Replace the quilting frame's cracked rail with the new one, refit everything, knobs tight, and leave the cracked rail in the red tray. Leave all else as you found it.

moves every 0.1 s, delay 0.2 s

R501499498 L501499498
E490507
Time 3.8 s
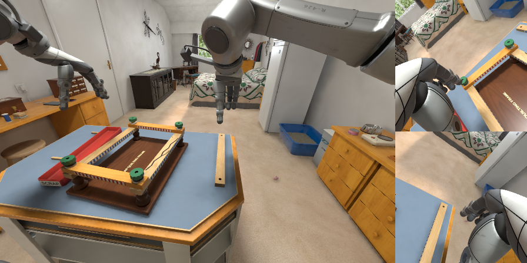C528 R520542363500600500534500594103t509490633i525612635m507613635r489613631e586507297 L417532364500600500466500406104t509510633i525388635m507387635r489387631e362540293 E520528

E466522
R500499499 E439540
E424550
E433544
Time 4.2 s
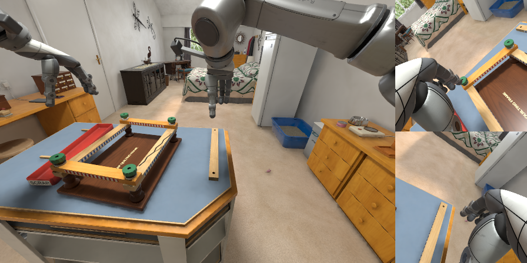C531 R510541364500600500527500596103t509490633i525612635m507613635r489613631e581506303 L407531358500600500473500404104t509510633i525388635m507387635r489387631e358539283 E516531

hold
hold
hold
hold
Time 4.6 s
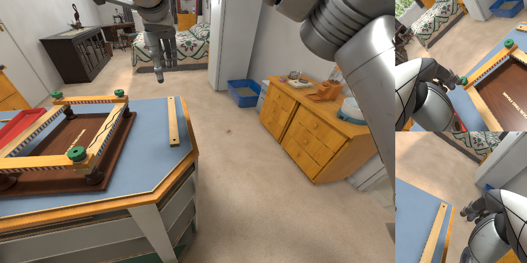C540 R474537364500600500501500600103t509490633i525612635m507613635r489613631e559502323 L377528330500600500499500400104t509510633i525388635m507387635r489387631e348536246 E501540

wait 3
R502498499 L501498499
R501495499e499497501 L501494499e500495500
R501489499e498491501 L501489499e500490500
R501483498e498485501 L501483498e500484500
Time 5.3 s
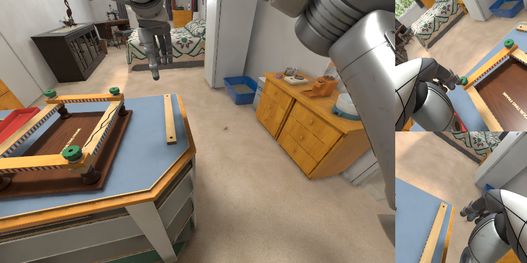C541 R473537363500600500500500600103t509490633i525612635m507613635r489613631e558502324 L376528329500600500500500400104t509510633i525388635m507387635r489387631e348535244 E500541

R501478498e498481500 L501478498e500479500
R501474499e498478499 L501473498e501474499
R502473499e498478499 L501473499e501473499
R502476499e498479500 L501476499e501476500
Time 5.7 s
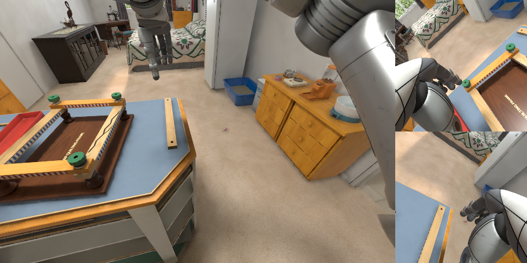C541 R472536363500600500500500600103t509490633i525612635m507613635r489613631e558502324 L376527329500600500500500400104t509510633i525388635m507387635r489387631e348535244 E500541

R501479499e498481501 L501479499e500479500
R501479499e498481501 L501479499e500480500
R501478499e498480500 L501478499e500479500
R501480498e498481501 L502479498e500480500
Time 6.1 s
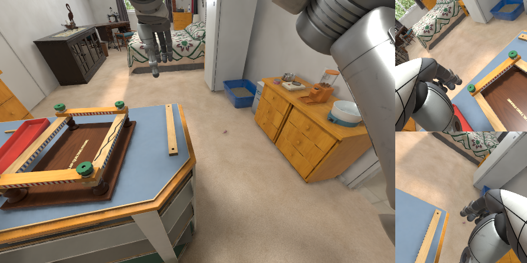C541 R473535363500600500500500600103t509490633i525612635m507613635r489613631e557501323 L375526329500600500500500400104t509510633i525388635m507387635r489387631e348534244 E500541

R501478498e498480501 L502477498e500478500
R501478499e498480501 L501477499e500478500
R501478499e498480501 L501478499e500479500
R501478499e498480501 L501478499e500479500
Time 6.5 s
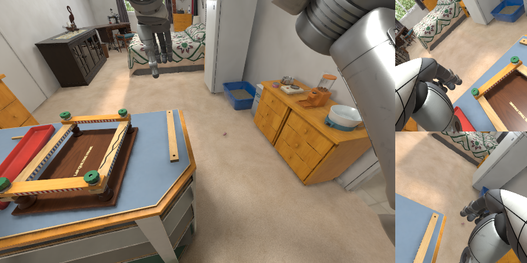C541 R472535363500600500500500600103t509490633i525612635m507613635r489613631e557501323 L376526329500600500500500400104t509510633i525388635m507387635r489387631e348534244 E500541

R502477499e498479500 L501477498e500477500
R502478499e499480500 L501478498e500478500
R501479498e498481501 L502479498e500479500
R501481498e498481501 L502480499e500481500
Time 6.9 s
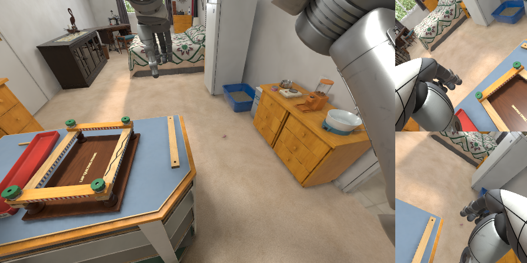C541 R472535363500600500500500600103t509490633i525612635m507613635r489613631e557500323 L376526329500600500500500400104t509510633i525388635m507387635r489387631e349533244 E500541

R501484499e499483502 L501483499e499484501
R502489499e499489502 L501489498
R501495499
hold
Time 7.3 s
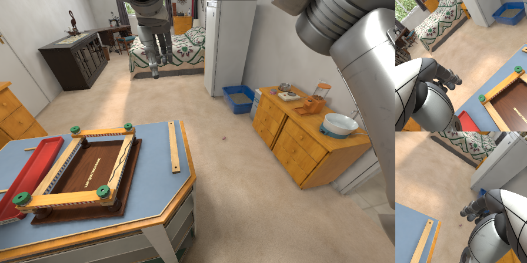C541 R472536363500600500500500600103t509490633i525612635m507613635r489613631e558502324 L376527329500600500500500400104t509510633i525388635m507387635r489387631e348535244 E500541

L501498499
hold
R502498498
B500501501
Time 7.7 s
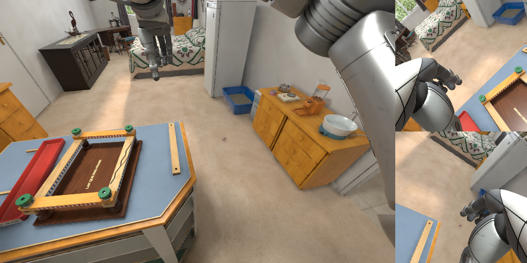C541 R472537363500600500500500600103t509490633i525612635m507613635r489613631e558502324 L376528329500600500500500400104t509510633i525388635m507387635r489387631e348536244 E500541

B499507506
B496518515
B493531524
B491542532
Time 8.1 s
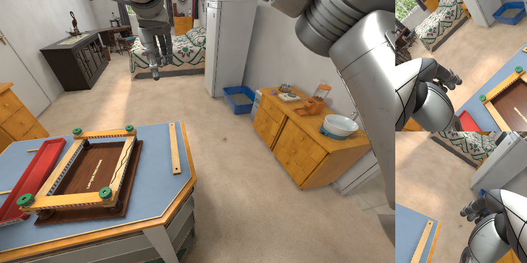C541 R472537363500600500500500600103t509490633i525612635m507613635r489613631e556502324 L375527329500600500500500400104t509510633i525388635m507387635r489387631e347536243 E500541

B489549539
L497500498 B488551541
B489549540
B491543535
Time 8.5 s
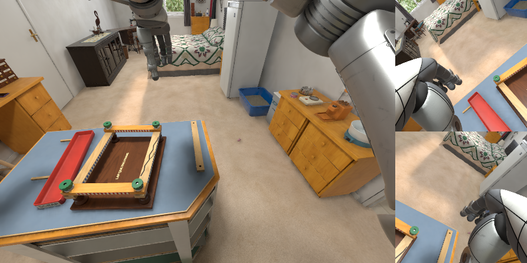C541 R472537363500600500500500600103t509490633i525612635m507613635r489613631e557502323 L375528329500600500500500400104t509510633i525388635m507387635r489387631e348536243 E500541

B492534528
B495523519
B498510509
hold
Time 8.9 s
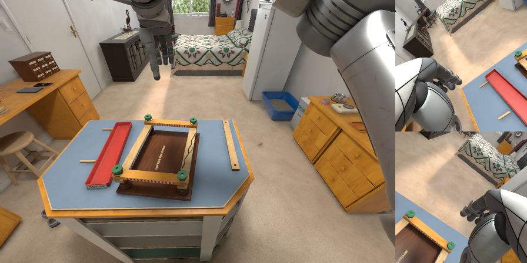C541 R473537363501600500500500600103t509490633i525612635m507613635r489613631e560502324 L376528329501600500500500400104t509510633i525388635m507387635r489387631e350535244 E500541

hold
hold
hold
hold
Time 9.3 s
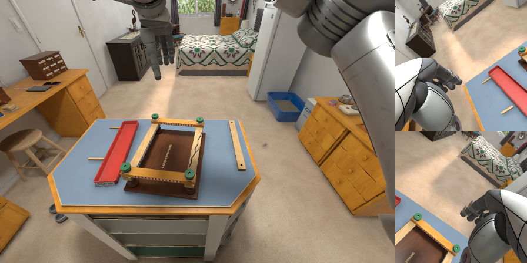C541 R474537364500600500500500600103t509490633i525612635m507613635r489613631e559502324 L377527329500600500500500400104t509510633i525388635m507387635r489387631e349535244 E500541

hold
hold
hold
R507504503500502501500t500503501i500497501m500497500r500497500 L509502499500508500500t500497501i500503501m500503500r500503500
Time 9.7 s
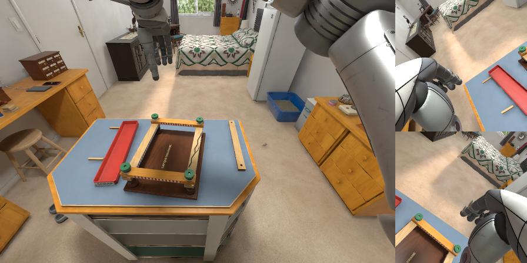C541 R472537363501600500500500600103t509490633i525612635m507613635r489613631e558502324 L375528329500600500500500400104t509510633i525388635m507387635r489387631e349536244 E500541

R510510509500506501500t501506501i500494501m500493500r500493500 L515508498500518500500t501494501i500507501m500507500r500507500
R517519518500511500500t501509500i500491500m500490500r500491500 L526516499500531501500t501491500i500510500m500510500r500510500
R525527525500516500500t502510500i500490500m500489500r500490500 L537522500500542500500t502490500i500510500m500511500r500511500
R530533529501521500500t502509500i500491499m500489500r500489500 L543527499500549500500t502491499i500509499m500511500r500510500
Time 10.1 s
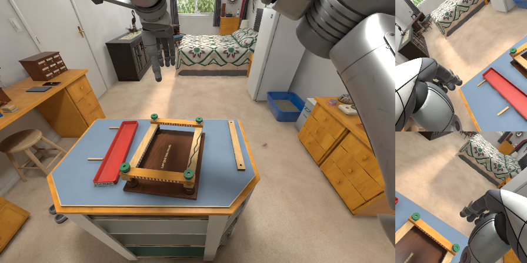C541 R474539365499600500504500600100t509493634i525609636m506610635r489610631e559503324 L378529329500600500487500401100t509507634i525391636m506390635r489390631e348538245 E500541

R530536529501526500500t502510500i500491500m500489500r500489500 L545529499500552499500t502491500i500509500m500511500r500510500
R529538528500531500500t502510500i500490500m500489500r500489500 L545530499500554499500t502490500i500510500m500511500r500511500e505517537
R527539527500534500500t502510500i500489500m500489500r500489500 L544531499500553498500t502489500i500511500m500511500r500511500
R525542526500535499500t502510500i500489500m500489500r500489500e477517506 L544533499499553499500t502489500i500511500m500511500r500511500
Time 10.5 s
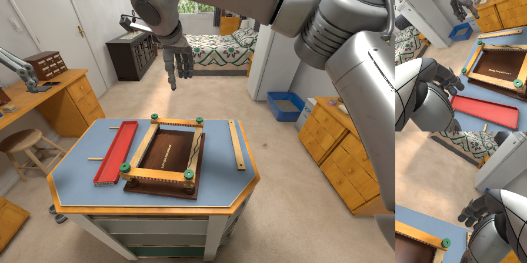C541 R484551376499600500529500596078t511503634i525598635m506598635r489598631e561510327 L393539329498600500433499425078t511496634i525402635m506403635r489402631e348542251 E500541

R523543524500534499500t502510500i500489500m500495500r500494500e474518506 L543534500499554499500t502489500i500510500m500505500r500506500e519525558
R522545520501532500500t501508500i500495500m500495500r500495500 L542535499500554499500t500497500i500505500m500505500r500505500e520513550
R520547517501528500500t500502500i500496500m500496500r500496500 L541536498500553499500t500498500i500504500m500504500r500504500e521499544
R516548513500522499500t500502500 L539538498500553500500t500498500e523493543
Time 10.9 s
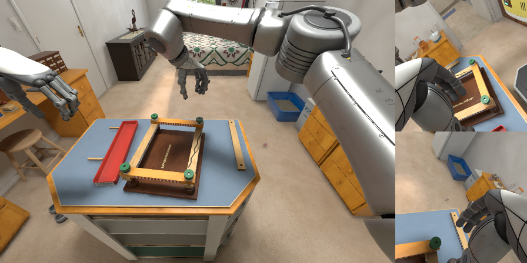C541 R497571389499600499576501565049t513517634i525583636m506583635r489584631e553518330 L414556329499600500400499506049t513482634i525417636m506417635r489416631e354553273 E500541

R511546509500517499500t500509499i500493499m500497499 L536540498500553500500t500490499i500507499m500502499e525490543
R506536504501512500500t500500501i500499500m500499500 L532543499500553499500t500500501i500501500m500501500e528491542
R503522500501507500500t500500501i500501500 L527544499500552499500t500501500e530491540
R501509498t499497500 L522545498500550500500t500503500i500497500e530488535
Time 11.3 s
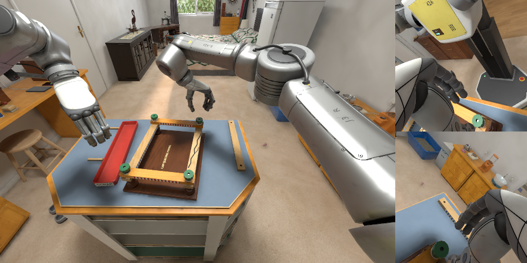C541 R503593396500600499594500534040t514522634i525578635m506579635r489580631e545532332 L430573329499600500436499577040t514478634i525422635m506421635r489420631e363551291 E500541

L516543497500545500500i500498500e527489529
L509532498500533500500t500499500m500499500e520491520
L504520498501520500500e512494511
L501509498501509499500e506498505
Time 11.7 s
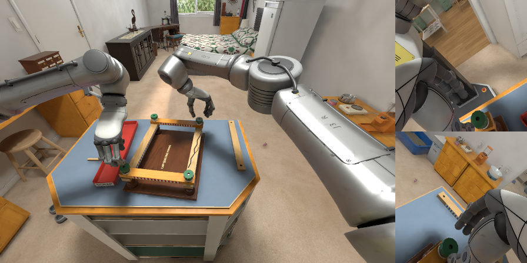C541 R503599396500600500596500528040t514523634i525579635m506579635r489580631e543537332 L439594329499600499505501600041t514478634i525421635m506421635r489420631e375547306 E500541

hold
L501499499500500500500
hold
hold
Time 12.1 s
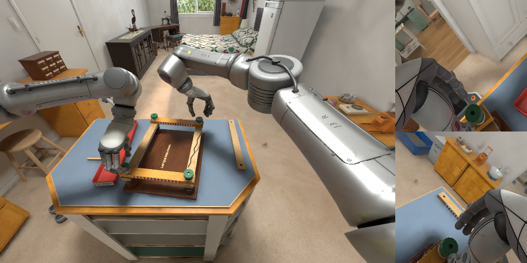C541 R503598396500600500596500528040t514522634i525579635m506579635r489580631e543536332 L440598328500600500524500597041t514477634i525421635m506420635r489420631e378544308 E500541

hold
R502499498 L501498498
R502499497
hold
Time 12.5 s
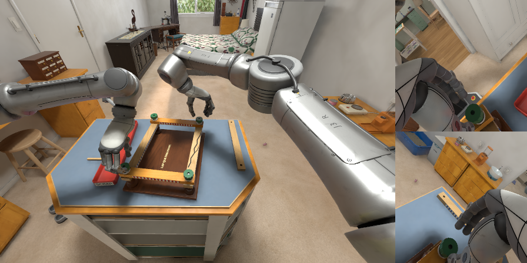C541 R503598396500600500596500528040t514522634i525579635m506579635r489580631e543536332 L440598329500600500524501597041t514477634i525421635m506420635r489420631e378544308 E500541

hold
hold
R501505499 L500506499e501499501
R500512499500501500500t500502500i500498500m500498500r500498500 L500513499t500499500i500501500m500502500r500502500e501496501
R499515499t501505500i500495500m500495500r500495500 L499515499t501496500i500505500m500505500r500505500e503493502
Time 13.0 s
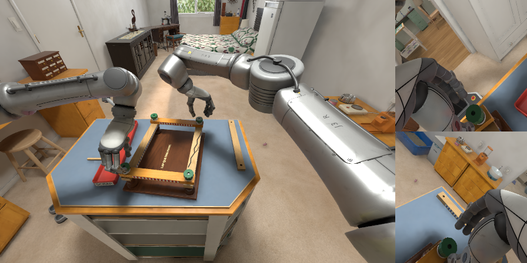C541 R503598396500600500596500528040t514522634i525579635m506579635r489580631e544536332 L440598328500600500524500597041t514477634i525421635m506420635r489420631e378544308 E500541

R499514499t501508500i500491500m500492500r500491500 L499514499t501492500i500508500m500508500r500508500e502493501
R501510499t502510500i500490500m500490500r500490500 L500509499t502490500i500511500m500510500r500510500e502494501
R501505499t500503500i500495500m500495500r500495500 L501504499t500496499i500502499m500501499r500506500e503494502
R501502498t500499500i500499500m500499500r500495500 Lt501482495i499509497m500504498r500504500
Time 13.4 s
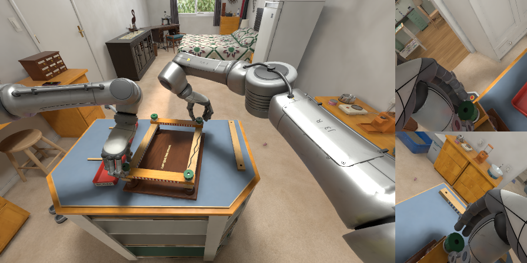C541 R503605396500600500596500527031t515527634i525574636m506574635r489575631e542540332 L439605328500600499524501597033t515474634i525425635m506425635r489425631e378541308 E500541

Rt501516495i499490497m500495498 Lt504466486i498518493m500508496
Rt504534487i498481493m500490496r500497500 L500500499t505457479i497525491m500512496
Rt506545478i497474489m500486494 Lt505458480
R501499498500499501500t505543478 Lt505458480i497527490m499513496r500502500
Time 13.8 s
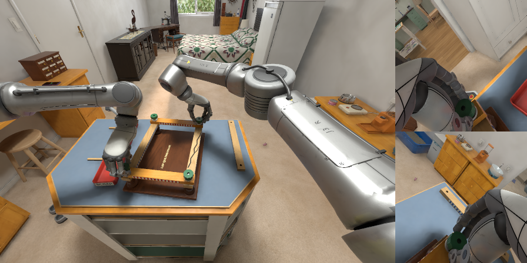C541 R503606396500600500596500527025t515530634i525571636m506571636r489567631e542541333 L439606329500600500524500597022t516468633i525429635m506430634r489431631e378539309 E500541

R501499498500494500500t506544478i496474489m500484494r500498500 L500500498500494500500t505458479
R502499499500486500500t505543479 L500500498500486500500t505458479
R502499499500473500500t505542479 L499500498501473500500t505458479i494525490m500511495
R502499499500461501500t505539481i492479491m499485494 L499500499500460501500t505460481i494523491m500510496
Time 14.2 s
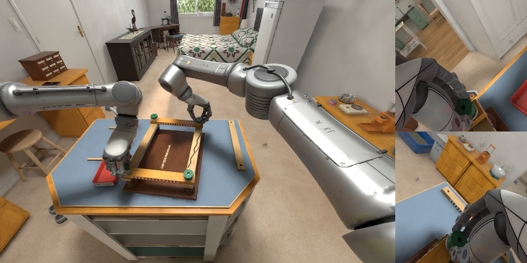C541 R502606396500600500595500531020t516533633i528569635m507571635r489566631e543540333 L439606329500600500521500598020t516468633i528430635m506431634r489433631e378539308 E500541

R502499499500450501500t504535485i492482493m499486495 L498500498500450500500t504462482i495522491m500509496e476496473
R502499499500443501500t504532487i493483494m499487495 L499500498500443500500t504463483
R502499498500440501500t504531488i497483494m500488496 L499500497500440500500t504464484i496521492m500508496e470489457
R503500498500441501500t503523492i498487496m500491497 L499500497500441499500t503473490i496516495m500506498
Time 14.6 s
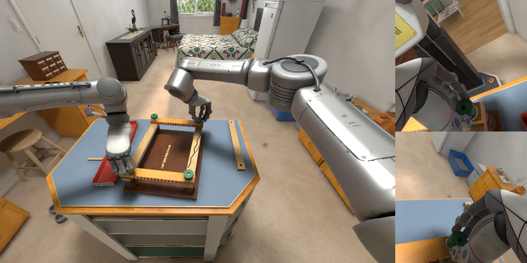C541 R502606396500600500565500576021t516532633i526568635m506571635r489564631e560535333 L439606329499600500467500594021t516468633i527430635m506432634r489434631e371538300 E500541

R503500498500446501500t501508498i499495499m500497499 L499500497501446499500t501490498i499505499m500502500
R503500499501454501500t500499500i499500500m501500500 L500500496500454499500t500500499i501500500m500500501
R502499499501467501500r500501500 L500500497500467499500t500501500i501500500m500499500r500499500
R502500500500481501500t500499500i500500499m500501500r500502500 L500500497500480499500i500499500r500498500
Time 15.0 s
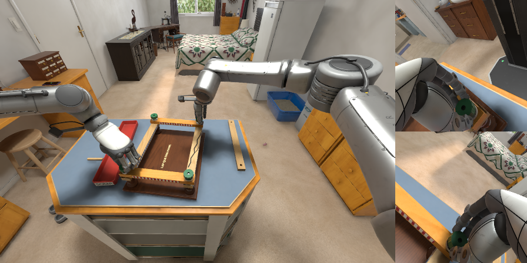C541 R503606396501600499485501599022t516532633i526569635m506571636r489564631e582536331 L439606329499600500407499536022t516468634i526430635m506431635r489434631e359532281 E500541

R502500500500496501500i500500499 L500500497500496500500t500499500i500499500m500499500e500497499
R502499499500510501500t500498500i500502500m500503500r500504500 L501500498500511500500t500501500i500497500m500497500r500496500
R501500499500526500500t499494500i500507500m500506500r500509500 L502500499500526500500t499506500i500493500m500493500r500491500
R500499499500540500500t499492500i499510500m500507500r500512500 L501500500500539500500t499508500i499493500m501490500r500489500
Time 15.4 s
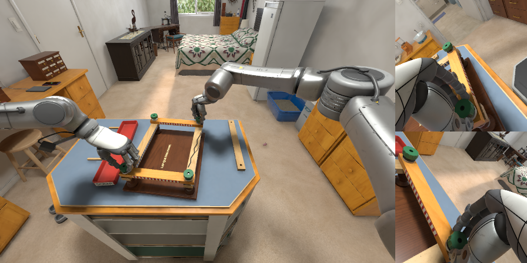C541 R503606396500600500456500590026t515529634i526571635m506573636r489566631e589540330 L439606329500600500400500506026t515471634i527428635m506429635r489432631e356530274 E500541

R500499499500550500500t499494500m500504499r500510500 L501499500500550500500t499506500i498496500m501494500r500492500e522513545
R500499499500557500500t500498500i499502500 L502499500500557501500t500502500m501499500
R500499499500559499500 L502499499500559501500
R499498499500559499500t500503500i500499500m501498500r500498500 L502498499499559501500t500497500i500502500r500502500e534510545
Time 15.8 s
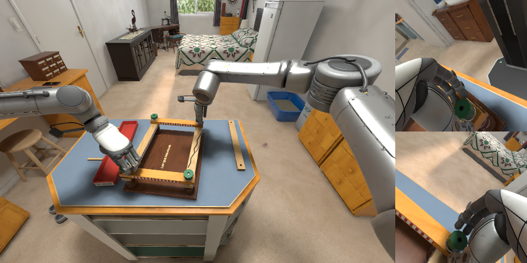C541 R503607396499600500509501600041t514523634i525580635m506579636r489577631e578535332 L439607329500600500418500557041t514478634i526421635m506420635r489422631e361534287 E500541

R499498498500554499500t501505500i500497500m501495500r500495500 L502498499499554501500t501495500i500505500m500504500r500505500
R500498497500546499500i500493500m500492500r500495500 L503498499500546501500m500504500r500505500
R501498497500532499500i500490500m500496500r500495500 L502498499500533501500t501496500i500505500m500504500r500505500
R500499497499518499500t500503500i500496500m500496500r500495500 L502499499500519501500t500497500i500505500m500504500r500505500
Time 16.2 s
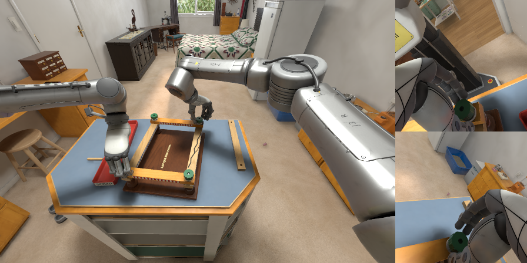C541 R503606396499600500576501565039t514524634i525579635m506578635r489578631e554537333 L439606328501600500481500598038t514477634i525422635m507422635r489422631e373538303 E500541

R500500498500503499500i500496500m500496500 L502499499501503501500m500504500
R500500498500489500500t500503500i500501500 L501499499501489501500t500497500m500504500r500503500e498498498
R501499498500473500500t500503501i500499500m500501500 L500499499500474501500t500497500i500500499m500503500
R501499498500460500500t500501501m500499500r500499500 L501499499500461500500t500494499i499505499m500501500r500502500
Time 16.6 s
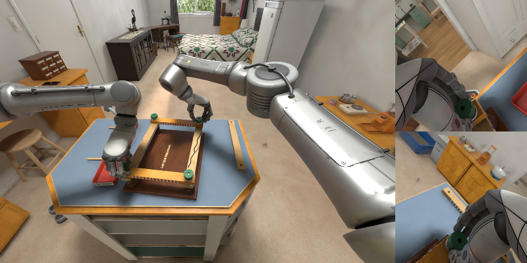C541 R503606396500600500595500531027t515528634i525572635m507572635r489571631e543540333 L439606328500600500520500598027t515472634i525428636m507428635r489429631e378540308 E500541

R502499498500450500500t501516495i499489497m500494498r500496500 L500499499500450500500t502476492i498515495m499506497r500504500e476495473
R502499498500444501500t504533487i498480494m500489496e559496498 L499499498501443500500t504461483i497524491m499511495
R502498498500441501500t504537483i497478492m500488495 L500499498501440500500t505460481i497524490
R502498499500441501500t502526491i498485495m500492497 L500499498500440499500t503470489i498518494m500507498e472488454
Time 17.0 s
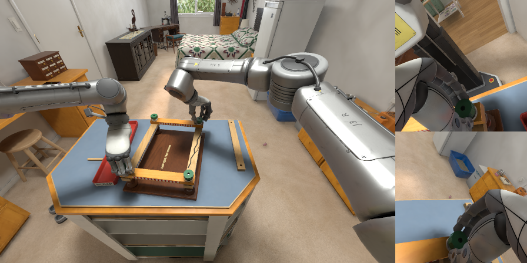C541 R502607396500600500572500569026t515529635i525572635m507572636r489570631e560534333 L439607328499600500477500597025t515471634i525429635m507430635r489431631e370538300 E500541

R502498499500447501500t500508498i499495498m500498499r500501500 L499498497500446499500t501490498i499506499m500502500r500499500
R502498499500454501500t500499500i500501500m500501500r500502500 L500498497501454499500t500501500i499499500m500499500
R502498500501467501500t500498500 L500499497501467499500t500501500i499499500m500499500r500498500
R502498500501480502500t500498500i500501500m500501500r500502500 L500499497500480499500t500501500i500499500m500499500r500498500
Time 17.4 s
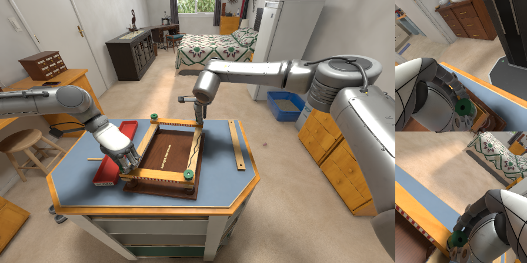C541 R503607396501600499494501600022t515532634i525570635m507571635r489566631e583536331 L439606329499600500410499544022t515468634i526430635m506431634r489434631e359532281 E500541

R501499500500490502500m500501500r500502500 L501499498500490499500t500501500i500499500m500499500r500497500
Rt499497500i500502500m500503500r500504500 Lt500502500i500497500m500497500r500496500
Rt499494500i500506500m500507500r500508500 Lt499505500i500494500m500493500r500492500
Rt499493500i500505500m500506500r500509500 Lt499506500i500494500r500490500
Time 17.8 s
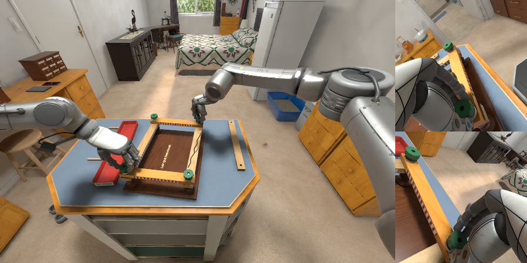C541 R503606396500600501452499588027t515529634i525573635m507573635r489569631e589541330 L439606328500600499400500503027t515472634i525428635m506428635r489431631e355530273 E500541

Rt499496500r500507500 Lt499504500r500493500
R502499498500501500500 L501499499500501500500
R501499498500507500500 L501499499500506500500
R501499499500514500500 L501499499500514501500
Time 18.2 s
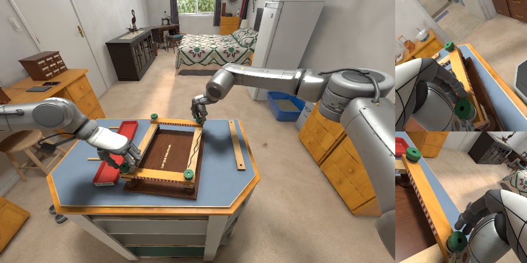C541 R503606396499600500452499588039t514523634i525578635m507579635r489578631e590541330 L439606328500600500400500502039t514477634i525422635m506422635r489422631e355530273 E500541

R500499499500527500500 L501499499501527501500e510505525
R500499499499539500500 L501500500500539500500
R500499499499549499500 L501500500499550500500
R499499499500557499500 L502499500499557501500e528514550
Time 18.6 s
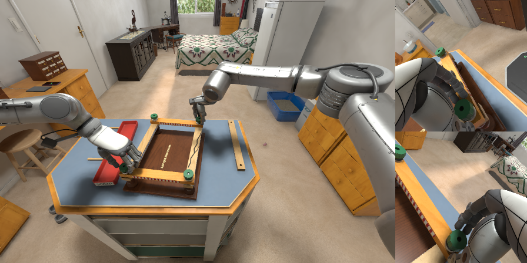C541 R503607396499600500473500596040t514523634i525578635m507579635r489579631e586538330 L439606328500600500403499524040t514478634i525421635m506421635r489421631e357532278 E500541

R499498499501559499500 L502499499500559501500
R500498499501559499500t500502500i500499500m500498500r500498500 L502499499500559501500t500498500i500502500m500501500r500502500
R501498498500554499500t501505500i500495500m500495500r500495500 L502499499500553501500t501495500i500505500m500505500r500505500e531508537
R500499497499546499500r500495500 L502499499499546501500r500505500
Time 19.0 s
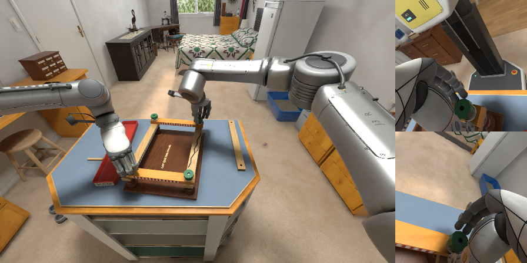C541 R503607396498600500551501586040t514523634i525578635m507579635r489579631e566534333 L439607328500600500451500587040t514478634i525421635m506421635r489421631e367537296 E500541

R500499497499532499500t501504500i500495500m500495500r500495500 L502498499500533502500t501496500i500505500m500504500r500505500
R500499497500519499500t501503500i500495500m500495500r500495500 L502499499500519501500t501496500i500505500m500505500r500505500
R501499498501503499500t500503500m500495500r500496500 L501499498500503501500
R501499498500489500500t501503500r500497500 L501499498500489501500t501497500i500501500
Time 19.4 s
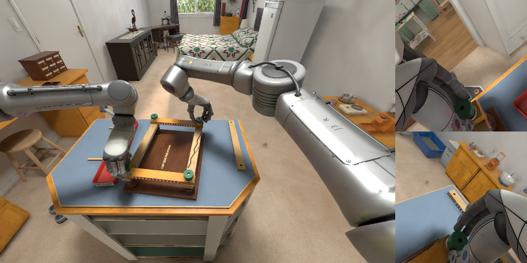C541 R503606396499600500594501535030t515527634i525573635m507574635r489574631e545539333 L439607328500600500516500599030t515473634i525426635m506426635r489426631e377540307 E500541

R501499499500474500500t499500500i499499500m500499500r500498500 L501499499501474500500t500493499i499505499r500503500
R501500499500460500500t501516496i498489497m500495498r500495500 L500499499501461500500t502475492i498514496m500506498r500504500e483496482
R501499498500450500500t503532488i498481493m500491496 L499499499500450500500t505461483i497523491m500511495
R501499498500444501500t504538483i498477491m499489495 L500499498500443500500t504463484m500510496e472490464
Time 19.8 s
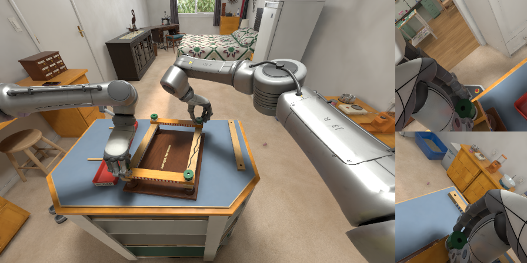C541 R503606396500600500591500541025t515529634i525571636m507571636r489570631e549538333 L439607328500600500509500600026t515471634i525429636m506430635r489430631e375540306 E500541

R502499498500441501500t503534486i498480492m499490496 L499499498500440500500t503467487i497521493r500502500
R502498498500441501500t502526491i498484495m500492497r500499500 L499499497500441499500t502476492i498515495m500506498
R502498499500447501500t500508498i498494498m501497499r499500500 L499499497501446499500t501492498i499505499m500502500r500501500
R502499499500455501500t500499500i499500500m501500500r500501500 L500499497501454499500t500500499i501500500m500499500r500498500e483487462
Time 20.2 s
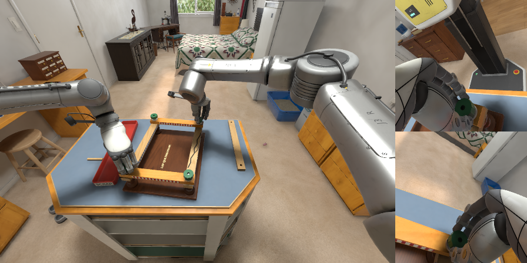C541 R503606396500600500525500597021t516532633i526570635m506570635r489565631e572533332 L439606329499600500429499570021t515468634i525430635m506431634r489434631e364535291 E500541

R501499499500468501500t500498500m500501500r500502500 L500499497500467499500i500499500
R501499500500481502500i500499500 L500499497500481499500t500500499r500497500
R501499500500496502500t500499500i500500499m500501500r500502500 L500499497500496500500i500499500m500499500r500498500
R501499499500511501500t500497500i500502500m500503500r500504500 L501499498501510500500t500501500i500497500m500497500r500496500
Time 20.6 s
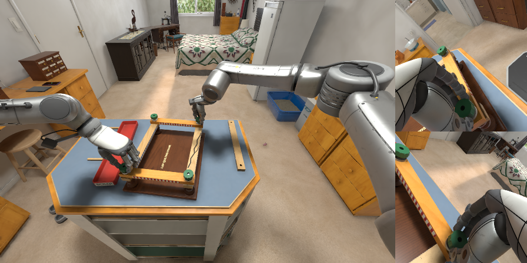C541 R503606396501600500460500592025t515530634i525573636m507572635r489566631e587538330 L439606329499600500401499511026t515471634i526429636m506430635r489433631e356531275 E500541

R501499499500527500500t499493500i500507500m500508500r500508500 L501500499501526500500t499506501i500493500m500493500r500491500
R500499499500540500500m500506500r500511500 L501500500500539500500t499507501m500493500r500489500
R499499499500550500500t499496500 L502499500499550500500t499505501r500492500e523513547
R500499500500557500500i499501500 L502499500499557501500
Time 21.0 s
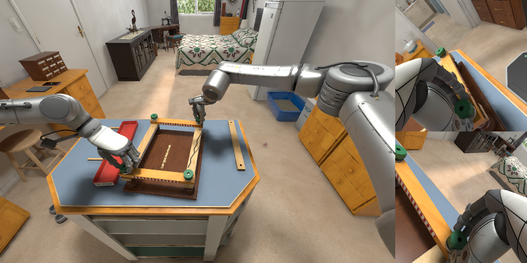C541 R503607396500600500473500596032t515527634i525575635m507575635r489571631e585537330 L439606328500600501403500524031t515473634i526425636m506426635r489429631e357532278 E500541

R501499500500560499500 L502499500500559501500i499500500
R501499499500559499500t500502500i500498500m500498500r500498500 L502499500500559501500t501496500i499503500m500501500r500502500e533510544
R500498498500554499500t501505501i500495500m500495500r500495500 L502498499500554501500t501492500i500506500m500505500r500505500
R500498497500546499500i500495500r500495500 L503498498500546501500t501493500i500506500m500508500r500505500
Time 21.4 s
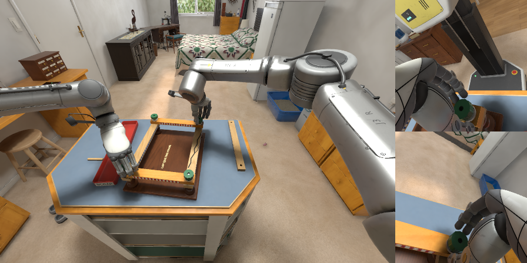C541 R503607396499600500551501586040t514523634i525579636m507579635r489579632e565534333 L439607328500600500450500587041t514478635i525421636m506421635r489421632e367538296 E500541

R500498497500533499500t501504500i500494500m500495500r500495500 L502498499500533501500t501494500i500506500m500505500r500506500
R501499498500519499500t501505500i500495500m500495500r500495500 L502499499500520502500t500500499i500505500m500505500r500506500
R501500498500504499500t500506499i500497500m500499500 L501499499500504501500t500494499i500503499m501500500r500506500
R501500498500489500500t502520494i499490497m500495498r500496500 L501499499500489501500t502479493i499511496m500504498e498498498
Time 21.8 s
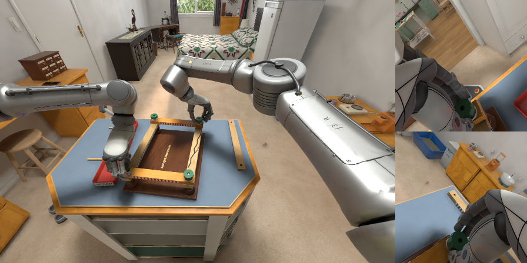C541 R502606396499600500594501535030t515527634i525574636m507574635r489574631e545538333 L439606328501600500516500599028t515471635i525427636m506428635r489426632e377540307 E500541

R502499498500473500500t503532487i498483493m500491496 L501499499500473501500t503471490i498515494m500506497
R502499498500460500500t504535485i498480492m500490496 L501499499500460500500t503471490i498515495
R502498499500450500500t504535485i498480492m500490496e550492501 L500498498501450500500t503469488i498518494m500507498e475494472
R502498499500444500500t504538482i497477491m499489495 L500498497501443500500t504465485i497521492m500508497
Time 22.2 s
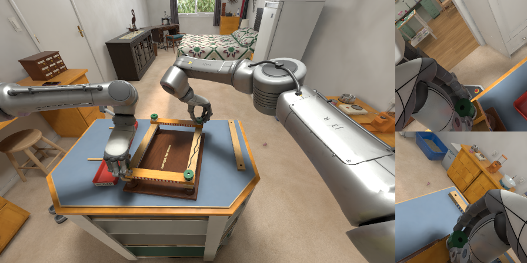C541 R502607396500600500591500542023t515531634i525571635m507572635r489569632e549537333 L439607328500600500509500600023t515469634i525429635m506429634r489432632e376539306 E500541

R503498499500441501500t504537483i497478492m499489496 L500499497500440500500t504464484e470488457
R502498499500441501500t502527489i498484495m500492497 L500499497500441499500t502473490i498515495m500505498
R503498499501446501500t501509498i500494499m501498500 L500498497501446499500t501491498i500505499m500502500
R502498500501454501500t500499500i501500500m501500500 L500498497501454499500t500501500i501500500m500499500
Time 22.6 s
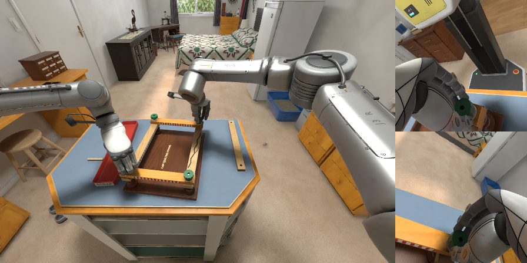C541 R503607396500600499526501596022t516533633i525571635m506571634r489568631e572534332 L439607329499600500429499571022t516468634i525430635m506430634r489432632e364535291 E500541

R502499500500467501500t500499500m500501500r500501500 L501499497500467499500i500499500r500499500
R502499500500480502500t500499500i500500499r500502500 L501499498500480499500t500500499i500499500m500499500r500498500
R501499500500497502500i500500499m500501500 L501499498500496499500t500500499i500499500m500499500
R501499499500511501500t500498500i500503500m500503500r500504500 L501499498500510499500t500501500i500497500m500497500r500496500
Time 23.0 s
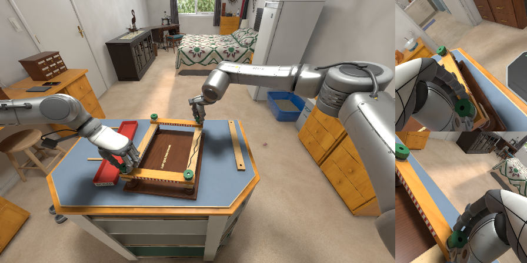C541 R503606396501600500460501592025t515531634i526573635m507572635r489568631e587539330 L439607329499600500401499511026t515471634i526428635m506429634r489432632e356531275 E500541

R500499499500526500500t499493500i499507500m500506500r500508500 L501499499500526500500t499506500i500494500m500493500r500492500e510506525
R500499499500539500500t499491500r500509500 L501499500500539500500t499507500r500491500
R500499499500550500500t499494500i499503500 L501499500500550500500t499505500m500496501e522512545
R500499500500557499500t500498500 L502499500500557501500t500501500
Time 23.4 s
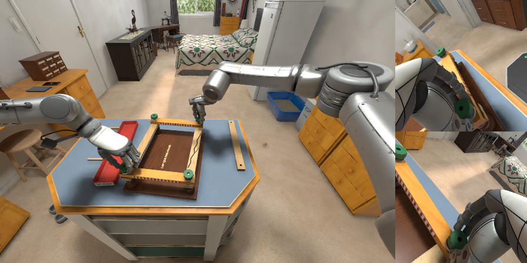C541 R503607396500600500473500596031t515528634i526576635m507575635r489573632e586537331 L439607328500600500403500524031t515473634i525425635m506426634r489427632e357532278 E500541

R500498500500560499500 L502499500500559501500i499499500
R500499499500560499500t500502500m500499500r500498500 L502499500500559501500t500498500i499501500m500501500r500502500e534510545
R500499498500554499500t501506500i500497500m500495500r500494500 L502499499500554501500t501495500i500504500m500505500r500506500
R501498497500546499500t501509500i500493500m500492500 L503498498500547501500i500504500m500505500
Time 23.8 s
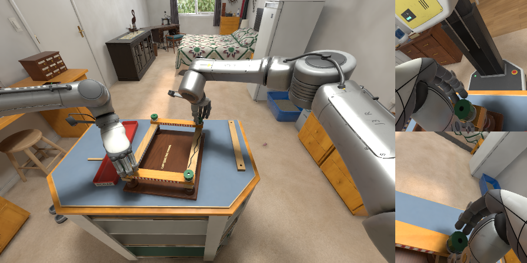C541 R503607396499600499541501591040t514522634i525579635m507579635r489579632e565534333 L439607328500600500441500581040t514478634i525422635m506421635r489421632e367538296 E500541

R501498497500533499500t501504500i500491500m500496500r500494500 L502498499500533501500i500504500m500505500r500506500
R501499497500519499500t500503500i500497500m500496500r500495500 L502499499500519502500t500497500i500504500m500505500r500505500
R501500498500503499500t500497500i500497500m500497500 L501499499500503502500i500504500m500504500
R501500498500489499500t501515496i499493498m500496499r500496500 L501499499500489501500t500497500i500504500m500503500e497497497
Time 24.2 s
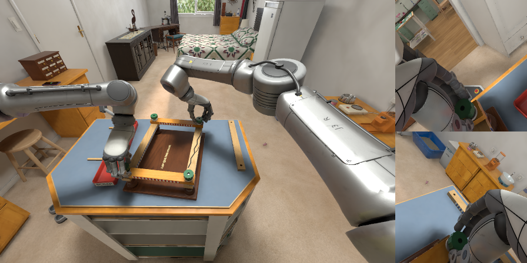C541 R503606396499600500592501539029t515528634i525574635m507573635r489574632e545539333 L439606328501600500512500599031t515473634i525425635m506426635r489426632e377540307 E500541

R501499499500473500500t503532489i498483495m500492497 L501499499500474500500t500497500
R501499499500460500500t503533488m500492497 L501499499501461500500t500493499i499504499m500503499r500502500
R502499499500450500500t503532487i498482493m500491496 L500499499501450500500t502475492i498513496m500508497r500504500e476496473
R502499499500444501500t504535485i498479493m499490496 L499499499500443500500t505461483i497521492m500512495
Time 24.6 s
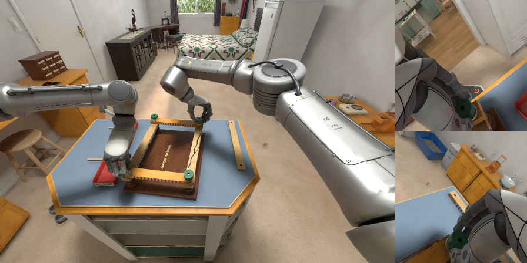C541 R503607396500600500588500548023t515531633i525571635m507570635r489568632e549537333 L439607328500600500503500600026t515471634i525429635m506430636r489430632e376539306 E500541

R502499499500441501500t504536484i498478492m499489496 L500499499500440499500t504463485i498519493m500510496e470489457
R502499499500441501500t503530489i498482494m500490497r500499500 L499499498501441499500t502474491i499514495m500507497
R502499499500446501500t501510497i499494498m501497499r500499500 L499498497501446500500t500492498i500505499m500502499r500499500
R502499500501454501500t500499500i499500500m501500500r500501500 L500498497500454499500t500501500i499500500m500499500
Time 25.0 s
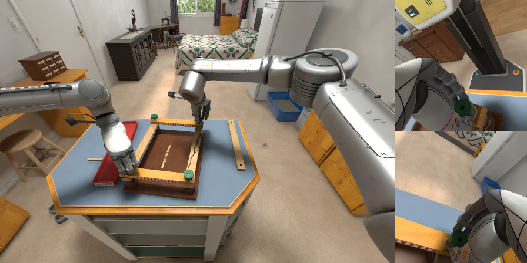C541 R503607396500600500537500593021t516532633i525571635m506570634r489568632e572533332 L439607329499600500438499578022t515469634i524430635m507431635r489434632e364536291 E500541

R501499500501467501500i500501500m500501500 L500499497500467499500t500501500i499499500r500498500
R501499500500480501500t500499500m500501500r500502500 L500499497501480499500t500501500m500499500r500498500
R501499499500490501500i500501500m500502500r500502500 L501499498501490499500t500501500i500499500r500498500
Rt500498500i500503500m500503500r500504500 Lt500502500i500497500m500498500r500496500
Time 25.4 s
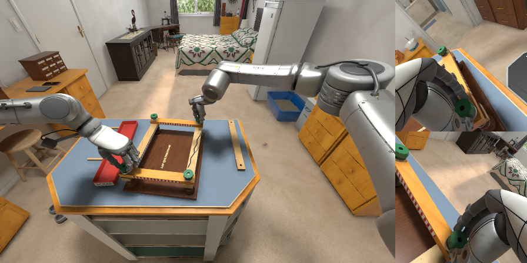C541 R503606396501600500460500592025t515530634i525572635m507571635r489568632e587538330 L439606329499600499401499511026t515471634i524429635m507429635r489433632e356531275 E500541

Rt499494500i500507500m500507500r500508500 Lt499506500i500493500m500492500r500492500
R501499500500500501500t499493500r500509500 Lt499506500m500491500r500490500
Rt499495500i500503500 Lt499504500m500494500
Lt500501500m500499500
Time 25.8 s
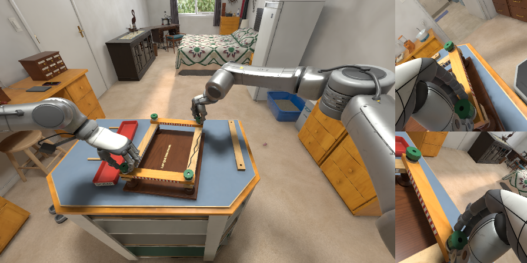C541 R503606396500600500452500588031t515528634i525576635m507575635r489573632e589540330 L439606328500600500400500502032t515474634i524425635m507426635r489428632e355531273 E500541

R501499498500501500500 L501499499500501500500
R501499498500506500500 L501499499500506500500e504499509
R501499498500514500500 L501499499500514501500
R501499499499527500500 L501499499500527501500
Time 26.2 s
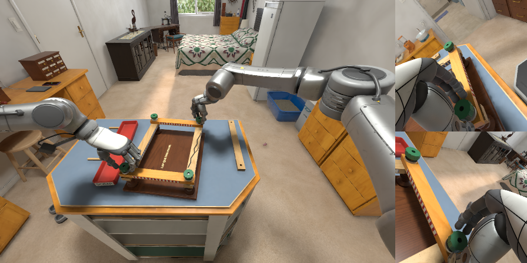C541 R503606396500600500453500588039t514523634i525579635m507579635r489579632e589540330 L439606328500600500400500503040t514478634i524421635m507421635r489421632e355531273 E500541

R500499499499539500500 L501500500500539500500
R499499499500550499500 L501499500500550500500
R499499499500557499500 L501499500499557501500e528513550
R500498499501560499500 L502499499499560501500
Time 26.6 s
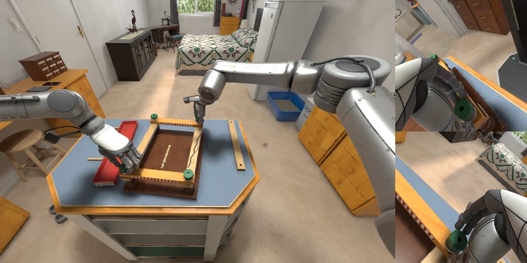C541 R503606396499600499481501598040t514523634i525579635m507579635r489579632e582535331 L439606329500600500405500532040t514478634i524421635m507421635r489421632e359533282 E500541

R501498499500558499500t500501500i500499500m500499500r500498500 L503499499500558501500t500498500i501501500m500502500r500502500
R501499498500553499500t501505500i500496500m500495500r500494500 L503499499500553501500t501495500i501505500m500505500r500506500e530508536
R500499497500546499500t501508500i500492500m500492500 L502499499500546501500m500505500
R500499497500533499500t501504500i500496500m500496500r500494500 L502498499500534502500t501496500i500505500m500505500r500506500
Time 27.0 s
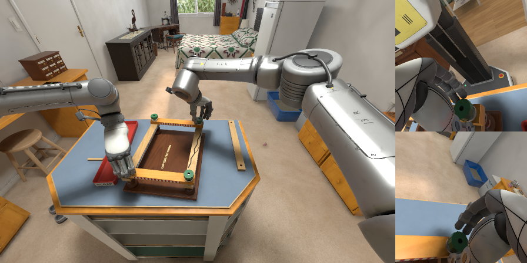C541 R503607396498600500568501573039t514523634i525578635m507579635r489579632e559534333 L439607328501600500470500595040t514477634i524421635m507421635r489421632e370538300 E500541

R500500497500519499500t500503500i500496500m500495500r500495500 L501499499500520502500t501496500i500505500m500505500r500505500
R501500498500503499500t500499500i500501500m500501500r500496500 L501499499500503501500i500505500m500505500
R501499499500489500500t501516496i499491498m500495499r500496500 L501499498500489500500t501497500m500503500
R501499499500474500500t503530490i498483495m500492497 L501499498500474500500t500493499i499504499m500503499r500502500e490498490
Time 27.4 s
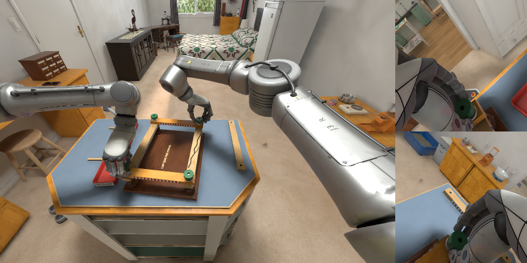C541 R503606396499600500595501530028t515528634i525572635m507572635r489571632e544539332 L439607329500600500521500598028t515472634i525427635m507428635r489429632e378540308 E500541

R502499498500461500500t502527491i498484495m500491497 L501499499500460500500t502475492i498513496m500507497r500504500
R502498499500450500500t503530488i498482494m500491496e550491501 L500499499500449500500t505461483i497520492m499511495e476495473
R502499499500443500500t503533486i498480493m499490496 L500499499501443500500t504466486i498518493m499509496
R502499499500440501500t504536484i498479492m499489496 L500499498501441500500t503469488i498518494m500510497r500502500e471489458
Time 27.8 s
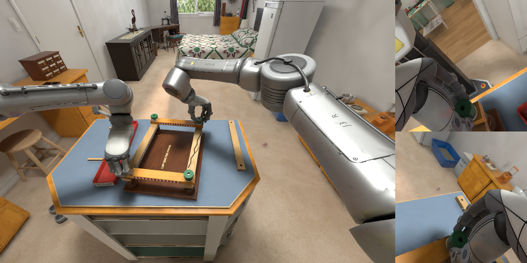C541 R503607396500600500579500561022t516532633i525571635m507571635r489568632e554535333 L439607328500600500486500599024t515470634i525430635m507430635r489432632e373539303 E500541

R502499499500441501500t503528489i498484494m500492497 L500499497500441499500t502478493i498514496m500507498
R502499499500446501500t501510497i499494498m501497499 L500499497500446499500t501492498i499504499m500502499r500500499
R502499499501453501500t500499500i499500500m501500500 L500499497500453499500t500499500i499499500m500499500r500499500
R502499500501467501500t500499500i500501500m500501500r500501500 L500499497500467499500t500500499i500499500r500498500
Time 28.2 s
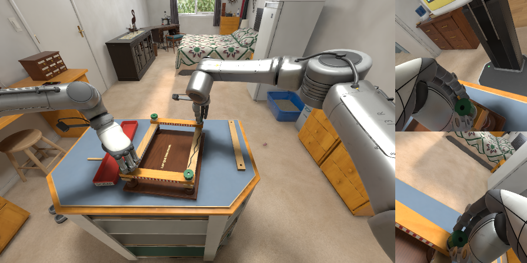C541 R503606396501600499505501600022t516532633i525571635m506570635r489568632e577534332 L439606329499600500416499554022t515469634i526430635m507431635r489435632e361534286 E500541

R502499500500481501500t500499500r500502500 L501499498501481499500i500499500m500499500r500497501e495494486
R501499500500496501500t500499500m500501500 L501499498501497500500t500500499i500499500r500497500
R501499499500510501500t500497500i500502500m500503500r500504500 L501499498500510500500t500501500i500497500m500497500r500496500
R501499498500527501500t499494500i500506500m500506500r500507500 L501500499500526500500t499506500i500493500m500492499r500492500
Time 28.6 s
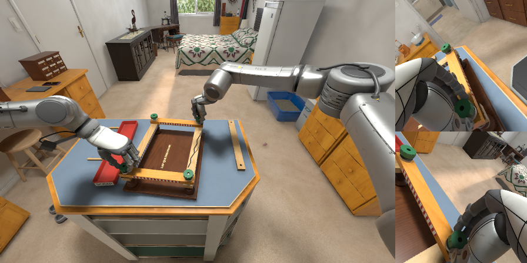C541 R503606396501600500455500589026t515530633i525573635m506572635r489568632e588539330 L439606329500600500400500506026t515472634i525428635m506429635r489434632e356531274 E500541

R500499499500540501500t499494500i500507500r500510500 L501499500500539500500t499507501i500494500m500492500r500490500
R499499500500550500500i500504500r500507500 L501499500500550500500t499505500m500495500r500491500e522513545
R500499500500557499500m500502500 L502499500500557501500t500501500
R500498499500559499500 L502499500500560501500r500498500e532511549
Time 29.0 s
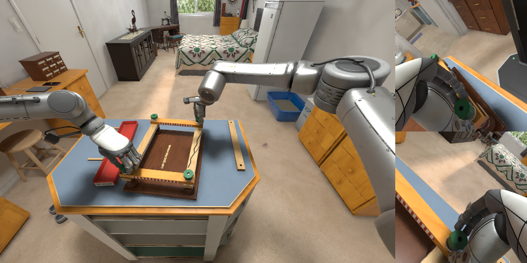C541 R503607396499600500489500599036t514525633i525578635m506577635r489576632e582535331 L439607329500600500408500540037t514476634i525422635m506422635r489425632e359534282 E500541

R500498498500559499500t500501501m500499501r500497500 L502499499499559501500t500497500i500502500m500501500r500503500
R500498498500554499500t501505501i500496501m500495501r500494500 L503498499499553501500t501495500i500505500m500505500r500506500
R500499498500546499500t501508500i500493500 L503498499500546501500m500508500e527506529
R501499497500533499500t501505500i500495500m500494500r500494500 L502499499501533501500i500505500m500505500r500506500
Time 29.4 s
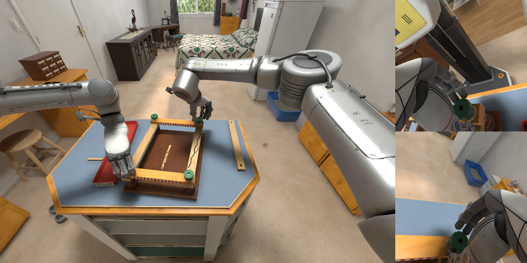C541 R503607396499600500560501580039t514523633i525579635m506579635r489579632e559534333 L439607328501600500461500592040t514477634i525421635m506421635r489420632e371538300 E500541

R501499497500519499500t501504500i500495500m500494500r500496500 L501499499501519501500t500497500i500505500m500505500r500505500
R501499498500503499500t500499500i500499500m500499499r500496500 L501499499500504501500m500503500
R501499498500489500500t501512497i499494498m500497498r500497500 L501499499500490501500t500497500i500501500
R501499499500473500500t502524492i498487496m500493497 L501499499500473501500t500497501
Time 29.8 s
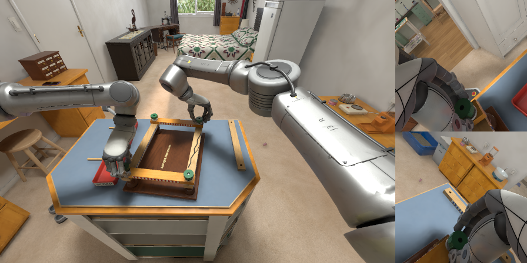C541 R503606396499600500595501532028t515529634i525573635m506573636r489572632e543539332 L439606328501600500518500598029t515473634i525427635m506428635r489428632e378539308 E500541

R501499499500460500500t503533487i498482494m500490496 L501499499500460500500t501485496i499510497m500504498r500503500e483496482
R502498499500450500500t503532487i498482494 L500499499500450500500t503468488i497520493m500509496r500505500
R502498499500444500500t504536484i498479492m500490496 L499499498501443500500t504462483i497523491m500511495
R502498499500441501500t504538482i498478491m500489495 L499499498501440500500t503468487i497520493m500509497e470489457
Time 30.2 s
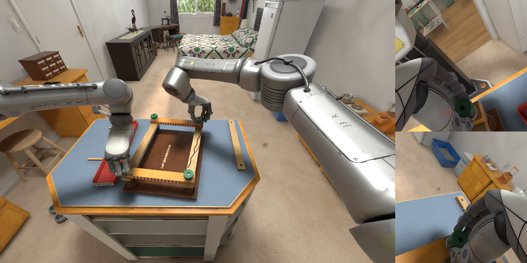C541 R502606396500600500579500562022t516532633i524571635m506571635r489568632e553535333 L439606328500600500486500599025t515471635i525429635m506430635r489431632e373538303 E500541

R502498499500441501500t503530488i499483494m500491497 L499499497500441499500t502476492i498516495m500507498r500501500
R502499499500446501500t501510497i500494498m500497499 L500498497500447499500t501492498i499505499m500502499r500499500
R502498500501454501500t500499500i499500500m499500500 L500499497500454499500t500501500i500499500m500499500
R502498500501467502500t500499500i499500500m500501500r500501500 L500499497501467499500r500498500
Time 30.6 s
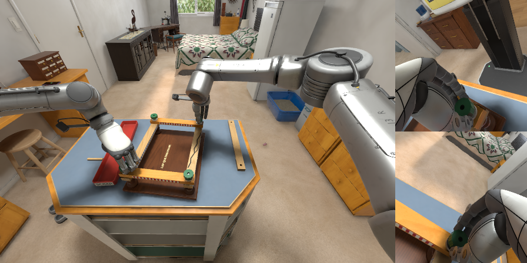C541 R503606396501600499505501600022t516533633i525571635m507570635r489568632e577533332 L439606329499600500415499553022t515469634i525430635m506431635r489435632e361534286 E500541

R502498500500481502500t500499500i499501500r500502500 L500499497501481499500i500499500m500499500r500498500
R501499500500496501500m500501500 L501499498500496500500t500500499i500499500m500499500r500497500e500496499
R501500499500510501500t500498500i500502500m500503500r500504500 L501499498500510500500t500502500i500497500m500497500r500496500
R500500498500526500500t499493500i500506500m500506500r500507500 L501499499500526500500t499506500i500493500m500493500r500492500
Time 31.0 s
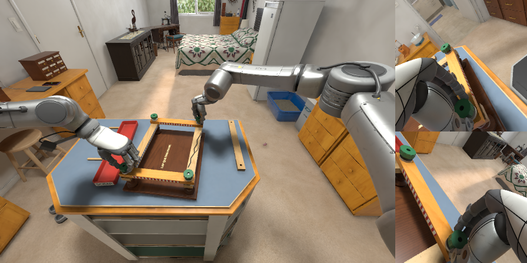C541 R503606396500600500455500590026t515530634i524573635m506572635r489569632e588539330 L439606328500600500400500506027t515472634i525428635m506429635r489433632e355531274 E500541

R500499499500540500500t499493500i501506500r500509500 L501499500500539500500t499506500i500494500r500490500
R499499499500550500500i501504500m500504500 L501499500500550500500t499504500r500491500
R500499500500557500500t500498500i501500500 L501500500500557500500t500501500e528514550
R500498500500560499500 L502500500499560501500
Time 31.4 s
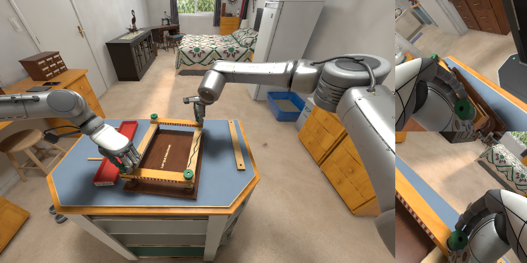C541 R503606396500600500480500598034t515526634i524577635m506576635r489575632e581534331 L439606328500600500405500531035t514475634i525424635m506424635r489427632e359533282 E500541

R501498499500559499500t500502500i500500501m500499500r500497500 L503499499500559501500t500497500i500502500m500501500r500503500e535509546
R501499498500554499500t501505500i500497500m500496500r500494500 L503498499500554501500t501495500i500505500m500504500r500506500
R500498497500546499500t501509500i500496500 L502498499500547502500i500505500
R500498497500533499500t500503501i500494500m500496500r500494500 L502498499500534502500t501496500i500505500m500504500r500506500
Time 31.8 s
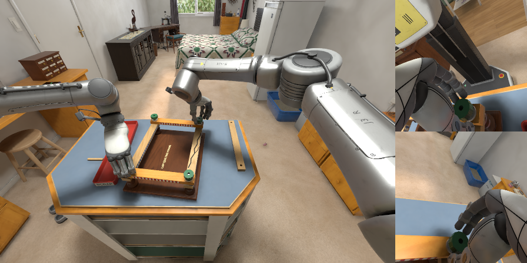C541 R503607396499600500560501580039t514522634i525578635m506579635r489579632e559534333 L439607328501600500460500592040t514477634i525421635m506421635r489420632e371538300 E500541

R501499497500519499500t500502500m500496500r500495500 L502499499500519501500t501497500i500505500m500504500r500505500
R501499498500504499500t500498500i500495500m500496500 L501499499500503501500t500497500i500504500m500504500
R501499499500489499500t500499500i500499500m500499500 L501499499500489501500t501497500i500501500m500504500
R501499499500473500500t501513497i499493498m500498499r500498500 L501499499500474500500t500494499i500505499m500501500r500502500e490496490
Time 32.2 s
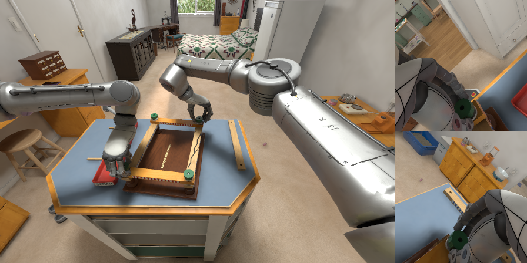C541 R503606396499600500595501530029t515528634i525573636m506573635r489571632e544538332 L439606328500600500521500598028t515472634i525428636m506427635r489429632e378539308 E500541

R501499498500460500500t503531489i498484494m500493497 L500499498501461500500t502476492i498515495m500505498r500503500
R501499498500450500500t506545479i497474490m500488495 L500499498501450500500t505461483i497524491m500510496
R502498498500444501500t505543479i497475490m500487495 L500499498500443500500t505461483m500511496e471494464
R503498498500441501500t505542479i497474490m500486495r500499500 L500499498500440500500t504462483i497524491r500502500
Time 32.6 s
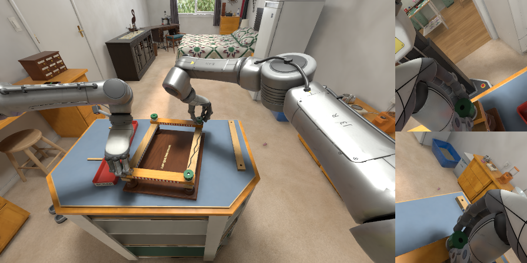C541 R502607396500600500578500562024t515531633i525571635m506572635r489569632e553535333 L439606328499600500486500599024t515470634i525429636m506429635r489432632e373538303 E500541

R503498499500441501500t503533486i498480493m500489496 L500499497500441499500t503472490i498518495m500507498
R503498499500447501500t501511497i499493498m500496499 L500499497501447499500t501490497i500506498m500502499r500501500e477487456
R503498500501455501500t500499500i499500500m500500499r500501500 L500499497501454499500t500500499i501500500m500499500r500498500
R502498500501467501500t500499500i499500500m500501500r500502500 L500499497500467499500t500501500i500499500
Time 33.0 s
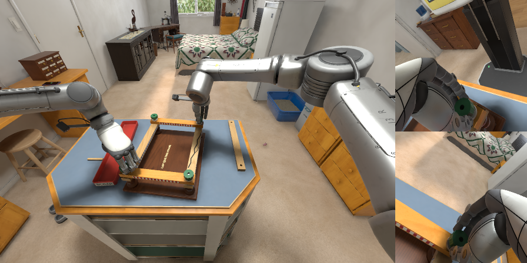C541 R503607396501600499504501600021t516533633i526570635m506572635r489568632e577532331 L439606329499600500416499554022t515469634i524430635m506431635r489434632e361535286 E500541

R502499500500480501500t500499500i499500500 L501499497500479499500m500499500r500497500
R502499500500490502500i500500499m500501500r500502500 L501499498501490500500t500499500i499499500m500499500r500498500
R502499500500497501500t500498500i500502500m500503500r500504500 L501499498501497500500t500501500i500497500m500497500r500496500
Rt499494500i500506500m500506500r500507500 Lt499505500i500492500m500493500r500492500
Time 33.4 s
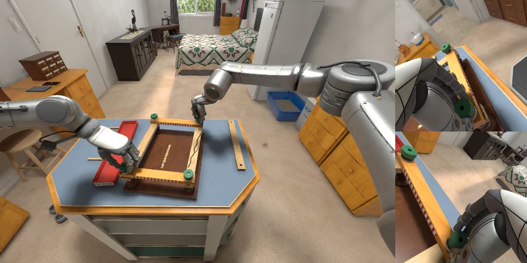C541 R503606396501600500455500589026t515530634i525572635m506573635r489569632e588538330 L439606328500600499400500505027t515472634i525428636m506429635r489432632e356530274 E500541

Rt499492500i500507500m500505500r500509500 Lt499507500i500494500r500490500
Ri500504500m500502500 Lt499505500
Rt500498500 Lt500502500
R501499499500505501500 L501499499500505500500
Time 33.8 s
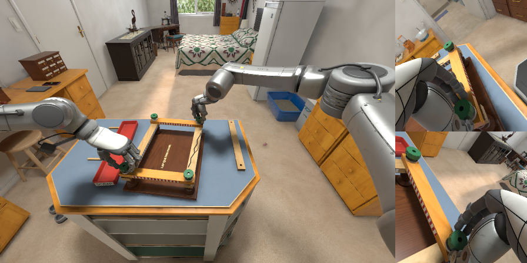C541 R503606396500600500452500588034t515527634i525576635m506577635r489574632e589539330 L439606328500600500400500502034t514474634i525423636m506424635r489426632e355530273 E500541

R501499499500512500500 L501499499500512500500
R500499498499524500500 L501500499500524500500
R500499498499537500500 L500500500500537500500e514509534
R499499499500548500500 L501499500500548501500
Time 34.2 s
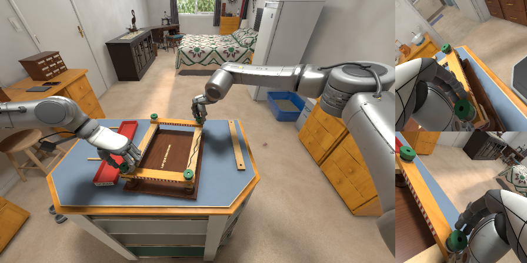C541 R503606396500600500460500592039t514523634i525579635m506578635r489579632e587537330 L439606328500600500401500511040t514478634i525422636m506421635r489421632e356531275 E500541

R500499500500556499500 L502498500500556501500
R500499499500559499500 L502499500499559501500e532512550
R500499499500559498500r500498500 L502499499499559501500t500499500i500502499r500502500
R500499498500555498500t501504500i500496500m500497500r500495500 L503498499500555501500t501495500i500506499m500504500r500505500
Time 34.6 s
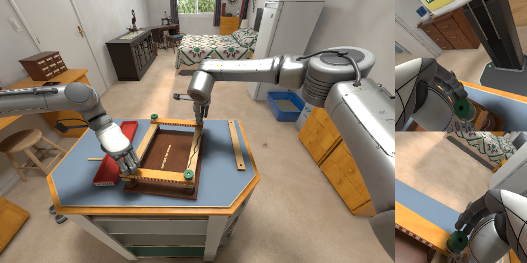C541 R503607396498600499515501599039t514523634i525579635m506578635r489579632e572532332 L439607329500600501422499562040t514478634i525422636m506421635r489421632e363536290 E500541

R500498498500548499500t501507501i500493501m500493501r500494500 L503498499500548501500i500505500m500508500r500506500
R500498497500536499500t501508500i500496500m500496500r500494500 L502498499500536502500m500504500r500506500e521503522
R501499497500522499500t500503500i500495500m500496500r500495500 L502499499500522502500t501497500i500503500m500505500r500505500
R501499498500506499500i500498500m500499500r500496500 L502499499500506501500t500497500i500504500m500504500
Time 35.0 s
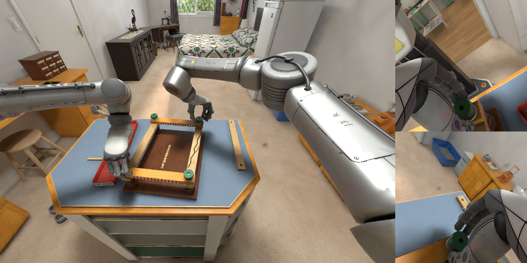C541 R503606396499600500588501547033t515526634i525575635m506575635r489575632e549536333 L439606328501600500503500600032t515474634i525426635m506425635r489425632e375539305 E500541

R501499498500492500500t501513497i499490498m500495499r500495500 L501499498500493500500t500497500
R501499498501476500500t503531489i498481494m500491497 L500499499501477500500t501497500i500499500m500502500
R501499498501463500500t506545478i497473489m500486494e537491503 L500499499501463501500t501487497i499507498m500503499r500503500
R502499499500452500500t505541481i497475490m500488495 L500499499500451500500t503470490i498516495m500508497r500504500e478494475
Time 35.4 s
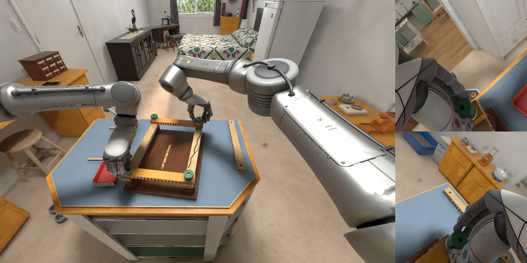C541 R503606396500600500594500535025t515530634i525572636m506572635r489569632e544538332 L439607328500600500516500599026t515472634i525429636m506430635r489430632e377539308 E500541

R502499499500444500500t504538483m500487495r500498500 L500499499500444500500t505459482i498523491m500512495
R503499499500441501500t503534485i496478492m500488496 L500499498500441500500t504463484i498520493m499511496
R503499499500441501500t502527490i497483495m500491497 L499499498500440499500t503469488i498518494m499510496r500502500e471488454
R502499499500445501500t501512497i499493498m500496499r500501500 L499499497501444499500t501487496i498507498m500504498r500501500
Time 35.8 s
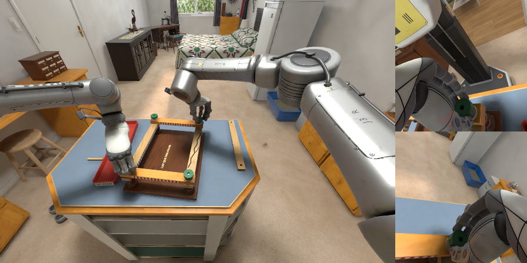C541 R503606396500600500551500586021t516533633i526570635m506571635r489567632e564532333 L439606329499600500451499587022t515469634i525430635m507431635r489433632e368537297 E500541

R502499500500452501500t500500499i501500500m500500499 L500499497501452499500t500501500i499500500m501500500r500499500
R502499500500464501500t500499500m500500499r500502500 L500499497500465499500t500501500i499499500m501499500r500498500
R502499500501478501500i500500499m500501500r500502500 L500499497500477499500t500501500i500499500m500499500r500497500
R502499500500494501500t500499500i499500500m500501500r500502500 L501499498501493499500i500499500m500499500r500497500
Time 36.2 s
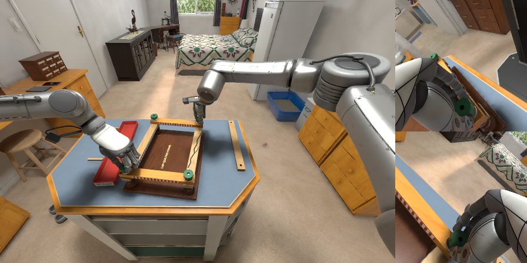C541 R503606396501600500473501596023t516532634i526571636m506572635r489566632e584535330 L439607329499600500403499524024t515470634i525430635m507430635r489434632e357532278 E500541

R501499499500508501500t500499500i499502500m500502500r500503500 L501499498501507500500t500501500i500498500m500498500r500497500
R501500499500523501500t499494500i499506500m500506500r500507500 L501499499500523500500t499505500i500494500m500493500r500493500
R501500499500537500500t499493500i499508499m500507500r500511500 L501499500500537500500t499507500i500494500m500492500r500490500e515509535
R500499499499548500500m500505500 L502500500500549500500t499505500m500495500
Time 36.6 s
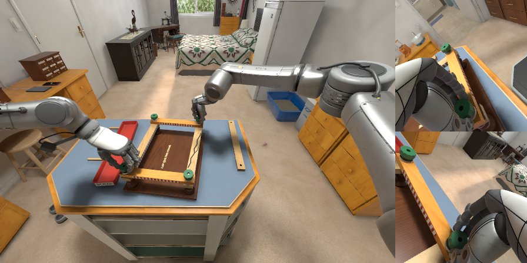C541 R503606396500600500460500592027t515529634i526573636m506574635r489569632e587537330 L439607328500600500401500510028t515472634i525428635m507428635r489431632e356531275 E500541

R499499500500556500500i500502500m501501500 L502499500500556501500t500502500
R499499500500560499500 L502499499499559501500e532512550
R500498499500560498500t500501501i500501501r500498500 L502499499499560501500t500498500i500501500m500501500r500502500
R501498498500555499500t501505500i499498500m500497500r500494500 L502498499500556501500t501494500i500504500m500505500r500506500
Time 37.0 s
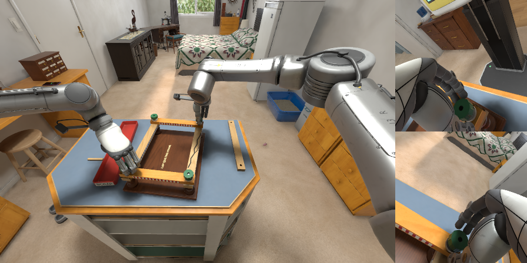C541 R503607396498600499515501599040t514523634i525580635m506580635r489579632e572532332 L439607329500600501422500562040t514478634i525422635m507421635r489422632e363536290 E500541

R500498498500548499500t501505500i499494500m500493500 L502498499500549501500t501495500i500505500e528507531
R500499497500536499500t501505500i500490500m500491500r500494500 L502499499500535502500t501496500i500505500m500505500r500506500
R500499497500522499500i500495500m500496500r500495500 L502499499500522502500t501496500i500505500m500505500r500505500
R501499498500506499500t500503500i500495500m500496500 L501499499500506501500i500504500m500505500
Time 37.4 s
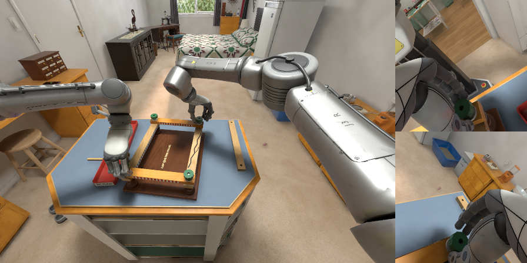C541 R503606396499600500588501547034t515526634i525578635m507576635r489575632e549536333 L439606328501600500503500600032t515473634i525425635m507425635r489426632e375539305 E500541

R501499498500492500500t501503500m500501500 L501499499500492500500t501496500i500503500
R501499498500477500500t501510498i499493499m500497499r500497500 L501499499501477500500t500496499i500503499m500501499r500502500
R501499498500463500500t502522493i499487496m499493497r500497500 L501499499501463501500t502478493i498512496m499506497r500503500e485495484
R501499498500452500500t503533487i498481493m499489496 L500499498500452500500t504464485i497521492m499510495
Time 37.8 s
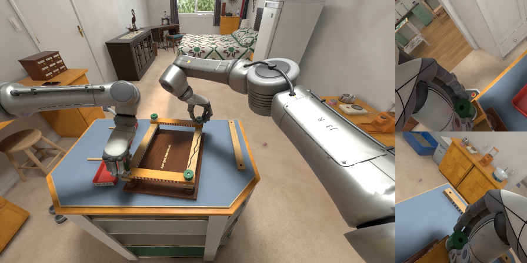C541 R503606396500600500595500532027t515529634i525572636m507572635r489570632e544538332 L439606328500600499519501598026t515471634i525429636m507429636r489430632e377539307 E500541

R502499498500444500500t504534486i498479492m499488496 L500499498500444500500t504464485
R503498498500441501500t504537484i497478492m500486496r500498500 L500498498500441500500t504465485i498521492m500510496r500502500e470491459
R503498498500441501500t503531487i498481493m500488496 L500498497501441499500t503470489i498518494m500508498
R503499499500445501500t501513496i499492498m500495498r500499500 L500499497501445499500t501487496i499508498m500504499r500501500
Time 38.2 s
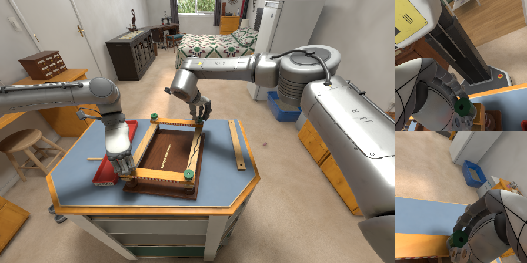C541 R502606396500600500560500580022t516532633i525570635m506572635r489567632e564531333 L439606328499600500460500592022t515469633i524430635m506431634r489433632e368537297 E500541

R503499499500452501500t500499500i499500500m500500499r500501500 L500498497500451499500t500501500i499500500m499500500r500499500e482488461
R503499500500465502500i499501500m500501500r500502500 L500499497500464499500i500499500m500499500r500498500
R503499500500478502500t500499500r500503500 L501499497501478499500r500497500
R502499500500494501500t500499500i500500499m500501500r500503500 L501499498501494499500t500500499i500499500m500499500r500497500
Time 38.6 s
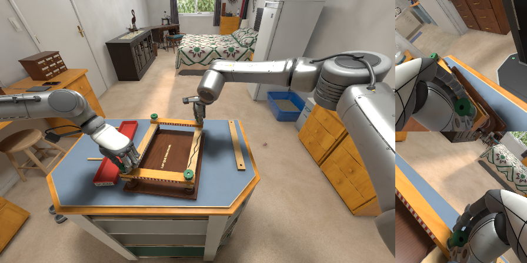C541 R503606396501600500472501596023t516532634i526571635m505572635r489566632e584534330 L439606329499600499403499523024t515470634i524429635m506430635r489434632e357532278 E500541

R501499500500508501500t500498500i500501500m500502500r500504500 L501499498500508500500t500501499i500498500m500498499r500497500
R501500500500524501500t499494500i500506500m500506500r500507500 L501499499500524500500t499505500i500494500m500493499r500493500
R501499499500538500500t499493500i500507500m501505500r500509500 L501499500500537500500t499506500m501493500r500491500e515509535
R500499499500549500500t499495500r500508500 L501500500500548500500t499504501r500491500
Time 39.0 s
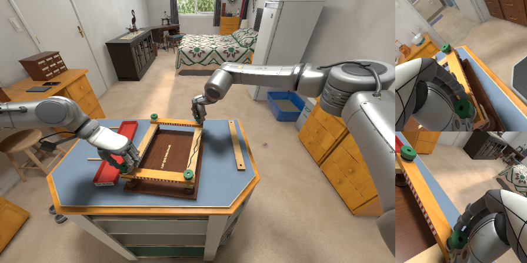C541 R503606396500600500460500591028t515529634i525573635m505574635r489570632e587537330 L439606328500600500401500511028t515472633i524427635m506428635r489431632e356531275 E500541

R499499500500556500500i500502500 L501499499500556501500i500498500
R500499499500559499500 L502499499500559501500e531513549
R500498499500559499500t500501500m500499500r500498499 L503499500500560501500t500498500i500501500r500502500
R500499498500555499500t501505500i500496500m500495500r500494499 L503499499500555501500t501494500i500505500m500504500r500506500
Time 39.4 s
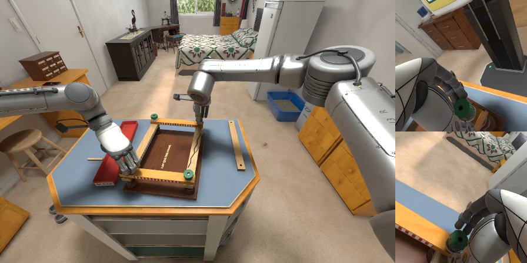C541 R503607396498600500526501596039t514523634i525579635m506579635r489579632e572531332 L439607328500600500429500571039t514477634i525422635m507422635r489421632e363536290 E500541

R501499498500549499500i500493500 L502499499499548501500m500507500e527506530
R500499497499536499500i500495500m500495500r500495500 L502498499500536502500t501495500i500505500m500504500r500506500
R500499497499522499500t500503500i500495500m500495500r500496500 L502498499500523502500t501496500i500505500m500504500r500505500
R501499497500507499500i500495500m500495500r500496500 L501499498500507501500t500499500i500501500m500500501
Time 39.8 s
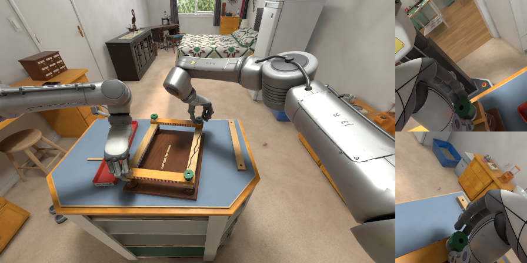C541 R503606396499600500588501547032t515527634i525576635m506575635r489575631e549536333 L439607328501600500502500600031t515473634i525425635m507425635r489425632e375539305 E500541

R501499498501493500500t500503501m500500499 L501499499500493500500t501485496i499508498m500504499r500504500
R501499498500476500500i499500500 L501499499501476500500t503468488i498517494m500508497
R501499498500462500500t501513497i499493498m500495498r500497500 L500499499501463501500t506456478i498525490m499513494
R502499498500452500500t503529489i498484494m500489497r500496500 L500499498500452500500t505460481m499510496e478493475
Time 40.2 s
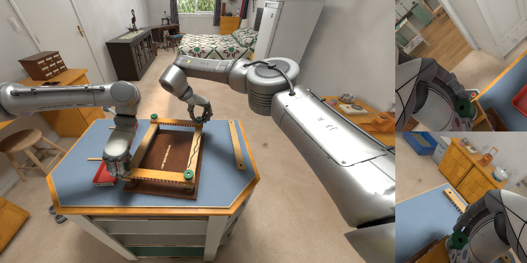C541 R503606396500600500594500535026t515529634i525571636m506572636r489570631e544537332 L439606328500600500516500599026t515470634i525429635m507428635r489431632e377539307 E500541

R503499498500445500500t504536484i498479492m500487496 L499499497500444500500t504461482m500511497r500502500
R503498498500441500500t503532487i498483494m500489497 L499498497500441500500t504464484i496523492m500509497
R503498498500440501500t503527490i498485495m499490497r500498500 L499499496500440500500t503470489i496517495m500507498r500501500
R504498499500445501500t501511497i499494498m500496499r500499500 L499499496501445499500t501487496i498507498m500503499r500499500e476485455
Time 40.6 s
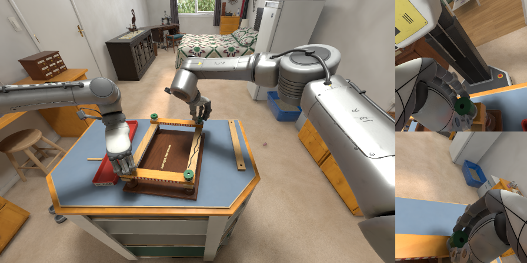C541 R502606396500600500551500586021t515532634i525568635m507571635r489566631e563531332 L439606329499600500451500587021t516467633i527430635m506431634r489433632e368537297 E500541

R504498499501452501500t500499500i499500500m500500499r500501500 L500499496501452499500t500499500i501500500m500500499e482485460
R503499500501465502500t500499500r500502500 L501499496500464499500t500500499i501499500m500499500r500498500
R503499500500478502500t500499500i499500500m500500499r500503500 L501499496500477499500r500498500
R503499500500488501500t500499500i500500499m500501500r500503500 L501499497500488499500t500499500i500499500m500499500r500498500
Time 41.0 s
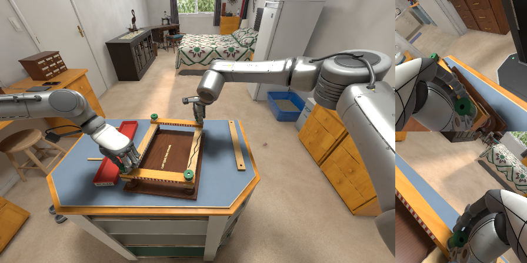C541 R503606396501600500472500596023t515531634i526570635m507572635r489565631e584534330 L439606329499600500403499524023t515469634i526429635m506430634r489433632e358531278 E500541

Rt500498499i500502499m500502500r500503500 Lt500500499i500497500m500497500r500497500
Rt499494500i500506500m500506501r500508500 Lt499505500i500494500m500493500r500493500
Rt499493500i500508501r500510500 Lt499507500i499494500m500491500r500490500
Rt499495501i500506501 Lm500494500
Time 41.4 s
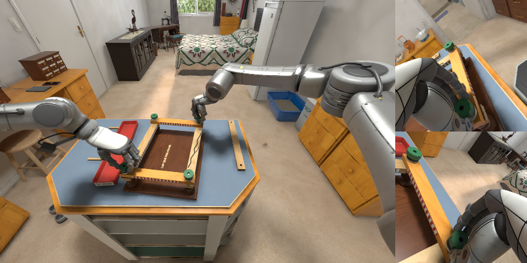C541 R503606396500600500452500588028t515528634i525572635m507573635r489569631e589538329 L439606328500600499400500502027t515472634i527428635m506428634r489431632e356530273 E500541

R501499499500502500500t500498500i500502500 L500499499501502501500t500503500i498498500m500498500
R500499499500508500500 L500499499501507501500m500501501
R500499499500516500500t500501500 L501499499500516500500t500499500
R500499499500529500500 L501500499499530500500
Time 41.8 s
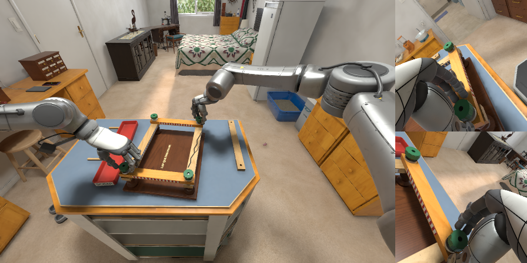C541 R503606396500600500453500588040t514522634i525579635m507578635r489578631e589538329 L439606328500600500400500503041t514478634i526422635m506421634r489421632e355530273 E500541

R500499499499542500500 L501500500500541500500
R500499499500552500500 L502500500500551500500e523512546
R500499499500557499500 L502499500499557501500
R500498499500559499500 L502498500499560501500
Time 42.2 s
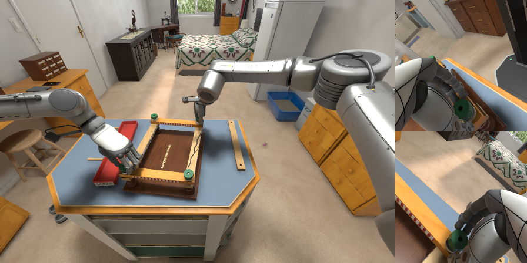C541 R503606396499600499493501600039t514523634i525578635m507578636r489579631e580532331 L439606328500600500410500543039t514477634i525421635m506422635r489421632e359534283 E500541

R500499498500558499500t500503500i500499501m500497500r500498500 L502499500500558501500t500498500i500502500m500503500r500504499e533510543
R500498498500552499500t501505500i500495500m500495500r500496500 L502499499500552501500t501495500i500505500m500505500r500506499
R500499497500543499500t501505500m500495500 L502498498500543502500m500505500r500506500
R500499497500530499500t501505500i500494500m500494500r500496500 L502498498500530502500i500505500m500505500r500505500
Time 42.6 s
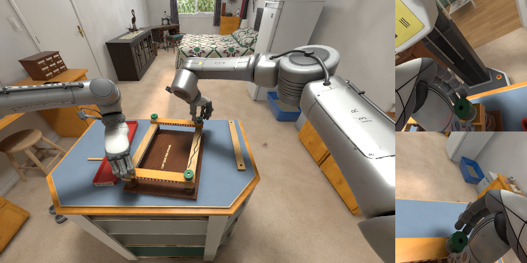C541 R503607396499600500572501570038t514523634i525578635m507578636r489578631e557533333 L439607328501600500475500597039t514477634i525422635m506422635r489421632e371538301 E500541

R501500497500516499500t501504500i500495500m500495500r500496500 L502499499500516501500t500497500i500505500m500505500r500504500
R501499498500500500500i500498500m500499500r500496500 L501499499501501501500t500497500r500503500
R501499498500486500500t502519494i499491497m499494497r500494500 L501499499501487501500t500497500i500503500
R501499498500471500500t504535485i498482493m499489495 L501499499500471500500t500499500r500502500e489497489
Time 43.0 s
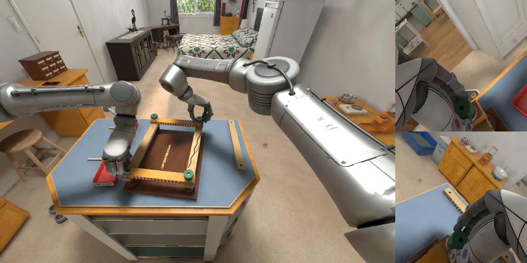C541 R503606396500600500595500530026t515529634i525572636m507572636r489573631e543538332 L439606328500600499521501598028t515472634i525428635m506429635r489428631e378540308 E500541

R502499499500458500500t504538483i497480492m500488495 L500499499500458500500t502481495i499511497m500506498r500505500
R503499499500448500500t504536484i497480493m500487495e551490501 L500499499501448500500t504466487i498519493m500511496e475493471
R503499499500442500500t503535485r500499500 L500499499501442500500t504464485i497520492m500511495
R503499499500440500500t503533486i498482494 L500499498500440499500t503467488i497519494m500511496r500502500
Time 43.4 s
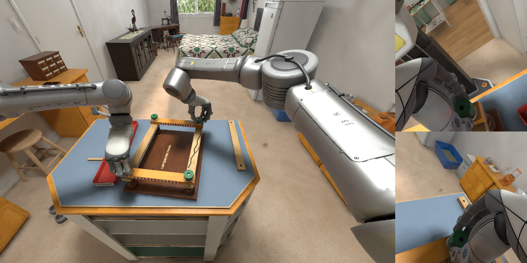C541 R502607396500600500577500564021t516533633i525570635m506571635r489568631e554533333 L439607328499600500482500598024t515471634i525430636m506430636r489432631e373539303 E500541

R503499499500442501500t502522493i499488497m500492498 L500499498500442499500t502480494i498512497m500507498e473487454
R503499499500448501500t500505498i500497499m500498499 L500499498500447499500t500495499i501503500m500501500r500499500
R503499500501456501500t500499500i500501500m500501500r500501500 L500499498501456499500t500501500i501500500m500499500
R503499501501469501500r500502500 L500499498501470499500i500499500r500498500
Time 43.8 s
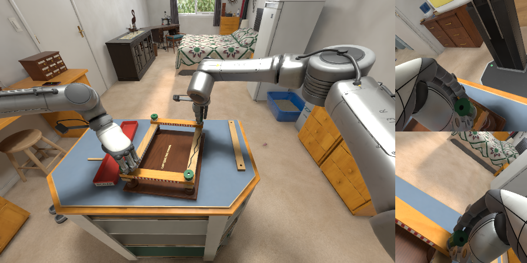C541 R503607396501600499501501600022t516533634i524570635m506571635r489567631e578532331 L439607329499600500414499550022t515469634i524430636m506432635r489435631e361534285 E500541

R503499500500484501500i499501500m500501500 L500499497500484499500t500500499i500499499m500499499r500498500
R502499500500499501500t500500499m500501500r500502500 L500499498500499500500t500500499i500499499r500498500
R502499500500514501500t500498500i500503500m500504500r500504500 L501500499500513500500t500503500i500496500m500497500r500496500
R501499500500529501500t499493500i500508500m500506500r500510500 L501499499500529500500t499507500i500492500m500491500r500490500
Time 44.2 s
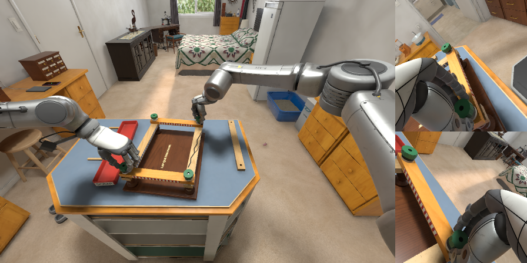C541 R503606396501600500456500590026t515530634i525572635m506573635r489568631e588537330 L439606329500600500400500507026t515472634i525429636m506430636r489434631e356530274 E500541

R500499499500542500500t499492500i501509500m500505500 L501499499500542500500i499494500r500489500e517509538
R500499499500552500500t499494500i500506500 L502499500500552500500t499503500m500495500
R500499499500557499500t500498500i501500500 L502499500500557501500
R500498499500559499500i500497500r500501500 L502499500500559501500m500501500e532512548
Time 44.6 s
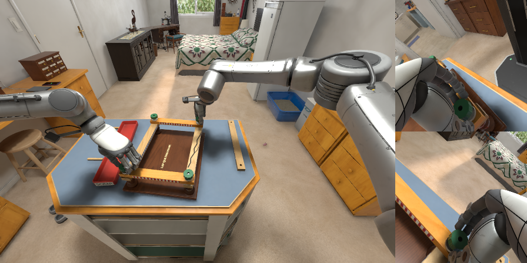C541 R503606396499600500493500600038t514524634i524579635m506578635r489577631e580532331 L439606328500600500410500543039t514477634i525422635m506421635r489424631e359533283 E500541

R500498498500558499500t500503500i500499500m500497500r500498500 L502499500500558501500t500497500i500502500m500503500r500503500
R500499498500553499500t501506500i500497500m500495500r500496500 L503498499500553501500t501495500i500505500m500505500r500505500
R500500498500543499500t501509500i500494500m500495500 L503498499500544502500t501493500i500504500m500505500r500505500e525506527
R500499497500530499500t500503500i500490500m500495500r500496500 L502498499500530502500t501496500i500504500m500505500r500505500
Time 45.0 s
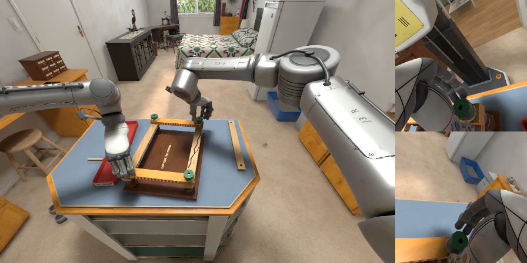C541 R503606396499600500572501570040t514523634i525579635m506579635r489579631e557533333 L439607328501600500475500597039t514477634i525422635m506421635r489421631e371538301 E500541

R501499497499516499500t500502500i500496500m500495500r500496500 L502499498500516501500t500497500i500504500m500505500r500505500
R501499498500500500500t500498500i500496500m500496500r500496500 L501499498500501501500t500497500i500504500m500505500
R501499498500486500500t500509498i499496499m500498499r500495500 L501499499500486501500i500503500
R501499498500470500500t502521494i499489497m500494497 L501499499500470500500t501490498i500505499m500503499r500503500
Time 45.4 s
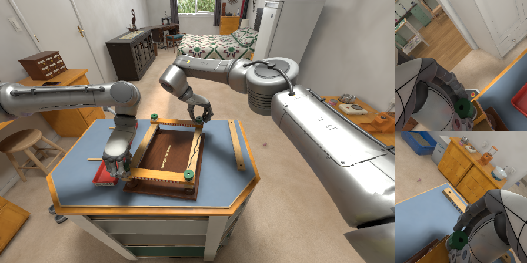C541 R503606396500600500596500529027t515528634i525572635m506572636r489573631e543538332 L439607328500600500521500598028t515472634i525427635m506428635r489428631e378540308 E500541

R501499499500458500500t504534487i498482494m500491496 L500499499500458500500t503473490i498515495m500507496r500504500e481496480
R502499499500449500500t504539483i498478492m500488495 L499499499501449500500t504461483i497522492m500511495
R502499499500443500500t505542480i497476490m500487495 L500499498501443500500t504465485i498520492m500510496e471490462
R502499499500440501500t505540481i497478491 L500499497500440500500t503467486i498521492r500502500
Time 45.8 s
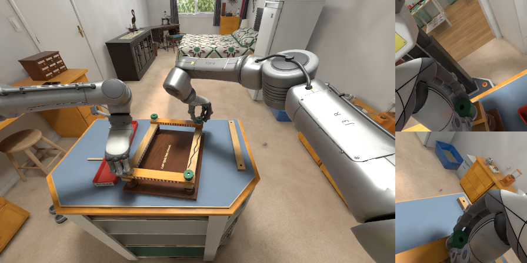C541 R503607396500600500576500564023t515531633i525570635m506571635r489568631e554533333 L439607328500600500482500598023t515469634i525429635m506431635r489432631e373539303 E500541

R503499499500441501500t502527490i498485495m500492497 L500499497500442499500t502478493i499514496m500507498r500501500
R503499499500447501500t500506498i500496499m500498499 L500499497500447499500t500494499i499503500m500501500r500499500
R503499499501456501500t500499500i501500500m500500499 L500499497500456499500t500500499i499499500m500499500e484487464
R502499500501470502500t500499500m500500499r500501500 L500499497500470499500i499499500r500498500
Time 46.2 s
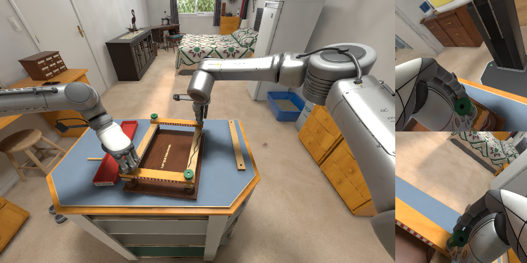C541 R503606396501600499500501600021t516532633i525569635m506571635r489568631e577531331 L439606329499600500414499550021t516468634i525430635m506432635r489435631e361534285 E500541

R502499500500484502500t500499500i500501500m500501500r500502500 L501499497501484499500t500500499i499499499m500499499r500498500
R502499500500499501500 L501500497501499499500i500499500m500499500r500498500
R501499500500513501500t500497500i499504500m500504501r500504500 L500500498500513500500t500502500i500496500m500496500r500496500
R501499499500528500500t499494500i499507500m500505500r500509500 L501500499500528500500t499506500i500494500m500491500r500491500
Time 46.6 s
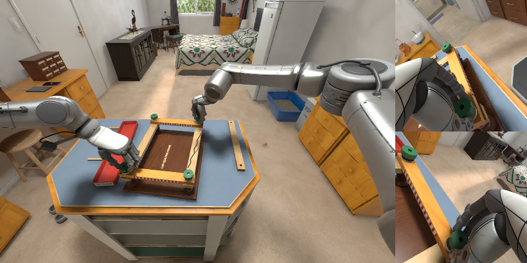C541 R503607396500600500455500589026t515529633i526571635m506573635r489569631e588537330 L439606329499600500400499505026t515471633i524428635m506430635r489433631e356530274 E500541

R501500499500540500500t499493500i499507500 L501499500500540500500t499507501i500495500m500491500r500490500
R499499499500549500500t499496501 L501499500500549500500t499505501m500495500e522512544
R499499499500553500500t500502501i500497500m500497500r500496500 L502499500500553501500t500498501i501503500m500503501r500505500
R500498499500550499500t501505500i500494500m500496500r500496500 L503499499500550501500t501494500i501504500m500508500r500505500
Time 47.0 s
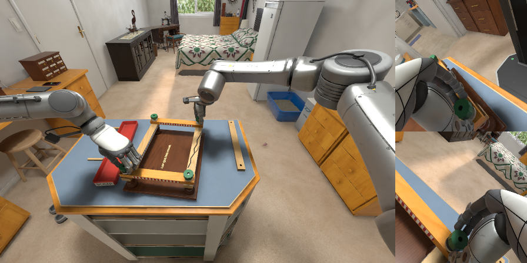C541 R503607396499600500491500600036t514524633i525577635m506577635r489577631e581532331 L439607328500600500409500541037t514475633i524422635m506422635r489424631e359534282 E500541

R501498498500542499500t501506500r500496500 L502498500500542501500t501494500i500504500m500510500r500505500
R500498498500529499500t501505500i500496500m500496500r500496500 L502498499500529501500t501495500i500504500m500505500r500504500e519503524
R500499498500515499500i500496500m500496500r500496500 L502499499500515501500t501496500i500504500m500503500
R501499498500501499500t500500501m500496500r500496500 L501499499500501501500t500499500i500504500m501500500
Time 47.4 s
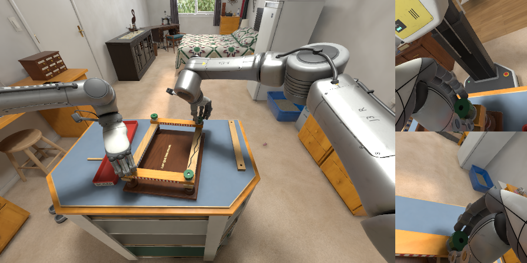C541 R503606396499600500559501581030t515527634i525574635m506574635r489574631e562531333 L439606328501600500459500591030t515472634i525425635m506428635r489427631e369538298 E500541

R501499498500487499500t501511497i499494498m500498499r500497500 L501499499500487501500t501491498i499504499m500503499r500503500
R501499498500472500500t503530489i498486495m500494497 L501499498500472501500t502478493i499511497m500507498
R501499498500460500500t505542480i497478491m500490495 L500499498500460500500t503468487i498516494m499510496
R502498498500451501500t505539482m500489496 L500499498501451500500t503467487i498518494e476492464
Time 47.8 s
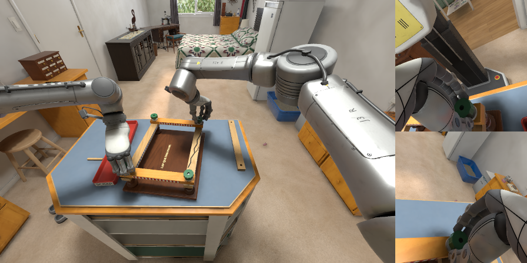C541 R503606396500600500562500578026t515529635i525571635m506571635r489570631e559531333 L439606328500600500463500593025t515470634i525428635m507429635r489431631e370537299 E500541

R503498499500446501500t504539482i497475491m500487496r500498500 L500499498501447500500t504466486i498520493m500512496r500502500
R503498499501450501500t504537483i498476491 L500498497500450499500t503467486m500511496
R503499500501459501500t503535484i498478492 L500499497500458499500t503469488i498518494e486488466
R502499500500471501500t502530488i498480494m500489496 L501499497500471499500t502474491i498515496m500509497
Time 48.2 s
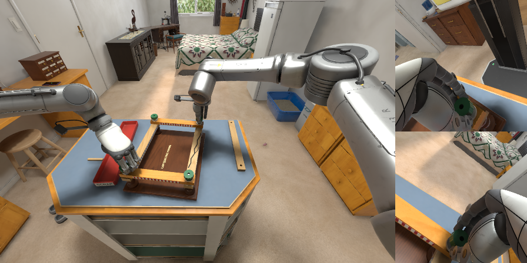C541 R503607396501600499498501600022t516533633i525571635m506572635r489568631e578531331 L439607329499600500412499548021t516468633i525429635m506431635r489433631e360534285 E500541

R502498500500483501500t502525491i497484495m500490496 L501498497501483499500t501479493i498512496m500507497
R501497500500492501500t501521493i497486496m500492497 L501497497500492499500t501483495i499510497m500506498
R501495500t501517495i497488497m500494498 L501495497500498500500t500488497i499508498m500505499
R502494500t500515496i498490497 L501494498t500490498i499506499m500504499
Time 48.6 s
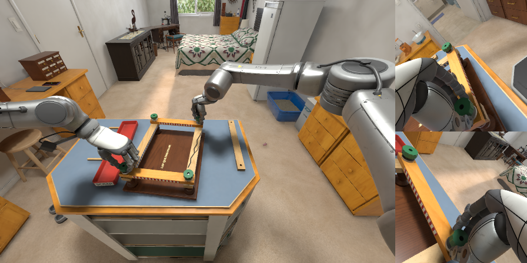C541 R503606396501600500454500589022t516533633i526571635m507572635r489567631e588537329 L439606329500600500400500504022t516468634i525429635m506431635r489434631e356530273 E500541

R502494499t500513496i498491497m500495498 L501494498t500490497
Rt500514496 Lt500490497
Rt501515495i498490497 Lt500491497
Rt501522493i498486496m500493497 Lt500490497
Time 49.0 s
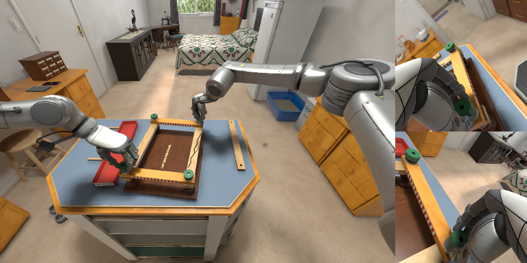C541 R503605396500600500452500588023t515531634i526571635m507572635r489567631e589537329 L439605328500600500400500502023t515469634i525428636m506431636r489434631e355529272 E500541

Rt502528490i498483495m500491497 Lt500487497i500508498m500505498
R501497499500502500500t502529489i498482494 L501497498t501483496i499510497m500506498
R501491499500506500500t502529489m500490496r500499500 L501491498t501482495i499511497
R501486497501512500500t502528490 L503485500500501500500t501482495m500507498r500502500
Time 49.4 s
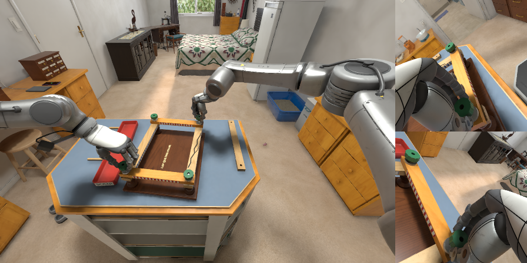C541 R503605396500600500452500588023t516532634i525571635m507571635r489567631e589537329 L439604328500600500400500502023t515469634i525429636m506431636r489434631e355529272 E500541

R502483490500521500500t502525491i497483495 L507482505500502500500t500485496i499510497
R503485480500531500500t502524492i497484495m500491497 L513485513500503500500t500486497i499509498m500506498
R505492466500541500500t501521493i497486496m500492497 L522495526500505500500t500488497i499508498
R507499455500548500500t501519494i497488496 L530506536500506500500t500489497i499506498m500505498
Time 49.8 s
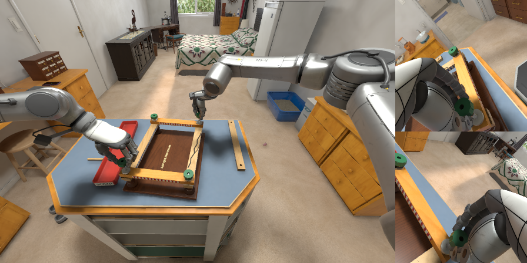C541 R503600395500600500470500595022t516532634i526570635m507571635r489566631e586530329 L440599329500600500400500504022t515469634i525429636m506431636r489436631e356528273 E500541

R508505451499552499500t501517495i498489497m500493498 L534515539500506500500t500492498i499505499m500504499e529516554
R509509449499553499500t501516496m500494498 L533521538501506500500t499494499i499504499m500503499
R508512447499553499500t501516495 L532526537501506500500t500494499
R508514447498553499500t501516495i498490497e463504505 L530531534501506500500t499494499i500503499
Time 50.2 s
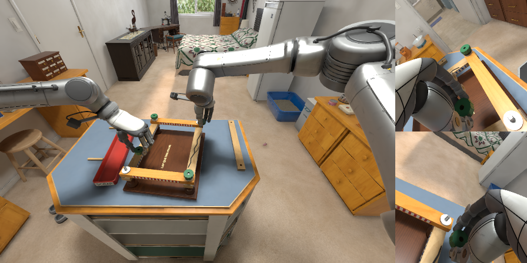C541 R506599378498600500537500593023t516532634i525571635m507571635r489566631e577521329 L451601344500600499401500512023t515469634i525429635m506431636r489436631e365533292 E500541

R508516448498554499500t501515496e462495501 L526536529502506500500t500495499m500502499
R508516448498554498500t501516495i498489497e468496500 L521539523502505500500t499496499i500502499
R507518449498554499500t501519494i498488496m500493497e483510503 L513537514501504500500t499496499
R507521451498554500500t501520494 L506531506501503500500t500497500i500501500m500501500
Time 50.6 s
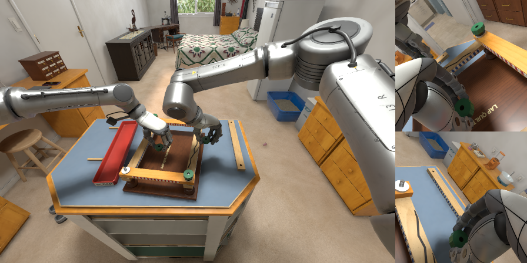C541 R509605356498600501592501538023t515532634i525571635m507571635r489566631e563520330 L463615358500600499402500521024t515470635i525429635m506431636r489436631e378543309 E500541

R508525452498554500500t501520494i498487496 L502522501502502500500t500499500
R508528455498553500500t501522493 L502513499t500500499i500499500m500499500
R507533459498551501500t501522493i498486496m500493498 L501505499t500501500r500499500
R506535465498548501500t501522493e531535502 Li500499500m500499500r500498500
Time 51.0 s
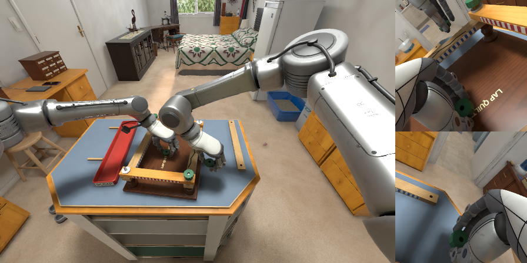C541 R512614335500600502592501460023t515532634i525570635m507571635r489566631e562527332 L467628363500600499403500526025t515471635i525428636m506431636r489436631e384552314 E500541

R504532478498540501500t501522493e527529500 Lt500501500i500498500m500498500
R502527490498531501500t501514496i498491497m500495498 Lt499504500i500496500m500496500r500496500
R501520495498521501500t500503499i499498499m500499499 Lt499508500i500493500m500492500r500490500
R501512498499512501500t500499500i500501500m500501500 Lt499509500m500492500r500488500
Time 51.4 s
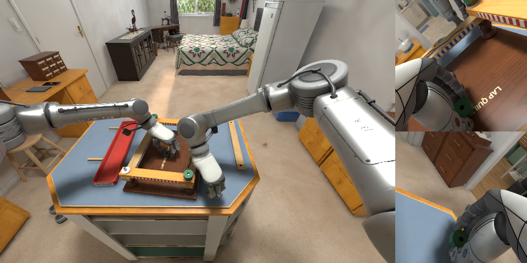C541 R514627322501600501550501414023t516532634i526570635m507571635r489566631e573541333 L467630363500600500403500526027t515472635i525428635m506430636r489435631e384553314 E500541

R500504499500505501500r500501500 Lt499508499i500497500r500489500
Rt500499500i500501500m500501500r500502500 Lm500496500
Rm500501500 Lt500499500
Rt500497500i500504500m500504500r500504500 Lt500497500
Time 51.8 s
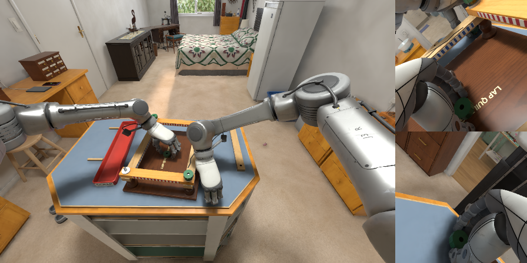C541 R514634321500600500525500403026t515530634i526572635m507573635r489566631e577546333 L467630363500600500403500526043t514480634i525421635m506422636r489423631e384553314 E500541

R501500499t499492500i500508500m500508500r500510500
Rt499493500i500506500m500506500r500511500 Lt500498500m500499499
Ri499503500m500503500
R500500499t500499500 Lm500501500
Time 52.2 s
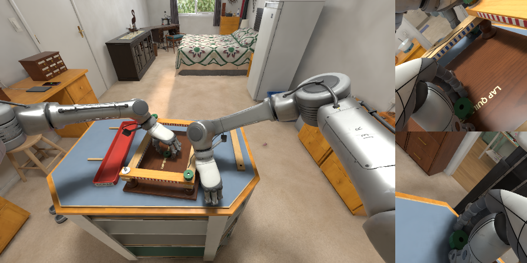C541 R514634321500600500525500403033t515527634i526576636m507577635r489571631e578546333 L467630363500600500403500526042t514479634i525421635m506420635r489420631e384553314 E500541

Rm500499500
Rr500501500
hold
R501499499 Li499500500
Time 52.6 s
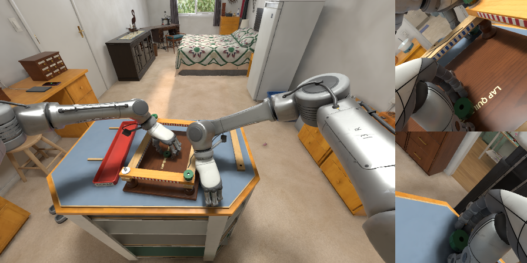C541 R514635321500600500525500403041t514522634i525579635m507580635r489579631e577547333 L467630363500600500403500526042t514478634i525421635m506420635r489420631e384553314 E500541

R501495499500501500500 L501495499
R501490499500502500500 L501489499
R501482499500504500500 L500481499
R501475499500507500500 L500473499e501485501
R498466499500510501500 L499464504e502480501
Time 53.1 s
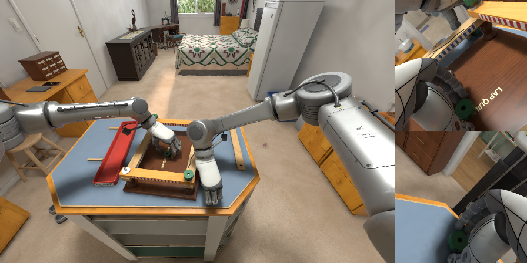C541 R514633321500600500524500403040t514522634i525579636m507579635r489580631e578545332 L467628363500600500403500526041t514478634i524421635m506421635r489420631e384552314 E500541

R495458499500512501500 L496456510500499500500
R490455500500514500500 L491455518
R483455500500515500500 L488460526499499501500
R477457501500514500500 L485466534499499501500
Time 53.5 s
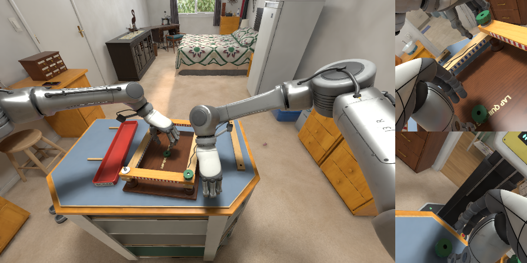C541 R513618321499600500510500400040t514522634i525579636m507579635r489580631e583537331 L466613365500600501403500525041t514478634i524421635m506421635r489420631e383544313 E500541

R472461501499513500500 L482473538500499500500e520493514
R470472501499512500500 L480479541500499500500
R471485501500510500500e482492502 L479485543
R479497500500507501500 L480493543501499501500
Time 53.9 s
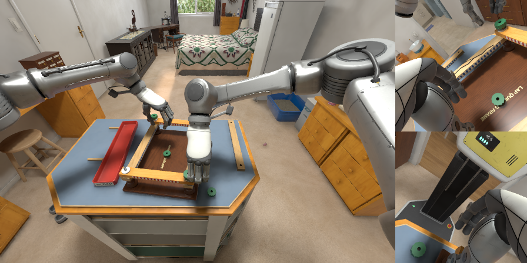C541 R505602322500600500491500400040t514522634i525579636m507579635r489580631e581528330 L460599377500600500403500524041t514478634i524421635m506421635r489420631e388540317 E500541

R490506500500504501500 L482501540
R498508499 L487508529
L494512515
L497509504
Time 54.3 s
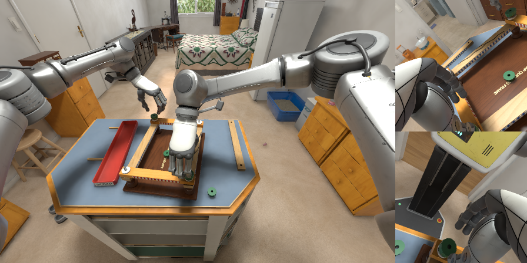C541 R494596322500600500478500402040t514522634i525579636m507579635r489580631e576526330 L451594396501600499403501523041t514478634i524421635m506421635r489420631e402541325 E500541

L499503499501499501500
hold
hold
hold
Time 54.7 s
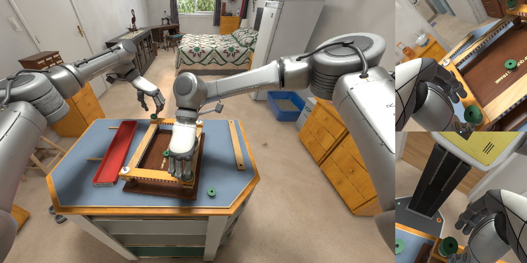C541 R494598322500600500477500403040t514522634i525579636m507579635r489580631e575526330 L447598403500600500403500523041t514478634i524421635m506421635r489420631e407543327 E500541

hold
hold
Le506510504
Re499503501 Le506521503
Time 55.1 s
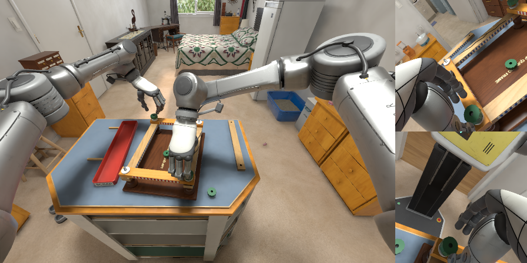C541 R494598322500600500477500403040t514522634i525579636m507579635r489580631e575526330 L448598403500600500403500522041t514478634i524421635m506421635r489420631e407544327 E500541

Le508525503
Le510525503
Le512528504
Le512530504
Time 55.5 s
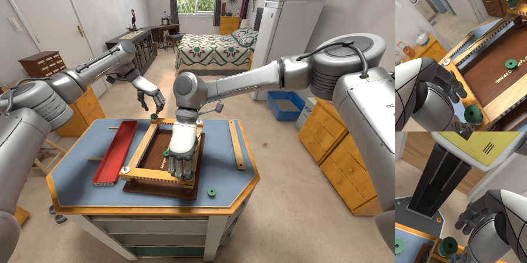C541 R494598322500600500477500403040t514522634i525579636m507579635r489580631e576527330 L448598403500600500403500522041t514478634i524421635m506421635r489420631e406549327 E500541

Le513532504
Le514534504
Le527558506
Le527558506
Le527559506
L501499498500500500500e556584509
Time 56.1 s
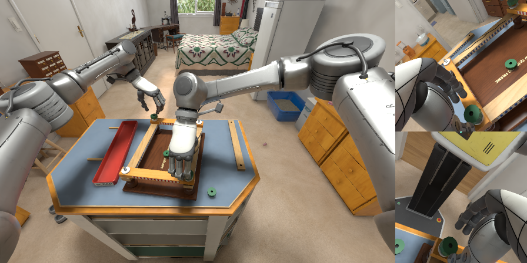C541 R494598322500600500477500403040t514522634i525579636m507579635r489580631e576527330 L448598403500600500403500522041t514478634i524421635m506421635r489420631e406549327 E500541

hold
hold
hold
hold
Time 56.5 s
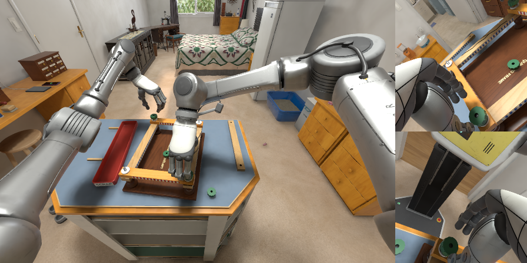C541 R494598322500600500477500403040t514522634i525579636m507579635r489580631e575527330 L447598403501600500403501522041t514478634i524421635m506421635r489420631e417568329 E500541

R500506498 L501505496
R501514499t500502500i500498500m500499500r500499500 L501512497t500499500i501501500m500502500r500502500e496499499
R501517499t501505500i500494500m500495500r500495500 L501516498t501495500i501505500m500505500r500506500e493498499
R501515499t501508500i500491500m500492500r500492500 L500514498t501492500i500508500m500508500r500509500e494498499
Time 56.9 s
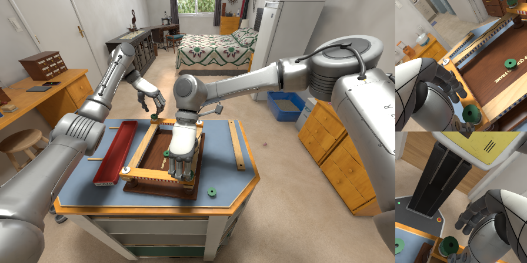C541 R494600322500600500477500403040t514522634i525579636m507579635r489580631e575527331 L448600403500600500403500522041t514478634i524421635m506421635r489420631e419572329 E500541

R500510499t502510500i500490500m500489500r500490500 L500509497t502489500i500511500m500510500r500510500
R501505498t501503500i500494500m500495500r500496500 L501504497t500495499i499503499m500502499r500505500
R501502499t500499500i500498500m500500499r500496500 Lt501483495i499509497m500504498r500503500
Rt501517495i499490497m500497498r500496500 Lt504466486i498517493m500508496
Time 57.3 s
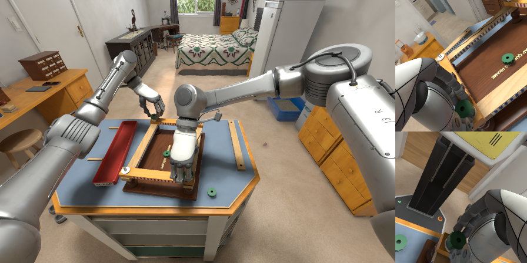C541 R493606322500600500477499403025t515529634i525571636m507571636r489571631e575531331 L447606402500600500403500522026t515470634i525429636m506428636r489430632e415572327 E500541

R501501500t504535486i498481493m500491497 Lt505456478i498523491m500512495
Rt506546477i497473488m499487495 Lt505458479
Rt506544478m499487495 Lt505458479i497525490m499515495r500502500
Rt506544478i495473488m499484494r500498500 Lt505458479e498492502
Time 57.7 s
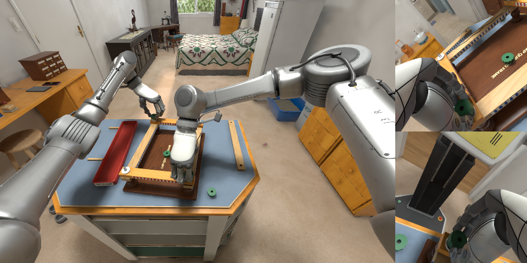C541 R494606322500600500477500403022t516532633i526570636m507571635r489567631e575532332 L447606403500600500403500522022t516467633i526429635m507428634r489432631e415573327 E500541

Rt506543478i492474489 Lt505459479e492485502
Rt505542479i491476490 Lt505458479m500514495e490481501
Rt505539481i492476490m501487495 Lt505458479e492480502
Rt504537483i499475490m501488495 Lt505458479e494480502
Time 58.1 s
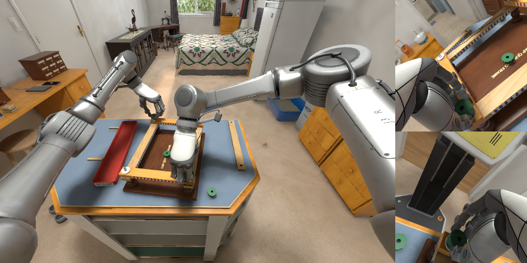C541 R494606322500600499477499403021t516533633i526570636m505570635r489565631e575532331 L448606402500600500403500522022t516467633i526430634m506429635r489433631e413570327 E500541

Rt504535485i499476491 Lt505457478e497481503
Rt504534486m501488496 Lt505457478
Rt503533487i497478492m501488496 Lt505458479
Rt503532487i497479492m501489496 Lt505458479
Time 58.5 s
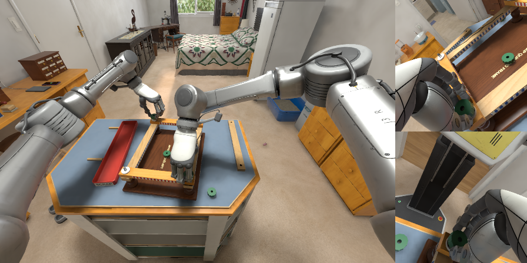C541 R494606322500600500477500403021t516532633i526570636m505571635r489565631e575531331 L447606403500600500403500522022t516467633i527430634m506429635r489434631e408562327 E500541

Rt503531488i497480493 Lt505458479
Rt502529489 L501500497t505458479
R501500498501499500500t503530489 L501500497500499500500t505458479
R501500498501494500500t503531488 L501500497500494500500t505458479
R500500499500486500500t503532488 L501500497500487500500t505458479
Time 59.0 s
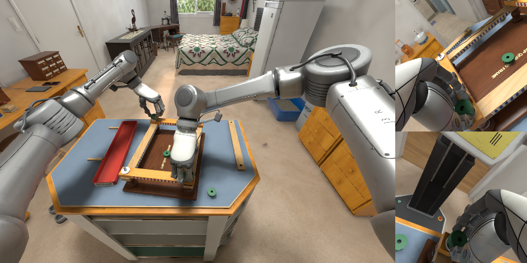C541 R494606322500600500477500403022t516532634i526570636m506571635r489565631e575531331 L447606403500600500403500522022t516467633i527430634m506429635r489434631e407561327 E500541

R500500499500473500500t503532487 L501500497500473500500t505458478i495525490e470507485
R500500499501460500500t503532487i496479492 L501500497500461500500t505458479
R500500498501452499500t503532487 L500500497500452500500t505458479
R500500498500447499500t503533487m500488496 L500500498501447500500t505458479
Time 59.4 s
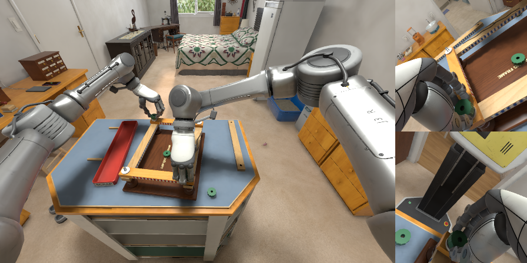C541 R493606322499600500492500400022t516532634i526569636m506571635r489565631e569532332 L447606403499600500400499508022t516468633i527430634m506429635r489434631e399563323 E500541

R500500499500445499500t503534486 L501500497501446500500t505459479e476514480
R500500498501445500500t503534486i497478492e463487494 L501500498501445500500t505459479e491524487
R501500498501444500500t503534486e469479492 L501501498501444500500t505459479i498527489
R501500498501442499500t503533486e470469488 L501500498501442500500t505459479
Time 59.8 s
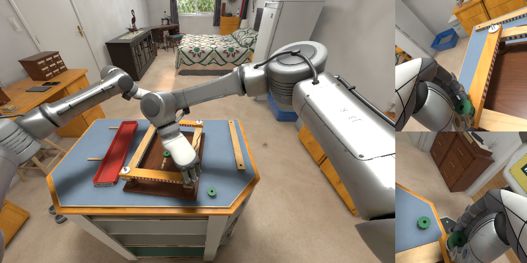C541 R493606322499600499568500427022t516532634i525569636m506571635r489565631e552530332 L448606402499600499427499432022t516467633i524429635m506429635r489434631e384567312 E500541

R501500498501441499500t503533486i497479492 L501500499501440500500t504459479
R501500498501440500500t503531488i497481493m500490496e490476490 L502500499500439501500t504461481i495525490e537510522
R502500499501444500500t501515495i498490497m500495498 L502500499500444501500t501480493i496512496m500507497
R501500499501450500500t500499500i499500500m500499500 L501500499500450501500t500501500i499500500m499500500e543504523
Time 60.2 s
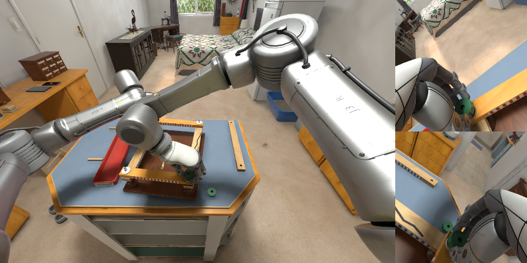C541 R494607322500600500600501504021t516532634i526569636m506570635r489565631e541519328 L448606402501600500504500400021t516466633i528429635m507429635r489434631e389575314 E500541

R501500499500462500500i500501500m500501500r500501500 L500500499500461501500i501500500m500499500r500499500
R501500498500475500500i500501500m500501500 L500500498500474502500i501500500
R500500498501491500500t500501500i500501500m500502500r500502500 Lt500499500i500499500m500499500r500498500
R500499499501505500500t500500499i500501500m500502500r500502500 L500499499500504501500t500500499i500499500m500498500r500497500
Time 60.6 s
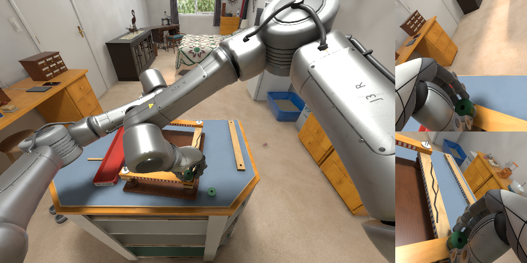C541 R493607322499600500571501570025t515529634i526570636m506571635r489565631e542511326 L448606402501600500569500428025t515469633i527428635m506428635r489433631e404577322 E500541

R500499499500521500500t499496500i500505500m500506500r500506500 L499499499500521500500t499505500i500495500m500495500r500494500
R500500499500535500500t499492500i499509500m500508500r500512500 L499499499500535500500t498509500i499492500m500493500r500489500
R500500500500546500500t499494500i499507499m501505500r500511500 L500499499499546500500i498494500m500496500e462492482
R501500500499554500500i499503500e499520507 L501498498499555500500t499504501i498498500
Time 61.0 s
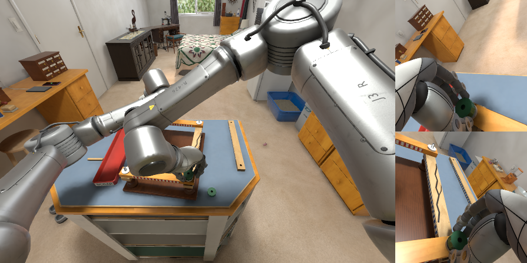C541 R493606322499600500575500566029t515528634i526573636m506574635r489568631e541511326 L448606402500600500566500425029t515470633i527426635m506425635r489430631e403577322 E500541

R502500500499558500500t500500501r500503500 L501498498500559499500i499502500
R502500499500560500500t500501500 L501498498500560498500
R502500500500558501500 L500497499500559498500
R502500500500556501500 L500497500501557498500
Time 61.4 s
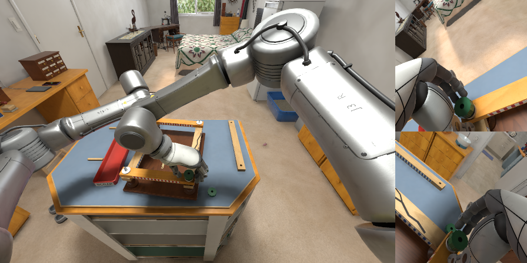C541 R493607322500600500600500495041t514522634i525579636m507579635r489579631e541519328 L448607402498600499495499400041t514478634i525420635m506421635r489421632e387573313 E500541

R502500500500554501500e531512506 L501497501501555498500
R502499500499554501500 L501497500500554499500
R502499499499553501500t500501501i500496500m500497500r500498500 L502496499500553499500t500497500i500502500m500502500r500503500
R503499499500550501500t501505501i500494500m500495500r500495500 L503497499500551499500t501495500i500505500m500506500r500505500
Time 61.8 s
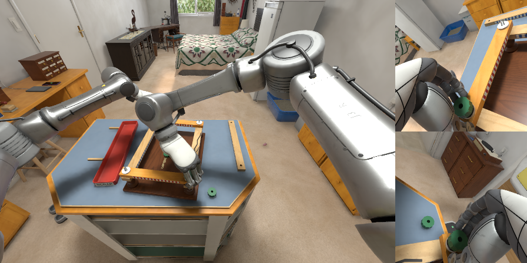C541 R494607322500600501569500428039t514523634i525579636m507579635r489579631e552526332 L448607402498600499428498430040t514478634i525422635m506421635r489421632e385567313 E500541

R503499499500542501500t501505500i500494500m500495500 L503497499499543499500t501495500m500505500r500505500
R502499499500529502500t501506500i500493500m500495500r500496500 L502497498499530499500t501495500i500505500m500505500r500505500
R501500498500516502500t501505500m500495500r500496500 L502497498500517500500t501496500i500505500m500505500r500505500
R500499498500501501500t500506498i500495498m500498499r500494500 L501498498500501500500t501496500
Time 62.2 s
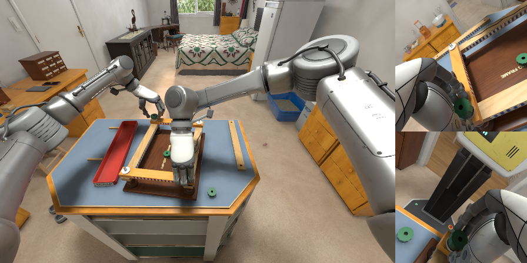C541 R494606322501600500493500400031t515527635i525574636m507575635r489575631e569528331 L447607402499600500400499506031t515473634i525426635m506426635r489425632e400563323 E500541

R499499499500486500500t502520494i499488496m499495498r500494500 L500499498500486500500t500494498i499503499m500501499r500504500
R499500500501470500500t502524491i498486495m499494497 L499499498500471501500t502478493i498510497m500504498
R499499499501458500500t502525491i498486495m500493497e462498502 L499499498500459501500t504464485i498518493m500509496
R499499498501450500500t503532487i497480493m500489496 L499499498501450500500t505460481i497523491m500512495e458507473
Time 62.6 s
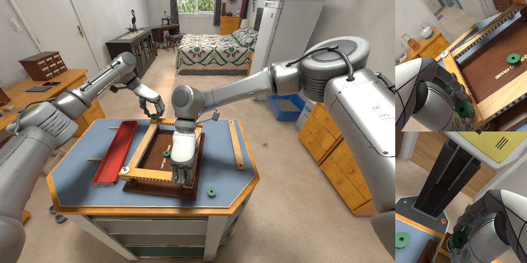C541 R494607322500600500485500401025t515530634i525570635m507573635r489570631e570528332 L447606402500600500401500515026t515471635i525429635m506429636r489430632e402562324 E500541

R499499498500447500500t504537483i497477491m500488495 L500498497501446499500t504461482i497524491
R499499497500445499500t504536484i497478492 L502499497501446499500t504462483i496526490m499514495r500502500e478513481
R499499497501444499500t503534485i498478492m500488496r500498500 L502499498501446500500t503466485i497525491m499513495e494523490
R500499497501443500500t503531487i498480493 L502499498501444500500t503469487i498521493m500512496
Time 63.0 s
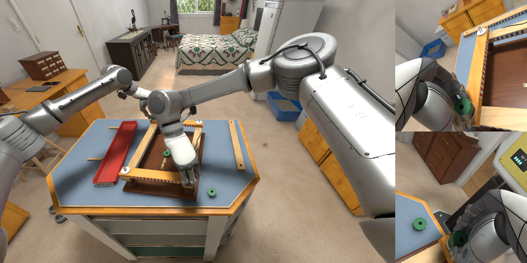C541 R494607322499600500546500411021t516533633i525570635m506572635r489567631e554527332 L447606402498600499412498453022t516466633i525428635m507428635r489432632e385565313 E500541

R501499497501441500500t502528489i498482494m500490497 L502499498501441500500t502473490i499519494m500510497
R501499497501440499500t501524491i498485495m500491497 L502499499501440501500t501477492i499517495m500509497
R501499497501440499500t501519494i499488497m500493498e492478491 L501499499501440501500t501482494i498514496m500508497e537507523
R502499497500445500500t500508498i499495499m500497499 L501499499501445502500t500492498i499506499m500503499
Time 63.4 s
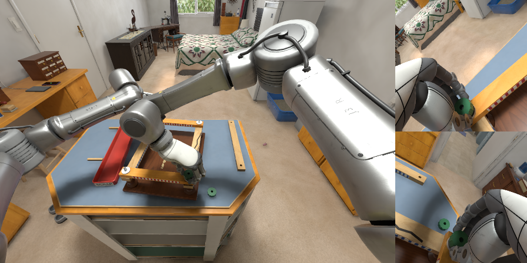C541 R493607322499600500599501486021t516533633i525569635m507572635r489566631e543521329 L448606402501600499486499401022t516466633i526428635m506428635r489434631e386573312 E500541

R502499497500451500500t500501500i499500500m499500500 L501498499500451502500t500499500i499500500m500499500e542502522
R502499498501464500500t500500499i499501500m500501500r500501500 L501499499500464501500t500500499i499499500r500499500
R501499498501477499500r500502500 L500499498500478501500t500500499i499499500m500498500r500498500
R501499498500493499500t500501500i500501500m500502500 L500499498500494501500i500499500
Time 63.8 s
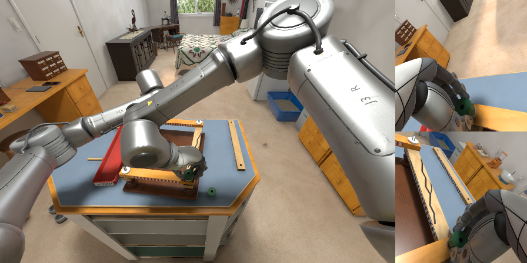C541 R493606322499600499578501562024t515531634i525570635m506572635r489565631e542512326 L448606402501600500563500422024t515468634i526428636m506428635r489434631e401576321 E500541

R501499498500507500500t500499500i500502500m500503500r500503500 L501499499500508501500t500501500i500498500m500497500r500497500
R501499499500523501500t499494500i500506499m500506500r500507500 L501499499500524501500t499506500i500494499m500494500r500493500
R501500499500537500500t499492500i500509499m500506500r500511500 L501498499500538500500t499509500i499493499m500494500r500489500e467494485
R501500499500548500500t499494500i500507500m500503500 L500499499499549500500t499507501i499496500m500497500
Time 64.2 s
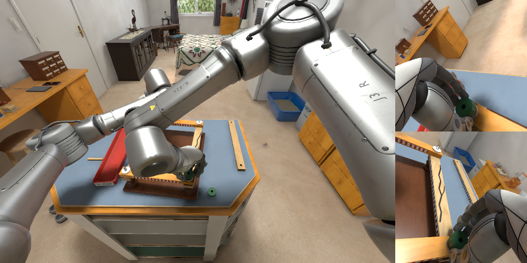C541 R493606322500600500569500572027t515530634i525572636m506574635r489568631e542511326 L448606402500600500573500431028t515470633i526426636m506426635r489431631e405576323 E500541

R500500499500555500500i500502500r500506500e499520507 L499499498499556499500t499503501i500500501
R501500500500558500500m500499500 L500498498500559499500
R502500500500559500500i500499500 L501498499500560499500t500499500
R503500500499558501500 L501498499500559498500
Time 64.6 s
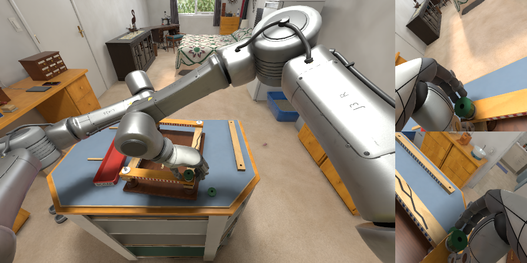C541 R493607322500600500599500512040t514523634i525580635m506579635r489578631e541518328 L448607402499600499513499401041t514478634i525420635m506421635r489421632e390573315 E500541

R503500501499555501500 L501496500500556498500
R502500500500554501500e532513506 L501496500501554498500
R502500499500553501500 L501497500500554498500
R502499499500552501500t500502500i500498500m500497500r500497500 L501497499500553498500t500497500i499505499m500503500r500504500
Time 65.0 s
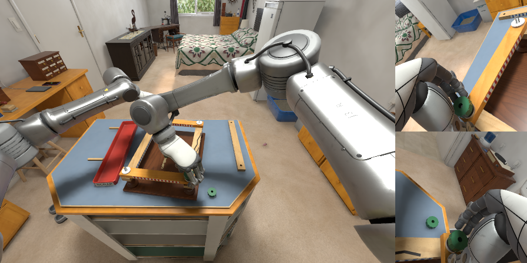C541 R494607322500600500573500432040t514522634i525579635m506579635r489579631e550527331 L448607402498600499433497426040t514477634i525421636m506421635r489420632e383567312 E500541

R503499499500548501500t501505500i500495500m500495500r500494500 L503497499500550499500t501496500i499507499m500505500r500505500
R503499499500540501500t501508500i500491500r500495500 L503497499500541499500t501496500i500506500r500505500
R502499499500527502500t501508500i500496500m500495500r500495500 L503497498499528500500t501496500i500499500m500505500r500505500
R500499498500512502500t500502500i500496500m500495500r500496500 L502498497499513500500t501496500i500498500m500505500r500505500
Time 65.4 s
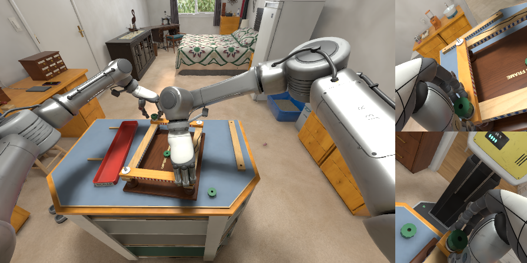C541 R494607322501600500505500400036t514524634i525577635m506576635r489577631e566529332 L447607402499600500400499495035t514475634i525425635m506424635r489424632e397563321 E500541

R499499498500497501500t500502501i500502500m501500500r500496500 L501498497500498500500
R499500499500483500500t500503499i499497499m500498499r500496500e483500502 L499499498500483500500t500501500i500501500m501500500r500503500
R499500499501468500500t502522493i498487496m500493497 L498500499500468500500t501486496i499508498m500503498r500502500
R500499499501456500500t504538483i497477492m499487495 L499499499501456500500t503470489i498518495m500509496e458510475
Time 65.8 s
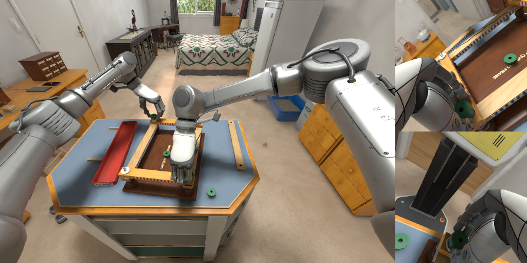C541 R493607322500600500483500401027t515529634i525573635m507573636r489571631e572529331 L447606402500600500401500517029t515472634i525425635m506429635r489429632e404561325 E500541

R499499498500450500500t505542479i498475491m499486495 L500498497501449500500t505457479i498525491m499514494
R499499498500447500500t505541479i498475490m499485494 L501498497501446500500t505459480i498525491m499515494
R500498497501446500500t505541480i497475491r500499500 L502498498501447499500t505460480i497525490m499517493r500502500e482515483
R501498497501445499500t504538482i496478492 L502498498501446499500t504460481
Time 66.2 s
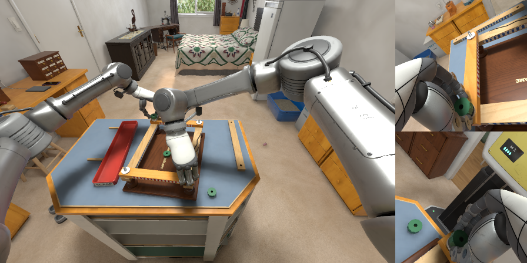C541 R494607322499600500542500409021t516534633i525571635m506572635r489568631e558528332 L447607402498600499409498458023t516467633i525428635m506427635r489431632e388564315 E500541

R501499497501442499500t503534485i496481493m501487495 L502498499501443500500t504463482i496523491m500517494e508521501
R501499497501441500500t502529488i498484494m501489496e478480491 L502498499501441501500t503466485i498522493m500515495
R502499497501440500500t501524491i498487496m501491497 L501498499501440501500t502469487i499520493m500514495
R502499497501441500500t501517494i499491497m500494498 L501498499501441501500t501478492i499515496m500511497e536503523
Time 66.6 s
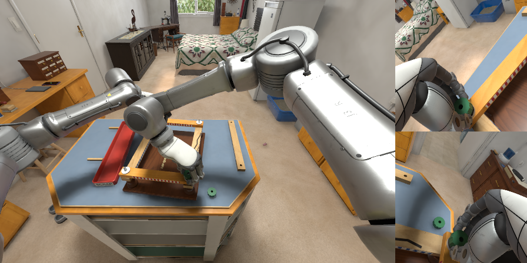C541 R493607322499600499595500469021t516533633i525570635m506572635r489567631e544523330 L448607402500600499469499405022t516466633i524428635m506428635r489433631e384571311 E500541

R502499498501446499500t500506498i499497499m500498499 L500498499501447501500t500492498i498505499m500504499
R502499498501453499500t500501500i500501500m499500500 L500498499500454501500t500500499i498499500m499500500
R501499498501466500500t500501500m500501500r500501500 L499499499499467501500t500500499m500499500r500499500
R501499498500479500500t500501500i500501500m500502500r500502500 L499499498499480501500i499499499r500498500
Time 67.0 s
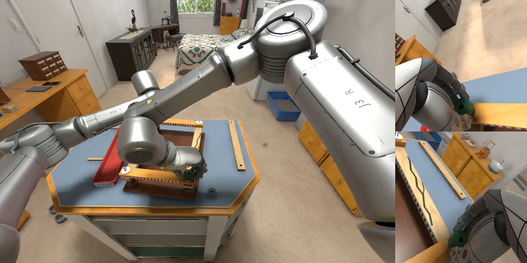C541 R493607322500600500586501551023t515531633i525570635m507572635r489567631e541514327 L448606402501600500551500414023t516467633i526428635m507427636r489433631e397574319 E500541

R501499498500490500500i500501500m500502500 L500498498500491501500t500499500i499499500m500499500
Rt500499499i500503500m500503500r500504500 L501499498500497501500t500501500i499498500m500497500r500496500
Rt499493499i500507500m500506500r500509500 Lt499506500i500494500m500494499r500492500
Rt499491500i500507500r500509500 Lt499508501i501492500r500490500
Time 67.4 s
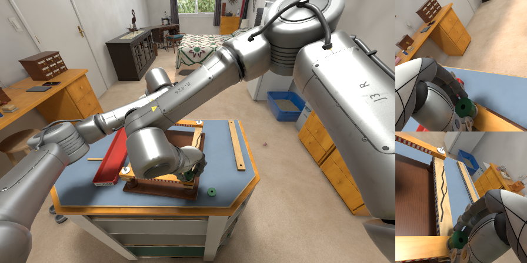C541 R493607322500600500563500578026t515530634i525572635m506574635r489569631e544511326 L448606402500600500578500437028t515470633i524425635m506426636r489432631e407576323 E500541

Rt499493501r500507500 Li501495500m500498500
Rt500498501i500501500m500500501 Lt499503501i501499500
R501499499500503500500 L501498499500504500500i500502500
R501499499500509500500m500499500 L501498499500510500500i500503500
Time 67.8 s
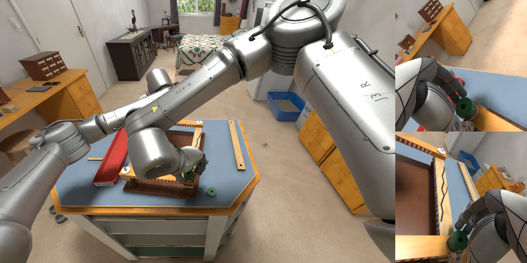C541 R493607322500600500563500578040t514522633i525579635m506579635r489578631e544511326 L448606402499600500578500438041t514477634i525418635m506421635r489422632e407576324 E500541

R500499499500520500500 L500499499500520500500e481495493
R500499499500533500500 L500499499500533500500
R500500499500545500500i500500501e492515504 L500499498500545499500
R501500500500554500500 L500499498499554499500
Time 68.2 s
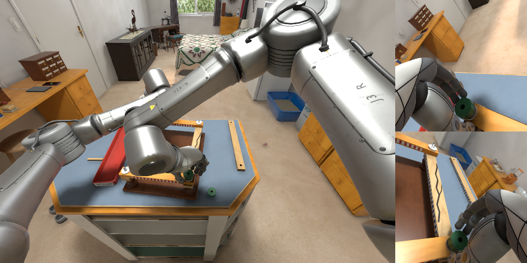C541 R493606322500600500574500567039t514523634i525579635m506578635r489579631e542512326 L448606402499600500567500426040t514478634i525421635m506422636r489421632e403575322 E500541

R501500500500558500500 L500499498500559499500
R502500500500559501500 L501498499500560499500
R502500500500558501500 L501498499500559499500
R503500500499556501500 L501497500500556498500
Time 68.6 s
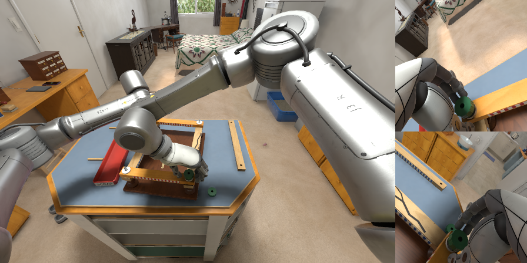C541 R493606322500600500600500497040t514523634i525579636m506578635r489579631e542520329 L448607402499600499497499400040t514478634i525421635m506422636r489421632e387571314 E500541

R503500500499555501500 L500497500500555498500
R502500500500554500500e536509504 L501497500500554498500
R502499499500553500500t500502500i500497499m500498500r500498500 L502497500500553498500t500497500i500501500m500503500r500503500
R502499499500549501500t501505500i500494499m500495500r500495500 L502497499500551499500t501495500i500505500m500506500r500505500
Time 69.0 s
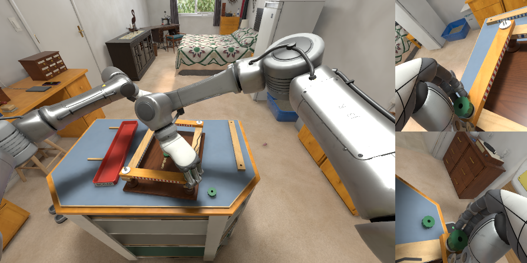C541 R493607322500600500563500422040t514523634i525579636m506578635r489579631e553528332 L447607402498600499423498436040t514478634i525421635m506422636r489421632e384565313 E500541

R503499499500543502500i500494500 L503497498499544500500t501495500i500508500r500505500
R503499499500531502500t501504500m500495500r500495500 L503497498499532500500t501495500i500504500m500501499r500505500
R502499498500518501500t501503500i500502500m500495500r500495500 L502498497499518500500t501496500i500504500r500505500
R500500498500502501500t501503500m501500500 L500498497500502500500t501496500i500504500m500498500
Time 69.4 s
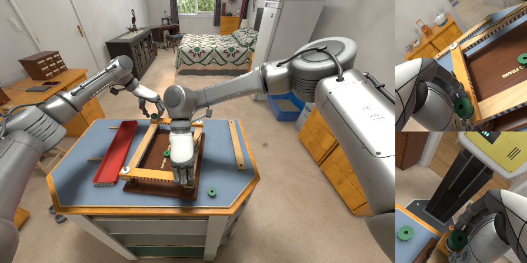C541 R493606322501600501502500400033t514525634i525575635m506575635r489576631e569529332 L447606402499600501400499497034t514474634i525424635m506425636r489424632e400562323 E500541

R499500499500487501500t501503501i500502500m500501500r500497500 L500499498500488500500t500494499i500503500m500503500r500504500
R499500499500471500500t500499500i500499500m500499499r500498500 L500499498500472500500t502479493i499510497m500508498e471507485
R500500499500460500500t501514496i499490498m499494498r500498500 L500499498500460500500t504466486i498519493m500512496
R500499498500452500500t503528489i498482495m500489496r500498500 L500499498500451500500t505461481i497523490m500513495
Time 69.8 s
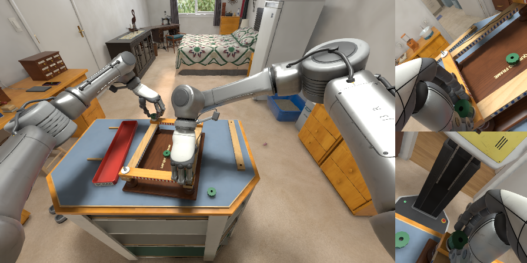C541 R493606322500600500488500401029t515530634i525576635m507574636r489570631e571529332 L447606402500600500401500512027t515470634i525429636m506425635r489430632e402561324 E500541

R500498498501447500500t505541481i498476492m500485495r500498500 L501499498501447500500t504463483i497524491m500515495
R500498498501446499500t505544478i498476491m500485494e458489496 L501499498501447500500t504465484i496523491r500502500e477509482
R501498498501447499500t505543478m499484494r500499500 L501499498501448500500t503468486i496522492m499514495e491518489
R501498498501445499500t505541480i496478492r500498500 L501499499501446500500t502472489i496518494m499513496
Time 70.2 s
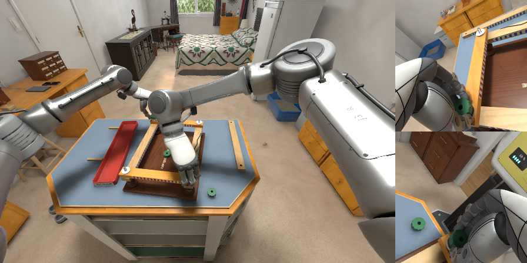C541 R494607322499600500554500416022t516532633i525571635m507572635r489568631e555529332 L448606402499600499416498446021t516466633i526430635m507427635r489432632e385564314 E500541

R502498498501443500500t504536483i496482493m499485495 L501499499501443501500t501477492i498515495m499510497
R502499498501440500500t503531488i496485495m500487496 L501499499501440501500t501481494i498513496m500510497
R502499498501440499500t502524491i498488496m500491497e491477491 L501499499501440501500t500485496i498512497m500508498e535509522
R502498498501444499500t501512497i499494499m500496499 L500499499500444501500t500492498i499505499m500504499
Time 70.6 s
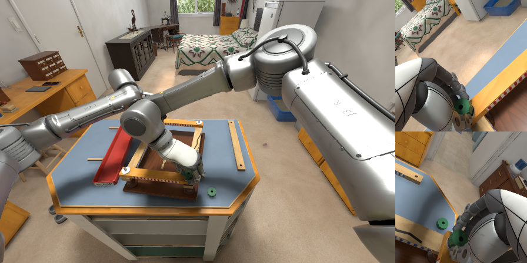C541 R493607322499600499598501482021t516533633i526570635m506571635r489566631e543523330 L448606402500600499482499402022t516466633i526429635m506427635r489434631e385571312 E500541

R502499498501450500500t500501500i501500500m499500500 L499499499500450501500t500499500i499500500m499500500e542503523
R502499499501462500500t500501500m500501500r500501500 L499499498499462501500t500499500i500499500m500499500r500499500
R501499498501474500500t500501500i500501500r500502500 L499499498499475502500t500499499
R500499498500490500500t500501499i500501500m500502500 L500500498499490501500t500499499i500500499m500499500r500498500
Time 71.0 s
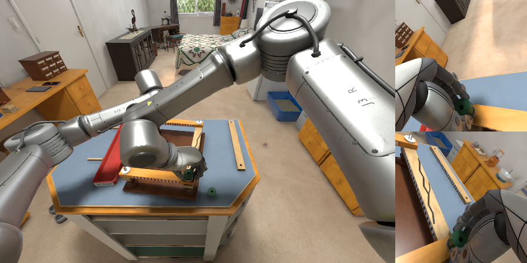C541 R493607322500600499580501560024t515530634i525570635m506571635r489566631e542513326 L448606402501600501560500420024t516468634i526429636m506427636r489434631e400574321 E500541

R501499499500505500500t500500499i500502500m500502500r500503500 L500499498500505501500t500500499i499499500m500498500r500497500
R501499499500520500500t499496499i500506500m500505500r500506500 L500499498500521501500t499504500i499496500m500495500r500494500
R500499499500534500500t499492500i500508500m500507500r500511500 L500499498500535500500t499509500i499493500m500494500r500489500e469492487
R500500499500546500500i499506500m500505500 L500500498499547499500t498509500m500496500
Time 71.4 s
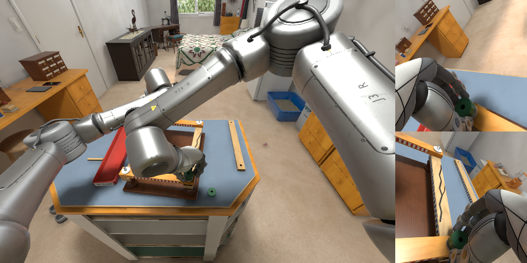C541 R493607321500600500568500573027t515529634i526572635m506573635r489568631e543512326 L448606402500600500574500432028t515470634i526426635m506425636r489432631e404575323 E500541

R500500500500554500500t499496500m500502500r500506500 L500499499499556499500t499505500i499498499m500499499
R501500500500558500500t500500501i499500500 L501498499500560499500i500501500m500501500
R502500500500559501500t500501500e513520508 L501498499500561499500t500499500m500501500
R503500500500558501500 L501497499500559499500i500501500
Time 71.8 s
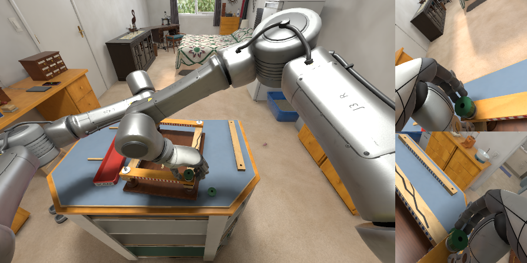C541 R493606322500600500599500517041t514522634i525579635m506579635r489578631e541519328 L448607402499600499518499402042t514478634i525420635m506420636r489421632e390571316 E500541

R503499500500556501500 L501496500501556498500
R502500500499554501500 L502497500501555498500
R502500500499554501500 L501497500500555498500
R502500499499552501500t500501500i500499500m501498500r500498500e540507502 L502496500500554498500t500499501i500502501m500503500r500503500
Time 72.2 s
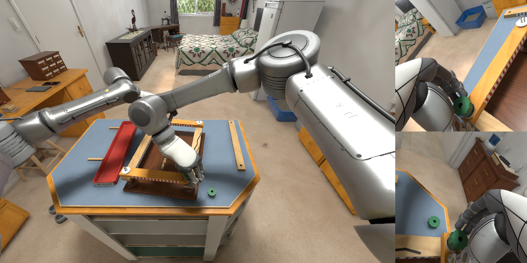C541 R494606322500600501576500435040t514523634i525579635m506579635r489579631e549527331 L448607402498600499436498423040t514477634i525422635m506421636r489421632e383565311 E500541

R503500499500549501500t501505500i500496500m501495500r500495500 L503497500500550498500t501495501i500505501m500505500r500505500
R502499499500543501500t501508500i500492500 L503497499500544499500t501492500i500505500m500505500r500505500
R502499498500529501500t501504500i500494500m500495500r500495500 L503497498500531500500t501495500i500507500m500501500r500506500
R501499498500515501500t500503500m500495500r500495500 L503497497500517500500t501495500i500506500r500505500
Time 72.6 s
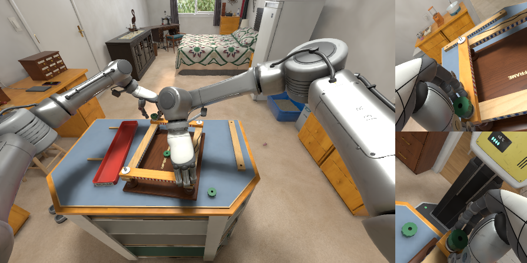C541 R494607322501600500508500400037t514524634i525578635m507577635r489577631e566529332 L447607402499600500400499491037t514476634i525423636m506423636r489423632e395562321 E500541

R500499498500500501500t500502500i500502500m500495500 L501498498500501500500t500494499i499505499m500503499
R500499499500486501500m500500499 L500498499500486500500t502477492i498513495m500509497r500504500
R499500500500471501500t500501500i500499500m500498499r500498500 L499499499500471500500t503468487i498517493m500511496
R500500499501459500500t501519494i499488497m499493497r500497500 L500499498501459500500t502477492i499514495m500507498e458507476
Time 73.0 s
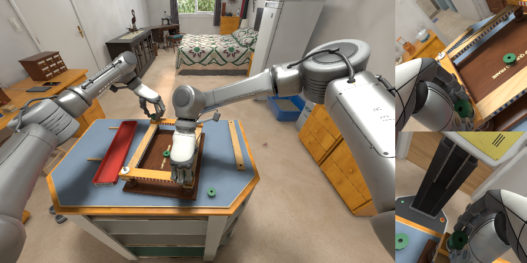C541 R493606322500600500483500402027t515529634i525573635m507573636r489571631e572530332 L447606402499600500402499518027t515471635i525430636m506425635r489430632e404560326 E500541

R500499498501451500500t504535486i498478493m499487496 L500498498501451500500t502477492i498515495m500508498
R500499498501447500500t506544478i497475490m499485494 L500498498501447500500t502473490i497518494m500510497
R500499498501446499500t505543479 L501498499502447500500t502471488i497519493m500511496e477508481
R500498497501447499500t505541479i497477491m500484494r500499500 L501498499502448500500t502471488
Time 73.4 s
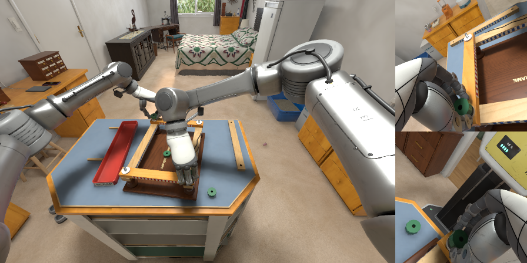C541 R494607322499600500537500407023t516532633i525571635m506571635r489568631e559530333 L448606402499600499407498462022t516467633i526430635m507427635r489432632e388562316 E500541

R500498497501445499500t504539481i498478492m500485495e471484493 L501498499501446500500t502473490i498518494
R501499497501442499500t503536484i498480493m500486495r500499500 L501498499501442500500t501476491i497517494m499510497e514517507
R502499497501441499500t502531487i499482494m500487496 L500499499501441500500t501478492i497515495m499509497
R502498497501440500500t501525491i499486496m501490497 L500499499501440501500t501482494i498512496m499508497
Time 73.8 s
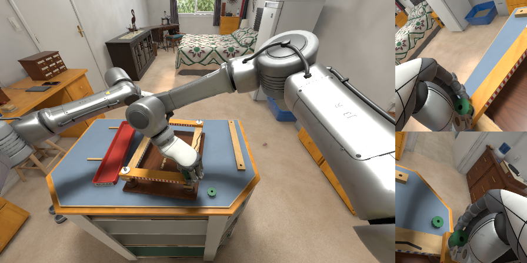C541 R493607322499600500593501463021t516533633i524570634m506571635r489567631e545525330 L448606402499600499463499407022t516466633i526430635m507427635r489432632e382566311 E500541

R502499498501444500500t500512497i499494499m500496499e501478493 L500498499500444502500t500492498i499506499m500504499
R502499498501450499500t500501500i499501500m499500500 L499498499500451501500t500499500i501500500m501500500
R501499498501463499500t500501500m499501500r500501500 L499499498500463501500t500500499m501499500r500499500e534502517
R501499498500476500500t500501499i500502500m500502500r500502500 L499499497499476502500t500500499i500499500m500499500
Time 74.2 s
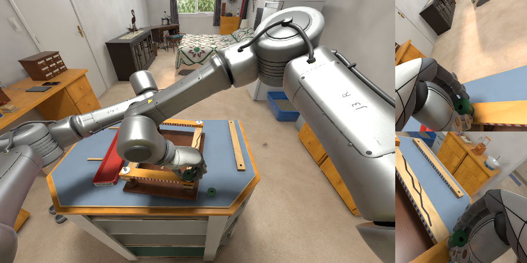C541 R493607322499600500592501538022t516532634i525570635m506571635r489566631e542516327 L449607402501600500538500408022t516466633i526429635m506427635r489433632e396572319 E500541

R501499499500487500500 L500499498499488501500m500499500r500498500
Rt500500499i500502500m500502500r500503500 Lt500501500i499499500m500498500r500497500
R501499498t499496500i500506500m500505500r500507500 L500499498t499505500i499496499m500494500r500493500
Rt499492500i500507500m501506500r500511500 L501499498500500501500t499509500i498493499r500490500
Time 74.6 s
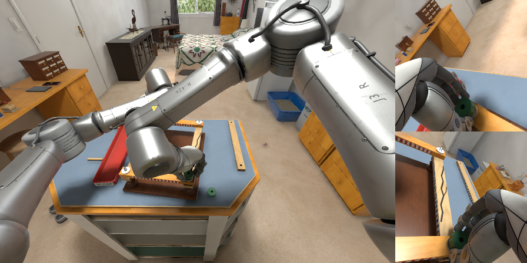C541 R493607322500600500563500578027t515529634i524572635m505573635r489568631e544511326 L448606402500600500577500437027t515469633i527427636m507426635r489431632e405573324 E500541

Lt499508501
Rt499497501 Lt499504501i499498500m499500500
Ri500500501 L501499499
R501500499500502500500 L501499499500502500500t500499500
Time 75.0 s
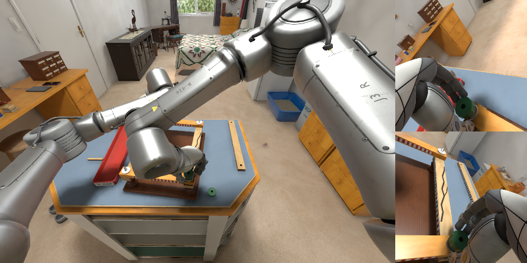C541 R493606322500600500563500578039t514523634i524579635m506578635r489578631e544511326 L448606402499600500578501437040t514477634i525421635m507420635r489422632e406573324 E500541

R501499499500507500500t500501500 L501499499500507500500m500501500
R501499499500516501500 L500499499500516500500
R501499499500530501500 L500498499500529500500
R500500499500542500500 L500498498499542500500
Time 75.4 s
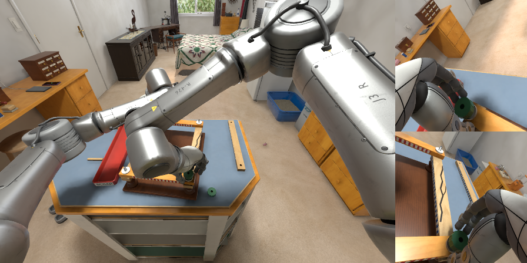C541 R493607322500600500566500575040t514523635i524579636m506579635r489579631e543512326 L448606402499600500575501434040t514478634i525421635m506421635r489421632e405573323 E500541

R500500499500551499500e492515504 L500499498499552499500e460491479
R501500500500556500500e496508502 L500499499500557499500
R501499500500559500500 L500498498500559499500
R502499500500558501500e516517508 L501498498500559499500
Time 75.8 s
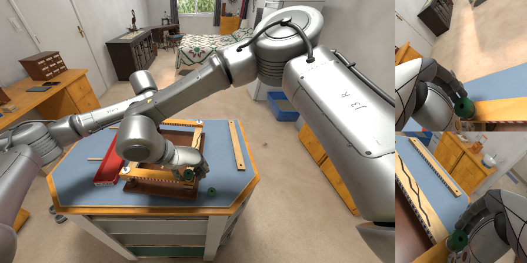C541 R493607322500600500597500525039t514523634i524579636m506579635r489579631e540517328 L448607402499600499526499403040t514477634i525421635m506421635r489421632e391571317 E500541

R503500500499555501500 L501498500500557498500e491480497
R503500500499553501500 L501497501500553498500
R502500500500552501500 L500496500500551498500
R502499500500551501500t500501500i500498500m500499500 L501497499500552498500i500499500r500501500
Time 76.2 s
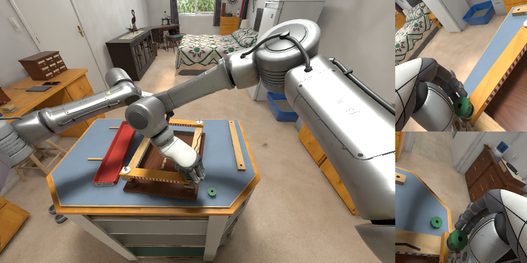C541 R494606322500600500582500443039t514523634i524579636m506579635r489579631e547523330 L448607402498600499442498418040t514477634i525421635m506421635r489421632e382563311 E500541

R502499499500549501500t501504500i500494500m500496500r500496500 L502497499500551499500t501496500i500503500m500504500r500504500
R502500499500547501500t501505500i500493500m500495500r500495500 L503498499499548500500t501495500i500506500m500505500r500506500
R502500499500538501500t501505500i500493500m500495500 L503498498499538500500i500509500m500505500r500506500
R502499499500525502500t501505500m500495500r500495500 L503498497499525499500t501496500i500504500m500499500r500506500
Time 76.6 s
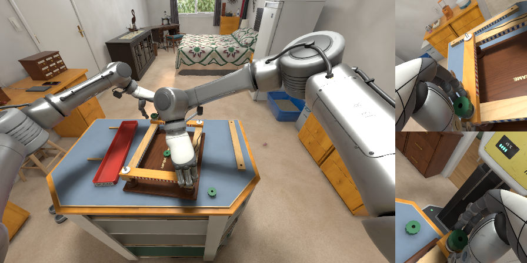C541 R494606322501600501519500402037t514524634i524577636m506578635r489579631e562526332 L447606402499600501402499481039t514477634i525421635m506422635r489422632e392561319 E500541

R501498498500509502500t501505500i500498499m500495500r500495500 L501497497499510500500t501496500i500504500m500498500
R500499498500494501500t501511497i499491497m500496498r500493500 L500498498499495501500t501496500
R499500499500479501500t502524492i498483495m500493497 L500500498500479501500t501491498i500504499m500504499r500502500
R499499499500465500500t502520493i499486496m500495497 L499500498500465500500t502478493i499511497m500508498e462506479
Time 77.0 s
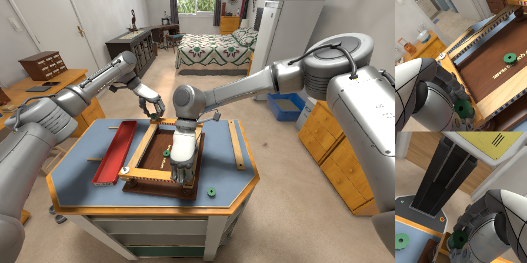C541 R493606322500600500480500402026t515530634i525572636m506573636r489572631e572527331 L447606402500600500402500520029t515472634i525428635m506424635r489429632e404559326 E500541

R499499498501455500500t502525491i498483495m500492497 L499499498501456500500t503473490i498515495m500510497
R499499498501450500500t502527489i498482493m500491496 L500498498501451500500t503470488i497518494m500509497
R499499498501448500500t502528490i498481494m500490497r500499500 L501498498501448499500t503467485i497522492m499511496
R500499498501447500500t502527490i498482494r500498500 L502499498501448499500t504464483i497524490m499512495e483516484
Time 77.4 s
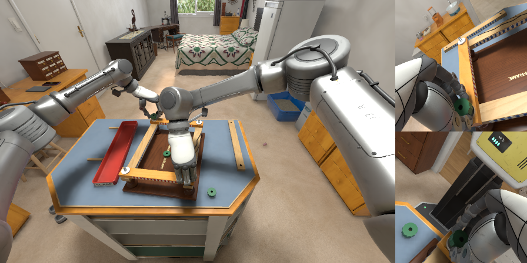C541 R494607322500600500526500403022t516532634i525570635m506572635r489567631e561528332 L447607402498600499404498474022t516467633i526430635m507427635r489431632e390561318 E500541

R500499498501446500500t502526490 L501499498501448500500t504464483e496526492
R500499498501444499500t502523492i497485495m499492497 L501498499501445500500t503468485i496522491
R501499498501441499500t501518494i498488496m499494498 L501498499501441501500t502471487i496520492m500511496
R501499497501439499500t501515495i498490497e486479491 L501498499501440501500t502474490i496518494
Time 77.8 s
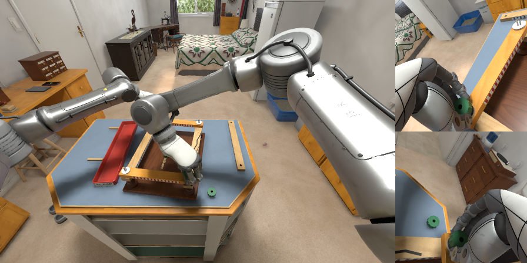C541 R493607322499600500581501441022t516532634i526569635m507572635r489566631e547524331 L448607402499600499441499419021t516465633i526430635m506426635r489431632e382566311 E500541

R501499497501440500500t501511497i499493498m500496499 L500498499501441501500t501481494i497514496m500508498
R501499498501445500500t500505499i500498500m500499500 L500498499500446501500t500493498i499505499m500503499
R501499498501453499500t500501500i500501500m500501500 L499499499500454501500t500500499i501500500m499500500
R501499498501467499500t500501500r500501500 L499499498500467501500m500499500r500499500
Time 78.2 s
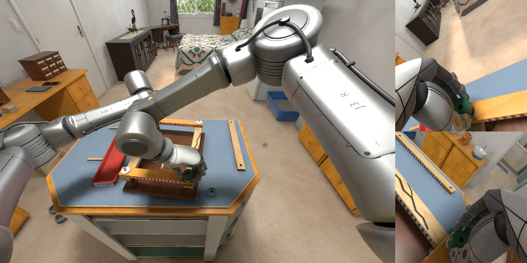C541 R493607322499600500594501534023t515531634i525569635m506571635r489565631e541516327 L448606402501600500534500406022t516466633i526429635m506426635r489431632e392572317 E500541

R500499498500480500500t500501500i500501500m500502500r500502500 L499499498499481501500t500499500i500499500m500499500r500498500
R501499498500496500500t500500499i500501500m500502500 L500499498499497501500t500499500i499499500m500498500
R501499498500510500500t500498500i500503500m500503500r500504500 L500499498499511501500t500501500i499498500m500496500r500496500
R500499499500526500500t499494500i500508500m500506500r500509500e492508502 L500500498499527500500t499507500i499494500m500494500r500492500e476494490
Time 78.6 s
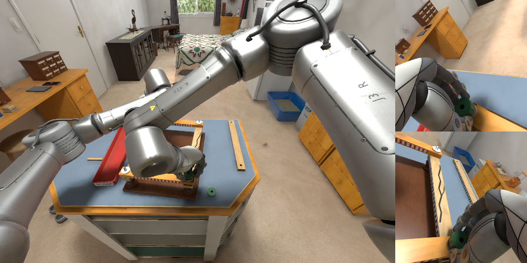C541 R493607322500600500567500574026t515530634i525571635m506573635r489565631e543511326 L448606402500600501574500433026t516469633i527428635m506426635r489431632e405575323 E500541

R500499499500539500500t499493500i499509500r500512500 L500500498499540500500t499509500i498493499r500492500
R500500499500550500500t499495500i499506500 L499499498500551499500i499496499m500498500
R501500500500556500500i500501500m501500500 L500499499500558499500t499503500i499500500
R502500501500558500500i500499500 L501499499500560499500m500502500e467487480
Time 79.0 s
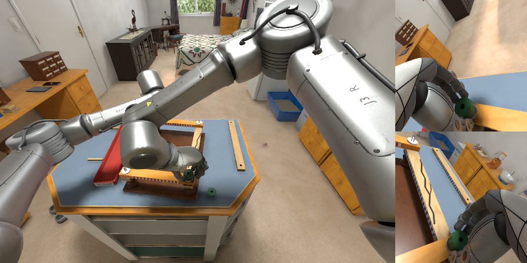C541 R493606322499600500583500555034t515526634i525576636m506577635r489572631e540514326 L448606402499600500556500417034t515473633i526423636m506421635r489424632e396573319 E500541

R502500500499558501500 L502498499500560499500
R502500500499557501500e522518508 L501497499500559498500
R503500500500555501500 L501497500500556498500
R502500499500554501500 L501496500500555498500
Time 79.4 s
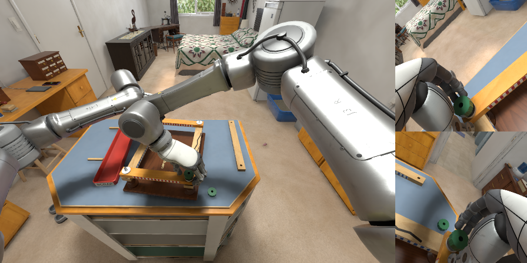C541 R493607322500600500593500464040t514522634i525579636m507578635r489579631e545524330 L448607402498600499465498406040t514478633i525421635m506421635r489421632e383567311 E500541

R502499499500553501500i500499500 L502496500500555498500t500501500r500501500
R503499500500551501500t501504500i500496500m500496500r500496500 L503496500500553498500t500498500i500504500m500503500r500505500
R503500499499547501500t501507500i500494500m500495500r500495500 L503497500500549498500t501494501i500505500m500507500r500506500
R502500499499537501500t501504500i500494500m500495500 L504497499500539498500t501491501i500505500m500504500r500506500
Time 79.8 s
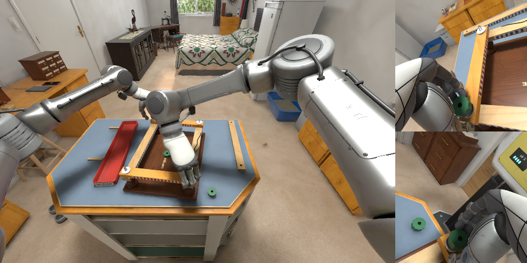C541 R493606322500600501537500407040t514522634i525579636m507578635r489579631e558528332 L447607402498600499408498462040t514478633i525422635m506421635r489421632e388563316 E500541

R501499498500525501500t501504500i500494500m500495500r500495500e523498497 L503497498500526499500t500497500i500502500m501500500
R500499498501509501500t500503501i500499500m499499500r500495500 L501497498500510500500t502481494i499512497m500506498
R500499499501495501500t500503500 L501498498500495500500t504466486i498522493m500513496r499503500
R499499499500479501500t500499500i500497499m500498499r500497500 L500499499500479500500t505457479i497527490m499516495r499505500
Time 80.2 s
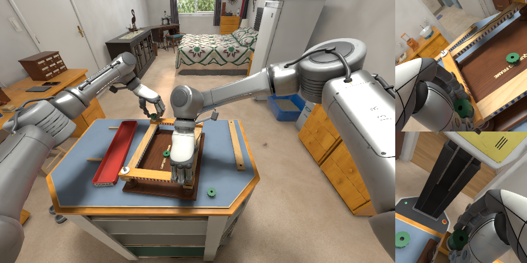C541 R493607322501600499482500402029t515528634i525573636m507574636r489574631e571528331 L447606402499600500402499518029t515471634i525427635m506426635r489428632e404560325 E500541

R499499499500465501500t501516495i499487497m500493498r500495500 L501498499501465500500t505459480
R500499499501455500500t503530488i498479493m500489496 L500498499501455500500t505459480i497525490m500515495r500504500e458506475
R500499499501449500500t505541481i497475491m499487495 L500498499501449500500t504461481
R500499499501446500500t504538483i497477491 L500499499501447500500t503466485i498523492m500514496
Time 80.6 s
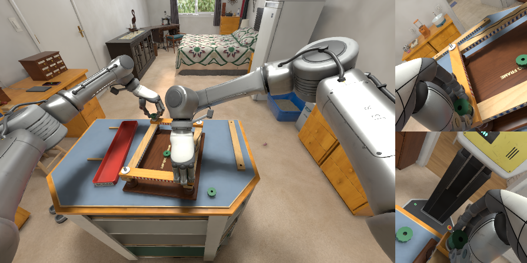C541 R493606322500600500509500400025t515530634i525571635m507572635r489569631e565529332 L447606402499600499400499491021t516466633i524430635m506428635r488432632e395562321 E500541

R500499498501446499500t504536485i497478492r500499500 L501499499501447499500t502471488i498519493m499512496e482510484
R501499498501446499500t503532487i496480493m500488496 L501499499502447500500t501477492i498516495m499510497
R501499498501444499500t502528490i497483495m501490497 L500499499501444500500t500482494i499513496m500509497
R501499498501441500500t502522493i497486496m501492498e480480491 L500499499501441500500t500486496i499511497m500508498
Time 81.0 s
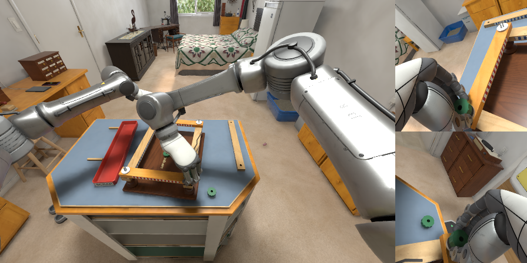C541 R493607322499600500576501435021t516533633i526569635m506571635r489565631e549526331 L448606402499600499435499424021t516466633i525430635m506427635r488434632e382564311 E500541

R501499498501440500500t501517495i499489497m500494498 L500500499501440501500t500489497i499510498m500507498
R501500498501442500500t500511497i499493498m500496499 L500499499500441502500t500492498i499506498m500505498
R501500499501447499500t500504499i500498499m500499499 L499499499500446501500t500497499i499502499m500502499
R501499499501455499500t500501500i500501500m500501500 L499500498500455502500t500499500i499500500m499500500
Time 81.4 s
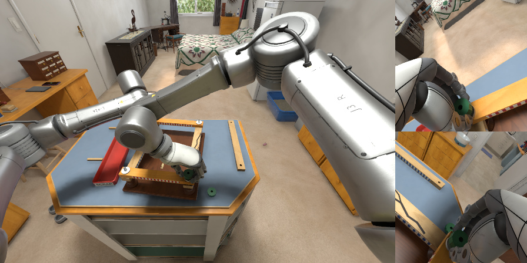C541 R493606322499600500600501504022t515532634i525570636m507571635r489565631e541518328 L448606402501600500504500400022t516467633i526430635m507427636r488434632e388570315 E500541

R500499498500469500500t500501500r500501500 L499499497499468502500t500500499i499499500m500499500r500499500
R501500498500482500500t500501499i500501500m500501500r500502500 L499499497499480501500m500499500r500498500
R501500498500492500500t500500499i500501500m500501500 L499500498499491501500t500500499i500500499m500499500
Rt500498499i500504500m500504500r500504500 Lt500502500i500498500m500497500r500496500
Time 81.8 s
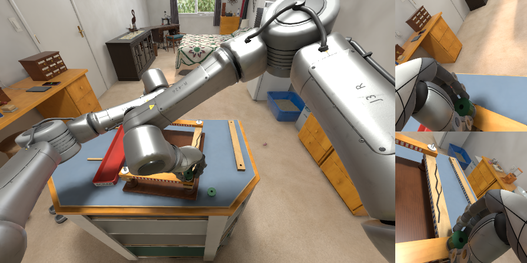C541 R493606322500600500568500573025t515530634i526571636m506572635r489565631e543512326 L448606402501600500573500431026t515469634i526427636m506426636r488434632e403573323 E500541

Rt499493500i500507500m500507500r500509500 L500499498t499508501i499494500m500493500r500491500
R501499499t499492500m500507500r500512500 Lt498509501i499493500m500495500r500489500
Rt499495501i499504500m500504500 Lt499507501i499495500m500498500
Rm501500500 Lt500502501i500499500m500501500
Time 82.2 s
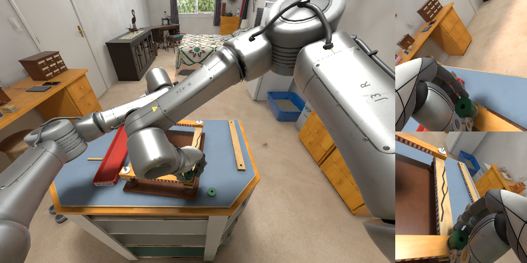C541 R493607321500600500562500578032t515527633i526575636m506576635r489570631e544511326 L448606402500600500578500437032t515472633i526424636m507423636r488429632e406574324 E500541

Rm500499500 Li500501500
R501499499t500501500 Lt500499500i500502500
hold
hold
R501499499500506500500 L501499499501506500500e495496499
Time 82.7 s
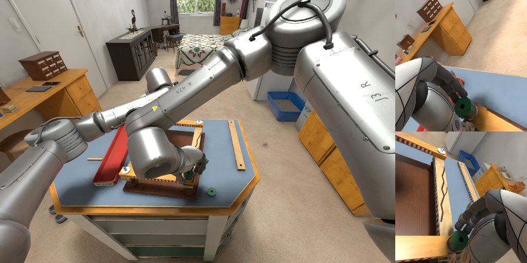C541 R493606322500600500563500578040t514522634i525578636m506579635r489579631e544511326 L448606402500600500578500437041t514478635i525421636m507421636r488421632e406574324 E500541

R501499499500514500500 L501499499500514500500
R501499499500527500500 L500498498500527500500
R501499500500540500500e492513503 L500499498500540500500
R500500500500550500500 L499499499500550500500
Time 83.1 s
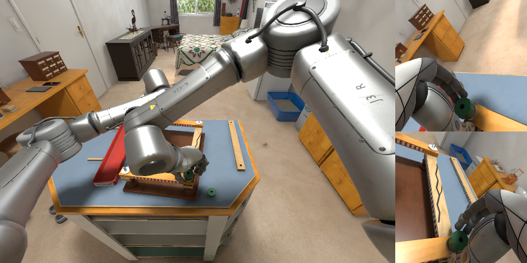C541 R493607322500600500574500568040t514522634i525578636m506579635r489579631e543512326 L448606402500600500567500426040t514477634i525422636m507421636r488421632e403573323 E500541

R500500499500556500500 L499499498500556499500
R502500500500558500500 L500498498500559499500e467486480
R503500500500559500500 L501498499500560499500
R503500500500556501500 L501497500500557498500
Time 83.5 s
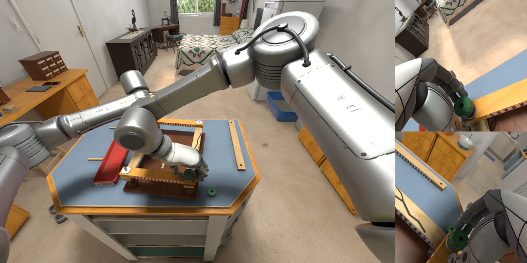C541 R493606322500600500600500497040t514522634i525578636m506579635r489579631e541519328 L448607402499600499498499400040t514477634i525422636m507421636r488421632e388570315 E500541

R502500500500553501500e527514507 L500498500500553498500e501483504
R502499500499552501500 L500497500500552499500
R502499499499551501500 L501497500500551499500
R503500499500550501500t500503500i500496500m500497500r500497500 L502498499499551499500t501496500i500504500m500504500r500504500
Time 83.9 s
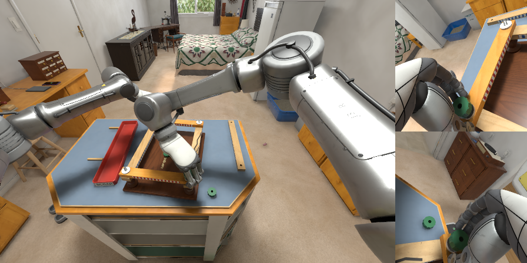C541 R493606322500600501564500424040t514522634i525578636m506579635r489579631e550526331 L447607402498600500424499435040t514477634i525422636m507421636r488421632e382562311 E500541

R503500499500547501500t501505500i500495500m500495500r500495500 L502498499499548499500t501495500i500506500m500506500r500506500
R502499499500539501500i500495500 L503498498499540499500t501495500
R502499499500527501500t501504500i500494500m500495500r500495500 L502498497499528500500t501495500i500506500m500506500r500506500
R501499498500513502500t501504500i500499500m500499500r500495500 L501498497499514500500t501496500m500505500
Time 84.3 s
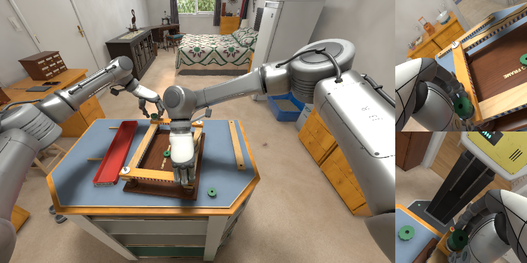C541 R494606322501600500505500400035t514525634i525575636m506576635r489577631e567529332 L447607402499600501400499494034t514475634i525425636m507424636r488424632e396560321 E500541

R500499498500498501500m500500499 L500498497500498500500t500497499i500502499m500502499
R499500499500482501500t500499500i500497500m500499500r500497500e483500502 L500499498500483501500t501482495i499510497m500505498r500504500
R498500499500467500500t500509498i499491498m500496499r500496500 L499499498500468501500t503468488i498517494m500508496
R499499499501457500500t502525492i498482495m500491498 L499498498500457500500t504464485i497520493m499511495e459504476
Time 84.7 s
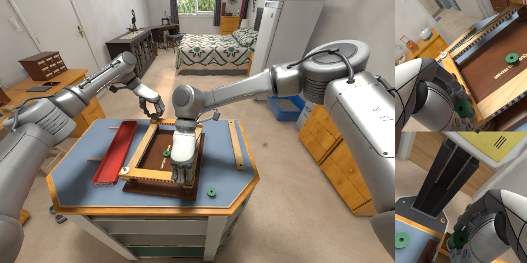C541 R494606322500600500483500401028t515530634i525573636m506575635r489571631e572530331 L447606402500600500401500517026t515472635i525429636m507429636r488430632e403559325 E500541

R500499499501452500500t505540482i497475490m500487495 L500498498501451500500t503467486m499512495
R500499498501449500500t505540481i497474489m500487495 L501498498501448500500t503469488m499514495r500502500
R500498498501448499500t504537482i497475490m500487495r500499500 L501499498501448499500t502471489m500513496e480509484
R501498498501447499500t503533486i497478492m500488496r500498500 L501499498501448499500t502476491i498517495m500512496e493525490
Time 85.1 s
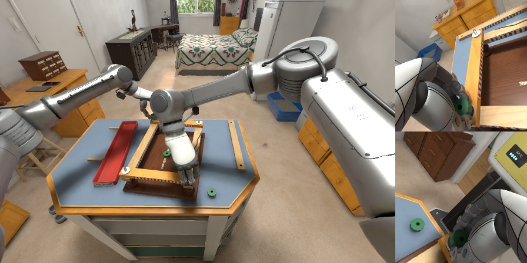C541 R494607322499600500549500413022t516533633i525570635m506572635r489567631e558529332 L448607402498600499413498451022t516467633i525430635m506428635r488433632e387561316 E500541

R501498498501445499500t503529488i498480493m500489496 L501498499501445500500t501480493i499514496m500509497
R501498498501442499500t502524491i498483495m500491497 L501499499501442501500t500484495i499512496m500508497
R502499498501441500500t501519494i499486496m500493498 L501499499501440501500t500487496i499511497
R502499498501441500500t501514496i498490498m499495499e494478492 L500499499501440501500t500490497i498508498m500506498
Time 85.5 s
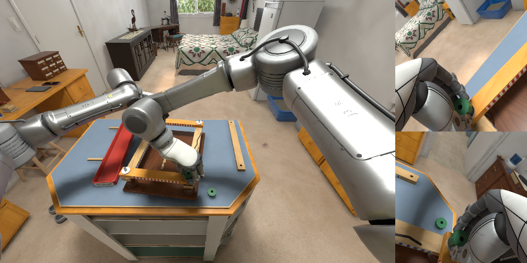C541 R493607322499600500594501465022t516533634i525570635m507572635r489565631e545524330 L448606402500600499464499407022t516467633i525429635m506427636r488435632e383567311 E500541

R501499498501446499500t500507499i500496499m500498500 L500499499500445501500t500496499i499504499m500503499
R501499498501452499500t500501500i500501500m500501500 L500499498500451501500t500499500i499500500m499500500
R501499499500465500500r500501500 L499499498500464502500t500499500i500499500m500499500r500499500
R501499498500478500500t500501499i500501499m500502499r500502500 L499499497500478502500t500500499m500499500r500498500
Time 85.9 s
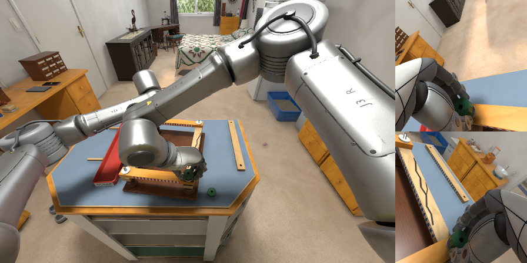C541 R493607322500600500583500556024t515530634i526569636m506571635r489565631e541515327 L448606402501600500556499417024t515468634i526429636m507427636r488435632e396572319 E500541

R501499498501494500500t500501499i500501500m500502500 L500499498499493501500i500499500m500499500
R500499499501509500500t500499499i500503500m500503500r500503500 L500499498499508501500t500501500i500499500m500497500r500497500
R500499499500524500500t499495499i500507500m500506500r500507500 L500499498500524501500t499506500i499495500m500494500r500493500e479494492
R500500500500537501500t499492500i499507500m500506500r500512500 L500499499500537500500t498509500i499493499r500489500
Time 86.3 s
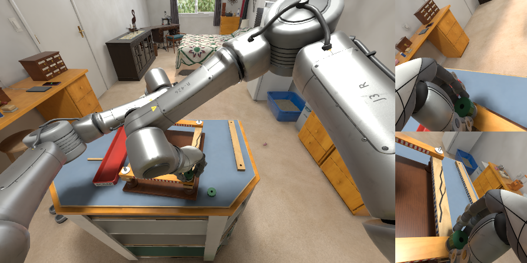C541 R493606322500600500566500575027t515529634i526571635m507574635r489567631e543511326 L448606402500600500575500433027t515470633i526426636m507426636r488433632e405574323 E500541

R500500500500548501500t499494501 L500499499499548500500t499507500i499495499m500497499r500490500
R501500500499555500500t500500501i499498500m500499501r500498500e500520507 L500499498499556499500t500500501i499503500m500503500r500503500
R502500500499553500500t501505501i500495500m500495501r500495500 L500498499500555499500t501495501i500508501m500506500r500506500
R502500499500546500500t501506500i500495500m500491500 L501497499501548499500i500510500m500505500
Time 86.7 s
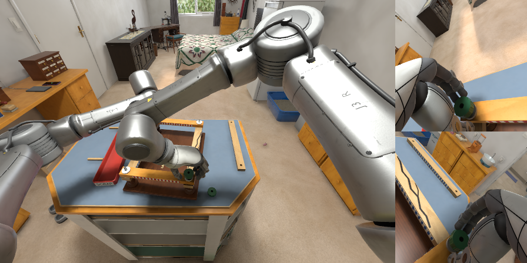C541 R493606322500600500597500524040t514522634i525578635m507580635r489578631e541517328 L448606402499600499525499403041t514477634i525420635m507420635r488422632e393572318 E500541

R502499499500534500500t501506500i500495500m500494500r500496500 L502497499501536499500t501495500i500501500m500506500r500503500
R502499499500521501500t501505500i500495500m500494500 L501498499501523498500t501495500m500506500
R501499499500506501500t500501500i500499500m500499500 L501498498501507499500t501492498i499508498m500502499r500504500
R500499499500492500500t501516495i499491497m500494497r500497500 L501498498500493499500t502477492i498517495m500505497e502499502
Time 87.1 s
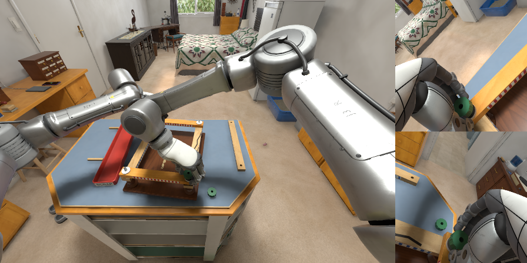C541 R494606322500600500593500463027t515529634i525572636m507573636r489571631e544524330 L448606402499600500464499407029t515471634i525426636m507427636r488430632e383568311 E500541

R500500498500476500500t503532487i498483493m499490495 L501499498500477500500t503468486i498523492m500509495
R501499498500463500500t504536485i498480493m499488495 L502498498500463500500t504466485i498524492m499511496
R501498498500452500500t504535485i498480493m500487495 L502498498500452500500t503469486
R502499498501445500500t503535484i497479492e495480493 L503498499500446501500t503466485i496526491m499511496
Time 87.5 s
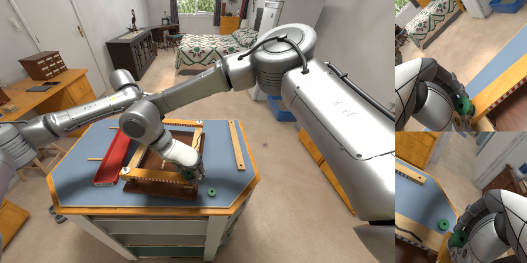C541 R493607322500600500599500483022t516533633i525570635m506572635r489568631e544523330 L448606402500600499483499401022t516466633i526427635m507428635r488433632e383568311 E500541

R502499499501446500500t503532486i497480493 L503498500501447501500t503470487i495525491m500510496
R502499499500453500500t502529488i497483494m499488495 L502499500501452501500t502474489i496522493m500508497
R502499499500465500500t502525490i498485495m499489496 L501499499500464502500t501478492i497518494m501506498
R502499499501478500500t501522492i498487496m499490497 L501499499499478502500t501482494i497516495m501504499
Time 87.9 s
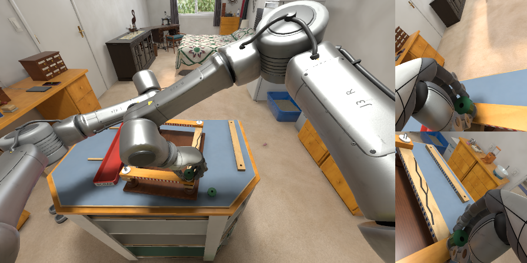C541 R493607322499600500587501549021t516533633i525570635m507572635r489567631e542515327 L448606402501600500548499413021t516465633i526427636m506429635r488433632e396572319 E500541

R501497499501489499500t501520493i498489496m500491497 L500497499500489501500t500485495i497514496m501503499e513497507
R501495499t501519494i498490497m500492497 L500495499500496501500t500487496i498513496m500503499
R502495499500499500500t501518494 L500494499t500492497i499510497m500501499
R502495499t500514496i499492498m500494498 L501494499t500490497i498510497
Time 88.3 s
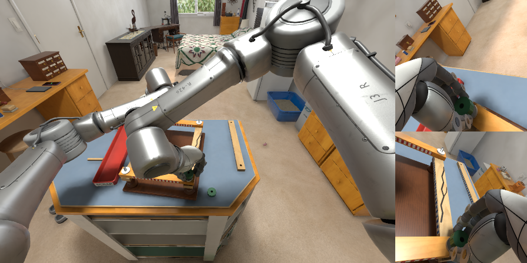C541 R493606322500600500563500578022t516532633i525570635m506572635r489567631e544512326 L448606402500600500578500437022t516467633i525428636m507429635r488433632e406574324 E500541

R502496499t500516495i499491497m500493497 Lt500485495i498512496m500502499
Rt500518494i499490497 Lt501480494i498514496m500503499
Rt500520494 Lt502475491i498517494m500505498
Rt501524492i498487496m500491497 Lt502474490i498518494
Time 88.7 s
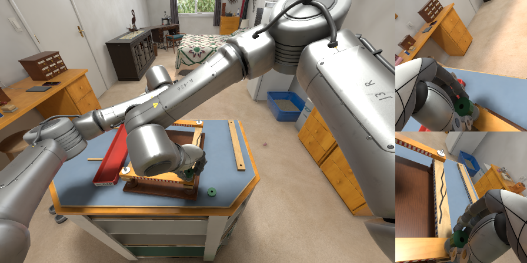C541 R493605322500600500562500578023t516532633i525570635m506572635r489567631e545510326 L448604402500600500578500438023t516468633i525428635m506429634r488433632e406572324 E500541

R501499499t502532487i498483494m500488496 L501498499t502474491i497519494m500507499
Rt502532487i498482494 L501493499t502475491m500506499r500501500e500492502
Rt502533486i498481493m500487495r500498500 L501487499t501476491e497481503
Rt502531488i498482494 L503483502500499500500t501479493i498518495m500505498e501477505
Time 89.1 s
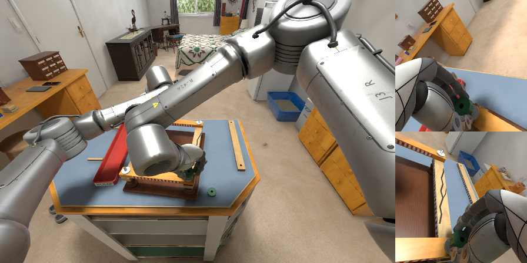C541 R493605322500600500562500578022t516533633i525570635m506572635r489567631e545510326 L448604402500600500578500437022t516467633i525428635m506430635r488433632e406572324 E500541

Rt501529489i497483494 L506484507500497500500t501482494i498516495m500504498e508476507
Rt500524492i498486496m500489496 L511497516500496500500t500484495i498515496e520485510
Rt499516495i498491497m500491497 L516515525500496500500t500484495m500503499e533499512
Rt499514496i499491498m500492497 L518531528500496500500t500482494i498516495m500504499
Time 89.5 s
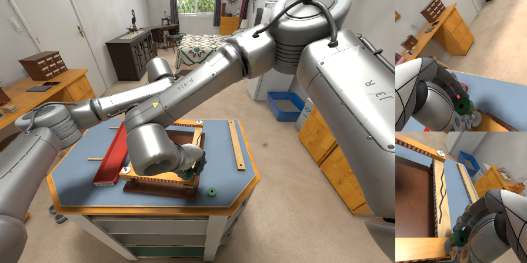C541 R493604322500600500562500578022t516532633i525569635m506572635r489565631e545510326 L449598405500600500580500440022t516467633i525428636m506429635r488434632e407563326 E500541

Rt499513497i498493498m500492498 L517540526501496500500t501480494i498517495
Rt499515496i499492498 L513546521502496500500t501479493
Rt499515496i499493498m500493498 L510549516502496500500t501480493
Rt499515496 L507544509501497500500t501480494
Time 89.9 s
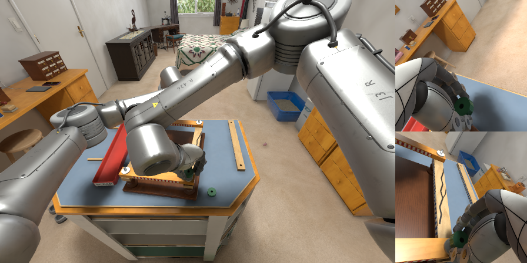C541 R493604322500600500562500578023t515531634i525569635m507571636r489565631e545510326 L456613417500600499583499445022t516467633i526428636m506429635r488434632e422566331 E500541

Rt499514496i499494498 L504537503501498501500t500483495i498514496e522516499
Rt499514496 L502526500501498501500t500493498i499506498m500502499
Rt499513496 L501516499501499500500t500500499i500499500m500499500
Rt499514496 L500507498t500501500r500499500
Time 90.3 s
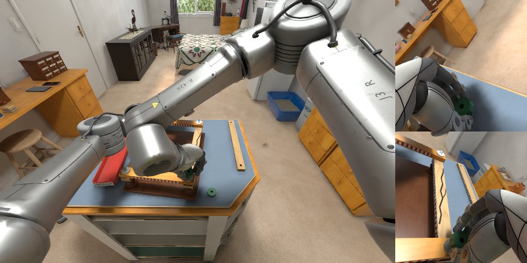C541 R493604322500600500562500578023t515531634i525569635m507571636r489565631e545510326 L458631421499600499586500449022t516467633i526428636m506429635r488434632e433574331 E500541

Rt499514496 L500502498i500499500m500499500r500498500
Rt499516496i499493498 Lt500501500i500499500m500499500
Rt499516495i499492498m500493497 Lt500501500i500498500m500497500r500497500
Rt499516495 Lt499506500i500494500m500494500r500493500
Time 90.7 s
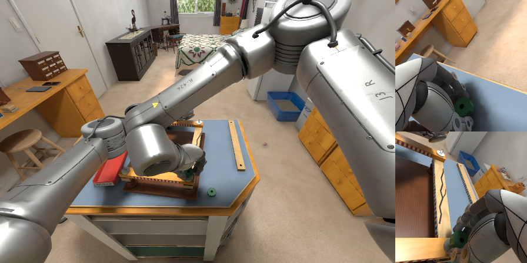C541 R493604322500600500562500578023t515531634i525569635m507571636r489565631e545510326 L458634421500600500586500449026t515470634i526426636m506428635r488433632e435576330 E500541

Rt499515496 Lt499507500i499494499m500494500r500489500
Rt499515496 Li499496499r500490500
Rt499516496 L500499497
Rt499516496
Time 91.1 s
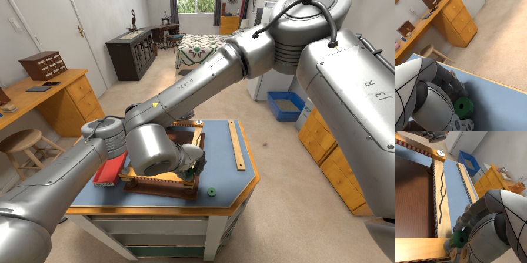C541 R493604322500600500562500578023t515531634i525569635m507572636r489565631e545510326 L458634421500600500586500449037t514475633i526421635m506422635r488424632e435576330 E500541

Rt499516495 Lt500501500
Rt499515495 L501498499i500501500
Rt499515496i498493498
R501497499500502500500t499515496 L501496499500501500500
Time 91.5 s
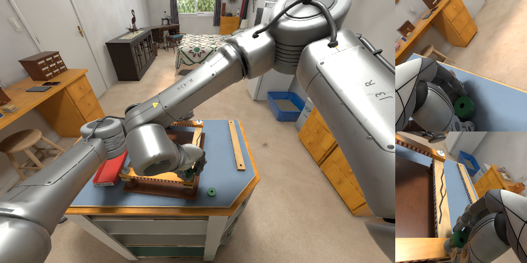C541 R493604322500600500562500578023t515531634i525569635m507572636r489565631e545510326 L458634421500600500586500449040t514477633i525420635m506421635r488420632e434576330 E500541

R501492498500505500500t499516496i499492498 L500492498500503500500
R502487499500509500500t499516496i499492498 L500485498500508500500
R506483500500516500500t499516496 L500477498500514500500
R514485502500524500500t499515496 L502469497500521500500
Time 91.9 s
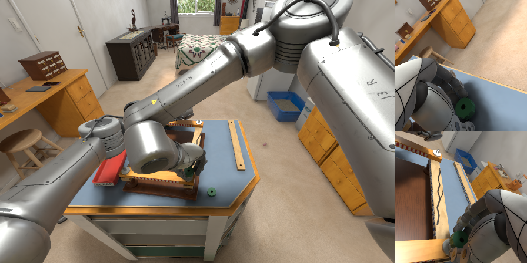C541 R493602321500600500566500575023t515531634i525569635m507572635r489565631e545510325 L458632420500600500584500446040t514477633i525421635m506421635r488420632e433576330 E500541

R528495506500531500500t499516495e519503503 L504460494500527500500e464479497
R539505509500538500500t499517495 L508455489500532500500e461477495
R545513509500545500500t499519494i499491497m500492497 L513455483499535499500e461477492
R546520509500550500500t499519494i499490497 L518459477499536499500e465478491
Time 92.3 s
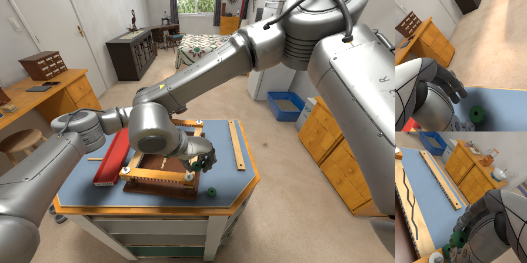C541 R502598324500600500590500543023t515531634i525569635m507572635r489565631e550508326 L459618419499600500561501421040t514477633i525421635m506421635r488420632e420569330 E500541

R545525509500553500500t499519494 L523466470500535500500
R542527509499552500500t499519494 L526477466499531500500
R539531508499551500500t499519494 L525491466499525499500
R536535507500548500500t499518494i498491497 L521502472499519499500
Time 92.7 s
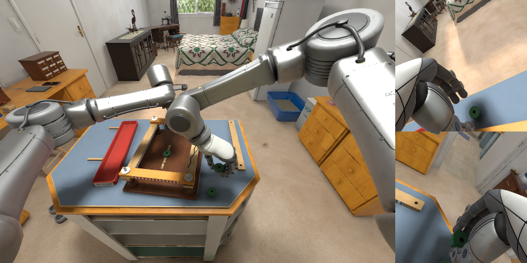C541 R521608328499600500595501469022t515531634i525569635m507572635r489565631e567518329 L467602409499600501513501401040t514477633i525421635m506421635r488420632e404560325 E500541

R530539506500543500500t499518494e538531497 L513510483499513499500
R522538504500536500500t499518494 L506511492499507499500
R512532502500528500500t499521494i499489497m499491497
R504524500500521500500t499513496i499494498m500494498 L500501498
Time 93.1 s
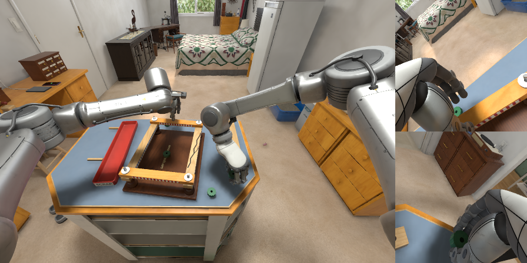C541 R535624332500600500553500415023t515531634i525569635m507572635r489565631e586532329 L474604399499600501488501401040t514477633i525421635m506421635r488420632e398561323 E500541

R501516499500513500500t500502500i500499500m500499500
R500510499501507500500t500499500i500501500m501500500r500501500
R500504499501503501500m500501500 L500499499
Rt500499500i500501500r500502500
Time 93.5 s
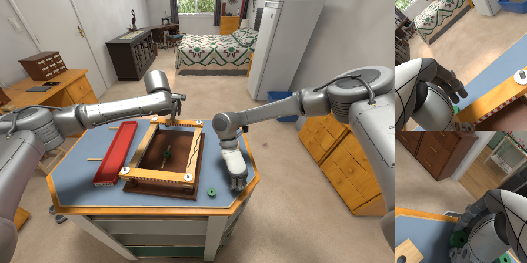C541 R537634332500600499527499404024t515530634i525570635m507572636r489565631e593541328 L475605399500600500487500401040t514477633i525421635m506421635r488420632e397562322 E500541

Ri500501500m500501500r500502500
Rt499496500i499504500m500504500r500505500
Rt499492500i500507500m500508500r500510500
Rt499494500i500507500m500508499r500511500
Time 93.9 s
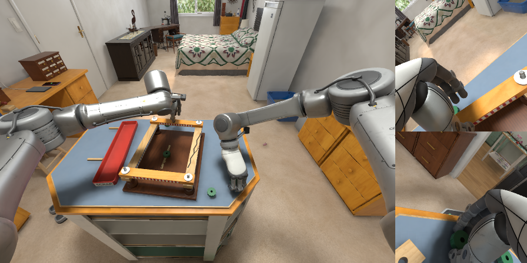C541 R537635332500600500525500403027t515529634i525572635m507574636r489567631e594542328 L475605399500600500487500401040t514477633i525421635m506421635r488420632e397562322 E500541

R499499498m499507499
Rm499501500r500504500
R499499499m500498500
hold
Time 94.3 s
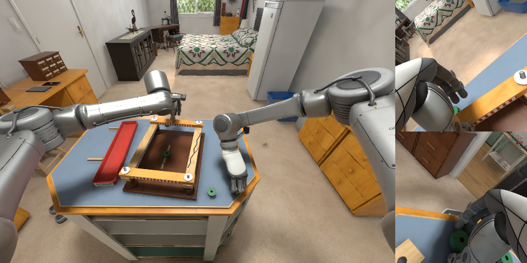C541 R537635332500600500525500403041t514523634i525579635m507582635r489579631e593542328 L475605399500600500487500401040t514477633i525421635m506421635r488420632e397562322 E500541

hold
L500506500
L501513501500501500500
L501516501
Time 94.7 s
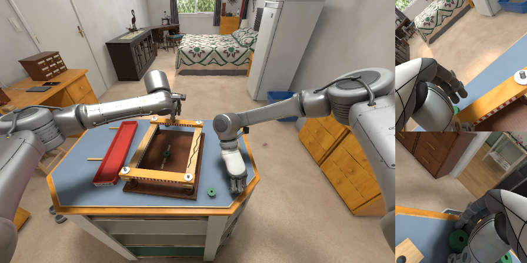C541 R537635332500600500525500403041t514522634i525579635m507580635r489580631e593542328 L475605399500600500487500401040t514477633i525421635m506421635r488420632e398562322 E500541

L501515500m500501500r500503500
R500499499 L501510499t500497500i500504500m500505500r500506500
L500505499t501493501i500507500
Lt501491501m500505500r500506500
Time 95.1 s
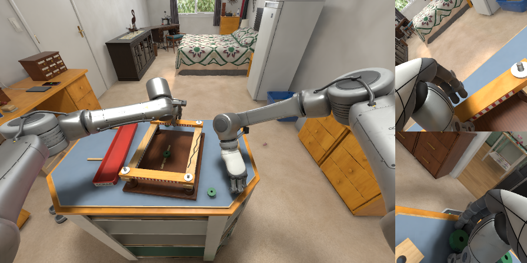C541 R537635332499600500525500403041t514522634i525579635m507580635r489580631e593542328 L475611400500600500486500401040t514477633i525421635m506421635r488421632e398566322 E500541

Lt500497500m500505500r500505500
Li500499500m501500500r500504500
Lt501483495i499509498m500504498r500504499
Lt504464486i498518494m500508496r500506498
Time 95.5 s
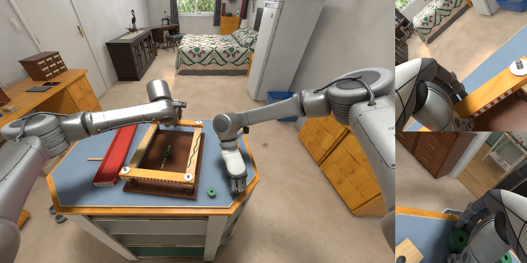C541 R537634332499600500525500403041t514522634i525579635m507580635r489580631e593542328 L475613400500600500486500401030t515473634i525427635m506427635r488428632e398567322 E500541

Lt506454478i497526490m499513494r500509497
Lt505455479
L500497499t505456479m499513495
L500494499t505456479
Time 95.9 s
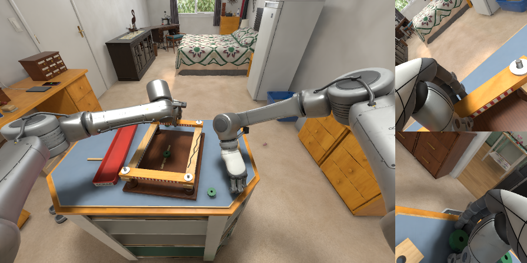C541 R537635332500600500525500403041t514522634i525579635m507580635r489580631e593542328 L475613400500600500486500401026t515470633i525428635m506428634r488429632e398567322 E500541

L500491499t505458480i497524491m500512496
L500490499t504460482i497523492r501508498
L501490499t504462484i498521493m500510497r501507498
L500491499t503465486i499520494
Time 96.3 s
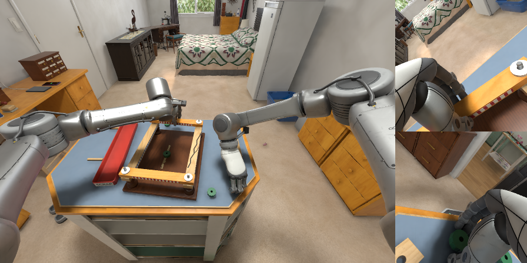C541 R537635332499600500525500403041t514522634i525579635m507580635r489580631e593542328 L475611399500600500486500401026t515470634i524428635m506428634r488429631e398566322 E500541

L500495499t503467487i499518494m500509497
Lt502470489i498517494m500508497r500506498
Lt502472490i498515495
Lt501474492i498514496m500507498
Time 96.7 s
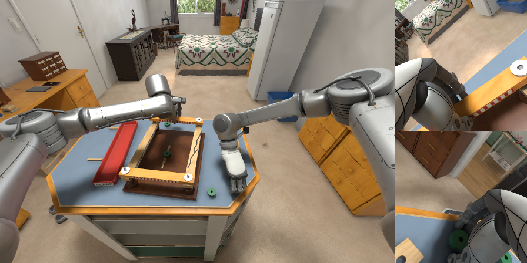C541 R537635332500600500525500403041t514522634i525579635m507580635r489580631e593542328 L475609400500600500486500401026t515470634i525428635m506428635r489429632e398565322 E500541

R500497499 L500497499t501474491r500505498
R500491499500501500500 L500494499t502472490i498515495e502495502
R500484499500502500500 L500489499t502470489i498516495e501491502
R500474499500503500500 L501484498t502469488m499508497
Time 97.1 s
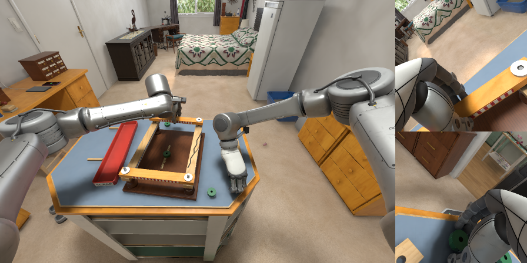C541 R537634332500600500525500403041t514522634i525579635m507580635r489580631e593542328 L475608400500600500486500401027t515471634i525428635m507428635r489429631e398565322 E500541

R501465500500504500500 L501479498t502469488i498517494
R503455505500506500500 L503477497500502500500t502469488
R504449511500507500500 L507477494500506500500t502468488i499518494
R507450517500507500500e504475493 L513483489500512500500t502467488m500509497
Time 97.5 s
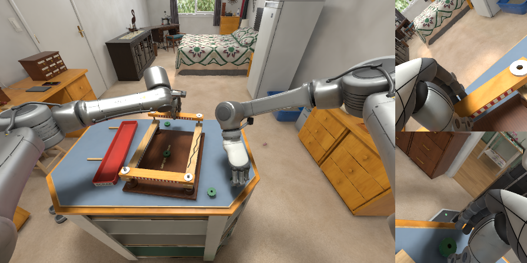C541 R537623332500600500521500402041t514522634i525579635m507580635r489580631e596535326 L475602399500600500486500401026t515471634i524428635m506428635r489429631e398560323 E500541

R509453524499508500500e501478494 L519490485500518500500t502467488i499519494
R511458533499508500500 L525495481500523500500t502467488i498518494
R513467538500507499500 L528498479500526500500t502468488
R514480540501505499500 L530499478500527500500t502468488m500508497
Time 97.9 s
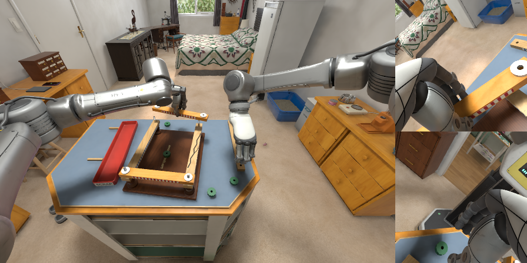C541 R539602340499600500510500401041t514522634i525579635m507580635r489580631e600524322 L481596396500600500469500405026t515471634i525428635m506428635r489429631e398556323 E500541

R512492537501504500500 L530499478499527500500t501468488
R508504524500503500500 L530499477499527499500t501468488
R504510512 L530499477500527499500t501468488
R501508503501500499500 L529499477500527500500t501468488
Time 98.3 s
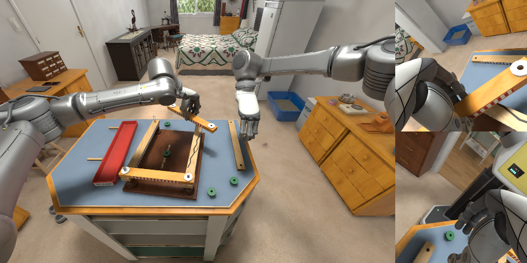C541 R545592358499600499501499400041t514522634i525579635m507580635r489580631e597523323 L495595385499600500431499428026t515471634i525428635m506428635r489429631e400556324 E500541

L529499477499527500500t501468488e518495508
L530499477499527499500t501468488
L529499478500526499500t501468488
L528500478500525500500t501468488r500504499
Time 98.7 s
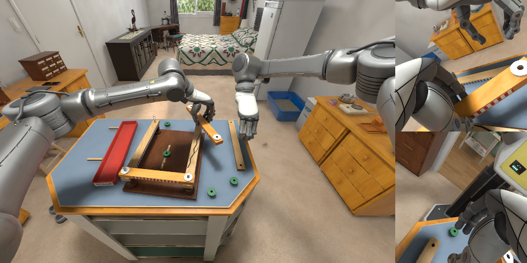C541 R546595360500600500500500400041t514522634i525579635m507580635r489580631e595525324 L507595376499600500408499461026t515471634i525428635m506428635r489429631e405555327 E500541

L525503480499523500500t501468488
L520510484499518500500t501468488
L514519489500511500500t501468488r500505499
L506527494500505499500t501468488
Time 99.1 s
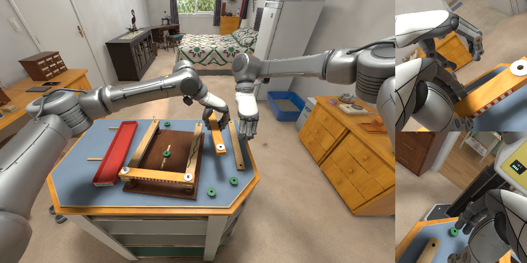C541 R546595360500600500500500400041t514522634i525579635m507580635r489580631e595525324 L519597368499600500400499496026t515471634i525428635m506428635r489428631e415555330 E500541

L501532497t501468488
L498535499t501468488
L499535499t501468488
L499534499t501468488e502518497
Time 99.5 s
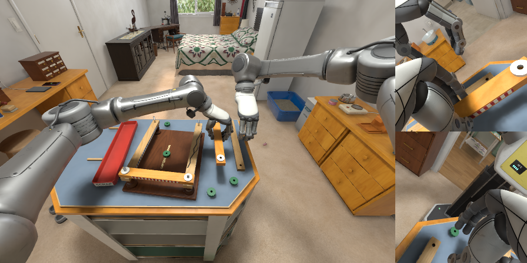C541 R546595360500600500500500400041t514522634i525579635m507580635r489580631e595525324 L522610366500600499400500504026t515471634i525428635m506428635r489429631e419563330 E500541

L499532498t501468488
L499528498t501468488
L499524498t501468488
L500518499t501468488
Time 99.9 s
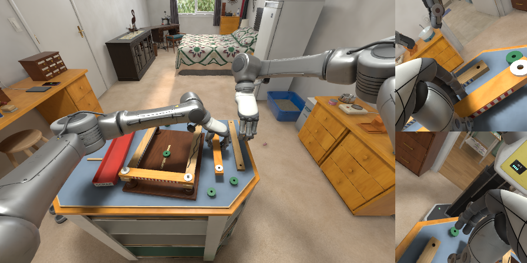C541 R546595360500600500500500400041t514522634i525579635m507580635r489580631e595525324 L522625366500600499400500503026t515471634i525428635m506428635r488429631e419571329 E500541

L500513499t500468488
L499509499t500468488
L499505499t500468488
L499502499t500468488
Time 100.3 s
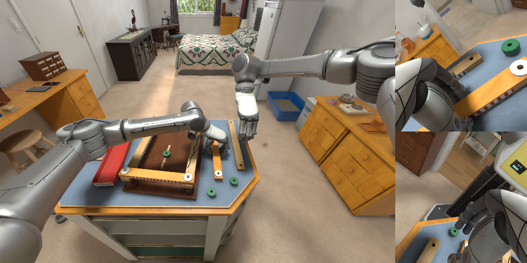C541 R546595360500600500500500400041t514522634i525579635m507580635r489580631e595525324 L522633366500600499400500503026t515471634i525428635m506428635r488429631e420576328 E500541

Lt500468488
Lt500468488
Lt500468488
Lt500468488
Lt500468488
L499498499t500468488
Lt500468488
Lt500468488
L499499499t500468488
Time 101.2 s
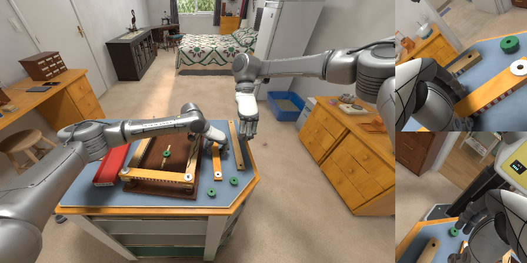C541 R546596360500600500500500400041t514522634i525579635m507580635r489580631e595525324 L521634366500600500400500503026t515471634i525428635m506428635r488429631e420577327 E500541

Lt500468488
Lt500468488
L499500498t500468488
L499501498t499471490i498516495m500507498
L499501498t499487497i499507498m500503499r500502500
Lt500501500i500499500m499500500r500499500
Lm500499500
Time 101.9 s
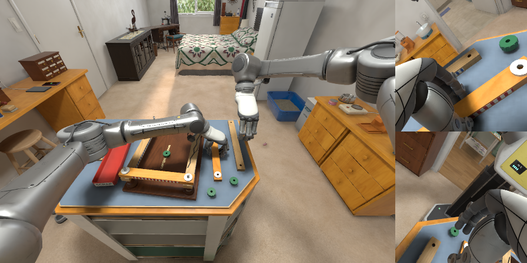C541 R546596360500600500500500400041t514522634i525579635m507580635r489580631e595525324 L521634366500600500400500503026t515471634i525428635m507428635r488429631e420577327 E500541

Li500499500r500499500
Lt500500499m500499500r500499500
Lt500501500i500498500m500498500r500498500
Lt499506500i500494500m500494500r500494500
Lt499506500i500492500m500494500r500494500
Lt499504500i500492500m500496500
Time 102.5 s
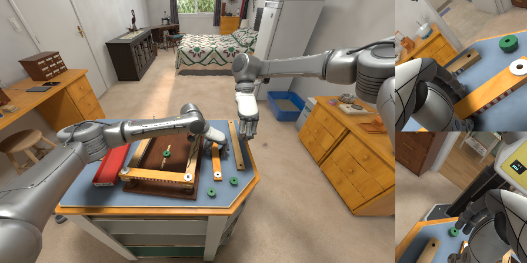C541 R546596360500600500500500400041t514522634i525579635m507580635r489580631e595525324 L521634366500600500400500503031t515473634i525426635m506426635r488426632e419578327 E500541

L500495498t500501500m500499500
L500489498i500499500
L499481499i500503500
L499473499500501500500
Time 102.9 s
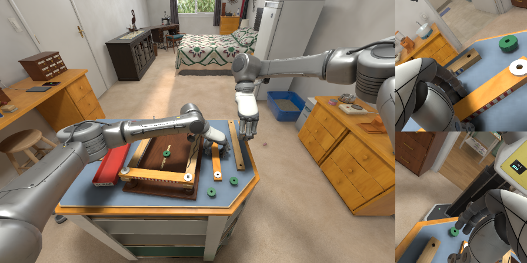C541 R546596360500600500500500400041t514522634i525579635m507580635r489580631e595525324 L521634365500600500400500503043t514479634i525417635m506421635r488421632e419577327 E500541

L496463496500504500500
L491454492500509500500i500501500
L483452486500516500500e490470503
L475456481500522500500e488474501
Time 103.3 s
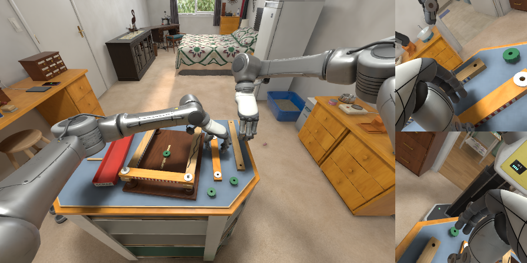C541 R546596360500600500500500400041t514522634i525579635m507580635r489580631e595525324 L521625365500600500400500505042t514478634i525420635m506421635r488421632e418571329 E500541

L468463477500528501500
L463471473499534501500
L461477470498539501500
R500499499 L459484469498543501500
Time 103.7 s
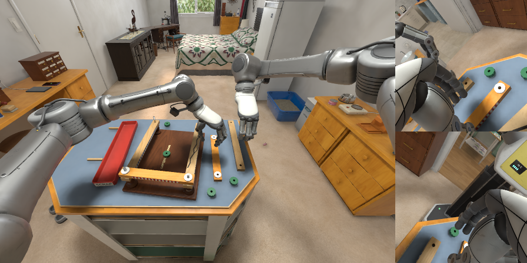C541 R546596360500600500500500400041t514522634i525579635m507580635r489580631e595525324 L513606359500600501405500531041t514478634i525421635m506421635r488420632e412561329 E500541

L457489468499544501500
L456494467499544501500e492498497
L456499467498541501500e489495496
L457503467498536501500e484484494
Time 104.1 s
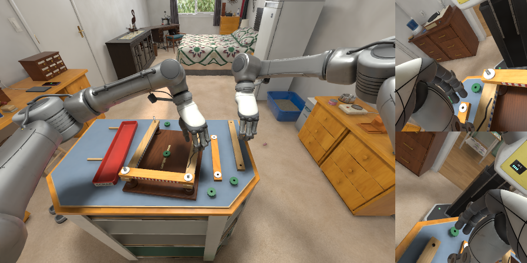C541 R546596360500600500500500400041t514522634i525579635m507580635r489580631e595525324 L493597345500600501445499583041t514478634i525421635m506421635r488420632e407558327 E500541

L459508468499530501500e478478491
L461513470499523501500e477483489
L469515477499517501500e483487492
L482514487499510501500e492495496
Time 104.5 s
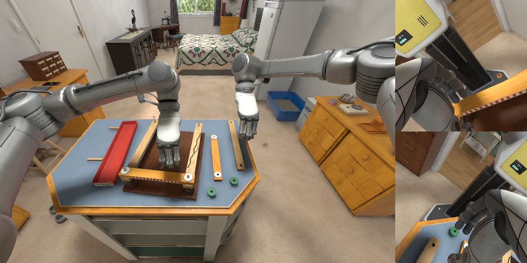C541 R546596360500600500500500400041t514522634i525579635m507580635r489580631e595525324 L475599331501600501496499600041t514478634i525421635m506421635r488420632e399552324 E500541

L492510494499505501500e498500500
hold
hold
hold
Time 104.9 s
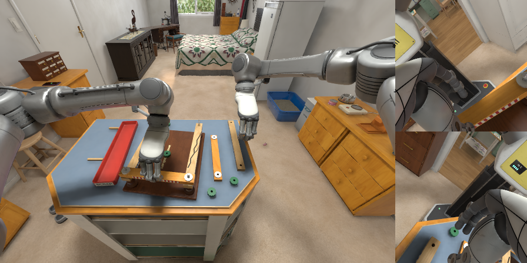C541 R546596360500600500500500400041t514522634i525579635m507580635r489580631e595525324 L466604325500600500513500599041t514478634i525421635m506421635r488420632e393549321 E500541

L500499498
hold
hold
L501500499
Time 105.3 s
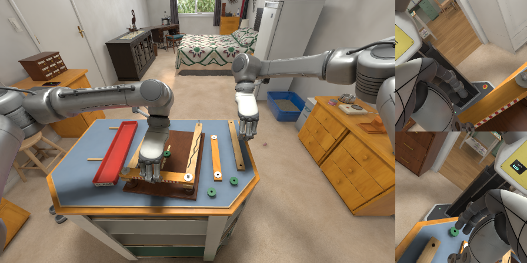C541 R546596360500600500500500400041t514522634i525579635m507580635r489580631e595525324 L466605325500600500513500599041t514478634i525421635m506421635r488420632e393549321 E500541

hold
hold
L500501498
L499506498
L499512499
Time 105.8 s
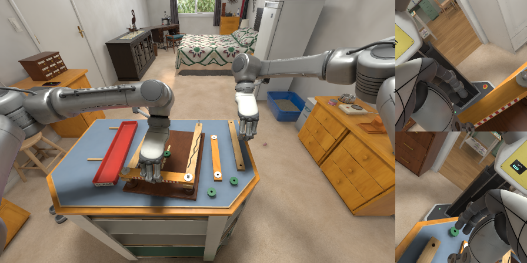C541 R546596360500600500500500400041t514522634i525579635m507580635r489580631e595525324 L466605325500600500513500599041t514478634i525421635m506421635r488420632e393549321 E500541

L499515499
L500515500t500499500i500501500m500501500r500503500
L500511499t501496500i500505500m500505500r500506500
L500505499t501493500i500508500m500508500
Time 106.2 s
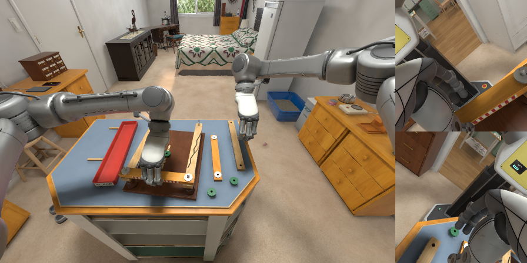C541 R546596360500600500500500400041t514522634i525579635m507580635r489580631e595525324 L466610325500600500513500599041t514478634i525421635m506421635r488420632e393552321 E500541

L500501498t501491500i500504500m500505500r500506500
Lt500497500i500504500m500505500r500505500
L499500499t500494499i499504499m500502499r500505500
Lt502476492i498514496m500507497r500505498
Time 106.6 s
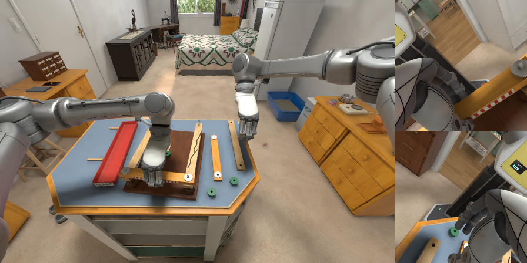C541 R546596360500600500500500400041t514522634i525579635m507580635r489580631e595525324 L466613325500600500513500599030t515473634i525427635m506427635r488427632e393555321 E500541

Lt505459483i498522492m500511495r500507497
Lt505455479i498524491m500513495r500508497
L500499499t505455479i497525490m499514495r500507498
L500497499t505456479i496526490
L500495498t505458480i497525491
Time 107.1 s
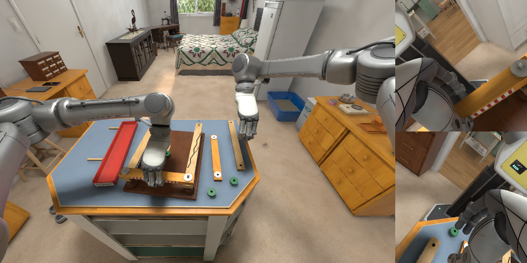C541 R546596360500600500500500400041t514522634i525579635m507580635r489580631e595525324 L466613325500600500513500599026t515471634i526429635m507429634r488429631e393555321 E500541

L500493498t504460482i499523492m500512496
L500491498t504464485i499520493m500511496r501506498
L500490499t503468488i498518494m500510497r501505498
L500491499t502472490i498515495m500509497r500505499
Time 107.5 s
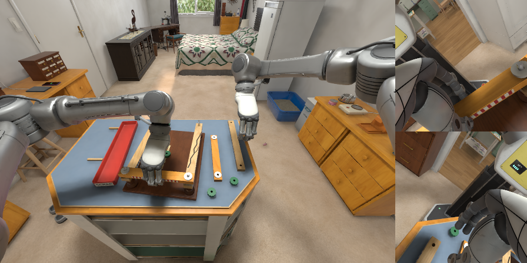C541 R546596360500600500500500400041t514522634i525579635m507580635r489580631e595525324 L466611324500600500514500599026t515471634i525429635m506429635r488429631e393554320 E500541

L500494499t501474492i499514496m500508498r500504499
Lt501476492i499513496
Lt501477493m500507498
Lt501477493i499512497
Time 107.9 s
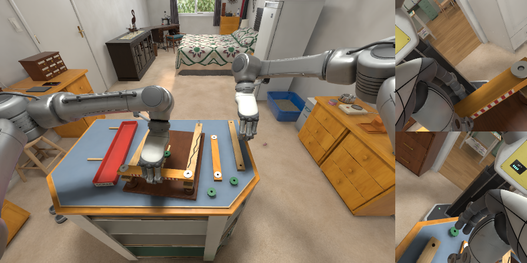C541 R546596360500600500500500400041t514522634i525579635m507580635r489580631e595525324 L466608325500600500514500599026t515471634i525429635m507429635r488429632e393552321 E500541

R500500499500501500500 Lt501475492i499513496
R500501503500506500500 L500494499t501473491i499514496m499508497
R501504510500512500500 L500487499t502472491
R502509520500523500500 L500477499t502471490i498515495
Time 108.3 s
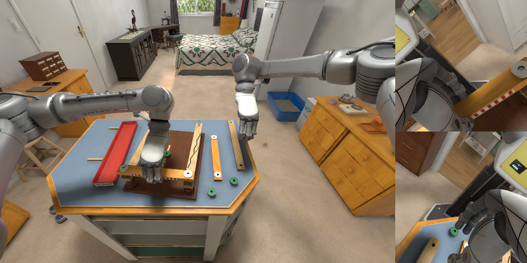C541 R546596360500600500499500400041t514522634i525579635m507580635r489580631e595525324 L466608325500600500513500599027t515472634i525429635m507429635r489429632e393552321 E500541

R502516528500534500500 L500470499t502471490i498516495m500509497
R502522534501543500500 L494468505500498500500t502471490e498479498
R503527535501550500500 L485471511500494500500t502470490r500505499
R503531532501553500500 L473481518500489500500t502470490
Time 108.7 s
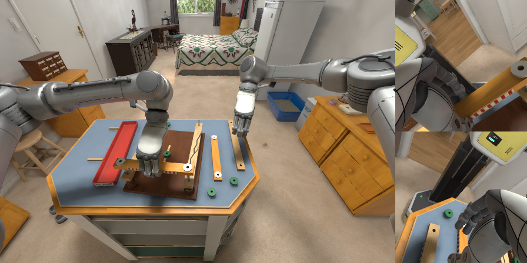C541 R546601371500600499459499409041t514522634i525579635m507580635r489580631e596532326 L465598325500600500513500599026t515471634i525429635m506429635r489429631e393547320 E500541

R502534529501553501500e521522492 L464493525500484501500t501471490
R501536522502548501500 L460499528500479501500t501472490i498515495m500508497
R502536515502541500500 L459499529500476500500t501472490
R501527507501529501500 L460499528501474500500t501473491i499514496
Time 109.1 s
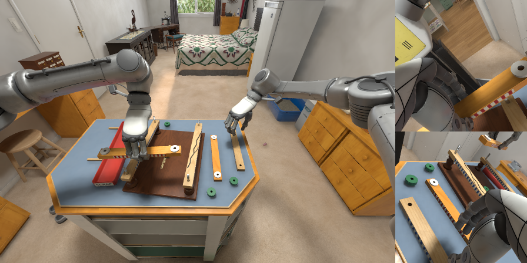C541 R547615385500600499407500463041t514522634i525579635m507580635r489580631e602542324 L453592334500600500494500600026t515471634i525429635m507429635r489429632e385541315 E500541

R500517501501518501500 L461499528501474501500t501473491e484497485
R500508499502509501500 L460499528501474501500t501472490e487496487
L460499529501473500500t501473491e489498489
L460499529501473500500t501473491
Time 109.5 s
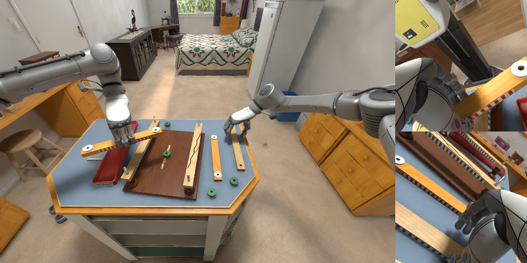C541 R548626388500600499400500499041t514522634i525579635m507580635r489580631e609546320 L438592346500600499460501592026t515471634i525429635m507429635r489429632e375540306 E500541

L460499529501474501500t501474491
L461499528501474501500t501474492
L462499528501474500500t501474492i498513496
L461498528501474500500t501474492
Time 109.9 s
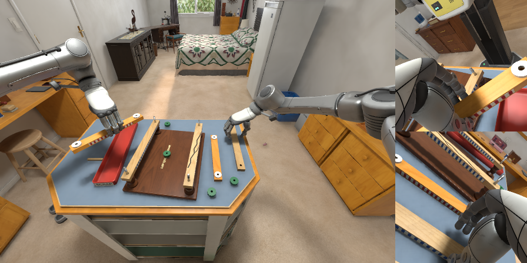C541 R548626388499600500400499502041t514522634i525579635m507580635r489580631e611546320 L420591359500600499427500569026t515472634i525429635m507429635r489429632e370540300 E500541

L461498529501474501500t501474492e503499503
L462499529501474501500t501474492e505499506
L463499529501476501500t501474492e509501511
L464501527501481501500t501474492
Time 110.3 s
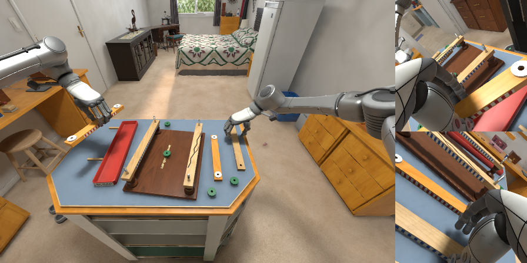C541 R548626388499600500400499501041t514522634i525579635m507580635r489580631e611546320 L400591373500600499405500530026t515472634i525429635m507429635r489429632e369540299 E500541

L468505525501486501500t501474492
L478519518501492501500t501474492
L489533509501497501500t501474492
L497543503501499501500t501474491m499507497
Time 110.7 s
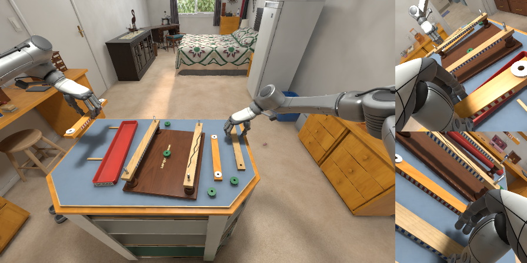C541 R548626388499600500400499501041t514522634i525579635m507580635r489580631e611546319 L384593385501600499400501504027t515472634i525429635m507429635r489429632e373541304 E500541

L501547500t500474491e509523509
L502547498t501474491
L502545498t501470489i498516495m500509497
L502537498t501468488i498517494r500506498
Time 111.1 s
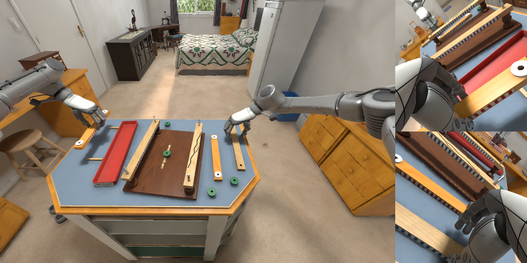C541 R548626388499600500400499501041t514522634i525579635m507580635r489580631e611546319 L382613387500600500400500502026t515472634i525429635m506429635r488429632e376550308 E500541

L502528498t501468488
L502518498t501468488
L501511498t501469489r500505498
L501503498t501470489i499516495
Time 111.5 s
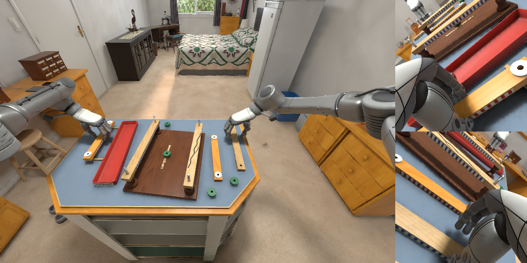C541 R548627388499600500400499501041t514522634i525579635m507580635r489580631e611546319 L382628387500600500400500502026t515471634i524429635m506429635r488429632e379559309 E500541

L502500498t500471490i499515495m500508497
Lt500472490r500504499
Lt500473491i499514496
Lt500474491
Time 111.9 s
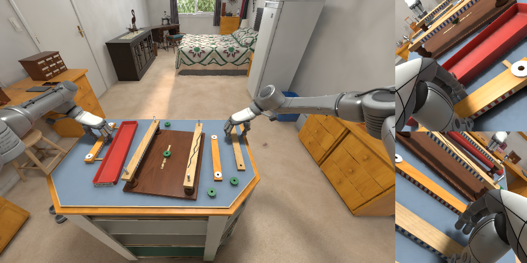C541 R548626388499600500400499501041t514522634i525579635m507580635r489580631e611546319 L382631387500600500400500502026t515471634i525429635m507429635r488429631e380561310 E500541

Lt500474492i498513496m499507498
L502497497t500475492
Lt499476492i498512496
L502497497t499476492
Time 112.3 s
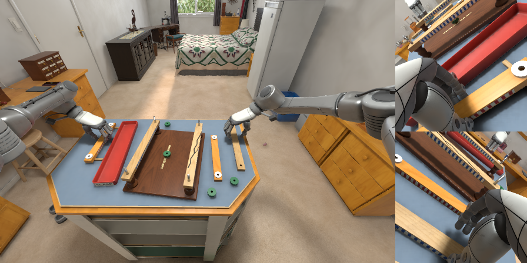C541 R548627388499600500400499501041t514522634i525579635m507580635r489580631e611546319 L382631387500600500400500502026t515472634i525429635m506429635r488429632e380561310 E500541

Lt500474492i499514496
L501498498t500471490i499516495m500509497
Lt500469489i499517495
L502499498t500469489
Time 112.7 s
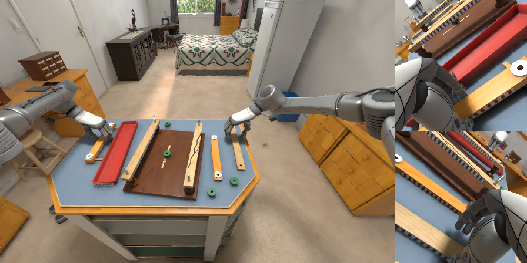C541 R548626388499600500400499501041t514522634i525579635m507580635r489580631e611546319 L383631387500600500400500502026t515471634i525429635m506429635r488429632e379561309 E500541

L502500499t500470489i498516495
L502501499500501500500t500483495i499509497m500505498r500503499
L503501499t500498500i500501500m500501500r500501500
Lt500501500i500499500m500499500r500499500
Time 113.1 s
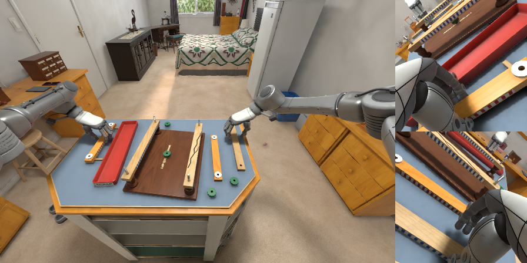C541 R548626388499600500400499501041t514522634i525579635m507580635r489580631e611546319 L383631387500600500400500502026t515471634i526429635m506429635r488429632e380561310 E500541

hold
Lt500500499i500499500m500498500r500498500
Li500499500r500498500
Lt500503500i500495500m500496500r500495500
Lt499505500i499493500m500494500r500493500
Li499495500
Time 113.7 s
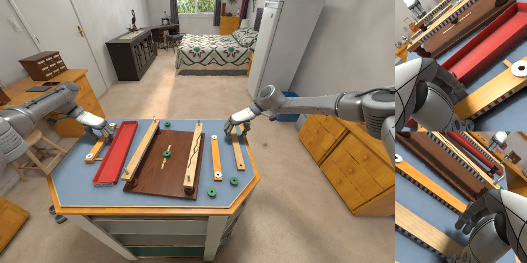C541 R548627388499600500400499501041t514522634i525579635m507580635r489580631e611546319 L383632387500600500400500503031t515474634i526427636m506427635r488427632e381562311 E500541

R501500498 Lt500502500
R501506498
R501513498 L501497498
R502515499 L502492498
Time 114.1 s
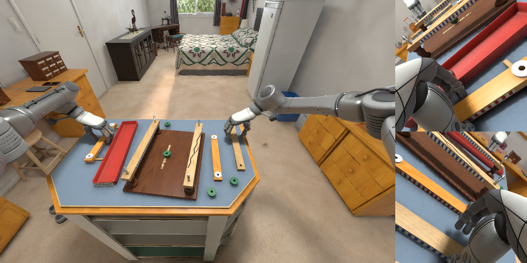C541 R548627388499600500400499501041t514522634i525579635m507580635r489580631e611546319 L383632387500600500400500503041t514479634i525421636m506421635r488420632e381562311 E500541

R502514499t500502500i500499500m500499500r500498500 L502485498
R501510498t501505500i500495500m500495500r500495500 L503475498e499486500
R500505498i500492500m500492500 L508466497e495481497
Rt501504500i500495500m500496500r500495500 L519460493e488480491
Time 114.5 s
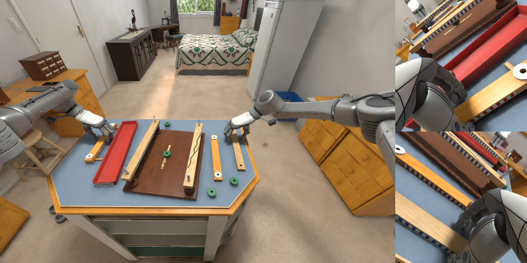C541 R548632388499600500400499501041t514522634i525579635m507580635r489580631e610551320 L383630387500600500400500503041t514478634i525421636m506421635r488420632e380560310 E500541

Rt501504500i500495500m500496500r500495500 L533460490e485479488
R501499499t500507498i499496499r500494500 L543466488500501500500e489482490
Rt502525492i498486496m499493498 L549472487e493485492
Rt505541482i497477491m499489495r500494498 L552479486500501499500e496489495
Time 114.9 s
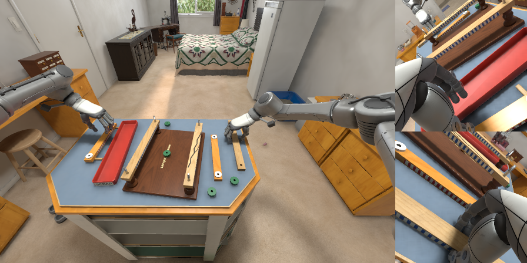C541 R548634388499600500400499501030t515527634i525573635m507574635r489573631e610551320 L391613385499600500400499503041t514478634i525421636m506421635r488420632e373550304 E500541

Rt506545479i498475490m499488495r500492498 L554482486500501499500e500491500
Rt505545479i498473490m500486495 L554486486500502499500e504494505
Rt505544479r500493498 L555488486e506495506
Rt505543480i496475490m500487495 L555490486500502499500
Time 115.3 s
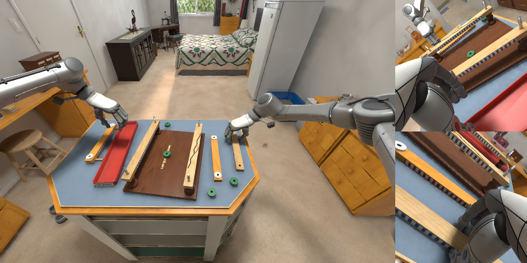C541 R548635388499600500400499501025t515530633i524572635m506572635r489571631e610552320 L413604380499600500400499505041t514478634i525421636m506421635r488420632e370544300 E500541

Rt504539484i496478492m499489496 L556492485
Rt503533488i497482494m499491497r500494498 L556493486500502499500
Rt502529490i499484495m499493498r500495498 L555496486500502499500e516500517
Rt502526492i499486496 L555497485500502499500e518498518
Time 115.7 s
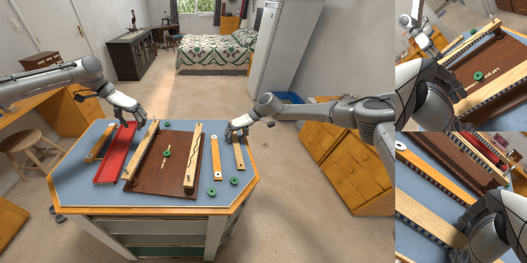C541 R548634388499600500400499501025t515529634i524571635m507571635r489571632e610551320 L436600374499600500400499507041t514478634i525421636m506421635r488420632e372541303 E500541

Rt501523493i499487496m500494498r500496499 L555498485500502499500e521499520
Rt501523493r500497499 L555500485500502499500e523503521
Rt501524493 L555502486e525503521
Rt501526492i499486496r500496499 L554505486501501499500e527502521
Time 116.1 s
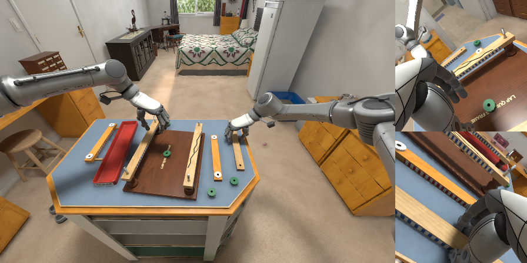C541 R548635388499600500400499501026t515529634i524571635m506571635r489571631e610552320 L457599369499600500401499510041t514478634i525421636m506421635r488420632e379540309 E500541

Rt502530490i499484495m500493498 L554507486
Rt502531489i498483494m500492497 L551511486500501499500
Rt502531489r500495499 L545516487
Rt502531489 L530518491
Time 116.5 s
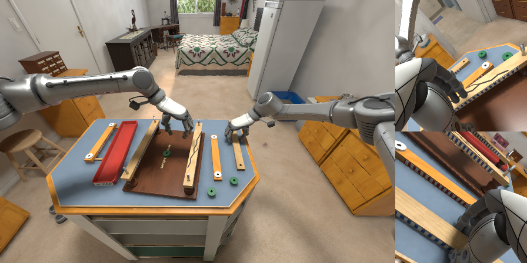C541 R548634388499600500400499501026t515529634i525571635m506571635r489571631e610551320 L484601363499600500401499512041t514478634i525421636m506421635r488420632e389540318 E500541

Rt502531489 L515515495
Rt502531488r500495498 L505508498
Rt502531488
Rt502531489 L499500499
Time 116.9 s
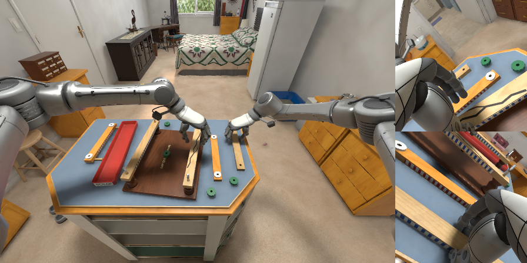C541 R548634388499600500400499501026t515529634i524571635m507571635r489571632e609551320 L498608359500600499401500513041t514478634i525421636m506421635r488420632e398544323 E500541

Rt501531489
Rt501531489
Rt501530489r500496499
Rt501529490 L498499500
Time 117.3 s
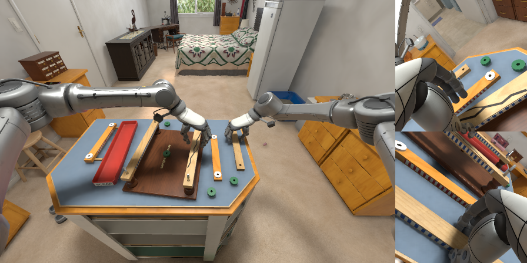C541 R548634388499600500400499501026t515529634i524571635m507571635r489571631e610551320 L499609359500600500401500513041t514478634i525421636m506421635r488420632e398545323 E500541

Rt501529490i499484495 L497500500
Rt501529490m500493497 L498500500
Rt501528490
Rt500528490
Rt500528490i498485495
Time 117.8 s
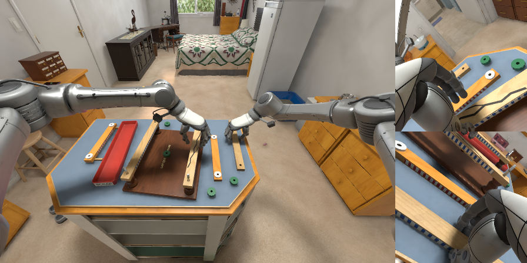C541 R548634388499600500400499501026t515529634i525571635m507571635r488571631e610551320 L498609359500600500401500513041t514478634i525421636m506421635r488420632e398545323 E500541

Rt500528490 L500501498
Rt500529490i499484495 L499506498e503503502
Rt500529490i499484495 L499512498500501500500e503506502
Rt500530490 L499514497e503509502
Rt500529490 L499514497t500498501i500503500m500502500r501503500e502509501
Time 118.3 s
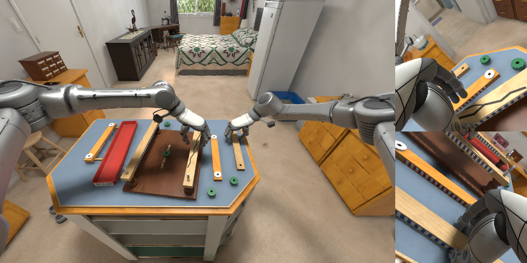C541 R548634388499600500400499501026t515529634i524571635m507571635r488571631e610551320 L498610359500600500401500513041t514478634i525421636m506421635r488420632e398546323 E500541

Rt500529490 L499509498t501495501i500506500m500506500r501507500
Rt500529490 L500503499t501492500i500509500m500509500r500510500
Rt500529490 L500501498t502490500i500506500m500510500r500506500
Rt500529490 Lt501495500i500506500m500505500r500506499
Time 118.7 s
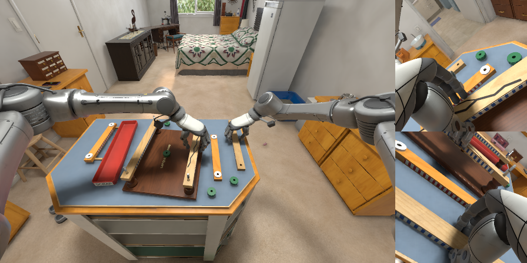C541 R548634388499600500400499501026t515529634i525571635m507572635r489571631e610551320 L498615359500600500401500514037t514477634i525424636m506423635r489423632e398548324 E500541

Rt500529490 Lt501490498i499506499m500502499r500505499
Rt500528490 Lt503471490i498516495m500507496
Rt500528490m499493498r500495498 Lt506455479i497524490m500512494r500506498
Rt500528490 L499497499t506453477i497526489m499513494r500508498
Rt500529490 L500494499t506452477i497528488m499515494r500508497
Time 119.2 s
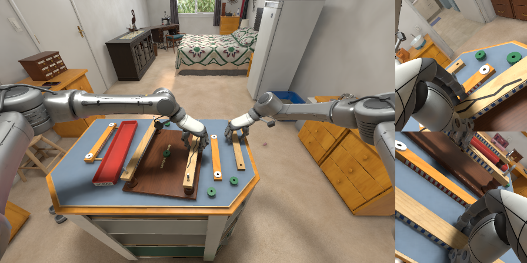C541 R548634388499600500400499501026t515529634i525571635m507572635r489571631e610551320 L498616359500600500401500514027t515472634i525429636m507429635r489430632e398548324 E500541

Rt500529490 L500490499t506453477m499516494
Rt500529490r500496499 L500487499t506453477
Rt499528490 L500487499t506454478m500515495r500507498
Rt499528490 L499489499t505456479i500527490m500514495
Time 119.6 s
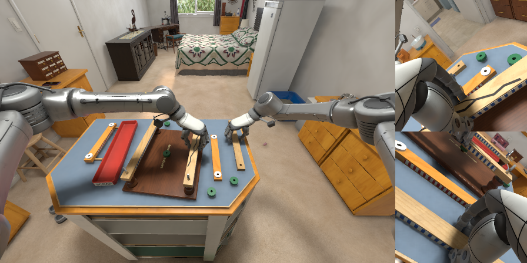C541 R548634388499600500400499501026t515529634i525571635m506572635r488571631e610551320 L498613359500600500401500514025t515471634i522429635m506429635r488430631e398547323 E500541

Rt499528490 L499493499t505457480i500525490m500513495r500506498
Rt499528490 Lt504459482i500524491
Rt499528490 Lt504461483i499523491m499513495
Rt499528490 Lt503462484m499512495
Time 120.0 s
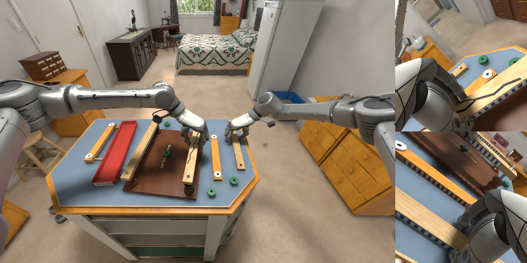C541 R548634388499600500400499501026t515529634i525571635m506572635r488571631e610551320 L498610359500600500401500514025t515471634i523429636m507429636r488430632e398545323 E500541

R499498499t499528490 L500497499t503464485i499521492r500505498
R499493499t499528490 L500492499t503464486m500511496
R499484498t499528490 L500484499t503463486
R496472496t499528490 L499476498t503461484i498521492m500512495
R491464493t499528490 L496471498t503461484
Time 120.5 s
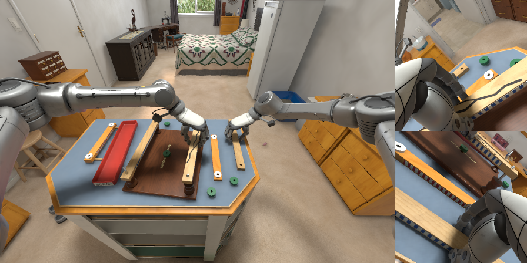C541 R548633388499600500400499501026t515529634i525571635m506572635r488571631e610551320 L498609359500600499401500514026t515472634i525430635m506430635r488430631e398545323 E500541

R483459488500501499500t499528490 L485474501t503461484e493486495
R474458484t499528490 L472480504500499500500t503461483i497521492
R466462480499502500500t498528490 L457488507t503461483
R462467478t498528490 L448494508500499500500t503461483
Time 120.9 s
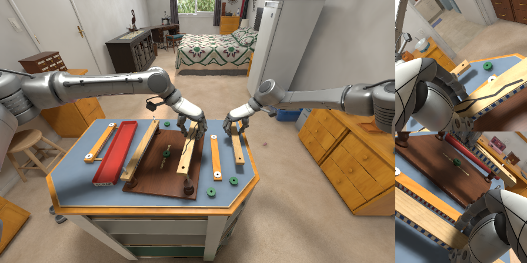C541 R544620385500600501400500502026t515529634i525571635m506572635r488571631e611541318 L495599359500600500401500514026t515472634i526430635m507430635r488429631e395539321 E500541

R459471476500502500500t498528490 L445498509500498501500t503460483i497522492e473500480
R458475475500503500500t498528490e486475503 L445500510500497501500t503459483r501505499e476500479
R458479474500503501500t498528490e482477504 L445502509500496500500t504459482i497523491m499513495e475503481
R457481474500502501500t498528490 L445503509500496500500t503459482e478503480
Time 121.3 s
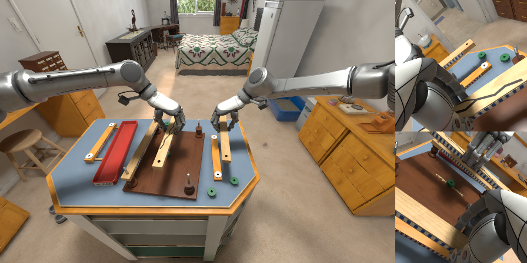C541 R526604375500600500400500506026t515529634i525571635m506572635r488571631e609528318 L472595363500600500401500511026t515472634i524430635m507430635r488429631e383538313 E500541

R456486473500502500500t498528490 L445506509500496501500t503459482e482504483
R457492474t498528490 L447507509500496501500t503459482i499524491r500506498e485505485
R464501478500501501500t498528490 L447509509500496501500t503458482e487505486
R475507483t498528490 L448512509500496501500t503458482e489507488
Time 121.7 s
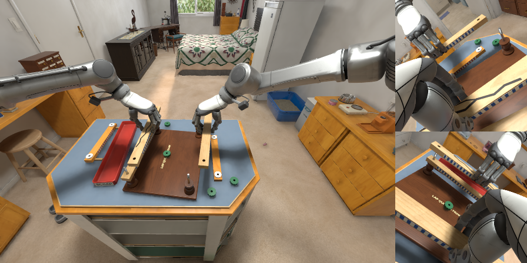C541 R507598364501600500400501509026t515529634i525571635m506572635r488571631e601518319 L448598368500600500400500505026t515471634i523430635m507430635r489430631e373539303 E500541

R488509491t498528490 L450513508500497501500t503458482i497523491e492507492
R497510496t498528490 L451516508500497501500t503459483i497522492r500506499
Rt498528490 L452521508t503460483
R501501499t497528490 L457526507500498501500t503461484m499512495
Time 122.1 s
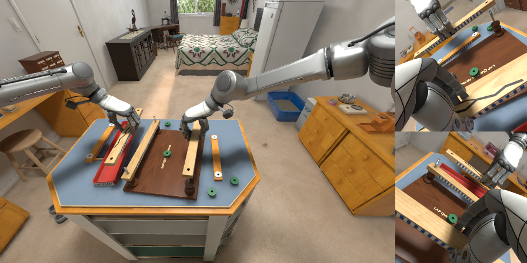C541 R498601358500600500401500510026t515529634i525571635m506572635r488571631e594515322 L425604372500600500400500500026t515472634i526430635m507430635r489429631e367541297 E500541

R501499499t497528490 L469530505t503461484i496521492
Rt497528490 L480530502t503461484r500507498
Rt497528490 L492521501t503462484e504510507
Rt497528490 L499511499t503461484
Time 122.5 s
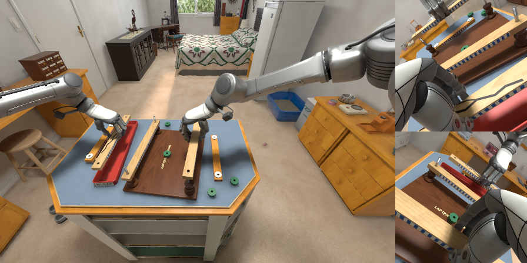C541 R498602358500600500400500510026t515529634i525571635m506572635r488571631e594516322 L409615375500600500400500497026t515472634i526430635m507429635r489429632e365548295 E500541

Rt497528490 L502503498t503460483i498522492
Rt497528490 Lt503459483i498523492m499513495
Rt497528490 Lt503459483
Rt497528490 Lt503459483
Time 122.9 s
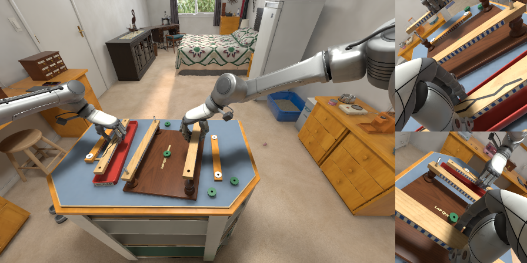C541 R498602358500600500400500510026t515529634i525571635m506572635r488571631e594516322 L407621375499600500400499497026t515472634i524430635m507430635r489430632e365550295 E500541

Rt497528490 Lt503460483
Rt497528490 Lt503461484i498522492m500512495
Rt497528490 L503498499t503462484i498521492
R502499499t497528490 L503498499t503462485r500506498
Rt497528490 L503498499t502463485
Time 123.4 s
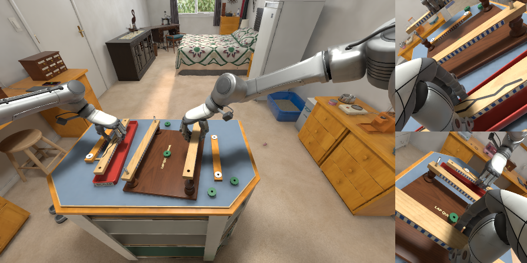C541 R498602358500600500400500510026t515529634i525571635m506572635r488571631e594516322 L407621375499600500400499497026t515472634i525430636m506430635r489429632e366550295 E500541

Rt496528490 Lt503463486i497520493
Rt496528490 Lt503463486
R501498498t496528490 Lt503463486
R501499498t496528490 L501502499t503463486
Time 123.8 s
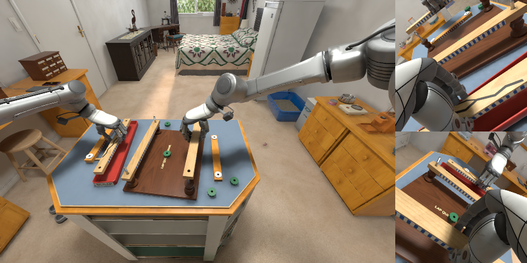C541 R498602359500600500400500510026t515529634i525571635m506572635r488571631e594517322 L407621375499600500400499497026t515472634i526430636m507430635r489429632e366550295 E500541

R501500499t496528490 L501510499500498500500t503463486m499511496
R500502500t496528490 L501516500500497500500t501478494i498511497m499506498r500503499
R500504500t496528490 L501517500500497500500t500498500i500501500m500501500r500501500
R501505499t496528490 L501514500t500501500i500499500m500499500r500499500
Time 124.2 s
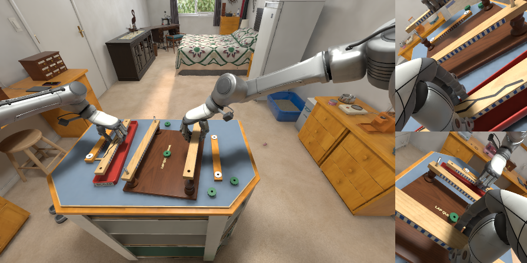C541 R498602359500600500400500510026t515529634i525571635m506572635r488571631e594517323 L408624376499600500400499496026t515472634i525430636m507430635r489429632e366551296 E500541

R501505498t496528490 L501509499501499500500
R501503498t496528490 L501504498t500499500i500499500m500499500r500498500
R501501498t496528490 Lt500500499i500499500m500499500
Rt496528490 Lt499504500i500496500m500495500r500495500
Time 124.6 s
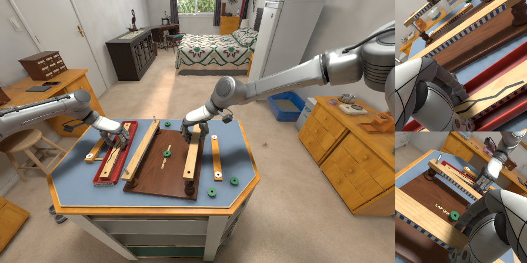C541 R498605359500600500401500510026t515529634i525571635m506572635r488571631e593518323 L408630376500600500400500493030t514475635i525429636m507429636r489428632e366555296 E500541

Rt496528490 L501500499t500503499i500495499m500493499
Rt495528490 Lm500492500
Rt495527490 Lt500503500i500499500m500491501
R501500499t495527490r501495498
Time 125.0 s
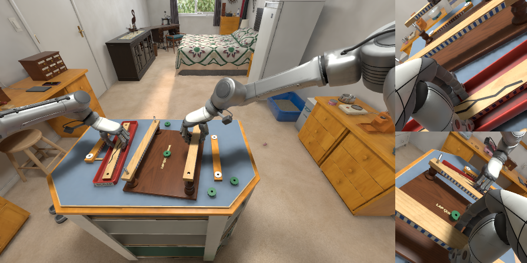C541 R498606359500600500400500510026t515529634i525571635m506572635r488571631e593519323 L407631376500600500400500493031t514474634i525426636m507428635r489425632e366555296 E500541

R501505499500501500500t495528490 Lt500502501m500494502
R501510499t496529490i498484495 L502498499t500498500i499502499m500498501
R501514499t496531489i498483494m500492497r500496499 L502492499t500492499i499505499m500500501
R501517499t496531489 L502484499t500491498i499505499
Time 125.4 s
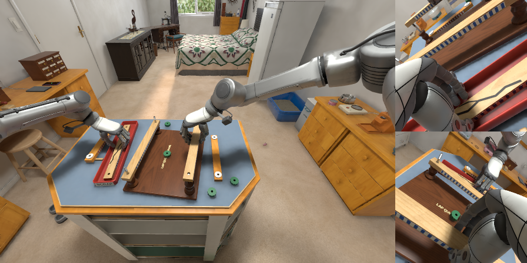C541 R498606359500600500401500510026t515529634i525571635m506571635r489571631e593519324 L407631376500600500400500493031t515473633i525424636m507427634r489423632e366555296 E500541

R502516499t496531489 L500473499t500496499i500501500m499500500e501487502
R501513499t496522493i499488496m500495498r500497499 L497464500t498506501i500495500m500496500r500498500e501482502
R501509498t499506498i500496499m500498499r500499500 L486459505500502500500t498512502i500492501m500494501r500497500
R501505498t500499500i500501500m500501500r500501500 L475463510499503500500
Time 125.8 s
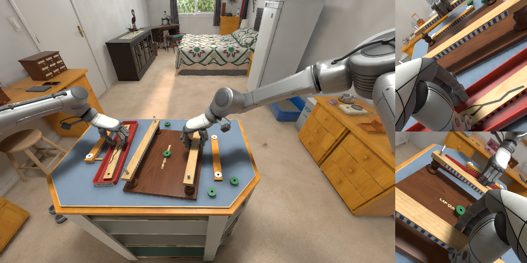C541 R498614359500600500401500511026t515529634i525571635m507571635r489571631e592523325 L407625376500600500400500493022t516465632i524429635m507426635r489423632e365552295 E500541

L463478517499504500500m500498500
R501501499i500501500m500501500r500501500 L457500520500505500500
Rt500500499i500501500m500501500r500501500 L461520518500505501500t500501500
Rt500498500i500504500m500503500r500504500 L470532512500504501500e531521532
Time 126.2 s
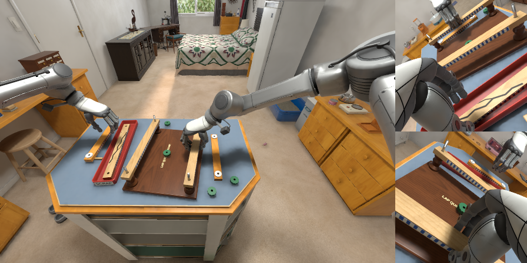C541 R498615359500600500401500511029t515526634i525572635m507572635r489572631e592525326 L399609380500600500400500496039t514476634i524421636m507421636r489420632e368546298 E500541

Rt499495500i500506500m500506500r500506500 L483530505500503501500
Rr500506500 L494521500
Rt500498500 L499511498500501502500
L501502498
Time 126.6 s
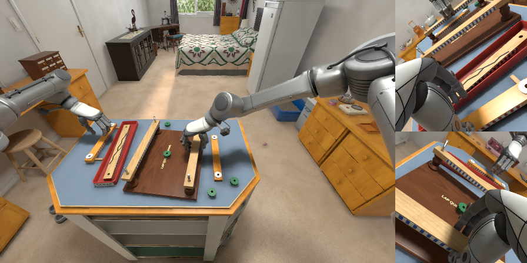C541 R498617359500600500401500511033t514525633i525575635m507575635r489575631e592525326 L384620387501600500400501502040t514477634i524421636m506421635r489420632e378555308 E500541

hold
hold
L502506499
L502513499
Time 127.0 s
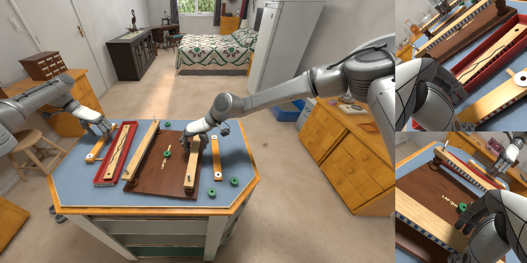C541 R498617359500600500401500511040t514522634i525579635m507579635r489580631e592526326 L383624387500600500400500504040t514477634i524421636m506421635r489420632e379557310 E500541

L502515499
Rr499500500 L502513498t500498500i500502500m500501500r500503500
L502509498t501495500i500505500m500505500r500506500
L501505498t501495500i500506500
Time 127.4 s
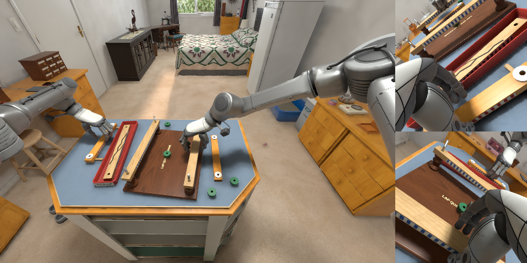C541 R498617359500600500401500511040t514522634i525579635m507579635r489580631e592526326 L383629387499600500400499504040t514477634i524421636m506421635r489420632e381559311 E500541

Lt501495500i500506500m500505500r500506500
Lt501496500i500506500m500505500r500505500
Lt500501500i500501500m500502500
Lt501483495i499510497m500504498r500504499
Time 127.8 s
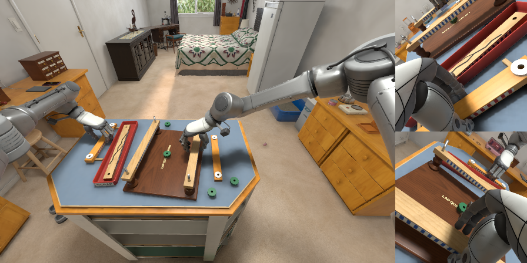C541 R498617359500600500401500511040t514522634i525579635m507579635r488579631e592526326 L383632387499600500400499504031t515473634i524426636m506426635r489426632e382562311 E500541

Lt504464486i498519493m500508496r500506498
Lt506453478i498525490m500511495r500508497
L502498497t506455479i498525490m499511496
L502497496t506454478i497527489m499513495
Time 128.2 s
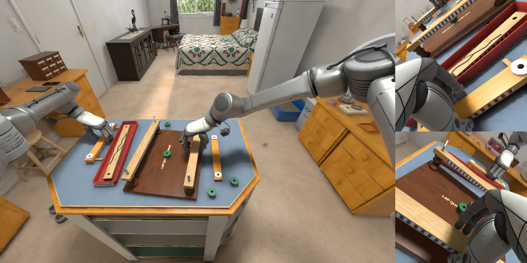C541 R498617359500600500401500511040t514522634i525579635m507579635r488579631e592526326 L383632387499600500400499504027t515471634i524429635m507428634r489429632e382561311 E500541

Lt505457480i497526490m499512496
Lt504461483i498523491m500511496r500507498
Lt504465486i499521493m500509497r500505498
Lt503469489i497518494m500507498r500505499
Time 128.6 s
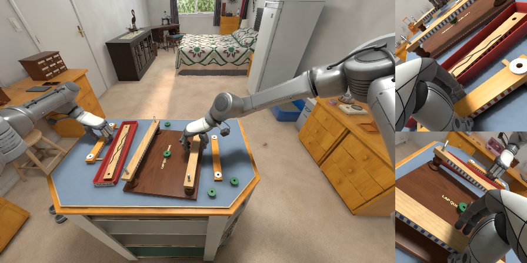C541 R498617359500600500401500511040t514522634i525579635m507579635r488579631e592526326 L383632387499600500400499504026t515470634i524429635m506429634r489429631e381561311 E500541

R501496499 L502495498t502474491i498515495m500506498r500504499
R501489499 L502489498t502476493i498514496
R502480498500499500500 L502478497500501500500t502478493i499513496m500505498
R503472497500498500500 L504466495500502500500t502477493
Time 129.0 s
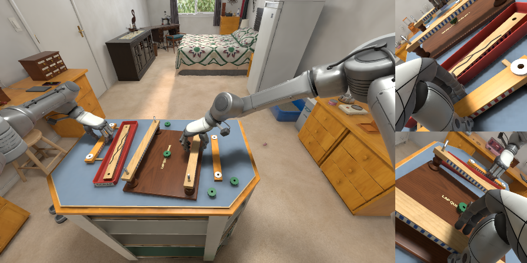C541 R498617359500600500401500511040t514522634i525579635m507579635r488579631e592525326 L383632387499600500400499504026t515471634i525429635m507428635r489429632e381561310 E500541

R511465495500493500500 L509458492500505500500t502474492i498514496e494477496
R524459493500484500500 L514454489500508500500t503471490i498517495m499507498r500505498
R536461490500473500500 L520455485500512500500t503468488i498518494m499508497
R543466488499463500500 L526459482500515499500t503468488
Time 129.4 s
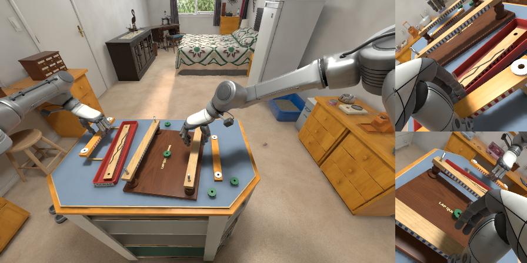C541 R499608358500600500400500508040t514522634i525579635m507579635r488579631e595519322 L384622386499600500400499506027t515471634i525429635m507428635r489429632e377554307 E500541

R547472487499455500500 L530465478500519499500t503468488
R549477487499449499500 L533471475499523500500t503468489
R550484486499447499500 L536479473499525500500t503469489m500508498e503489503
R552491485499447499500 L538486471499526499500t503470489m500507498r500504499
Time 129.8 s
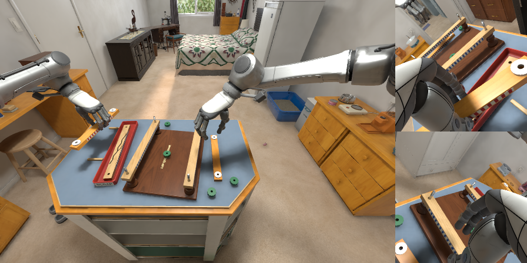C541 R517591353499600501411500455040t514522634i525579635m507579635r488579631e605521318 L394602379499600501404499529026t515471634i525429635m506428635r489429631e372545303 E500541

R550502486499452498500 L540492469499527499500t503470489
R543515488499459498500 L542496469499527499500t502471490i498517495
R530522491499469498500e495507505 L542498470499527500500t502472491
R515521495500480499500 L542500470499527500500t502472491i498516495
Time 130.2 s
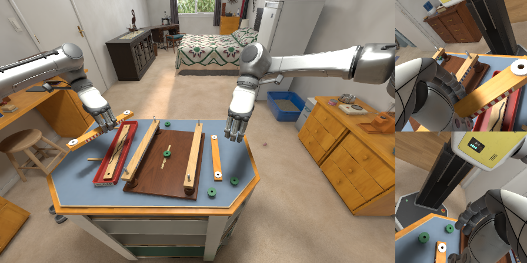C541 R538587348498600501466500406040t514522634i525579635m507579635r488580631e607522318 L410596367499600501423499564026t515471634i525429635m506428635r489429631e372542302 E500541

R506515497500489499500 L542500469499527499500t502473491m500506498e513502514
R502507498 L542500469499527499500t502474491e515501515
R501501499500499499500 L542499469499527499500t502474491i499515495e517502516
L542499469499526499500t502474492e520504519
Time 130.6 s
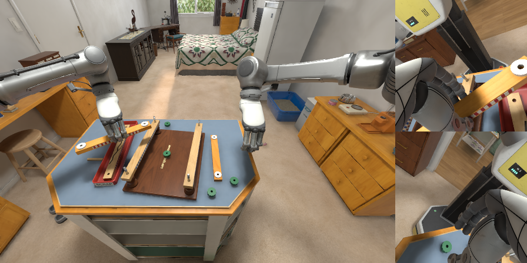C541 R546595346499600500499500400040t514522634i525579635m507579635r488579631e606524319 L428595354499600501454499589026t515471634i524428636m506428635r489429631e374542305 E500541

L541499470499523500500t502474492e522497519
R500500498 L541499469499521500500t502474491e525489519
L541500469499517500500t502473491e525493518
L541499469499513499500t502473491i499515495e524499517
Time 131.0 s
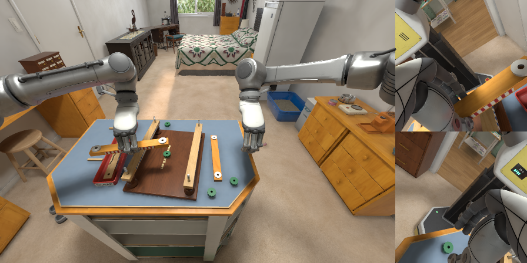C541 R546596346500600500500500400040t514522634i525579635m507579635r488579631e605525319 L443596342499600501487499599026t515471634i525429635m507428635r489429631e381541312 E500541

L536503472500510499500t502471490i498517495m500507498
L529512478500506499500t502471490
L519516486499503499500t502471490
L508514493t502471490i499517494
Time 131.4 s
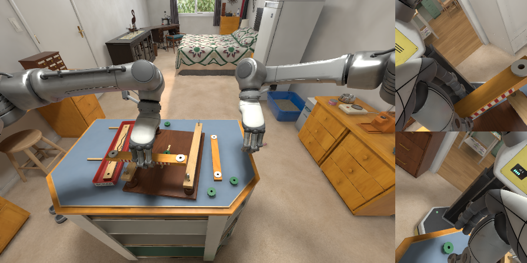C541 R546595345500600500500500400040t514522634i525579635m507579635r488579631e605525319 L462596328499600501512500599026t515471634i525429635m507428635r489429631e391539319 E500541

L502509497t502472490
R499499499 Lt502473491i499516495
Lt502473491m499506498
Lt502472491
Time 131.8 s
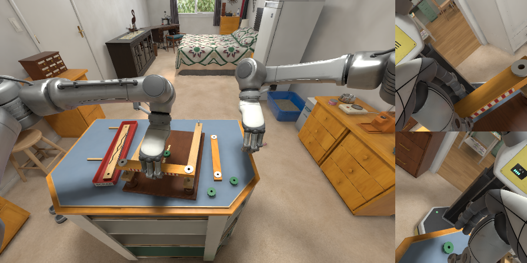C541 R546595345500600500500500400040t514522634i525579635m507579635r488579631e605525319 L467602325499600500515500599026t515471634i525429635m507428635r489429631e395543321 E500541

Lt502473491
Lt502473491
L499500499t502473491
R499499499 L498500500t502473491i498515495
L498500500t502473491
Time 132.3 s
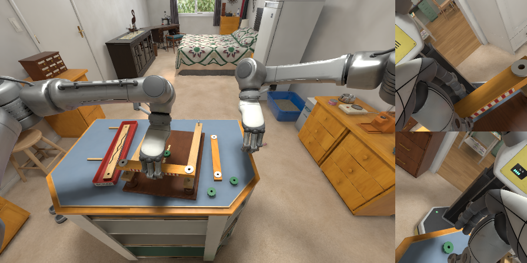C541 R546595346500600500500500400040t514522634i525579635m507579635r488580631e605525319 L467602325500600500515500599026t515471634i525429635m506428635r489429631e395543321 E500541

Lt502473491
Lt502473491i498516495
Lt502472491
Lt502472491
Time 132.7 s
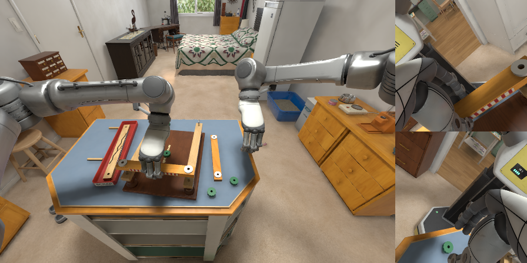C541 R546595346500600500500500400040t514522634i525579635m507579635r488579631e605525320 L466603325500600500515500599026t515471634i525429635m506428635r489429631e394544321 E500541

L499500499t502472491
L499501498t502473491
L499502498t502473491
L499503498t502473491
L499504498t502472491
L500505499t501472491
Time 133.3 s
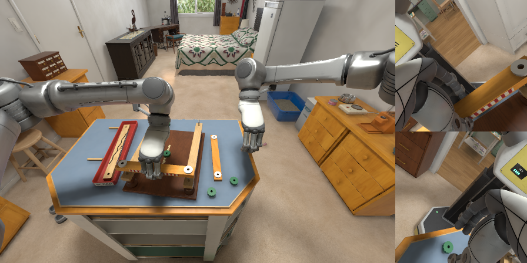C541 R546595346500600500500500400040t514522634i525579635m507579635r488579631e605525320 L466604325500600500515500599026t515471634i524429635m506428635r489429631e394544321 E500541

L500503499t501472491
Lt501472491
Lt501473491
Lt501473491
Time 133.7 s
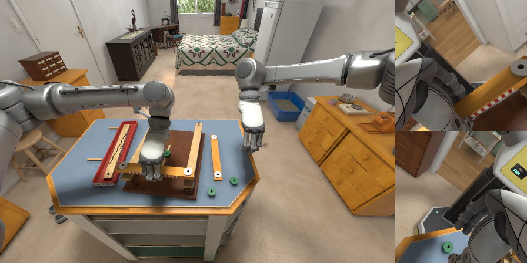C541 R546595346500600500500500400040t514522634i525579635m507579635r488579631e605525319 L466606325500600499515501599026t515471634i524429635m506428635r489429631e394546321 E500541

Lt501473491
L500501499t501472491
L500504499t501472491
L500506499t501473491
L500507499t501473491
L500508498t501473491
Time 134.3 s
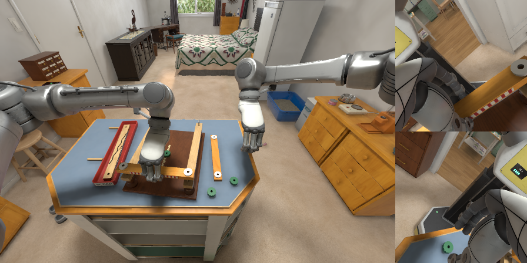C541 R546595346500600500500500400040t514522634i525579635m507579635r488580631e605525320 L466607325500600500515500599026t515471634i524429635m506428635r489429631e394546321 E500541

L500508498t501472491
L499507499t501472491e501504501
L500506499t501475492i499515495m500506498r500503499e502501502
L500505499t500489497i500507498m500503499r500501500
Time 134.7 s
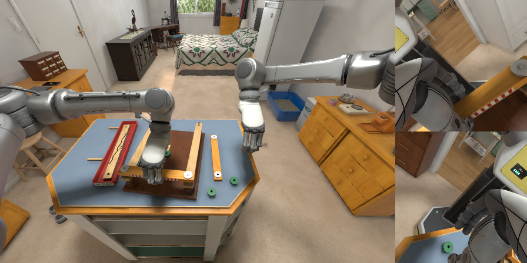C541 R546595346500600500500500400040t514522634i525579635m507579635r488580631e605525320 L466610325500600500515500599026t515471634i524429635m506428635r489429631e394549321 E500541

L500503499t500501500i500499500m500499500r500499500
hold
Lm500499500r500499500
Lt500500499i500499500m500499500r500499500
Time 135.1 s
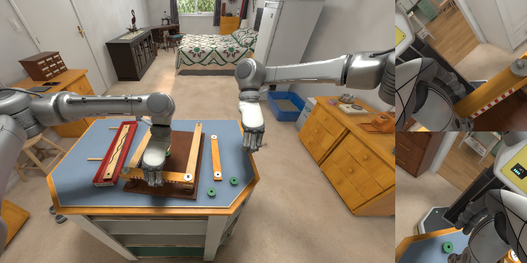C541 R546596346500600500500500400040t514522634i525579635m507579635r488579631e605525320 L466613325500600500515501599028t515472634i525428636m506428635r489428632e394549321 E500541

Lt500501500i500498500m500498500r500498500
Lt499505500i500494500m500495500r500494500
Lt499506500m500494500r500493500
Lt499504500m500496500r500495500
Lt500501500
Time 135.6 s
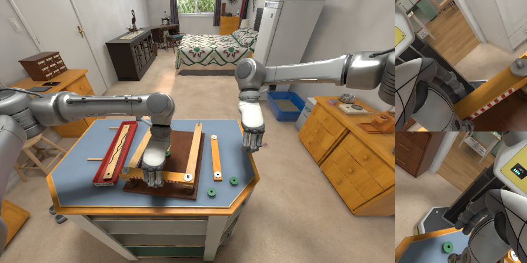C541 R546596346500600500500500400040t514522634i525579635m507579635r488580631e605525320 L466613325500600500515500599036t514476634i525423636m506424635r489424632e394549321 E500541

Lt500499500
hold
L500494499
L500487499
L501477499
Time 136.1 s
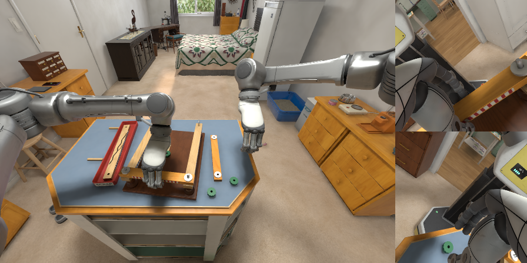C541 R546596346500600500500500400040t514522634i525579635m507579635r488579631e605525320 L466613325500600500515500599041t514478634i525421636m506421635r489420632e394549321 E500541

L503469500500499500500
L512464508500494500500
L523463517500489500500
L534472524500483500500e526485512
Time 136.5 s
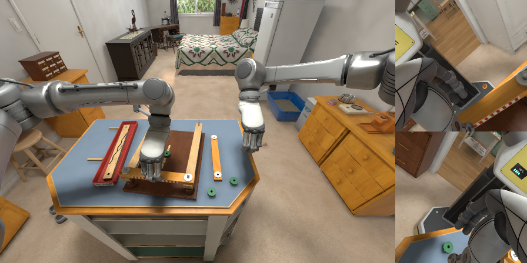C541 R546596346500600500500500400040t514522634i525579635m507579635r488579631e605525320 L467602326500600500513500599041t514478634i525421636m506421635r489420632e394544321 E500541

L541485529500477500500e529491513
L544497532500469500500e527500512
L544505532501463500500e521504509
L543512531501459500500e515506506
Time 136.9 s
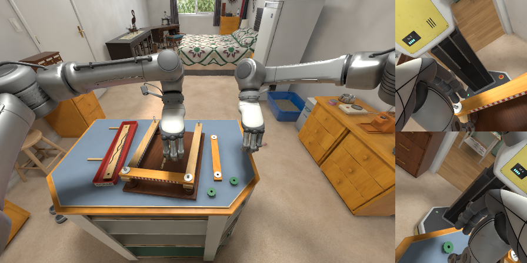C541 R546596346500600500500500400040t514522634i525579635m507579635r488580631e605525320 L482592337499600499484501599041t514478634i525421636m506421635r489420632e404538326 E500541

L541517530501457499500e511509505
R499499498 L540522529502457499500e509509504
L539526528502457499500e510506504
L536531526502460499500e511508504
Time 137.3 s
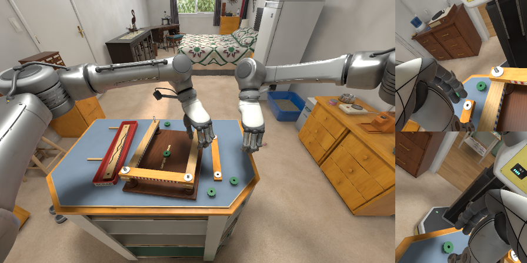C541 R546595346500600500500500400040t514522634i525579635m507579635r488579631e605525319 L501598351498600499430500571041t514478634i525421636m506421635r489420632e412539329 E500541

L533536524502465499500e515510505
L527541519502472498500e516511505
L520544514502478498500
L511538508502484499500
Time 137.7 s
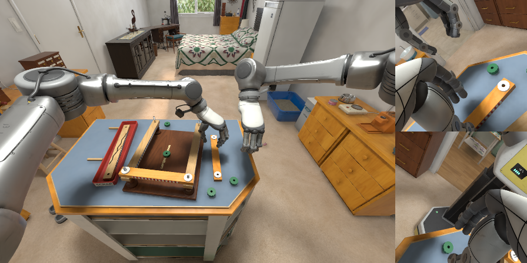C541 R546596345500600500500500400040t514522634i525579635m507579635r488580631e605525319 L517612362498600499403499523041t514478634i525421636m506421635r489420632e418542331 E500541

L504526502501491499500
L501514499501496499500
L499505498
hold
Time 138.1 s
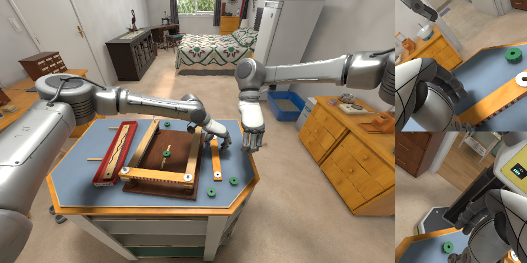C541 R546596345500600500500500400040t514522634i525579635m507579635r488580631e605525319 L521626366499600499400499503041t514478634i525421636m506421635r489420632e422546332 E500541

hold
L499506499
L499513498
L500516498
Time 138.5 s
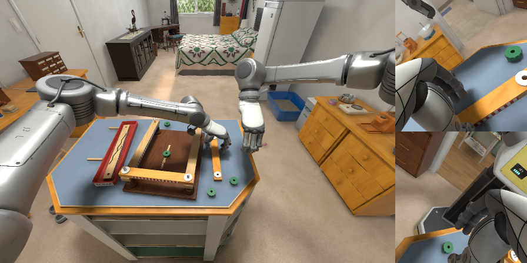C541 R546596345500600500500500400040t514522634i525579635m507579635r488580631e605525319 L521627366500600500400500502041t514478634i525421636m506421635r489420632e422546332 E500541

L500514498t500499500i500503500m500502500r500502500e505508501
L499510498t501495500i500506500m500505500r500506500e505506501
L499505498t501492500
Lt501496500i500506500m500505500r499506500
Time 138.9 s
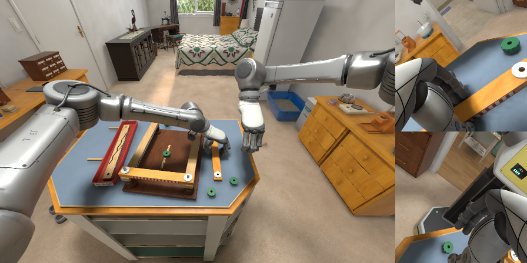C541 R546595345500600500500500400040t514522634i525579635m507579635r488580631e605525319 L521633366500600500400500502039t514478634i525422636m506422635r489421632e423550332 E500541

Lt501497500i500505500m500505500r499505500
Lt500501500i500502499m501500500r500504500
L499500499t502482496i499510497m500503499r500504500
Lt504464486i498519493m500508496r500506498
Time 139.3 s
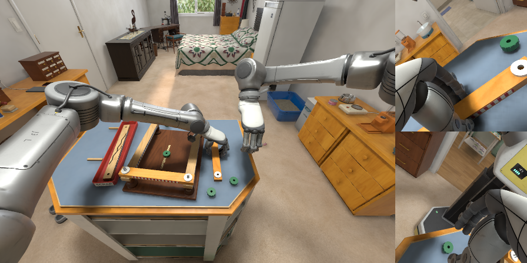C541 R546596345500600500500500400040t514522634i525579635m507579635r488579631e605525319 L521634366500600500400500502030t515473634i525427636m506427636r488428632e424550333 E500541

L499496499t506453478i497526490m499513495r500508497
L500491499t506455478r500509497
L500485499t506455478i498528489m499514495r500508497
L500480498t505457479m500513495
L499475498t504460482i499526491m500512496r501507498
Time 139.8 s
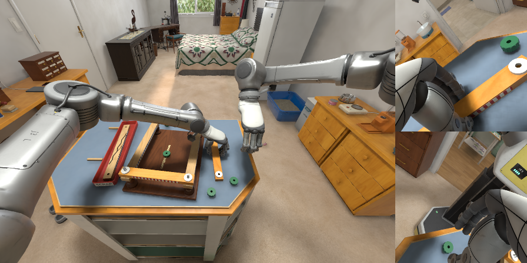C541 R546596345500600500500500400040t514522634i525579635m507579635r488580631e605525319 L521634366500600500400500502026t515470634i523428635m506428635r488429632e423550332 E500541

L499470499t503464485i497522492m500510496r501506498
L500466499t503469488i497518494m500508497r500505498e499483499
L499465498t502474491i498515495m500507498r500505499e498481498
L499463499t501477493i499514496m500506498r500504499e499481498
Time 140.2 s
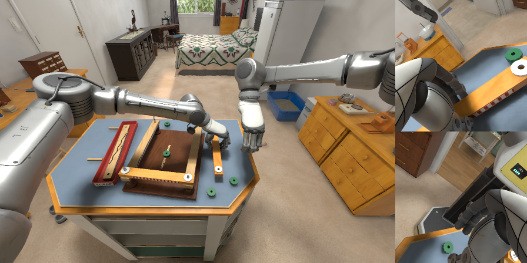C541 R546596345500600500500500400040t514522634i525579635m507579635r488579631e605525319 L521623366500600500400500502026t515470634i526429635m507428635r489429632e422544332 E500541

R499500498 L499463499500499500500t501479494i499513497r500503499
R496503495500498500500 L497466501500497500500t501479494i498512497r500504499
R493508490500497500500 L493470504500494500500t502476492i498513496
R488517483500495500500 L486479508500487500500t502474492i498514496m499506498
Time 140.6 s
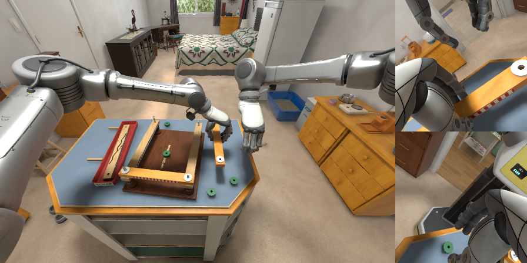C541 R546596345500600500500500400040t514522634i525579635m507579635r488579631e605525319 L521609366500600500400500502027t515471634i525428635m507428635r489428632e420535331 E500541

R485526478500492500500 L479487513500480500500t502471490i499516495m499507498r500504499e487479492
R484533477500490500500 L474495517500476500500t503467488i499519494m499508497r500505498e487479491
R485539478500489500500 L471498519500474500500t503467487m500509497
R488541484500490500500 L470499520500473500500t503467488
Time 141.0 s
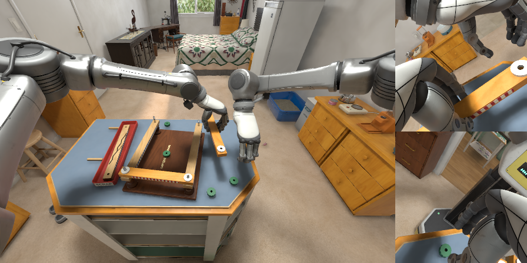C541 R541603339500600500508500400040t514522634i525579635m507579635r488579631e603528321 L516598370500600500401500483027t515471634i524428636m506428635r489429632e415526328 E500541

R492538489500492500500 L470499520501473500500t503468488i497518494m500508497
R496528493500494500500 L471499519501473500500t502469489i497517494r500504499
R499517497500496501500 L472499519500473500500t502471490i498516495m499507498
R500508499 L471499519500473500500t502473491i499516495
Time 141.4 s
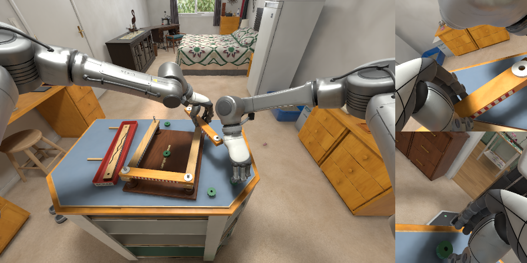C541 R537621332500600500522500403040t514522634i525579635m507579635r488579631e597537326 L503598379500600500416500446026t515471634i525429636m507428635r489429631e409520324 E500541

R500502499 L471500519500473500500t502473491i499515495
L470499520501473500500t502474491e495504499
L471499520501474501500t502474492m500506498
L472499519500476501500t501475492i498514496
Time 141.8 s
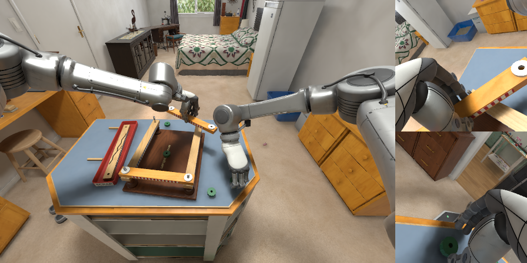C541 R536626332499600500526500403040t514522634i525579635m507579635r488579631e596540327 L491598388500600500444500417026t515471634i525429636m506428635r489429631e403522322 E500541

L475501517500478500500t502474492
L480504513500484500500t502474492
L487507508500491501500t501474491i499515495
L494508504t501474491
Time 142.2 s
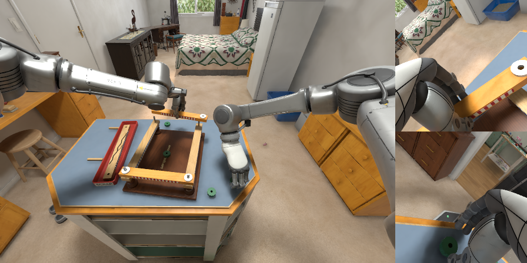C541 R536626332499600500526500403040t514522634i525579635m507579635r488580631e596540327 L478598397500600500478500402027t515471634i524428636m507428635r489429631e402523321 E500541

L499506500t501474491
L501503498t502472490i498516495m500507497
Lt502470489i498517494m500508497
Lt502470489
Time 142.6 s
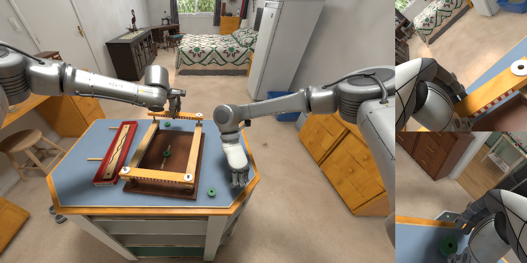C541 R536626332499600500526500403040t514522634i525579635m507579635r488580631e596540326 L475602399499600500486500401026t515471634i525428635m507428635r489429631e402526322 E500541

Lt502469489i499518494
R500500499 Lt502469488
R501506499 L500500499t502469488
R501513499i500499500m500499500r500499500 L500502499t502469489
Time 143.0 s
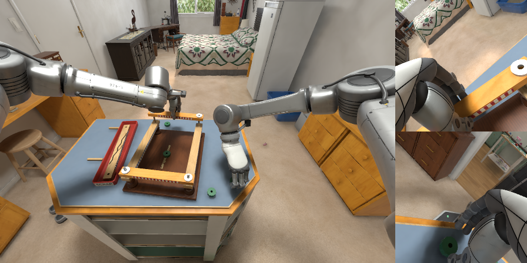C541 R536626332499600500526500403040t514522634i525579635m507579635r488580631e596540327 L475602399499600500486500401026t515471634i525428635m507428635r489429631e402526322 E500541

R500516499t501504500i500495500m500495500r500495500 L500505499t502470489
R500514499t501507500i500492500m500492500r500492500e493506503 L500506499t502471490i498517495
R501510499t502510500i500495500m500496500r500495500e495504502 L500506499t502471490e503503502
R500505499t501504501i500495500m500496500r500495500e499505501 L500505499t502471490i498516495
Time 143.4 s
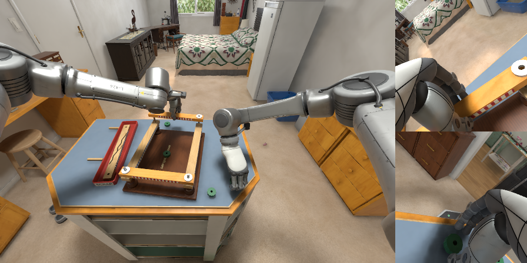C541 R536630332499600500526500403040t514522634i525578635m507579635r488579631e595543327 L475603399499600500486500401026t515471634i525429635m507428635r489428631e402527323 E500541

Rt500498500i500496500m500496500r500496500 L500502499t502472490m499507498
Rt501513496i499491497m500495498r500495500 Lt501472491
Rt503532488i497483494m499492497 Lt501473491
Rt506546478i497478490m499489495 Lt501473491i498515495
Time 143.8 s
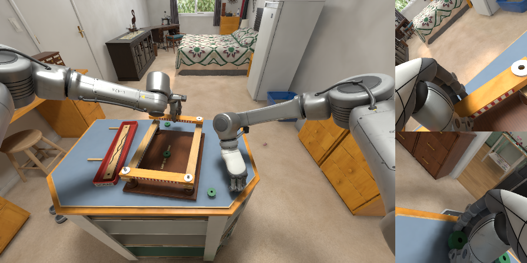C541 R537634332499600500526500403026t515528634i525571635m507572635r488571631e595545328 L475606399499600500486500401026t515471634i525428635m507428635r489428631e402528323 E500541

Rt505542480i497477491m499488495 L500499498t501473491
Rt505542480i497474490m500485495r500498500 L500501498t501474491
Rt504540481m500483494 L499504498t501473491
Rt504538482i496475490m500484494 L499506499500499500500t501473490i498516495
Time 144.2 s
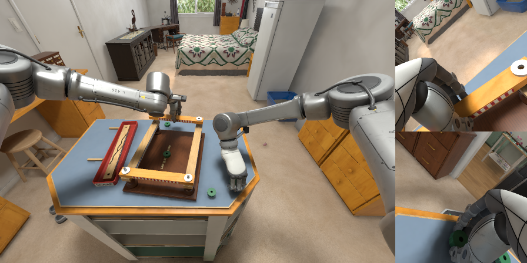C541 R536634332499600500526500403021t516533633i525570635m506572635r488568631e595545327 L475607399499600500486500401026t515471634i525428635m506428635r489428631e402528323 E500541

Rt503533486i497478492m500486495 L500507499t501473490
Rt502527490i498482494m500489496 L500507499t501473490
Rt501523492i499484495 L500507499t501471490i498517495m500508497
Rt500521493i498486495m500490496 L500506498t502470489
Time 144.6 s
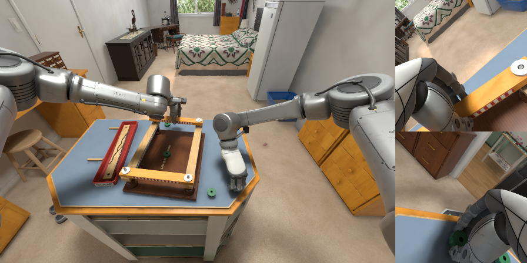C541 R537634332499600500526500403021t516533633i524570635m506572635r488566631e595545327 L475609399499600500487499401026t515471634i525428635m506428635r489428631e402530323 E500541

Rt500519494i498487496m500491497 L500505498t501476493i499514496m500506498r500503499
Rt500518494i498488496 L500504499t500492498i500505499m500502499r500501500
Rt500520493 L500502499t500501500i500499500m499500500r500499500
Rt501524492i498486496m500490497 Lm500499500
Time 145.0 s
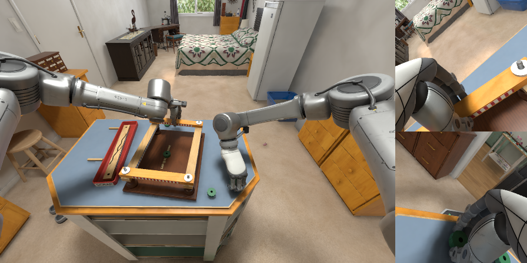C541 R536634332499600500526500403022t516532633i525569635m506571635r488566631e595545327 L475613399499600500486500401026t515471634i524428636m507428635r489428631e402532324 E500541

Rt501528489i498483494m500489496 Lt500500499i500499500m500499500r500499500
Rt501529489i498482494 Lt500500499i500499500m500499500r500499500
Rt501530489i497481494m499487496r500498500 Lt500502500i500497500m500497500r500497500
Rt501529489i497482494 Lt499506500i500494499m500494500r500493500
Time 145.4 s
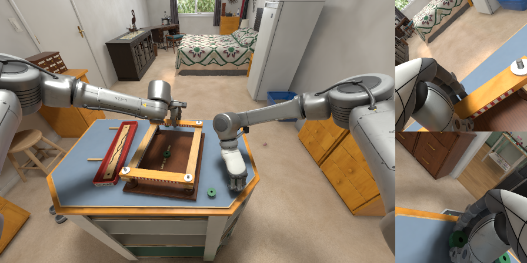C541 R536634332499600500526500403022t516532633i525570635m507571635r488566631e595545328 L475613399499600500487500401030t515473634i524427636m506427635r489427632e402533324 E500541

Rt501529489 Li500495500r500494500
Rt501529489 Lt499503501m500497500
R500497499501495500500t500525492i498484495m500489496 L500496499
R500492499501487500500t500522493i499486496m501490496 L500490499
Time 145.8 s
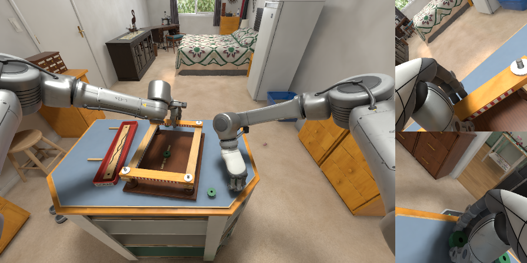C541 R537634332499600500526500403022t516532633i525569635m506571636r488564631e595545328 L475613399499600500487499401040t514478633i525422635m506421635r489421632e402533324 E500541

R499484499500474500500t499519494i499488496m501491496 L500480499t500499500
R498476498500460499500t499517495i499490497m500492497 L499470499500498500500
R493467497500451499500t498514496i498492498m500493498 L494467505500493500500e505480497
R485460495500447499500t498514496 L488469513501485500500
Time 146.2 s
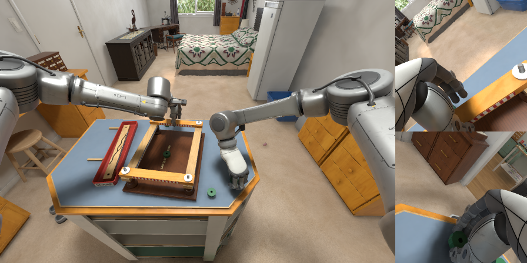C541 R536631332499600500545501411022t515531634i526569635m507571636r488564631e591541328 L475609399499600500487500401041t514478634i525421636m506421635r489420632e402530323 E500541

R478459493501447499500t499515496e464461501 L482484522501475500500
R472462492501446499500t499515496i499491497m500493497e462460498 L476505531500465500500
R467466491500446499500t499515496 L475524533500458500500
R464471490500448499500t499515496 L477537530500455501500e547532522
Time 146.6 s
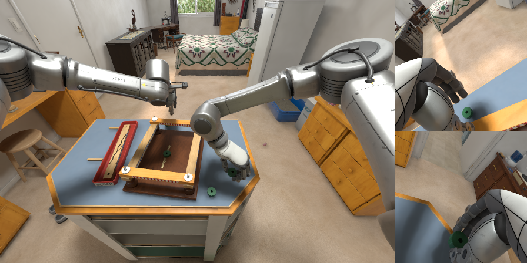C541 R531615331499600500594501467023t515531634i525569636m507571636r488564631e579526330 L470598406500600500509500400041t514478634i525421636m506421635r489420632e405523323 E500541

R462474489500448500500t499517495 L482544523501457502500e551538520
R460478488500448500500t499519494i498491497m499492497 L488547516501463502500e550546516
R458482487500447500500t499520494i498490497 L493542509501471501500e544543511
R457487487500447500500t499521494 L496530503502481501500e532533506
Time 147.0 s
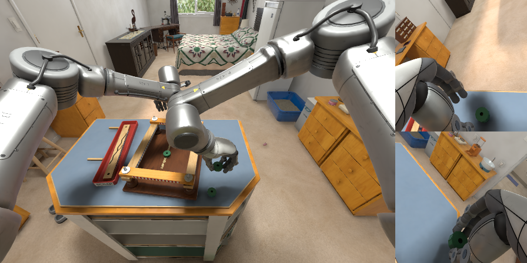C541 R515602327500600500589500545023t515530634i525568635m507570635r488564631e565512327 L460611418501600499566499425041t514478634i525421636m506421635r489420632e423535331 E500541

R463495489500448501500t499522493i499488497 L499518499501490501500
R473505492500449501500t499522493i499488496m500491497 L500507498501496501500
R485510495500457501500t499521493e522505502
R495511498500470502500t499520494i498489497e523506502
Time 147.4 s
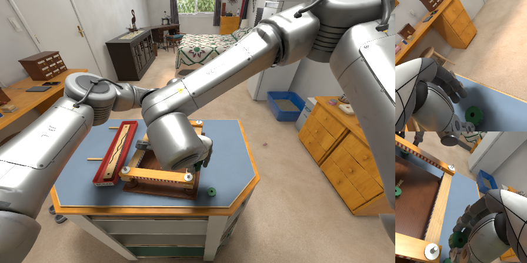C541 R498597322501600500530500596022t515531634i525569635m506571635r488564631e559504324 L458625421500600499586499449041t514478634i525421636m506421635r489420632e435547334 E500541

R500508499500484502500t499520494i498490497e519506502
R501503499500494501500t499520494m500492497
Rt498518495
Rt498518495i499490497
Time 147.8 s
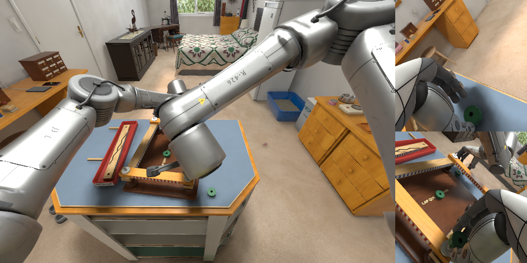C541 R493601321500600501482499598022t515531634i525569636m506571636r488564631e565506325 L458626421500600500587500450041t514478634i525421636m506421635r489420632e435548334 E500541

R501500499t498517495i499491497
Rt498517495
Rt498517495
R501500499t498517495
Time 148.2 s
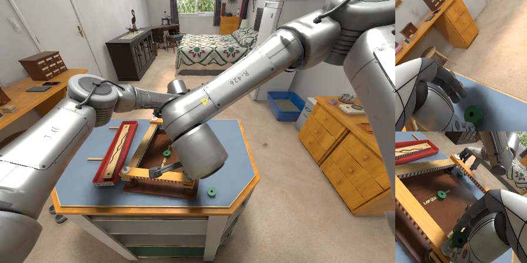C541 R493601321500600501481499598023t515531634i525569635m507571635r488564631e566506325 L458626421500600500586500450041t514478634i525421636m506421635r489420632e435548334 E500541

R501500499t498518494
Rt498519494
Rt498519494i498491497
Rt498519494i498490497
Rt498520494i498489497m500491497 L500500499
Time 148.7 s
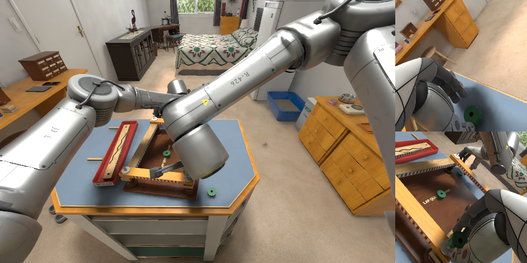C541 R493601321500600500481500598022t515531634i525569635m507571635r488564631e566506325 L458626421500600500586500450041t514478634i525421636m506421635r489420632e435548334 E500541

Rt498521494 L500506499
Rt498521494 L500512498t500498500i500503500m500502500r500502500
Rt498520494 L500515498t501494500i500506500m500505500r500506500
Rt498519494 L501514499t501495500i500506500m500508500
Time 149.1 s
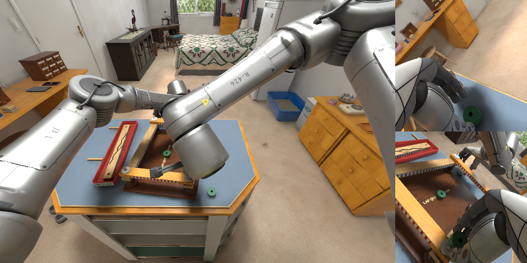C541 R493601321500600500481500598022t515531634i525569636m507571636r488564631e566506325 L458627422500600500586500450041t514478634i525421636m506421635r489420632e435549334 E500541

Rt497517495i499490497m500492497 L501510498t501495500i500506500m500505500r500506500
Rt497516495i499491497 L500505498t501496500i500506500m500505500r500506500
Rt497515495 Lt501496500m500504500
Rt497515496i499492498 Lt500499500i500502500m500501500
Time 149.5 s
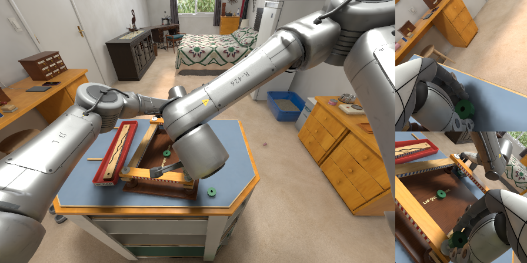C541 R493601321500600500481500598022t515531634i525569636m507571636r488564631e566506325 L458633421500600500586500450029t515473634i525427636m506428635r489426632e437553334 E500541

Rt497517495 Lt501483495i499510497m500504498r500504500
Rt498520494i499491497 Lt504467487i498519493m500508496r500504500
Rt498519494 L500498499t503470489i498517494m500507497
R500500500t497518495 L500493498500499500500t502473491i498518494m500508498r500503500
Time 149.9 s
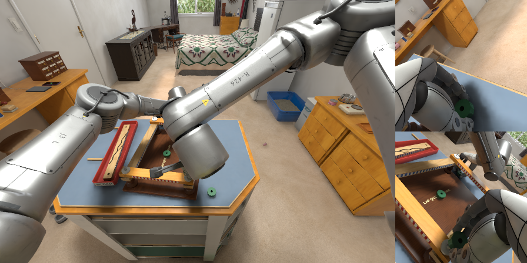C541 R493601321500600500481500598023t515530634i526569636m507571635r488564631e566506325 L458634421500600500586500450025t515471634i525430636m506430635r489431632e436554334 E500541

R499502500t497518495 L500485498500496500500t502479493i498517494
R499504499500502500500t498520494m499492497 L500474498500492500500t501482494i498515495m500507498
R500504499500507500500t498520494e498504503 L500464496500489500500t501484496i498512497m500505498e513485501
R501504499500518500500t498520494e483508505 L497456493500485500500t501485496i498511497e512479500
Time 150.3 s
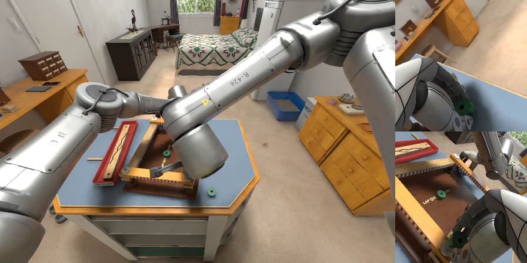C541 R493602321500600500481500598023t515530634i526568635m507571635r488564631e566507325 L458631421500600500588500452022t516468634i525430636m507430635r489436632e437552334 E500541

R500504499500529500500t498520493i498490497m500491496e473510506 L495450489500481500500t501484496i498512497
R499503499500531500500t498521493e472510505 L491450483500479500500t501484495
R499502498500527500500t498521493 L489454477499478500500t501485496i499511497
R500500498500517500500t498522493i498489497 L486461471499478500500t501486497m500504499
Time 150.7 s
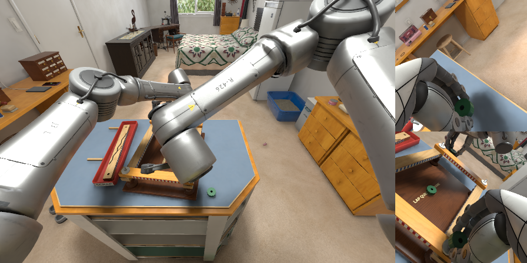C541 R493604322500600500500500600022t515531634i526568635m506571635r488564631e558509326 L457616420500600501595500469023t515469634i525430636m507430635r489436632e438542334 E500541

Rt498523492i498488496m500490496 L485472467499480501500t501486497
Rt498523492 L486489472499483501500t501486497i499510497
Rt498523492 L490505479499487500500t501488496i499509497m499503498e496498500
Rt498522493 L495513488499491500500t501490498i499508498m499503499e506501502
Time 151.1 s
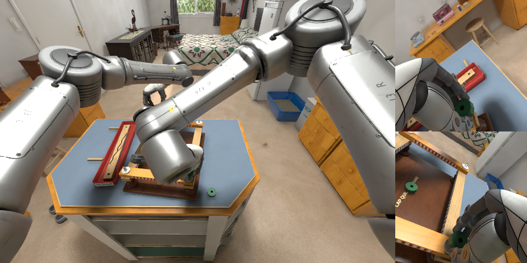C541 R493605321499600500533500594022t515531634i525569635m507571635r488564631e552512327 L452598410500600501600500500023t515470634i525430636m507430635r489436632e432531332 E500541

Rt498523493 L499511495499495500500t500492498i498507498m500502499e511504503
Rt498523492 L501506498499498500500t501489497i498508497
Rt498523492 Lt501485496i498510497m500504499
Rt498522493 Lt501485496
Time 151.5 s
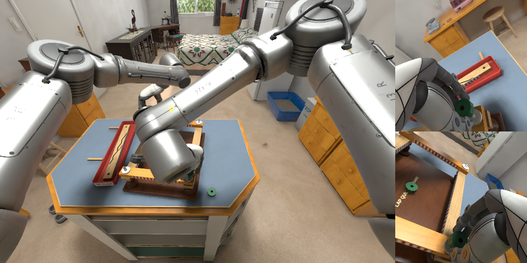C541 R493605321499600500533500595022t515531634i525569635m507571635r488564631e552512327 L448601403500600500598500518024t515470634i525430636m506430635r489436632e430530332 E500541

R500499499t498522493 Lt502481494i499513496m500505498
Rt498522492 Lt502480494
Rt498522493 Lt501487497i499510498m500503499
Rt498522493 Lt501487497i498510497
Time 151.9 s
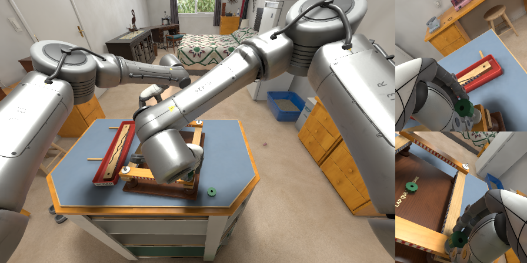C541 R493604322500600500532500595022t515531634i525569635m507571635r488564631e552512327 L448601403500600500598500519023t515469634i525430636m506431635r489436632e431530332 E500541

R500498499t498523492 Lt501487497
Rt498523492 Lt501488497
Rt498523492 Lt501488497i499509498
Rt498523492 Lt501488497
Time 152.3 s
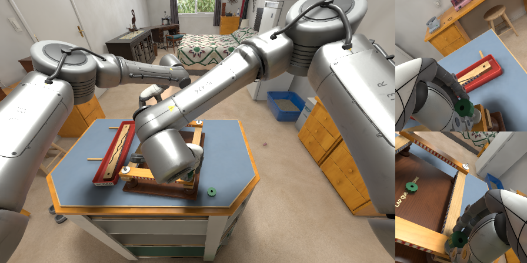C541 R493604322499600500532500595022t515531634i525569635m507571635r488564631e552512327 L448601403500600500598500519023t515470634i525430636m506430635r489436632e431530332 E500541

Rt498523492 Lt501489497
Rt498523492 L501499498t501489497i499508497m500502499
Rt498523492 L501500497t501490497
Rt498523492 L501502497t501490498i499507498
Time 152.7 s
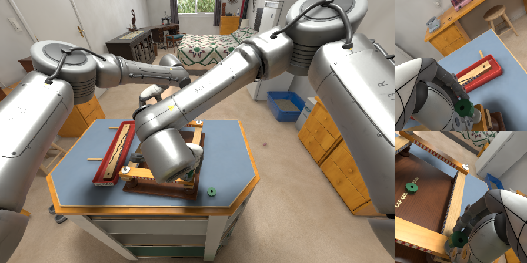C541 R493604322499600500533500595022t515531634i525569635m507571635r488564631e552512327 L448601403500600500598500519023t515470634i525430636m506431635r489436632e431530332 E500541

Rt498523492 L500504498500503500500t501488497i498509498m500503499
Rt497523492 L500504499500512500500t501483496i498511497m500504499
Rt497523492 L500503498500525500500t501483496
Rt497523492 L501502498500531500500t501483495i499513496m500505498r500501500
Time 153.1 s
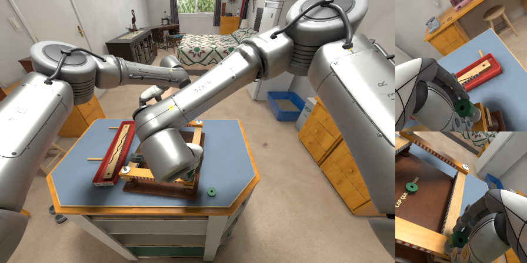C541 R493604322499600500532500595022t515531634i525569635m507571635r488564631e552512327 L448603403500600500599500517023t515470634i525430636m506430635r489436632e430530332 E500541

Rt497523492 L501501497500530500500t501482495e477492493
Rt497523492 L501500498500522500500t501483495i498513496
Rt497523492 L501499498500511500500t501484495
Rt497523492 Lt501485496i498512497m500504499
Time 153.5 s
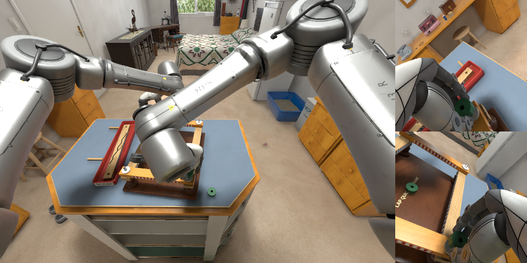C541 R493604322500600500532500595022t515531634i525569635m507571635r488564631e552512327 L448604402499600500597501477023t515469634i526430636m506431635r489437632e420527329 E500541

Rt497523492 Lt501486496i498511497
Rt497523492 Lt501486497i498512497
R501501498500503500500t497521494i498489497 L501500499500503499500t500493498i499506498m500502499
R501503498500509500500t497519494i498490497m499490497 L501503499500508499500t500501500i500501500m500501500
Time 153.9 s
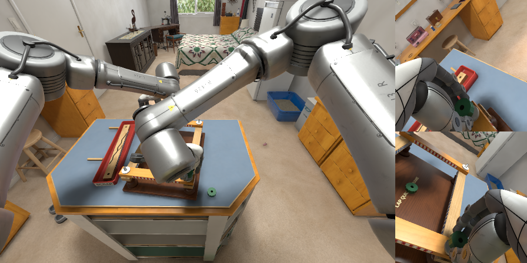C541 R493604322500600500532500595022t515531634i525569635m507571635r488564631e552512327 L448604402499600500594501467023t515469634i525430636m507430635r489437632e418526328 E500541

R500504499500519500500t496518495m499491497 L500504498500519500500t500499500
R500503499500532500500t496516495i499491497 L500503498500532500500t500499500e476496491
R500502499500543500500t496515496i499492498m500492497e478509500 L500501498500543499500
R500501499500552500500t496515496e477505498 L500499498500551499500
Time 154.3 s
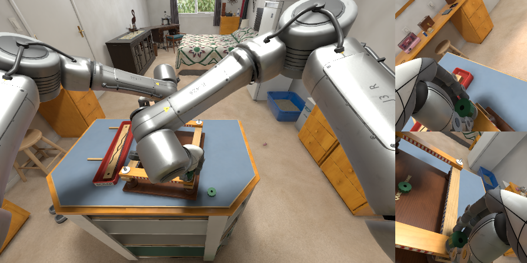C541 R493606322499600500546500589022t515531634i525569635m506571635r488564631e549514328 L448606402499600499589500454025t515470634i525428636m507429636r489437632e414526327 E500541

R499501499500556500500t496516495i499492498e481501497 L500500498500555499500
R500501499499557500500t496516495i499491497m500491497e490506500 L501500498500557499500t500498500i500503499m500502499
R500500499499554501500t498508498i499495499m500495499 L501499498500554499500t500502500i500500499m500498499r500497500
R500501500500548501500t500499500i499500500m500499500 L501500498500549499500t499506499i500496498m500494498r500492500
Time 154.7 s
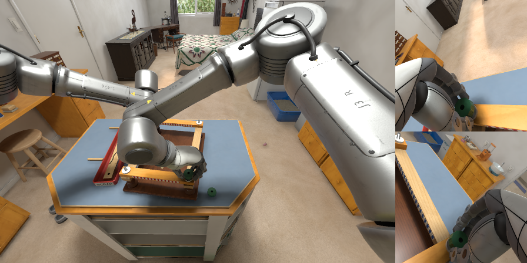C541 R493606322500600501594500535023t515531634i525570636m507571635r488564631e541516327 L448606402499600499535500406025t515470634i525428637m506430636r489437632e397524319 E500541

R500501499500538501500m500499500r500501500 L501499499500538499500t498510499i500493498m500491499r500489500e495494494
R500501499500525501500t500498500i500500499m500500499 L500498499501524498500t499506500i499493499m500491500r500489500
Ri500500499r500502500 L500497499i500497500m500495500r500491500
R500500499500497500500t500498500i500501500m500501500r500502500 L499498499500496500500i500500501m500500501
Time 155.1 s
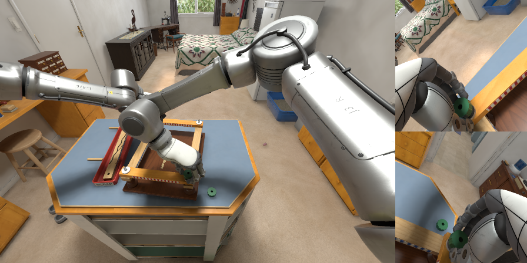C541 R493606322500600500594500466025t515530634i525571636m507573636r488564631e543521329 L448606402499600500465499406035t514475634i525424635m506424634r489430632e388523313 E500541

R500500498500481500500t499495500i500505500m500504500r500506500 L500499499499481500500
R500500498500466501500t499494500i499508500m500507500r500511500e489489495 L501500499500466500500m500502501
R501499498500454501500i499508500r500512500 L502499499500454500500e517505514
R502498498500446500500i499503500m500502500 L503498499501446501500
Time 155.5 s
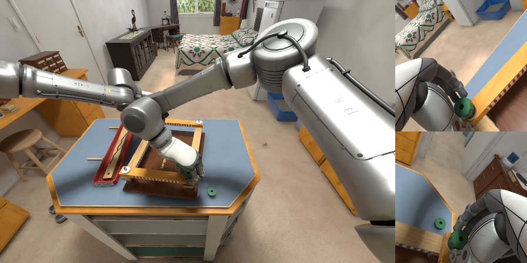C541 R493606322500600500595500468030t515528634i526574636m507575635r488567631e543521329 L448606402500600499468499405041t514478634i525421635m506420635r489421632e388522313 E500541

R502498498501442500500 L504499499501442501500e541502525
R502499498501441500500i500498500 L503499499500440501500e550502527
R502499499501441500500m500499500 L502498500500440501500
R501499499501441500500e525480496 L502499499500440502500e558511525
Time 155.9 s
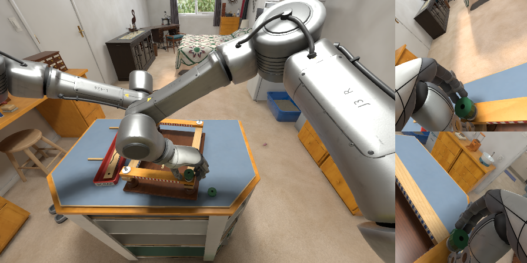C541 R493606322499600500590501543040t514524634i524580635m507580635r488579631e541513326 L448606402501600500543500410040t514478634i525421636m506421636r489421632e398524320 E500541

R501499498501444500500t500503500i500497500m500497500r500497500 L502500498499444502500t501496500i500504500m500504500r500504500
R502498498500450500500t501506500i500495500m500495500r500495500 L503498499499450501500t501495500i500506500m500506500r500506500
R502498498500461500500t501504500i500495500 L502499498499460501500t501495500
R501499499501474500500t500503500i500495500m500495500r500495500 L501500498499473501500t501496500i500506500m500506500r500506500
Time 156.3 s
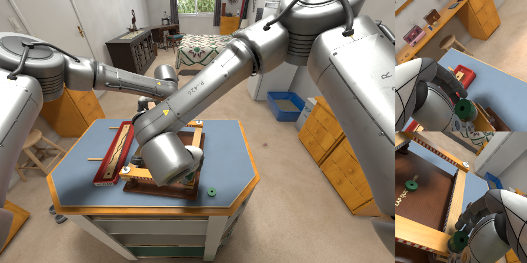C541 R493607322500600500524500597038t514524634i525578635m507578635r488578631e549505324 L448606403501600501597500475039t514477634i525422636m506422636r489422632e419527329 E500541

Rt500502501i500495500m500495500r500495500 L501500498500489501500t501496500i500505500m500505500
R500499499500504501500 L500499498500504501500t501496500e504499500
R499499498499519501500t501503500i500499500m500497500 L500499498500519500500t500492498i499505498m500503498r500503500e489491496
R499499498499534501500t501508498i500495499m500498499r500497500e472506502 L500499498500533500500t502475492i498514495m500507497r500504500
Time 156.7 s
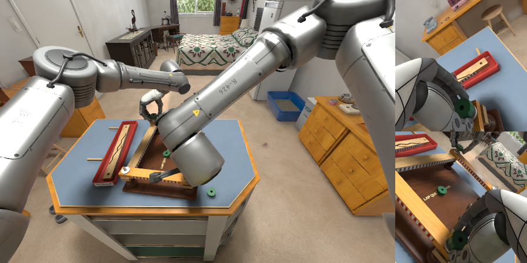C541 R493606321500600501483500599027t515528634i525572636m507572635r488572631e559503323 L448606403500600500599500517027t515471634i525428636m506428636r489429632e429533332 E500541

R500500499500546500500t502525491i499486495m499493497r500496500 L499499498500545500500t504464485i497521492m500511495
R499500499500554499500t504536485i498478492m499489495 L499498498500554500500t503468487i498519493
R499499499500559499500t503532487i497481493 L499498498500559499500t503468487i498520493m500512496r500502500e449490480
R500499500500561500500t503530488r500498500 L499498498500560499500t503470489m500511496
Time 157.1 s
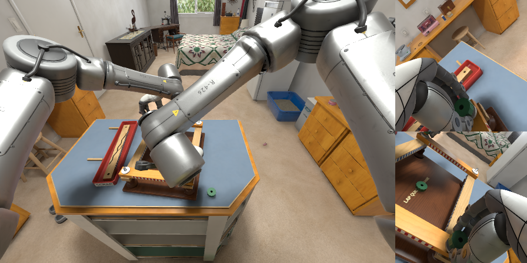C541 R493607321499600500528501596024t515531634i525570635m507571635r488568631e549506324 L448607403499600500596501472023t515469634i525429635m506429635r489433632e419527329 E500541

R500499500500560500500t502528490i497481494m500490497e488521506 L499498498500559499500t502473490i497518494
R500499500500560500500t502525491i498483494m500491497 L500498498500560499500t502477492i497515496m499510497
R501499500500557500500t501513497i499491498m500495499 L500498498500557499500t501488496i499508498m500505498e468501480
R501499500499551500500t500499500i499500500m500499500r500501500 L500499498500551499500t500499500i501501500m501500500
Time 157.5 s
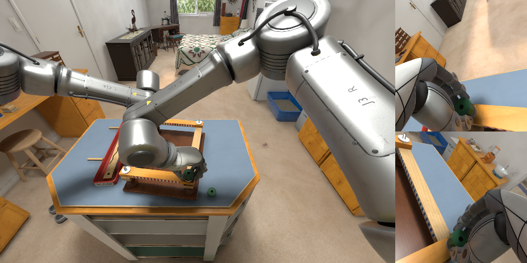C541 R493606322500600500592500539022t516532634i525571635m506570635r488565631e540514326 L448607402499600500539500408023t515468634i526430635m507429635r489435632e398524319 E500541

R501499499499540501500m500500499r500502500 L500498499500539499500t500501500i501500500m501500500r500499500
R501499499500527501500i500500499m500500499 L501498499500526499500m500500499r500498500
Rt500500499i500500499m500500499r500502500 Lt500501500i500500499m500499500
R501499499500497500500t500499500i500501500m500501500r500502500 L500498499501496500500i500499500r500498500e503500502
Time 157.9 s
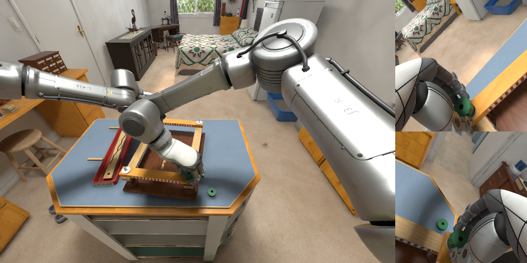C541 R493606322500600500594500466025t515531634i525573636m506572636r488565631e544522329 L448606402499600500466499406026t515470634i526428636m507428636r489435632e389522313 E500541

R500499498500481500500t499495500i500505500m500505500r500506500 L500498498500481500500t499505500i500495500m500495500r500495500e504503504
R500499498500466500500t499492500i500507500m500508500r500511500 L501499498500466500500t499507500i499492500m500493500r500489500
R501499498500455500500t499494500i500505500r500511500e488484493 L501500499500455500500i498493499m499495499r500489500
R502499499501447500500i500502500m500502500 L502499500501447500500i499497500m499498500
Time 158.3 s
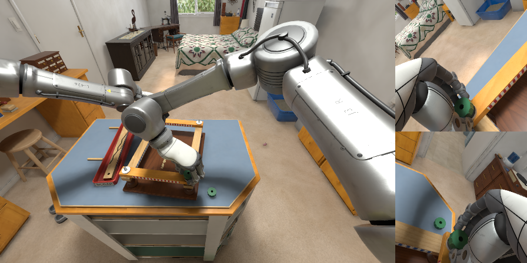C541 R493606322500600500595500468029t515529634i525574636m506574635r488569631e543522329 L448606402499600500468500405029t515471634i526426636m507425636r489432632e389522313 E500541

R502499499501442500500 L504498500501442501500t500501500i499501500e541501525
R502499498500441500500i500499500 L503499499500440501500m500501500e551500527
R502499498501441500500 L503498500500440501500
R502499499501441500500 L502499499500440501500e557512525
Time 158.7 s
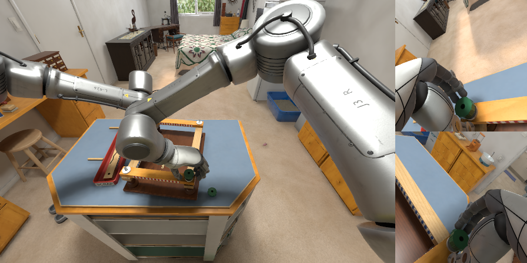C541 R493607322500600500590501543040t514523634i525579635m506579635r488579631e541514327 L448607402501600500542500409041t514477634i525420635m506421635r489421632e399524320 E500541

R501498499501444500500t500503500i500497500m500497500r500497500 L502499499499443502500t501497500i500503500m500503500r500504500
R501498498500451500500t501507500i500495500m500494500r500493500e538487497 L503499499499450502500t501493500i500506500m500505500r500506500
R501499498500461500500t501509500i500495500m500496500r500495500 L502500498499461501500t501496500i500505500m500505500
R501499498500474501500t500503500i500495500m500496500r500495500 L501499497500474501500t501496500i500505500m500505500r500506500
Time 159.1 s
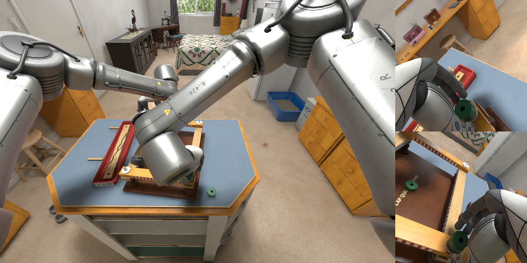C541 R493606322500600500524500597039t514523634i525578635m506578635r488579631e550506325 L448606403501600501597499476039t514477634i524422635m506422635r489422632e420527329 E500541

Rt500502500i500495500m501496500r500496500 Lt500497500i500505500m500505500
R501499499500505501500t500497500 L500499498500504500500
R500499499500520500500t500508498i499496498m500499499r500496500 L500500499499519500500t501497500i501500500e490492496
R499500499500534500500t502526491i498486495m499494497 L500499499499533500500t501485496i499509497m500504498r500503500
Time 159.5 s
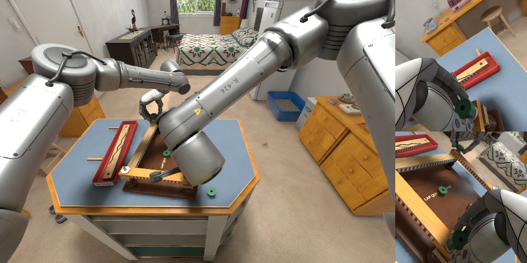C541 R493606321500600500483500599027t515529634i525572636m506573635r488572631e560503324 L448606402499600500599501516027t515472634i525428635m506428635r489429632e429532332 E500541

R500500499500545500500t505542482i497478491m499489495e465511503 L500499498500545500500t503469488i498519493m500508496r500504500
R500499499500554500500t505543479i497475490m500487495 L500499498500554500500t504462483i497524491m500511495
R500499500500558500500t505542480i497474490m500486495r500499500 L500498498500558499500t504466485i498522492m500510496e449490480
R501499500499559500500t505541480m500485494r500498500 L500498499500559499500t503467486i497523492m500511496r500502500
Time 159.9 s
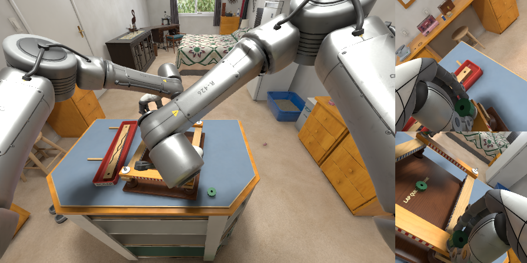C541 R493606321499600500520500598023t516532633i525570635m506572634r488568631e549506325 L448606403499600500598501481023t515469634i525429635m506430635r489432632e420526329 E500541

R501499500499559500500t504537483i497475491m499485495 L500498499500559499500t503470488i497521493m500510497e451500476
R501500500500559500500t503532487i496480493m499487496e496522507 L501499499500560499500t502474490i497518494m500509497
R502500499500555500500t501517495i498490497m500493498 L501499498500557499500t501486496i499509498m500504499r500499500
R502500499500550500500t500500499i500500499m501500500r500501500 L501499498500551499500t500499500i501500500m500500499
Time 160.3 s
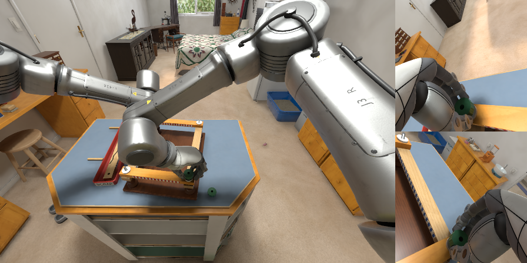C541 R493606322500600500593500538021t516534633i526570635m507572635r488567631e541515327 L448606402499600499539500408021t516467633i525429635m507431635r489435632e399523319 E500541

R502500499500539501500t500499500i501500500r500502500 L501498498500539499500t500501500i501500500e494495494
R501500498500526501500m500501500 L501498498500526499500i501500500m500500499r500498500
R501499498500514501500i499500500r500502500 L501498499500514499500t500501500m500499500
Rt500500499i499501500m500501500r500502500 L501498499500505499500i500500499r500498500
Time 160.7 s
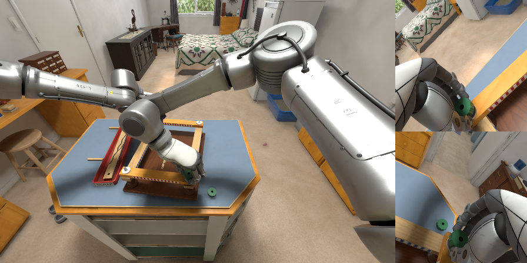C541 R493606322500600500594500465025t515531633i527571635m507574636r488567631e544523329 L448606402499600500466499406025t515469634i526427636m506429635r489434632e389522313 E500541

Rt499496499i499505499m500505499r500506500 Lt499505499i500496499m500496500r500495500
Rt499491500i499508499m500508499r500510500 Lt499509499i499492499m500492500r500490500
Ri499508500m499506500 Lt499507500i499493500m500491500r500489500
R501500499500499500500t499495501i499504500m499502500 Li499497501m500496501
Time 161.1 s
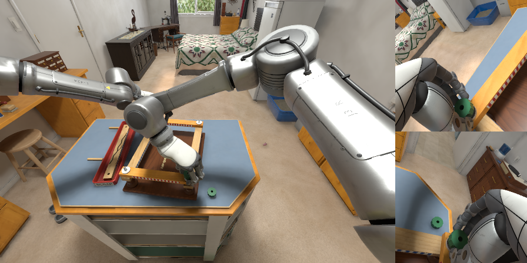C541 R493606322500600500589500454027t515530633i526573636m507575636r488569631e545524330 L448606402500600500454500411027t515470634i526426635m506428635r489432632e389521312 E500541

R501500500500494500500t500499501i500500501m500498501 L501500499500495500500i500501500m500500501
R501499499500487500500i500498500m500497500 L501500498500487500500i500502500m500502500
R501499498500475500500 L501500498500474500500
R501499498500462500500e488486494 L501499498500462500500e510506509
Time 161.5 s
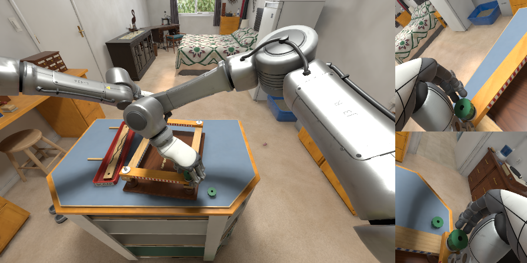C541 R493606322500600500590500457042t514522634i525580635m506581635r488579631e545524330 L448606402500600500457500410042t514478634i525420635m506420636r489421632e389521313 E500541

R501499498500451500500 L502498499500451501500
R502499498501445500500 L503498499501444501500e535500522
R502499499501441500500 L503498500501441501500
R502498499501441500500 L503498500500441501500
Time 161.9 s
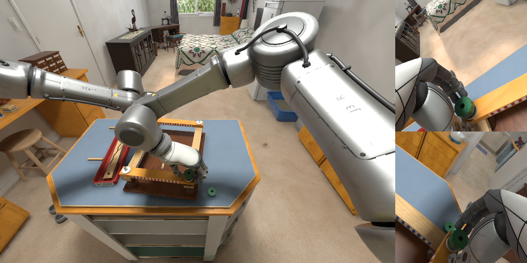C541 R493606322500600499600500509039t514523634i525579635m506579635r488579631e541518328 L448606402500600499509499400040t514478634i525421635m506421635r489421632e393523316 E500541

R501498499501442500500 L503499499500440501500e556508526
R501499498500442500500t500501500m500499500r500499500e529481496 L502499499500441502500i500501500m500501500r500502500
R501499498500447500500t501505500i500496500m500495500r500495500 L502499499499446502500t501497500i500504500m500505500r500506500
R501499498500453501500i500493500 L502499498499453501500t501493500i500507500
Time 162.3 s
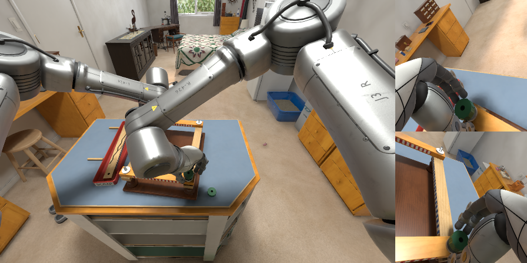C541 R493606322500600500555500583039t514523634i525579635m506579635r488579631e545510326 L448606403501600501583499445040t514478634i525421635m506421635r489421632e411524326 E500541

R501498499500466501500t501505500i500496500m500495500r500495500 L502499498499466501500t501491500i500504500m500505500r500506500
R502499498500480501500t501504500i500496500m500495500r500495500 L502500498499480501500t500497500i500504500m500505500r500505500
R501499498500496501500t501504500i500496500 L501499498500495500500t500498500i500504500m500505500
R500499499500510500500t500502500i500499500m500499500r500496500 L500499498500509500500t500502500i500499500m500501500e498496499
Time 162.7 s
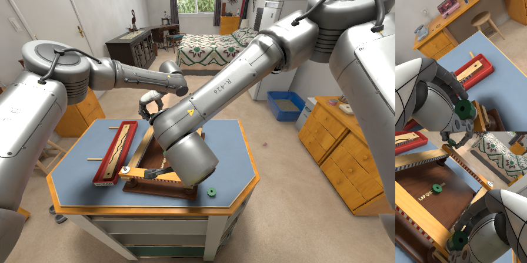C541 R493606321500600500489500599030t515527634i525573635m506574635r488574631e559504324 L448606403500600500599500510029t515472634i525427635m506426635r489427632e428531332 E500541

R499500498500526500500t501515496i499492498m500497499 L499499498500526500500t501486496i499508497m500504498r500502500
R499500499500539500500t503528490i498486495m500493497e467508503 L500499498500539500500t503468488i498517494m500508496
R499500499500550500500t504535485i498481493m500490496 L499499498500549500500t506456478i497525490m500513494
R499499500500557500500t504535484i497480493m500490496 L499498498500556500500t505458480i497524491m500514494e454487483
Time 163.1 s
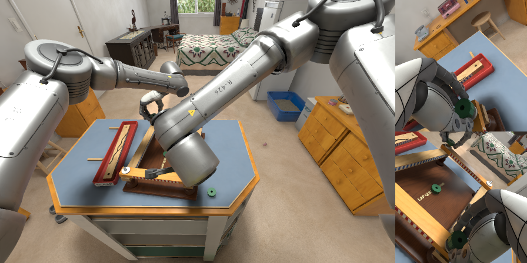C541 R493606321500600500494500600026t515529634i525572635m506572636r488570631e556506325 L448606403500600500600500506028t515471634i525427635m506428636r489430632e426529331 E500541

R499499500500560500500t504536484i497478492m499488496r500497500 L499498499500559500500t505459480i497525491m500515494r500501500
R499499501500560500500t503534486i497479493e482521505 L499498499499560499500t505460480
R500499501500560500500t503530488i498480494m500489497 L499498499499560499500t504462482i497523492m499514495
R501499501500559500500t502523492i498485496m500492497 L500499498500559499500t503470488i497517494m499511496e461502478
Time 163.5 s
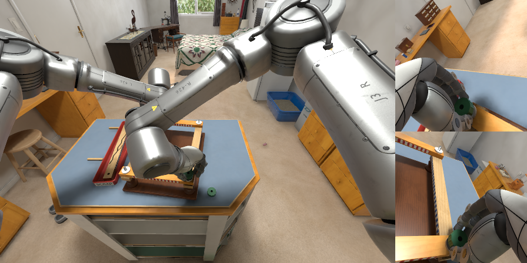C541 R493606321499600500573500568021t516533633i525572635m506570635r488568631e543512326 L448606403499600500569501427022t516467633i525429634m507428635r489432632e407523324 E500541

R501499501499555500500t500509498i499494499m500497499r500501500 L500499498500554499500t501488497i498507498m500504499
R501499500499548501500t500500499i500500499m500500499 L500499499500547499500t500501500i499500500m501500500r500499500
R502499500500535501500t500499500r500502500 L500498499500535499500i500500499m501500500e498493496
R502499500500521500500i500500499m500500499r500502500 L501498499500521499500t500501500i501500500m500499500r500498500
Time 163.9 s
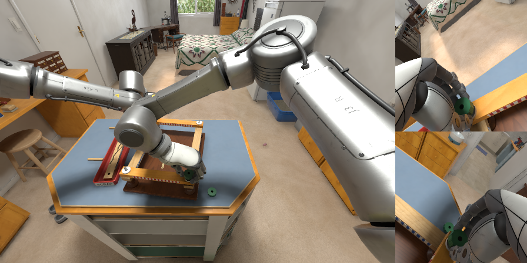C541 R493606322500600500599500490022t516533634i525572636m506571635r488566631e542521329 L448607402499600499490499401023t516467633i526429635m506428635r489432632e391523315 E500541

R501499499500505500500t500500499i500501500m500501500r500502500 L501498499501505499500r500498500
R500500499500491501500t500499499i500503500m500503500r500503500 L500498499501491500500t500502499i500498500m500498499r500497500
R500499498500475501500t499494499i500507500m500507500r500508500 L500499498500475500500t499507500i499494500m500494500r500492500
R501499498500462500500t499492500i500507500r500510500e488486494 L501499498500461500500t499508500i499492500m500494500r500491500e509507509
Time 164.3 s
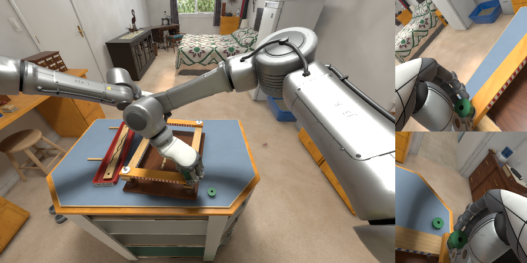C541 R493606322500600500591500457026t515530634i525573635m506572635r488568631e545525330 L448606402500600500457500410027t515470633i527428635m507426635r489431632e389520313 E500541

R501499498501451500500t499494501m500504500 L502499499500450500500t499506501i498493500m500496500
R502499498501444500500i500501500 L503498500501444500500i499497501m500499500e535500522
R502499498501441500500i500499501 L503499499500441501500t500500501i499501501m500501500
R502498499501441500500i500498500 L503498500500440501500i500503500
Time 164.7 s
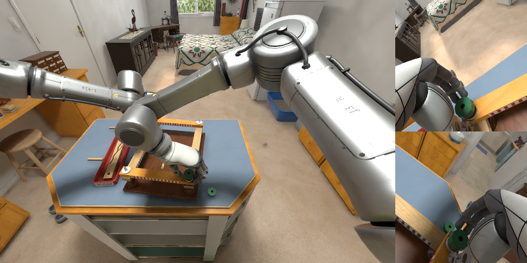C541 R493606322499600500600501509040t514523633i525580635m506579635r488578631e542519328 L448606402500600499509499400041t514477633i526420635m507420635r489422632e393523316 E500541

R501498499501441500500i500498500 L503499500500440502500e557509526
R501499499500442500500t500501500m500499500r500499500e529481496 L502500499500442502500t500498500i500503500m500501500r500502500
R502499498500447500500t501505500i500496500m500496500r500495500 L503498498500446501500t501495500i500505500m500504500r500506500
R502498498501454500500i500493500m500492500 L502499498499453501500t501495500m500505500
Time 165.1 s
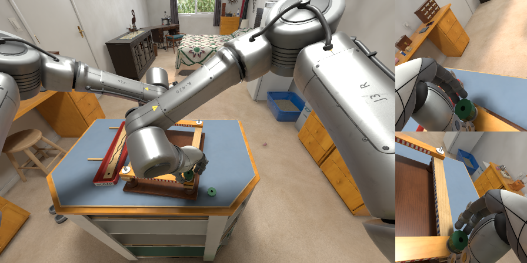C541 R493606322499600500555500583040t514523634i525579635m506579635r488579631e546510326 L448606403501600500583499445040t514477634i525422635m507421635r489421632e412524326 E500541

R501499498501466500500i500496500m500496500r500495500 L502499498499466501500t501495500i500505500m500505500r500506500
R501499499500480501500t501503500i500496500m500495500r500495500 L502500498499480501500t501496500i500505500m500505500r500505500
R500499499500496501500t500503500i500496500m500496500 L500499498499495500500t501496500m500505500e512504502
R500499499500510501500t501503500 L500499498500510500500t501489497i499506498m500502499r500504500
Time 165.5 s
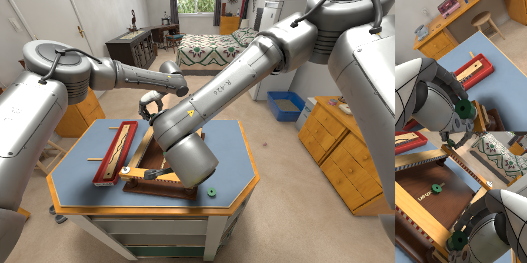C541 R493606321501600500489500599029t515527634i525573635m506573635r488574631e558505325 L448606403500600501599500510030t515472634i525427635m507426635r489427632e428530332 E500541

R499499498500526500500t500506499i499498500m500499500r500497500 L499499498500525500500t503472490i498515495m500506497
R499500499499539500500t502524492i498489496m500494497e467509503 L499499498500538500500t505461482i497523491m499510495
R499500499499549500500t504539483i497480492m500489495 L499498499500549500500t504464484i498522492
R499500499500557500500t504539482i498479491m500488494 L499498499500557500500t504464484i498524491m500511496r500502500e453487483
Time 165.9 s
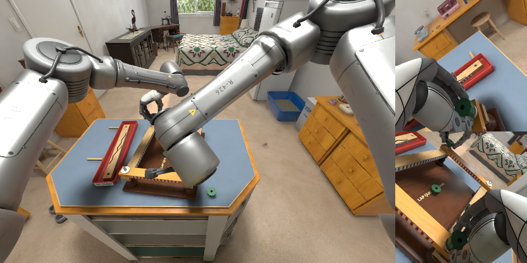C541 R493606321499600500502500600026t515529634i525571635m506571636r488570631e556506325 L448606402500600500600500499023t516468634i525428635m507429635r489432632e426528331 E500541

R500499500500560499500t504538483i497478492m500486495r500498500 L499498499500560499500t503466486i498523492m500510497
R500499500500559499500t504536484i497478492r500497500 L499498499500560499500t503470488i498520494m500508498e449497477
R501499500499559500500t503533486i497479493e489517504 L500498499500560499500t502474491i498517495m500507498
R501499499500558501500t502526491i498484495m500489496r500499500e495506501 L500498499500559499500t501481494i499512497m500505499
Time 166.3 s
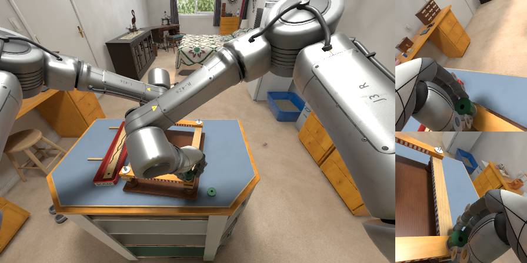C541 R493606322499600500573500568021t516533633i526570635m506572635r488568631e543513327 L448606402499600500569500427021t516467634i525429635m506430634r489434632e407523324 E500541

R501499499500554500500t501510497i499494498m500495498r500501500 L501499499500555499500t500493498i499505499m500502499
R501499499499547500500t500499500i499500500m500500499r500502500 L501499498500548499500t500500499i499500500m500500499
R502500499499534501500i499500500m499500500r500502500 L501498499500534499500t500501500r500499500e499493497
R502500499500520501500t500499500i499500500m499500500r500502500 L501498498500521499500i500500499m500499500r500498500
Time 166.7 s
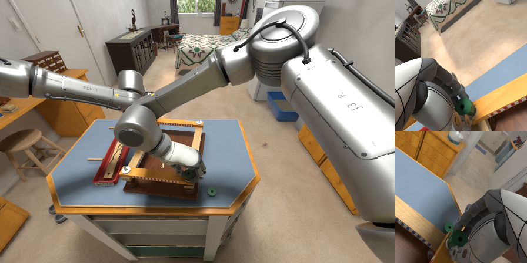C541 R493606322501600501599500489023t516533633i525571635m507572636r488566631e541518328 L448606402499600499489499401023t516468634i525428636m506430635r489434632e391522314 E500541

R501499499500510501500i500501500m500501500r500502500 L501498498501510499500t500499500i500499499
R500499498t500499500i500502500m500503500r500504500 Lt500501500i500498500m500497500r500496500
Rt499493500i500507500m501507500r500508500 L500499498500500500500t499507500i500493500m500493500r500492500
Rt499492500i500508499r500510500 Lt499509500i501492500m500491500r500489500
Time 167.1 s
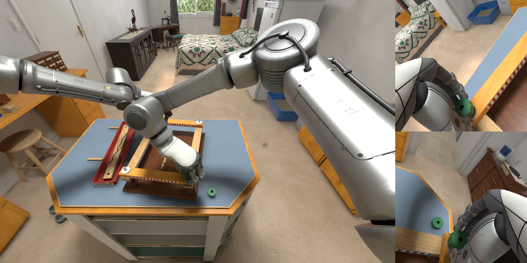C541 R493606322500600500589500454027t515530634i525573635m506574636r488568631e544522329 L448606402500600500454500411026t515470634i524427635m506428635r489433632e389519312 E500541

Ri500507499m500503499 Lt499506500i501495500m500495500
Ri500502500m500499500 Li501500500m500499500
Rt500500501i500498501
R501499499501497500500m500499500 L501499499500497500500i500502500
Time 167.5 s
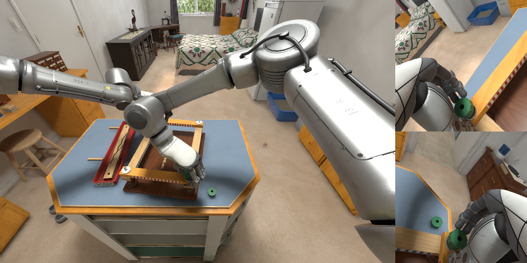C541 R493606322500600500589500454041t514523634i525581635m507580635r488578631e544522330 L448606402500600500454500411042t514477634i525419635m506420635r489422632e390520313 E500541

R501499499501491500500 L501499499500492500500
R501499498500481500500 L501499498500482500500
R501499498500468500500e488489495 L502499498500468501500e506507506
R501499499500457500500 L502499498500456501500
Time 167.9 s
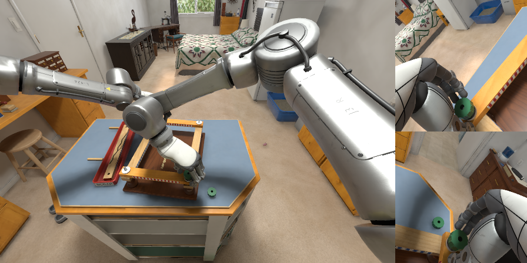C541 R493606322500600500591500459039t514523634i525579636m507578635r488579631e544521329 L448606402500600500459500409040t514478634i525421635m506421635r489421632e389520313 E500541

R502499498501448500500 L503499499501447500500e527504519
R502499498501442500500 L503498500501442500500
R501499499501440500500 L503498500500441501500e549501526
R501499499501441500500 L502499499500440502500
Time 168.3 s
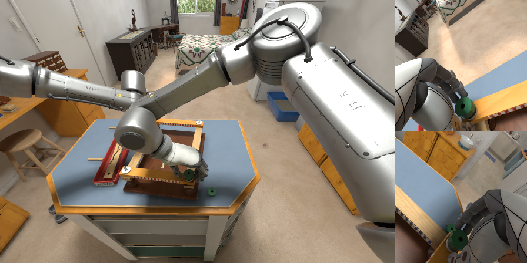C541 R493606322500600499600500509039t514523634i525579636m507578635r488579631e540515327 L448606402500600499509499400040t514478634i525421635m506421635r489421632e395522317 E500541

R501498498501441500500e524480495 L502499499500440502500e558510525
R501498498500444500500t501504500i500496500m500497500r500497500 L502499498499443501500t500498500i500503500m500502500r500504500
R502498498500449500500t501506500i500494500m500495500r500495500 L503498498499449501500t501494500i500505500m500506500r500506500
R502499499500459500500i500494500e536492498 L502500498499459501500t501491500m500509500r500506500
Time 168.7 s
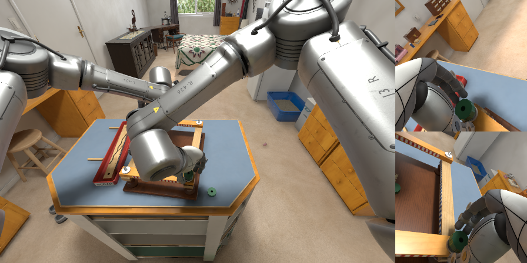C541 R493606322500600500546500589039t514523634i525579636m507578635r488579631e545506324 L448606403501600501589500454040t514477634i525421635m506421635r489421632e415524327 E500541

R501499499500473501500t501505500i500494500m500495500r500495500 L502500498499473501500t501496500i500505500m500504500r500506499
R500499498500488501500t501504500m500495500r500495500 L501500498499488501500t500497500i500505500m500504500
R500499498500503501500t501507499i499496499m500499500r500494500 L500499498500502500500t500501500i499500500m500499500r500503500
R500499499500518500500t502524492i498486495m500495498 L500499498500517500500t501485496i499508498m500504499r500503500e491492497
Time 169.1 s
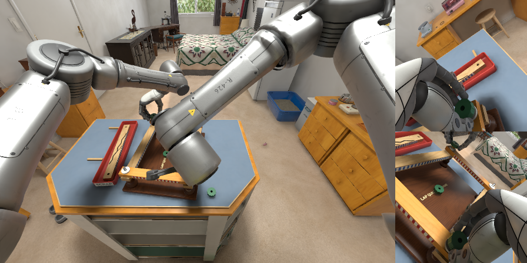C541 R493606321500600500486500599028t515529635i525572636m507573635r488574631e558502323 L448606402500600500599500514027t515471634i525426635m506428635r489428632e429530332 E500541

R499500499500533500500t504537484i497478492m500490496 L500499499500532500500t503468488i498518494m500509497
R499500499500544500500t503532487i498481493m500492496 L499499499500544500500t506456479i498526490m500514495
R499499500500553500500t503529489m500491497r500498500e467515503 L499498499500553500500t505458479e455485485
R500499500500558500500t502527490i498481494r500497500 L499498499500558499500t505459480i496526490m500514495r500502500
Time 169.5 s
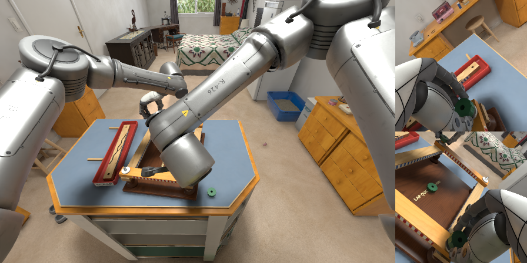C541 R493606321500600500502500600023t515532634i525571635m507572635r488568631e553504324 L448606402499600500600501499024t515469633i525427635m506429635r489431631e425527330 E500541

R500499500500560500500t502524491i497484495m500492497 L499498499500560499500t504463483i495523491m500513495e448494478
R500499500500560500500t501520493i497486496m500493498 L499498499500560499500t503468486i496520493m500512495
R501499500500560500500t501516495i498488497m500495499e495522507 L500498498500560499500t502473490i498517495m500509497e455502476
R501499500499557500500t500509497i499493498m500497499 L500498498500557499500t501485496i499509498m500505499
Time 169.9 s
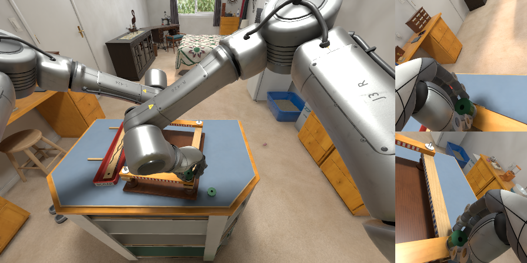C541 R493606322499600500580500560022t516533634i526571635m507572635r488566631e541511326 L448607403499600500560500420021t516467633i525429635m506430635r489434631e405522323 E500541

R501499500499552500500t500501500i500499500m500499500 L500499498500552499500t500499500i499501500m500501500
R501499500500541501500t500499500i500500499m500500499r500501500 L501499499500541499500t500501500i499500500m500500499r500499500e494495494
R501499499500527501500r500502500 L501498499500527499500r500498500
R501499499500513501500i500500499m500500499 L501498498500513499500t500500499i500500499m500499500
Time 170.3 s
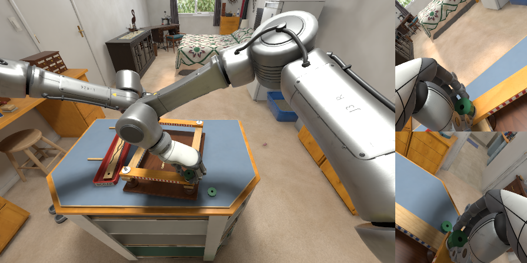C541 R493606322500600500598500480024t516532634i526572636m507573635r488565631e542520328 L448606402499600499480499402023t516467634i526427636m505429635r489434631e390522314 E500541

R501500499500498500500t500499500i500501500m500501500r500502500 L500498498501498499500t500500499i500499499r500498500
R501500498500483500500t499496499i500504500m500505500r500505500 L501499498500482500500t499504499i500496499m501496500r500495500
R500499498500468500500t498490499i499507500m500509500r500511500 L501499498500468500500t499509500i499492500m501492500r500489500e506507507
R501499498500456500500t499492500i499505500m500507500r500511500 L502499499500456500500t499508501i499492500m501492500
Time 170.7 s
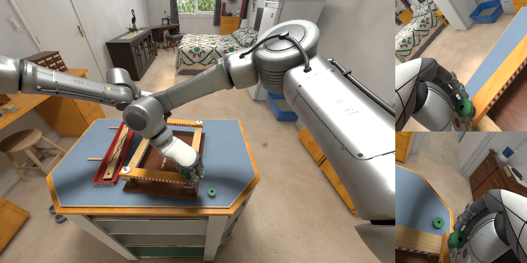C541 R493606322500600500591500459027t515530634i526574635m507574635r488567631e544522329 L448606402500600500459500409027t515469633i525426635m505428635r489432631e389520312 E500541

R502499498501447500500t499496500i499502500m500502500e492480492 L503498500500447501500i500497500m501496500e528503519
R502499499501442500500m500498500 L502499500500442501500t500501501i500501500m501500500
R502498499500441500500 L503498500501441501500i500503500m500502500e549501526
R501498498500441500500 L502499499501440502500i500503500
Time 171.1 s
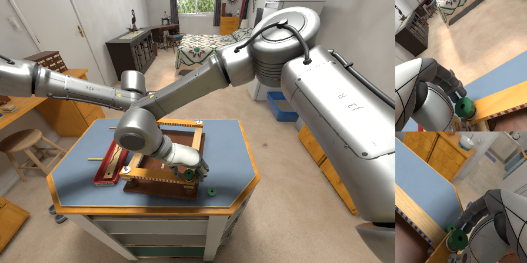C541 R493607322500600500598500520042t514522634i525580635m507581635r488578631e540516327 L448606402501600499520499402043t514478634i525418635m506419635r489421631e395521317 E500541

R501499498501441500500e524480495 L502498499500440502500e557510525
R501499499501444500500t500502500i500497500m500498500r500497500 L502499499499443501500t501497500m500503500r500503500
R501498499501450500500t501505500i500494500m500494500r500495500 L502499499499449501500t501495500i500504500m500505500r500505500
R502498498500459501500t501508500i500494500m500491500 L502500498499459501500i500507501m500505500e543520513
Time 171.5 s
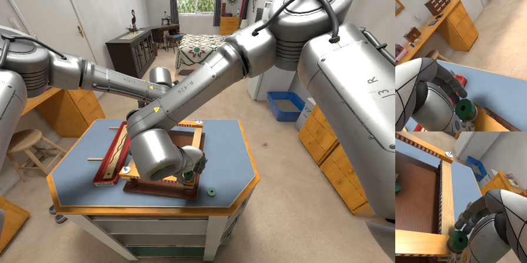C541 R493607322500600500546500589040t514523634i525579635m507579635r488579631e546507325 L448606403501600501589500454040t514477634i525421635m506421635r489421631e415523327 E500541

R502499498500473501500t500503500i500495500m500496500r500495500 L502499498499473501500t501496500i500509500m500505500r500505500
R501499499500488501500t500502501i500495500m500496500r500495500 L501498498500488501500t501496500i500504500m500505500r500505500
R499499499500503500500t500504499i499497499m500499499r500494500 L500499498500502500500t501496500
R499499499500518500500t502524493i498487496m499493498r500495500 L500499498500517500500t500495499i499504499m500502499r500503500
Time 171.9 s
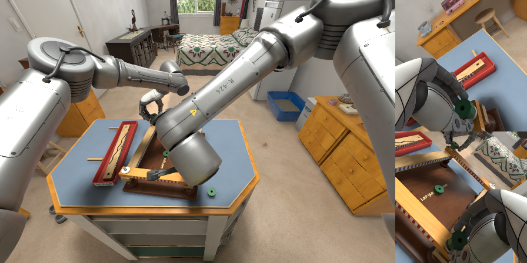C541 R493606321500600500486500599028t515528634i525573635m507572635r488574631e559503323 L448606403500600500599500513029t515473634i525427636m506427635r489426631e430529332 E500541

R499500499500532500500t505539483i497479492m499489496e473506502 L499499498500532500500t502478493i498514496m500506497r500504500
R499500499500544500500t505543479i497476490m499487495 L499499498500544500500t503467487i498521493m500509496
R499499499500554500500t505543479i497474490m500486495 L499499499500553500500t504466485i498522492m500510496e457485485
R500499500500559500500t505542480r500498500 L499498499500558500500t504465484i498523491
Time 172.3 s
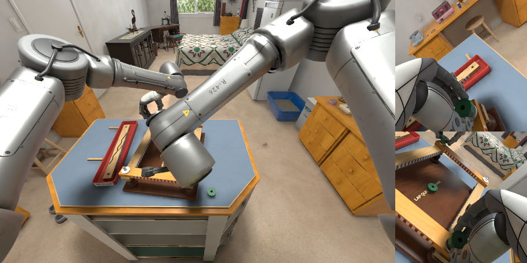C541 R493606321500600500509500600023t515531633i524570635m506570634r488568631e553504324 L448606402500600500600500491024t515470634i525429635m506429635r489431631e425527330 E500541

R500499500500560500500t504539482i499474490 L500498499500560499500t503465485e449493478
R500500500499560500500t503534485i500478492m500488495e487522506 L500498499500559499500t503468487i497521493
R501500500499560500500t501527490i499482494m500490497 L501498499500560499500t502472489i497518494m500508497
R501499500500558501500t500515495i498490497m500495498 L501498499500558499500t501484495i498510497m500504499
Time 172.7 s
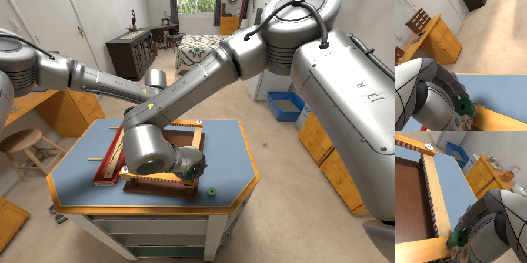C541 R493606322500600500580500560022t516532633i524571635m506570635r488566631e541512326 L448606402499600500560500420022t516468633i526429635m507430634r489434631e405521322 E500541

R501499500500552501500t500502500i498499500m500499500 L501499498500551499500t500499500i500502500m500501500e481498487
R502500500500542500500t500499500i499500500m500500499r500501500 L501498498500541499500t500501500i501500500m500500499r500499500
R502500499500528500500i499500500r500502500 L502498499500528499500i501500500m500500499
R501499499500515501500i499501500m500501500 L501498499500515499500t500500499m500500499r500498500
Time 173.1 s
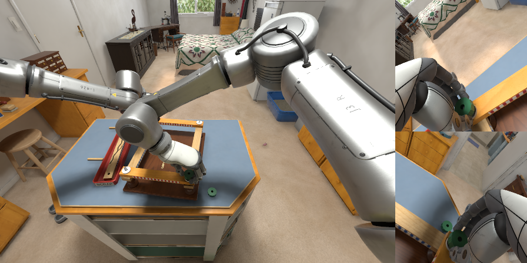C541 R493606322500600500599500489023t516532633i525571635m506572635r488565631e542520329 L448606402499600500489499401023t516468633i525428635m507429635r489434631e391521314 E500541

R501499499500507501500t500500499r500502500 L501498499500506499500t500501499i500500499m500499500r500498500
Rt500497499i500505499m500504500r500505500 Lt499504499i500496499m500496500r500495500
Rt499492500i500509500m500508500r500511500 Lt499509500i499492499m500492500r500490500
Ri501508500m500506500r500511500 Lt499507501i499493500m500493501r500490500
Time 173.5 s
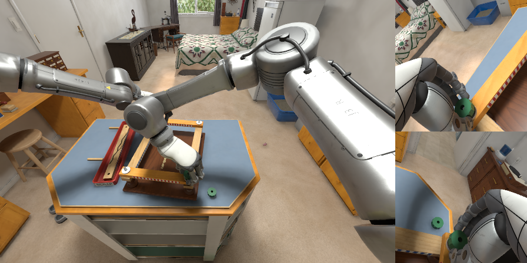C541 R493606322500600500589500454027t515529634i524573636m506573635r488567631e545523330 L448606402500600500454500411026t515470633i526427636m506428634r489432631e391518313 E500541

R501499499500498500500t499496501i501503500m500502500 L501499498500498501500t499504501i499498501m500497501
R501500499500493500500i501498500 L501499498500493501500
R500500498500485500500m500499500 L501499498500485500500
R500499498500472500500 L501500498500472500500
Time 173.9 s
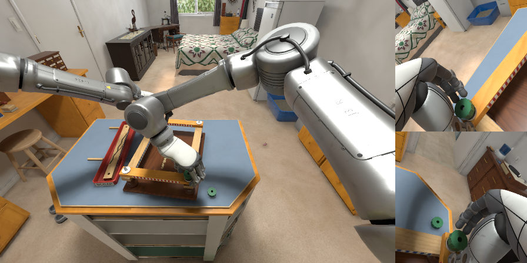C541 R493606322500600500589500455042t514522633i525581635m506580635r488579631e545523330 L448606402499600500455500411041t514478634i525420635m507420635r489421631e391518313 E500541

R501498498500460500500 L501499499500460500500e510508510
R502499498501449500500e491481492 L502499499501449500500
R502499499501443500500 L503498500501443501500e537500522
R502499498501441500500 L504498499501441501500
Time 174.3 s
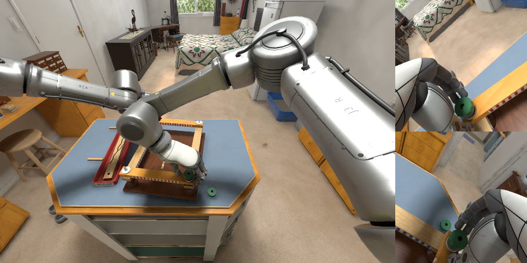C541 R493606322500600499600500493040t514523634i525579635m506579635r488580631e542520328 L448607402500600499493499400040t514478634i525421636m506421635r489421631e392521314 E500541

R502498499501441500500 L503498499500440501500e553504526
R501499499500441500500 L502500499500440501500
R501499499500442500500t500501500i500498500m500498500r500498500e530482497 L502499499499442502500t500498500i500503500m500502500r500502500e559515522
R501499498501448500500t501505500i500495500m500495500r500495500 L502499499499447501500t501495501i500506500m500505500r500505500
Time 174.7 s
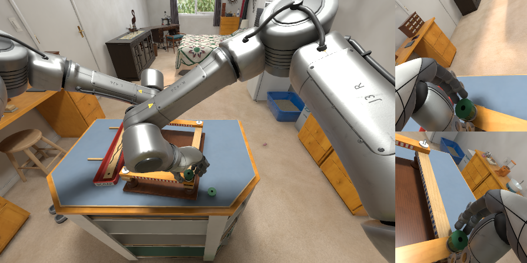C541 R493606322499600500569500572040t514523634i525579635m506579635r488580631e543510326 L448606403501600500572499431040t514478634i525421636m506421635r489421631e408521324 E500541

R502498498501456500500t501508500 L502499498499455501500t501492501i500506500m500505500
R502498498500470501500t501504500i500495500m500495500r500495500 L501500497499469501500t501496500i500506500m500505500r500505500
R501499499500483501500t501503500i500495500m500495500r500495500 L501500498499483501500t501495500i500504500m500505500r500505500
R500500499500498500500t500503500i500495500r500495500 L501499498500498500500t500494499i499504499m500501500r500507500
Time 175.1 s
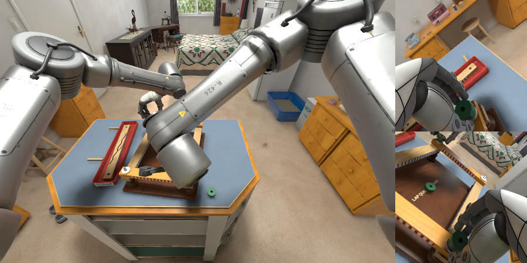C541 R493606321501600500498500600032t515527634i525575635m506575635r488576631e555504324 L448606403500600500600500502031t515474635i525427636m506425635r489425631e427528331 E500541

R500499499500513500500t500499500i500499500m501500500 L500499498500512500500t502477493i498513496m500505498
R499499498500529501500t501518495i499491497m500496498r500496500 L499499498500528500500t504464485i497522492m500509496e482488495
R499500498500541501500t504534486i497482493m499490495 L500499498500541500500t504466485
R499500499499551500500t505541482i497477491m499486495e465514503 L499498498500551500500t503469487m500509497r500502500
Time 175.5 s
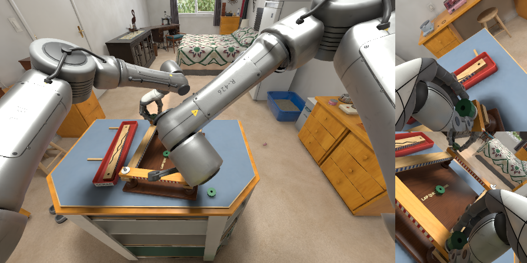C541 R493606321500600500491500600026t515529634i525571636m507572636r488570631e558504324 L448606402500600500600500509024t515469634i525428636m506429635r489432631e429529331 E500541

R499500499499557499500t504538483 L499498499500557500500t502472489i498521493m500508497
R500499500500559499500t504539483i497476491m500485495r500498500 L499498499500560499500t502475491i498518495m500507498e449492479
R501499500500559500500t504535484i497477491 L500498499500560499500t501479493i498515495m499505498
R501500500500559500500t503530488i497481493m500487495 L501498499500560499500t501483495i498512497m499504499e454502477
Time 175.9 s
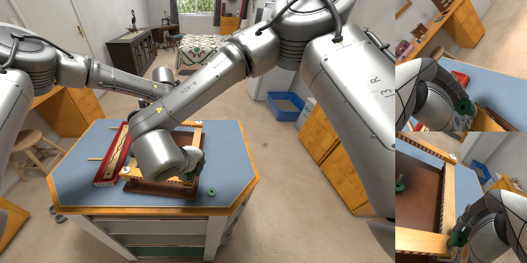C541 R493606322499600500560501580021t516533633i526570635m506572635r488567631e544509325 L448606402499600500581501441022t516467634i525428636m507430635r489434631e413522326 E500541

R501500500499558500500t501519493i497487496m500492497 L501499499500559499500t500489497i499508498m500502499
R501500500500553501500t500506498i498497499m500498499r500501500 L500499498500554499500t500497499i500503500m501501500e476500485
R501500499500544501500t500499500i499500500m499500500 L500499498500545499500t500500499i501500500m501500500
R502499499500531501500i500500499m499500500r500502500e509509504 L501498498500532499500t500501500m501500500r500499500
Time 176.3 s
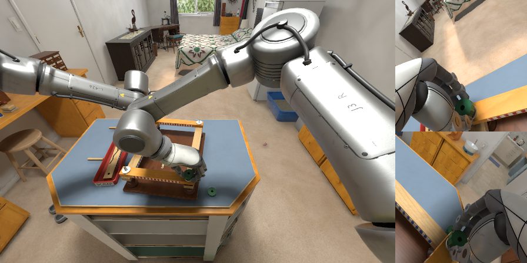C541 R493606322501600500600499504022t516533633i526570635m506572636r488565631e541519328 L448606402499600499505500400023t516468634i525428636m506429635r489434631e394521316 E500541

R501499499500517501500i500500499m500501500r500502500 L501498498500518499500i500500499m500499500r500498500
R501499498500501501500t500500499i500501500r500502500 L501498498500502500500t500501500i499499500
R501499498500487500500t500498500i500503501m501503500r500504500 L501499498500488500500t500503500i499497500m500497500r500496500
R500499498500472500500t499492500i499507501m500506500r500509500 L502499498500472500500t499507500i499494500m500492500r500491500
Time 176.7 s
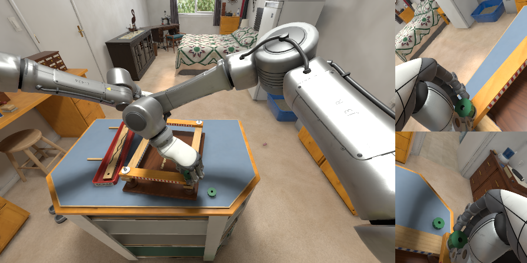C541 R493606322500600500591500458026t515531634i526572635m505574636r488567631e545523330 L448606402499600500459499409026t515470634i526427636m507428635r489434631e391518312 E500541

R500499498500459500500t498490501r500510500 L501499498501459500500t499507500m500490499r500489500e510508510
R502500498501449500500t499494501i499503500m500502500r500508500 L502499499501449500500i500497499m500495500
R502499499501443500500 L503498500501443500500i500500499m499500500e537502523
R502499499500441500500 L503499500500441501500i500501500m500503501
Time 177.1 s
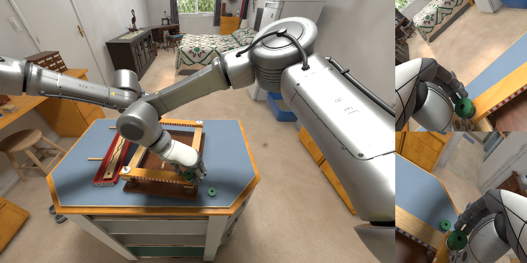C541 R493606322500600499600500493038t514525634i525579636m506579636r488576631e542520329 L448606402500600499493499400038t514475634i525421636m507421635r489425631e392520314 E500541

R502499499500441500500e512478494 L502499500500440501500m500502500e554504526
R501499499501441500500 L502499499500440502500
R501498498501442500500t501504500i500497500m500497500r500498500 L502498499500441502500t500499501i500502500m500502500r500502500
R501498498501447501500t501507500i500494500m500494500r500495500 L502499498499446501500t501495501i500505500m500505500r500505500e553520519
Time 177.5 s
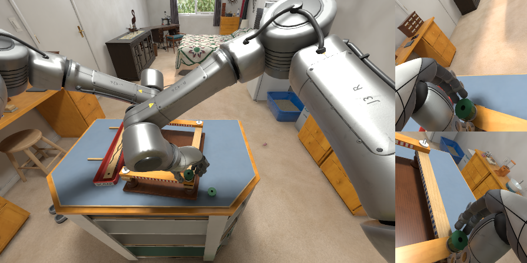C541 R493607322500600499577501564040t514522634i525579636m506579636r488579631e543511326 L448606403501600500563499423040t514477634i525421635m506421635r489421631e409520324 E500541

R502499499500456501500i500494500 L502499498499456501500t501492500i500506500
R502499498500469500500t501505500i500494500m500494500r500495500 L502499498500469501500t501494500i500506500m500505500r500505500
R501499498500483500500t500501499i500498499m500499499r500494500 L501499498500482501500t501495500i500506500m500505500r500505500
R499499499500499501500t501514496i499491497m500495498r500492500 L499498498499498501500t500499500i499502500m499500500r500505500
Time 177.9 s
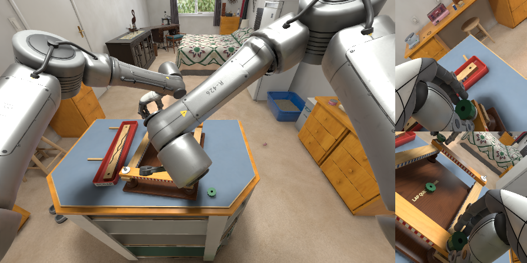C541 R493606322500600500497500600030t515528634i525574636m506574636r488575631e557505325 L448606403501600500600499502032t515473635i525425636m507425635r489425631e428527331 E500541

R499499499500513501500t503529490i498483495m500492497 L499499498499513500500t502481494i498512496m500505498r500505500
R499499499500529500500t505542481i497476491m500488495e475505502 L500499498500528500500t503470488i497518493m500507496e481488495
R499499499500541500500t505544479i497475490m500488495 L499498498500540500500t503470489m500508497
R499499499500551500500t505542479i497475490m500488495r500499500 L498498498500551500500t503469488i498521493m500510497r500502500
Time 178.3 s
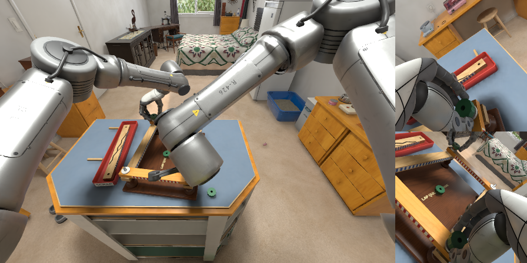C541 R493606321500600500488500599024t515530634i525571635m506571635r488569631e559505324 L448606402500600499599500512027t515470635i525427636m506427635r489430631e430528331 E500541

R499499500500558500500t504538483i498477491m500489496e468518503 L499498498500558500500t504465485i498524492m500512497e451486482
R499499500500561500500t503533487i498480494m499491497 L499498498500560499500t504465485i498522493
R499499500500561500500t502527490i498484495m499492498 L500498499500560499500t503469487i497519493m500509496e449498477
R500499501500560500500t501520493i498487496m500494498 L500498499500560499500t502475491i496516495m499508497
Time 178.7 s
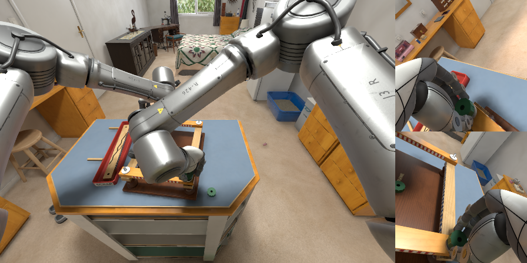C541 R493606321499600500550501587021t516533633i524571635m507570634r488566631e544510326 L448607402499600500587501450023t516468634i525429635m506428635r489433631e413521326 E500541

R501499501500559500500t500511497i499491498m500496499 L500498498500559499500t501484495i498510497m500505498e462502479
R501500500499554500500t500503499i500497499m500498499 L500498498500554499500t500495499i500503499m500502500
R501500500499545501500t500501500i501500500m500500499 L500498498500546499500t500501500i501500500m501500500
R501499500500532501500t500500499i500501500r500501500 L501498499500532499500r500499500
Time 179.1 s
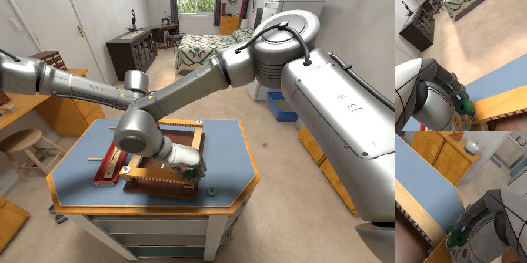C541 R493606322500600500600500505022t516532634i525572636m506571635r488566631e541520328 L448606402499600499505499400023t516467634i526429636m506428635r489434631e394520316 E500541

R501499499500520500500t500499500m500501500r500502500 L501498499501519499500i501500500m500499500r500498500e506493501
R501499499500510500500i499501500e502502501 L501498498501509499500t500500499
Rt500498500i500503500m500503500r500504500 Lt500502500i500497500m500497500r500496500
Rt499493500i500507500m500506500r500509500 Lt499507500i499494500m500493500r500491500
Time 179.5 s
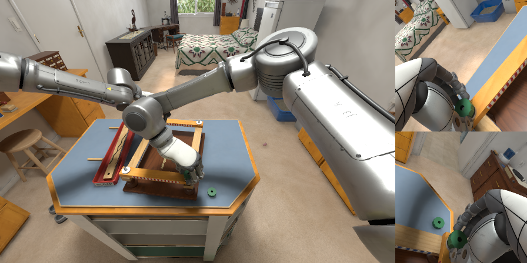C541 R493606322500600500590500456026t515530634i525573636m506573635r488567631e545525330 L448606402499600500456500410026t515470634i527428636m507427636r489433631e392517313 E500541

Rt499492500m500507500r500511500 Lt499508500i498494500r500489500
Rt499494500i500503499m500505500 Lt499506500m500497500
Rt500498500m500501500 Lt500502500
R502499498i500499500 Lm500501500
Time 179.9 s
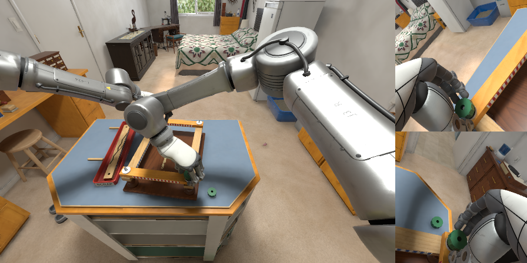C541 R493606322500600500589500454037t514525634i525579636m506578635r488575631e545525330 L448606402500600500454500411037t514475634i526422636m507421636r489425631e392517313 E500541

L502499498
hold
hold
R501500499500499500500 L501499499500499500500
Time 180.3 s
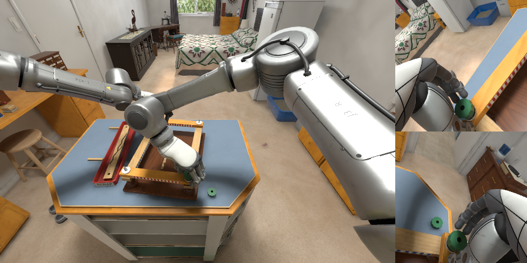C541 R493606322500600500589500454040t514523634i525579636m506579635r488579631e546524330 L448606402500600500454500411040t514477634i525421636m507421636r489421631e392517313 E500541

R501500499500494500500 L501499498500494500500
R501499499500486500500 L501499498500486501500
R501499498500473500500 L501499498500473501500
R501499498501461500500 L502499498500461500500e509509509
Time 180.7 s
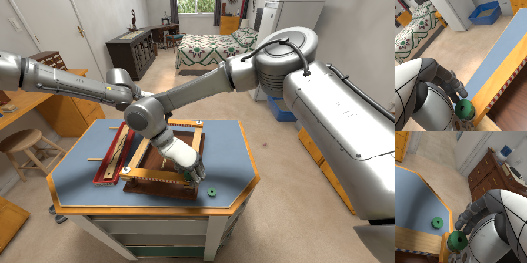C541 R493607322500600500590500457040t514523634i525579636m506579635r488579631e545524330 L448606402500600500457500410040t514477634i525421636m507421636r489421631e391517313 E500541

R501498498501450500500 L503499499500450500500
R502498498500444500500e496479493 L503498500501444500500e536501522
R502499499500441500500 L503499499501441501500
R502499499501441500500 L502499499500440501500e554503526
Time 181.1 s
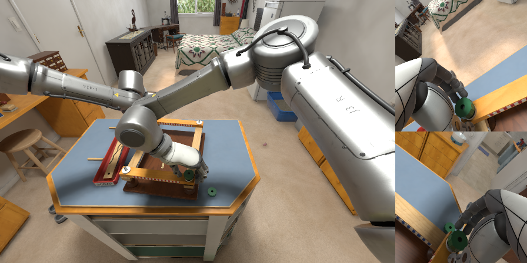C541 R494606322500600500599500512040t514523634i525579636m506579635r488579631e542519328 L448606402500600499511499401040t514477634i525421636m507421636r489421631e395520316 E500541

R501499498501442500500 L502499499500440501500
R501498498501442500500t500501500i500497500m500499500r500498500 L502498499500441502500t500499501i499503500m500502500r500502500
R501498499500447500500t501504500i500494500m500495500r500495500e537485497 L502499499499447502500t501495501i499506500m500506500r500505500e553520519
R501499499500455501500t501508500m500492500 L503499498499455501500t501495500i500506500
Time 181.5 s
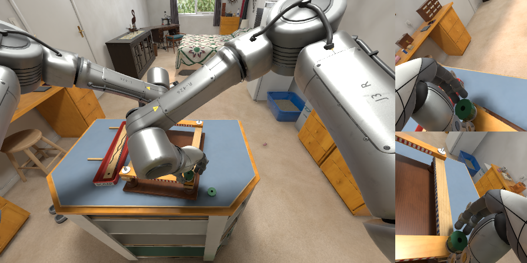C541 R493606322500600500553500585040t514523634i525579636m506579635r488579631e546510326 L448606403501600501585499447040t514477634i525421636m507421636r489421631e414521326 E500541

R501499498500468501500t501504500i500494499m500495500r500495500 L503499498499467500500t501494500i500506500m500506500r500505500
R501499498500482501500t500503501i500495500m500495500r500495500 L501500498499481501500t500498499i500502499m500501499r500505500
R500499499500497500500t500499500i500499500m501500500 L500499498499497501500t501487497i499507498m500503499r500506500
R500499499500511500500t501515496i499491498m500496499r500495500 L500499498500511500500t503473491i498515495m500507497r500505500
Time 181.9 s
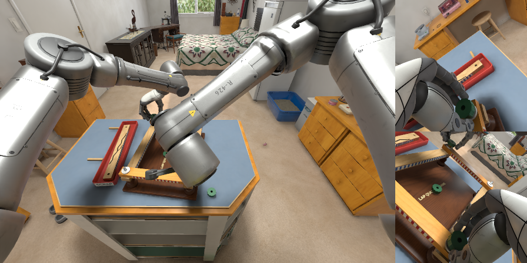C541 R493607321500600500493500600029t515528634i525573636m506573635r488575631e559505325 L448606403500600501600500506030t515473634i525426636m507426636r489425631e430528331 E500541

R499499498500527501500t502526491i498486495m500494497 L500499498500527500500t505461483i497523492m499512496e483488495
R499499498500540501500t501519494i498489496m500495498 L499498498500540500500t503468487i498521493m500509497
R499499499500550500500t501521493i498487495m500493497e464513503 L498498498500550499500t503466484i498524491m500510496
R500499500500557499500t502525491i498484495m500492497 L499498499500556499500t504464483i498525491m500510496
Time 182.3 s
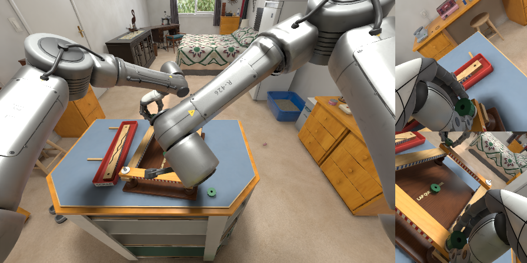C541 R493606321499600500503500600024t515531633i525570635m506571635r488568631e556506325 L448606402499600500600501497022t516467633i524428635m506429635r489432631e428526331 E500541

R500499500500559499500t502529489i498482494m499491497 L499498499500559499500t503465484i497523491e450492480
R500499500499560500500t503533487i497480493m499489496 L500498499500560499500t503469487i497521493m500509497
R501499500499560500500t503535485i496478492e490515503 L501498499500560499500t502473489i498517494m500507497e453501478
R502499500500558500500t502527489i497483494m500491496e494506501 L501498499500559499500t501481493i499513496m500505498
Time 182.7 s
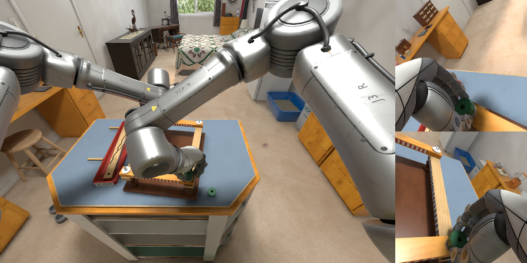C541 R494606322500600500574500567022t516532633i526570635m507571635r488567631e543513327 L448606402499600500567500426022t516467633i525428635m506429635r489432631e409519324 E500541

R502499499500553500500t501509497i500494498m500497499 L501498499500554499500t500493498i500504499m500502499
R502499499500546501500t500499500i501500500m501500500 L501498499500546499500t500501500i499500500m499500500
R502499500500532501500t500499500m500501500r500501500e510510505 L502498499501533499500i499500500m500499500r500499500e501492498
R502499499500519501500t500499500i500501500r500502500 L502498499501519499500r500498500
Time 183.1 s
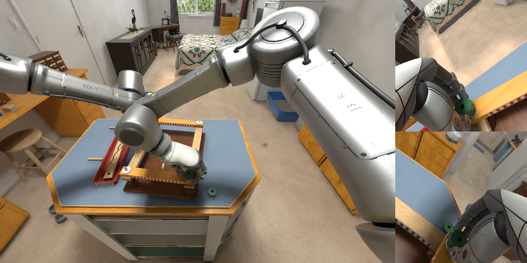C541 R494606322500600500599500487023t516532633i526571635m506572635r488567631e542518328 L449606402499600499487499401023t516467633i525427635m506428635r489432631e393519314 E500541

R501499498500503500500m500501500 L501498498500503499500t500500499i500499500
R500499498500489500500t500498500i500504500m500503500r500504500 L500498498500489500500t500501500i501497500m500497500r500496500
R500499498500473500500t499494500i500506500m500506500r500508500 L500499498500474500500t499507500i501492500m500493500r500491500
R501499499500460500500t499493500i499506500m500504500r500509500 L501499499500460500500t499508501m501492500r500491500e508509509
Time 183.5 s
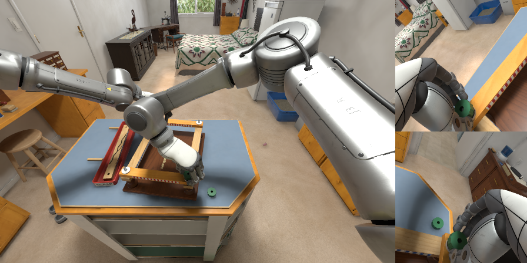C541 R493606322500600500590500457027t515529633i526572635m506573635r488569631e544521329 L448606402500600500458500409027t515470634i524426635m506427635r489431631e392516313 E500541

R502499498500450500500r500507500 L502499499500450500500i500497500m501496500
R502499498500443500500e496480492 L503498500501443501500i500501500m500501500e536501522
R502499499501441500500t500500501i499500500 L504499499501441501500m500502500
R502499499501441500500 L503499499500440501500e555503526
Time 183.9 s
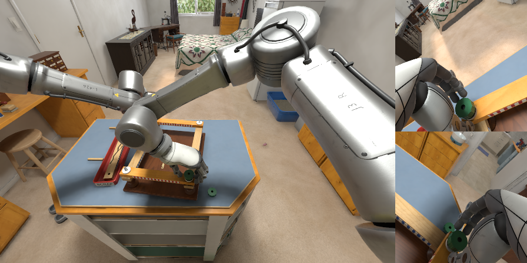C541 R494607322500600500599500511039t514523633i526578635m506578635r488578631e541516327 L448606402501600499511499401041t514477634i525419635m507419635r489422631e395519316 E500541

R501499499500441500500 L502499499500440501500i500501500
R501499498500442500500t500501500i500499500m500499500r500498500e530482496 L502498500500442502500t500498500i500502500m500501500r500502500
R501498498501447501500t501505500i500496500m500495500r500495500 L501499499499446502500t501495500i500505500m500505500r500505500
R501498498501454501500i500492500 L502499498499454501500i500505500m500508500e547523516
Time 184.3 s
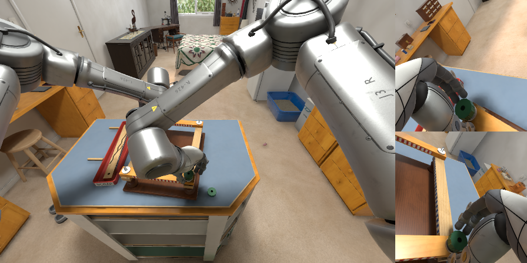C541 R494607322500600499553500585039t514523634i525579635m506578635r488579631e545508325 L448606403501600501584499446041t514478634i525421635m507421635r489421631e415520326 E500541

R501499499500468500500t501505500i500496500m500495500r500495500 L502500497499467501500t501495500i500505500m500504500r500505500
R501499498500482500500t501504500i500496500m500495500r500495500 L501499498499481501500t501496500i500505500m500505500r500505500
R500499498500497501500t501504500i500497500 L500500498500497501500t501496500i500501500m499500500
R500499499500511501500t500504499m500500499r500495500 L500499498500511500500t500499500i500501500m500501500r500503500
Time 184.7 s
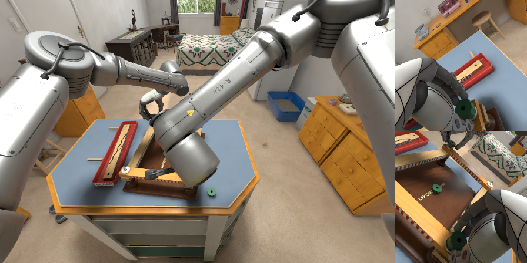C541 R493606321500600500493500600030t515527634i525573635m506574635r488575631e557502323 L448606403500600500600500506031t515473634i525426635m507427635r489426631e431527331 E500541

R499499499500527500500t501517495i499490497m500497498 L500499498500527500500t501488497i499508498m500503499r500503500
R499500499500540500500t503531488i498483494m500492497e468509503 L500499498500539500500t503471489i498518494m500509497e471484491
R499500499500550500500t504538483i497479492m500490496 L499499498500549500500t505457479i497526490m500514495
R499499500500557500500t504536484 L499499498500557499500t505460480i497526490e453485483
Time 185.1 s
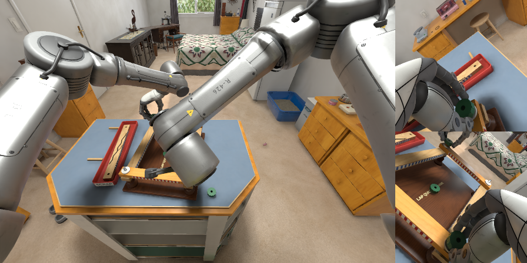C541 R494606321500600500496500600025t515530634i525572636m506571635r488569631e555503324 L448606403500600500600500504027t515470634i525427636m506427635r489430631e428526331 E500541

R499499500500560500500t504536484i497478492m499490497r500498500 L499498499500560499500t505461481i497527490m500513495r500502500
R499499501500561500500t503534486i498479493e484521506 L500498499500560499500t504464484i497525491m500512496
R500499501499561500500t503530488i498481494m499491497 L501498500500560499500t503468487i498522493m500510497
R501499501500560500500t502521493i498487496m500494498 L501499499500560499500t502478493i499516496m500506498e461503479
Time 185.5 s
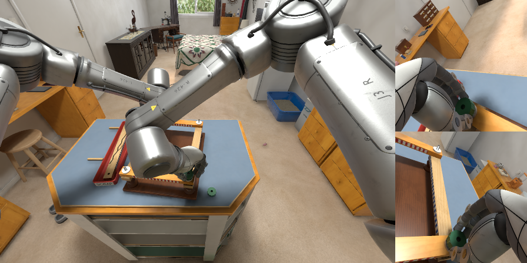C541 R494606321499600500566500575022t516532633i525571635m507570634r488568631e542510326 L448606402499600500575500434021t516466633i525428635m506430635r489432631e409519324 E500541

R502500501500554500500t500507498i498496499m500497499r500501500 L502499499500555499500t500492498i500506499m500502499
R502500498499547500500t500499500i499502500m500497499 L504499498499547499500t500500499i500501500m500497500r500499500
R503499497499534501500t500498500i499503500m500497499r500502500 L504498498500534499500t500500499i501501499r500498500
R502499495499520501500i499504500m500497499r500502500 L504497498501520499500t500500499i501501499m501496500e506494502
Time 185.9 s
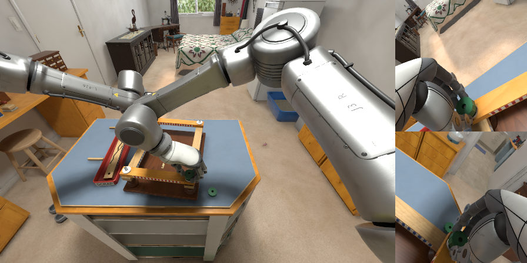C541 R494606322500600501599500488022t516533633i527569635m506574636r488566631e542519328 L448606402499600500488499401021t516467634i524426636m506432634r489434631e393518314 E500541

R501499496500505500500t500499500i499502500m500499499r500502500 L502497498501505499500m501498500r500498500e506497503
R500500498500492500500t500498499i499504500m500502499r500504500 L501498499500491499500t500501500i500497500m500497500r500496500
R500500499500477500500t499494500i499507500m500506500r500508500e491492496 L500500498499477500500t499506500i500494500m500493500r500491500
R501499499500466500500t500499500i499499500m500499500r500501500 L501499499500466500500t499503501i500502500m500498500r500499500
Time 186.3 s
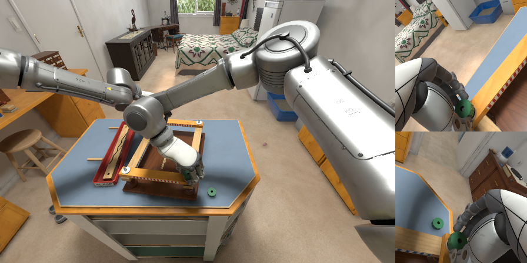C541 R493606322500600500591500458027t515529634i526573635m506572635r488568631e544522330 L448606402499600500457500410027t515470633i525426635m506427635r489432631e392515313 E500541

R501498498500462500500t500498501i500496500m500497501 L502498499501462500500i500505500m500499500
R502499498500463500500i500496500 L502499499501462500500t500501501i500505500m500499501e519504514
R502499499501472500500i500496500m500496500 L502499499500472501500t500499500i499500500m500499500r500501500
R501499499501484500500t500506499i500498499m500499499r500498500 L502499499500483501500t502481496i499509498m500504499
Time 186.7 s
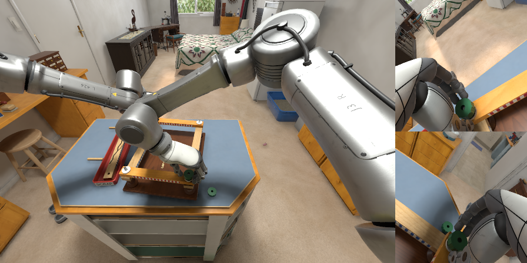C541 R494606322500600499600500501031t515526634i525574635m506573635r488571631e541518328 L448606402500600500500500400033t515474634i525425635m506423635r489428631e394518315 E500541

R500499499500498500500t502522494i499490497m500495498r500499500 L501500499500497501500t504464487i498519494m500511497r500499500
R499499499500510500500t504537486i498482494m500491496r500498500 L500500499500509501500t506456478i497526490m500514495r499500500
R500499499500523500500t504539484i498479493m500488496 L499499499500523500500t505459480
R501499500500534500500t504538483i497477492m500487495 L500499500500534500500t505459480i497528489m500511497r500503500e485501491
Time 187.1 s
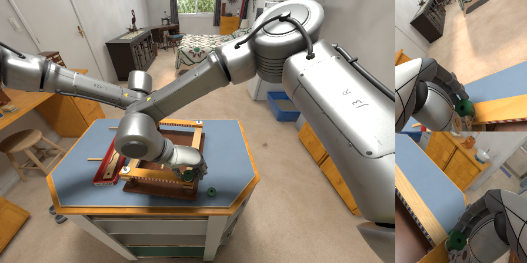C541 R493606321500600500596500528027t515528634i525571635m506571635r488569631e539515327 L448606402500600500528500404026t515468633i525428635m506425634r489430631e398518318 E500541

R502499500500539500500t504540481i496475490m499485494 L500499500500539500500t505460480i498530488m500511497
R502499499500538501500t504536483i495478491m499486494 L501499499500539500500t504461480m500509497
R502500498500529501500t503531487i496482493m500487495 L502499499500530500500t503464483i499525491m501506498
R502499498500518501500t502525490i495485495m500489496 L503498499500519500500t503468486i502524493m501504499e509491502
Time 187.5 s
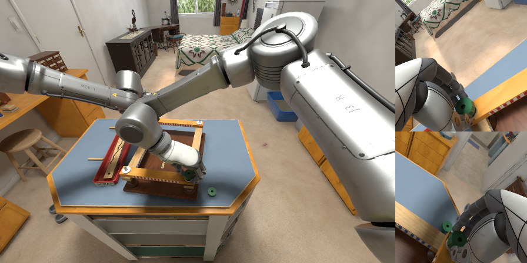C541 R494606322500600500599500483021t516533633i527570635m506572635r488568631e542520329 L448606402499600500484500401021t516466633i523427635m506430634r489431631e393518314 E500541

R502499499500510500500t501521492i496487496m500492497 L503498499500510500500t502470487i502523493m502503499
Rt501518494i496489497m500493498 L504499499501505500500t501472489i501522494
Rt501516495i497491497m500494498 Lt500475491i500520494m501502499
Rt501517495i498489497 Lt500478492i501518495m501501500
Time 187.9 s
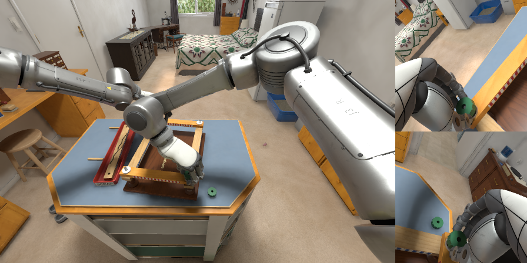C541 R494606322500600500589500455022t516532633i526570635m506571635r488568631e545523330 L448606402500600500456500410021t516466633i523426636m505431634r489432631e393515313 E500541

Rt501519494i498488496 Lt499480493i500517495m501500500
Rt502524492i498485495m500492497 Lt499481494i500518495
Rt501513497i498493498m500496499 Lt499490497i499509498
Rt500501500i500501500m500501500 L503499498t500499500i499500500m500501500
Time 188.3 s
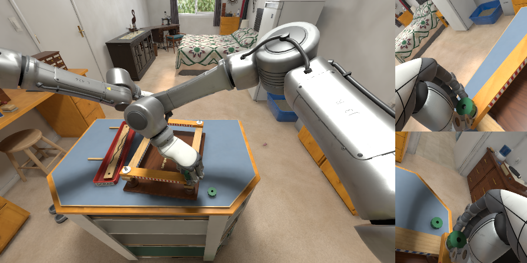C541 R494606322500600500589500455023t515531633i526570635m507571635r488568631e545523330 L448606403500600501456500410022t516467633i525426636m505431634r489432631e393515313 E500541

Rt500499500r500501500 L503499498499502500500t500500499i499499500m500500499r500499500
Ri500501500m500501500 Lt500500499i499499500m500499500
Rt500500499i500501500m500501500r500502500 Li499499500r500498500
Rt500499500i500502500m500501500r500502500 Lt500499500i499498500m500498500r500498500
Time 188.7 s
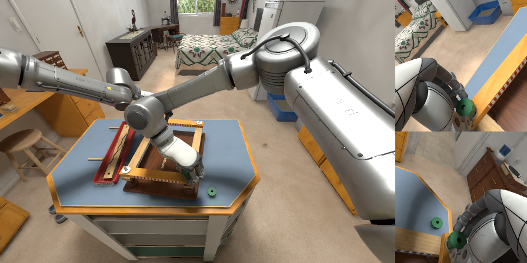C541 R494606322500600500589500454026t515529634i526572635m507572635r488568631e545523330 L448606403500600500455500411025t515469634i524425636m505430634r489432631e393515313 E500541

Rt500497500i500504500m500504500r500504500 Lt499503500i500495500m500494500r500495500
Rt499496500 Lt499506501i501497500m501492501r500492500
Ri499502500r500504500 Lt499507501i501499500m502492501
Rr500505500 Lt499504501i501502500m501498501
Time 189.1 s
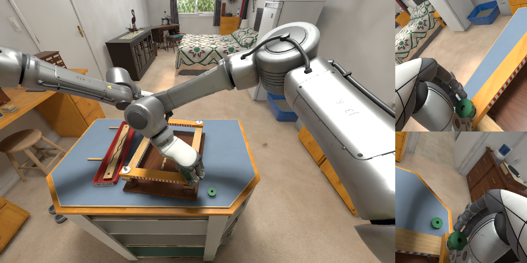C541 R494606322500600500589500454029t515528634i526574635m507574635r488571631e545523330 L448606402500600500455500411029t515470633i523423636m505427634r489429631e394515313 E500541

Lt500501500m501501500r500499500
Ri500501500 Li501502499
R501496499500501500500t500500501 L501496498500501500500t500499500
R501490499500503500500 L501491498500503500500
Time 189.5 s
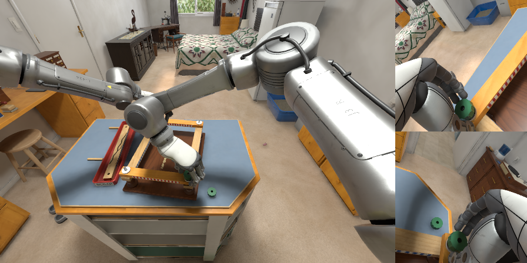C541 R493606322500600500589500454035t514525633i525576635m507576635r488576631e545523330 L448606402500600500454499411038t514476634i524422636m506422635r489423631e393515313 E500541

R502480499500506501500t500498500i500503500m500503500r500503500e506489498 L501483499501507500500t500502500i500497500m500498500r500498500
R503471498500511501500t500498500e510484497 L502475499501511500500
R508470498500516500500 L504469494500515501500r500498500
R515478498500520500500 L507465487499520501500
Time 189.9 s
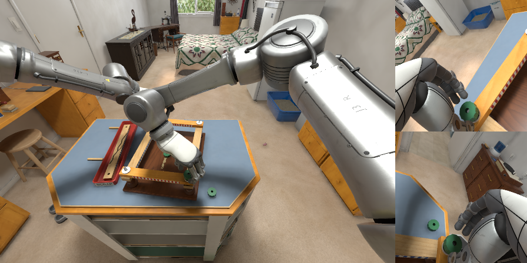C541 R494600322500600500585500448038t514524634i525578635m507578635r488579631e546520329 L448601402500600500448500415038t514476634i525422635m507422635r489422631e394513312 E500541

R523495498500523500500 L511471477499525500500
R530517498500525500500 L516484467499529500500
R532535498499525500500 L519500460500532500500e488518498
R530545498499524500500 L521514458499533500500e493521503
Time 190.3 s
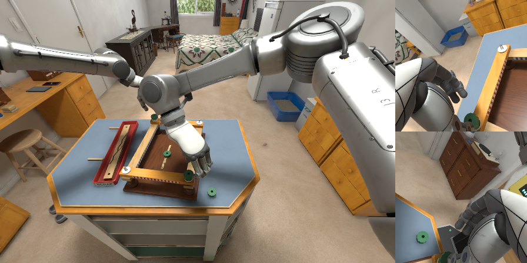C541 R501595321500600501565501424040t514523634i525579635m507579635r488580631e557516329 L451589396500600500423500436041t514477634i525421635m507421635r489420631e388513309 E500541

R525548498500521500500 L520523459499533500500e496526507
R518548498500517500500 L518529461499533500500e500528511
R511542498500512500500 L516534463499530500500
R506529499500508501500 L516537466499526500500
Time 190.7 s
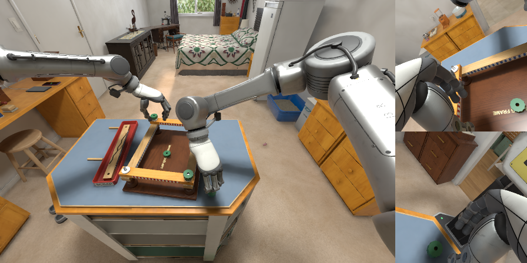C541 R512614321500600500536500407040t514523634i525579635m507579635r488580631e573526331 L459595379500600501402500479041t514478634i525421635m507421635r489420631e383520308 E500541

R503516499500504501500 L513539471499521500500
L511540476499517500500e509526513
L508534483499512500500
L505523491499508500500
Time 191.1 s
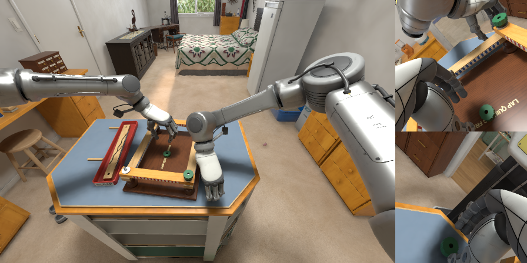C541 R514626321500600500525500403040t514523634i525579635m507579635r488580631e577536332 L465612365500600501401500516041t514478634i525421635m507421635r489420631e384532312 E500541

L502513496500504500500
hold
hold
hold
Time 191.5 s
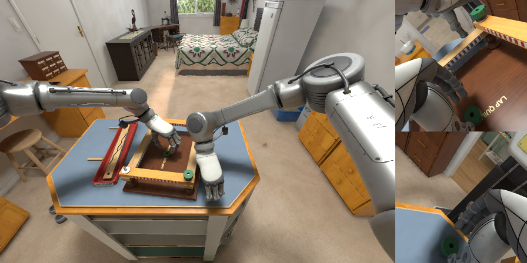C541 R514626321500600500526500403040t514523634i525579635m507579635r488580631e577536332 L467621362500600500403500526041t514478634i525421635m507421635r489420631e386538315 E500541

hold
hold
R500500499 L499499500
hold
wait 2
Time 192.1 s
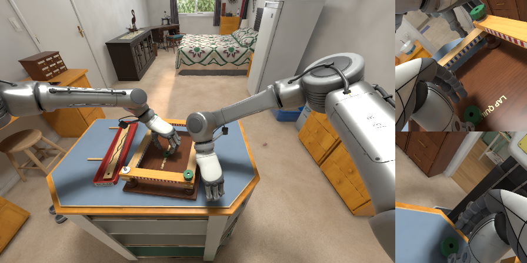C541 R514626321500600500526500403040t514523634i525579635m507579635r488580631e577536332 L467621362500600500403500526041t514478634i525421635m507421635r489420631e386538315 E500541

R500506499 L501506499
R500513499t500502500m500498500r500498500 L501513499t500498500i500501500m500501500r500502500
R501516499t501505500i500496500m500495500r500494500 L501516499t501495500i500504500m500505500r500505500
R501514499t501505500i500493500m500492500r500491500 L501515499t501492500i500508500m500508500r500509500
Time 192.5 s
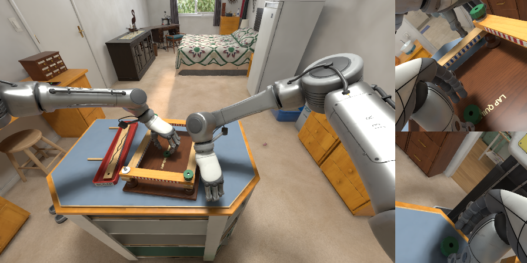C541 R514627321500600500526500403040t514523634i525579635m507579635r488580631e576537332 L467622363500600500403500526041t514478634i525421635m507421635r489420631e386539315 E500541

R500510499t501504500i500490500m500495500r500495500 L501510498t501496500i500510500m500506500r500505500
R500506499t501504500i500496500m500495500r500495500 L501505498t501497500i500504500m500504500r500505500
Ri500496500m500496500r500497500 Lt500497500m500504500r500503500
Rt500506498i499497499m500498499r500496500 Lt501484496i499507498m500504499r500505500
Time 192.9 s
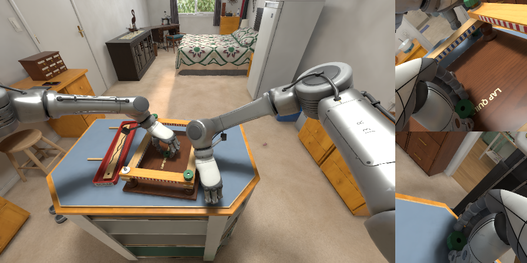C541 R514633320500600500526500403030t515527634i525574635m507573635r488573631e575541333 L467628362500600500403500526029t515472634i525426635m507427635r489427631e387543316 E500541

Rt502524492i498486496m499494497r500496500 Lt503467488i498518494m499508497
Rt505540483i497478492m499490495 Lt506456478i497526490m499512495
R501498499500499500500t505543480i497474490m499487495 L501498499t504462482i497524491
R501493499500493500500t505542480i497472489m500486495r500499500 L501493499t503469487i497522492r500502500e504496503
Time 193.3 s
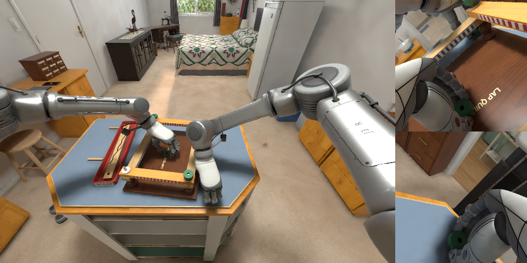C541 R514634321500600500526500403024t515530633i525571635m507570635r488568631e575541333 L467629362500600500403500526023t516468634i525429635m507429635r489432631e387543316 E500541

R501485499500483500500t504540480i497471488r500498500 L501486498t502475491i497521493m500510496
R500474504501469500500t504537483i497473489m500487495e477475500 L499476496500498500500t501478492i498518495m500509497
R498464511501457500500t502531487i496478492m500489496 L496467493500497500500t501481494i498515496m500508498
R496460522500451499500t501524491i496482494m500491497 L489460486500496500500t500483495m500507498e486475485
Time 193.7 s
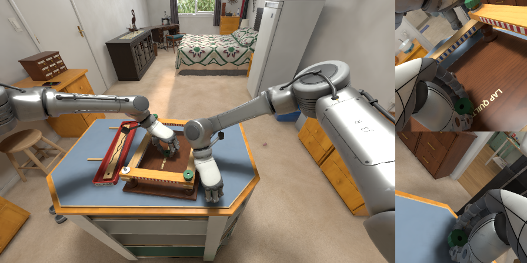C541 R514631321499600500537500407020t516533633i526571635m506569635r488566631e573539333 L467627362500600500403500526022t516467633i525428635m506429635r489434631e386541316 E500541

R495461533500448499500t501519494i496485496m500494498 L484459478500495501500t500485496i498513496m500506498
R494466541501446499500t500515495i497487496 L479462472500494501500t500486496i499512497m500505498
R494471545501446499500t500513496i498488496m500495498 L476467468499494500500t500484496
R493474549501447499500t499512497i499489497e491473491 L473472466499493500500t500482495m500505498
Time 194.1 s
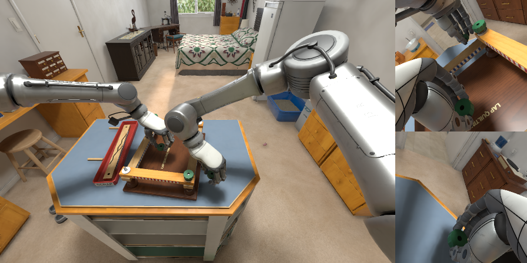C541 R513615330499600499589501454021t516533633i526572636m507570635r488565631e561525331 L462611357500600500402500520023t515468634i525429636m506430635r489435631e380530308 E500541

R493477550502447500500t500515496i498486496e501475491 L472478464499493500500t500481494i498513496
R494479551502446500500t501524492i498483495m500493498e511479492 L470483461500494500500t500482494i498512496
R494481552502446500500t501526491i497483494e520485494 L470489461500495500500t500483495
R494485553502447501500t501527491i498482494m500493498r500499500e528491495 L476499468499496500500t500484495
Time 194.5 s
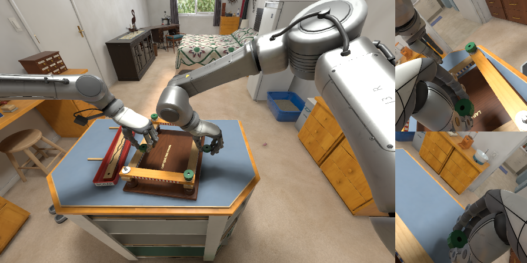C541 R509604351499600499595501531022t515531634i525570635m507569635r488565631e558513328 L451599343500600500400500510023t515469634i525429636m506430635r489435631e367522290 E500541

R494487554502446501500t501525492 L482508477499497500500t500481494i499513496m500506498
R494491555501446501500t501523493i498483495 L491513488499498501500t500479493i499514496
R494495554501447501500t500521494i497485496m500494498 L498512496t499485496i499510497m500504498
R496501545502451502500t500518495i497487496m500495498 L501506499t499486496
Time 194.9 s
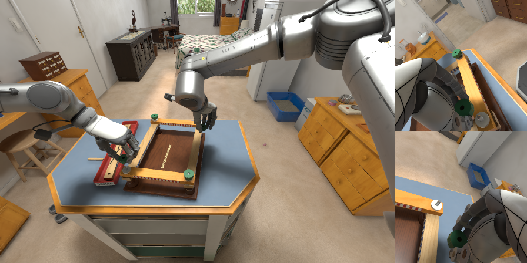C541 R506598375500600499544501590021t515531634i526570635m507569635r488564631e569509326 L440598330500600501400500503023t515469634i525429635m506430635r489435631e358521273 E500541

R498506534502456502500t499514497i498489497m500496499 Lt499486496
R500509520502466502500t499511497i498491497m500497499 Lt499485496
R501509508502478502500t499509498i499492498 Lt499484495i498511497
R501506501502489502500t499507498i499494498m500499499 Lt499483495i498512497m500505499
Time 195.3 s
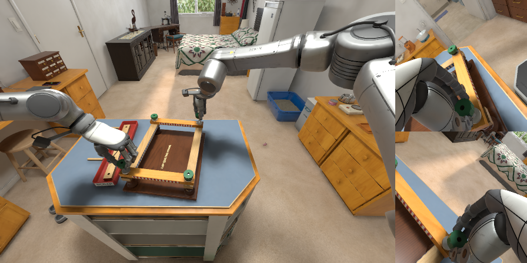C541 R503598392501600498479502598022t515531634i525570636m507569635r488564631e582521328 L439601328499600500400499502023t515469634i525429635m506430635r489435631e357522272 E500541

R501503499501496502500t499506498 Lt499483495
R501500499t499507498m500499500 Lt499483495i499512496
Rt499510498i498492498m500498500 Lt499484495m500505498
Rt500517496i498489497m500496499 Lt499485496i499511497
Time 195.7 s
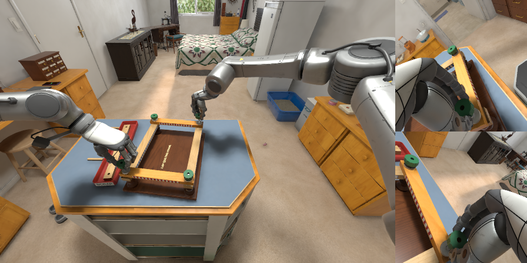C541 R503601396500600500452500588023t515530634i526570635m507569635r488564631e586528328 L439601328499600500400499503023t515469634i525429636m506430635r489435631e357522272 E500541

Rt500522494i498486496m500495498 Lt499485496i498510497m500504498
R501499498t500520494i498487496 Lt499484495
R501499497t500516495i498488496m500496498 Lt499485496i498511497
Rt499513496i498490497m500497499 Lt499484495
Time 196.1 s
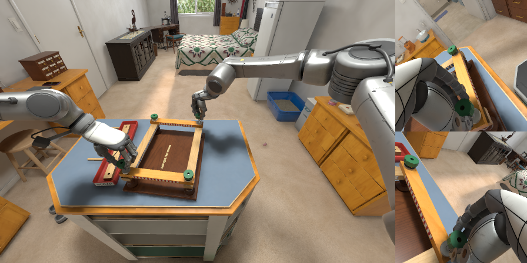C541 R503601396499600500452500588022t515530634i525570636m507569635r488564631e587528328 L439601328499600500400499503023t515469634i526429635m506430635r489435631e357522272 E500541

Rt499512497i499490497 Lt499483495i499512497m500505499
Rt499514496i499489497 Lt499483495m500505498
Rt499515496 Lt499483495
R501500499t499515496 L501500499t498484495i498511496
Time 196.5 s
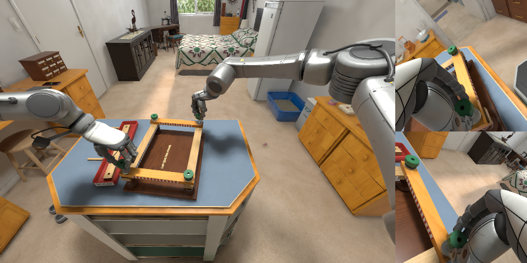C541 R503601396499600500452500588022t515530634i525570636m507569635r488564631e587528328 L439601328499600500400499503023t515469634i525429636m506430635r489435631e357522272 E500541

R502501500t499515496 L501501499500499500500t498485496
R502502500t499514496 L502502500500500500500t498485496i498511497m500504499
R502504499500502500500t499514496 L502504500500503500500t499483495i499512497
R501505498500510500500t499514496 L501504499500510500500t499481494m500505498
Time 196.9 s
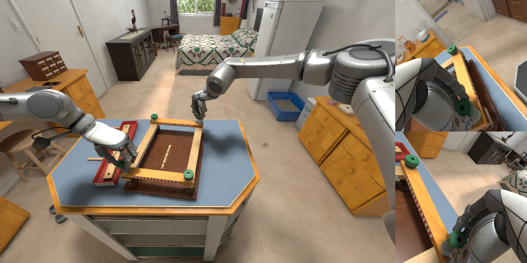C541 R503602396499600500452500588022t515530634i526570636m507569635r488564631e587528328 L439602328499600500400499502023t515469634i525430635m506430635r489435631e357522272 E500541

R501504498500522500500t499514496 L501504499500522500500t498482494e509502522
R501503498500531499500t499514496 L501503500500530500500t498483495m500505498
R500501498500531499500t499514497 L501501500500531500500t498482494i498513496
R501499499500525500500t499514497 L501500499500525500500t499479493i497514495m500506498
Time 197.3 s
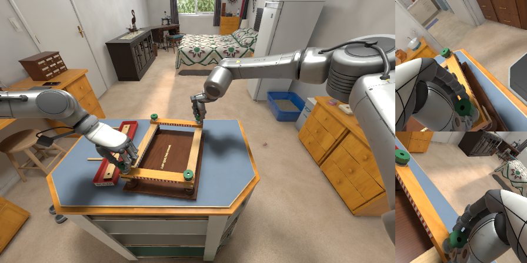C541 R503604396499600500467500594022t515531634i526570636m507569635r488564631e583525329 L439604328500600500402500519023t515469634i526429636m506430635r489435631e359523277 E500541

R501498498501513500500t499514497 L502500499500513501500t499477493i497516495m500507498
R501499498501504499500t499513496i498490497 Lt499477492
Rt498510497i498491497m500498499 Lt498482494i499513496m500505498
Rt498508498i498493498 Lt498485495i499512496
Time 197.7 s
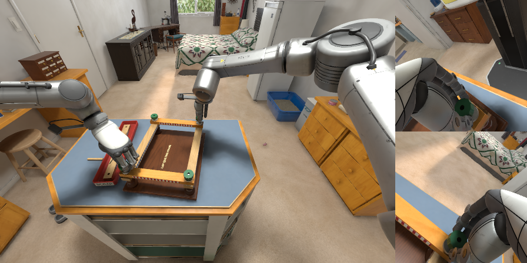C541 R503605396499600500501500600022t515530634i526570636m507569635r488564631e575521329 L439604329500600500414500551022t516468634i525429635m506430635r489435631e363525285 E500541

R501500499500502500500t499505499i499495499m500499500 L501500499500502500500t497488496i499510497m500504498
R501502499500508500500t500501500i500499500m500500501e489501502 L501502499500508500500t497488497m500503499
R500503499500516500500t500501500i501500500m500500501 L501503499500516500500t497487497
R500503499499529500500m500500499 L501503499500529500500t498485496m500503499
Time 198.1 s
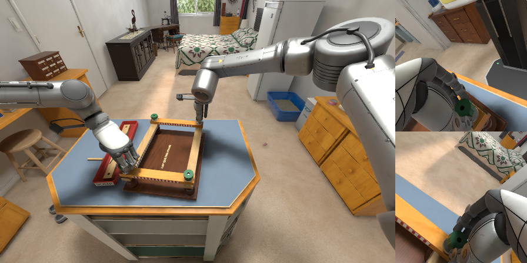C541 R503605396500600500503500600023t515530634i525570636m507569635r488564631e573521330 L439605329500600500415500553023t515469634i525430635m507430635r489435631e363525286 E500541

R500502499499541500500m500499499 L501502500500541500500t498483495i498510497m500504499e523506534
R500501499500549500500m500499499 L501501500500549501500t498482495i498511497
R500500499501552500500t500499500i499503500m500502500r500503500 L502500500500552501500t499489497i499507498m500503499
R500500499500549499500t499495500i499507500m500507500r500508500 L502500500500548501500t500499500i500502500m500501500e527505530
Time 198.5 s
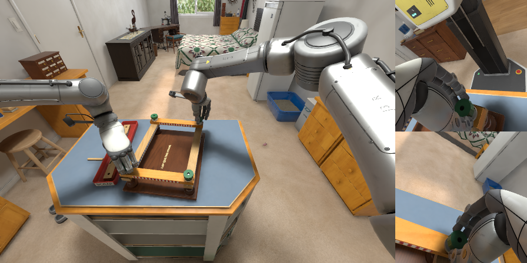C541 R503606396499600499543501590025t515529635i526571636m507570635r488564631e562521331 L439606329501600500443500582023t515469634i525430635m507430635r489435631e369527296 E500541

R500500499500540499500t499492499i499509500m500511500r500511500 L502500500500540501500t500501500i501500500m500499500r500499500
R501499498500527499500t499494499i500506500m500508500r500512500 L502500499500528501500t500502500
R501499498500513500500t500498500i500502500m500503500 L501500499500513501500i500500499m500499500r500498500
R501499499500499500500t500501500 L500500499500498501500t500502500i499500500m500499500r500498500
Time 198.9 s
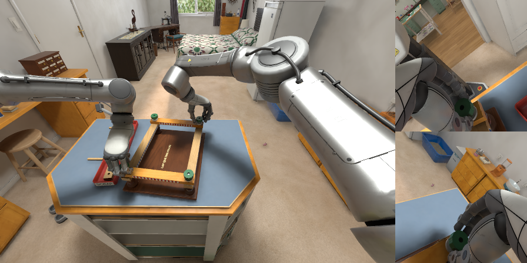C541 R503606396499600500588501547032t514526635i525575636m507574635r488569631e543529331 L439606329501600500503500600024t515469634i525428636m506429635r489435631e379529307 E500541

R501499499500484500500 L500500499501484501500t499504500i499497500m500495500r500495500
R501499499500469500500 L501499499501470500500t499506500i499493500m500492500r500491500e488497488
R501499498500457500500 L501499498501457500500r500489500
R502498497501448500500 L501499498500448500500i500497500m500497500
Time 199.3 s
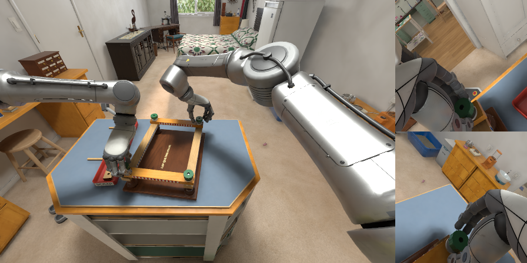C541 R503606396500600500593500536041t514522634i525579636m507579635r488579631e543530331 L439606329500600499515501599028t515471634i525427636m506428635r489433631e379530307 E500541

R501498497501443501500 L501499498500443499500e471495464
R501498498500440501500 L500498498501440499500
R502499498500442501500t500503500i500496500m500497500r500497500 L500498498501442500500t501497500i500503500m500503500r500504500e473489455
R502499498500449501500t501505500i500494500m500495500r500495500 L500498498500448499500t501495500i500505500m500505500r500505500
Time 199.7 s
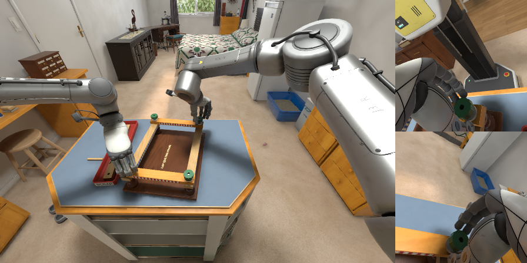C541 R503606396500600500540500592040t514522634i525579636m507579635r488579631e562521331 L439607328499600500441500581040t514477634i525421636m506421635r489421631e369528295 E500541

R502499500500459501500t501505500i500494500m500495500r500495500 L501498499501458499500i500505500m500505500r500505500
R502499501500471501500t501504500i500494500m500495500r500495500 L501499499501471499500t501497500i500505500m500505500r500505500
R502499501500485502500t501504500i500495500m500494500r500495500 L501499498501485499500t500497501i500505500m500505500r500505500
R501500500500501502500 L501499498500501499500i500504500m500504500
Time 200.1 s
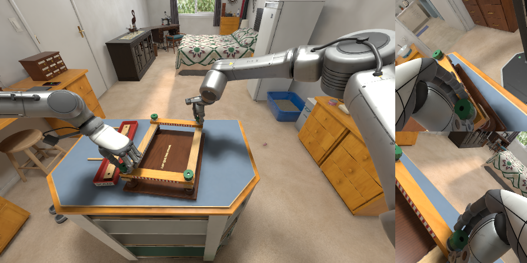C541 R503606396501600500466501594031t515527634i525574636m507575636r488575631e582526329 L439606329499600500401499517031t515473634i525425636m506425635r489425631e359524278 E500541

R501500498500516501500i499496499m500499499 L501499499500516500500t500493498i500504498m500501499r500504500
R501500498500531500500t501517495i498489496m500495497r500495500e471479502 L501500499500531500500t502480493i499511496m500504498e512505528
R501500499500543500500t503529490i498482494m499490496 L501500499500543500500t502476491i498513495m500505497
R501499499500553500500t503533486i498479492m499488495 L502499499500552500500t502473490i498516495m500507497e525508546
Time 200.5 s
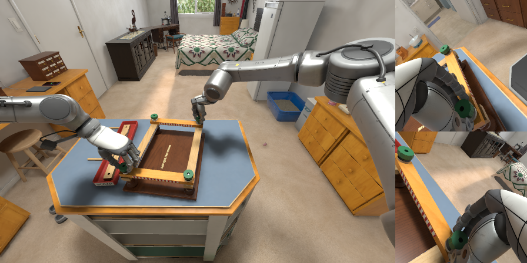C541 R503606396499600500464500593026t515529634i525571636m507572636r488570631e583527329 L439606329500600500401500515025t515471635i525429636m506430635r489431631e359524277 E500541

R501499499500559499500t503532487m500489496 L502498499500558501500t504463483i497523491m500511496
R501499499500561499500t503531488i497480493m500488496r500498500 L503498499499560501500t504460481i497525490m500511496
R501498499500558499500t501519494i497488497m500493498r500499500 L503498499499557501500t502475491i498516495m500507498e533506541
R501498499500552499500t500503499i499498500m499499500r500501500 L503498498500552501500t500496499i500503499m500501499
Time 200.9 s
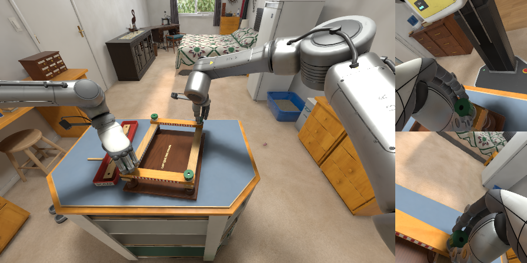C541 R503607396499600500536501593021t516532633i526568635m506571635r488565631e564521330 L439606329500600501437500578022t516468633i525429635m506430634r489432631e368527294 E500541

R500498498500542499500t500500499i500501500m499501500 L503498498501542501500t500501500i501500500m500499500r500499500
R500499498500530499500i500501500m500501500r500502500 L502498498500529501500t500501500i500499500
R500499497500515500500t500500499i500501500m500501500r500502500 L502499499500515501500t500501500m500499500r500498500
R501499497500500500500t500499500i500501499r500502500 L502499499501500501500t500501500i500499500m500498500r500498500
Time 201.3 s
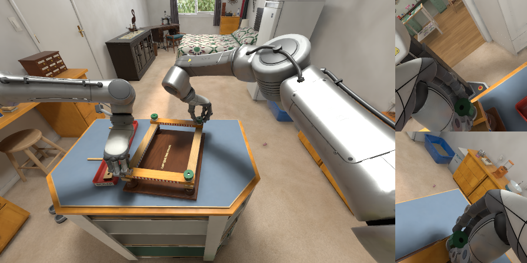C541 R503606396499600500587501548024t515530634i526569636m506572635r488565631e543529331 L439606328501600500502500600024t515469633i524429635m507430634r489432631e379529307 E500541

R502499498500485500500t499496500i500503499m500503499r500505500 L501499499501484501500t499504500i500497500m500495500r500495500e496498496
R501499498500469500500t499494501i499508499m500507499r500509500 L500499499500469501500t499506500i500495500m500494500r500492500
R501499498500457500500i499508500r500511500 L500499499500457500500r500491500
R502498498500448500500t499496501i499505501m500503501 L500499498501448500500e474496471
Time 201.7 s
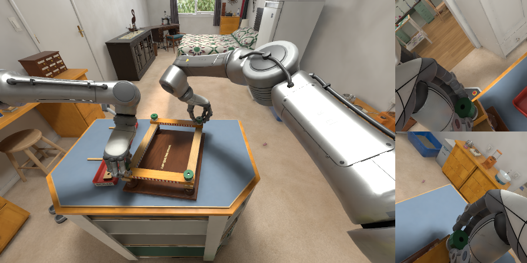C541 R503607396500600500592500540028t515529633i526572635m506574635r488568631e542529331 L440606328500600500511500599029t515471633i524426635m507427635r489429631e379529307 E500541

R502498498500443501500m500499500 L500499498501442500500t500502501m500499501
R502498498500440501500i499499500m500498500 L500498498501440499500m500499501e471492458
R502499498501443501500t501504500i500497500r500496500 L500498499500443499500t500498500i500502500m500502500r500504500
R502499499501448501500t501506500i500494500m501496501r500495500 L500498499501448499500t501494500i500506500m500505500r500505500
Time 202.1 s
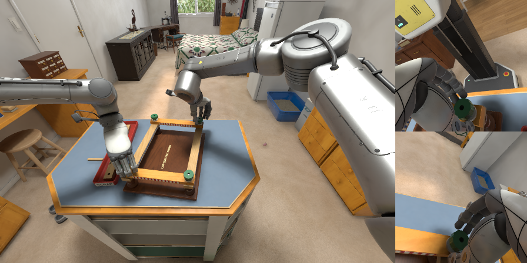C541 R503607396500600499540501592040t514523634i525580636m506580635r488579632e562521330 L439607328499600500441499580039t514477634i524421635m507422635r489421631e369528295 E500541

R502499500500458501500m501492501r500495500 L500499499501457499500i500504500m500505500r500505500
R502498501500472502500t501504500i500494500m500495500r500495500 L501499499501471499500i500504500m500505500r500505500
R502499501500486502500t501504500i500495500m500495500r500495500 L501499498501486499500t501496500i500504500m500505500r500505500
R502500500500501501500t500507499i499495499m500497499r500494500 L501499498501501499500i500504500e502498502
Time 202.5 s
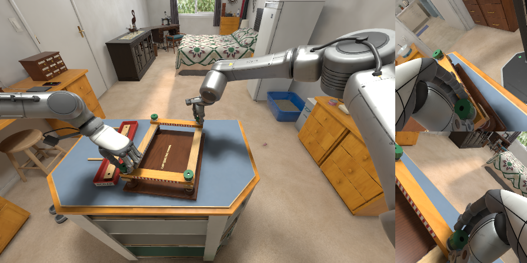C541 R503607396501600500465501594031t515528634i525574636m507575636r488575631e581526329 L439607329499600500401499517031t515473634i524426635m506426635r489425631e359524278 E500541

R501500499500516501500t502523492i498487495m500493497 L501499499500516500500i500501500m500500499r500504500
R501500498500531500500t504535485i497480492m499489495e471480502 L501499499500531500500t501484495i499507497m500503498
R500499499500543500500t503533486i498481493 L501500499500543500500t503471489i499515495m500507497
R500499500500552500500t503534485i498479492m500488495 L501499499499552500500t504463483i498520492m500510496e525511547
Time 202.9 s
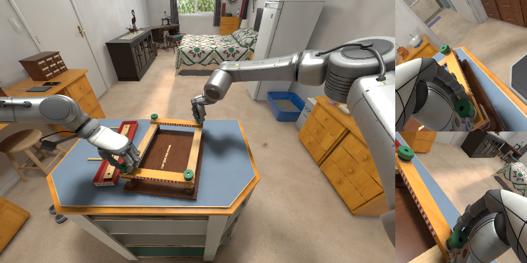C541 R503607396500600500464500593024t515531634i525571635m507572635r488568632e583527329 L439606329500600500401500515026t515471634i524428636m506429635r489430631e359523277 E500541

R501498500500558500500t503533486i498480493m500489496 L503499499499558501500t504461481i498523491m500512495
R501498500500560499500t503531487i497482493 L503499499500560501500t504462482e533509547
R501498500500558499500t501519494i498489497m500494498 L503498498500558501500t502476492i499514496m500507498
R501498499500552499500t500504499i500498500m500499500 L503498498500552501500t500496499i499503500m500501500e530504533
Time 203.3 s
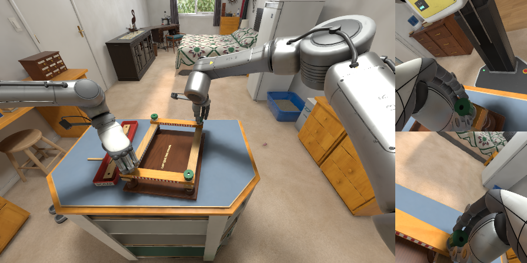C541 R503607396498600499536501593022t516532633i526570635m507572635r488568631e564520330 L439606329500600500437500578022t516467633i524429635m507430634r489432631e368528294 E500541

R501498498500543499500t500500499i501501500m500501500r500501500 L502498498500542501500t500501500i499499500m500499500r500499500
R501499498500530499500t500500499 L502499498500529502500
R500499498500517499500i500501500m500501500r500502500 L502499498500517501500t500500499i500499500m500499500r500498500
R501499498500507500500t500501500i500501500r500502500 L502499499500508501500t500500499i500499500m500498500r500498500
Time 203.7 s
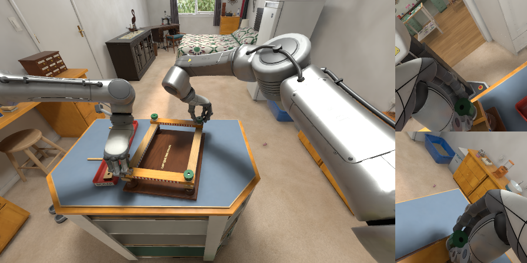C541 R503606396499600500591501542025t515531634i526571635m506573635r488568631e543528331 L439606328501600500508500600025t515469634i525428635m507429635r489432631e379529307 E500541

Rt499497501i500504500m500504500r500505500 L501499499t500503500i500496500m500495500r500495500
Rt499492501i499508500m500507500r500509500 Lt499507500i500494499m500493500r500492500
R501499498t499492501i499508500m500506500r500509500 Lt499507501i500494500r500492500
Rt499495500i499503500m500502500 Li500498501m500498501
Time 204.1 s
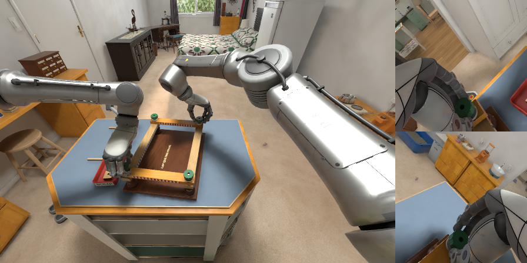C541 R503606396499600500596501528028t515530634i526573635m506575635r488570632e539532331 L440606328500600500524501597029t515471633i524425635m507426635r489429631e381530309 E500541

R501499499500498500500m500499500 L501499499500498500500i500501501
R501499499500493500500 L501499499500492500500
R501499498500484500500 L501499498501484500500
R502498498500470500500 L501499498501471500500e488497488
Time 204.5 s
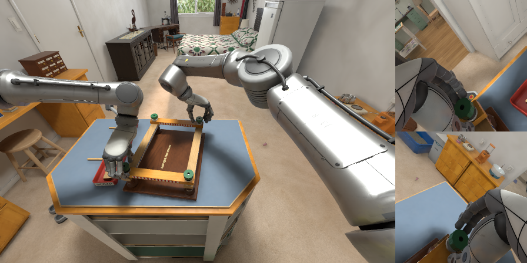C541 R502606396500600500596500529040t514522634i525579635m506580635r488579632e539532331 L439606329499600499523501597040t514478634i524421636m507421635r489421632e381530309 E500541

R502498498500458500500 L500499498500458500500
R502498498500449500500 L500498499500448500500
R501499498500443501500 L500499499501443499500e471494464
R501499498500441501500 L500499499501440499500
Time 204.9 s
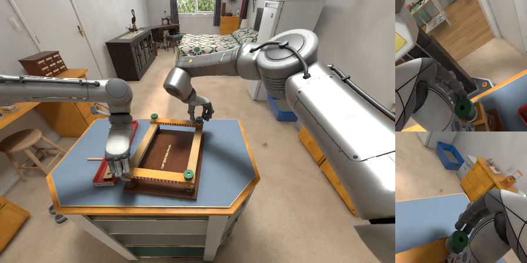C541 R503606396500600500576500565040t514523634i525579635m506579635r488579632e550524331 L439606328499600500481500598040t514478634i524422636m507422636r489421632e376529303 E500541

R502499498500442501500t500502500i500498500m500498500r500497500e555504496 L501498499501442499500t500497500i500503500m500503500r500503500
R503499499500448501500t501505500i500495500m500495500r500495500 L500498499500448499500t501495500i500506500m500506500r500505500
R503499500500457502500i500492500m500495500r500495500 L500498499500457499500r500505500
R502499501500470502500t501504500i500496500m500495500r500494500 L501499499501469499500t501496500i500506500m500506500r500505500
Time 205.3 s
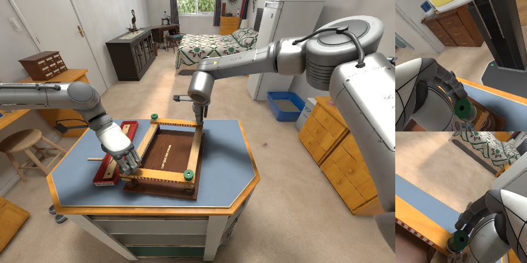C541 R503607396501600499510501600040t514523634i525579635m506579635r488579632e572521330 L439606328499600500419499558040t514478634i524422636m507422636r489421632e363526286 E500541

R502499501501485502500t501503500i500496500m500495500r500495500 L501499498501484499500t501496501i500504500r500505500e496495488
R501499500500500501500t500503500i500501500m500495500 L501499498501500499500
R500499498500514501500t501503500m500497500 L501499499500514500500t500498499i500503499r500503500
R500500498500529500500t501510498i499494499m500497499r500497500 L500500499500529501500t502481494i499512496m499506497r500505500
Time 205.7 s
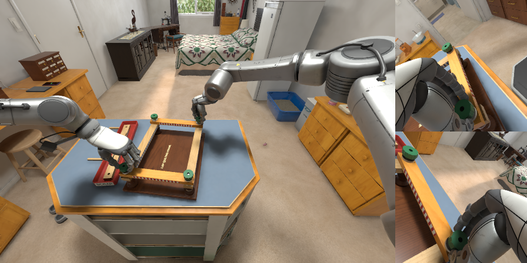C541 R503606396501600500456500590029t515528634i525573635m506573635r488573632e584528329 L439606328499600500400499506028t515472634i524429636m507429636r489427632e358523275 E500541

R501500499499542500500t503527491i498483495m500491496r500496500 L501500499500542500500t503469488i498519493m499510496r500505500
R500499499500552500500t505541481i497474491m500485493 L501499499500552500500t502473490i498518494e524509545
R500499499500558499500t504539482i498476491 L502499499500557501500t502473490i498519494r500503500
R501498499500561499500t504538483m499485494r500498500 L502499499500559501500t502474491e533508547
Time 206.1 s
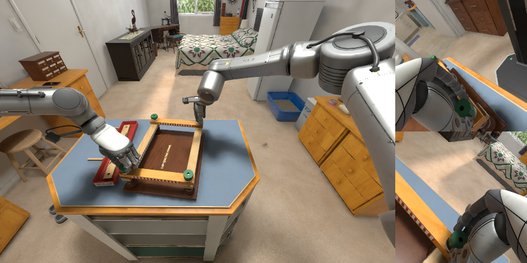C541 R503607396499600499491501600024t515531634i525571635m506572636r488568632e575522330 L439607329500600500410500543023t515469634i525430635m506431635r489434632e362526284 E500541

R501498499500559499500t502525491i498485495m499490497r500499500 L502499499499558501500t501483495i499512496m500505498r500501500
R500498499501553499500t500506498i498497499m500498499r500501500 L502499499500552501500t500496499i500503499m500501500r500499500e530505534
R500499499500544499500t500499500i499501500m501501500 L502499499500543501500t500500499i500499500m500499500r500498500
R500499498500531499500i499501500m501502500r500502500 L502499499500530501500t500501500m500499500r500498500
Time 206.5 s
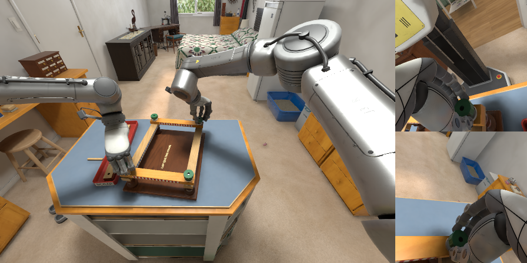C541 R503607396499600499570501571021t516532634i527569635m506570635r488565632e552523331 L439606328501600500474500597022t515469634i525430636m506431635r489436632e374529302 E500541

R500499498500516500500t500499500i499501500r500502500 L502499499501516501500i499499500m500499500r500498500
R501499498500501500500m500501500r500502500 L501499499501501501500t500501500i499499500m500498500r500498500
R501499498500486500500t500497500i499503500m500503500r500504500 L501499499501486501500t500503500i499497500m500496500r500495500
R501499498501471500500t499494500i499506500m500506500r500508500 L501499499500470501500t499506500i500494499m500491500r500491500e490498490
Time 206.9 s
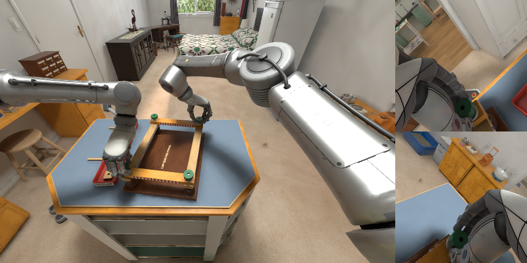C541 R502607396500600500595501531027t515530634i525573635m507574636r488568632e539531331 L439606328501600499521500598026t515471634i525427636m506430635r489434632e380530308 E500541

R501499498501459500500i500506499r500510500 L500499499500458500500m500493500r500489500
R502498498500449500500i500503500m500503500 L500499499501449500500i501497500r500491500
R502498498500443500500t500498500 L500499498501443500500e471494464
R502498498500441501500m500499500 L500498498500440500500
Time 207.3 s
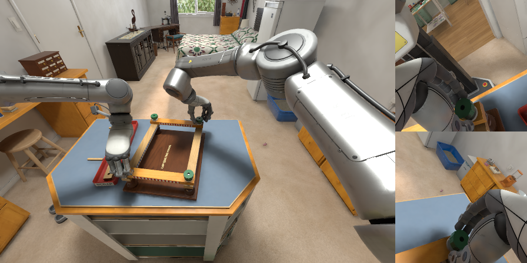C541 R502607396500600500576500565037t514525634i524578635m507579636r488575632e549524331 L439606328499600500481500598037t514476634i524422635m506422635r489426632e376529303 E500541

R503498498500443501500t500502500i500499500m500497499r500497500e554505497 L501498499501442499500t500497501i500502500m501502500r500504500
R503499499500448501500t501504501i500496500m500494500r500494500 L500499499501447499500t501495501i500505500m501505500r500506500
R502499500500456501500i500495500 L500498499501456499500i500506500e484491465
R502499501500470501500t501503500i500495500m500495500r500494500 L501498499501470499500t501495500i500506500m500505500r500506500
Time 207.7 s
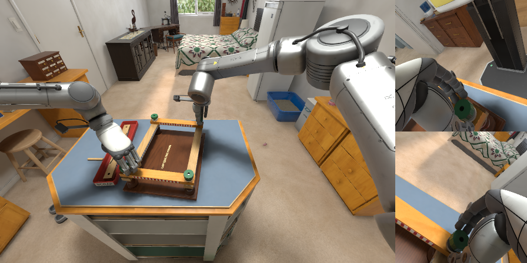C541 R503607396501600500510500599039t514524634i524579635m507579636r488579632e572520330 L439606328498600499419499559039t514477634i525421636m506421635r489421632e363526286 E500541

R502499501500484502500t501505500i500495500m500499500r500496500 L501499499501484499500t501495500i500505500m500505500
R502500500500500502500i500495500 L501499498501499499500t500497499i500502499m500501500r500505500
R501500499500514501500t500508498i500496499m500497499r500497500 L501499498500514499500t502482495i499509497m500503498
R500499498500529500500t502525491i499487495m500492497 L501500499500529500500t503468488i498517494m499507497
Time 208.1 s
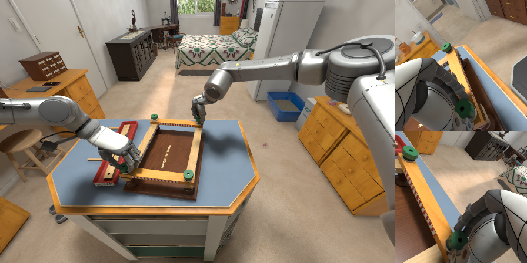C541 R503606396500600500454500589028t515529634i524573635m507573636r488571632e584528329 L439606329499600500400499505027t515471635i525429636m507428635r489429632e358523275 E500541

R500500499500542500500t505539482i498478491m499487495 L501500500500542500500t505461483i497521492m499510496e518508538
R500499499500552500500t504539482i497477491 L502499499500552500500t504463483i497522492
R500498500500558500500t505540481i497476491m499486495r500498500 L503499499500557501500t504464484i497523492m500511496r500502500e530509549
R500498501500560499500t504538482 L503499499499559501500t503465485i498522492m500510497
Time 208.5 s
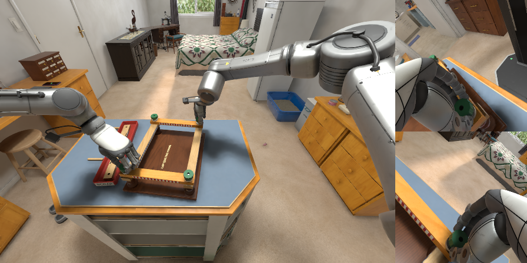C541 R503607396500600500483500599023t516532634i525571635m507572635r488569632e575521329 L439607329500600500406500534023t516468634i525429635m506429634r489432632e362525284 E500541

R501498500500558499500t502526490i498485495m501491497r500499500 L504499499499558501500t502477492i499515496m500506498r500501500e534507543
R501498499500553499500t501507498i499497499m500499499r500501500 L504499499500553501500t500494498i500503499m500501499r500499500e531505535
R501498499500544499500t500500499i499502500m500501500r500502500 L503499498500544501500t500501500i499499500m500499500r500498500e525504526
R501499499500531499500m500501500r500502500 L503499498500531501500m500499500r500497500
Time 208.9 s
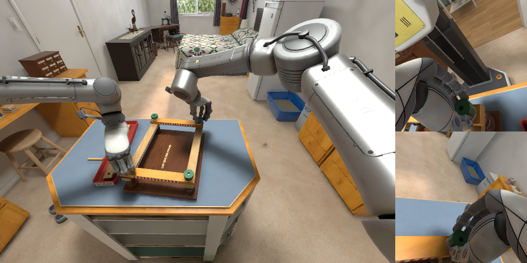C541 R503606396499600500571501571021t516533634i526570635m506571635r488567632e552523331 L439606329501600500474500596022t516468634i525429635m506430635r489434632e374528302 E500541

R501499498500516500500t500500499i500501500m500501500r500502500 L503498499500516501500i499499500m500499500
R501499498500500500500i500501500m500501500r500502500 L502498499501501501500t500500499m500498500r500498500
R501499498500486500500t500498500i500504500m500504500r500505500 L501499499501487501500t500502500i500497500m500496500r500496500
R502498498501471500500t499493501i499507500m500506500r500509500 L501499498500471500500t499508500i500494500m500494501r500491500
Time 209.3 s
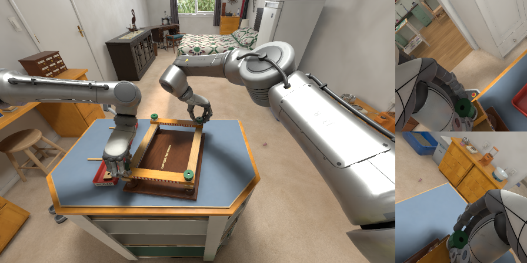C541 R503606396499600500595501531026t515530633i526573635m506573635r488569632e540531330 L440606328500600499520501598027t515470634i524427635m506428635r489431632e381529308 E500541

R502498498501458500500t498491501m501506500r500509500 L500499498500458500500i500493500r500491500e481498481
R501498498500449500500t499494501i499503500m501502500 L500499499501448500500t499505500i500497500m501497500
R501499498500443500500i500499500 L500499499501442500500i501500500m501499500e471494464
R502499498500440501500 L500499498500440499500
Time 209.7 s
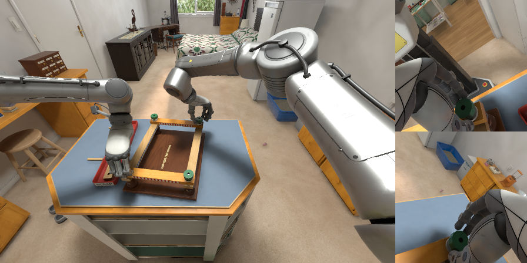C541 R503607396500600500576500565038t514525634i525579635m506579635r488577632e549524331 L439606328499600500482500598038t514476634i524421635m506423635r489423632e376529303 E500541

R502498498500443501500t501504500i500499500m500498500r500497500e554505497 L500498498500442499500t500497500i500502500m500502500r500503500
R503499499500448501500t501506500i500497500m500495500r500494500 L500499499501448499500t501495500i500505500m500505500r500506500
R502499499500456501500i500493500 L500499499501457499500i500505500
R502499500500470501500t501504500i500491500m500495500r500494500 L501499499501470499500t501497500i500505500m500505500r500506500e491493477
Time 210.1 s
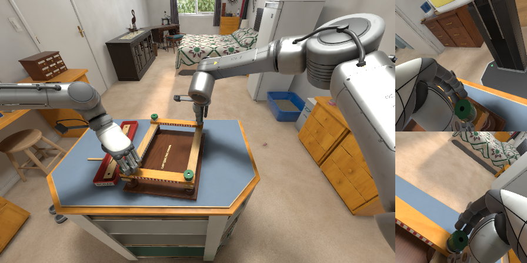C541 R503607396501600500500500600039t514523634i525578635m507578635r488579632e572520330 L439607328499600499413499550039t514477634i525421635m507422635r489421632e363526286 E500541

R502499501500485502500t501504500i500497500m500500501r500495500 L501499499501484499500t500497500i500505500m500505500r500505500
R501499500500500502500i500502500m500501500 L501499498500499499500i500505500
R501500499500514501500i500499500m500499500r500496500 L500499498500514500500t500497500
R500499499500529500500t501518494i499488497m500493497 L500499499500529501500r500502500
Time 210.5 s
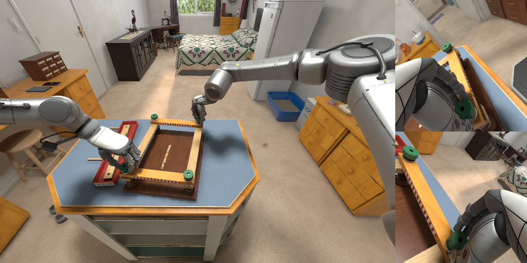C541 R503606396500600500454500589027t515529634i525572635m506573635r488572632e584527329 L439606329500600500400500505028t515473634i525427635m506428635r489429632e358523275 E500541

R500499499500542500500t503530488i498481494m500489496 L501500499500542500500t502480494i498512496m500506498r500504500
R499499499500552500500t505539482i497477492m500488496 L501500499500551500500t504465486i497521492m500511496e524509545
R499498500500558499500t505541480i497475491m499489496 L501499499500557500500t504462483i497523491m500512495
R500498500500560499500t505540480e437507504 L502499500499560501500t504464485m500512495e534508548
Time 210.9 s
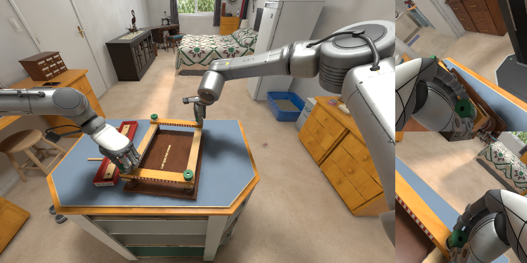C541 R503607396499600499491501600022t516532633i525571635m507571634r488568632e575521329 L439606329500600500410500543025t515470634i525429636m506430635r489432632e361526284 E500541

R500498500501559499500t503528489i498484495m500493498 L503499500499558501500t502476492i499515495m500508497r500501500
R500498501501553499500t500507498i498497499m501499500 L503498499500552501500t500495499i500504499m500502500r500499500
R500498500500544499500t500499500i499501500m501501500 L502499499500543501500t500501500i500499500m500499500e523503524
R500498500500531500500m500501500r500501500 L502499499500531502500r500498500
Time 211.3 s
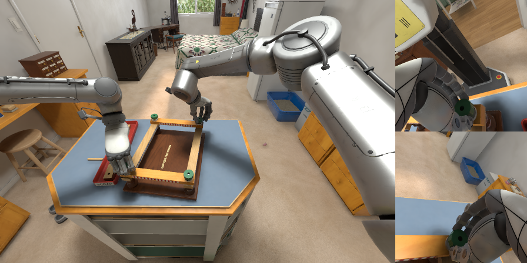C541 R503607396499600500571501571021t516533633i526571635m506570634r488568632e551522331 L439606329501600500474501597022t515469634i525430635m507431635r489434632e374529302 E500541

R501499499500518500500t500500499i500501500m500501500r500502500 L502499499501518501500t500501500i499499500m500499500r500498500
R501499498500508500500t500500499i500501500m500501500 L502499499501508501500m500499500r500498500
Rt500498500i500504500m500504500r500504500 Lt499504500i499497500m500496500r500496500
R501499499t499494500i500506500m500506500r500508500 Lt499507500i500494500m500491500r500492500
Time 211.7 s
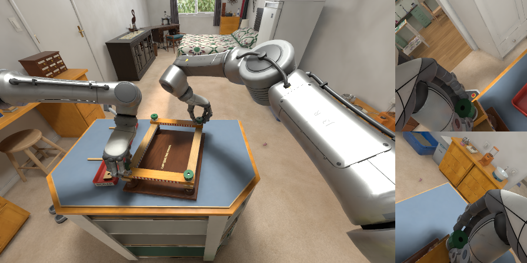C541 R503607396499600500595501530026t515530634i525573635m506572635r488568632e539530330 L439606328500600500522500598027t515471634i525427636m507429635r489433632e380530308 E500541

Rt499493501r500510500 Li500493499r500490500
Rr500507500 Lt499503500i501497500m500496500r500492500
Rt500498500
hold
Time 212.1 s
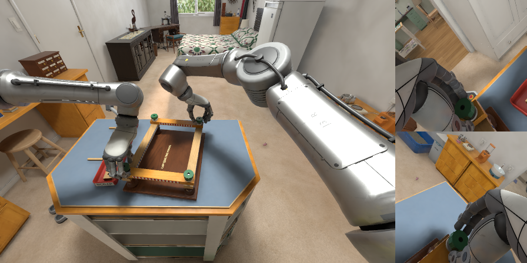C541 R503607396499600500596501528036t514525634i525578635m507578635r488576632e538531330 L439606328499600500524500597039t514477634i524422636m507421636r489425632e381530309 E500541

L501499498
hold
hold
R501499498500494500500 L502499499500494500500
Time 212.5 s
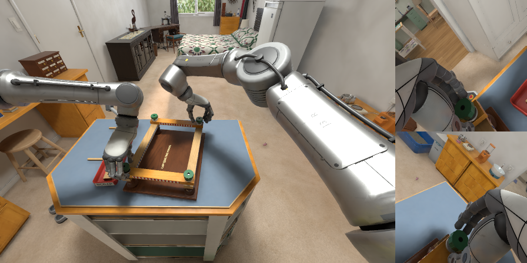C541 R503607396499600500596501528039t514523634i525579635m507578635r488579632e538531330 L439606328499600500524500597040t514477634i525421636m507421636r489421632e381530309 E500541

R501499498500486500500 L501499499500485500500
R502498498500473500500 L500499499500473500500e489497489
R502498499501461500500 L500499499501461500500
R502498498501451500500 L501498499501450500500
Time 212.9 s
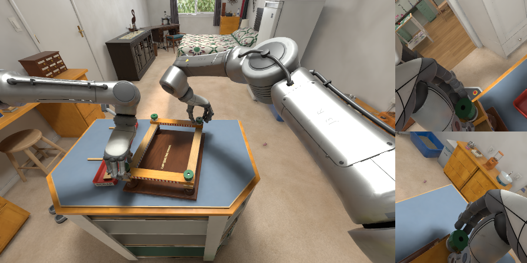C541 R502607396500600500593501538039t514523634i525579635m507578635r488579632e541529330 L440606328499600500514500599040t514477634i525421636m507421636r489421632e380530308 E500541

R501498498500444500500 L500498498500443500500e471497466
R501498498500441501500 L500499498500441499500
R502499498500442501500t500501500i499499500m500499500r500497500 L500499499501442499500t500499501i500503500m500502500r500503500e472491456
R503499499500446501500t501504500i499495500m500496500r500494500 L500499499501446499500t501495501i500506500m500506500r500506500
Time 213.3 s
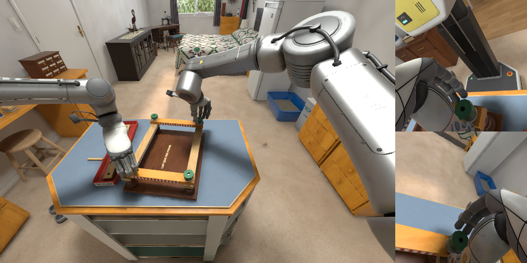C541 R502607396501600500536500593039t514523634i525579635m507578635r488579632e558519330 L440606328499600500437499578040t514477634i525421636m507421636r489421632e370528297 E500541

R503499499500454501500t501507500i500492500 L501498499501454499500t501495500i500506500
R503499500500468502500t500503500i500495500m500496500r500494500 L501499498501468499500t501494500i500506500m500506500r500506500
R502500501500482502500t500502501i500495500m500496500r500495500 L501499498501482499500i500502500m500502500r500505500
R501500501500497501500t500502501i499500500m500496500 L501499499500497499500t501488497i499506498m500503499r500505500
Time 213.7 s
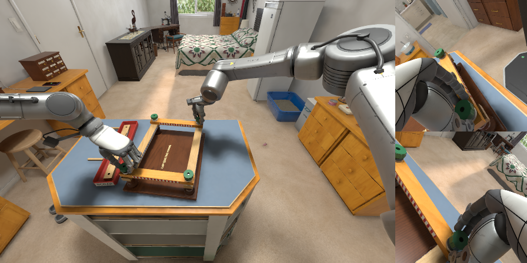C541 R503606396501600500463500593030t515528634i525573635m507575635r488574632e580523329 L439607328499600499401499514030t515473634i525427636m507426636r489426632e359524279 E500541

R501500499500511501500i500501500m500496500 L500499499500511500500t503472490i498514495m500506497
R500499498500526500500t500501500i500499500m500501500r500499500 L501499499500526500500t503468488i498516494m500508497e511504525
R501499498500540500500t501517495i499489497m500496498r500497500 L502499499500539500500t503466486i498519493m500508497
R501499499500551500500t503532487i498480493m500491496e448483503 L502499499500551500500t504463483i498522491m499510496e523508545
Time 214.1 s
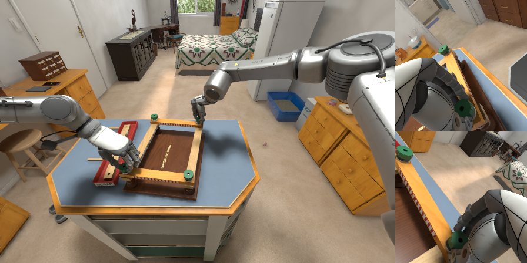C541 R503607396500600500465500594027t515529635i525573635m507571635r488570632e583525329 L439607328500600500401500517023t515469634i525429635m507429635r489432632e358524276 E500541

R501499500500557500500t504539482i498477491m499487495 L503499499500558500500t504465484i498521492m499509496
R501498500500560499500t504535484i498479492 L504498498500560501500t503467487i497520493e532510548
R502498500500560499500t502527490i498484495m500490497r500499500 L504498498500559501500t502476492i497515496m500506498e534506543
R502498499500555499500t501509498i498495499m500497499r500499500 L504498498500555501500t501491498i499505499m500502500e532504536
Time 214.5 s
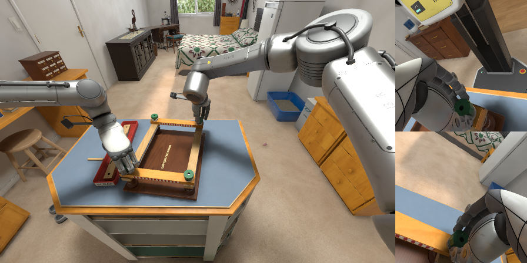C541 R503607396499600499529501596021t516533633i525569635m507572635r488567632e564518330 L439607328500600500432500573022t516468633i526430635m506430634r489432632e367527292 E500541

R502498499500547499500t500499500i499501500m501501500r500501500 L504498498500547501500t500499500i501500500m500499500e526505528
R501498498500533499500i499501500m500501500r500502500 L504498498500533501500t500500499i501500500r500499500e520504520
R501498497500519499500t500500499i500501500m500501500r500503500 L503499498500520501500i500499500m500498500r500498500
R501498497500504499500t500500499i500501500m500501500 L502499498500504501500t500500499m500498500
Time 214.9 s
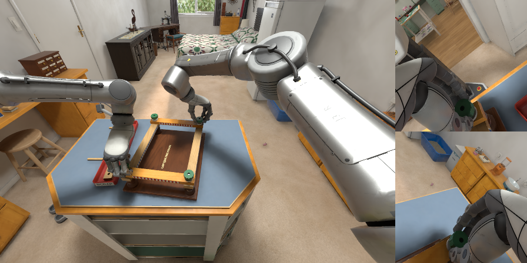C541 R503607396499600500592501540025t515530634i525571635m507573635r488567632e543527330 L440606328500600500511500599025t515470634i526428635m506429634r489432632e379529306 E500541

R501499498501489500500t500498500i500503500m500503500r500504500 L501499499500490500500t500502500i500498499m500496500r500496500
R501499498501473500500t499494500i500506500m500505500r500507500 L500499499500474500500t499507500i500494499m500493500r500492500
R502498498500461500500t499492501i500506500r500509500 L500499499500461500500t499507501i499493500m501495501r500491500e483498483
R502498498500450500500t499494500r500508500 L500499499501450500500t499505501i499496501
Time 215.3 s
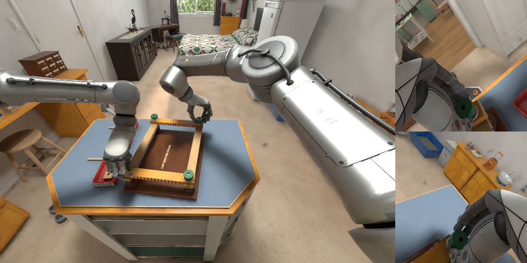C541 R502607396500600500591500542029t515529633i525573635m507575635r488570632e540528330 L440606328500600500509500600029t515472633i526426635m506426634r489429632e380529308 E500541

R502499499500444500500t500498500 L500499499501444500500m501499501
R502499498500441501500 L500498498500441500500i500501500e471493460
R502499498500442501500t500502500i500499500m500499500r500497500 L500498498500441499500t501497500i500502500m500502500r500503500
R502498499500446501500t501505500i500495500m500495500r500494500 L501498499501446499500t501494500i500505500m500505500r500506500
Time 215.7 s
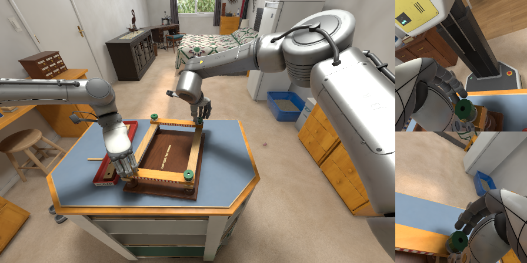C541 R503607396501600500546500589040t514522634i525578635m507579635r488579632e558519330 L439607328499600500446499584040t514478634i525421636m507422635r489421632e370528297 E500541

R502499499500454501500t501508501i500492500 L500499499501454499500i500505500m500505500e483493464
R502499500500468502500t500503500i500496500m500495500r500494500 L500499499501467499500t501495500i500506500m500505500r500506500
R503499501500482502500t500503500i500495500m500495500r500495500 L501499498501481499500t501496500i500506500m500505500r500505500
R502500501500497501500i499500500m500498500 L501499498500497499500t500499500
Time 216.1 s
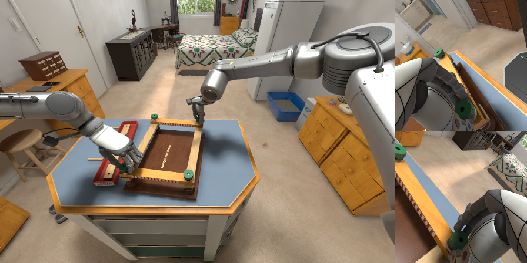C541 R503606396501600500463501593029t515528634i525573635m507574635r488574632e579523329 L439606328499600500401499515030t515473634i525426636m507426635r489426632e360524279 E500541

R501500499500511501500t501517496i499491498m500496499r500497500 L501499498500511500500t501489497i499505498m500502499r500504500
R500500498500526501500t504535487i498482494m499493497 L501500499500526500500t502476492i499511496m500505497
R500499499500540500500t506546478i497474490m499488495 L501500499500539500500t503469489i498515495m500507497e517506536
R500499500500551500500t505542479i497476490e447483503 L502499499500550500500t503468487i498516494m500508496
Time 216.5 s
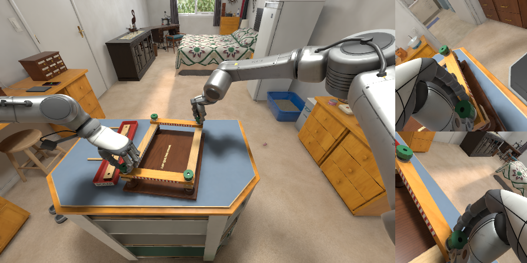C541 R503607396500600500465500594024t515531634i525571635m507572635r488569632e582525329 L439606328499600500401499517025t515471634i525430635m507429635r489432632e358524276 E500541

R500499500500557500500t505540481i497475490m500486494r500497500 L503499499500557501500t504464485i497520493m499510496
R501499501500559499500t504536484i498478491m500488495 L503499499499560501500t503466486i498519493
R501498500500559499500t502526490i498484495m500491497r500498500 L504498499499560501500t502474491i499514496m500507498e534507544
R501499500500555499500t501510498i499495499m500497500r500501500 L504498499499554501500t501491498i500505499m501502500e531505536
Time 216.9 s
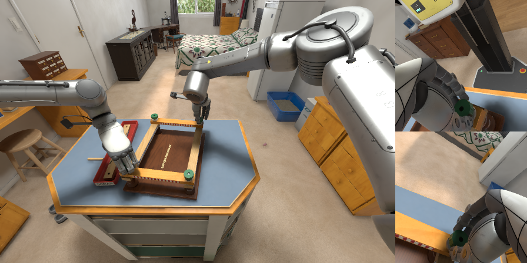C541 R503606396499600499540501592021t516533634i525570635m506571635r488567632e564518330 L439606328500600501440499580022t515469634i524430635m506430634r489433632e367527292 E500541

R501499499500547499500t500501500i499501500m500501500r500503500 L504498499500546501500t500501500i499500500m501499500e527503528
R501498498500533499500t500500499r500503500 L503499498500534501500i499499500r500499500
R501499498500519499500t500501499i500501499m500501499r500503500 L503499498500520501500t500501500m500499500r500498500
R501499498500504500500t500500499i500501500m500501500 L503498499500504501500i500500499m500499500
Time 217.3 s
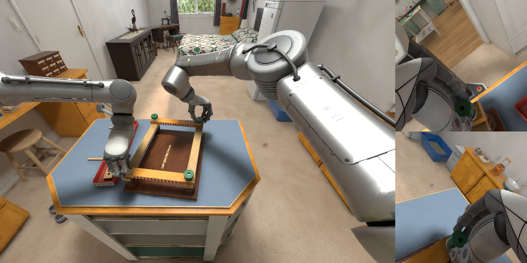C541 R503606396499600500592501540025t515531634i525571635m506573635r488568632e543526330 L439606328500600500511500599025t515470634i525428635m507429635r489433632e379529306 E500541

R501499498500490500500t500499500i500503500m500503500r500504500 L502499499501489500500t500502500i500498500m500496500r500496500
R501498498501474500500t499493500i500508500m500507500r500508500 L501499498501473500500t499506500i499494500m500494500r500492500
R501498498501460500500t499492500i500507500m500506500r500509500 L500499498500460500500i499493500r500490500e483498483
R502499498500450500500t499493500i500504500m500503500 L499499499500450500500i500496500
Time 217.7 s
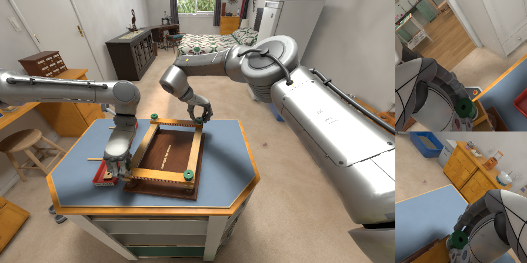C541 R503607396500600500591500542029t515529634i525574635m506575635r488572632e540528330 L440606328500600500509500600029t515472634i525426635m507426635r489429632e380529308 E500541

R502499498500444500500t500498500 L500499499501444500500m500498500
R502499498500441501500 L500499499501441500500e471493460
R502499498500441501500t500502500m500499500r500497500 L500498499500441499500t500497500i500501500m500501500r500503500
R502499499500446501500t501505501i500496501m500496501r500494500 L500498498500446499500t501495500i500505500m500504500r500506500
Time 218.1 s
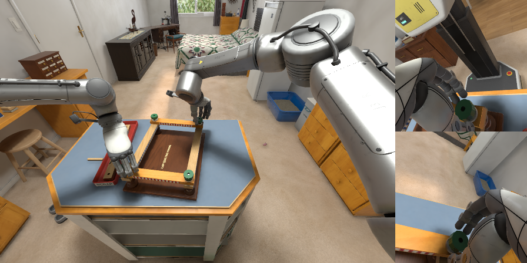C541 R503607396501600500536500593041t514522634i525579635m506579635r488579632e558518330 L440607328499600500437499578039t514477634i525421635m507422635r489420632e370528297 E500541

R502499499500454501500t501508501i500493501m500492501 L500499498501453499500e482492462
R503499500500468501500t501505500i500491500m500495500r500494500 L500499499501467499500t501496500i500505500m500504500r500506500
R503499501500481502500t501504500i500495500m500494500r500495500 L501499499501481499500t501497500i500505500m500504500r500505500
R502499501500497502500t500503499i500497499m500498499r500495500 L501499499500497499500t500497500i500505500m500504500
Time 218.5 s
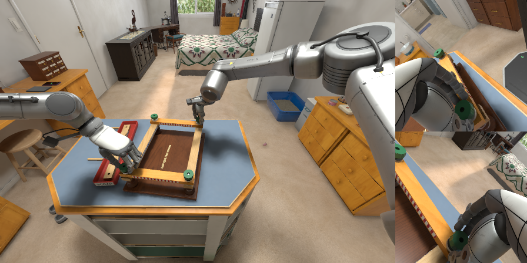C541 R503607396501600500463501593030t515528634i525574636m506574636r488574632e579522329 L439606328499600500401499515032t515473634i525425635m507425635r489426632e360524279 E500541

R501499499500511501500t502521494i499488497m500493498r500495499 L501499498500511500500t500501500i500501500m500499500
R500500498500526500500t504537485i498480493m500490496 L501500499500526500500t501487497i499506498m500502499r500502500
R500499499500539500500t504534486m500490496 L501500499500539500500t503469489i498515494m500507497e516507535
R500499500500551500500t503532487m500488495r500498500e447483503 L501499500500550500500t506455479i497524490m499513495
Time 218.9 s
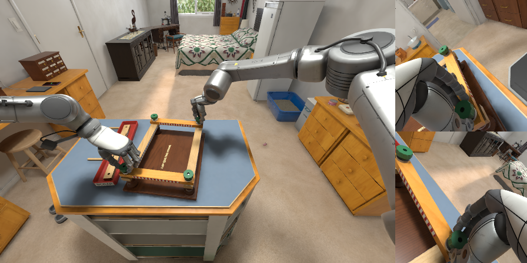C541 R503607396500600500465500594023t515531634i525570635m506571635r488568631e582525329 L439606328499600500401499517028t515472634i525429635m507428635r489430632e358524277 E500541

R500499500500558500500t503532487i497481493 L503498500500557500500t505457479
R500499500500560499500t503532487m500488496 L504498500499560501500t505457479i498525490m499514495r500502500e533510549
R500499500500559499500t502523492i498487496m500492497 L505498500500560501500t503467486i499519493m500510496e535507545
R501499499500554499500t501508498i499496499m500497499 L505498499500555501500t501489497i499506498m500504499r500501500e531505536
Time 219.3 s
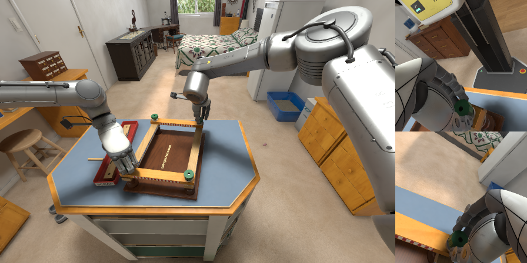C541 R503607396499600500540501592022t516532634i525569635m506571635r488565631e564517330 L439607328500600500440500580021t516468633i524431634m506429634r489432632e367527292 E500541

R501499499500546499500t500501500i500501500m500501500r500501500 L505498498500546501500t500501500i498498500m500500499r500498500e527504528
R500499499500533499500t500500499r500502500 L505498498500533501500m500499500
R501499498500521500500i500501500m500501500 L504498498500521501500t500500499i499499500r500497500
R501499497500510500500t500499500i500501500r500502500 L503498498500510501500t500500499i499499500m500499500r500498500
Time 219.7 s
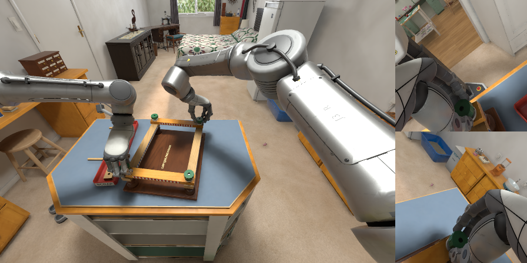C541 R503606396500600500591500541025t515530634i525570635m507572635r488566631e543526330 L439606328500600500511500599025t515470634i526430635m506428634r489432632e379529306 E500541

Rt500498500i500503500m500502500r500504500 Lt500502500i498498500m500497500r500496500
Rt499493501i500508500m500507500r500509500 Lt499505500i498494500m500494500r500493500
Ri499509499m500508499r500511500 Lt499507501i499493500r500491500
Ri499506500m500504500 Lt499505501m500497501
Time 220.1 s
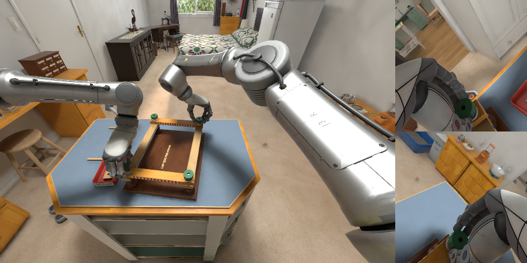C541 R502606396500600500596500528029t515529634i526573635m507575636r488569631e537530330 L440606328500600500524500597029t515472633i524427635m506426634r489429632e381529309 E500541

Ri499501500m500499500 Lt500502501i501498501
R502499499500495500500 L501499499500495500500
R502499499500487500500m500499500 L501499499500487500500i501501500
R501498498501474500500 L501499499500474500500
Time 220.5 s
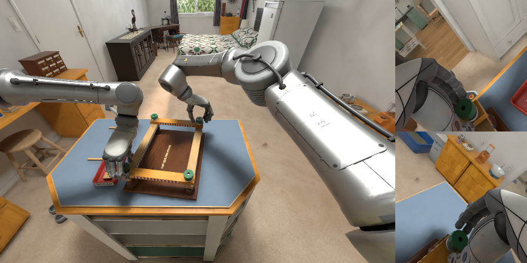C541 R502606396500600500596500528041t514523634i525580635m507580635r488579631e537530330 L440606328499600500524500597040t514478634i524420635m506422635r489421632e381529309 E500541

R501498498501462500500 L500499498500462500500e483498483
R502498498500451501500 L500499498501451500500
R502499498500445501500 L500499499501444500500e472496467
R502499498500441501500 L500499499500441499500
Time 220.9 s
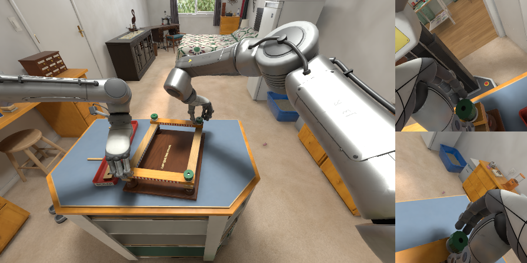C541 R503606396500600500573500568040t514522634i524579635m507579635r488579631e546523330 L440606328499600500478500598039t514477634i525422635m506422635r489421632e376529304 E500541

R502499498500441500500t500502500m500499500r500499500 L500499499500441499500t500498500m500502500r500503499e472493457
R502499498500446501500t501505500i500496500m500495500r500495500 L500499498501445499500t501494500i500504500m500505500r500506499
R502499499500454501500t501505500i500493500 L500498498501453499500i500508500
R503499500500466501500t501505500i500491500m500495500r500495500 L500498498501466499500t501495500i500504500m500505500r500505500
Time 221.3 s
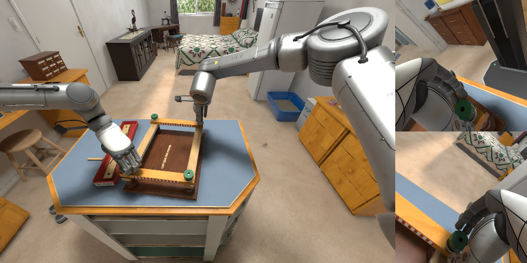C541 R503607396501600500495500600039t514523634i524579635m507578635r488579631e569518329 L439606328499600499411499546038t514476634i525422635m506423635r489422631e364526288 E500541

R502499501500479502500t501504500i500496500m500495500r500495500 L501499499501479499500t500500499i500504500m500505500r500504500e495495485
R502499501500496502500t501504500i500501500m500495500 L501499499500495499500t500496499i500501500m500501500r500505500
R501500499500510501500t500504499i500498499m500499499r500495500 L501499498500510500500t502482495i499509498m500503498r500504500
R500500498500525500500t501517495i499490498m500497498e474481501 L501500498500525500500t504465487i498517494m500508496
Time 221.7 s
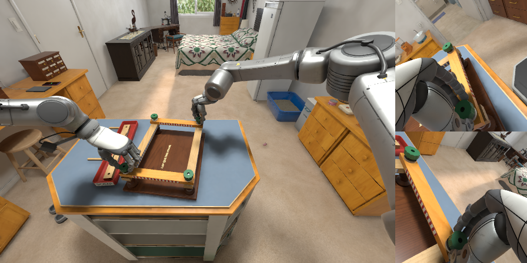C541 R503606396500600500454500589027t515529634i525572635m507572635r488572631e583526329 L439606328500600500400500504028t515473634i525428635m506429636r489429631e358523275 E500541

R500500499500538500500t503529489i498483495m500492496 L501499500500538500500t506454478i497524491m500512495
R501499500500549500500t504537483i498479492m499488495 L502499500500550500500t505456479i497522491m500512495e522508544
R501498500500557500500t504539481i498478491m499487495 L504499500500557501500t505457479i497523491m500514495r500502500
R501498500500560499500t504539481i498477491m499486495 L505499499500559501500t504461481i498522491
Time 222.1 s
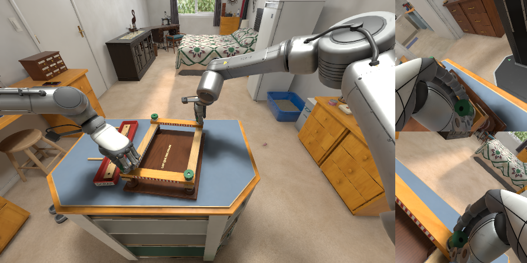C541 R503607396499600499495501600022t516532633i524570635m507572635r488568631e575519329 L439606328500600500411500546021t516467633i524431635m506429635r489432631e361525282 E500541

R501498500500560499500t503531487i498483494m500489496 L505499499499560501500t503469487i499517494m500510496r500501500e534508545
R501498500500555499500t501512496i498494498m500496499 L505499499499555501500t501487497i499506499m500504499r500499500e533504538
R502498499500548499500t500499500i499501500m501500500 L505499498500548501500t500499500i499499500m500499500r500498500e528503529
R502498498500535500500i499501500m500501500r500501500 L505499498500535500500t500501500r500498500
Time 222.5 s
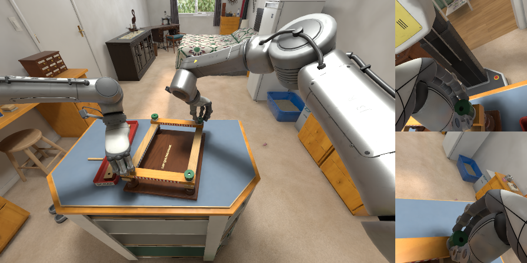C541 R503607396499600500573501568021t516533633i526569635m506572635r488568631e553520330 L439606328500600500478500597022t516468633i525431635m506429635r489433631e374528301 E500541

R501498498500521500500t500500499i500501500r500502500 L504499498500522500500i499499500m500499500r500498500
R501499497500505499500t500500499i500501500m500501500 L504499498500506501500t500500499m500499500r500498500
R501499497501491499500t500498500i500503500m500502500r500503500 L503499498500491501500t500501500i499498500m500497500r500496500
R501498498501475500500t499494500i500507500m500506500r500507500 L501499498500475500500t499506500i500494500m500493500r500492500
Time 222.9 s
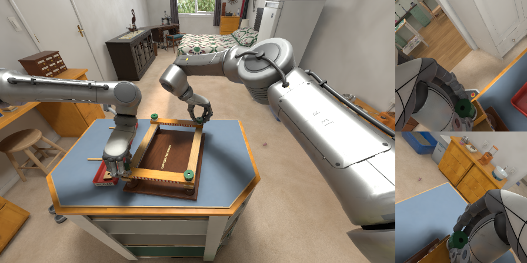C541 R503606396499600500595501530026t515530633i525571635m506574635r488569631e539529330 L440606328500600500521500598027t515471634i524428635m506428635r489431631e381529308 E500541

R502498498500462500500t499492501i499508500m500505500r500509500 L500499498501462500500t499507500i500492500m500494500r500492500
R502499498500451500500t499495501i500504500m500503500 L500499499501451500500t499506500i501494500m500497500r500494500e477496475
R502499498500444501500 L500499499500444500500t500502500i501498500
R502498498500441501500m500499500 L500498499500441500500i501501500
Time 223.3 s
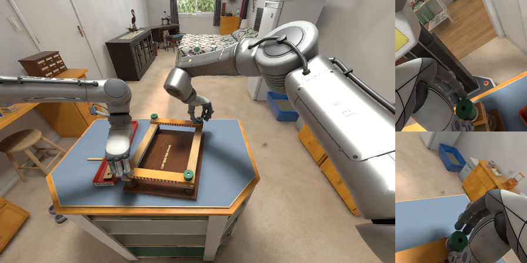C541 R503606396500600500573500568038t514524634i525579635m506579635r488577631e546523330 L440606328499600500478499598039t514477634i524421635m506421635r489423631e376529304 E500541

R502498498500441501500t500502500i500500501r500499500e555501497 L500499498501440499500t500498500m500501500r500501500e471492455
R502499498500446501500t501506500i500497500m500496500r500495500 L500499498501446499500t501495500i500504500m500504500r500505500
R502499499500453501500i500494500m500495500 L500498499501453499500t501492500i500507500m500504500
R502499501500466501500r500495500 L501498499501465499500t501496500i500505500m500504500r500505500
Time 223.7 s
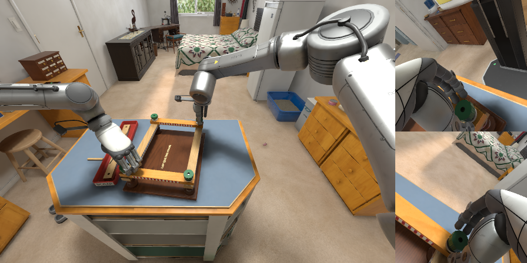C541 R503606395501600500496501600038t514524634i525579635m506578635r488578631e569517329 L439606328499600500411499546039t514477634i525421635m506422635r489422631e364526288 E500541

R502499502501480502500t501504500i500496500m500495500r500495500 L501499498500479499500t500501500i500505500m500504500r500505500
R502499501500495502500i500496500m500495500 L501500498500496499500t500502500i500505500m500504500e499498498
R501500499500509501500t500500499i500501500m500501500r500496500 L501500498501510500500t500501500i499500500m500499500e504500510
R500500498500525500500t501511497i499495499m500499499 L501499499501525500500t501489498i499505499m500501499
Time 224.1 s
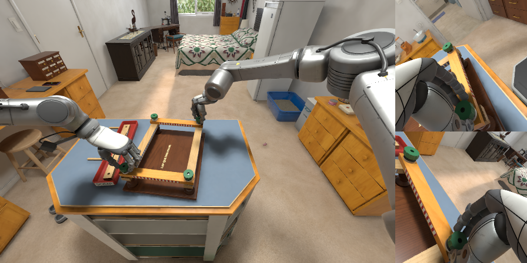C541 R503606396500600500454500589027t515529634i525573635m506573635r488572631e583525329 L439606328500600499400500504030t515474634i525428635m506427635r489429631e358523275 E500541

R500500498499539500500t503529490i498486496m500493497 L500499500500538500500t500499500i500501500m500501500
R500499500500550500500t505542480i497476491m500487495 L501500500499549500500t500496499m500501500r500501500e523509545
R501499500500557500500t505542479i497475490m500486494 L503499500499557501500t502479494i499511496m500505498r500503500
R501498501500560499500t505542479i497475490m499484494r500499500 L503499500500560501500t504462485i498521492m500510496e533509549
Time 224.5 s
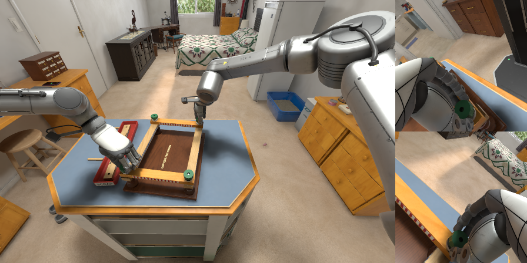C541 R503607396499600499495501600023t516533633i525571635m506573635r489569631e575519329 L439606328500600501411500546027t515472634i525430635m506429635r489430631e361525282 E500541

R501498501500560499500t504534485i497480493m499488496 L503499500500559501500t504464485r500501500
R501498500501555499500t501514496i498493498m500496499 L503498499499555501500t501487496i499507498m500502499r500499500e532505537
R502498499500547499500t500500499i499501500m501501500r500501500 L504498499499548501500t499503501i499499501m500498501r500498500
R502498498500535499500i500501500m501501500r500502500 L504498498500535501500i499499501m500498501r500498500
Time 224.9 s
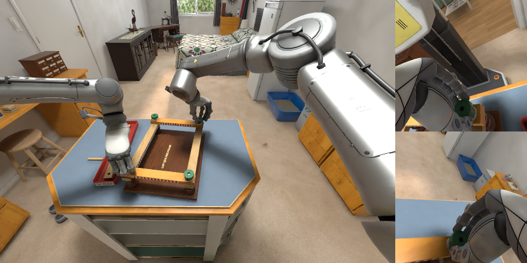C541 R503607396499600500573501568021t516533633i526570635m506572635r489568631e552520330 L439606328500600500478500597022t515469633i526430635m506430634r489432631e373528301 E500541

R501499498500521499500t500500499i500501500m500501500 L503498498500521501500t499504500i499499500m500498500r500497500
R501499498500505500500t500501500i500501500m500501500r500502500 L501499498500505501500i499500499m500498500
R501499498500491500500t500499500i500503500m500503500r500503500 L501499499501491501500t499504499i500498499m500496500r500496500
R502498498500475500500t499494500i500506500m500506500r500508500 L501499499501475500500i500496499m500496500r500496500e491498491
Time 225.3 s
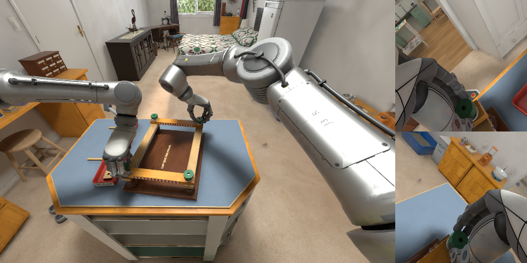C541 R503606396500600500595500531026t515531633i526572635m506574635r488570631e538529330 L440606328500600499521501598029t515472634i525427636m506428635r489430631e381529308 E500541

R502499498500462500500t499492500i500506500m500505500r500508500 L500499499500462500500t500502500
R502498498500451500500t499493501m500502500e539474498 L500499499500451500500i500496500m500497500r500495500
R501498498500444500500t499497501m500499500r500503500 L500499499501443500500t500501501r500495500
R501498498500441501500i499500500 L500499498501440500500m500498501e470492459
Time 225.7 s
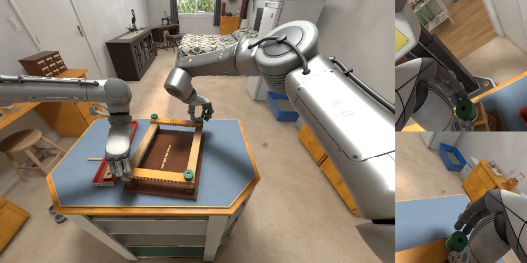C541 R503606396500600500579500561036t515526633i526577635m506579635r488576631e546522330 L440606328499600500488500599035t514476633i525424635m507424634r489426631e376529304 E500541

R502499498500441501500t500502500r500499500 L500498498500441499500t500500501i500500501m500500501r500502500
R503499498500446501500t501505500i500496500m500496500r500495500 L501498499500446499500t501496500i500504500m500504500r500505500
R502499499500454502500t501505500i500493500m500495500 L500499499501453499500t501495500i500505500m500505500
R502499501500466502500t501505500i500496500m500495500r500495500 L500499499501466499500i500506500m500505500r500505500e488493472
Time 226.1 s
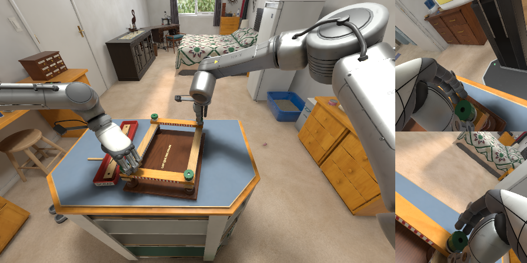C541 R503606396501600499505501600039t514523634i525579635m506578635r488579631e568516329 L440606328499600500416499555039t514477634i525422635m507422635r489421631e364526288 E500541

R502499501501480502500t501504500i500496500m500495500r500495500 L501498498501479499500t501497500i500505500m500505500r500505500
R502499500501495502500t501504500i500496500m500495500 L501499498501495499500t500497500i500505500m500504500
R501500499500509501500t500499500i500499500m500499500r500497500 L500499498500510500500t501492498i499504499m500502499r500504500
R500500498499525500500t501515496i499493498m500496498r500497500 L501499499500525500500t502476493i499511496m500505498
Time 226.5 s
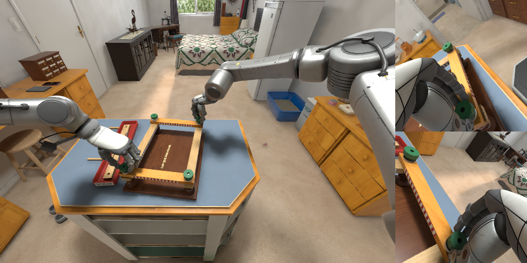C541 R503606396500600500454500589027t515529634i525572635m506572635r488572631e583524329 L439606328499600500400499504028t515473634i525429635m506429635r489429631e358523275 E500541

R500500498499539500500t503532488i498484494m500491496e459477501 L501500500500538500500t504463485i498519492m500509495e515507535
R501499499500550500500t505543479i497476491m499486494 L502499499500549500500t504461483i498521492m500511496
R501498500500557500500t505542479i497477491 L503499499500557501500t504460481i497523491m500512495e529509550
R501498500500560499500t505541480i497476491m500484494r500498500 L504499499499560501500t504461482i497522491
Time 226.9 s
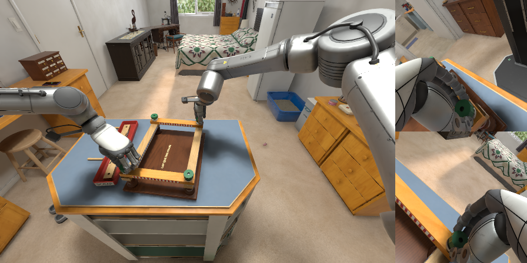C541 R503607396499600499495501600022t516532633i525570635m507572635r489568631e574518329 L439606328500600500411500546022t516468633i525430635m506429635r489432631e361525282 E500541

R502498500500560499500t503533486i498481494m500488496 L504498499499559501500t503470488i497517494m500509497e533509544
R502498500500555499500t501513496i499493498m500495499r500499500 L504498498499554501500t501488497i498507498m500504499e531505536
R501498499500547499500t500500499i500501500m499500500r500502500 L504499498500548501500t500501500i499500500m499500500e527503528
R501498498500534499500m500501500 L504499498500535501500i500499500m500499500r500499500
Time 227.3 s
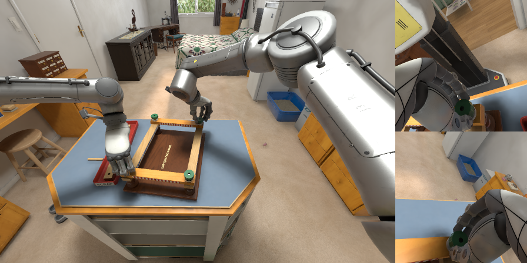C541 R503607396499600500573501568022t516533634i525569635m506572635r489567631e552519329 L439607328500600500478500597022t516468633i526430635m507429635r489432631e373529301 E500541

R501498498500522500500t500500499i500501500r500503500 L504498498500522501500t500501500r500498500
R501499498500511500500i500501500m500501500r500502500 L502498498500511501500m500498500
Rt500499500i500502499m500503499r500504500 Lt500501500i500499500m500497500r500497500
Rt499494501i500506500m500506500r500507500 Lt499506500i499495500m500494500r500492500
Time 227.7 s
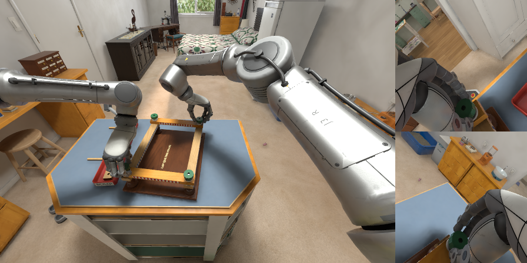C541 R503606396499600500596501529026t515530633i525572635m506574636r488569631e538528330 L440606328500600500523500597027t515471634i526428635m506428635r489431631e381529308 E500541

Rt499492501i499508500m501505500r500509500 L502499499t499507500i499493500r500491500
Ri499506501m501502500 Li499495500
Rt500497500i500501500 Lt500502500
Ri500499500
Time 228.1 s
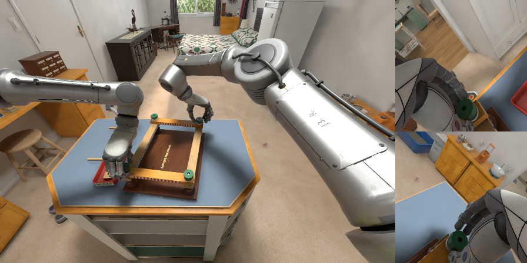C541 R503606396500600500596500528038t514524634i525579635m506579635r488577631e537529330 L440606328499600500524500597038t514477634i525422635m506422635r489423631e381529309 E500541

R501498499 L500499500
hold
R502499499 L501499499
Lm500499500
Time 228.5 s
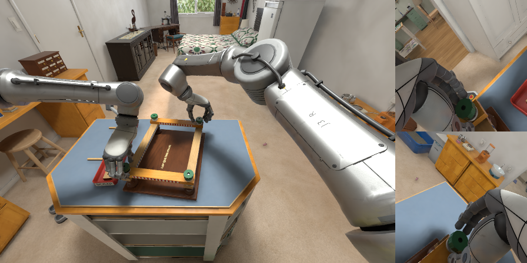C541 R502606396500600500596500528039t514523634i525579635m507579635r488579631e537529330 L440606328499600500524500597040t514478634i525421635m506422635r489421631e381529309 E500541

hold
R501499498500497500500 L501499499500497500500
R501499498500492500500 L501499499500491500500
R501498498500482500500 L501499499501481500500
R501498498500468500500 L500499498501468500500e487497487
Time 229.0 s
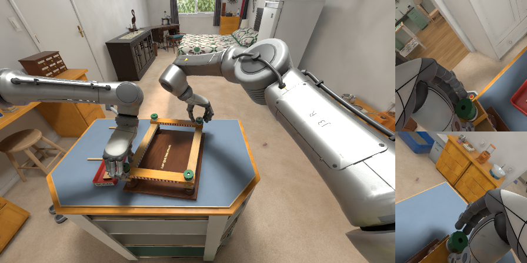C541 R503606396500600500595500530039t514523634i525579635m507579635r488579631e537529330 L440606328499600500522501598040t514478634i525421635m506421635r489421631e381529309 E500541

R502498499501456500500 L500499498500457500500
R502499498501448501500 L500499498500448499500
R501498498500442501500 L500499499500442499500e470496463
R501498498500440500500 L500499499501440500500
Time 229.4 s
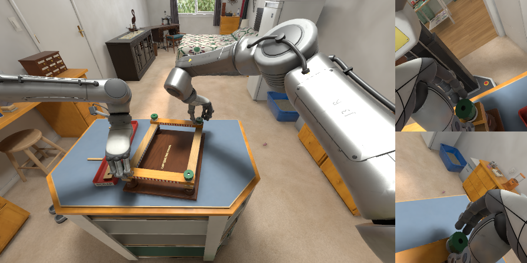C541 R503607396500600500573500568039t514523634i525579635m507579635r488579631e548520330 L440606328499600500478500597040t514478634i525421635m506421635r489421631e375528303 E500541

R502499498500443501500t500502500i500498500m500497500r500497500 L500498499501443500500t500498500i500502500m500502500r500503500
R503499498500449501500t501505500i500495500m500496500r500495500 L500498498501449499500t501494500i500506500m500506500r500505500e479491459
R503499500500460501500t501508500i500492500m500496500 L501499498501459499500t501491500i500504500m500509500
R503499501500473502500t500503500i500497500m500496500r500495500 L501499498501472499500t501497500i500504500m500504500r500505500
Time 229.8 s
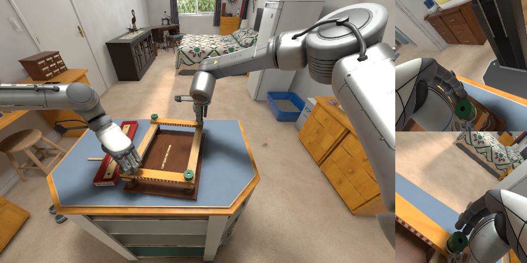C541 R503607396501600500495500600039t514523634i525579635m507578635r488579631e571517329 L439607329498600500411499546040t514477634i525422635m506421635r489421631e363526286 E500541

R502499501500488502500t500502500i500496500m500496500r500495500 L501499499500487499500t500501500i500504500m500504500r500505500
R501500500500503501500t500497500i500501500m500496500 L501499499500502499500t500503500i500504500
R500500499500517501500t500505500i500497500m500499500r500496500e481486501 L500499499501517500500t500494499m500501500r500504500
R500500498500532500500t501518496i499491498m500497499r500498500 L500499499501532500500t502475493i499511496m500506498r500503500
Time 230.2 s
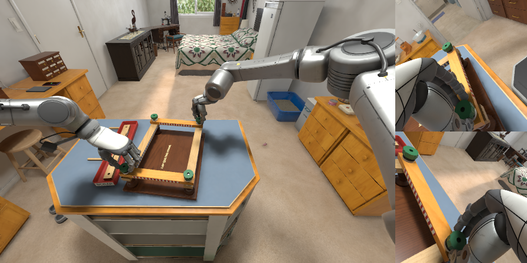C541 R503606396500600500454500589028t515528634i525573635m507573635r489572631e583525329 L439606328499600499400499505029t515473634i525427635m506428635r489428631e358523275 E500541

R500499499500544500500t503528491i498485496m500494498 L501500499500545500500t505459483i497521492m500511495e519508540
R500498500500554500500t503533486i498481493m500491496 L502500499499554500500t505456479i497524490m500514494
R500498500500559500500t503534485i498480492m500491496 L503499499499558501500t505457479i497524490m499515494e531510550
R500498501500561499500t504536484i498479492m499491496 L504499499499560501500t505458480r500502500
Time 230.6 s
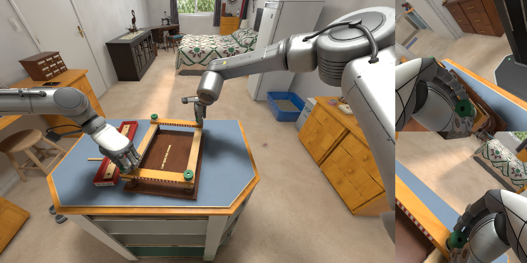C541 R503607396499600500495500600023t515531634i525571635m507571635r489569631e571517329 L439607329500600501411500546023t515469633i525430635m506429635r489432631e362525285 E500541

R500498500500558499500t502521493i499488497m500495499 L504499499500557501500t502475491i498514495m500509497r500501500e534505541
R500498500500552499500t500502499i499500500m500500501 L504499499500551501500t500498500i499501500m501501500r500499500
R500498500500541499500t500499500i500501500m501501500r500501500 L504499498500542501500t500501500i499500500m501499500
R500498500500528499500i499501500m500501500 L503499499500528501500t500501500i500499500r500498500
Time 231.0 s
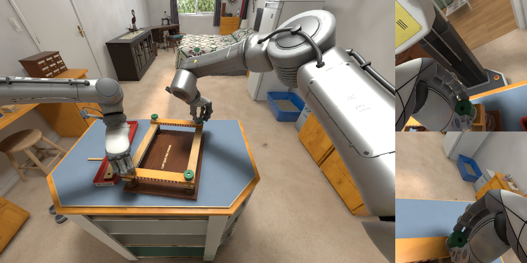C541 R503607396499600500573501568022t515532634i525570635m506570634r489569631e549520330 L439606329501600500477500597022t516468633i525430635m505430635r489434631e375529302 E500541

Ri500501500m500501499r500502500 L503499499500513501500m500499499r500498500
R501499498500498500500t500501500i500502500m500501500r500502500 L502499498500498501500t500500499i500500499m500499500r500498500
R502499498501483500500t500497499i500505500m500504499r500505500 L501499498500483501500t499504500i499497500m500495500r500495500
R502498498501469500500t499494500i500506500m500506500r500508500 L501499499500468500500t499506500i499494500m500494500r500491500e488497488
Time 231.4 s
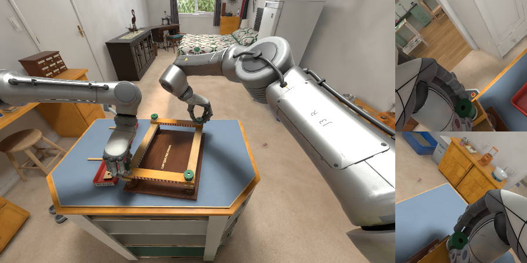C541 R503606396500600500595500531027t515529634i524572635m507573635r488570631e537529330 L440606328500600500521500598027t515471634i525427635m506428635r489431631e381530308 E500541

R502498498500456500500t499493500i500504500 L500499499501456500500t499506500i499493500m500495500r500491500
R501499498500447500500t499496501 L500499498501447500500t499503500i500496500
R501498498500443501500r500502500 L500499498500442500500i500499500e471494463
R502498498500441501500e555495498 L500499499500440500500t500500501
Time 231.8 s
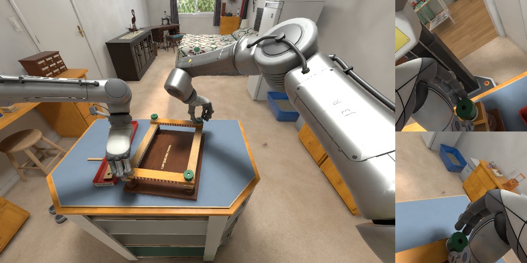C541 R503607396500600500573500569037t514524634i525578635m507578635r488577631e548520329 L440607328499600500478500597038t514476633i524422635m506422635r489423631e375529303 E500541

R503499498500443501500t501504500i500498500m500498500r500497500 L500498499501443499500t500497501i500502501m500502501r500503500
R502499499500449501500t501506500i500495500m500494500r500495500 L500498499501449499500t501494500i501505500m500504500r500505500
R502499500500459501500i500496500m500491500r500495500 L500499498501459499500t501495500i501508500m500505500r500505500
R503499501500473501500t501505500i500496500m500496500r500495500 L501499498501472499500t501495500i500505500m500505500r500505500
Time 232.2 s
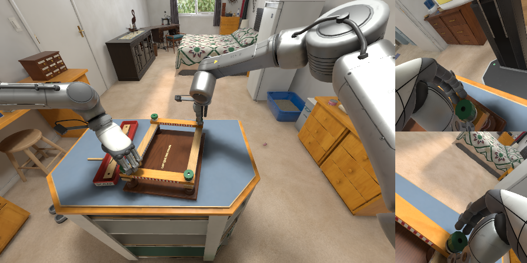C541 R503606396501600500495500600039t514523634i525578635m507579635r488579631e570516328 L439606328499600500411499547039t514477634i524421635m506422635r489421631e363525286 E500541

R503500501500488502500t501504500i500496500m500496500r500495500 L501499499501487499500t500499500i500504500m500505500r500505500
R501500500500503502500t501504500m500501500 L501499499500502499500t500497500i499501500m500501500r500506500e502498504
R500500499500517501500t500505499i500498500m500499500r500497500 L501500498500517500500t501483495i499508497m500503498r500504500
R500500498500532500500t502523492i499489497m500494498r500497500 L501499499500532500500t504466487i498517494m500507496
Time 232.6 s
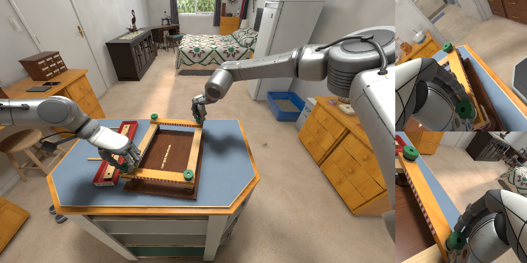C541 R503606396500600500454500589027t515529634i525572635m507572635r489572631e583524329 L439606329500600500400500505028t515473634i525428635m506428635r489428631e358524275 E500541

R500499499500545500500t505539483i498480493m499489496e452478501 L501499500500545500500t506455478i498524490m500512495
R500499500500554500500t505540481i498478491m499489495 L502499500500554500500t505457479
R500498501500558499500t504538483m500488496 L504498500500558500500t505457479i497524490m499514495r500502500e531508549
R500498501500560499500t504535485i497480493m500490497r500498500 L504498499500560501500t505460481i496523491m499514495e535505547
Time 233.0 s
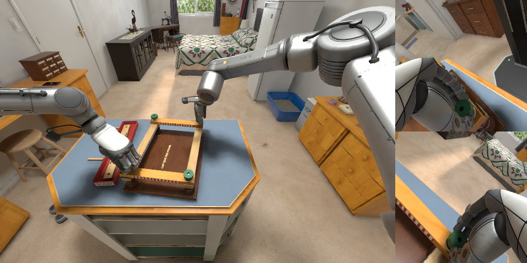C541 R503607396499600500496500600022t516532634i525571635m506570635r489568631e571516329 L439607329500600500411500546022t516468633i525431634m507429634r489432631e362526285 E500541

R500498501501558499500t502521493i498489497m500495498r500499500 L504499499500558501500t502476492i497513496m500508498r500501500e534505541
R500498501501552499500t500503499i500499500m499500499r500501500 L505499499499552501500t500498500i500501500m501500500r500499500
R500498500500542500500t500500499i501501500m500501500 L504498499499542501500t500500499i501500500m501499500r500498500
R500498500500528500500i500501500m500501500r500502500 L504499498500528501500i501500500m500499500r500497500
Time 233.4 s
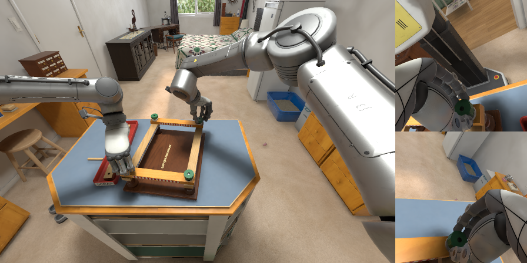C541 R503606396499600500573501568022t515532634i525570635m506569635r489566631e548519330 L439606329501600500477500597022t516468633i526431634m506429635r489433631e375528303 E500541

R501499499500513499500t500501500i500501500r500502500 L503499498501513501500t500499499i500500499m500498499
R501498498501499499500t500501500i500502500m500500499r500502500 L501499499501499501500t500501500i500500499m500498500r500497500
R501499498501484500500t500498500i500505500m500504499r500505500 L500499499500484500500t499504500i500497499m500495500r500495500
R502499499500469500500t499494500i500506500m500507500r500509500 L500499499500469500500t499508500i499493500m500494500r500491500e488498488
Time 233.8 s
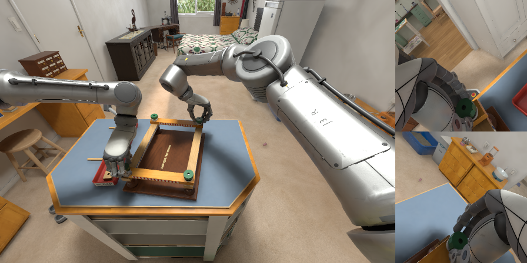C541 R503606396500600500595500531026t515529634i525571635m506572635r488569631e537528329 L440606328500600500520500598026t515470633i527428635m507428635r489431631e380530308 E500541

R502499498500456500500t499493500m500507501r500509500 L501499498500457500500t499507501i498493501m500496501
R502498498500448500500m500503501 L501498498500448500500t499504501i498496501m500498501e475496472
R501497497500446501500t501505500i499497500m501497500r500495500 L500498498500446500500t501496501i499502501m500503501r500505500
R501498497500450501500t501506500m501492500r500495500 L500499499501450500500t501494500i500507500m500505500r500505500
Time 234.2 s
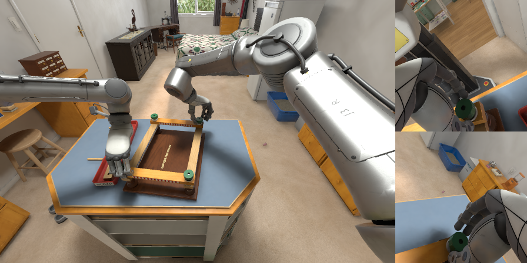C541 R503607396500600500573500568037t514524634i525577635m506578635r488577631e547520329 L440606328499600500479500598038t514477633i526422635m507422635r489422631e375528303 E500541

R502499498500460501500i500496500m500495500r500495500e537501499 L500499499501459499500t501494500m500505500r500505500e481494470
R502500500500473501500t501504500i500496500m500496500r500495500 L500499499500472499500t501495500i500505500m500506500r500505500
R502499500500488501500m500496500r500496500 Li500504500
R501499500500502501500t500503500i500496500 L501499499500502499500t500495499i500502500m499502499r500504500
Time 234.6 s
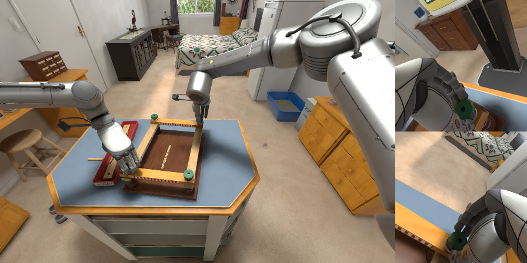C541 R503606396501600500516500599030t515528634i525575635m507574635r488574631e566515329 L439606329499600500423499564032t515474634i525426635m507425635r489426631e365526289 E500541

R501499499500517501500t500505499i500498500m500499500r500497500 L501499499501517499500t502477492i499511496m499506497r500503500
R500499499500532500500t502524492i499488496m500495497 L501500499501532500500t504462483i497520492m499510495
R500499499500544500500t505539483i497480493m499490496 L502499499500544501500t505460482i497521492m500511496e524508537
R500499500500553500500t505541481i497479492m499489495 L504499499500553501500t504460482i497521492m500511496e530507541
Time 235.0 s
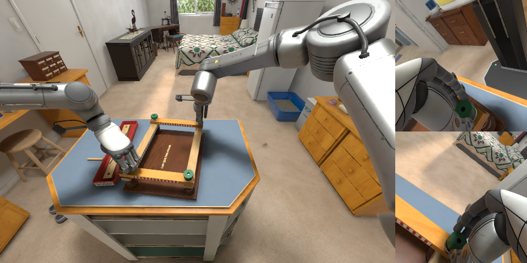C541 R503606396500600500505500600026t515529634i525571635m507571636r489570631e566515328 L439606328500600500416500555026t515471634i525429635m506429635r489431631e364526288 E500541

R500499501500555500500t505540482i497479492m499488496r500499500 L504498499500555500500t504461482i498522492e533504539
R500499501500551499500t504538483i498480493m500489496r500498500 L505498499499551500500t503464484i499520493
R501499500500541499500t504535486i498482494m500490497 L505499498499542501500t502468487i500518494m501509497
R501499500501528500500t503530488i499485495m500492497r500499500 L505499498500530501500t501473490i499515495m501508497
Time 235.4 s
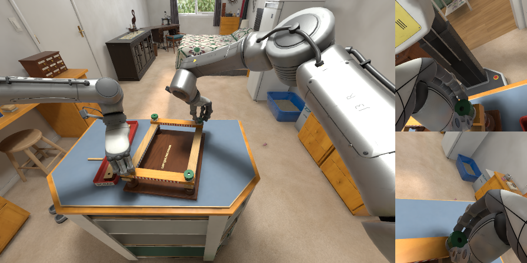C541 R503607396499600499574501568022t515532634i524570635m506570634r489568631e548519330 L439607329500600501477500597022t516468633i523430635m505430635r489432631e375528302 E500541

R501499500501517500500t502525491i498488496m500493497 L502499498500518501500t500478492i499513496m501505498
Rt501520494i498491497m500495498 Lt499483495i499511497m501502499
Rt501517495i498492498 Lt499486495i499510497m501501499
R502499500500502500500t501515496i498493498m500494498 Lt499487496i499511497
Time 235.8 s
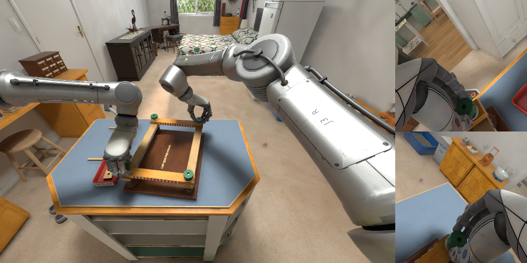C541 R502606396499600500595501531022t515531634i526570635m506570635r489566631e537528330 L440606329500600500522500598021t516467633i524428635m506432634r489432631e381530309 E500541

Rt501516495 Lt499484495i499513496m500502499
Rt501521494i498491498m500493498 Lt500477492i499517495m500504499
Rt501512497i499495499m500496499 Lt500487496i499509497m500502499
Rt500501500i500499500m500499500 Lt500499500i500501500m501500500
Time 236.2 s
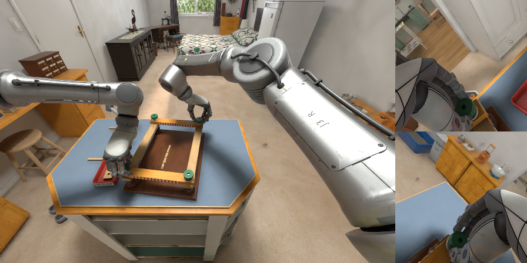C541 R502606396500600500596501528023t515531634i525570635m506571635r489566631e536529330 L440606329500600499523501597022t516468633i524428635m507431634r489432631e381530309 E500541

Rt500499500i500501500m500501500r500501500 Lt500501500i500499500m500499500r500499500
Rt500499500 Li500499500m500499500
Ri500502500m500501500r500502500 Lt500500499i500499500m500499500r500498500
Rt500500499m500502500r500502500 Lt500501500i500499500m500498500r500498500
Rt499496500i500505500m500505500r500505500 Lt500503500i500496500m500496500r500496500
Rt499496500i500503500m500504500 Lt499503500m500495500
Rm500502500 Li500498500r500497500
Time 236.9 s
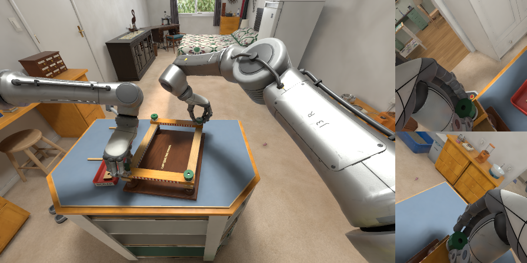C541 R503606396500600500596500528028t515528634i525572635m506573635r489568631e536529330 L440606328500600499524501597026t515470633i524426635m506429634r489431631e381530309 E500541

Ri500501500r500505500 Lt500502500r500495500
Rr500506500 Lt500502501m500499501
Ri500501500 Lm500499501
R501496498r500502500 L501496499
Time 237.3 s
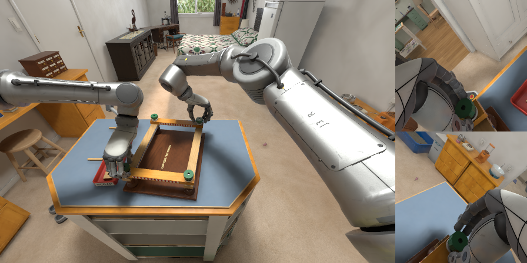C541 R503606396500600500596500528035t514525634i525575635m506577635r488574631e536529330 L440606328500600499524501597033t515473633i524423635m507425634r489425631e381530309 E500541

R501491498 L501491499i501500500
R501485498t500497500i500504500m500503500r500503500 L501485498t499503500i501497500m500496500r500496500
R502478498t499494500i500507500m500507500r500506500 L501479498t499507500i500493500m500493500r500493500e502488498
R504471497t499491500i500510500m500510500r500510500 L499471497t498510500i500490500m500490500r500490500e501482495
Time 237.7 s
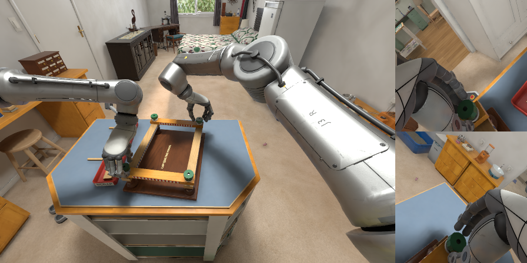C541 R503604396500600500596500528035t514524634i525576635m506576635r488577631e536528329 L440604328500600499524501597035t514475634i525423635m507424635r489423631e381529309 E500541

R507463493t498490500i500511500m500511500r500511500 L496462493t498511500i500489500m500489500r500489500
R512459487t498489500i500511500m500511500r500511500 L490459487t498511500i500489500m500489500r500489500
R519462479 L483462481i500493500
R523471476 L479471477
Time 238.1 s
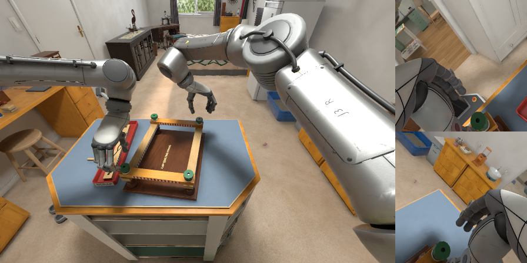C541 R504593395500600500596500528054t513516634i525586635m506586636r488587632e539520328 L439593327500600500524500597055t513484634i525413635m507414636r488413631e380522305 E500541

R523485477 L479485477
R519499482 L483499482
R512508490 L491508490
R506510495 L497509496
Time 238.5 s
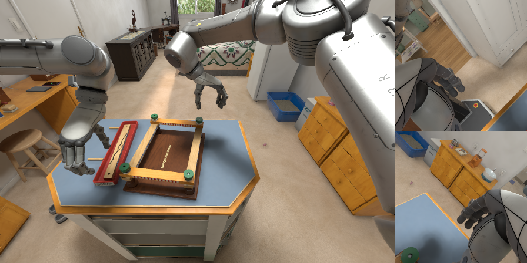C541 R513581386499600501596500528068t512509634i525593635m506594636r488594631e551506325 L429581318500600500524500597069t512492634i525407635m507406635r488406631e372516294 E500541

hold
L501500498
hold
hold
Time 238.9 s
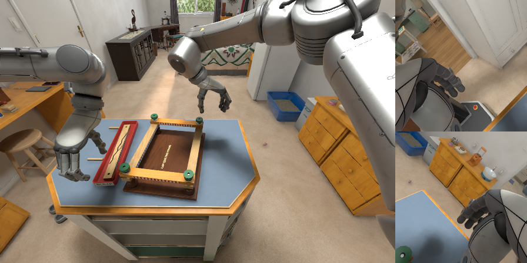C541 R515584384500600500596500528068t512508634i525593635m506594635r488594631e555506325 L427584316500600499524501597069t512492634i525407635m507406635r488406631e370517291 E500541

hold
hold
hold
hold
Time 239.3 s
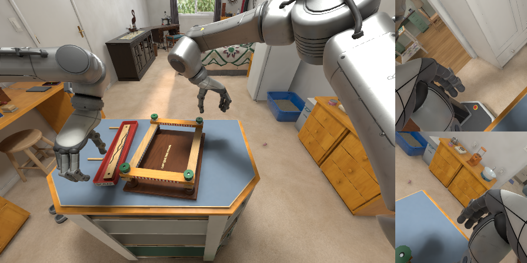C541 R515584384500600500596500528068t512508634i525593635m506594636r488594631e555506325 L427584316500600499524501597069t512492634i525407635m507406635r488406631e369518292 E500541

hold
hold
hold
hold
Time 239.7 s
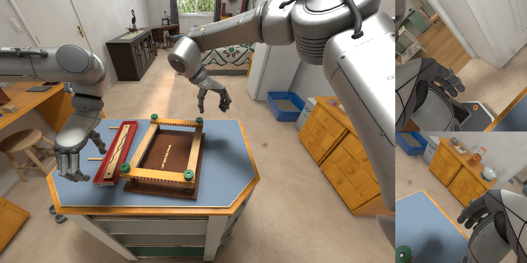C541 R515584384500600500596500528068t512508634i525593635m506594636r488594631e555506325 L427584316500600499524501597069t512492634i525407635m507406635r488406631e370517292 E500541

hold
hold
hold
hold
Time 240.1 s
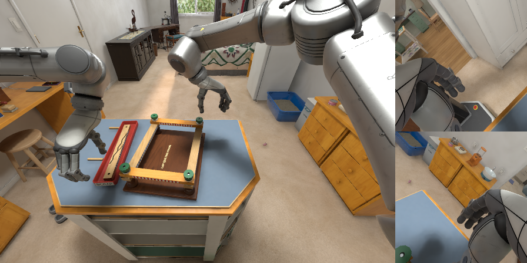C541 R515584384500600500596500528068t512508634i525593635m506594636r488594631e555506325 L427584316500600499524501597069t512492634i525407635m507406635r488406631e370517292 E500541

done
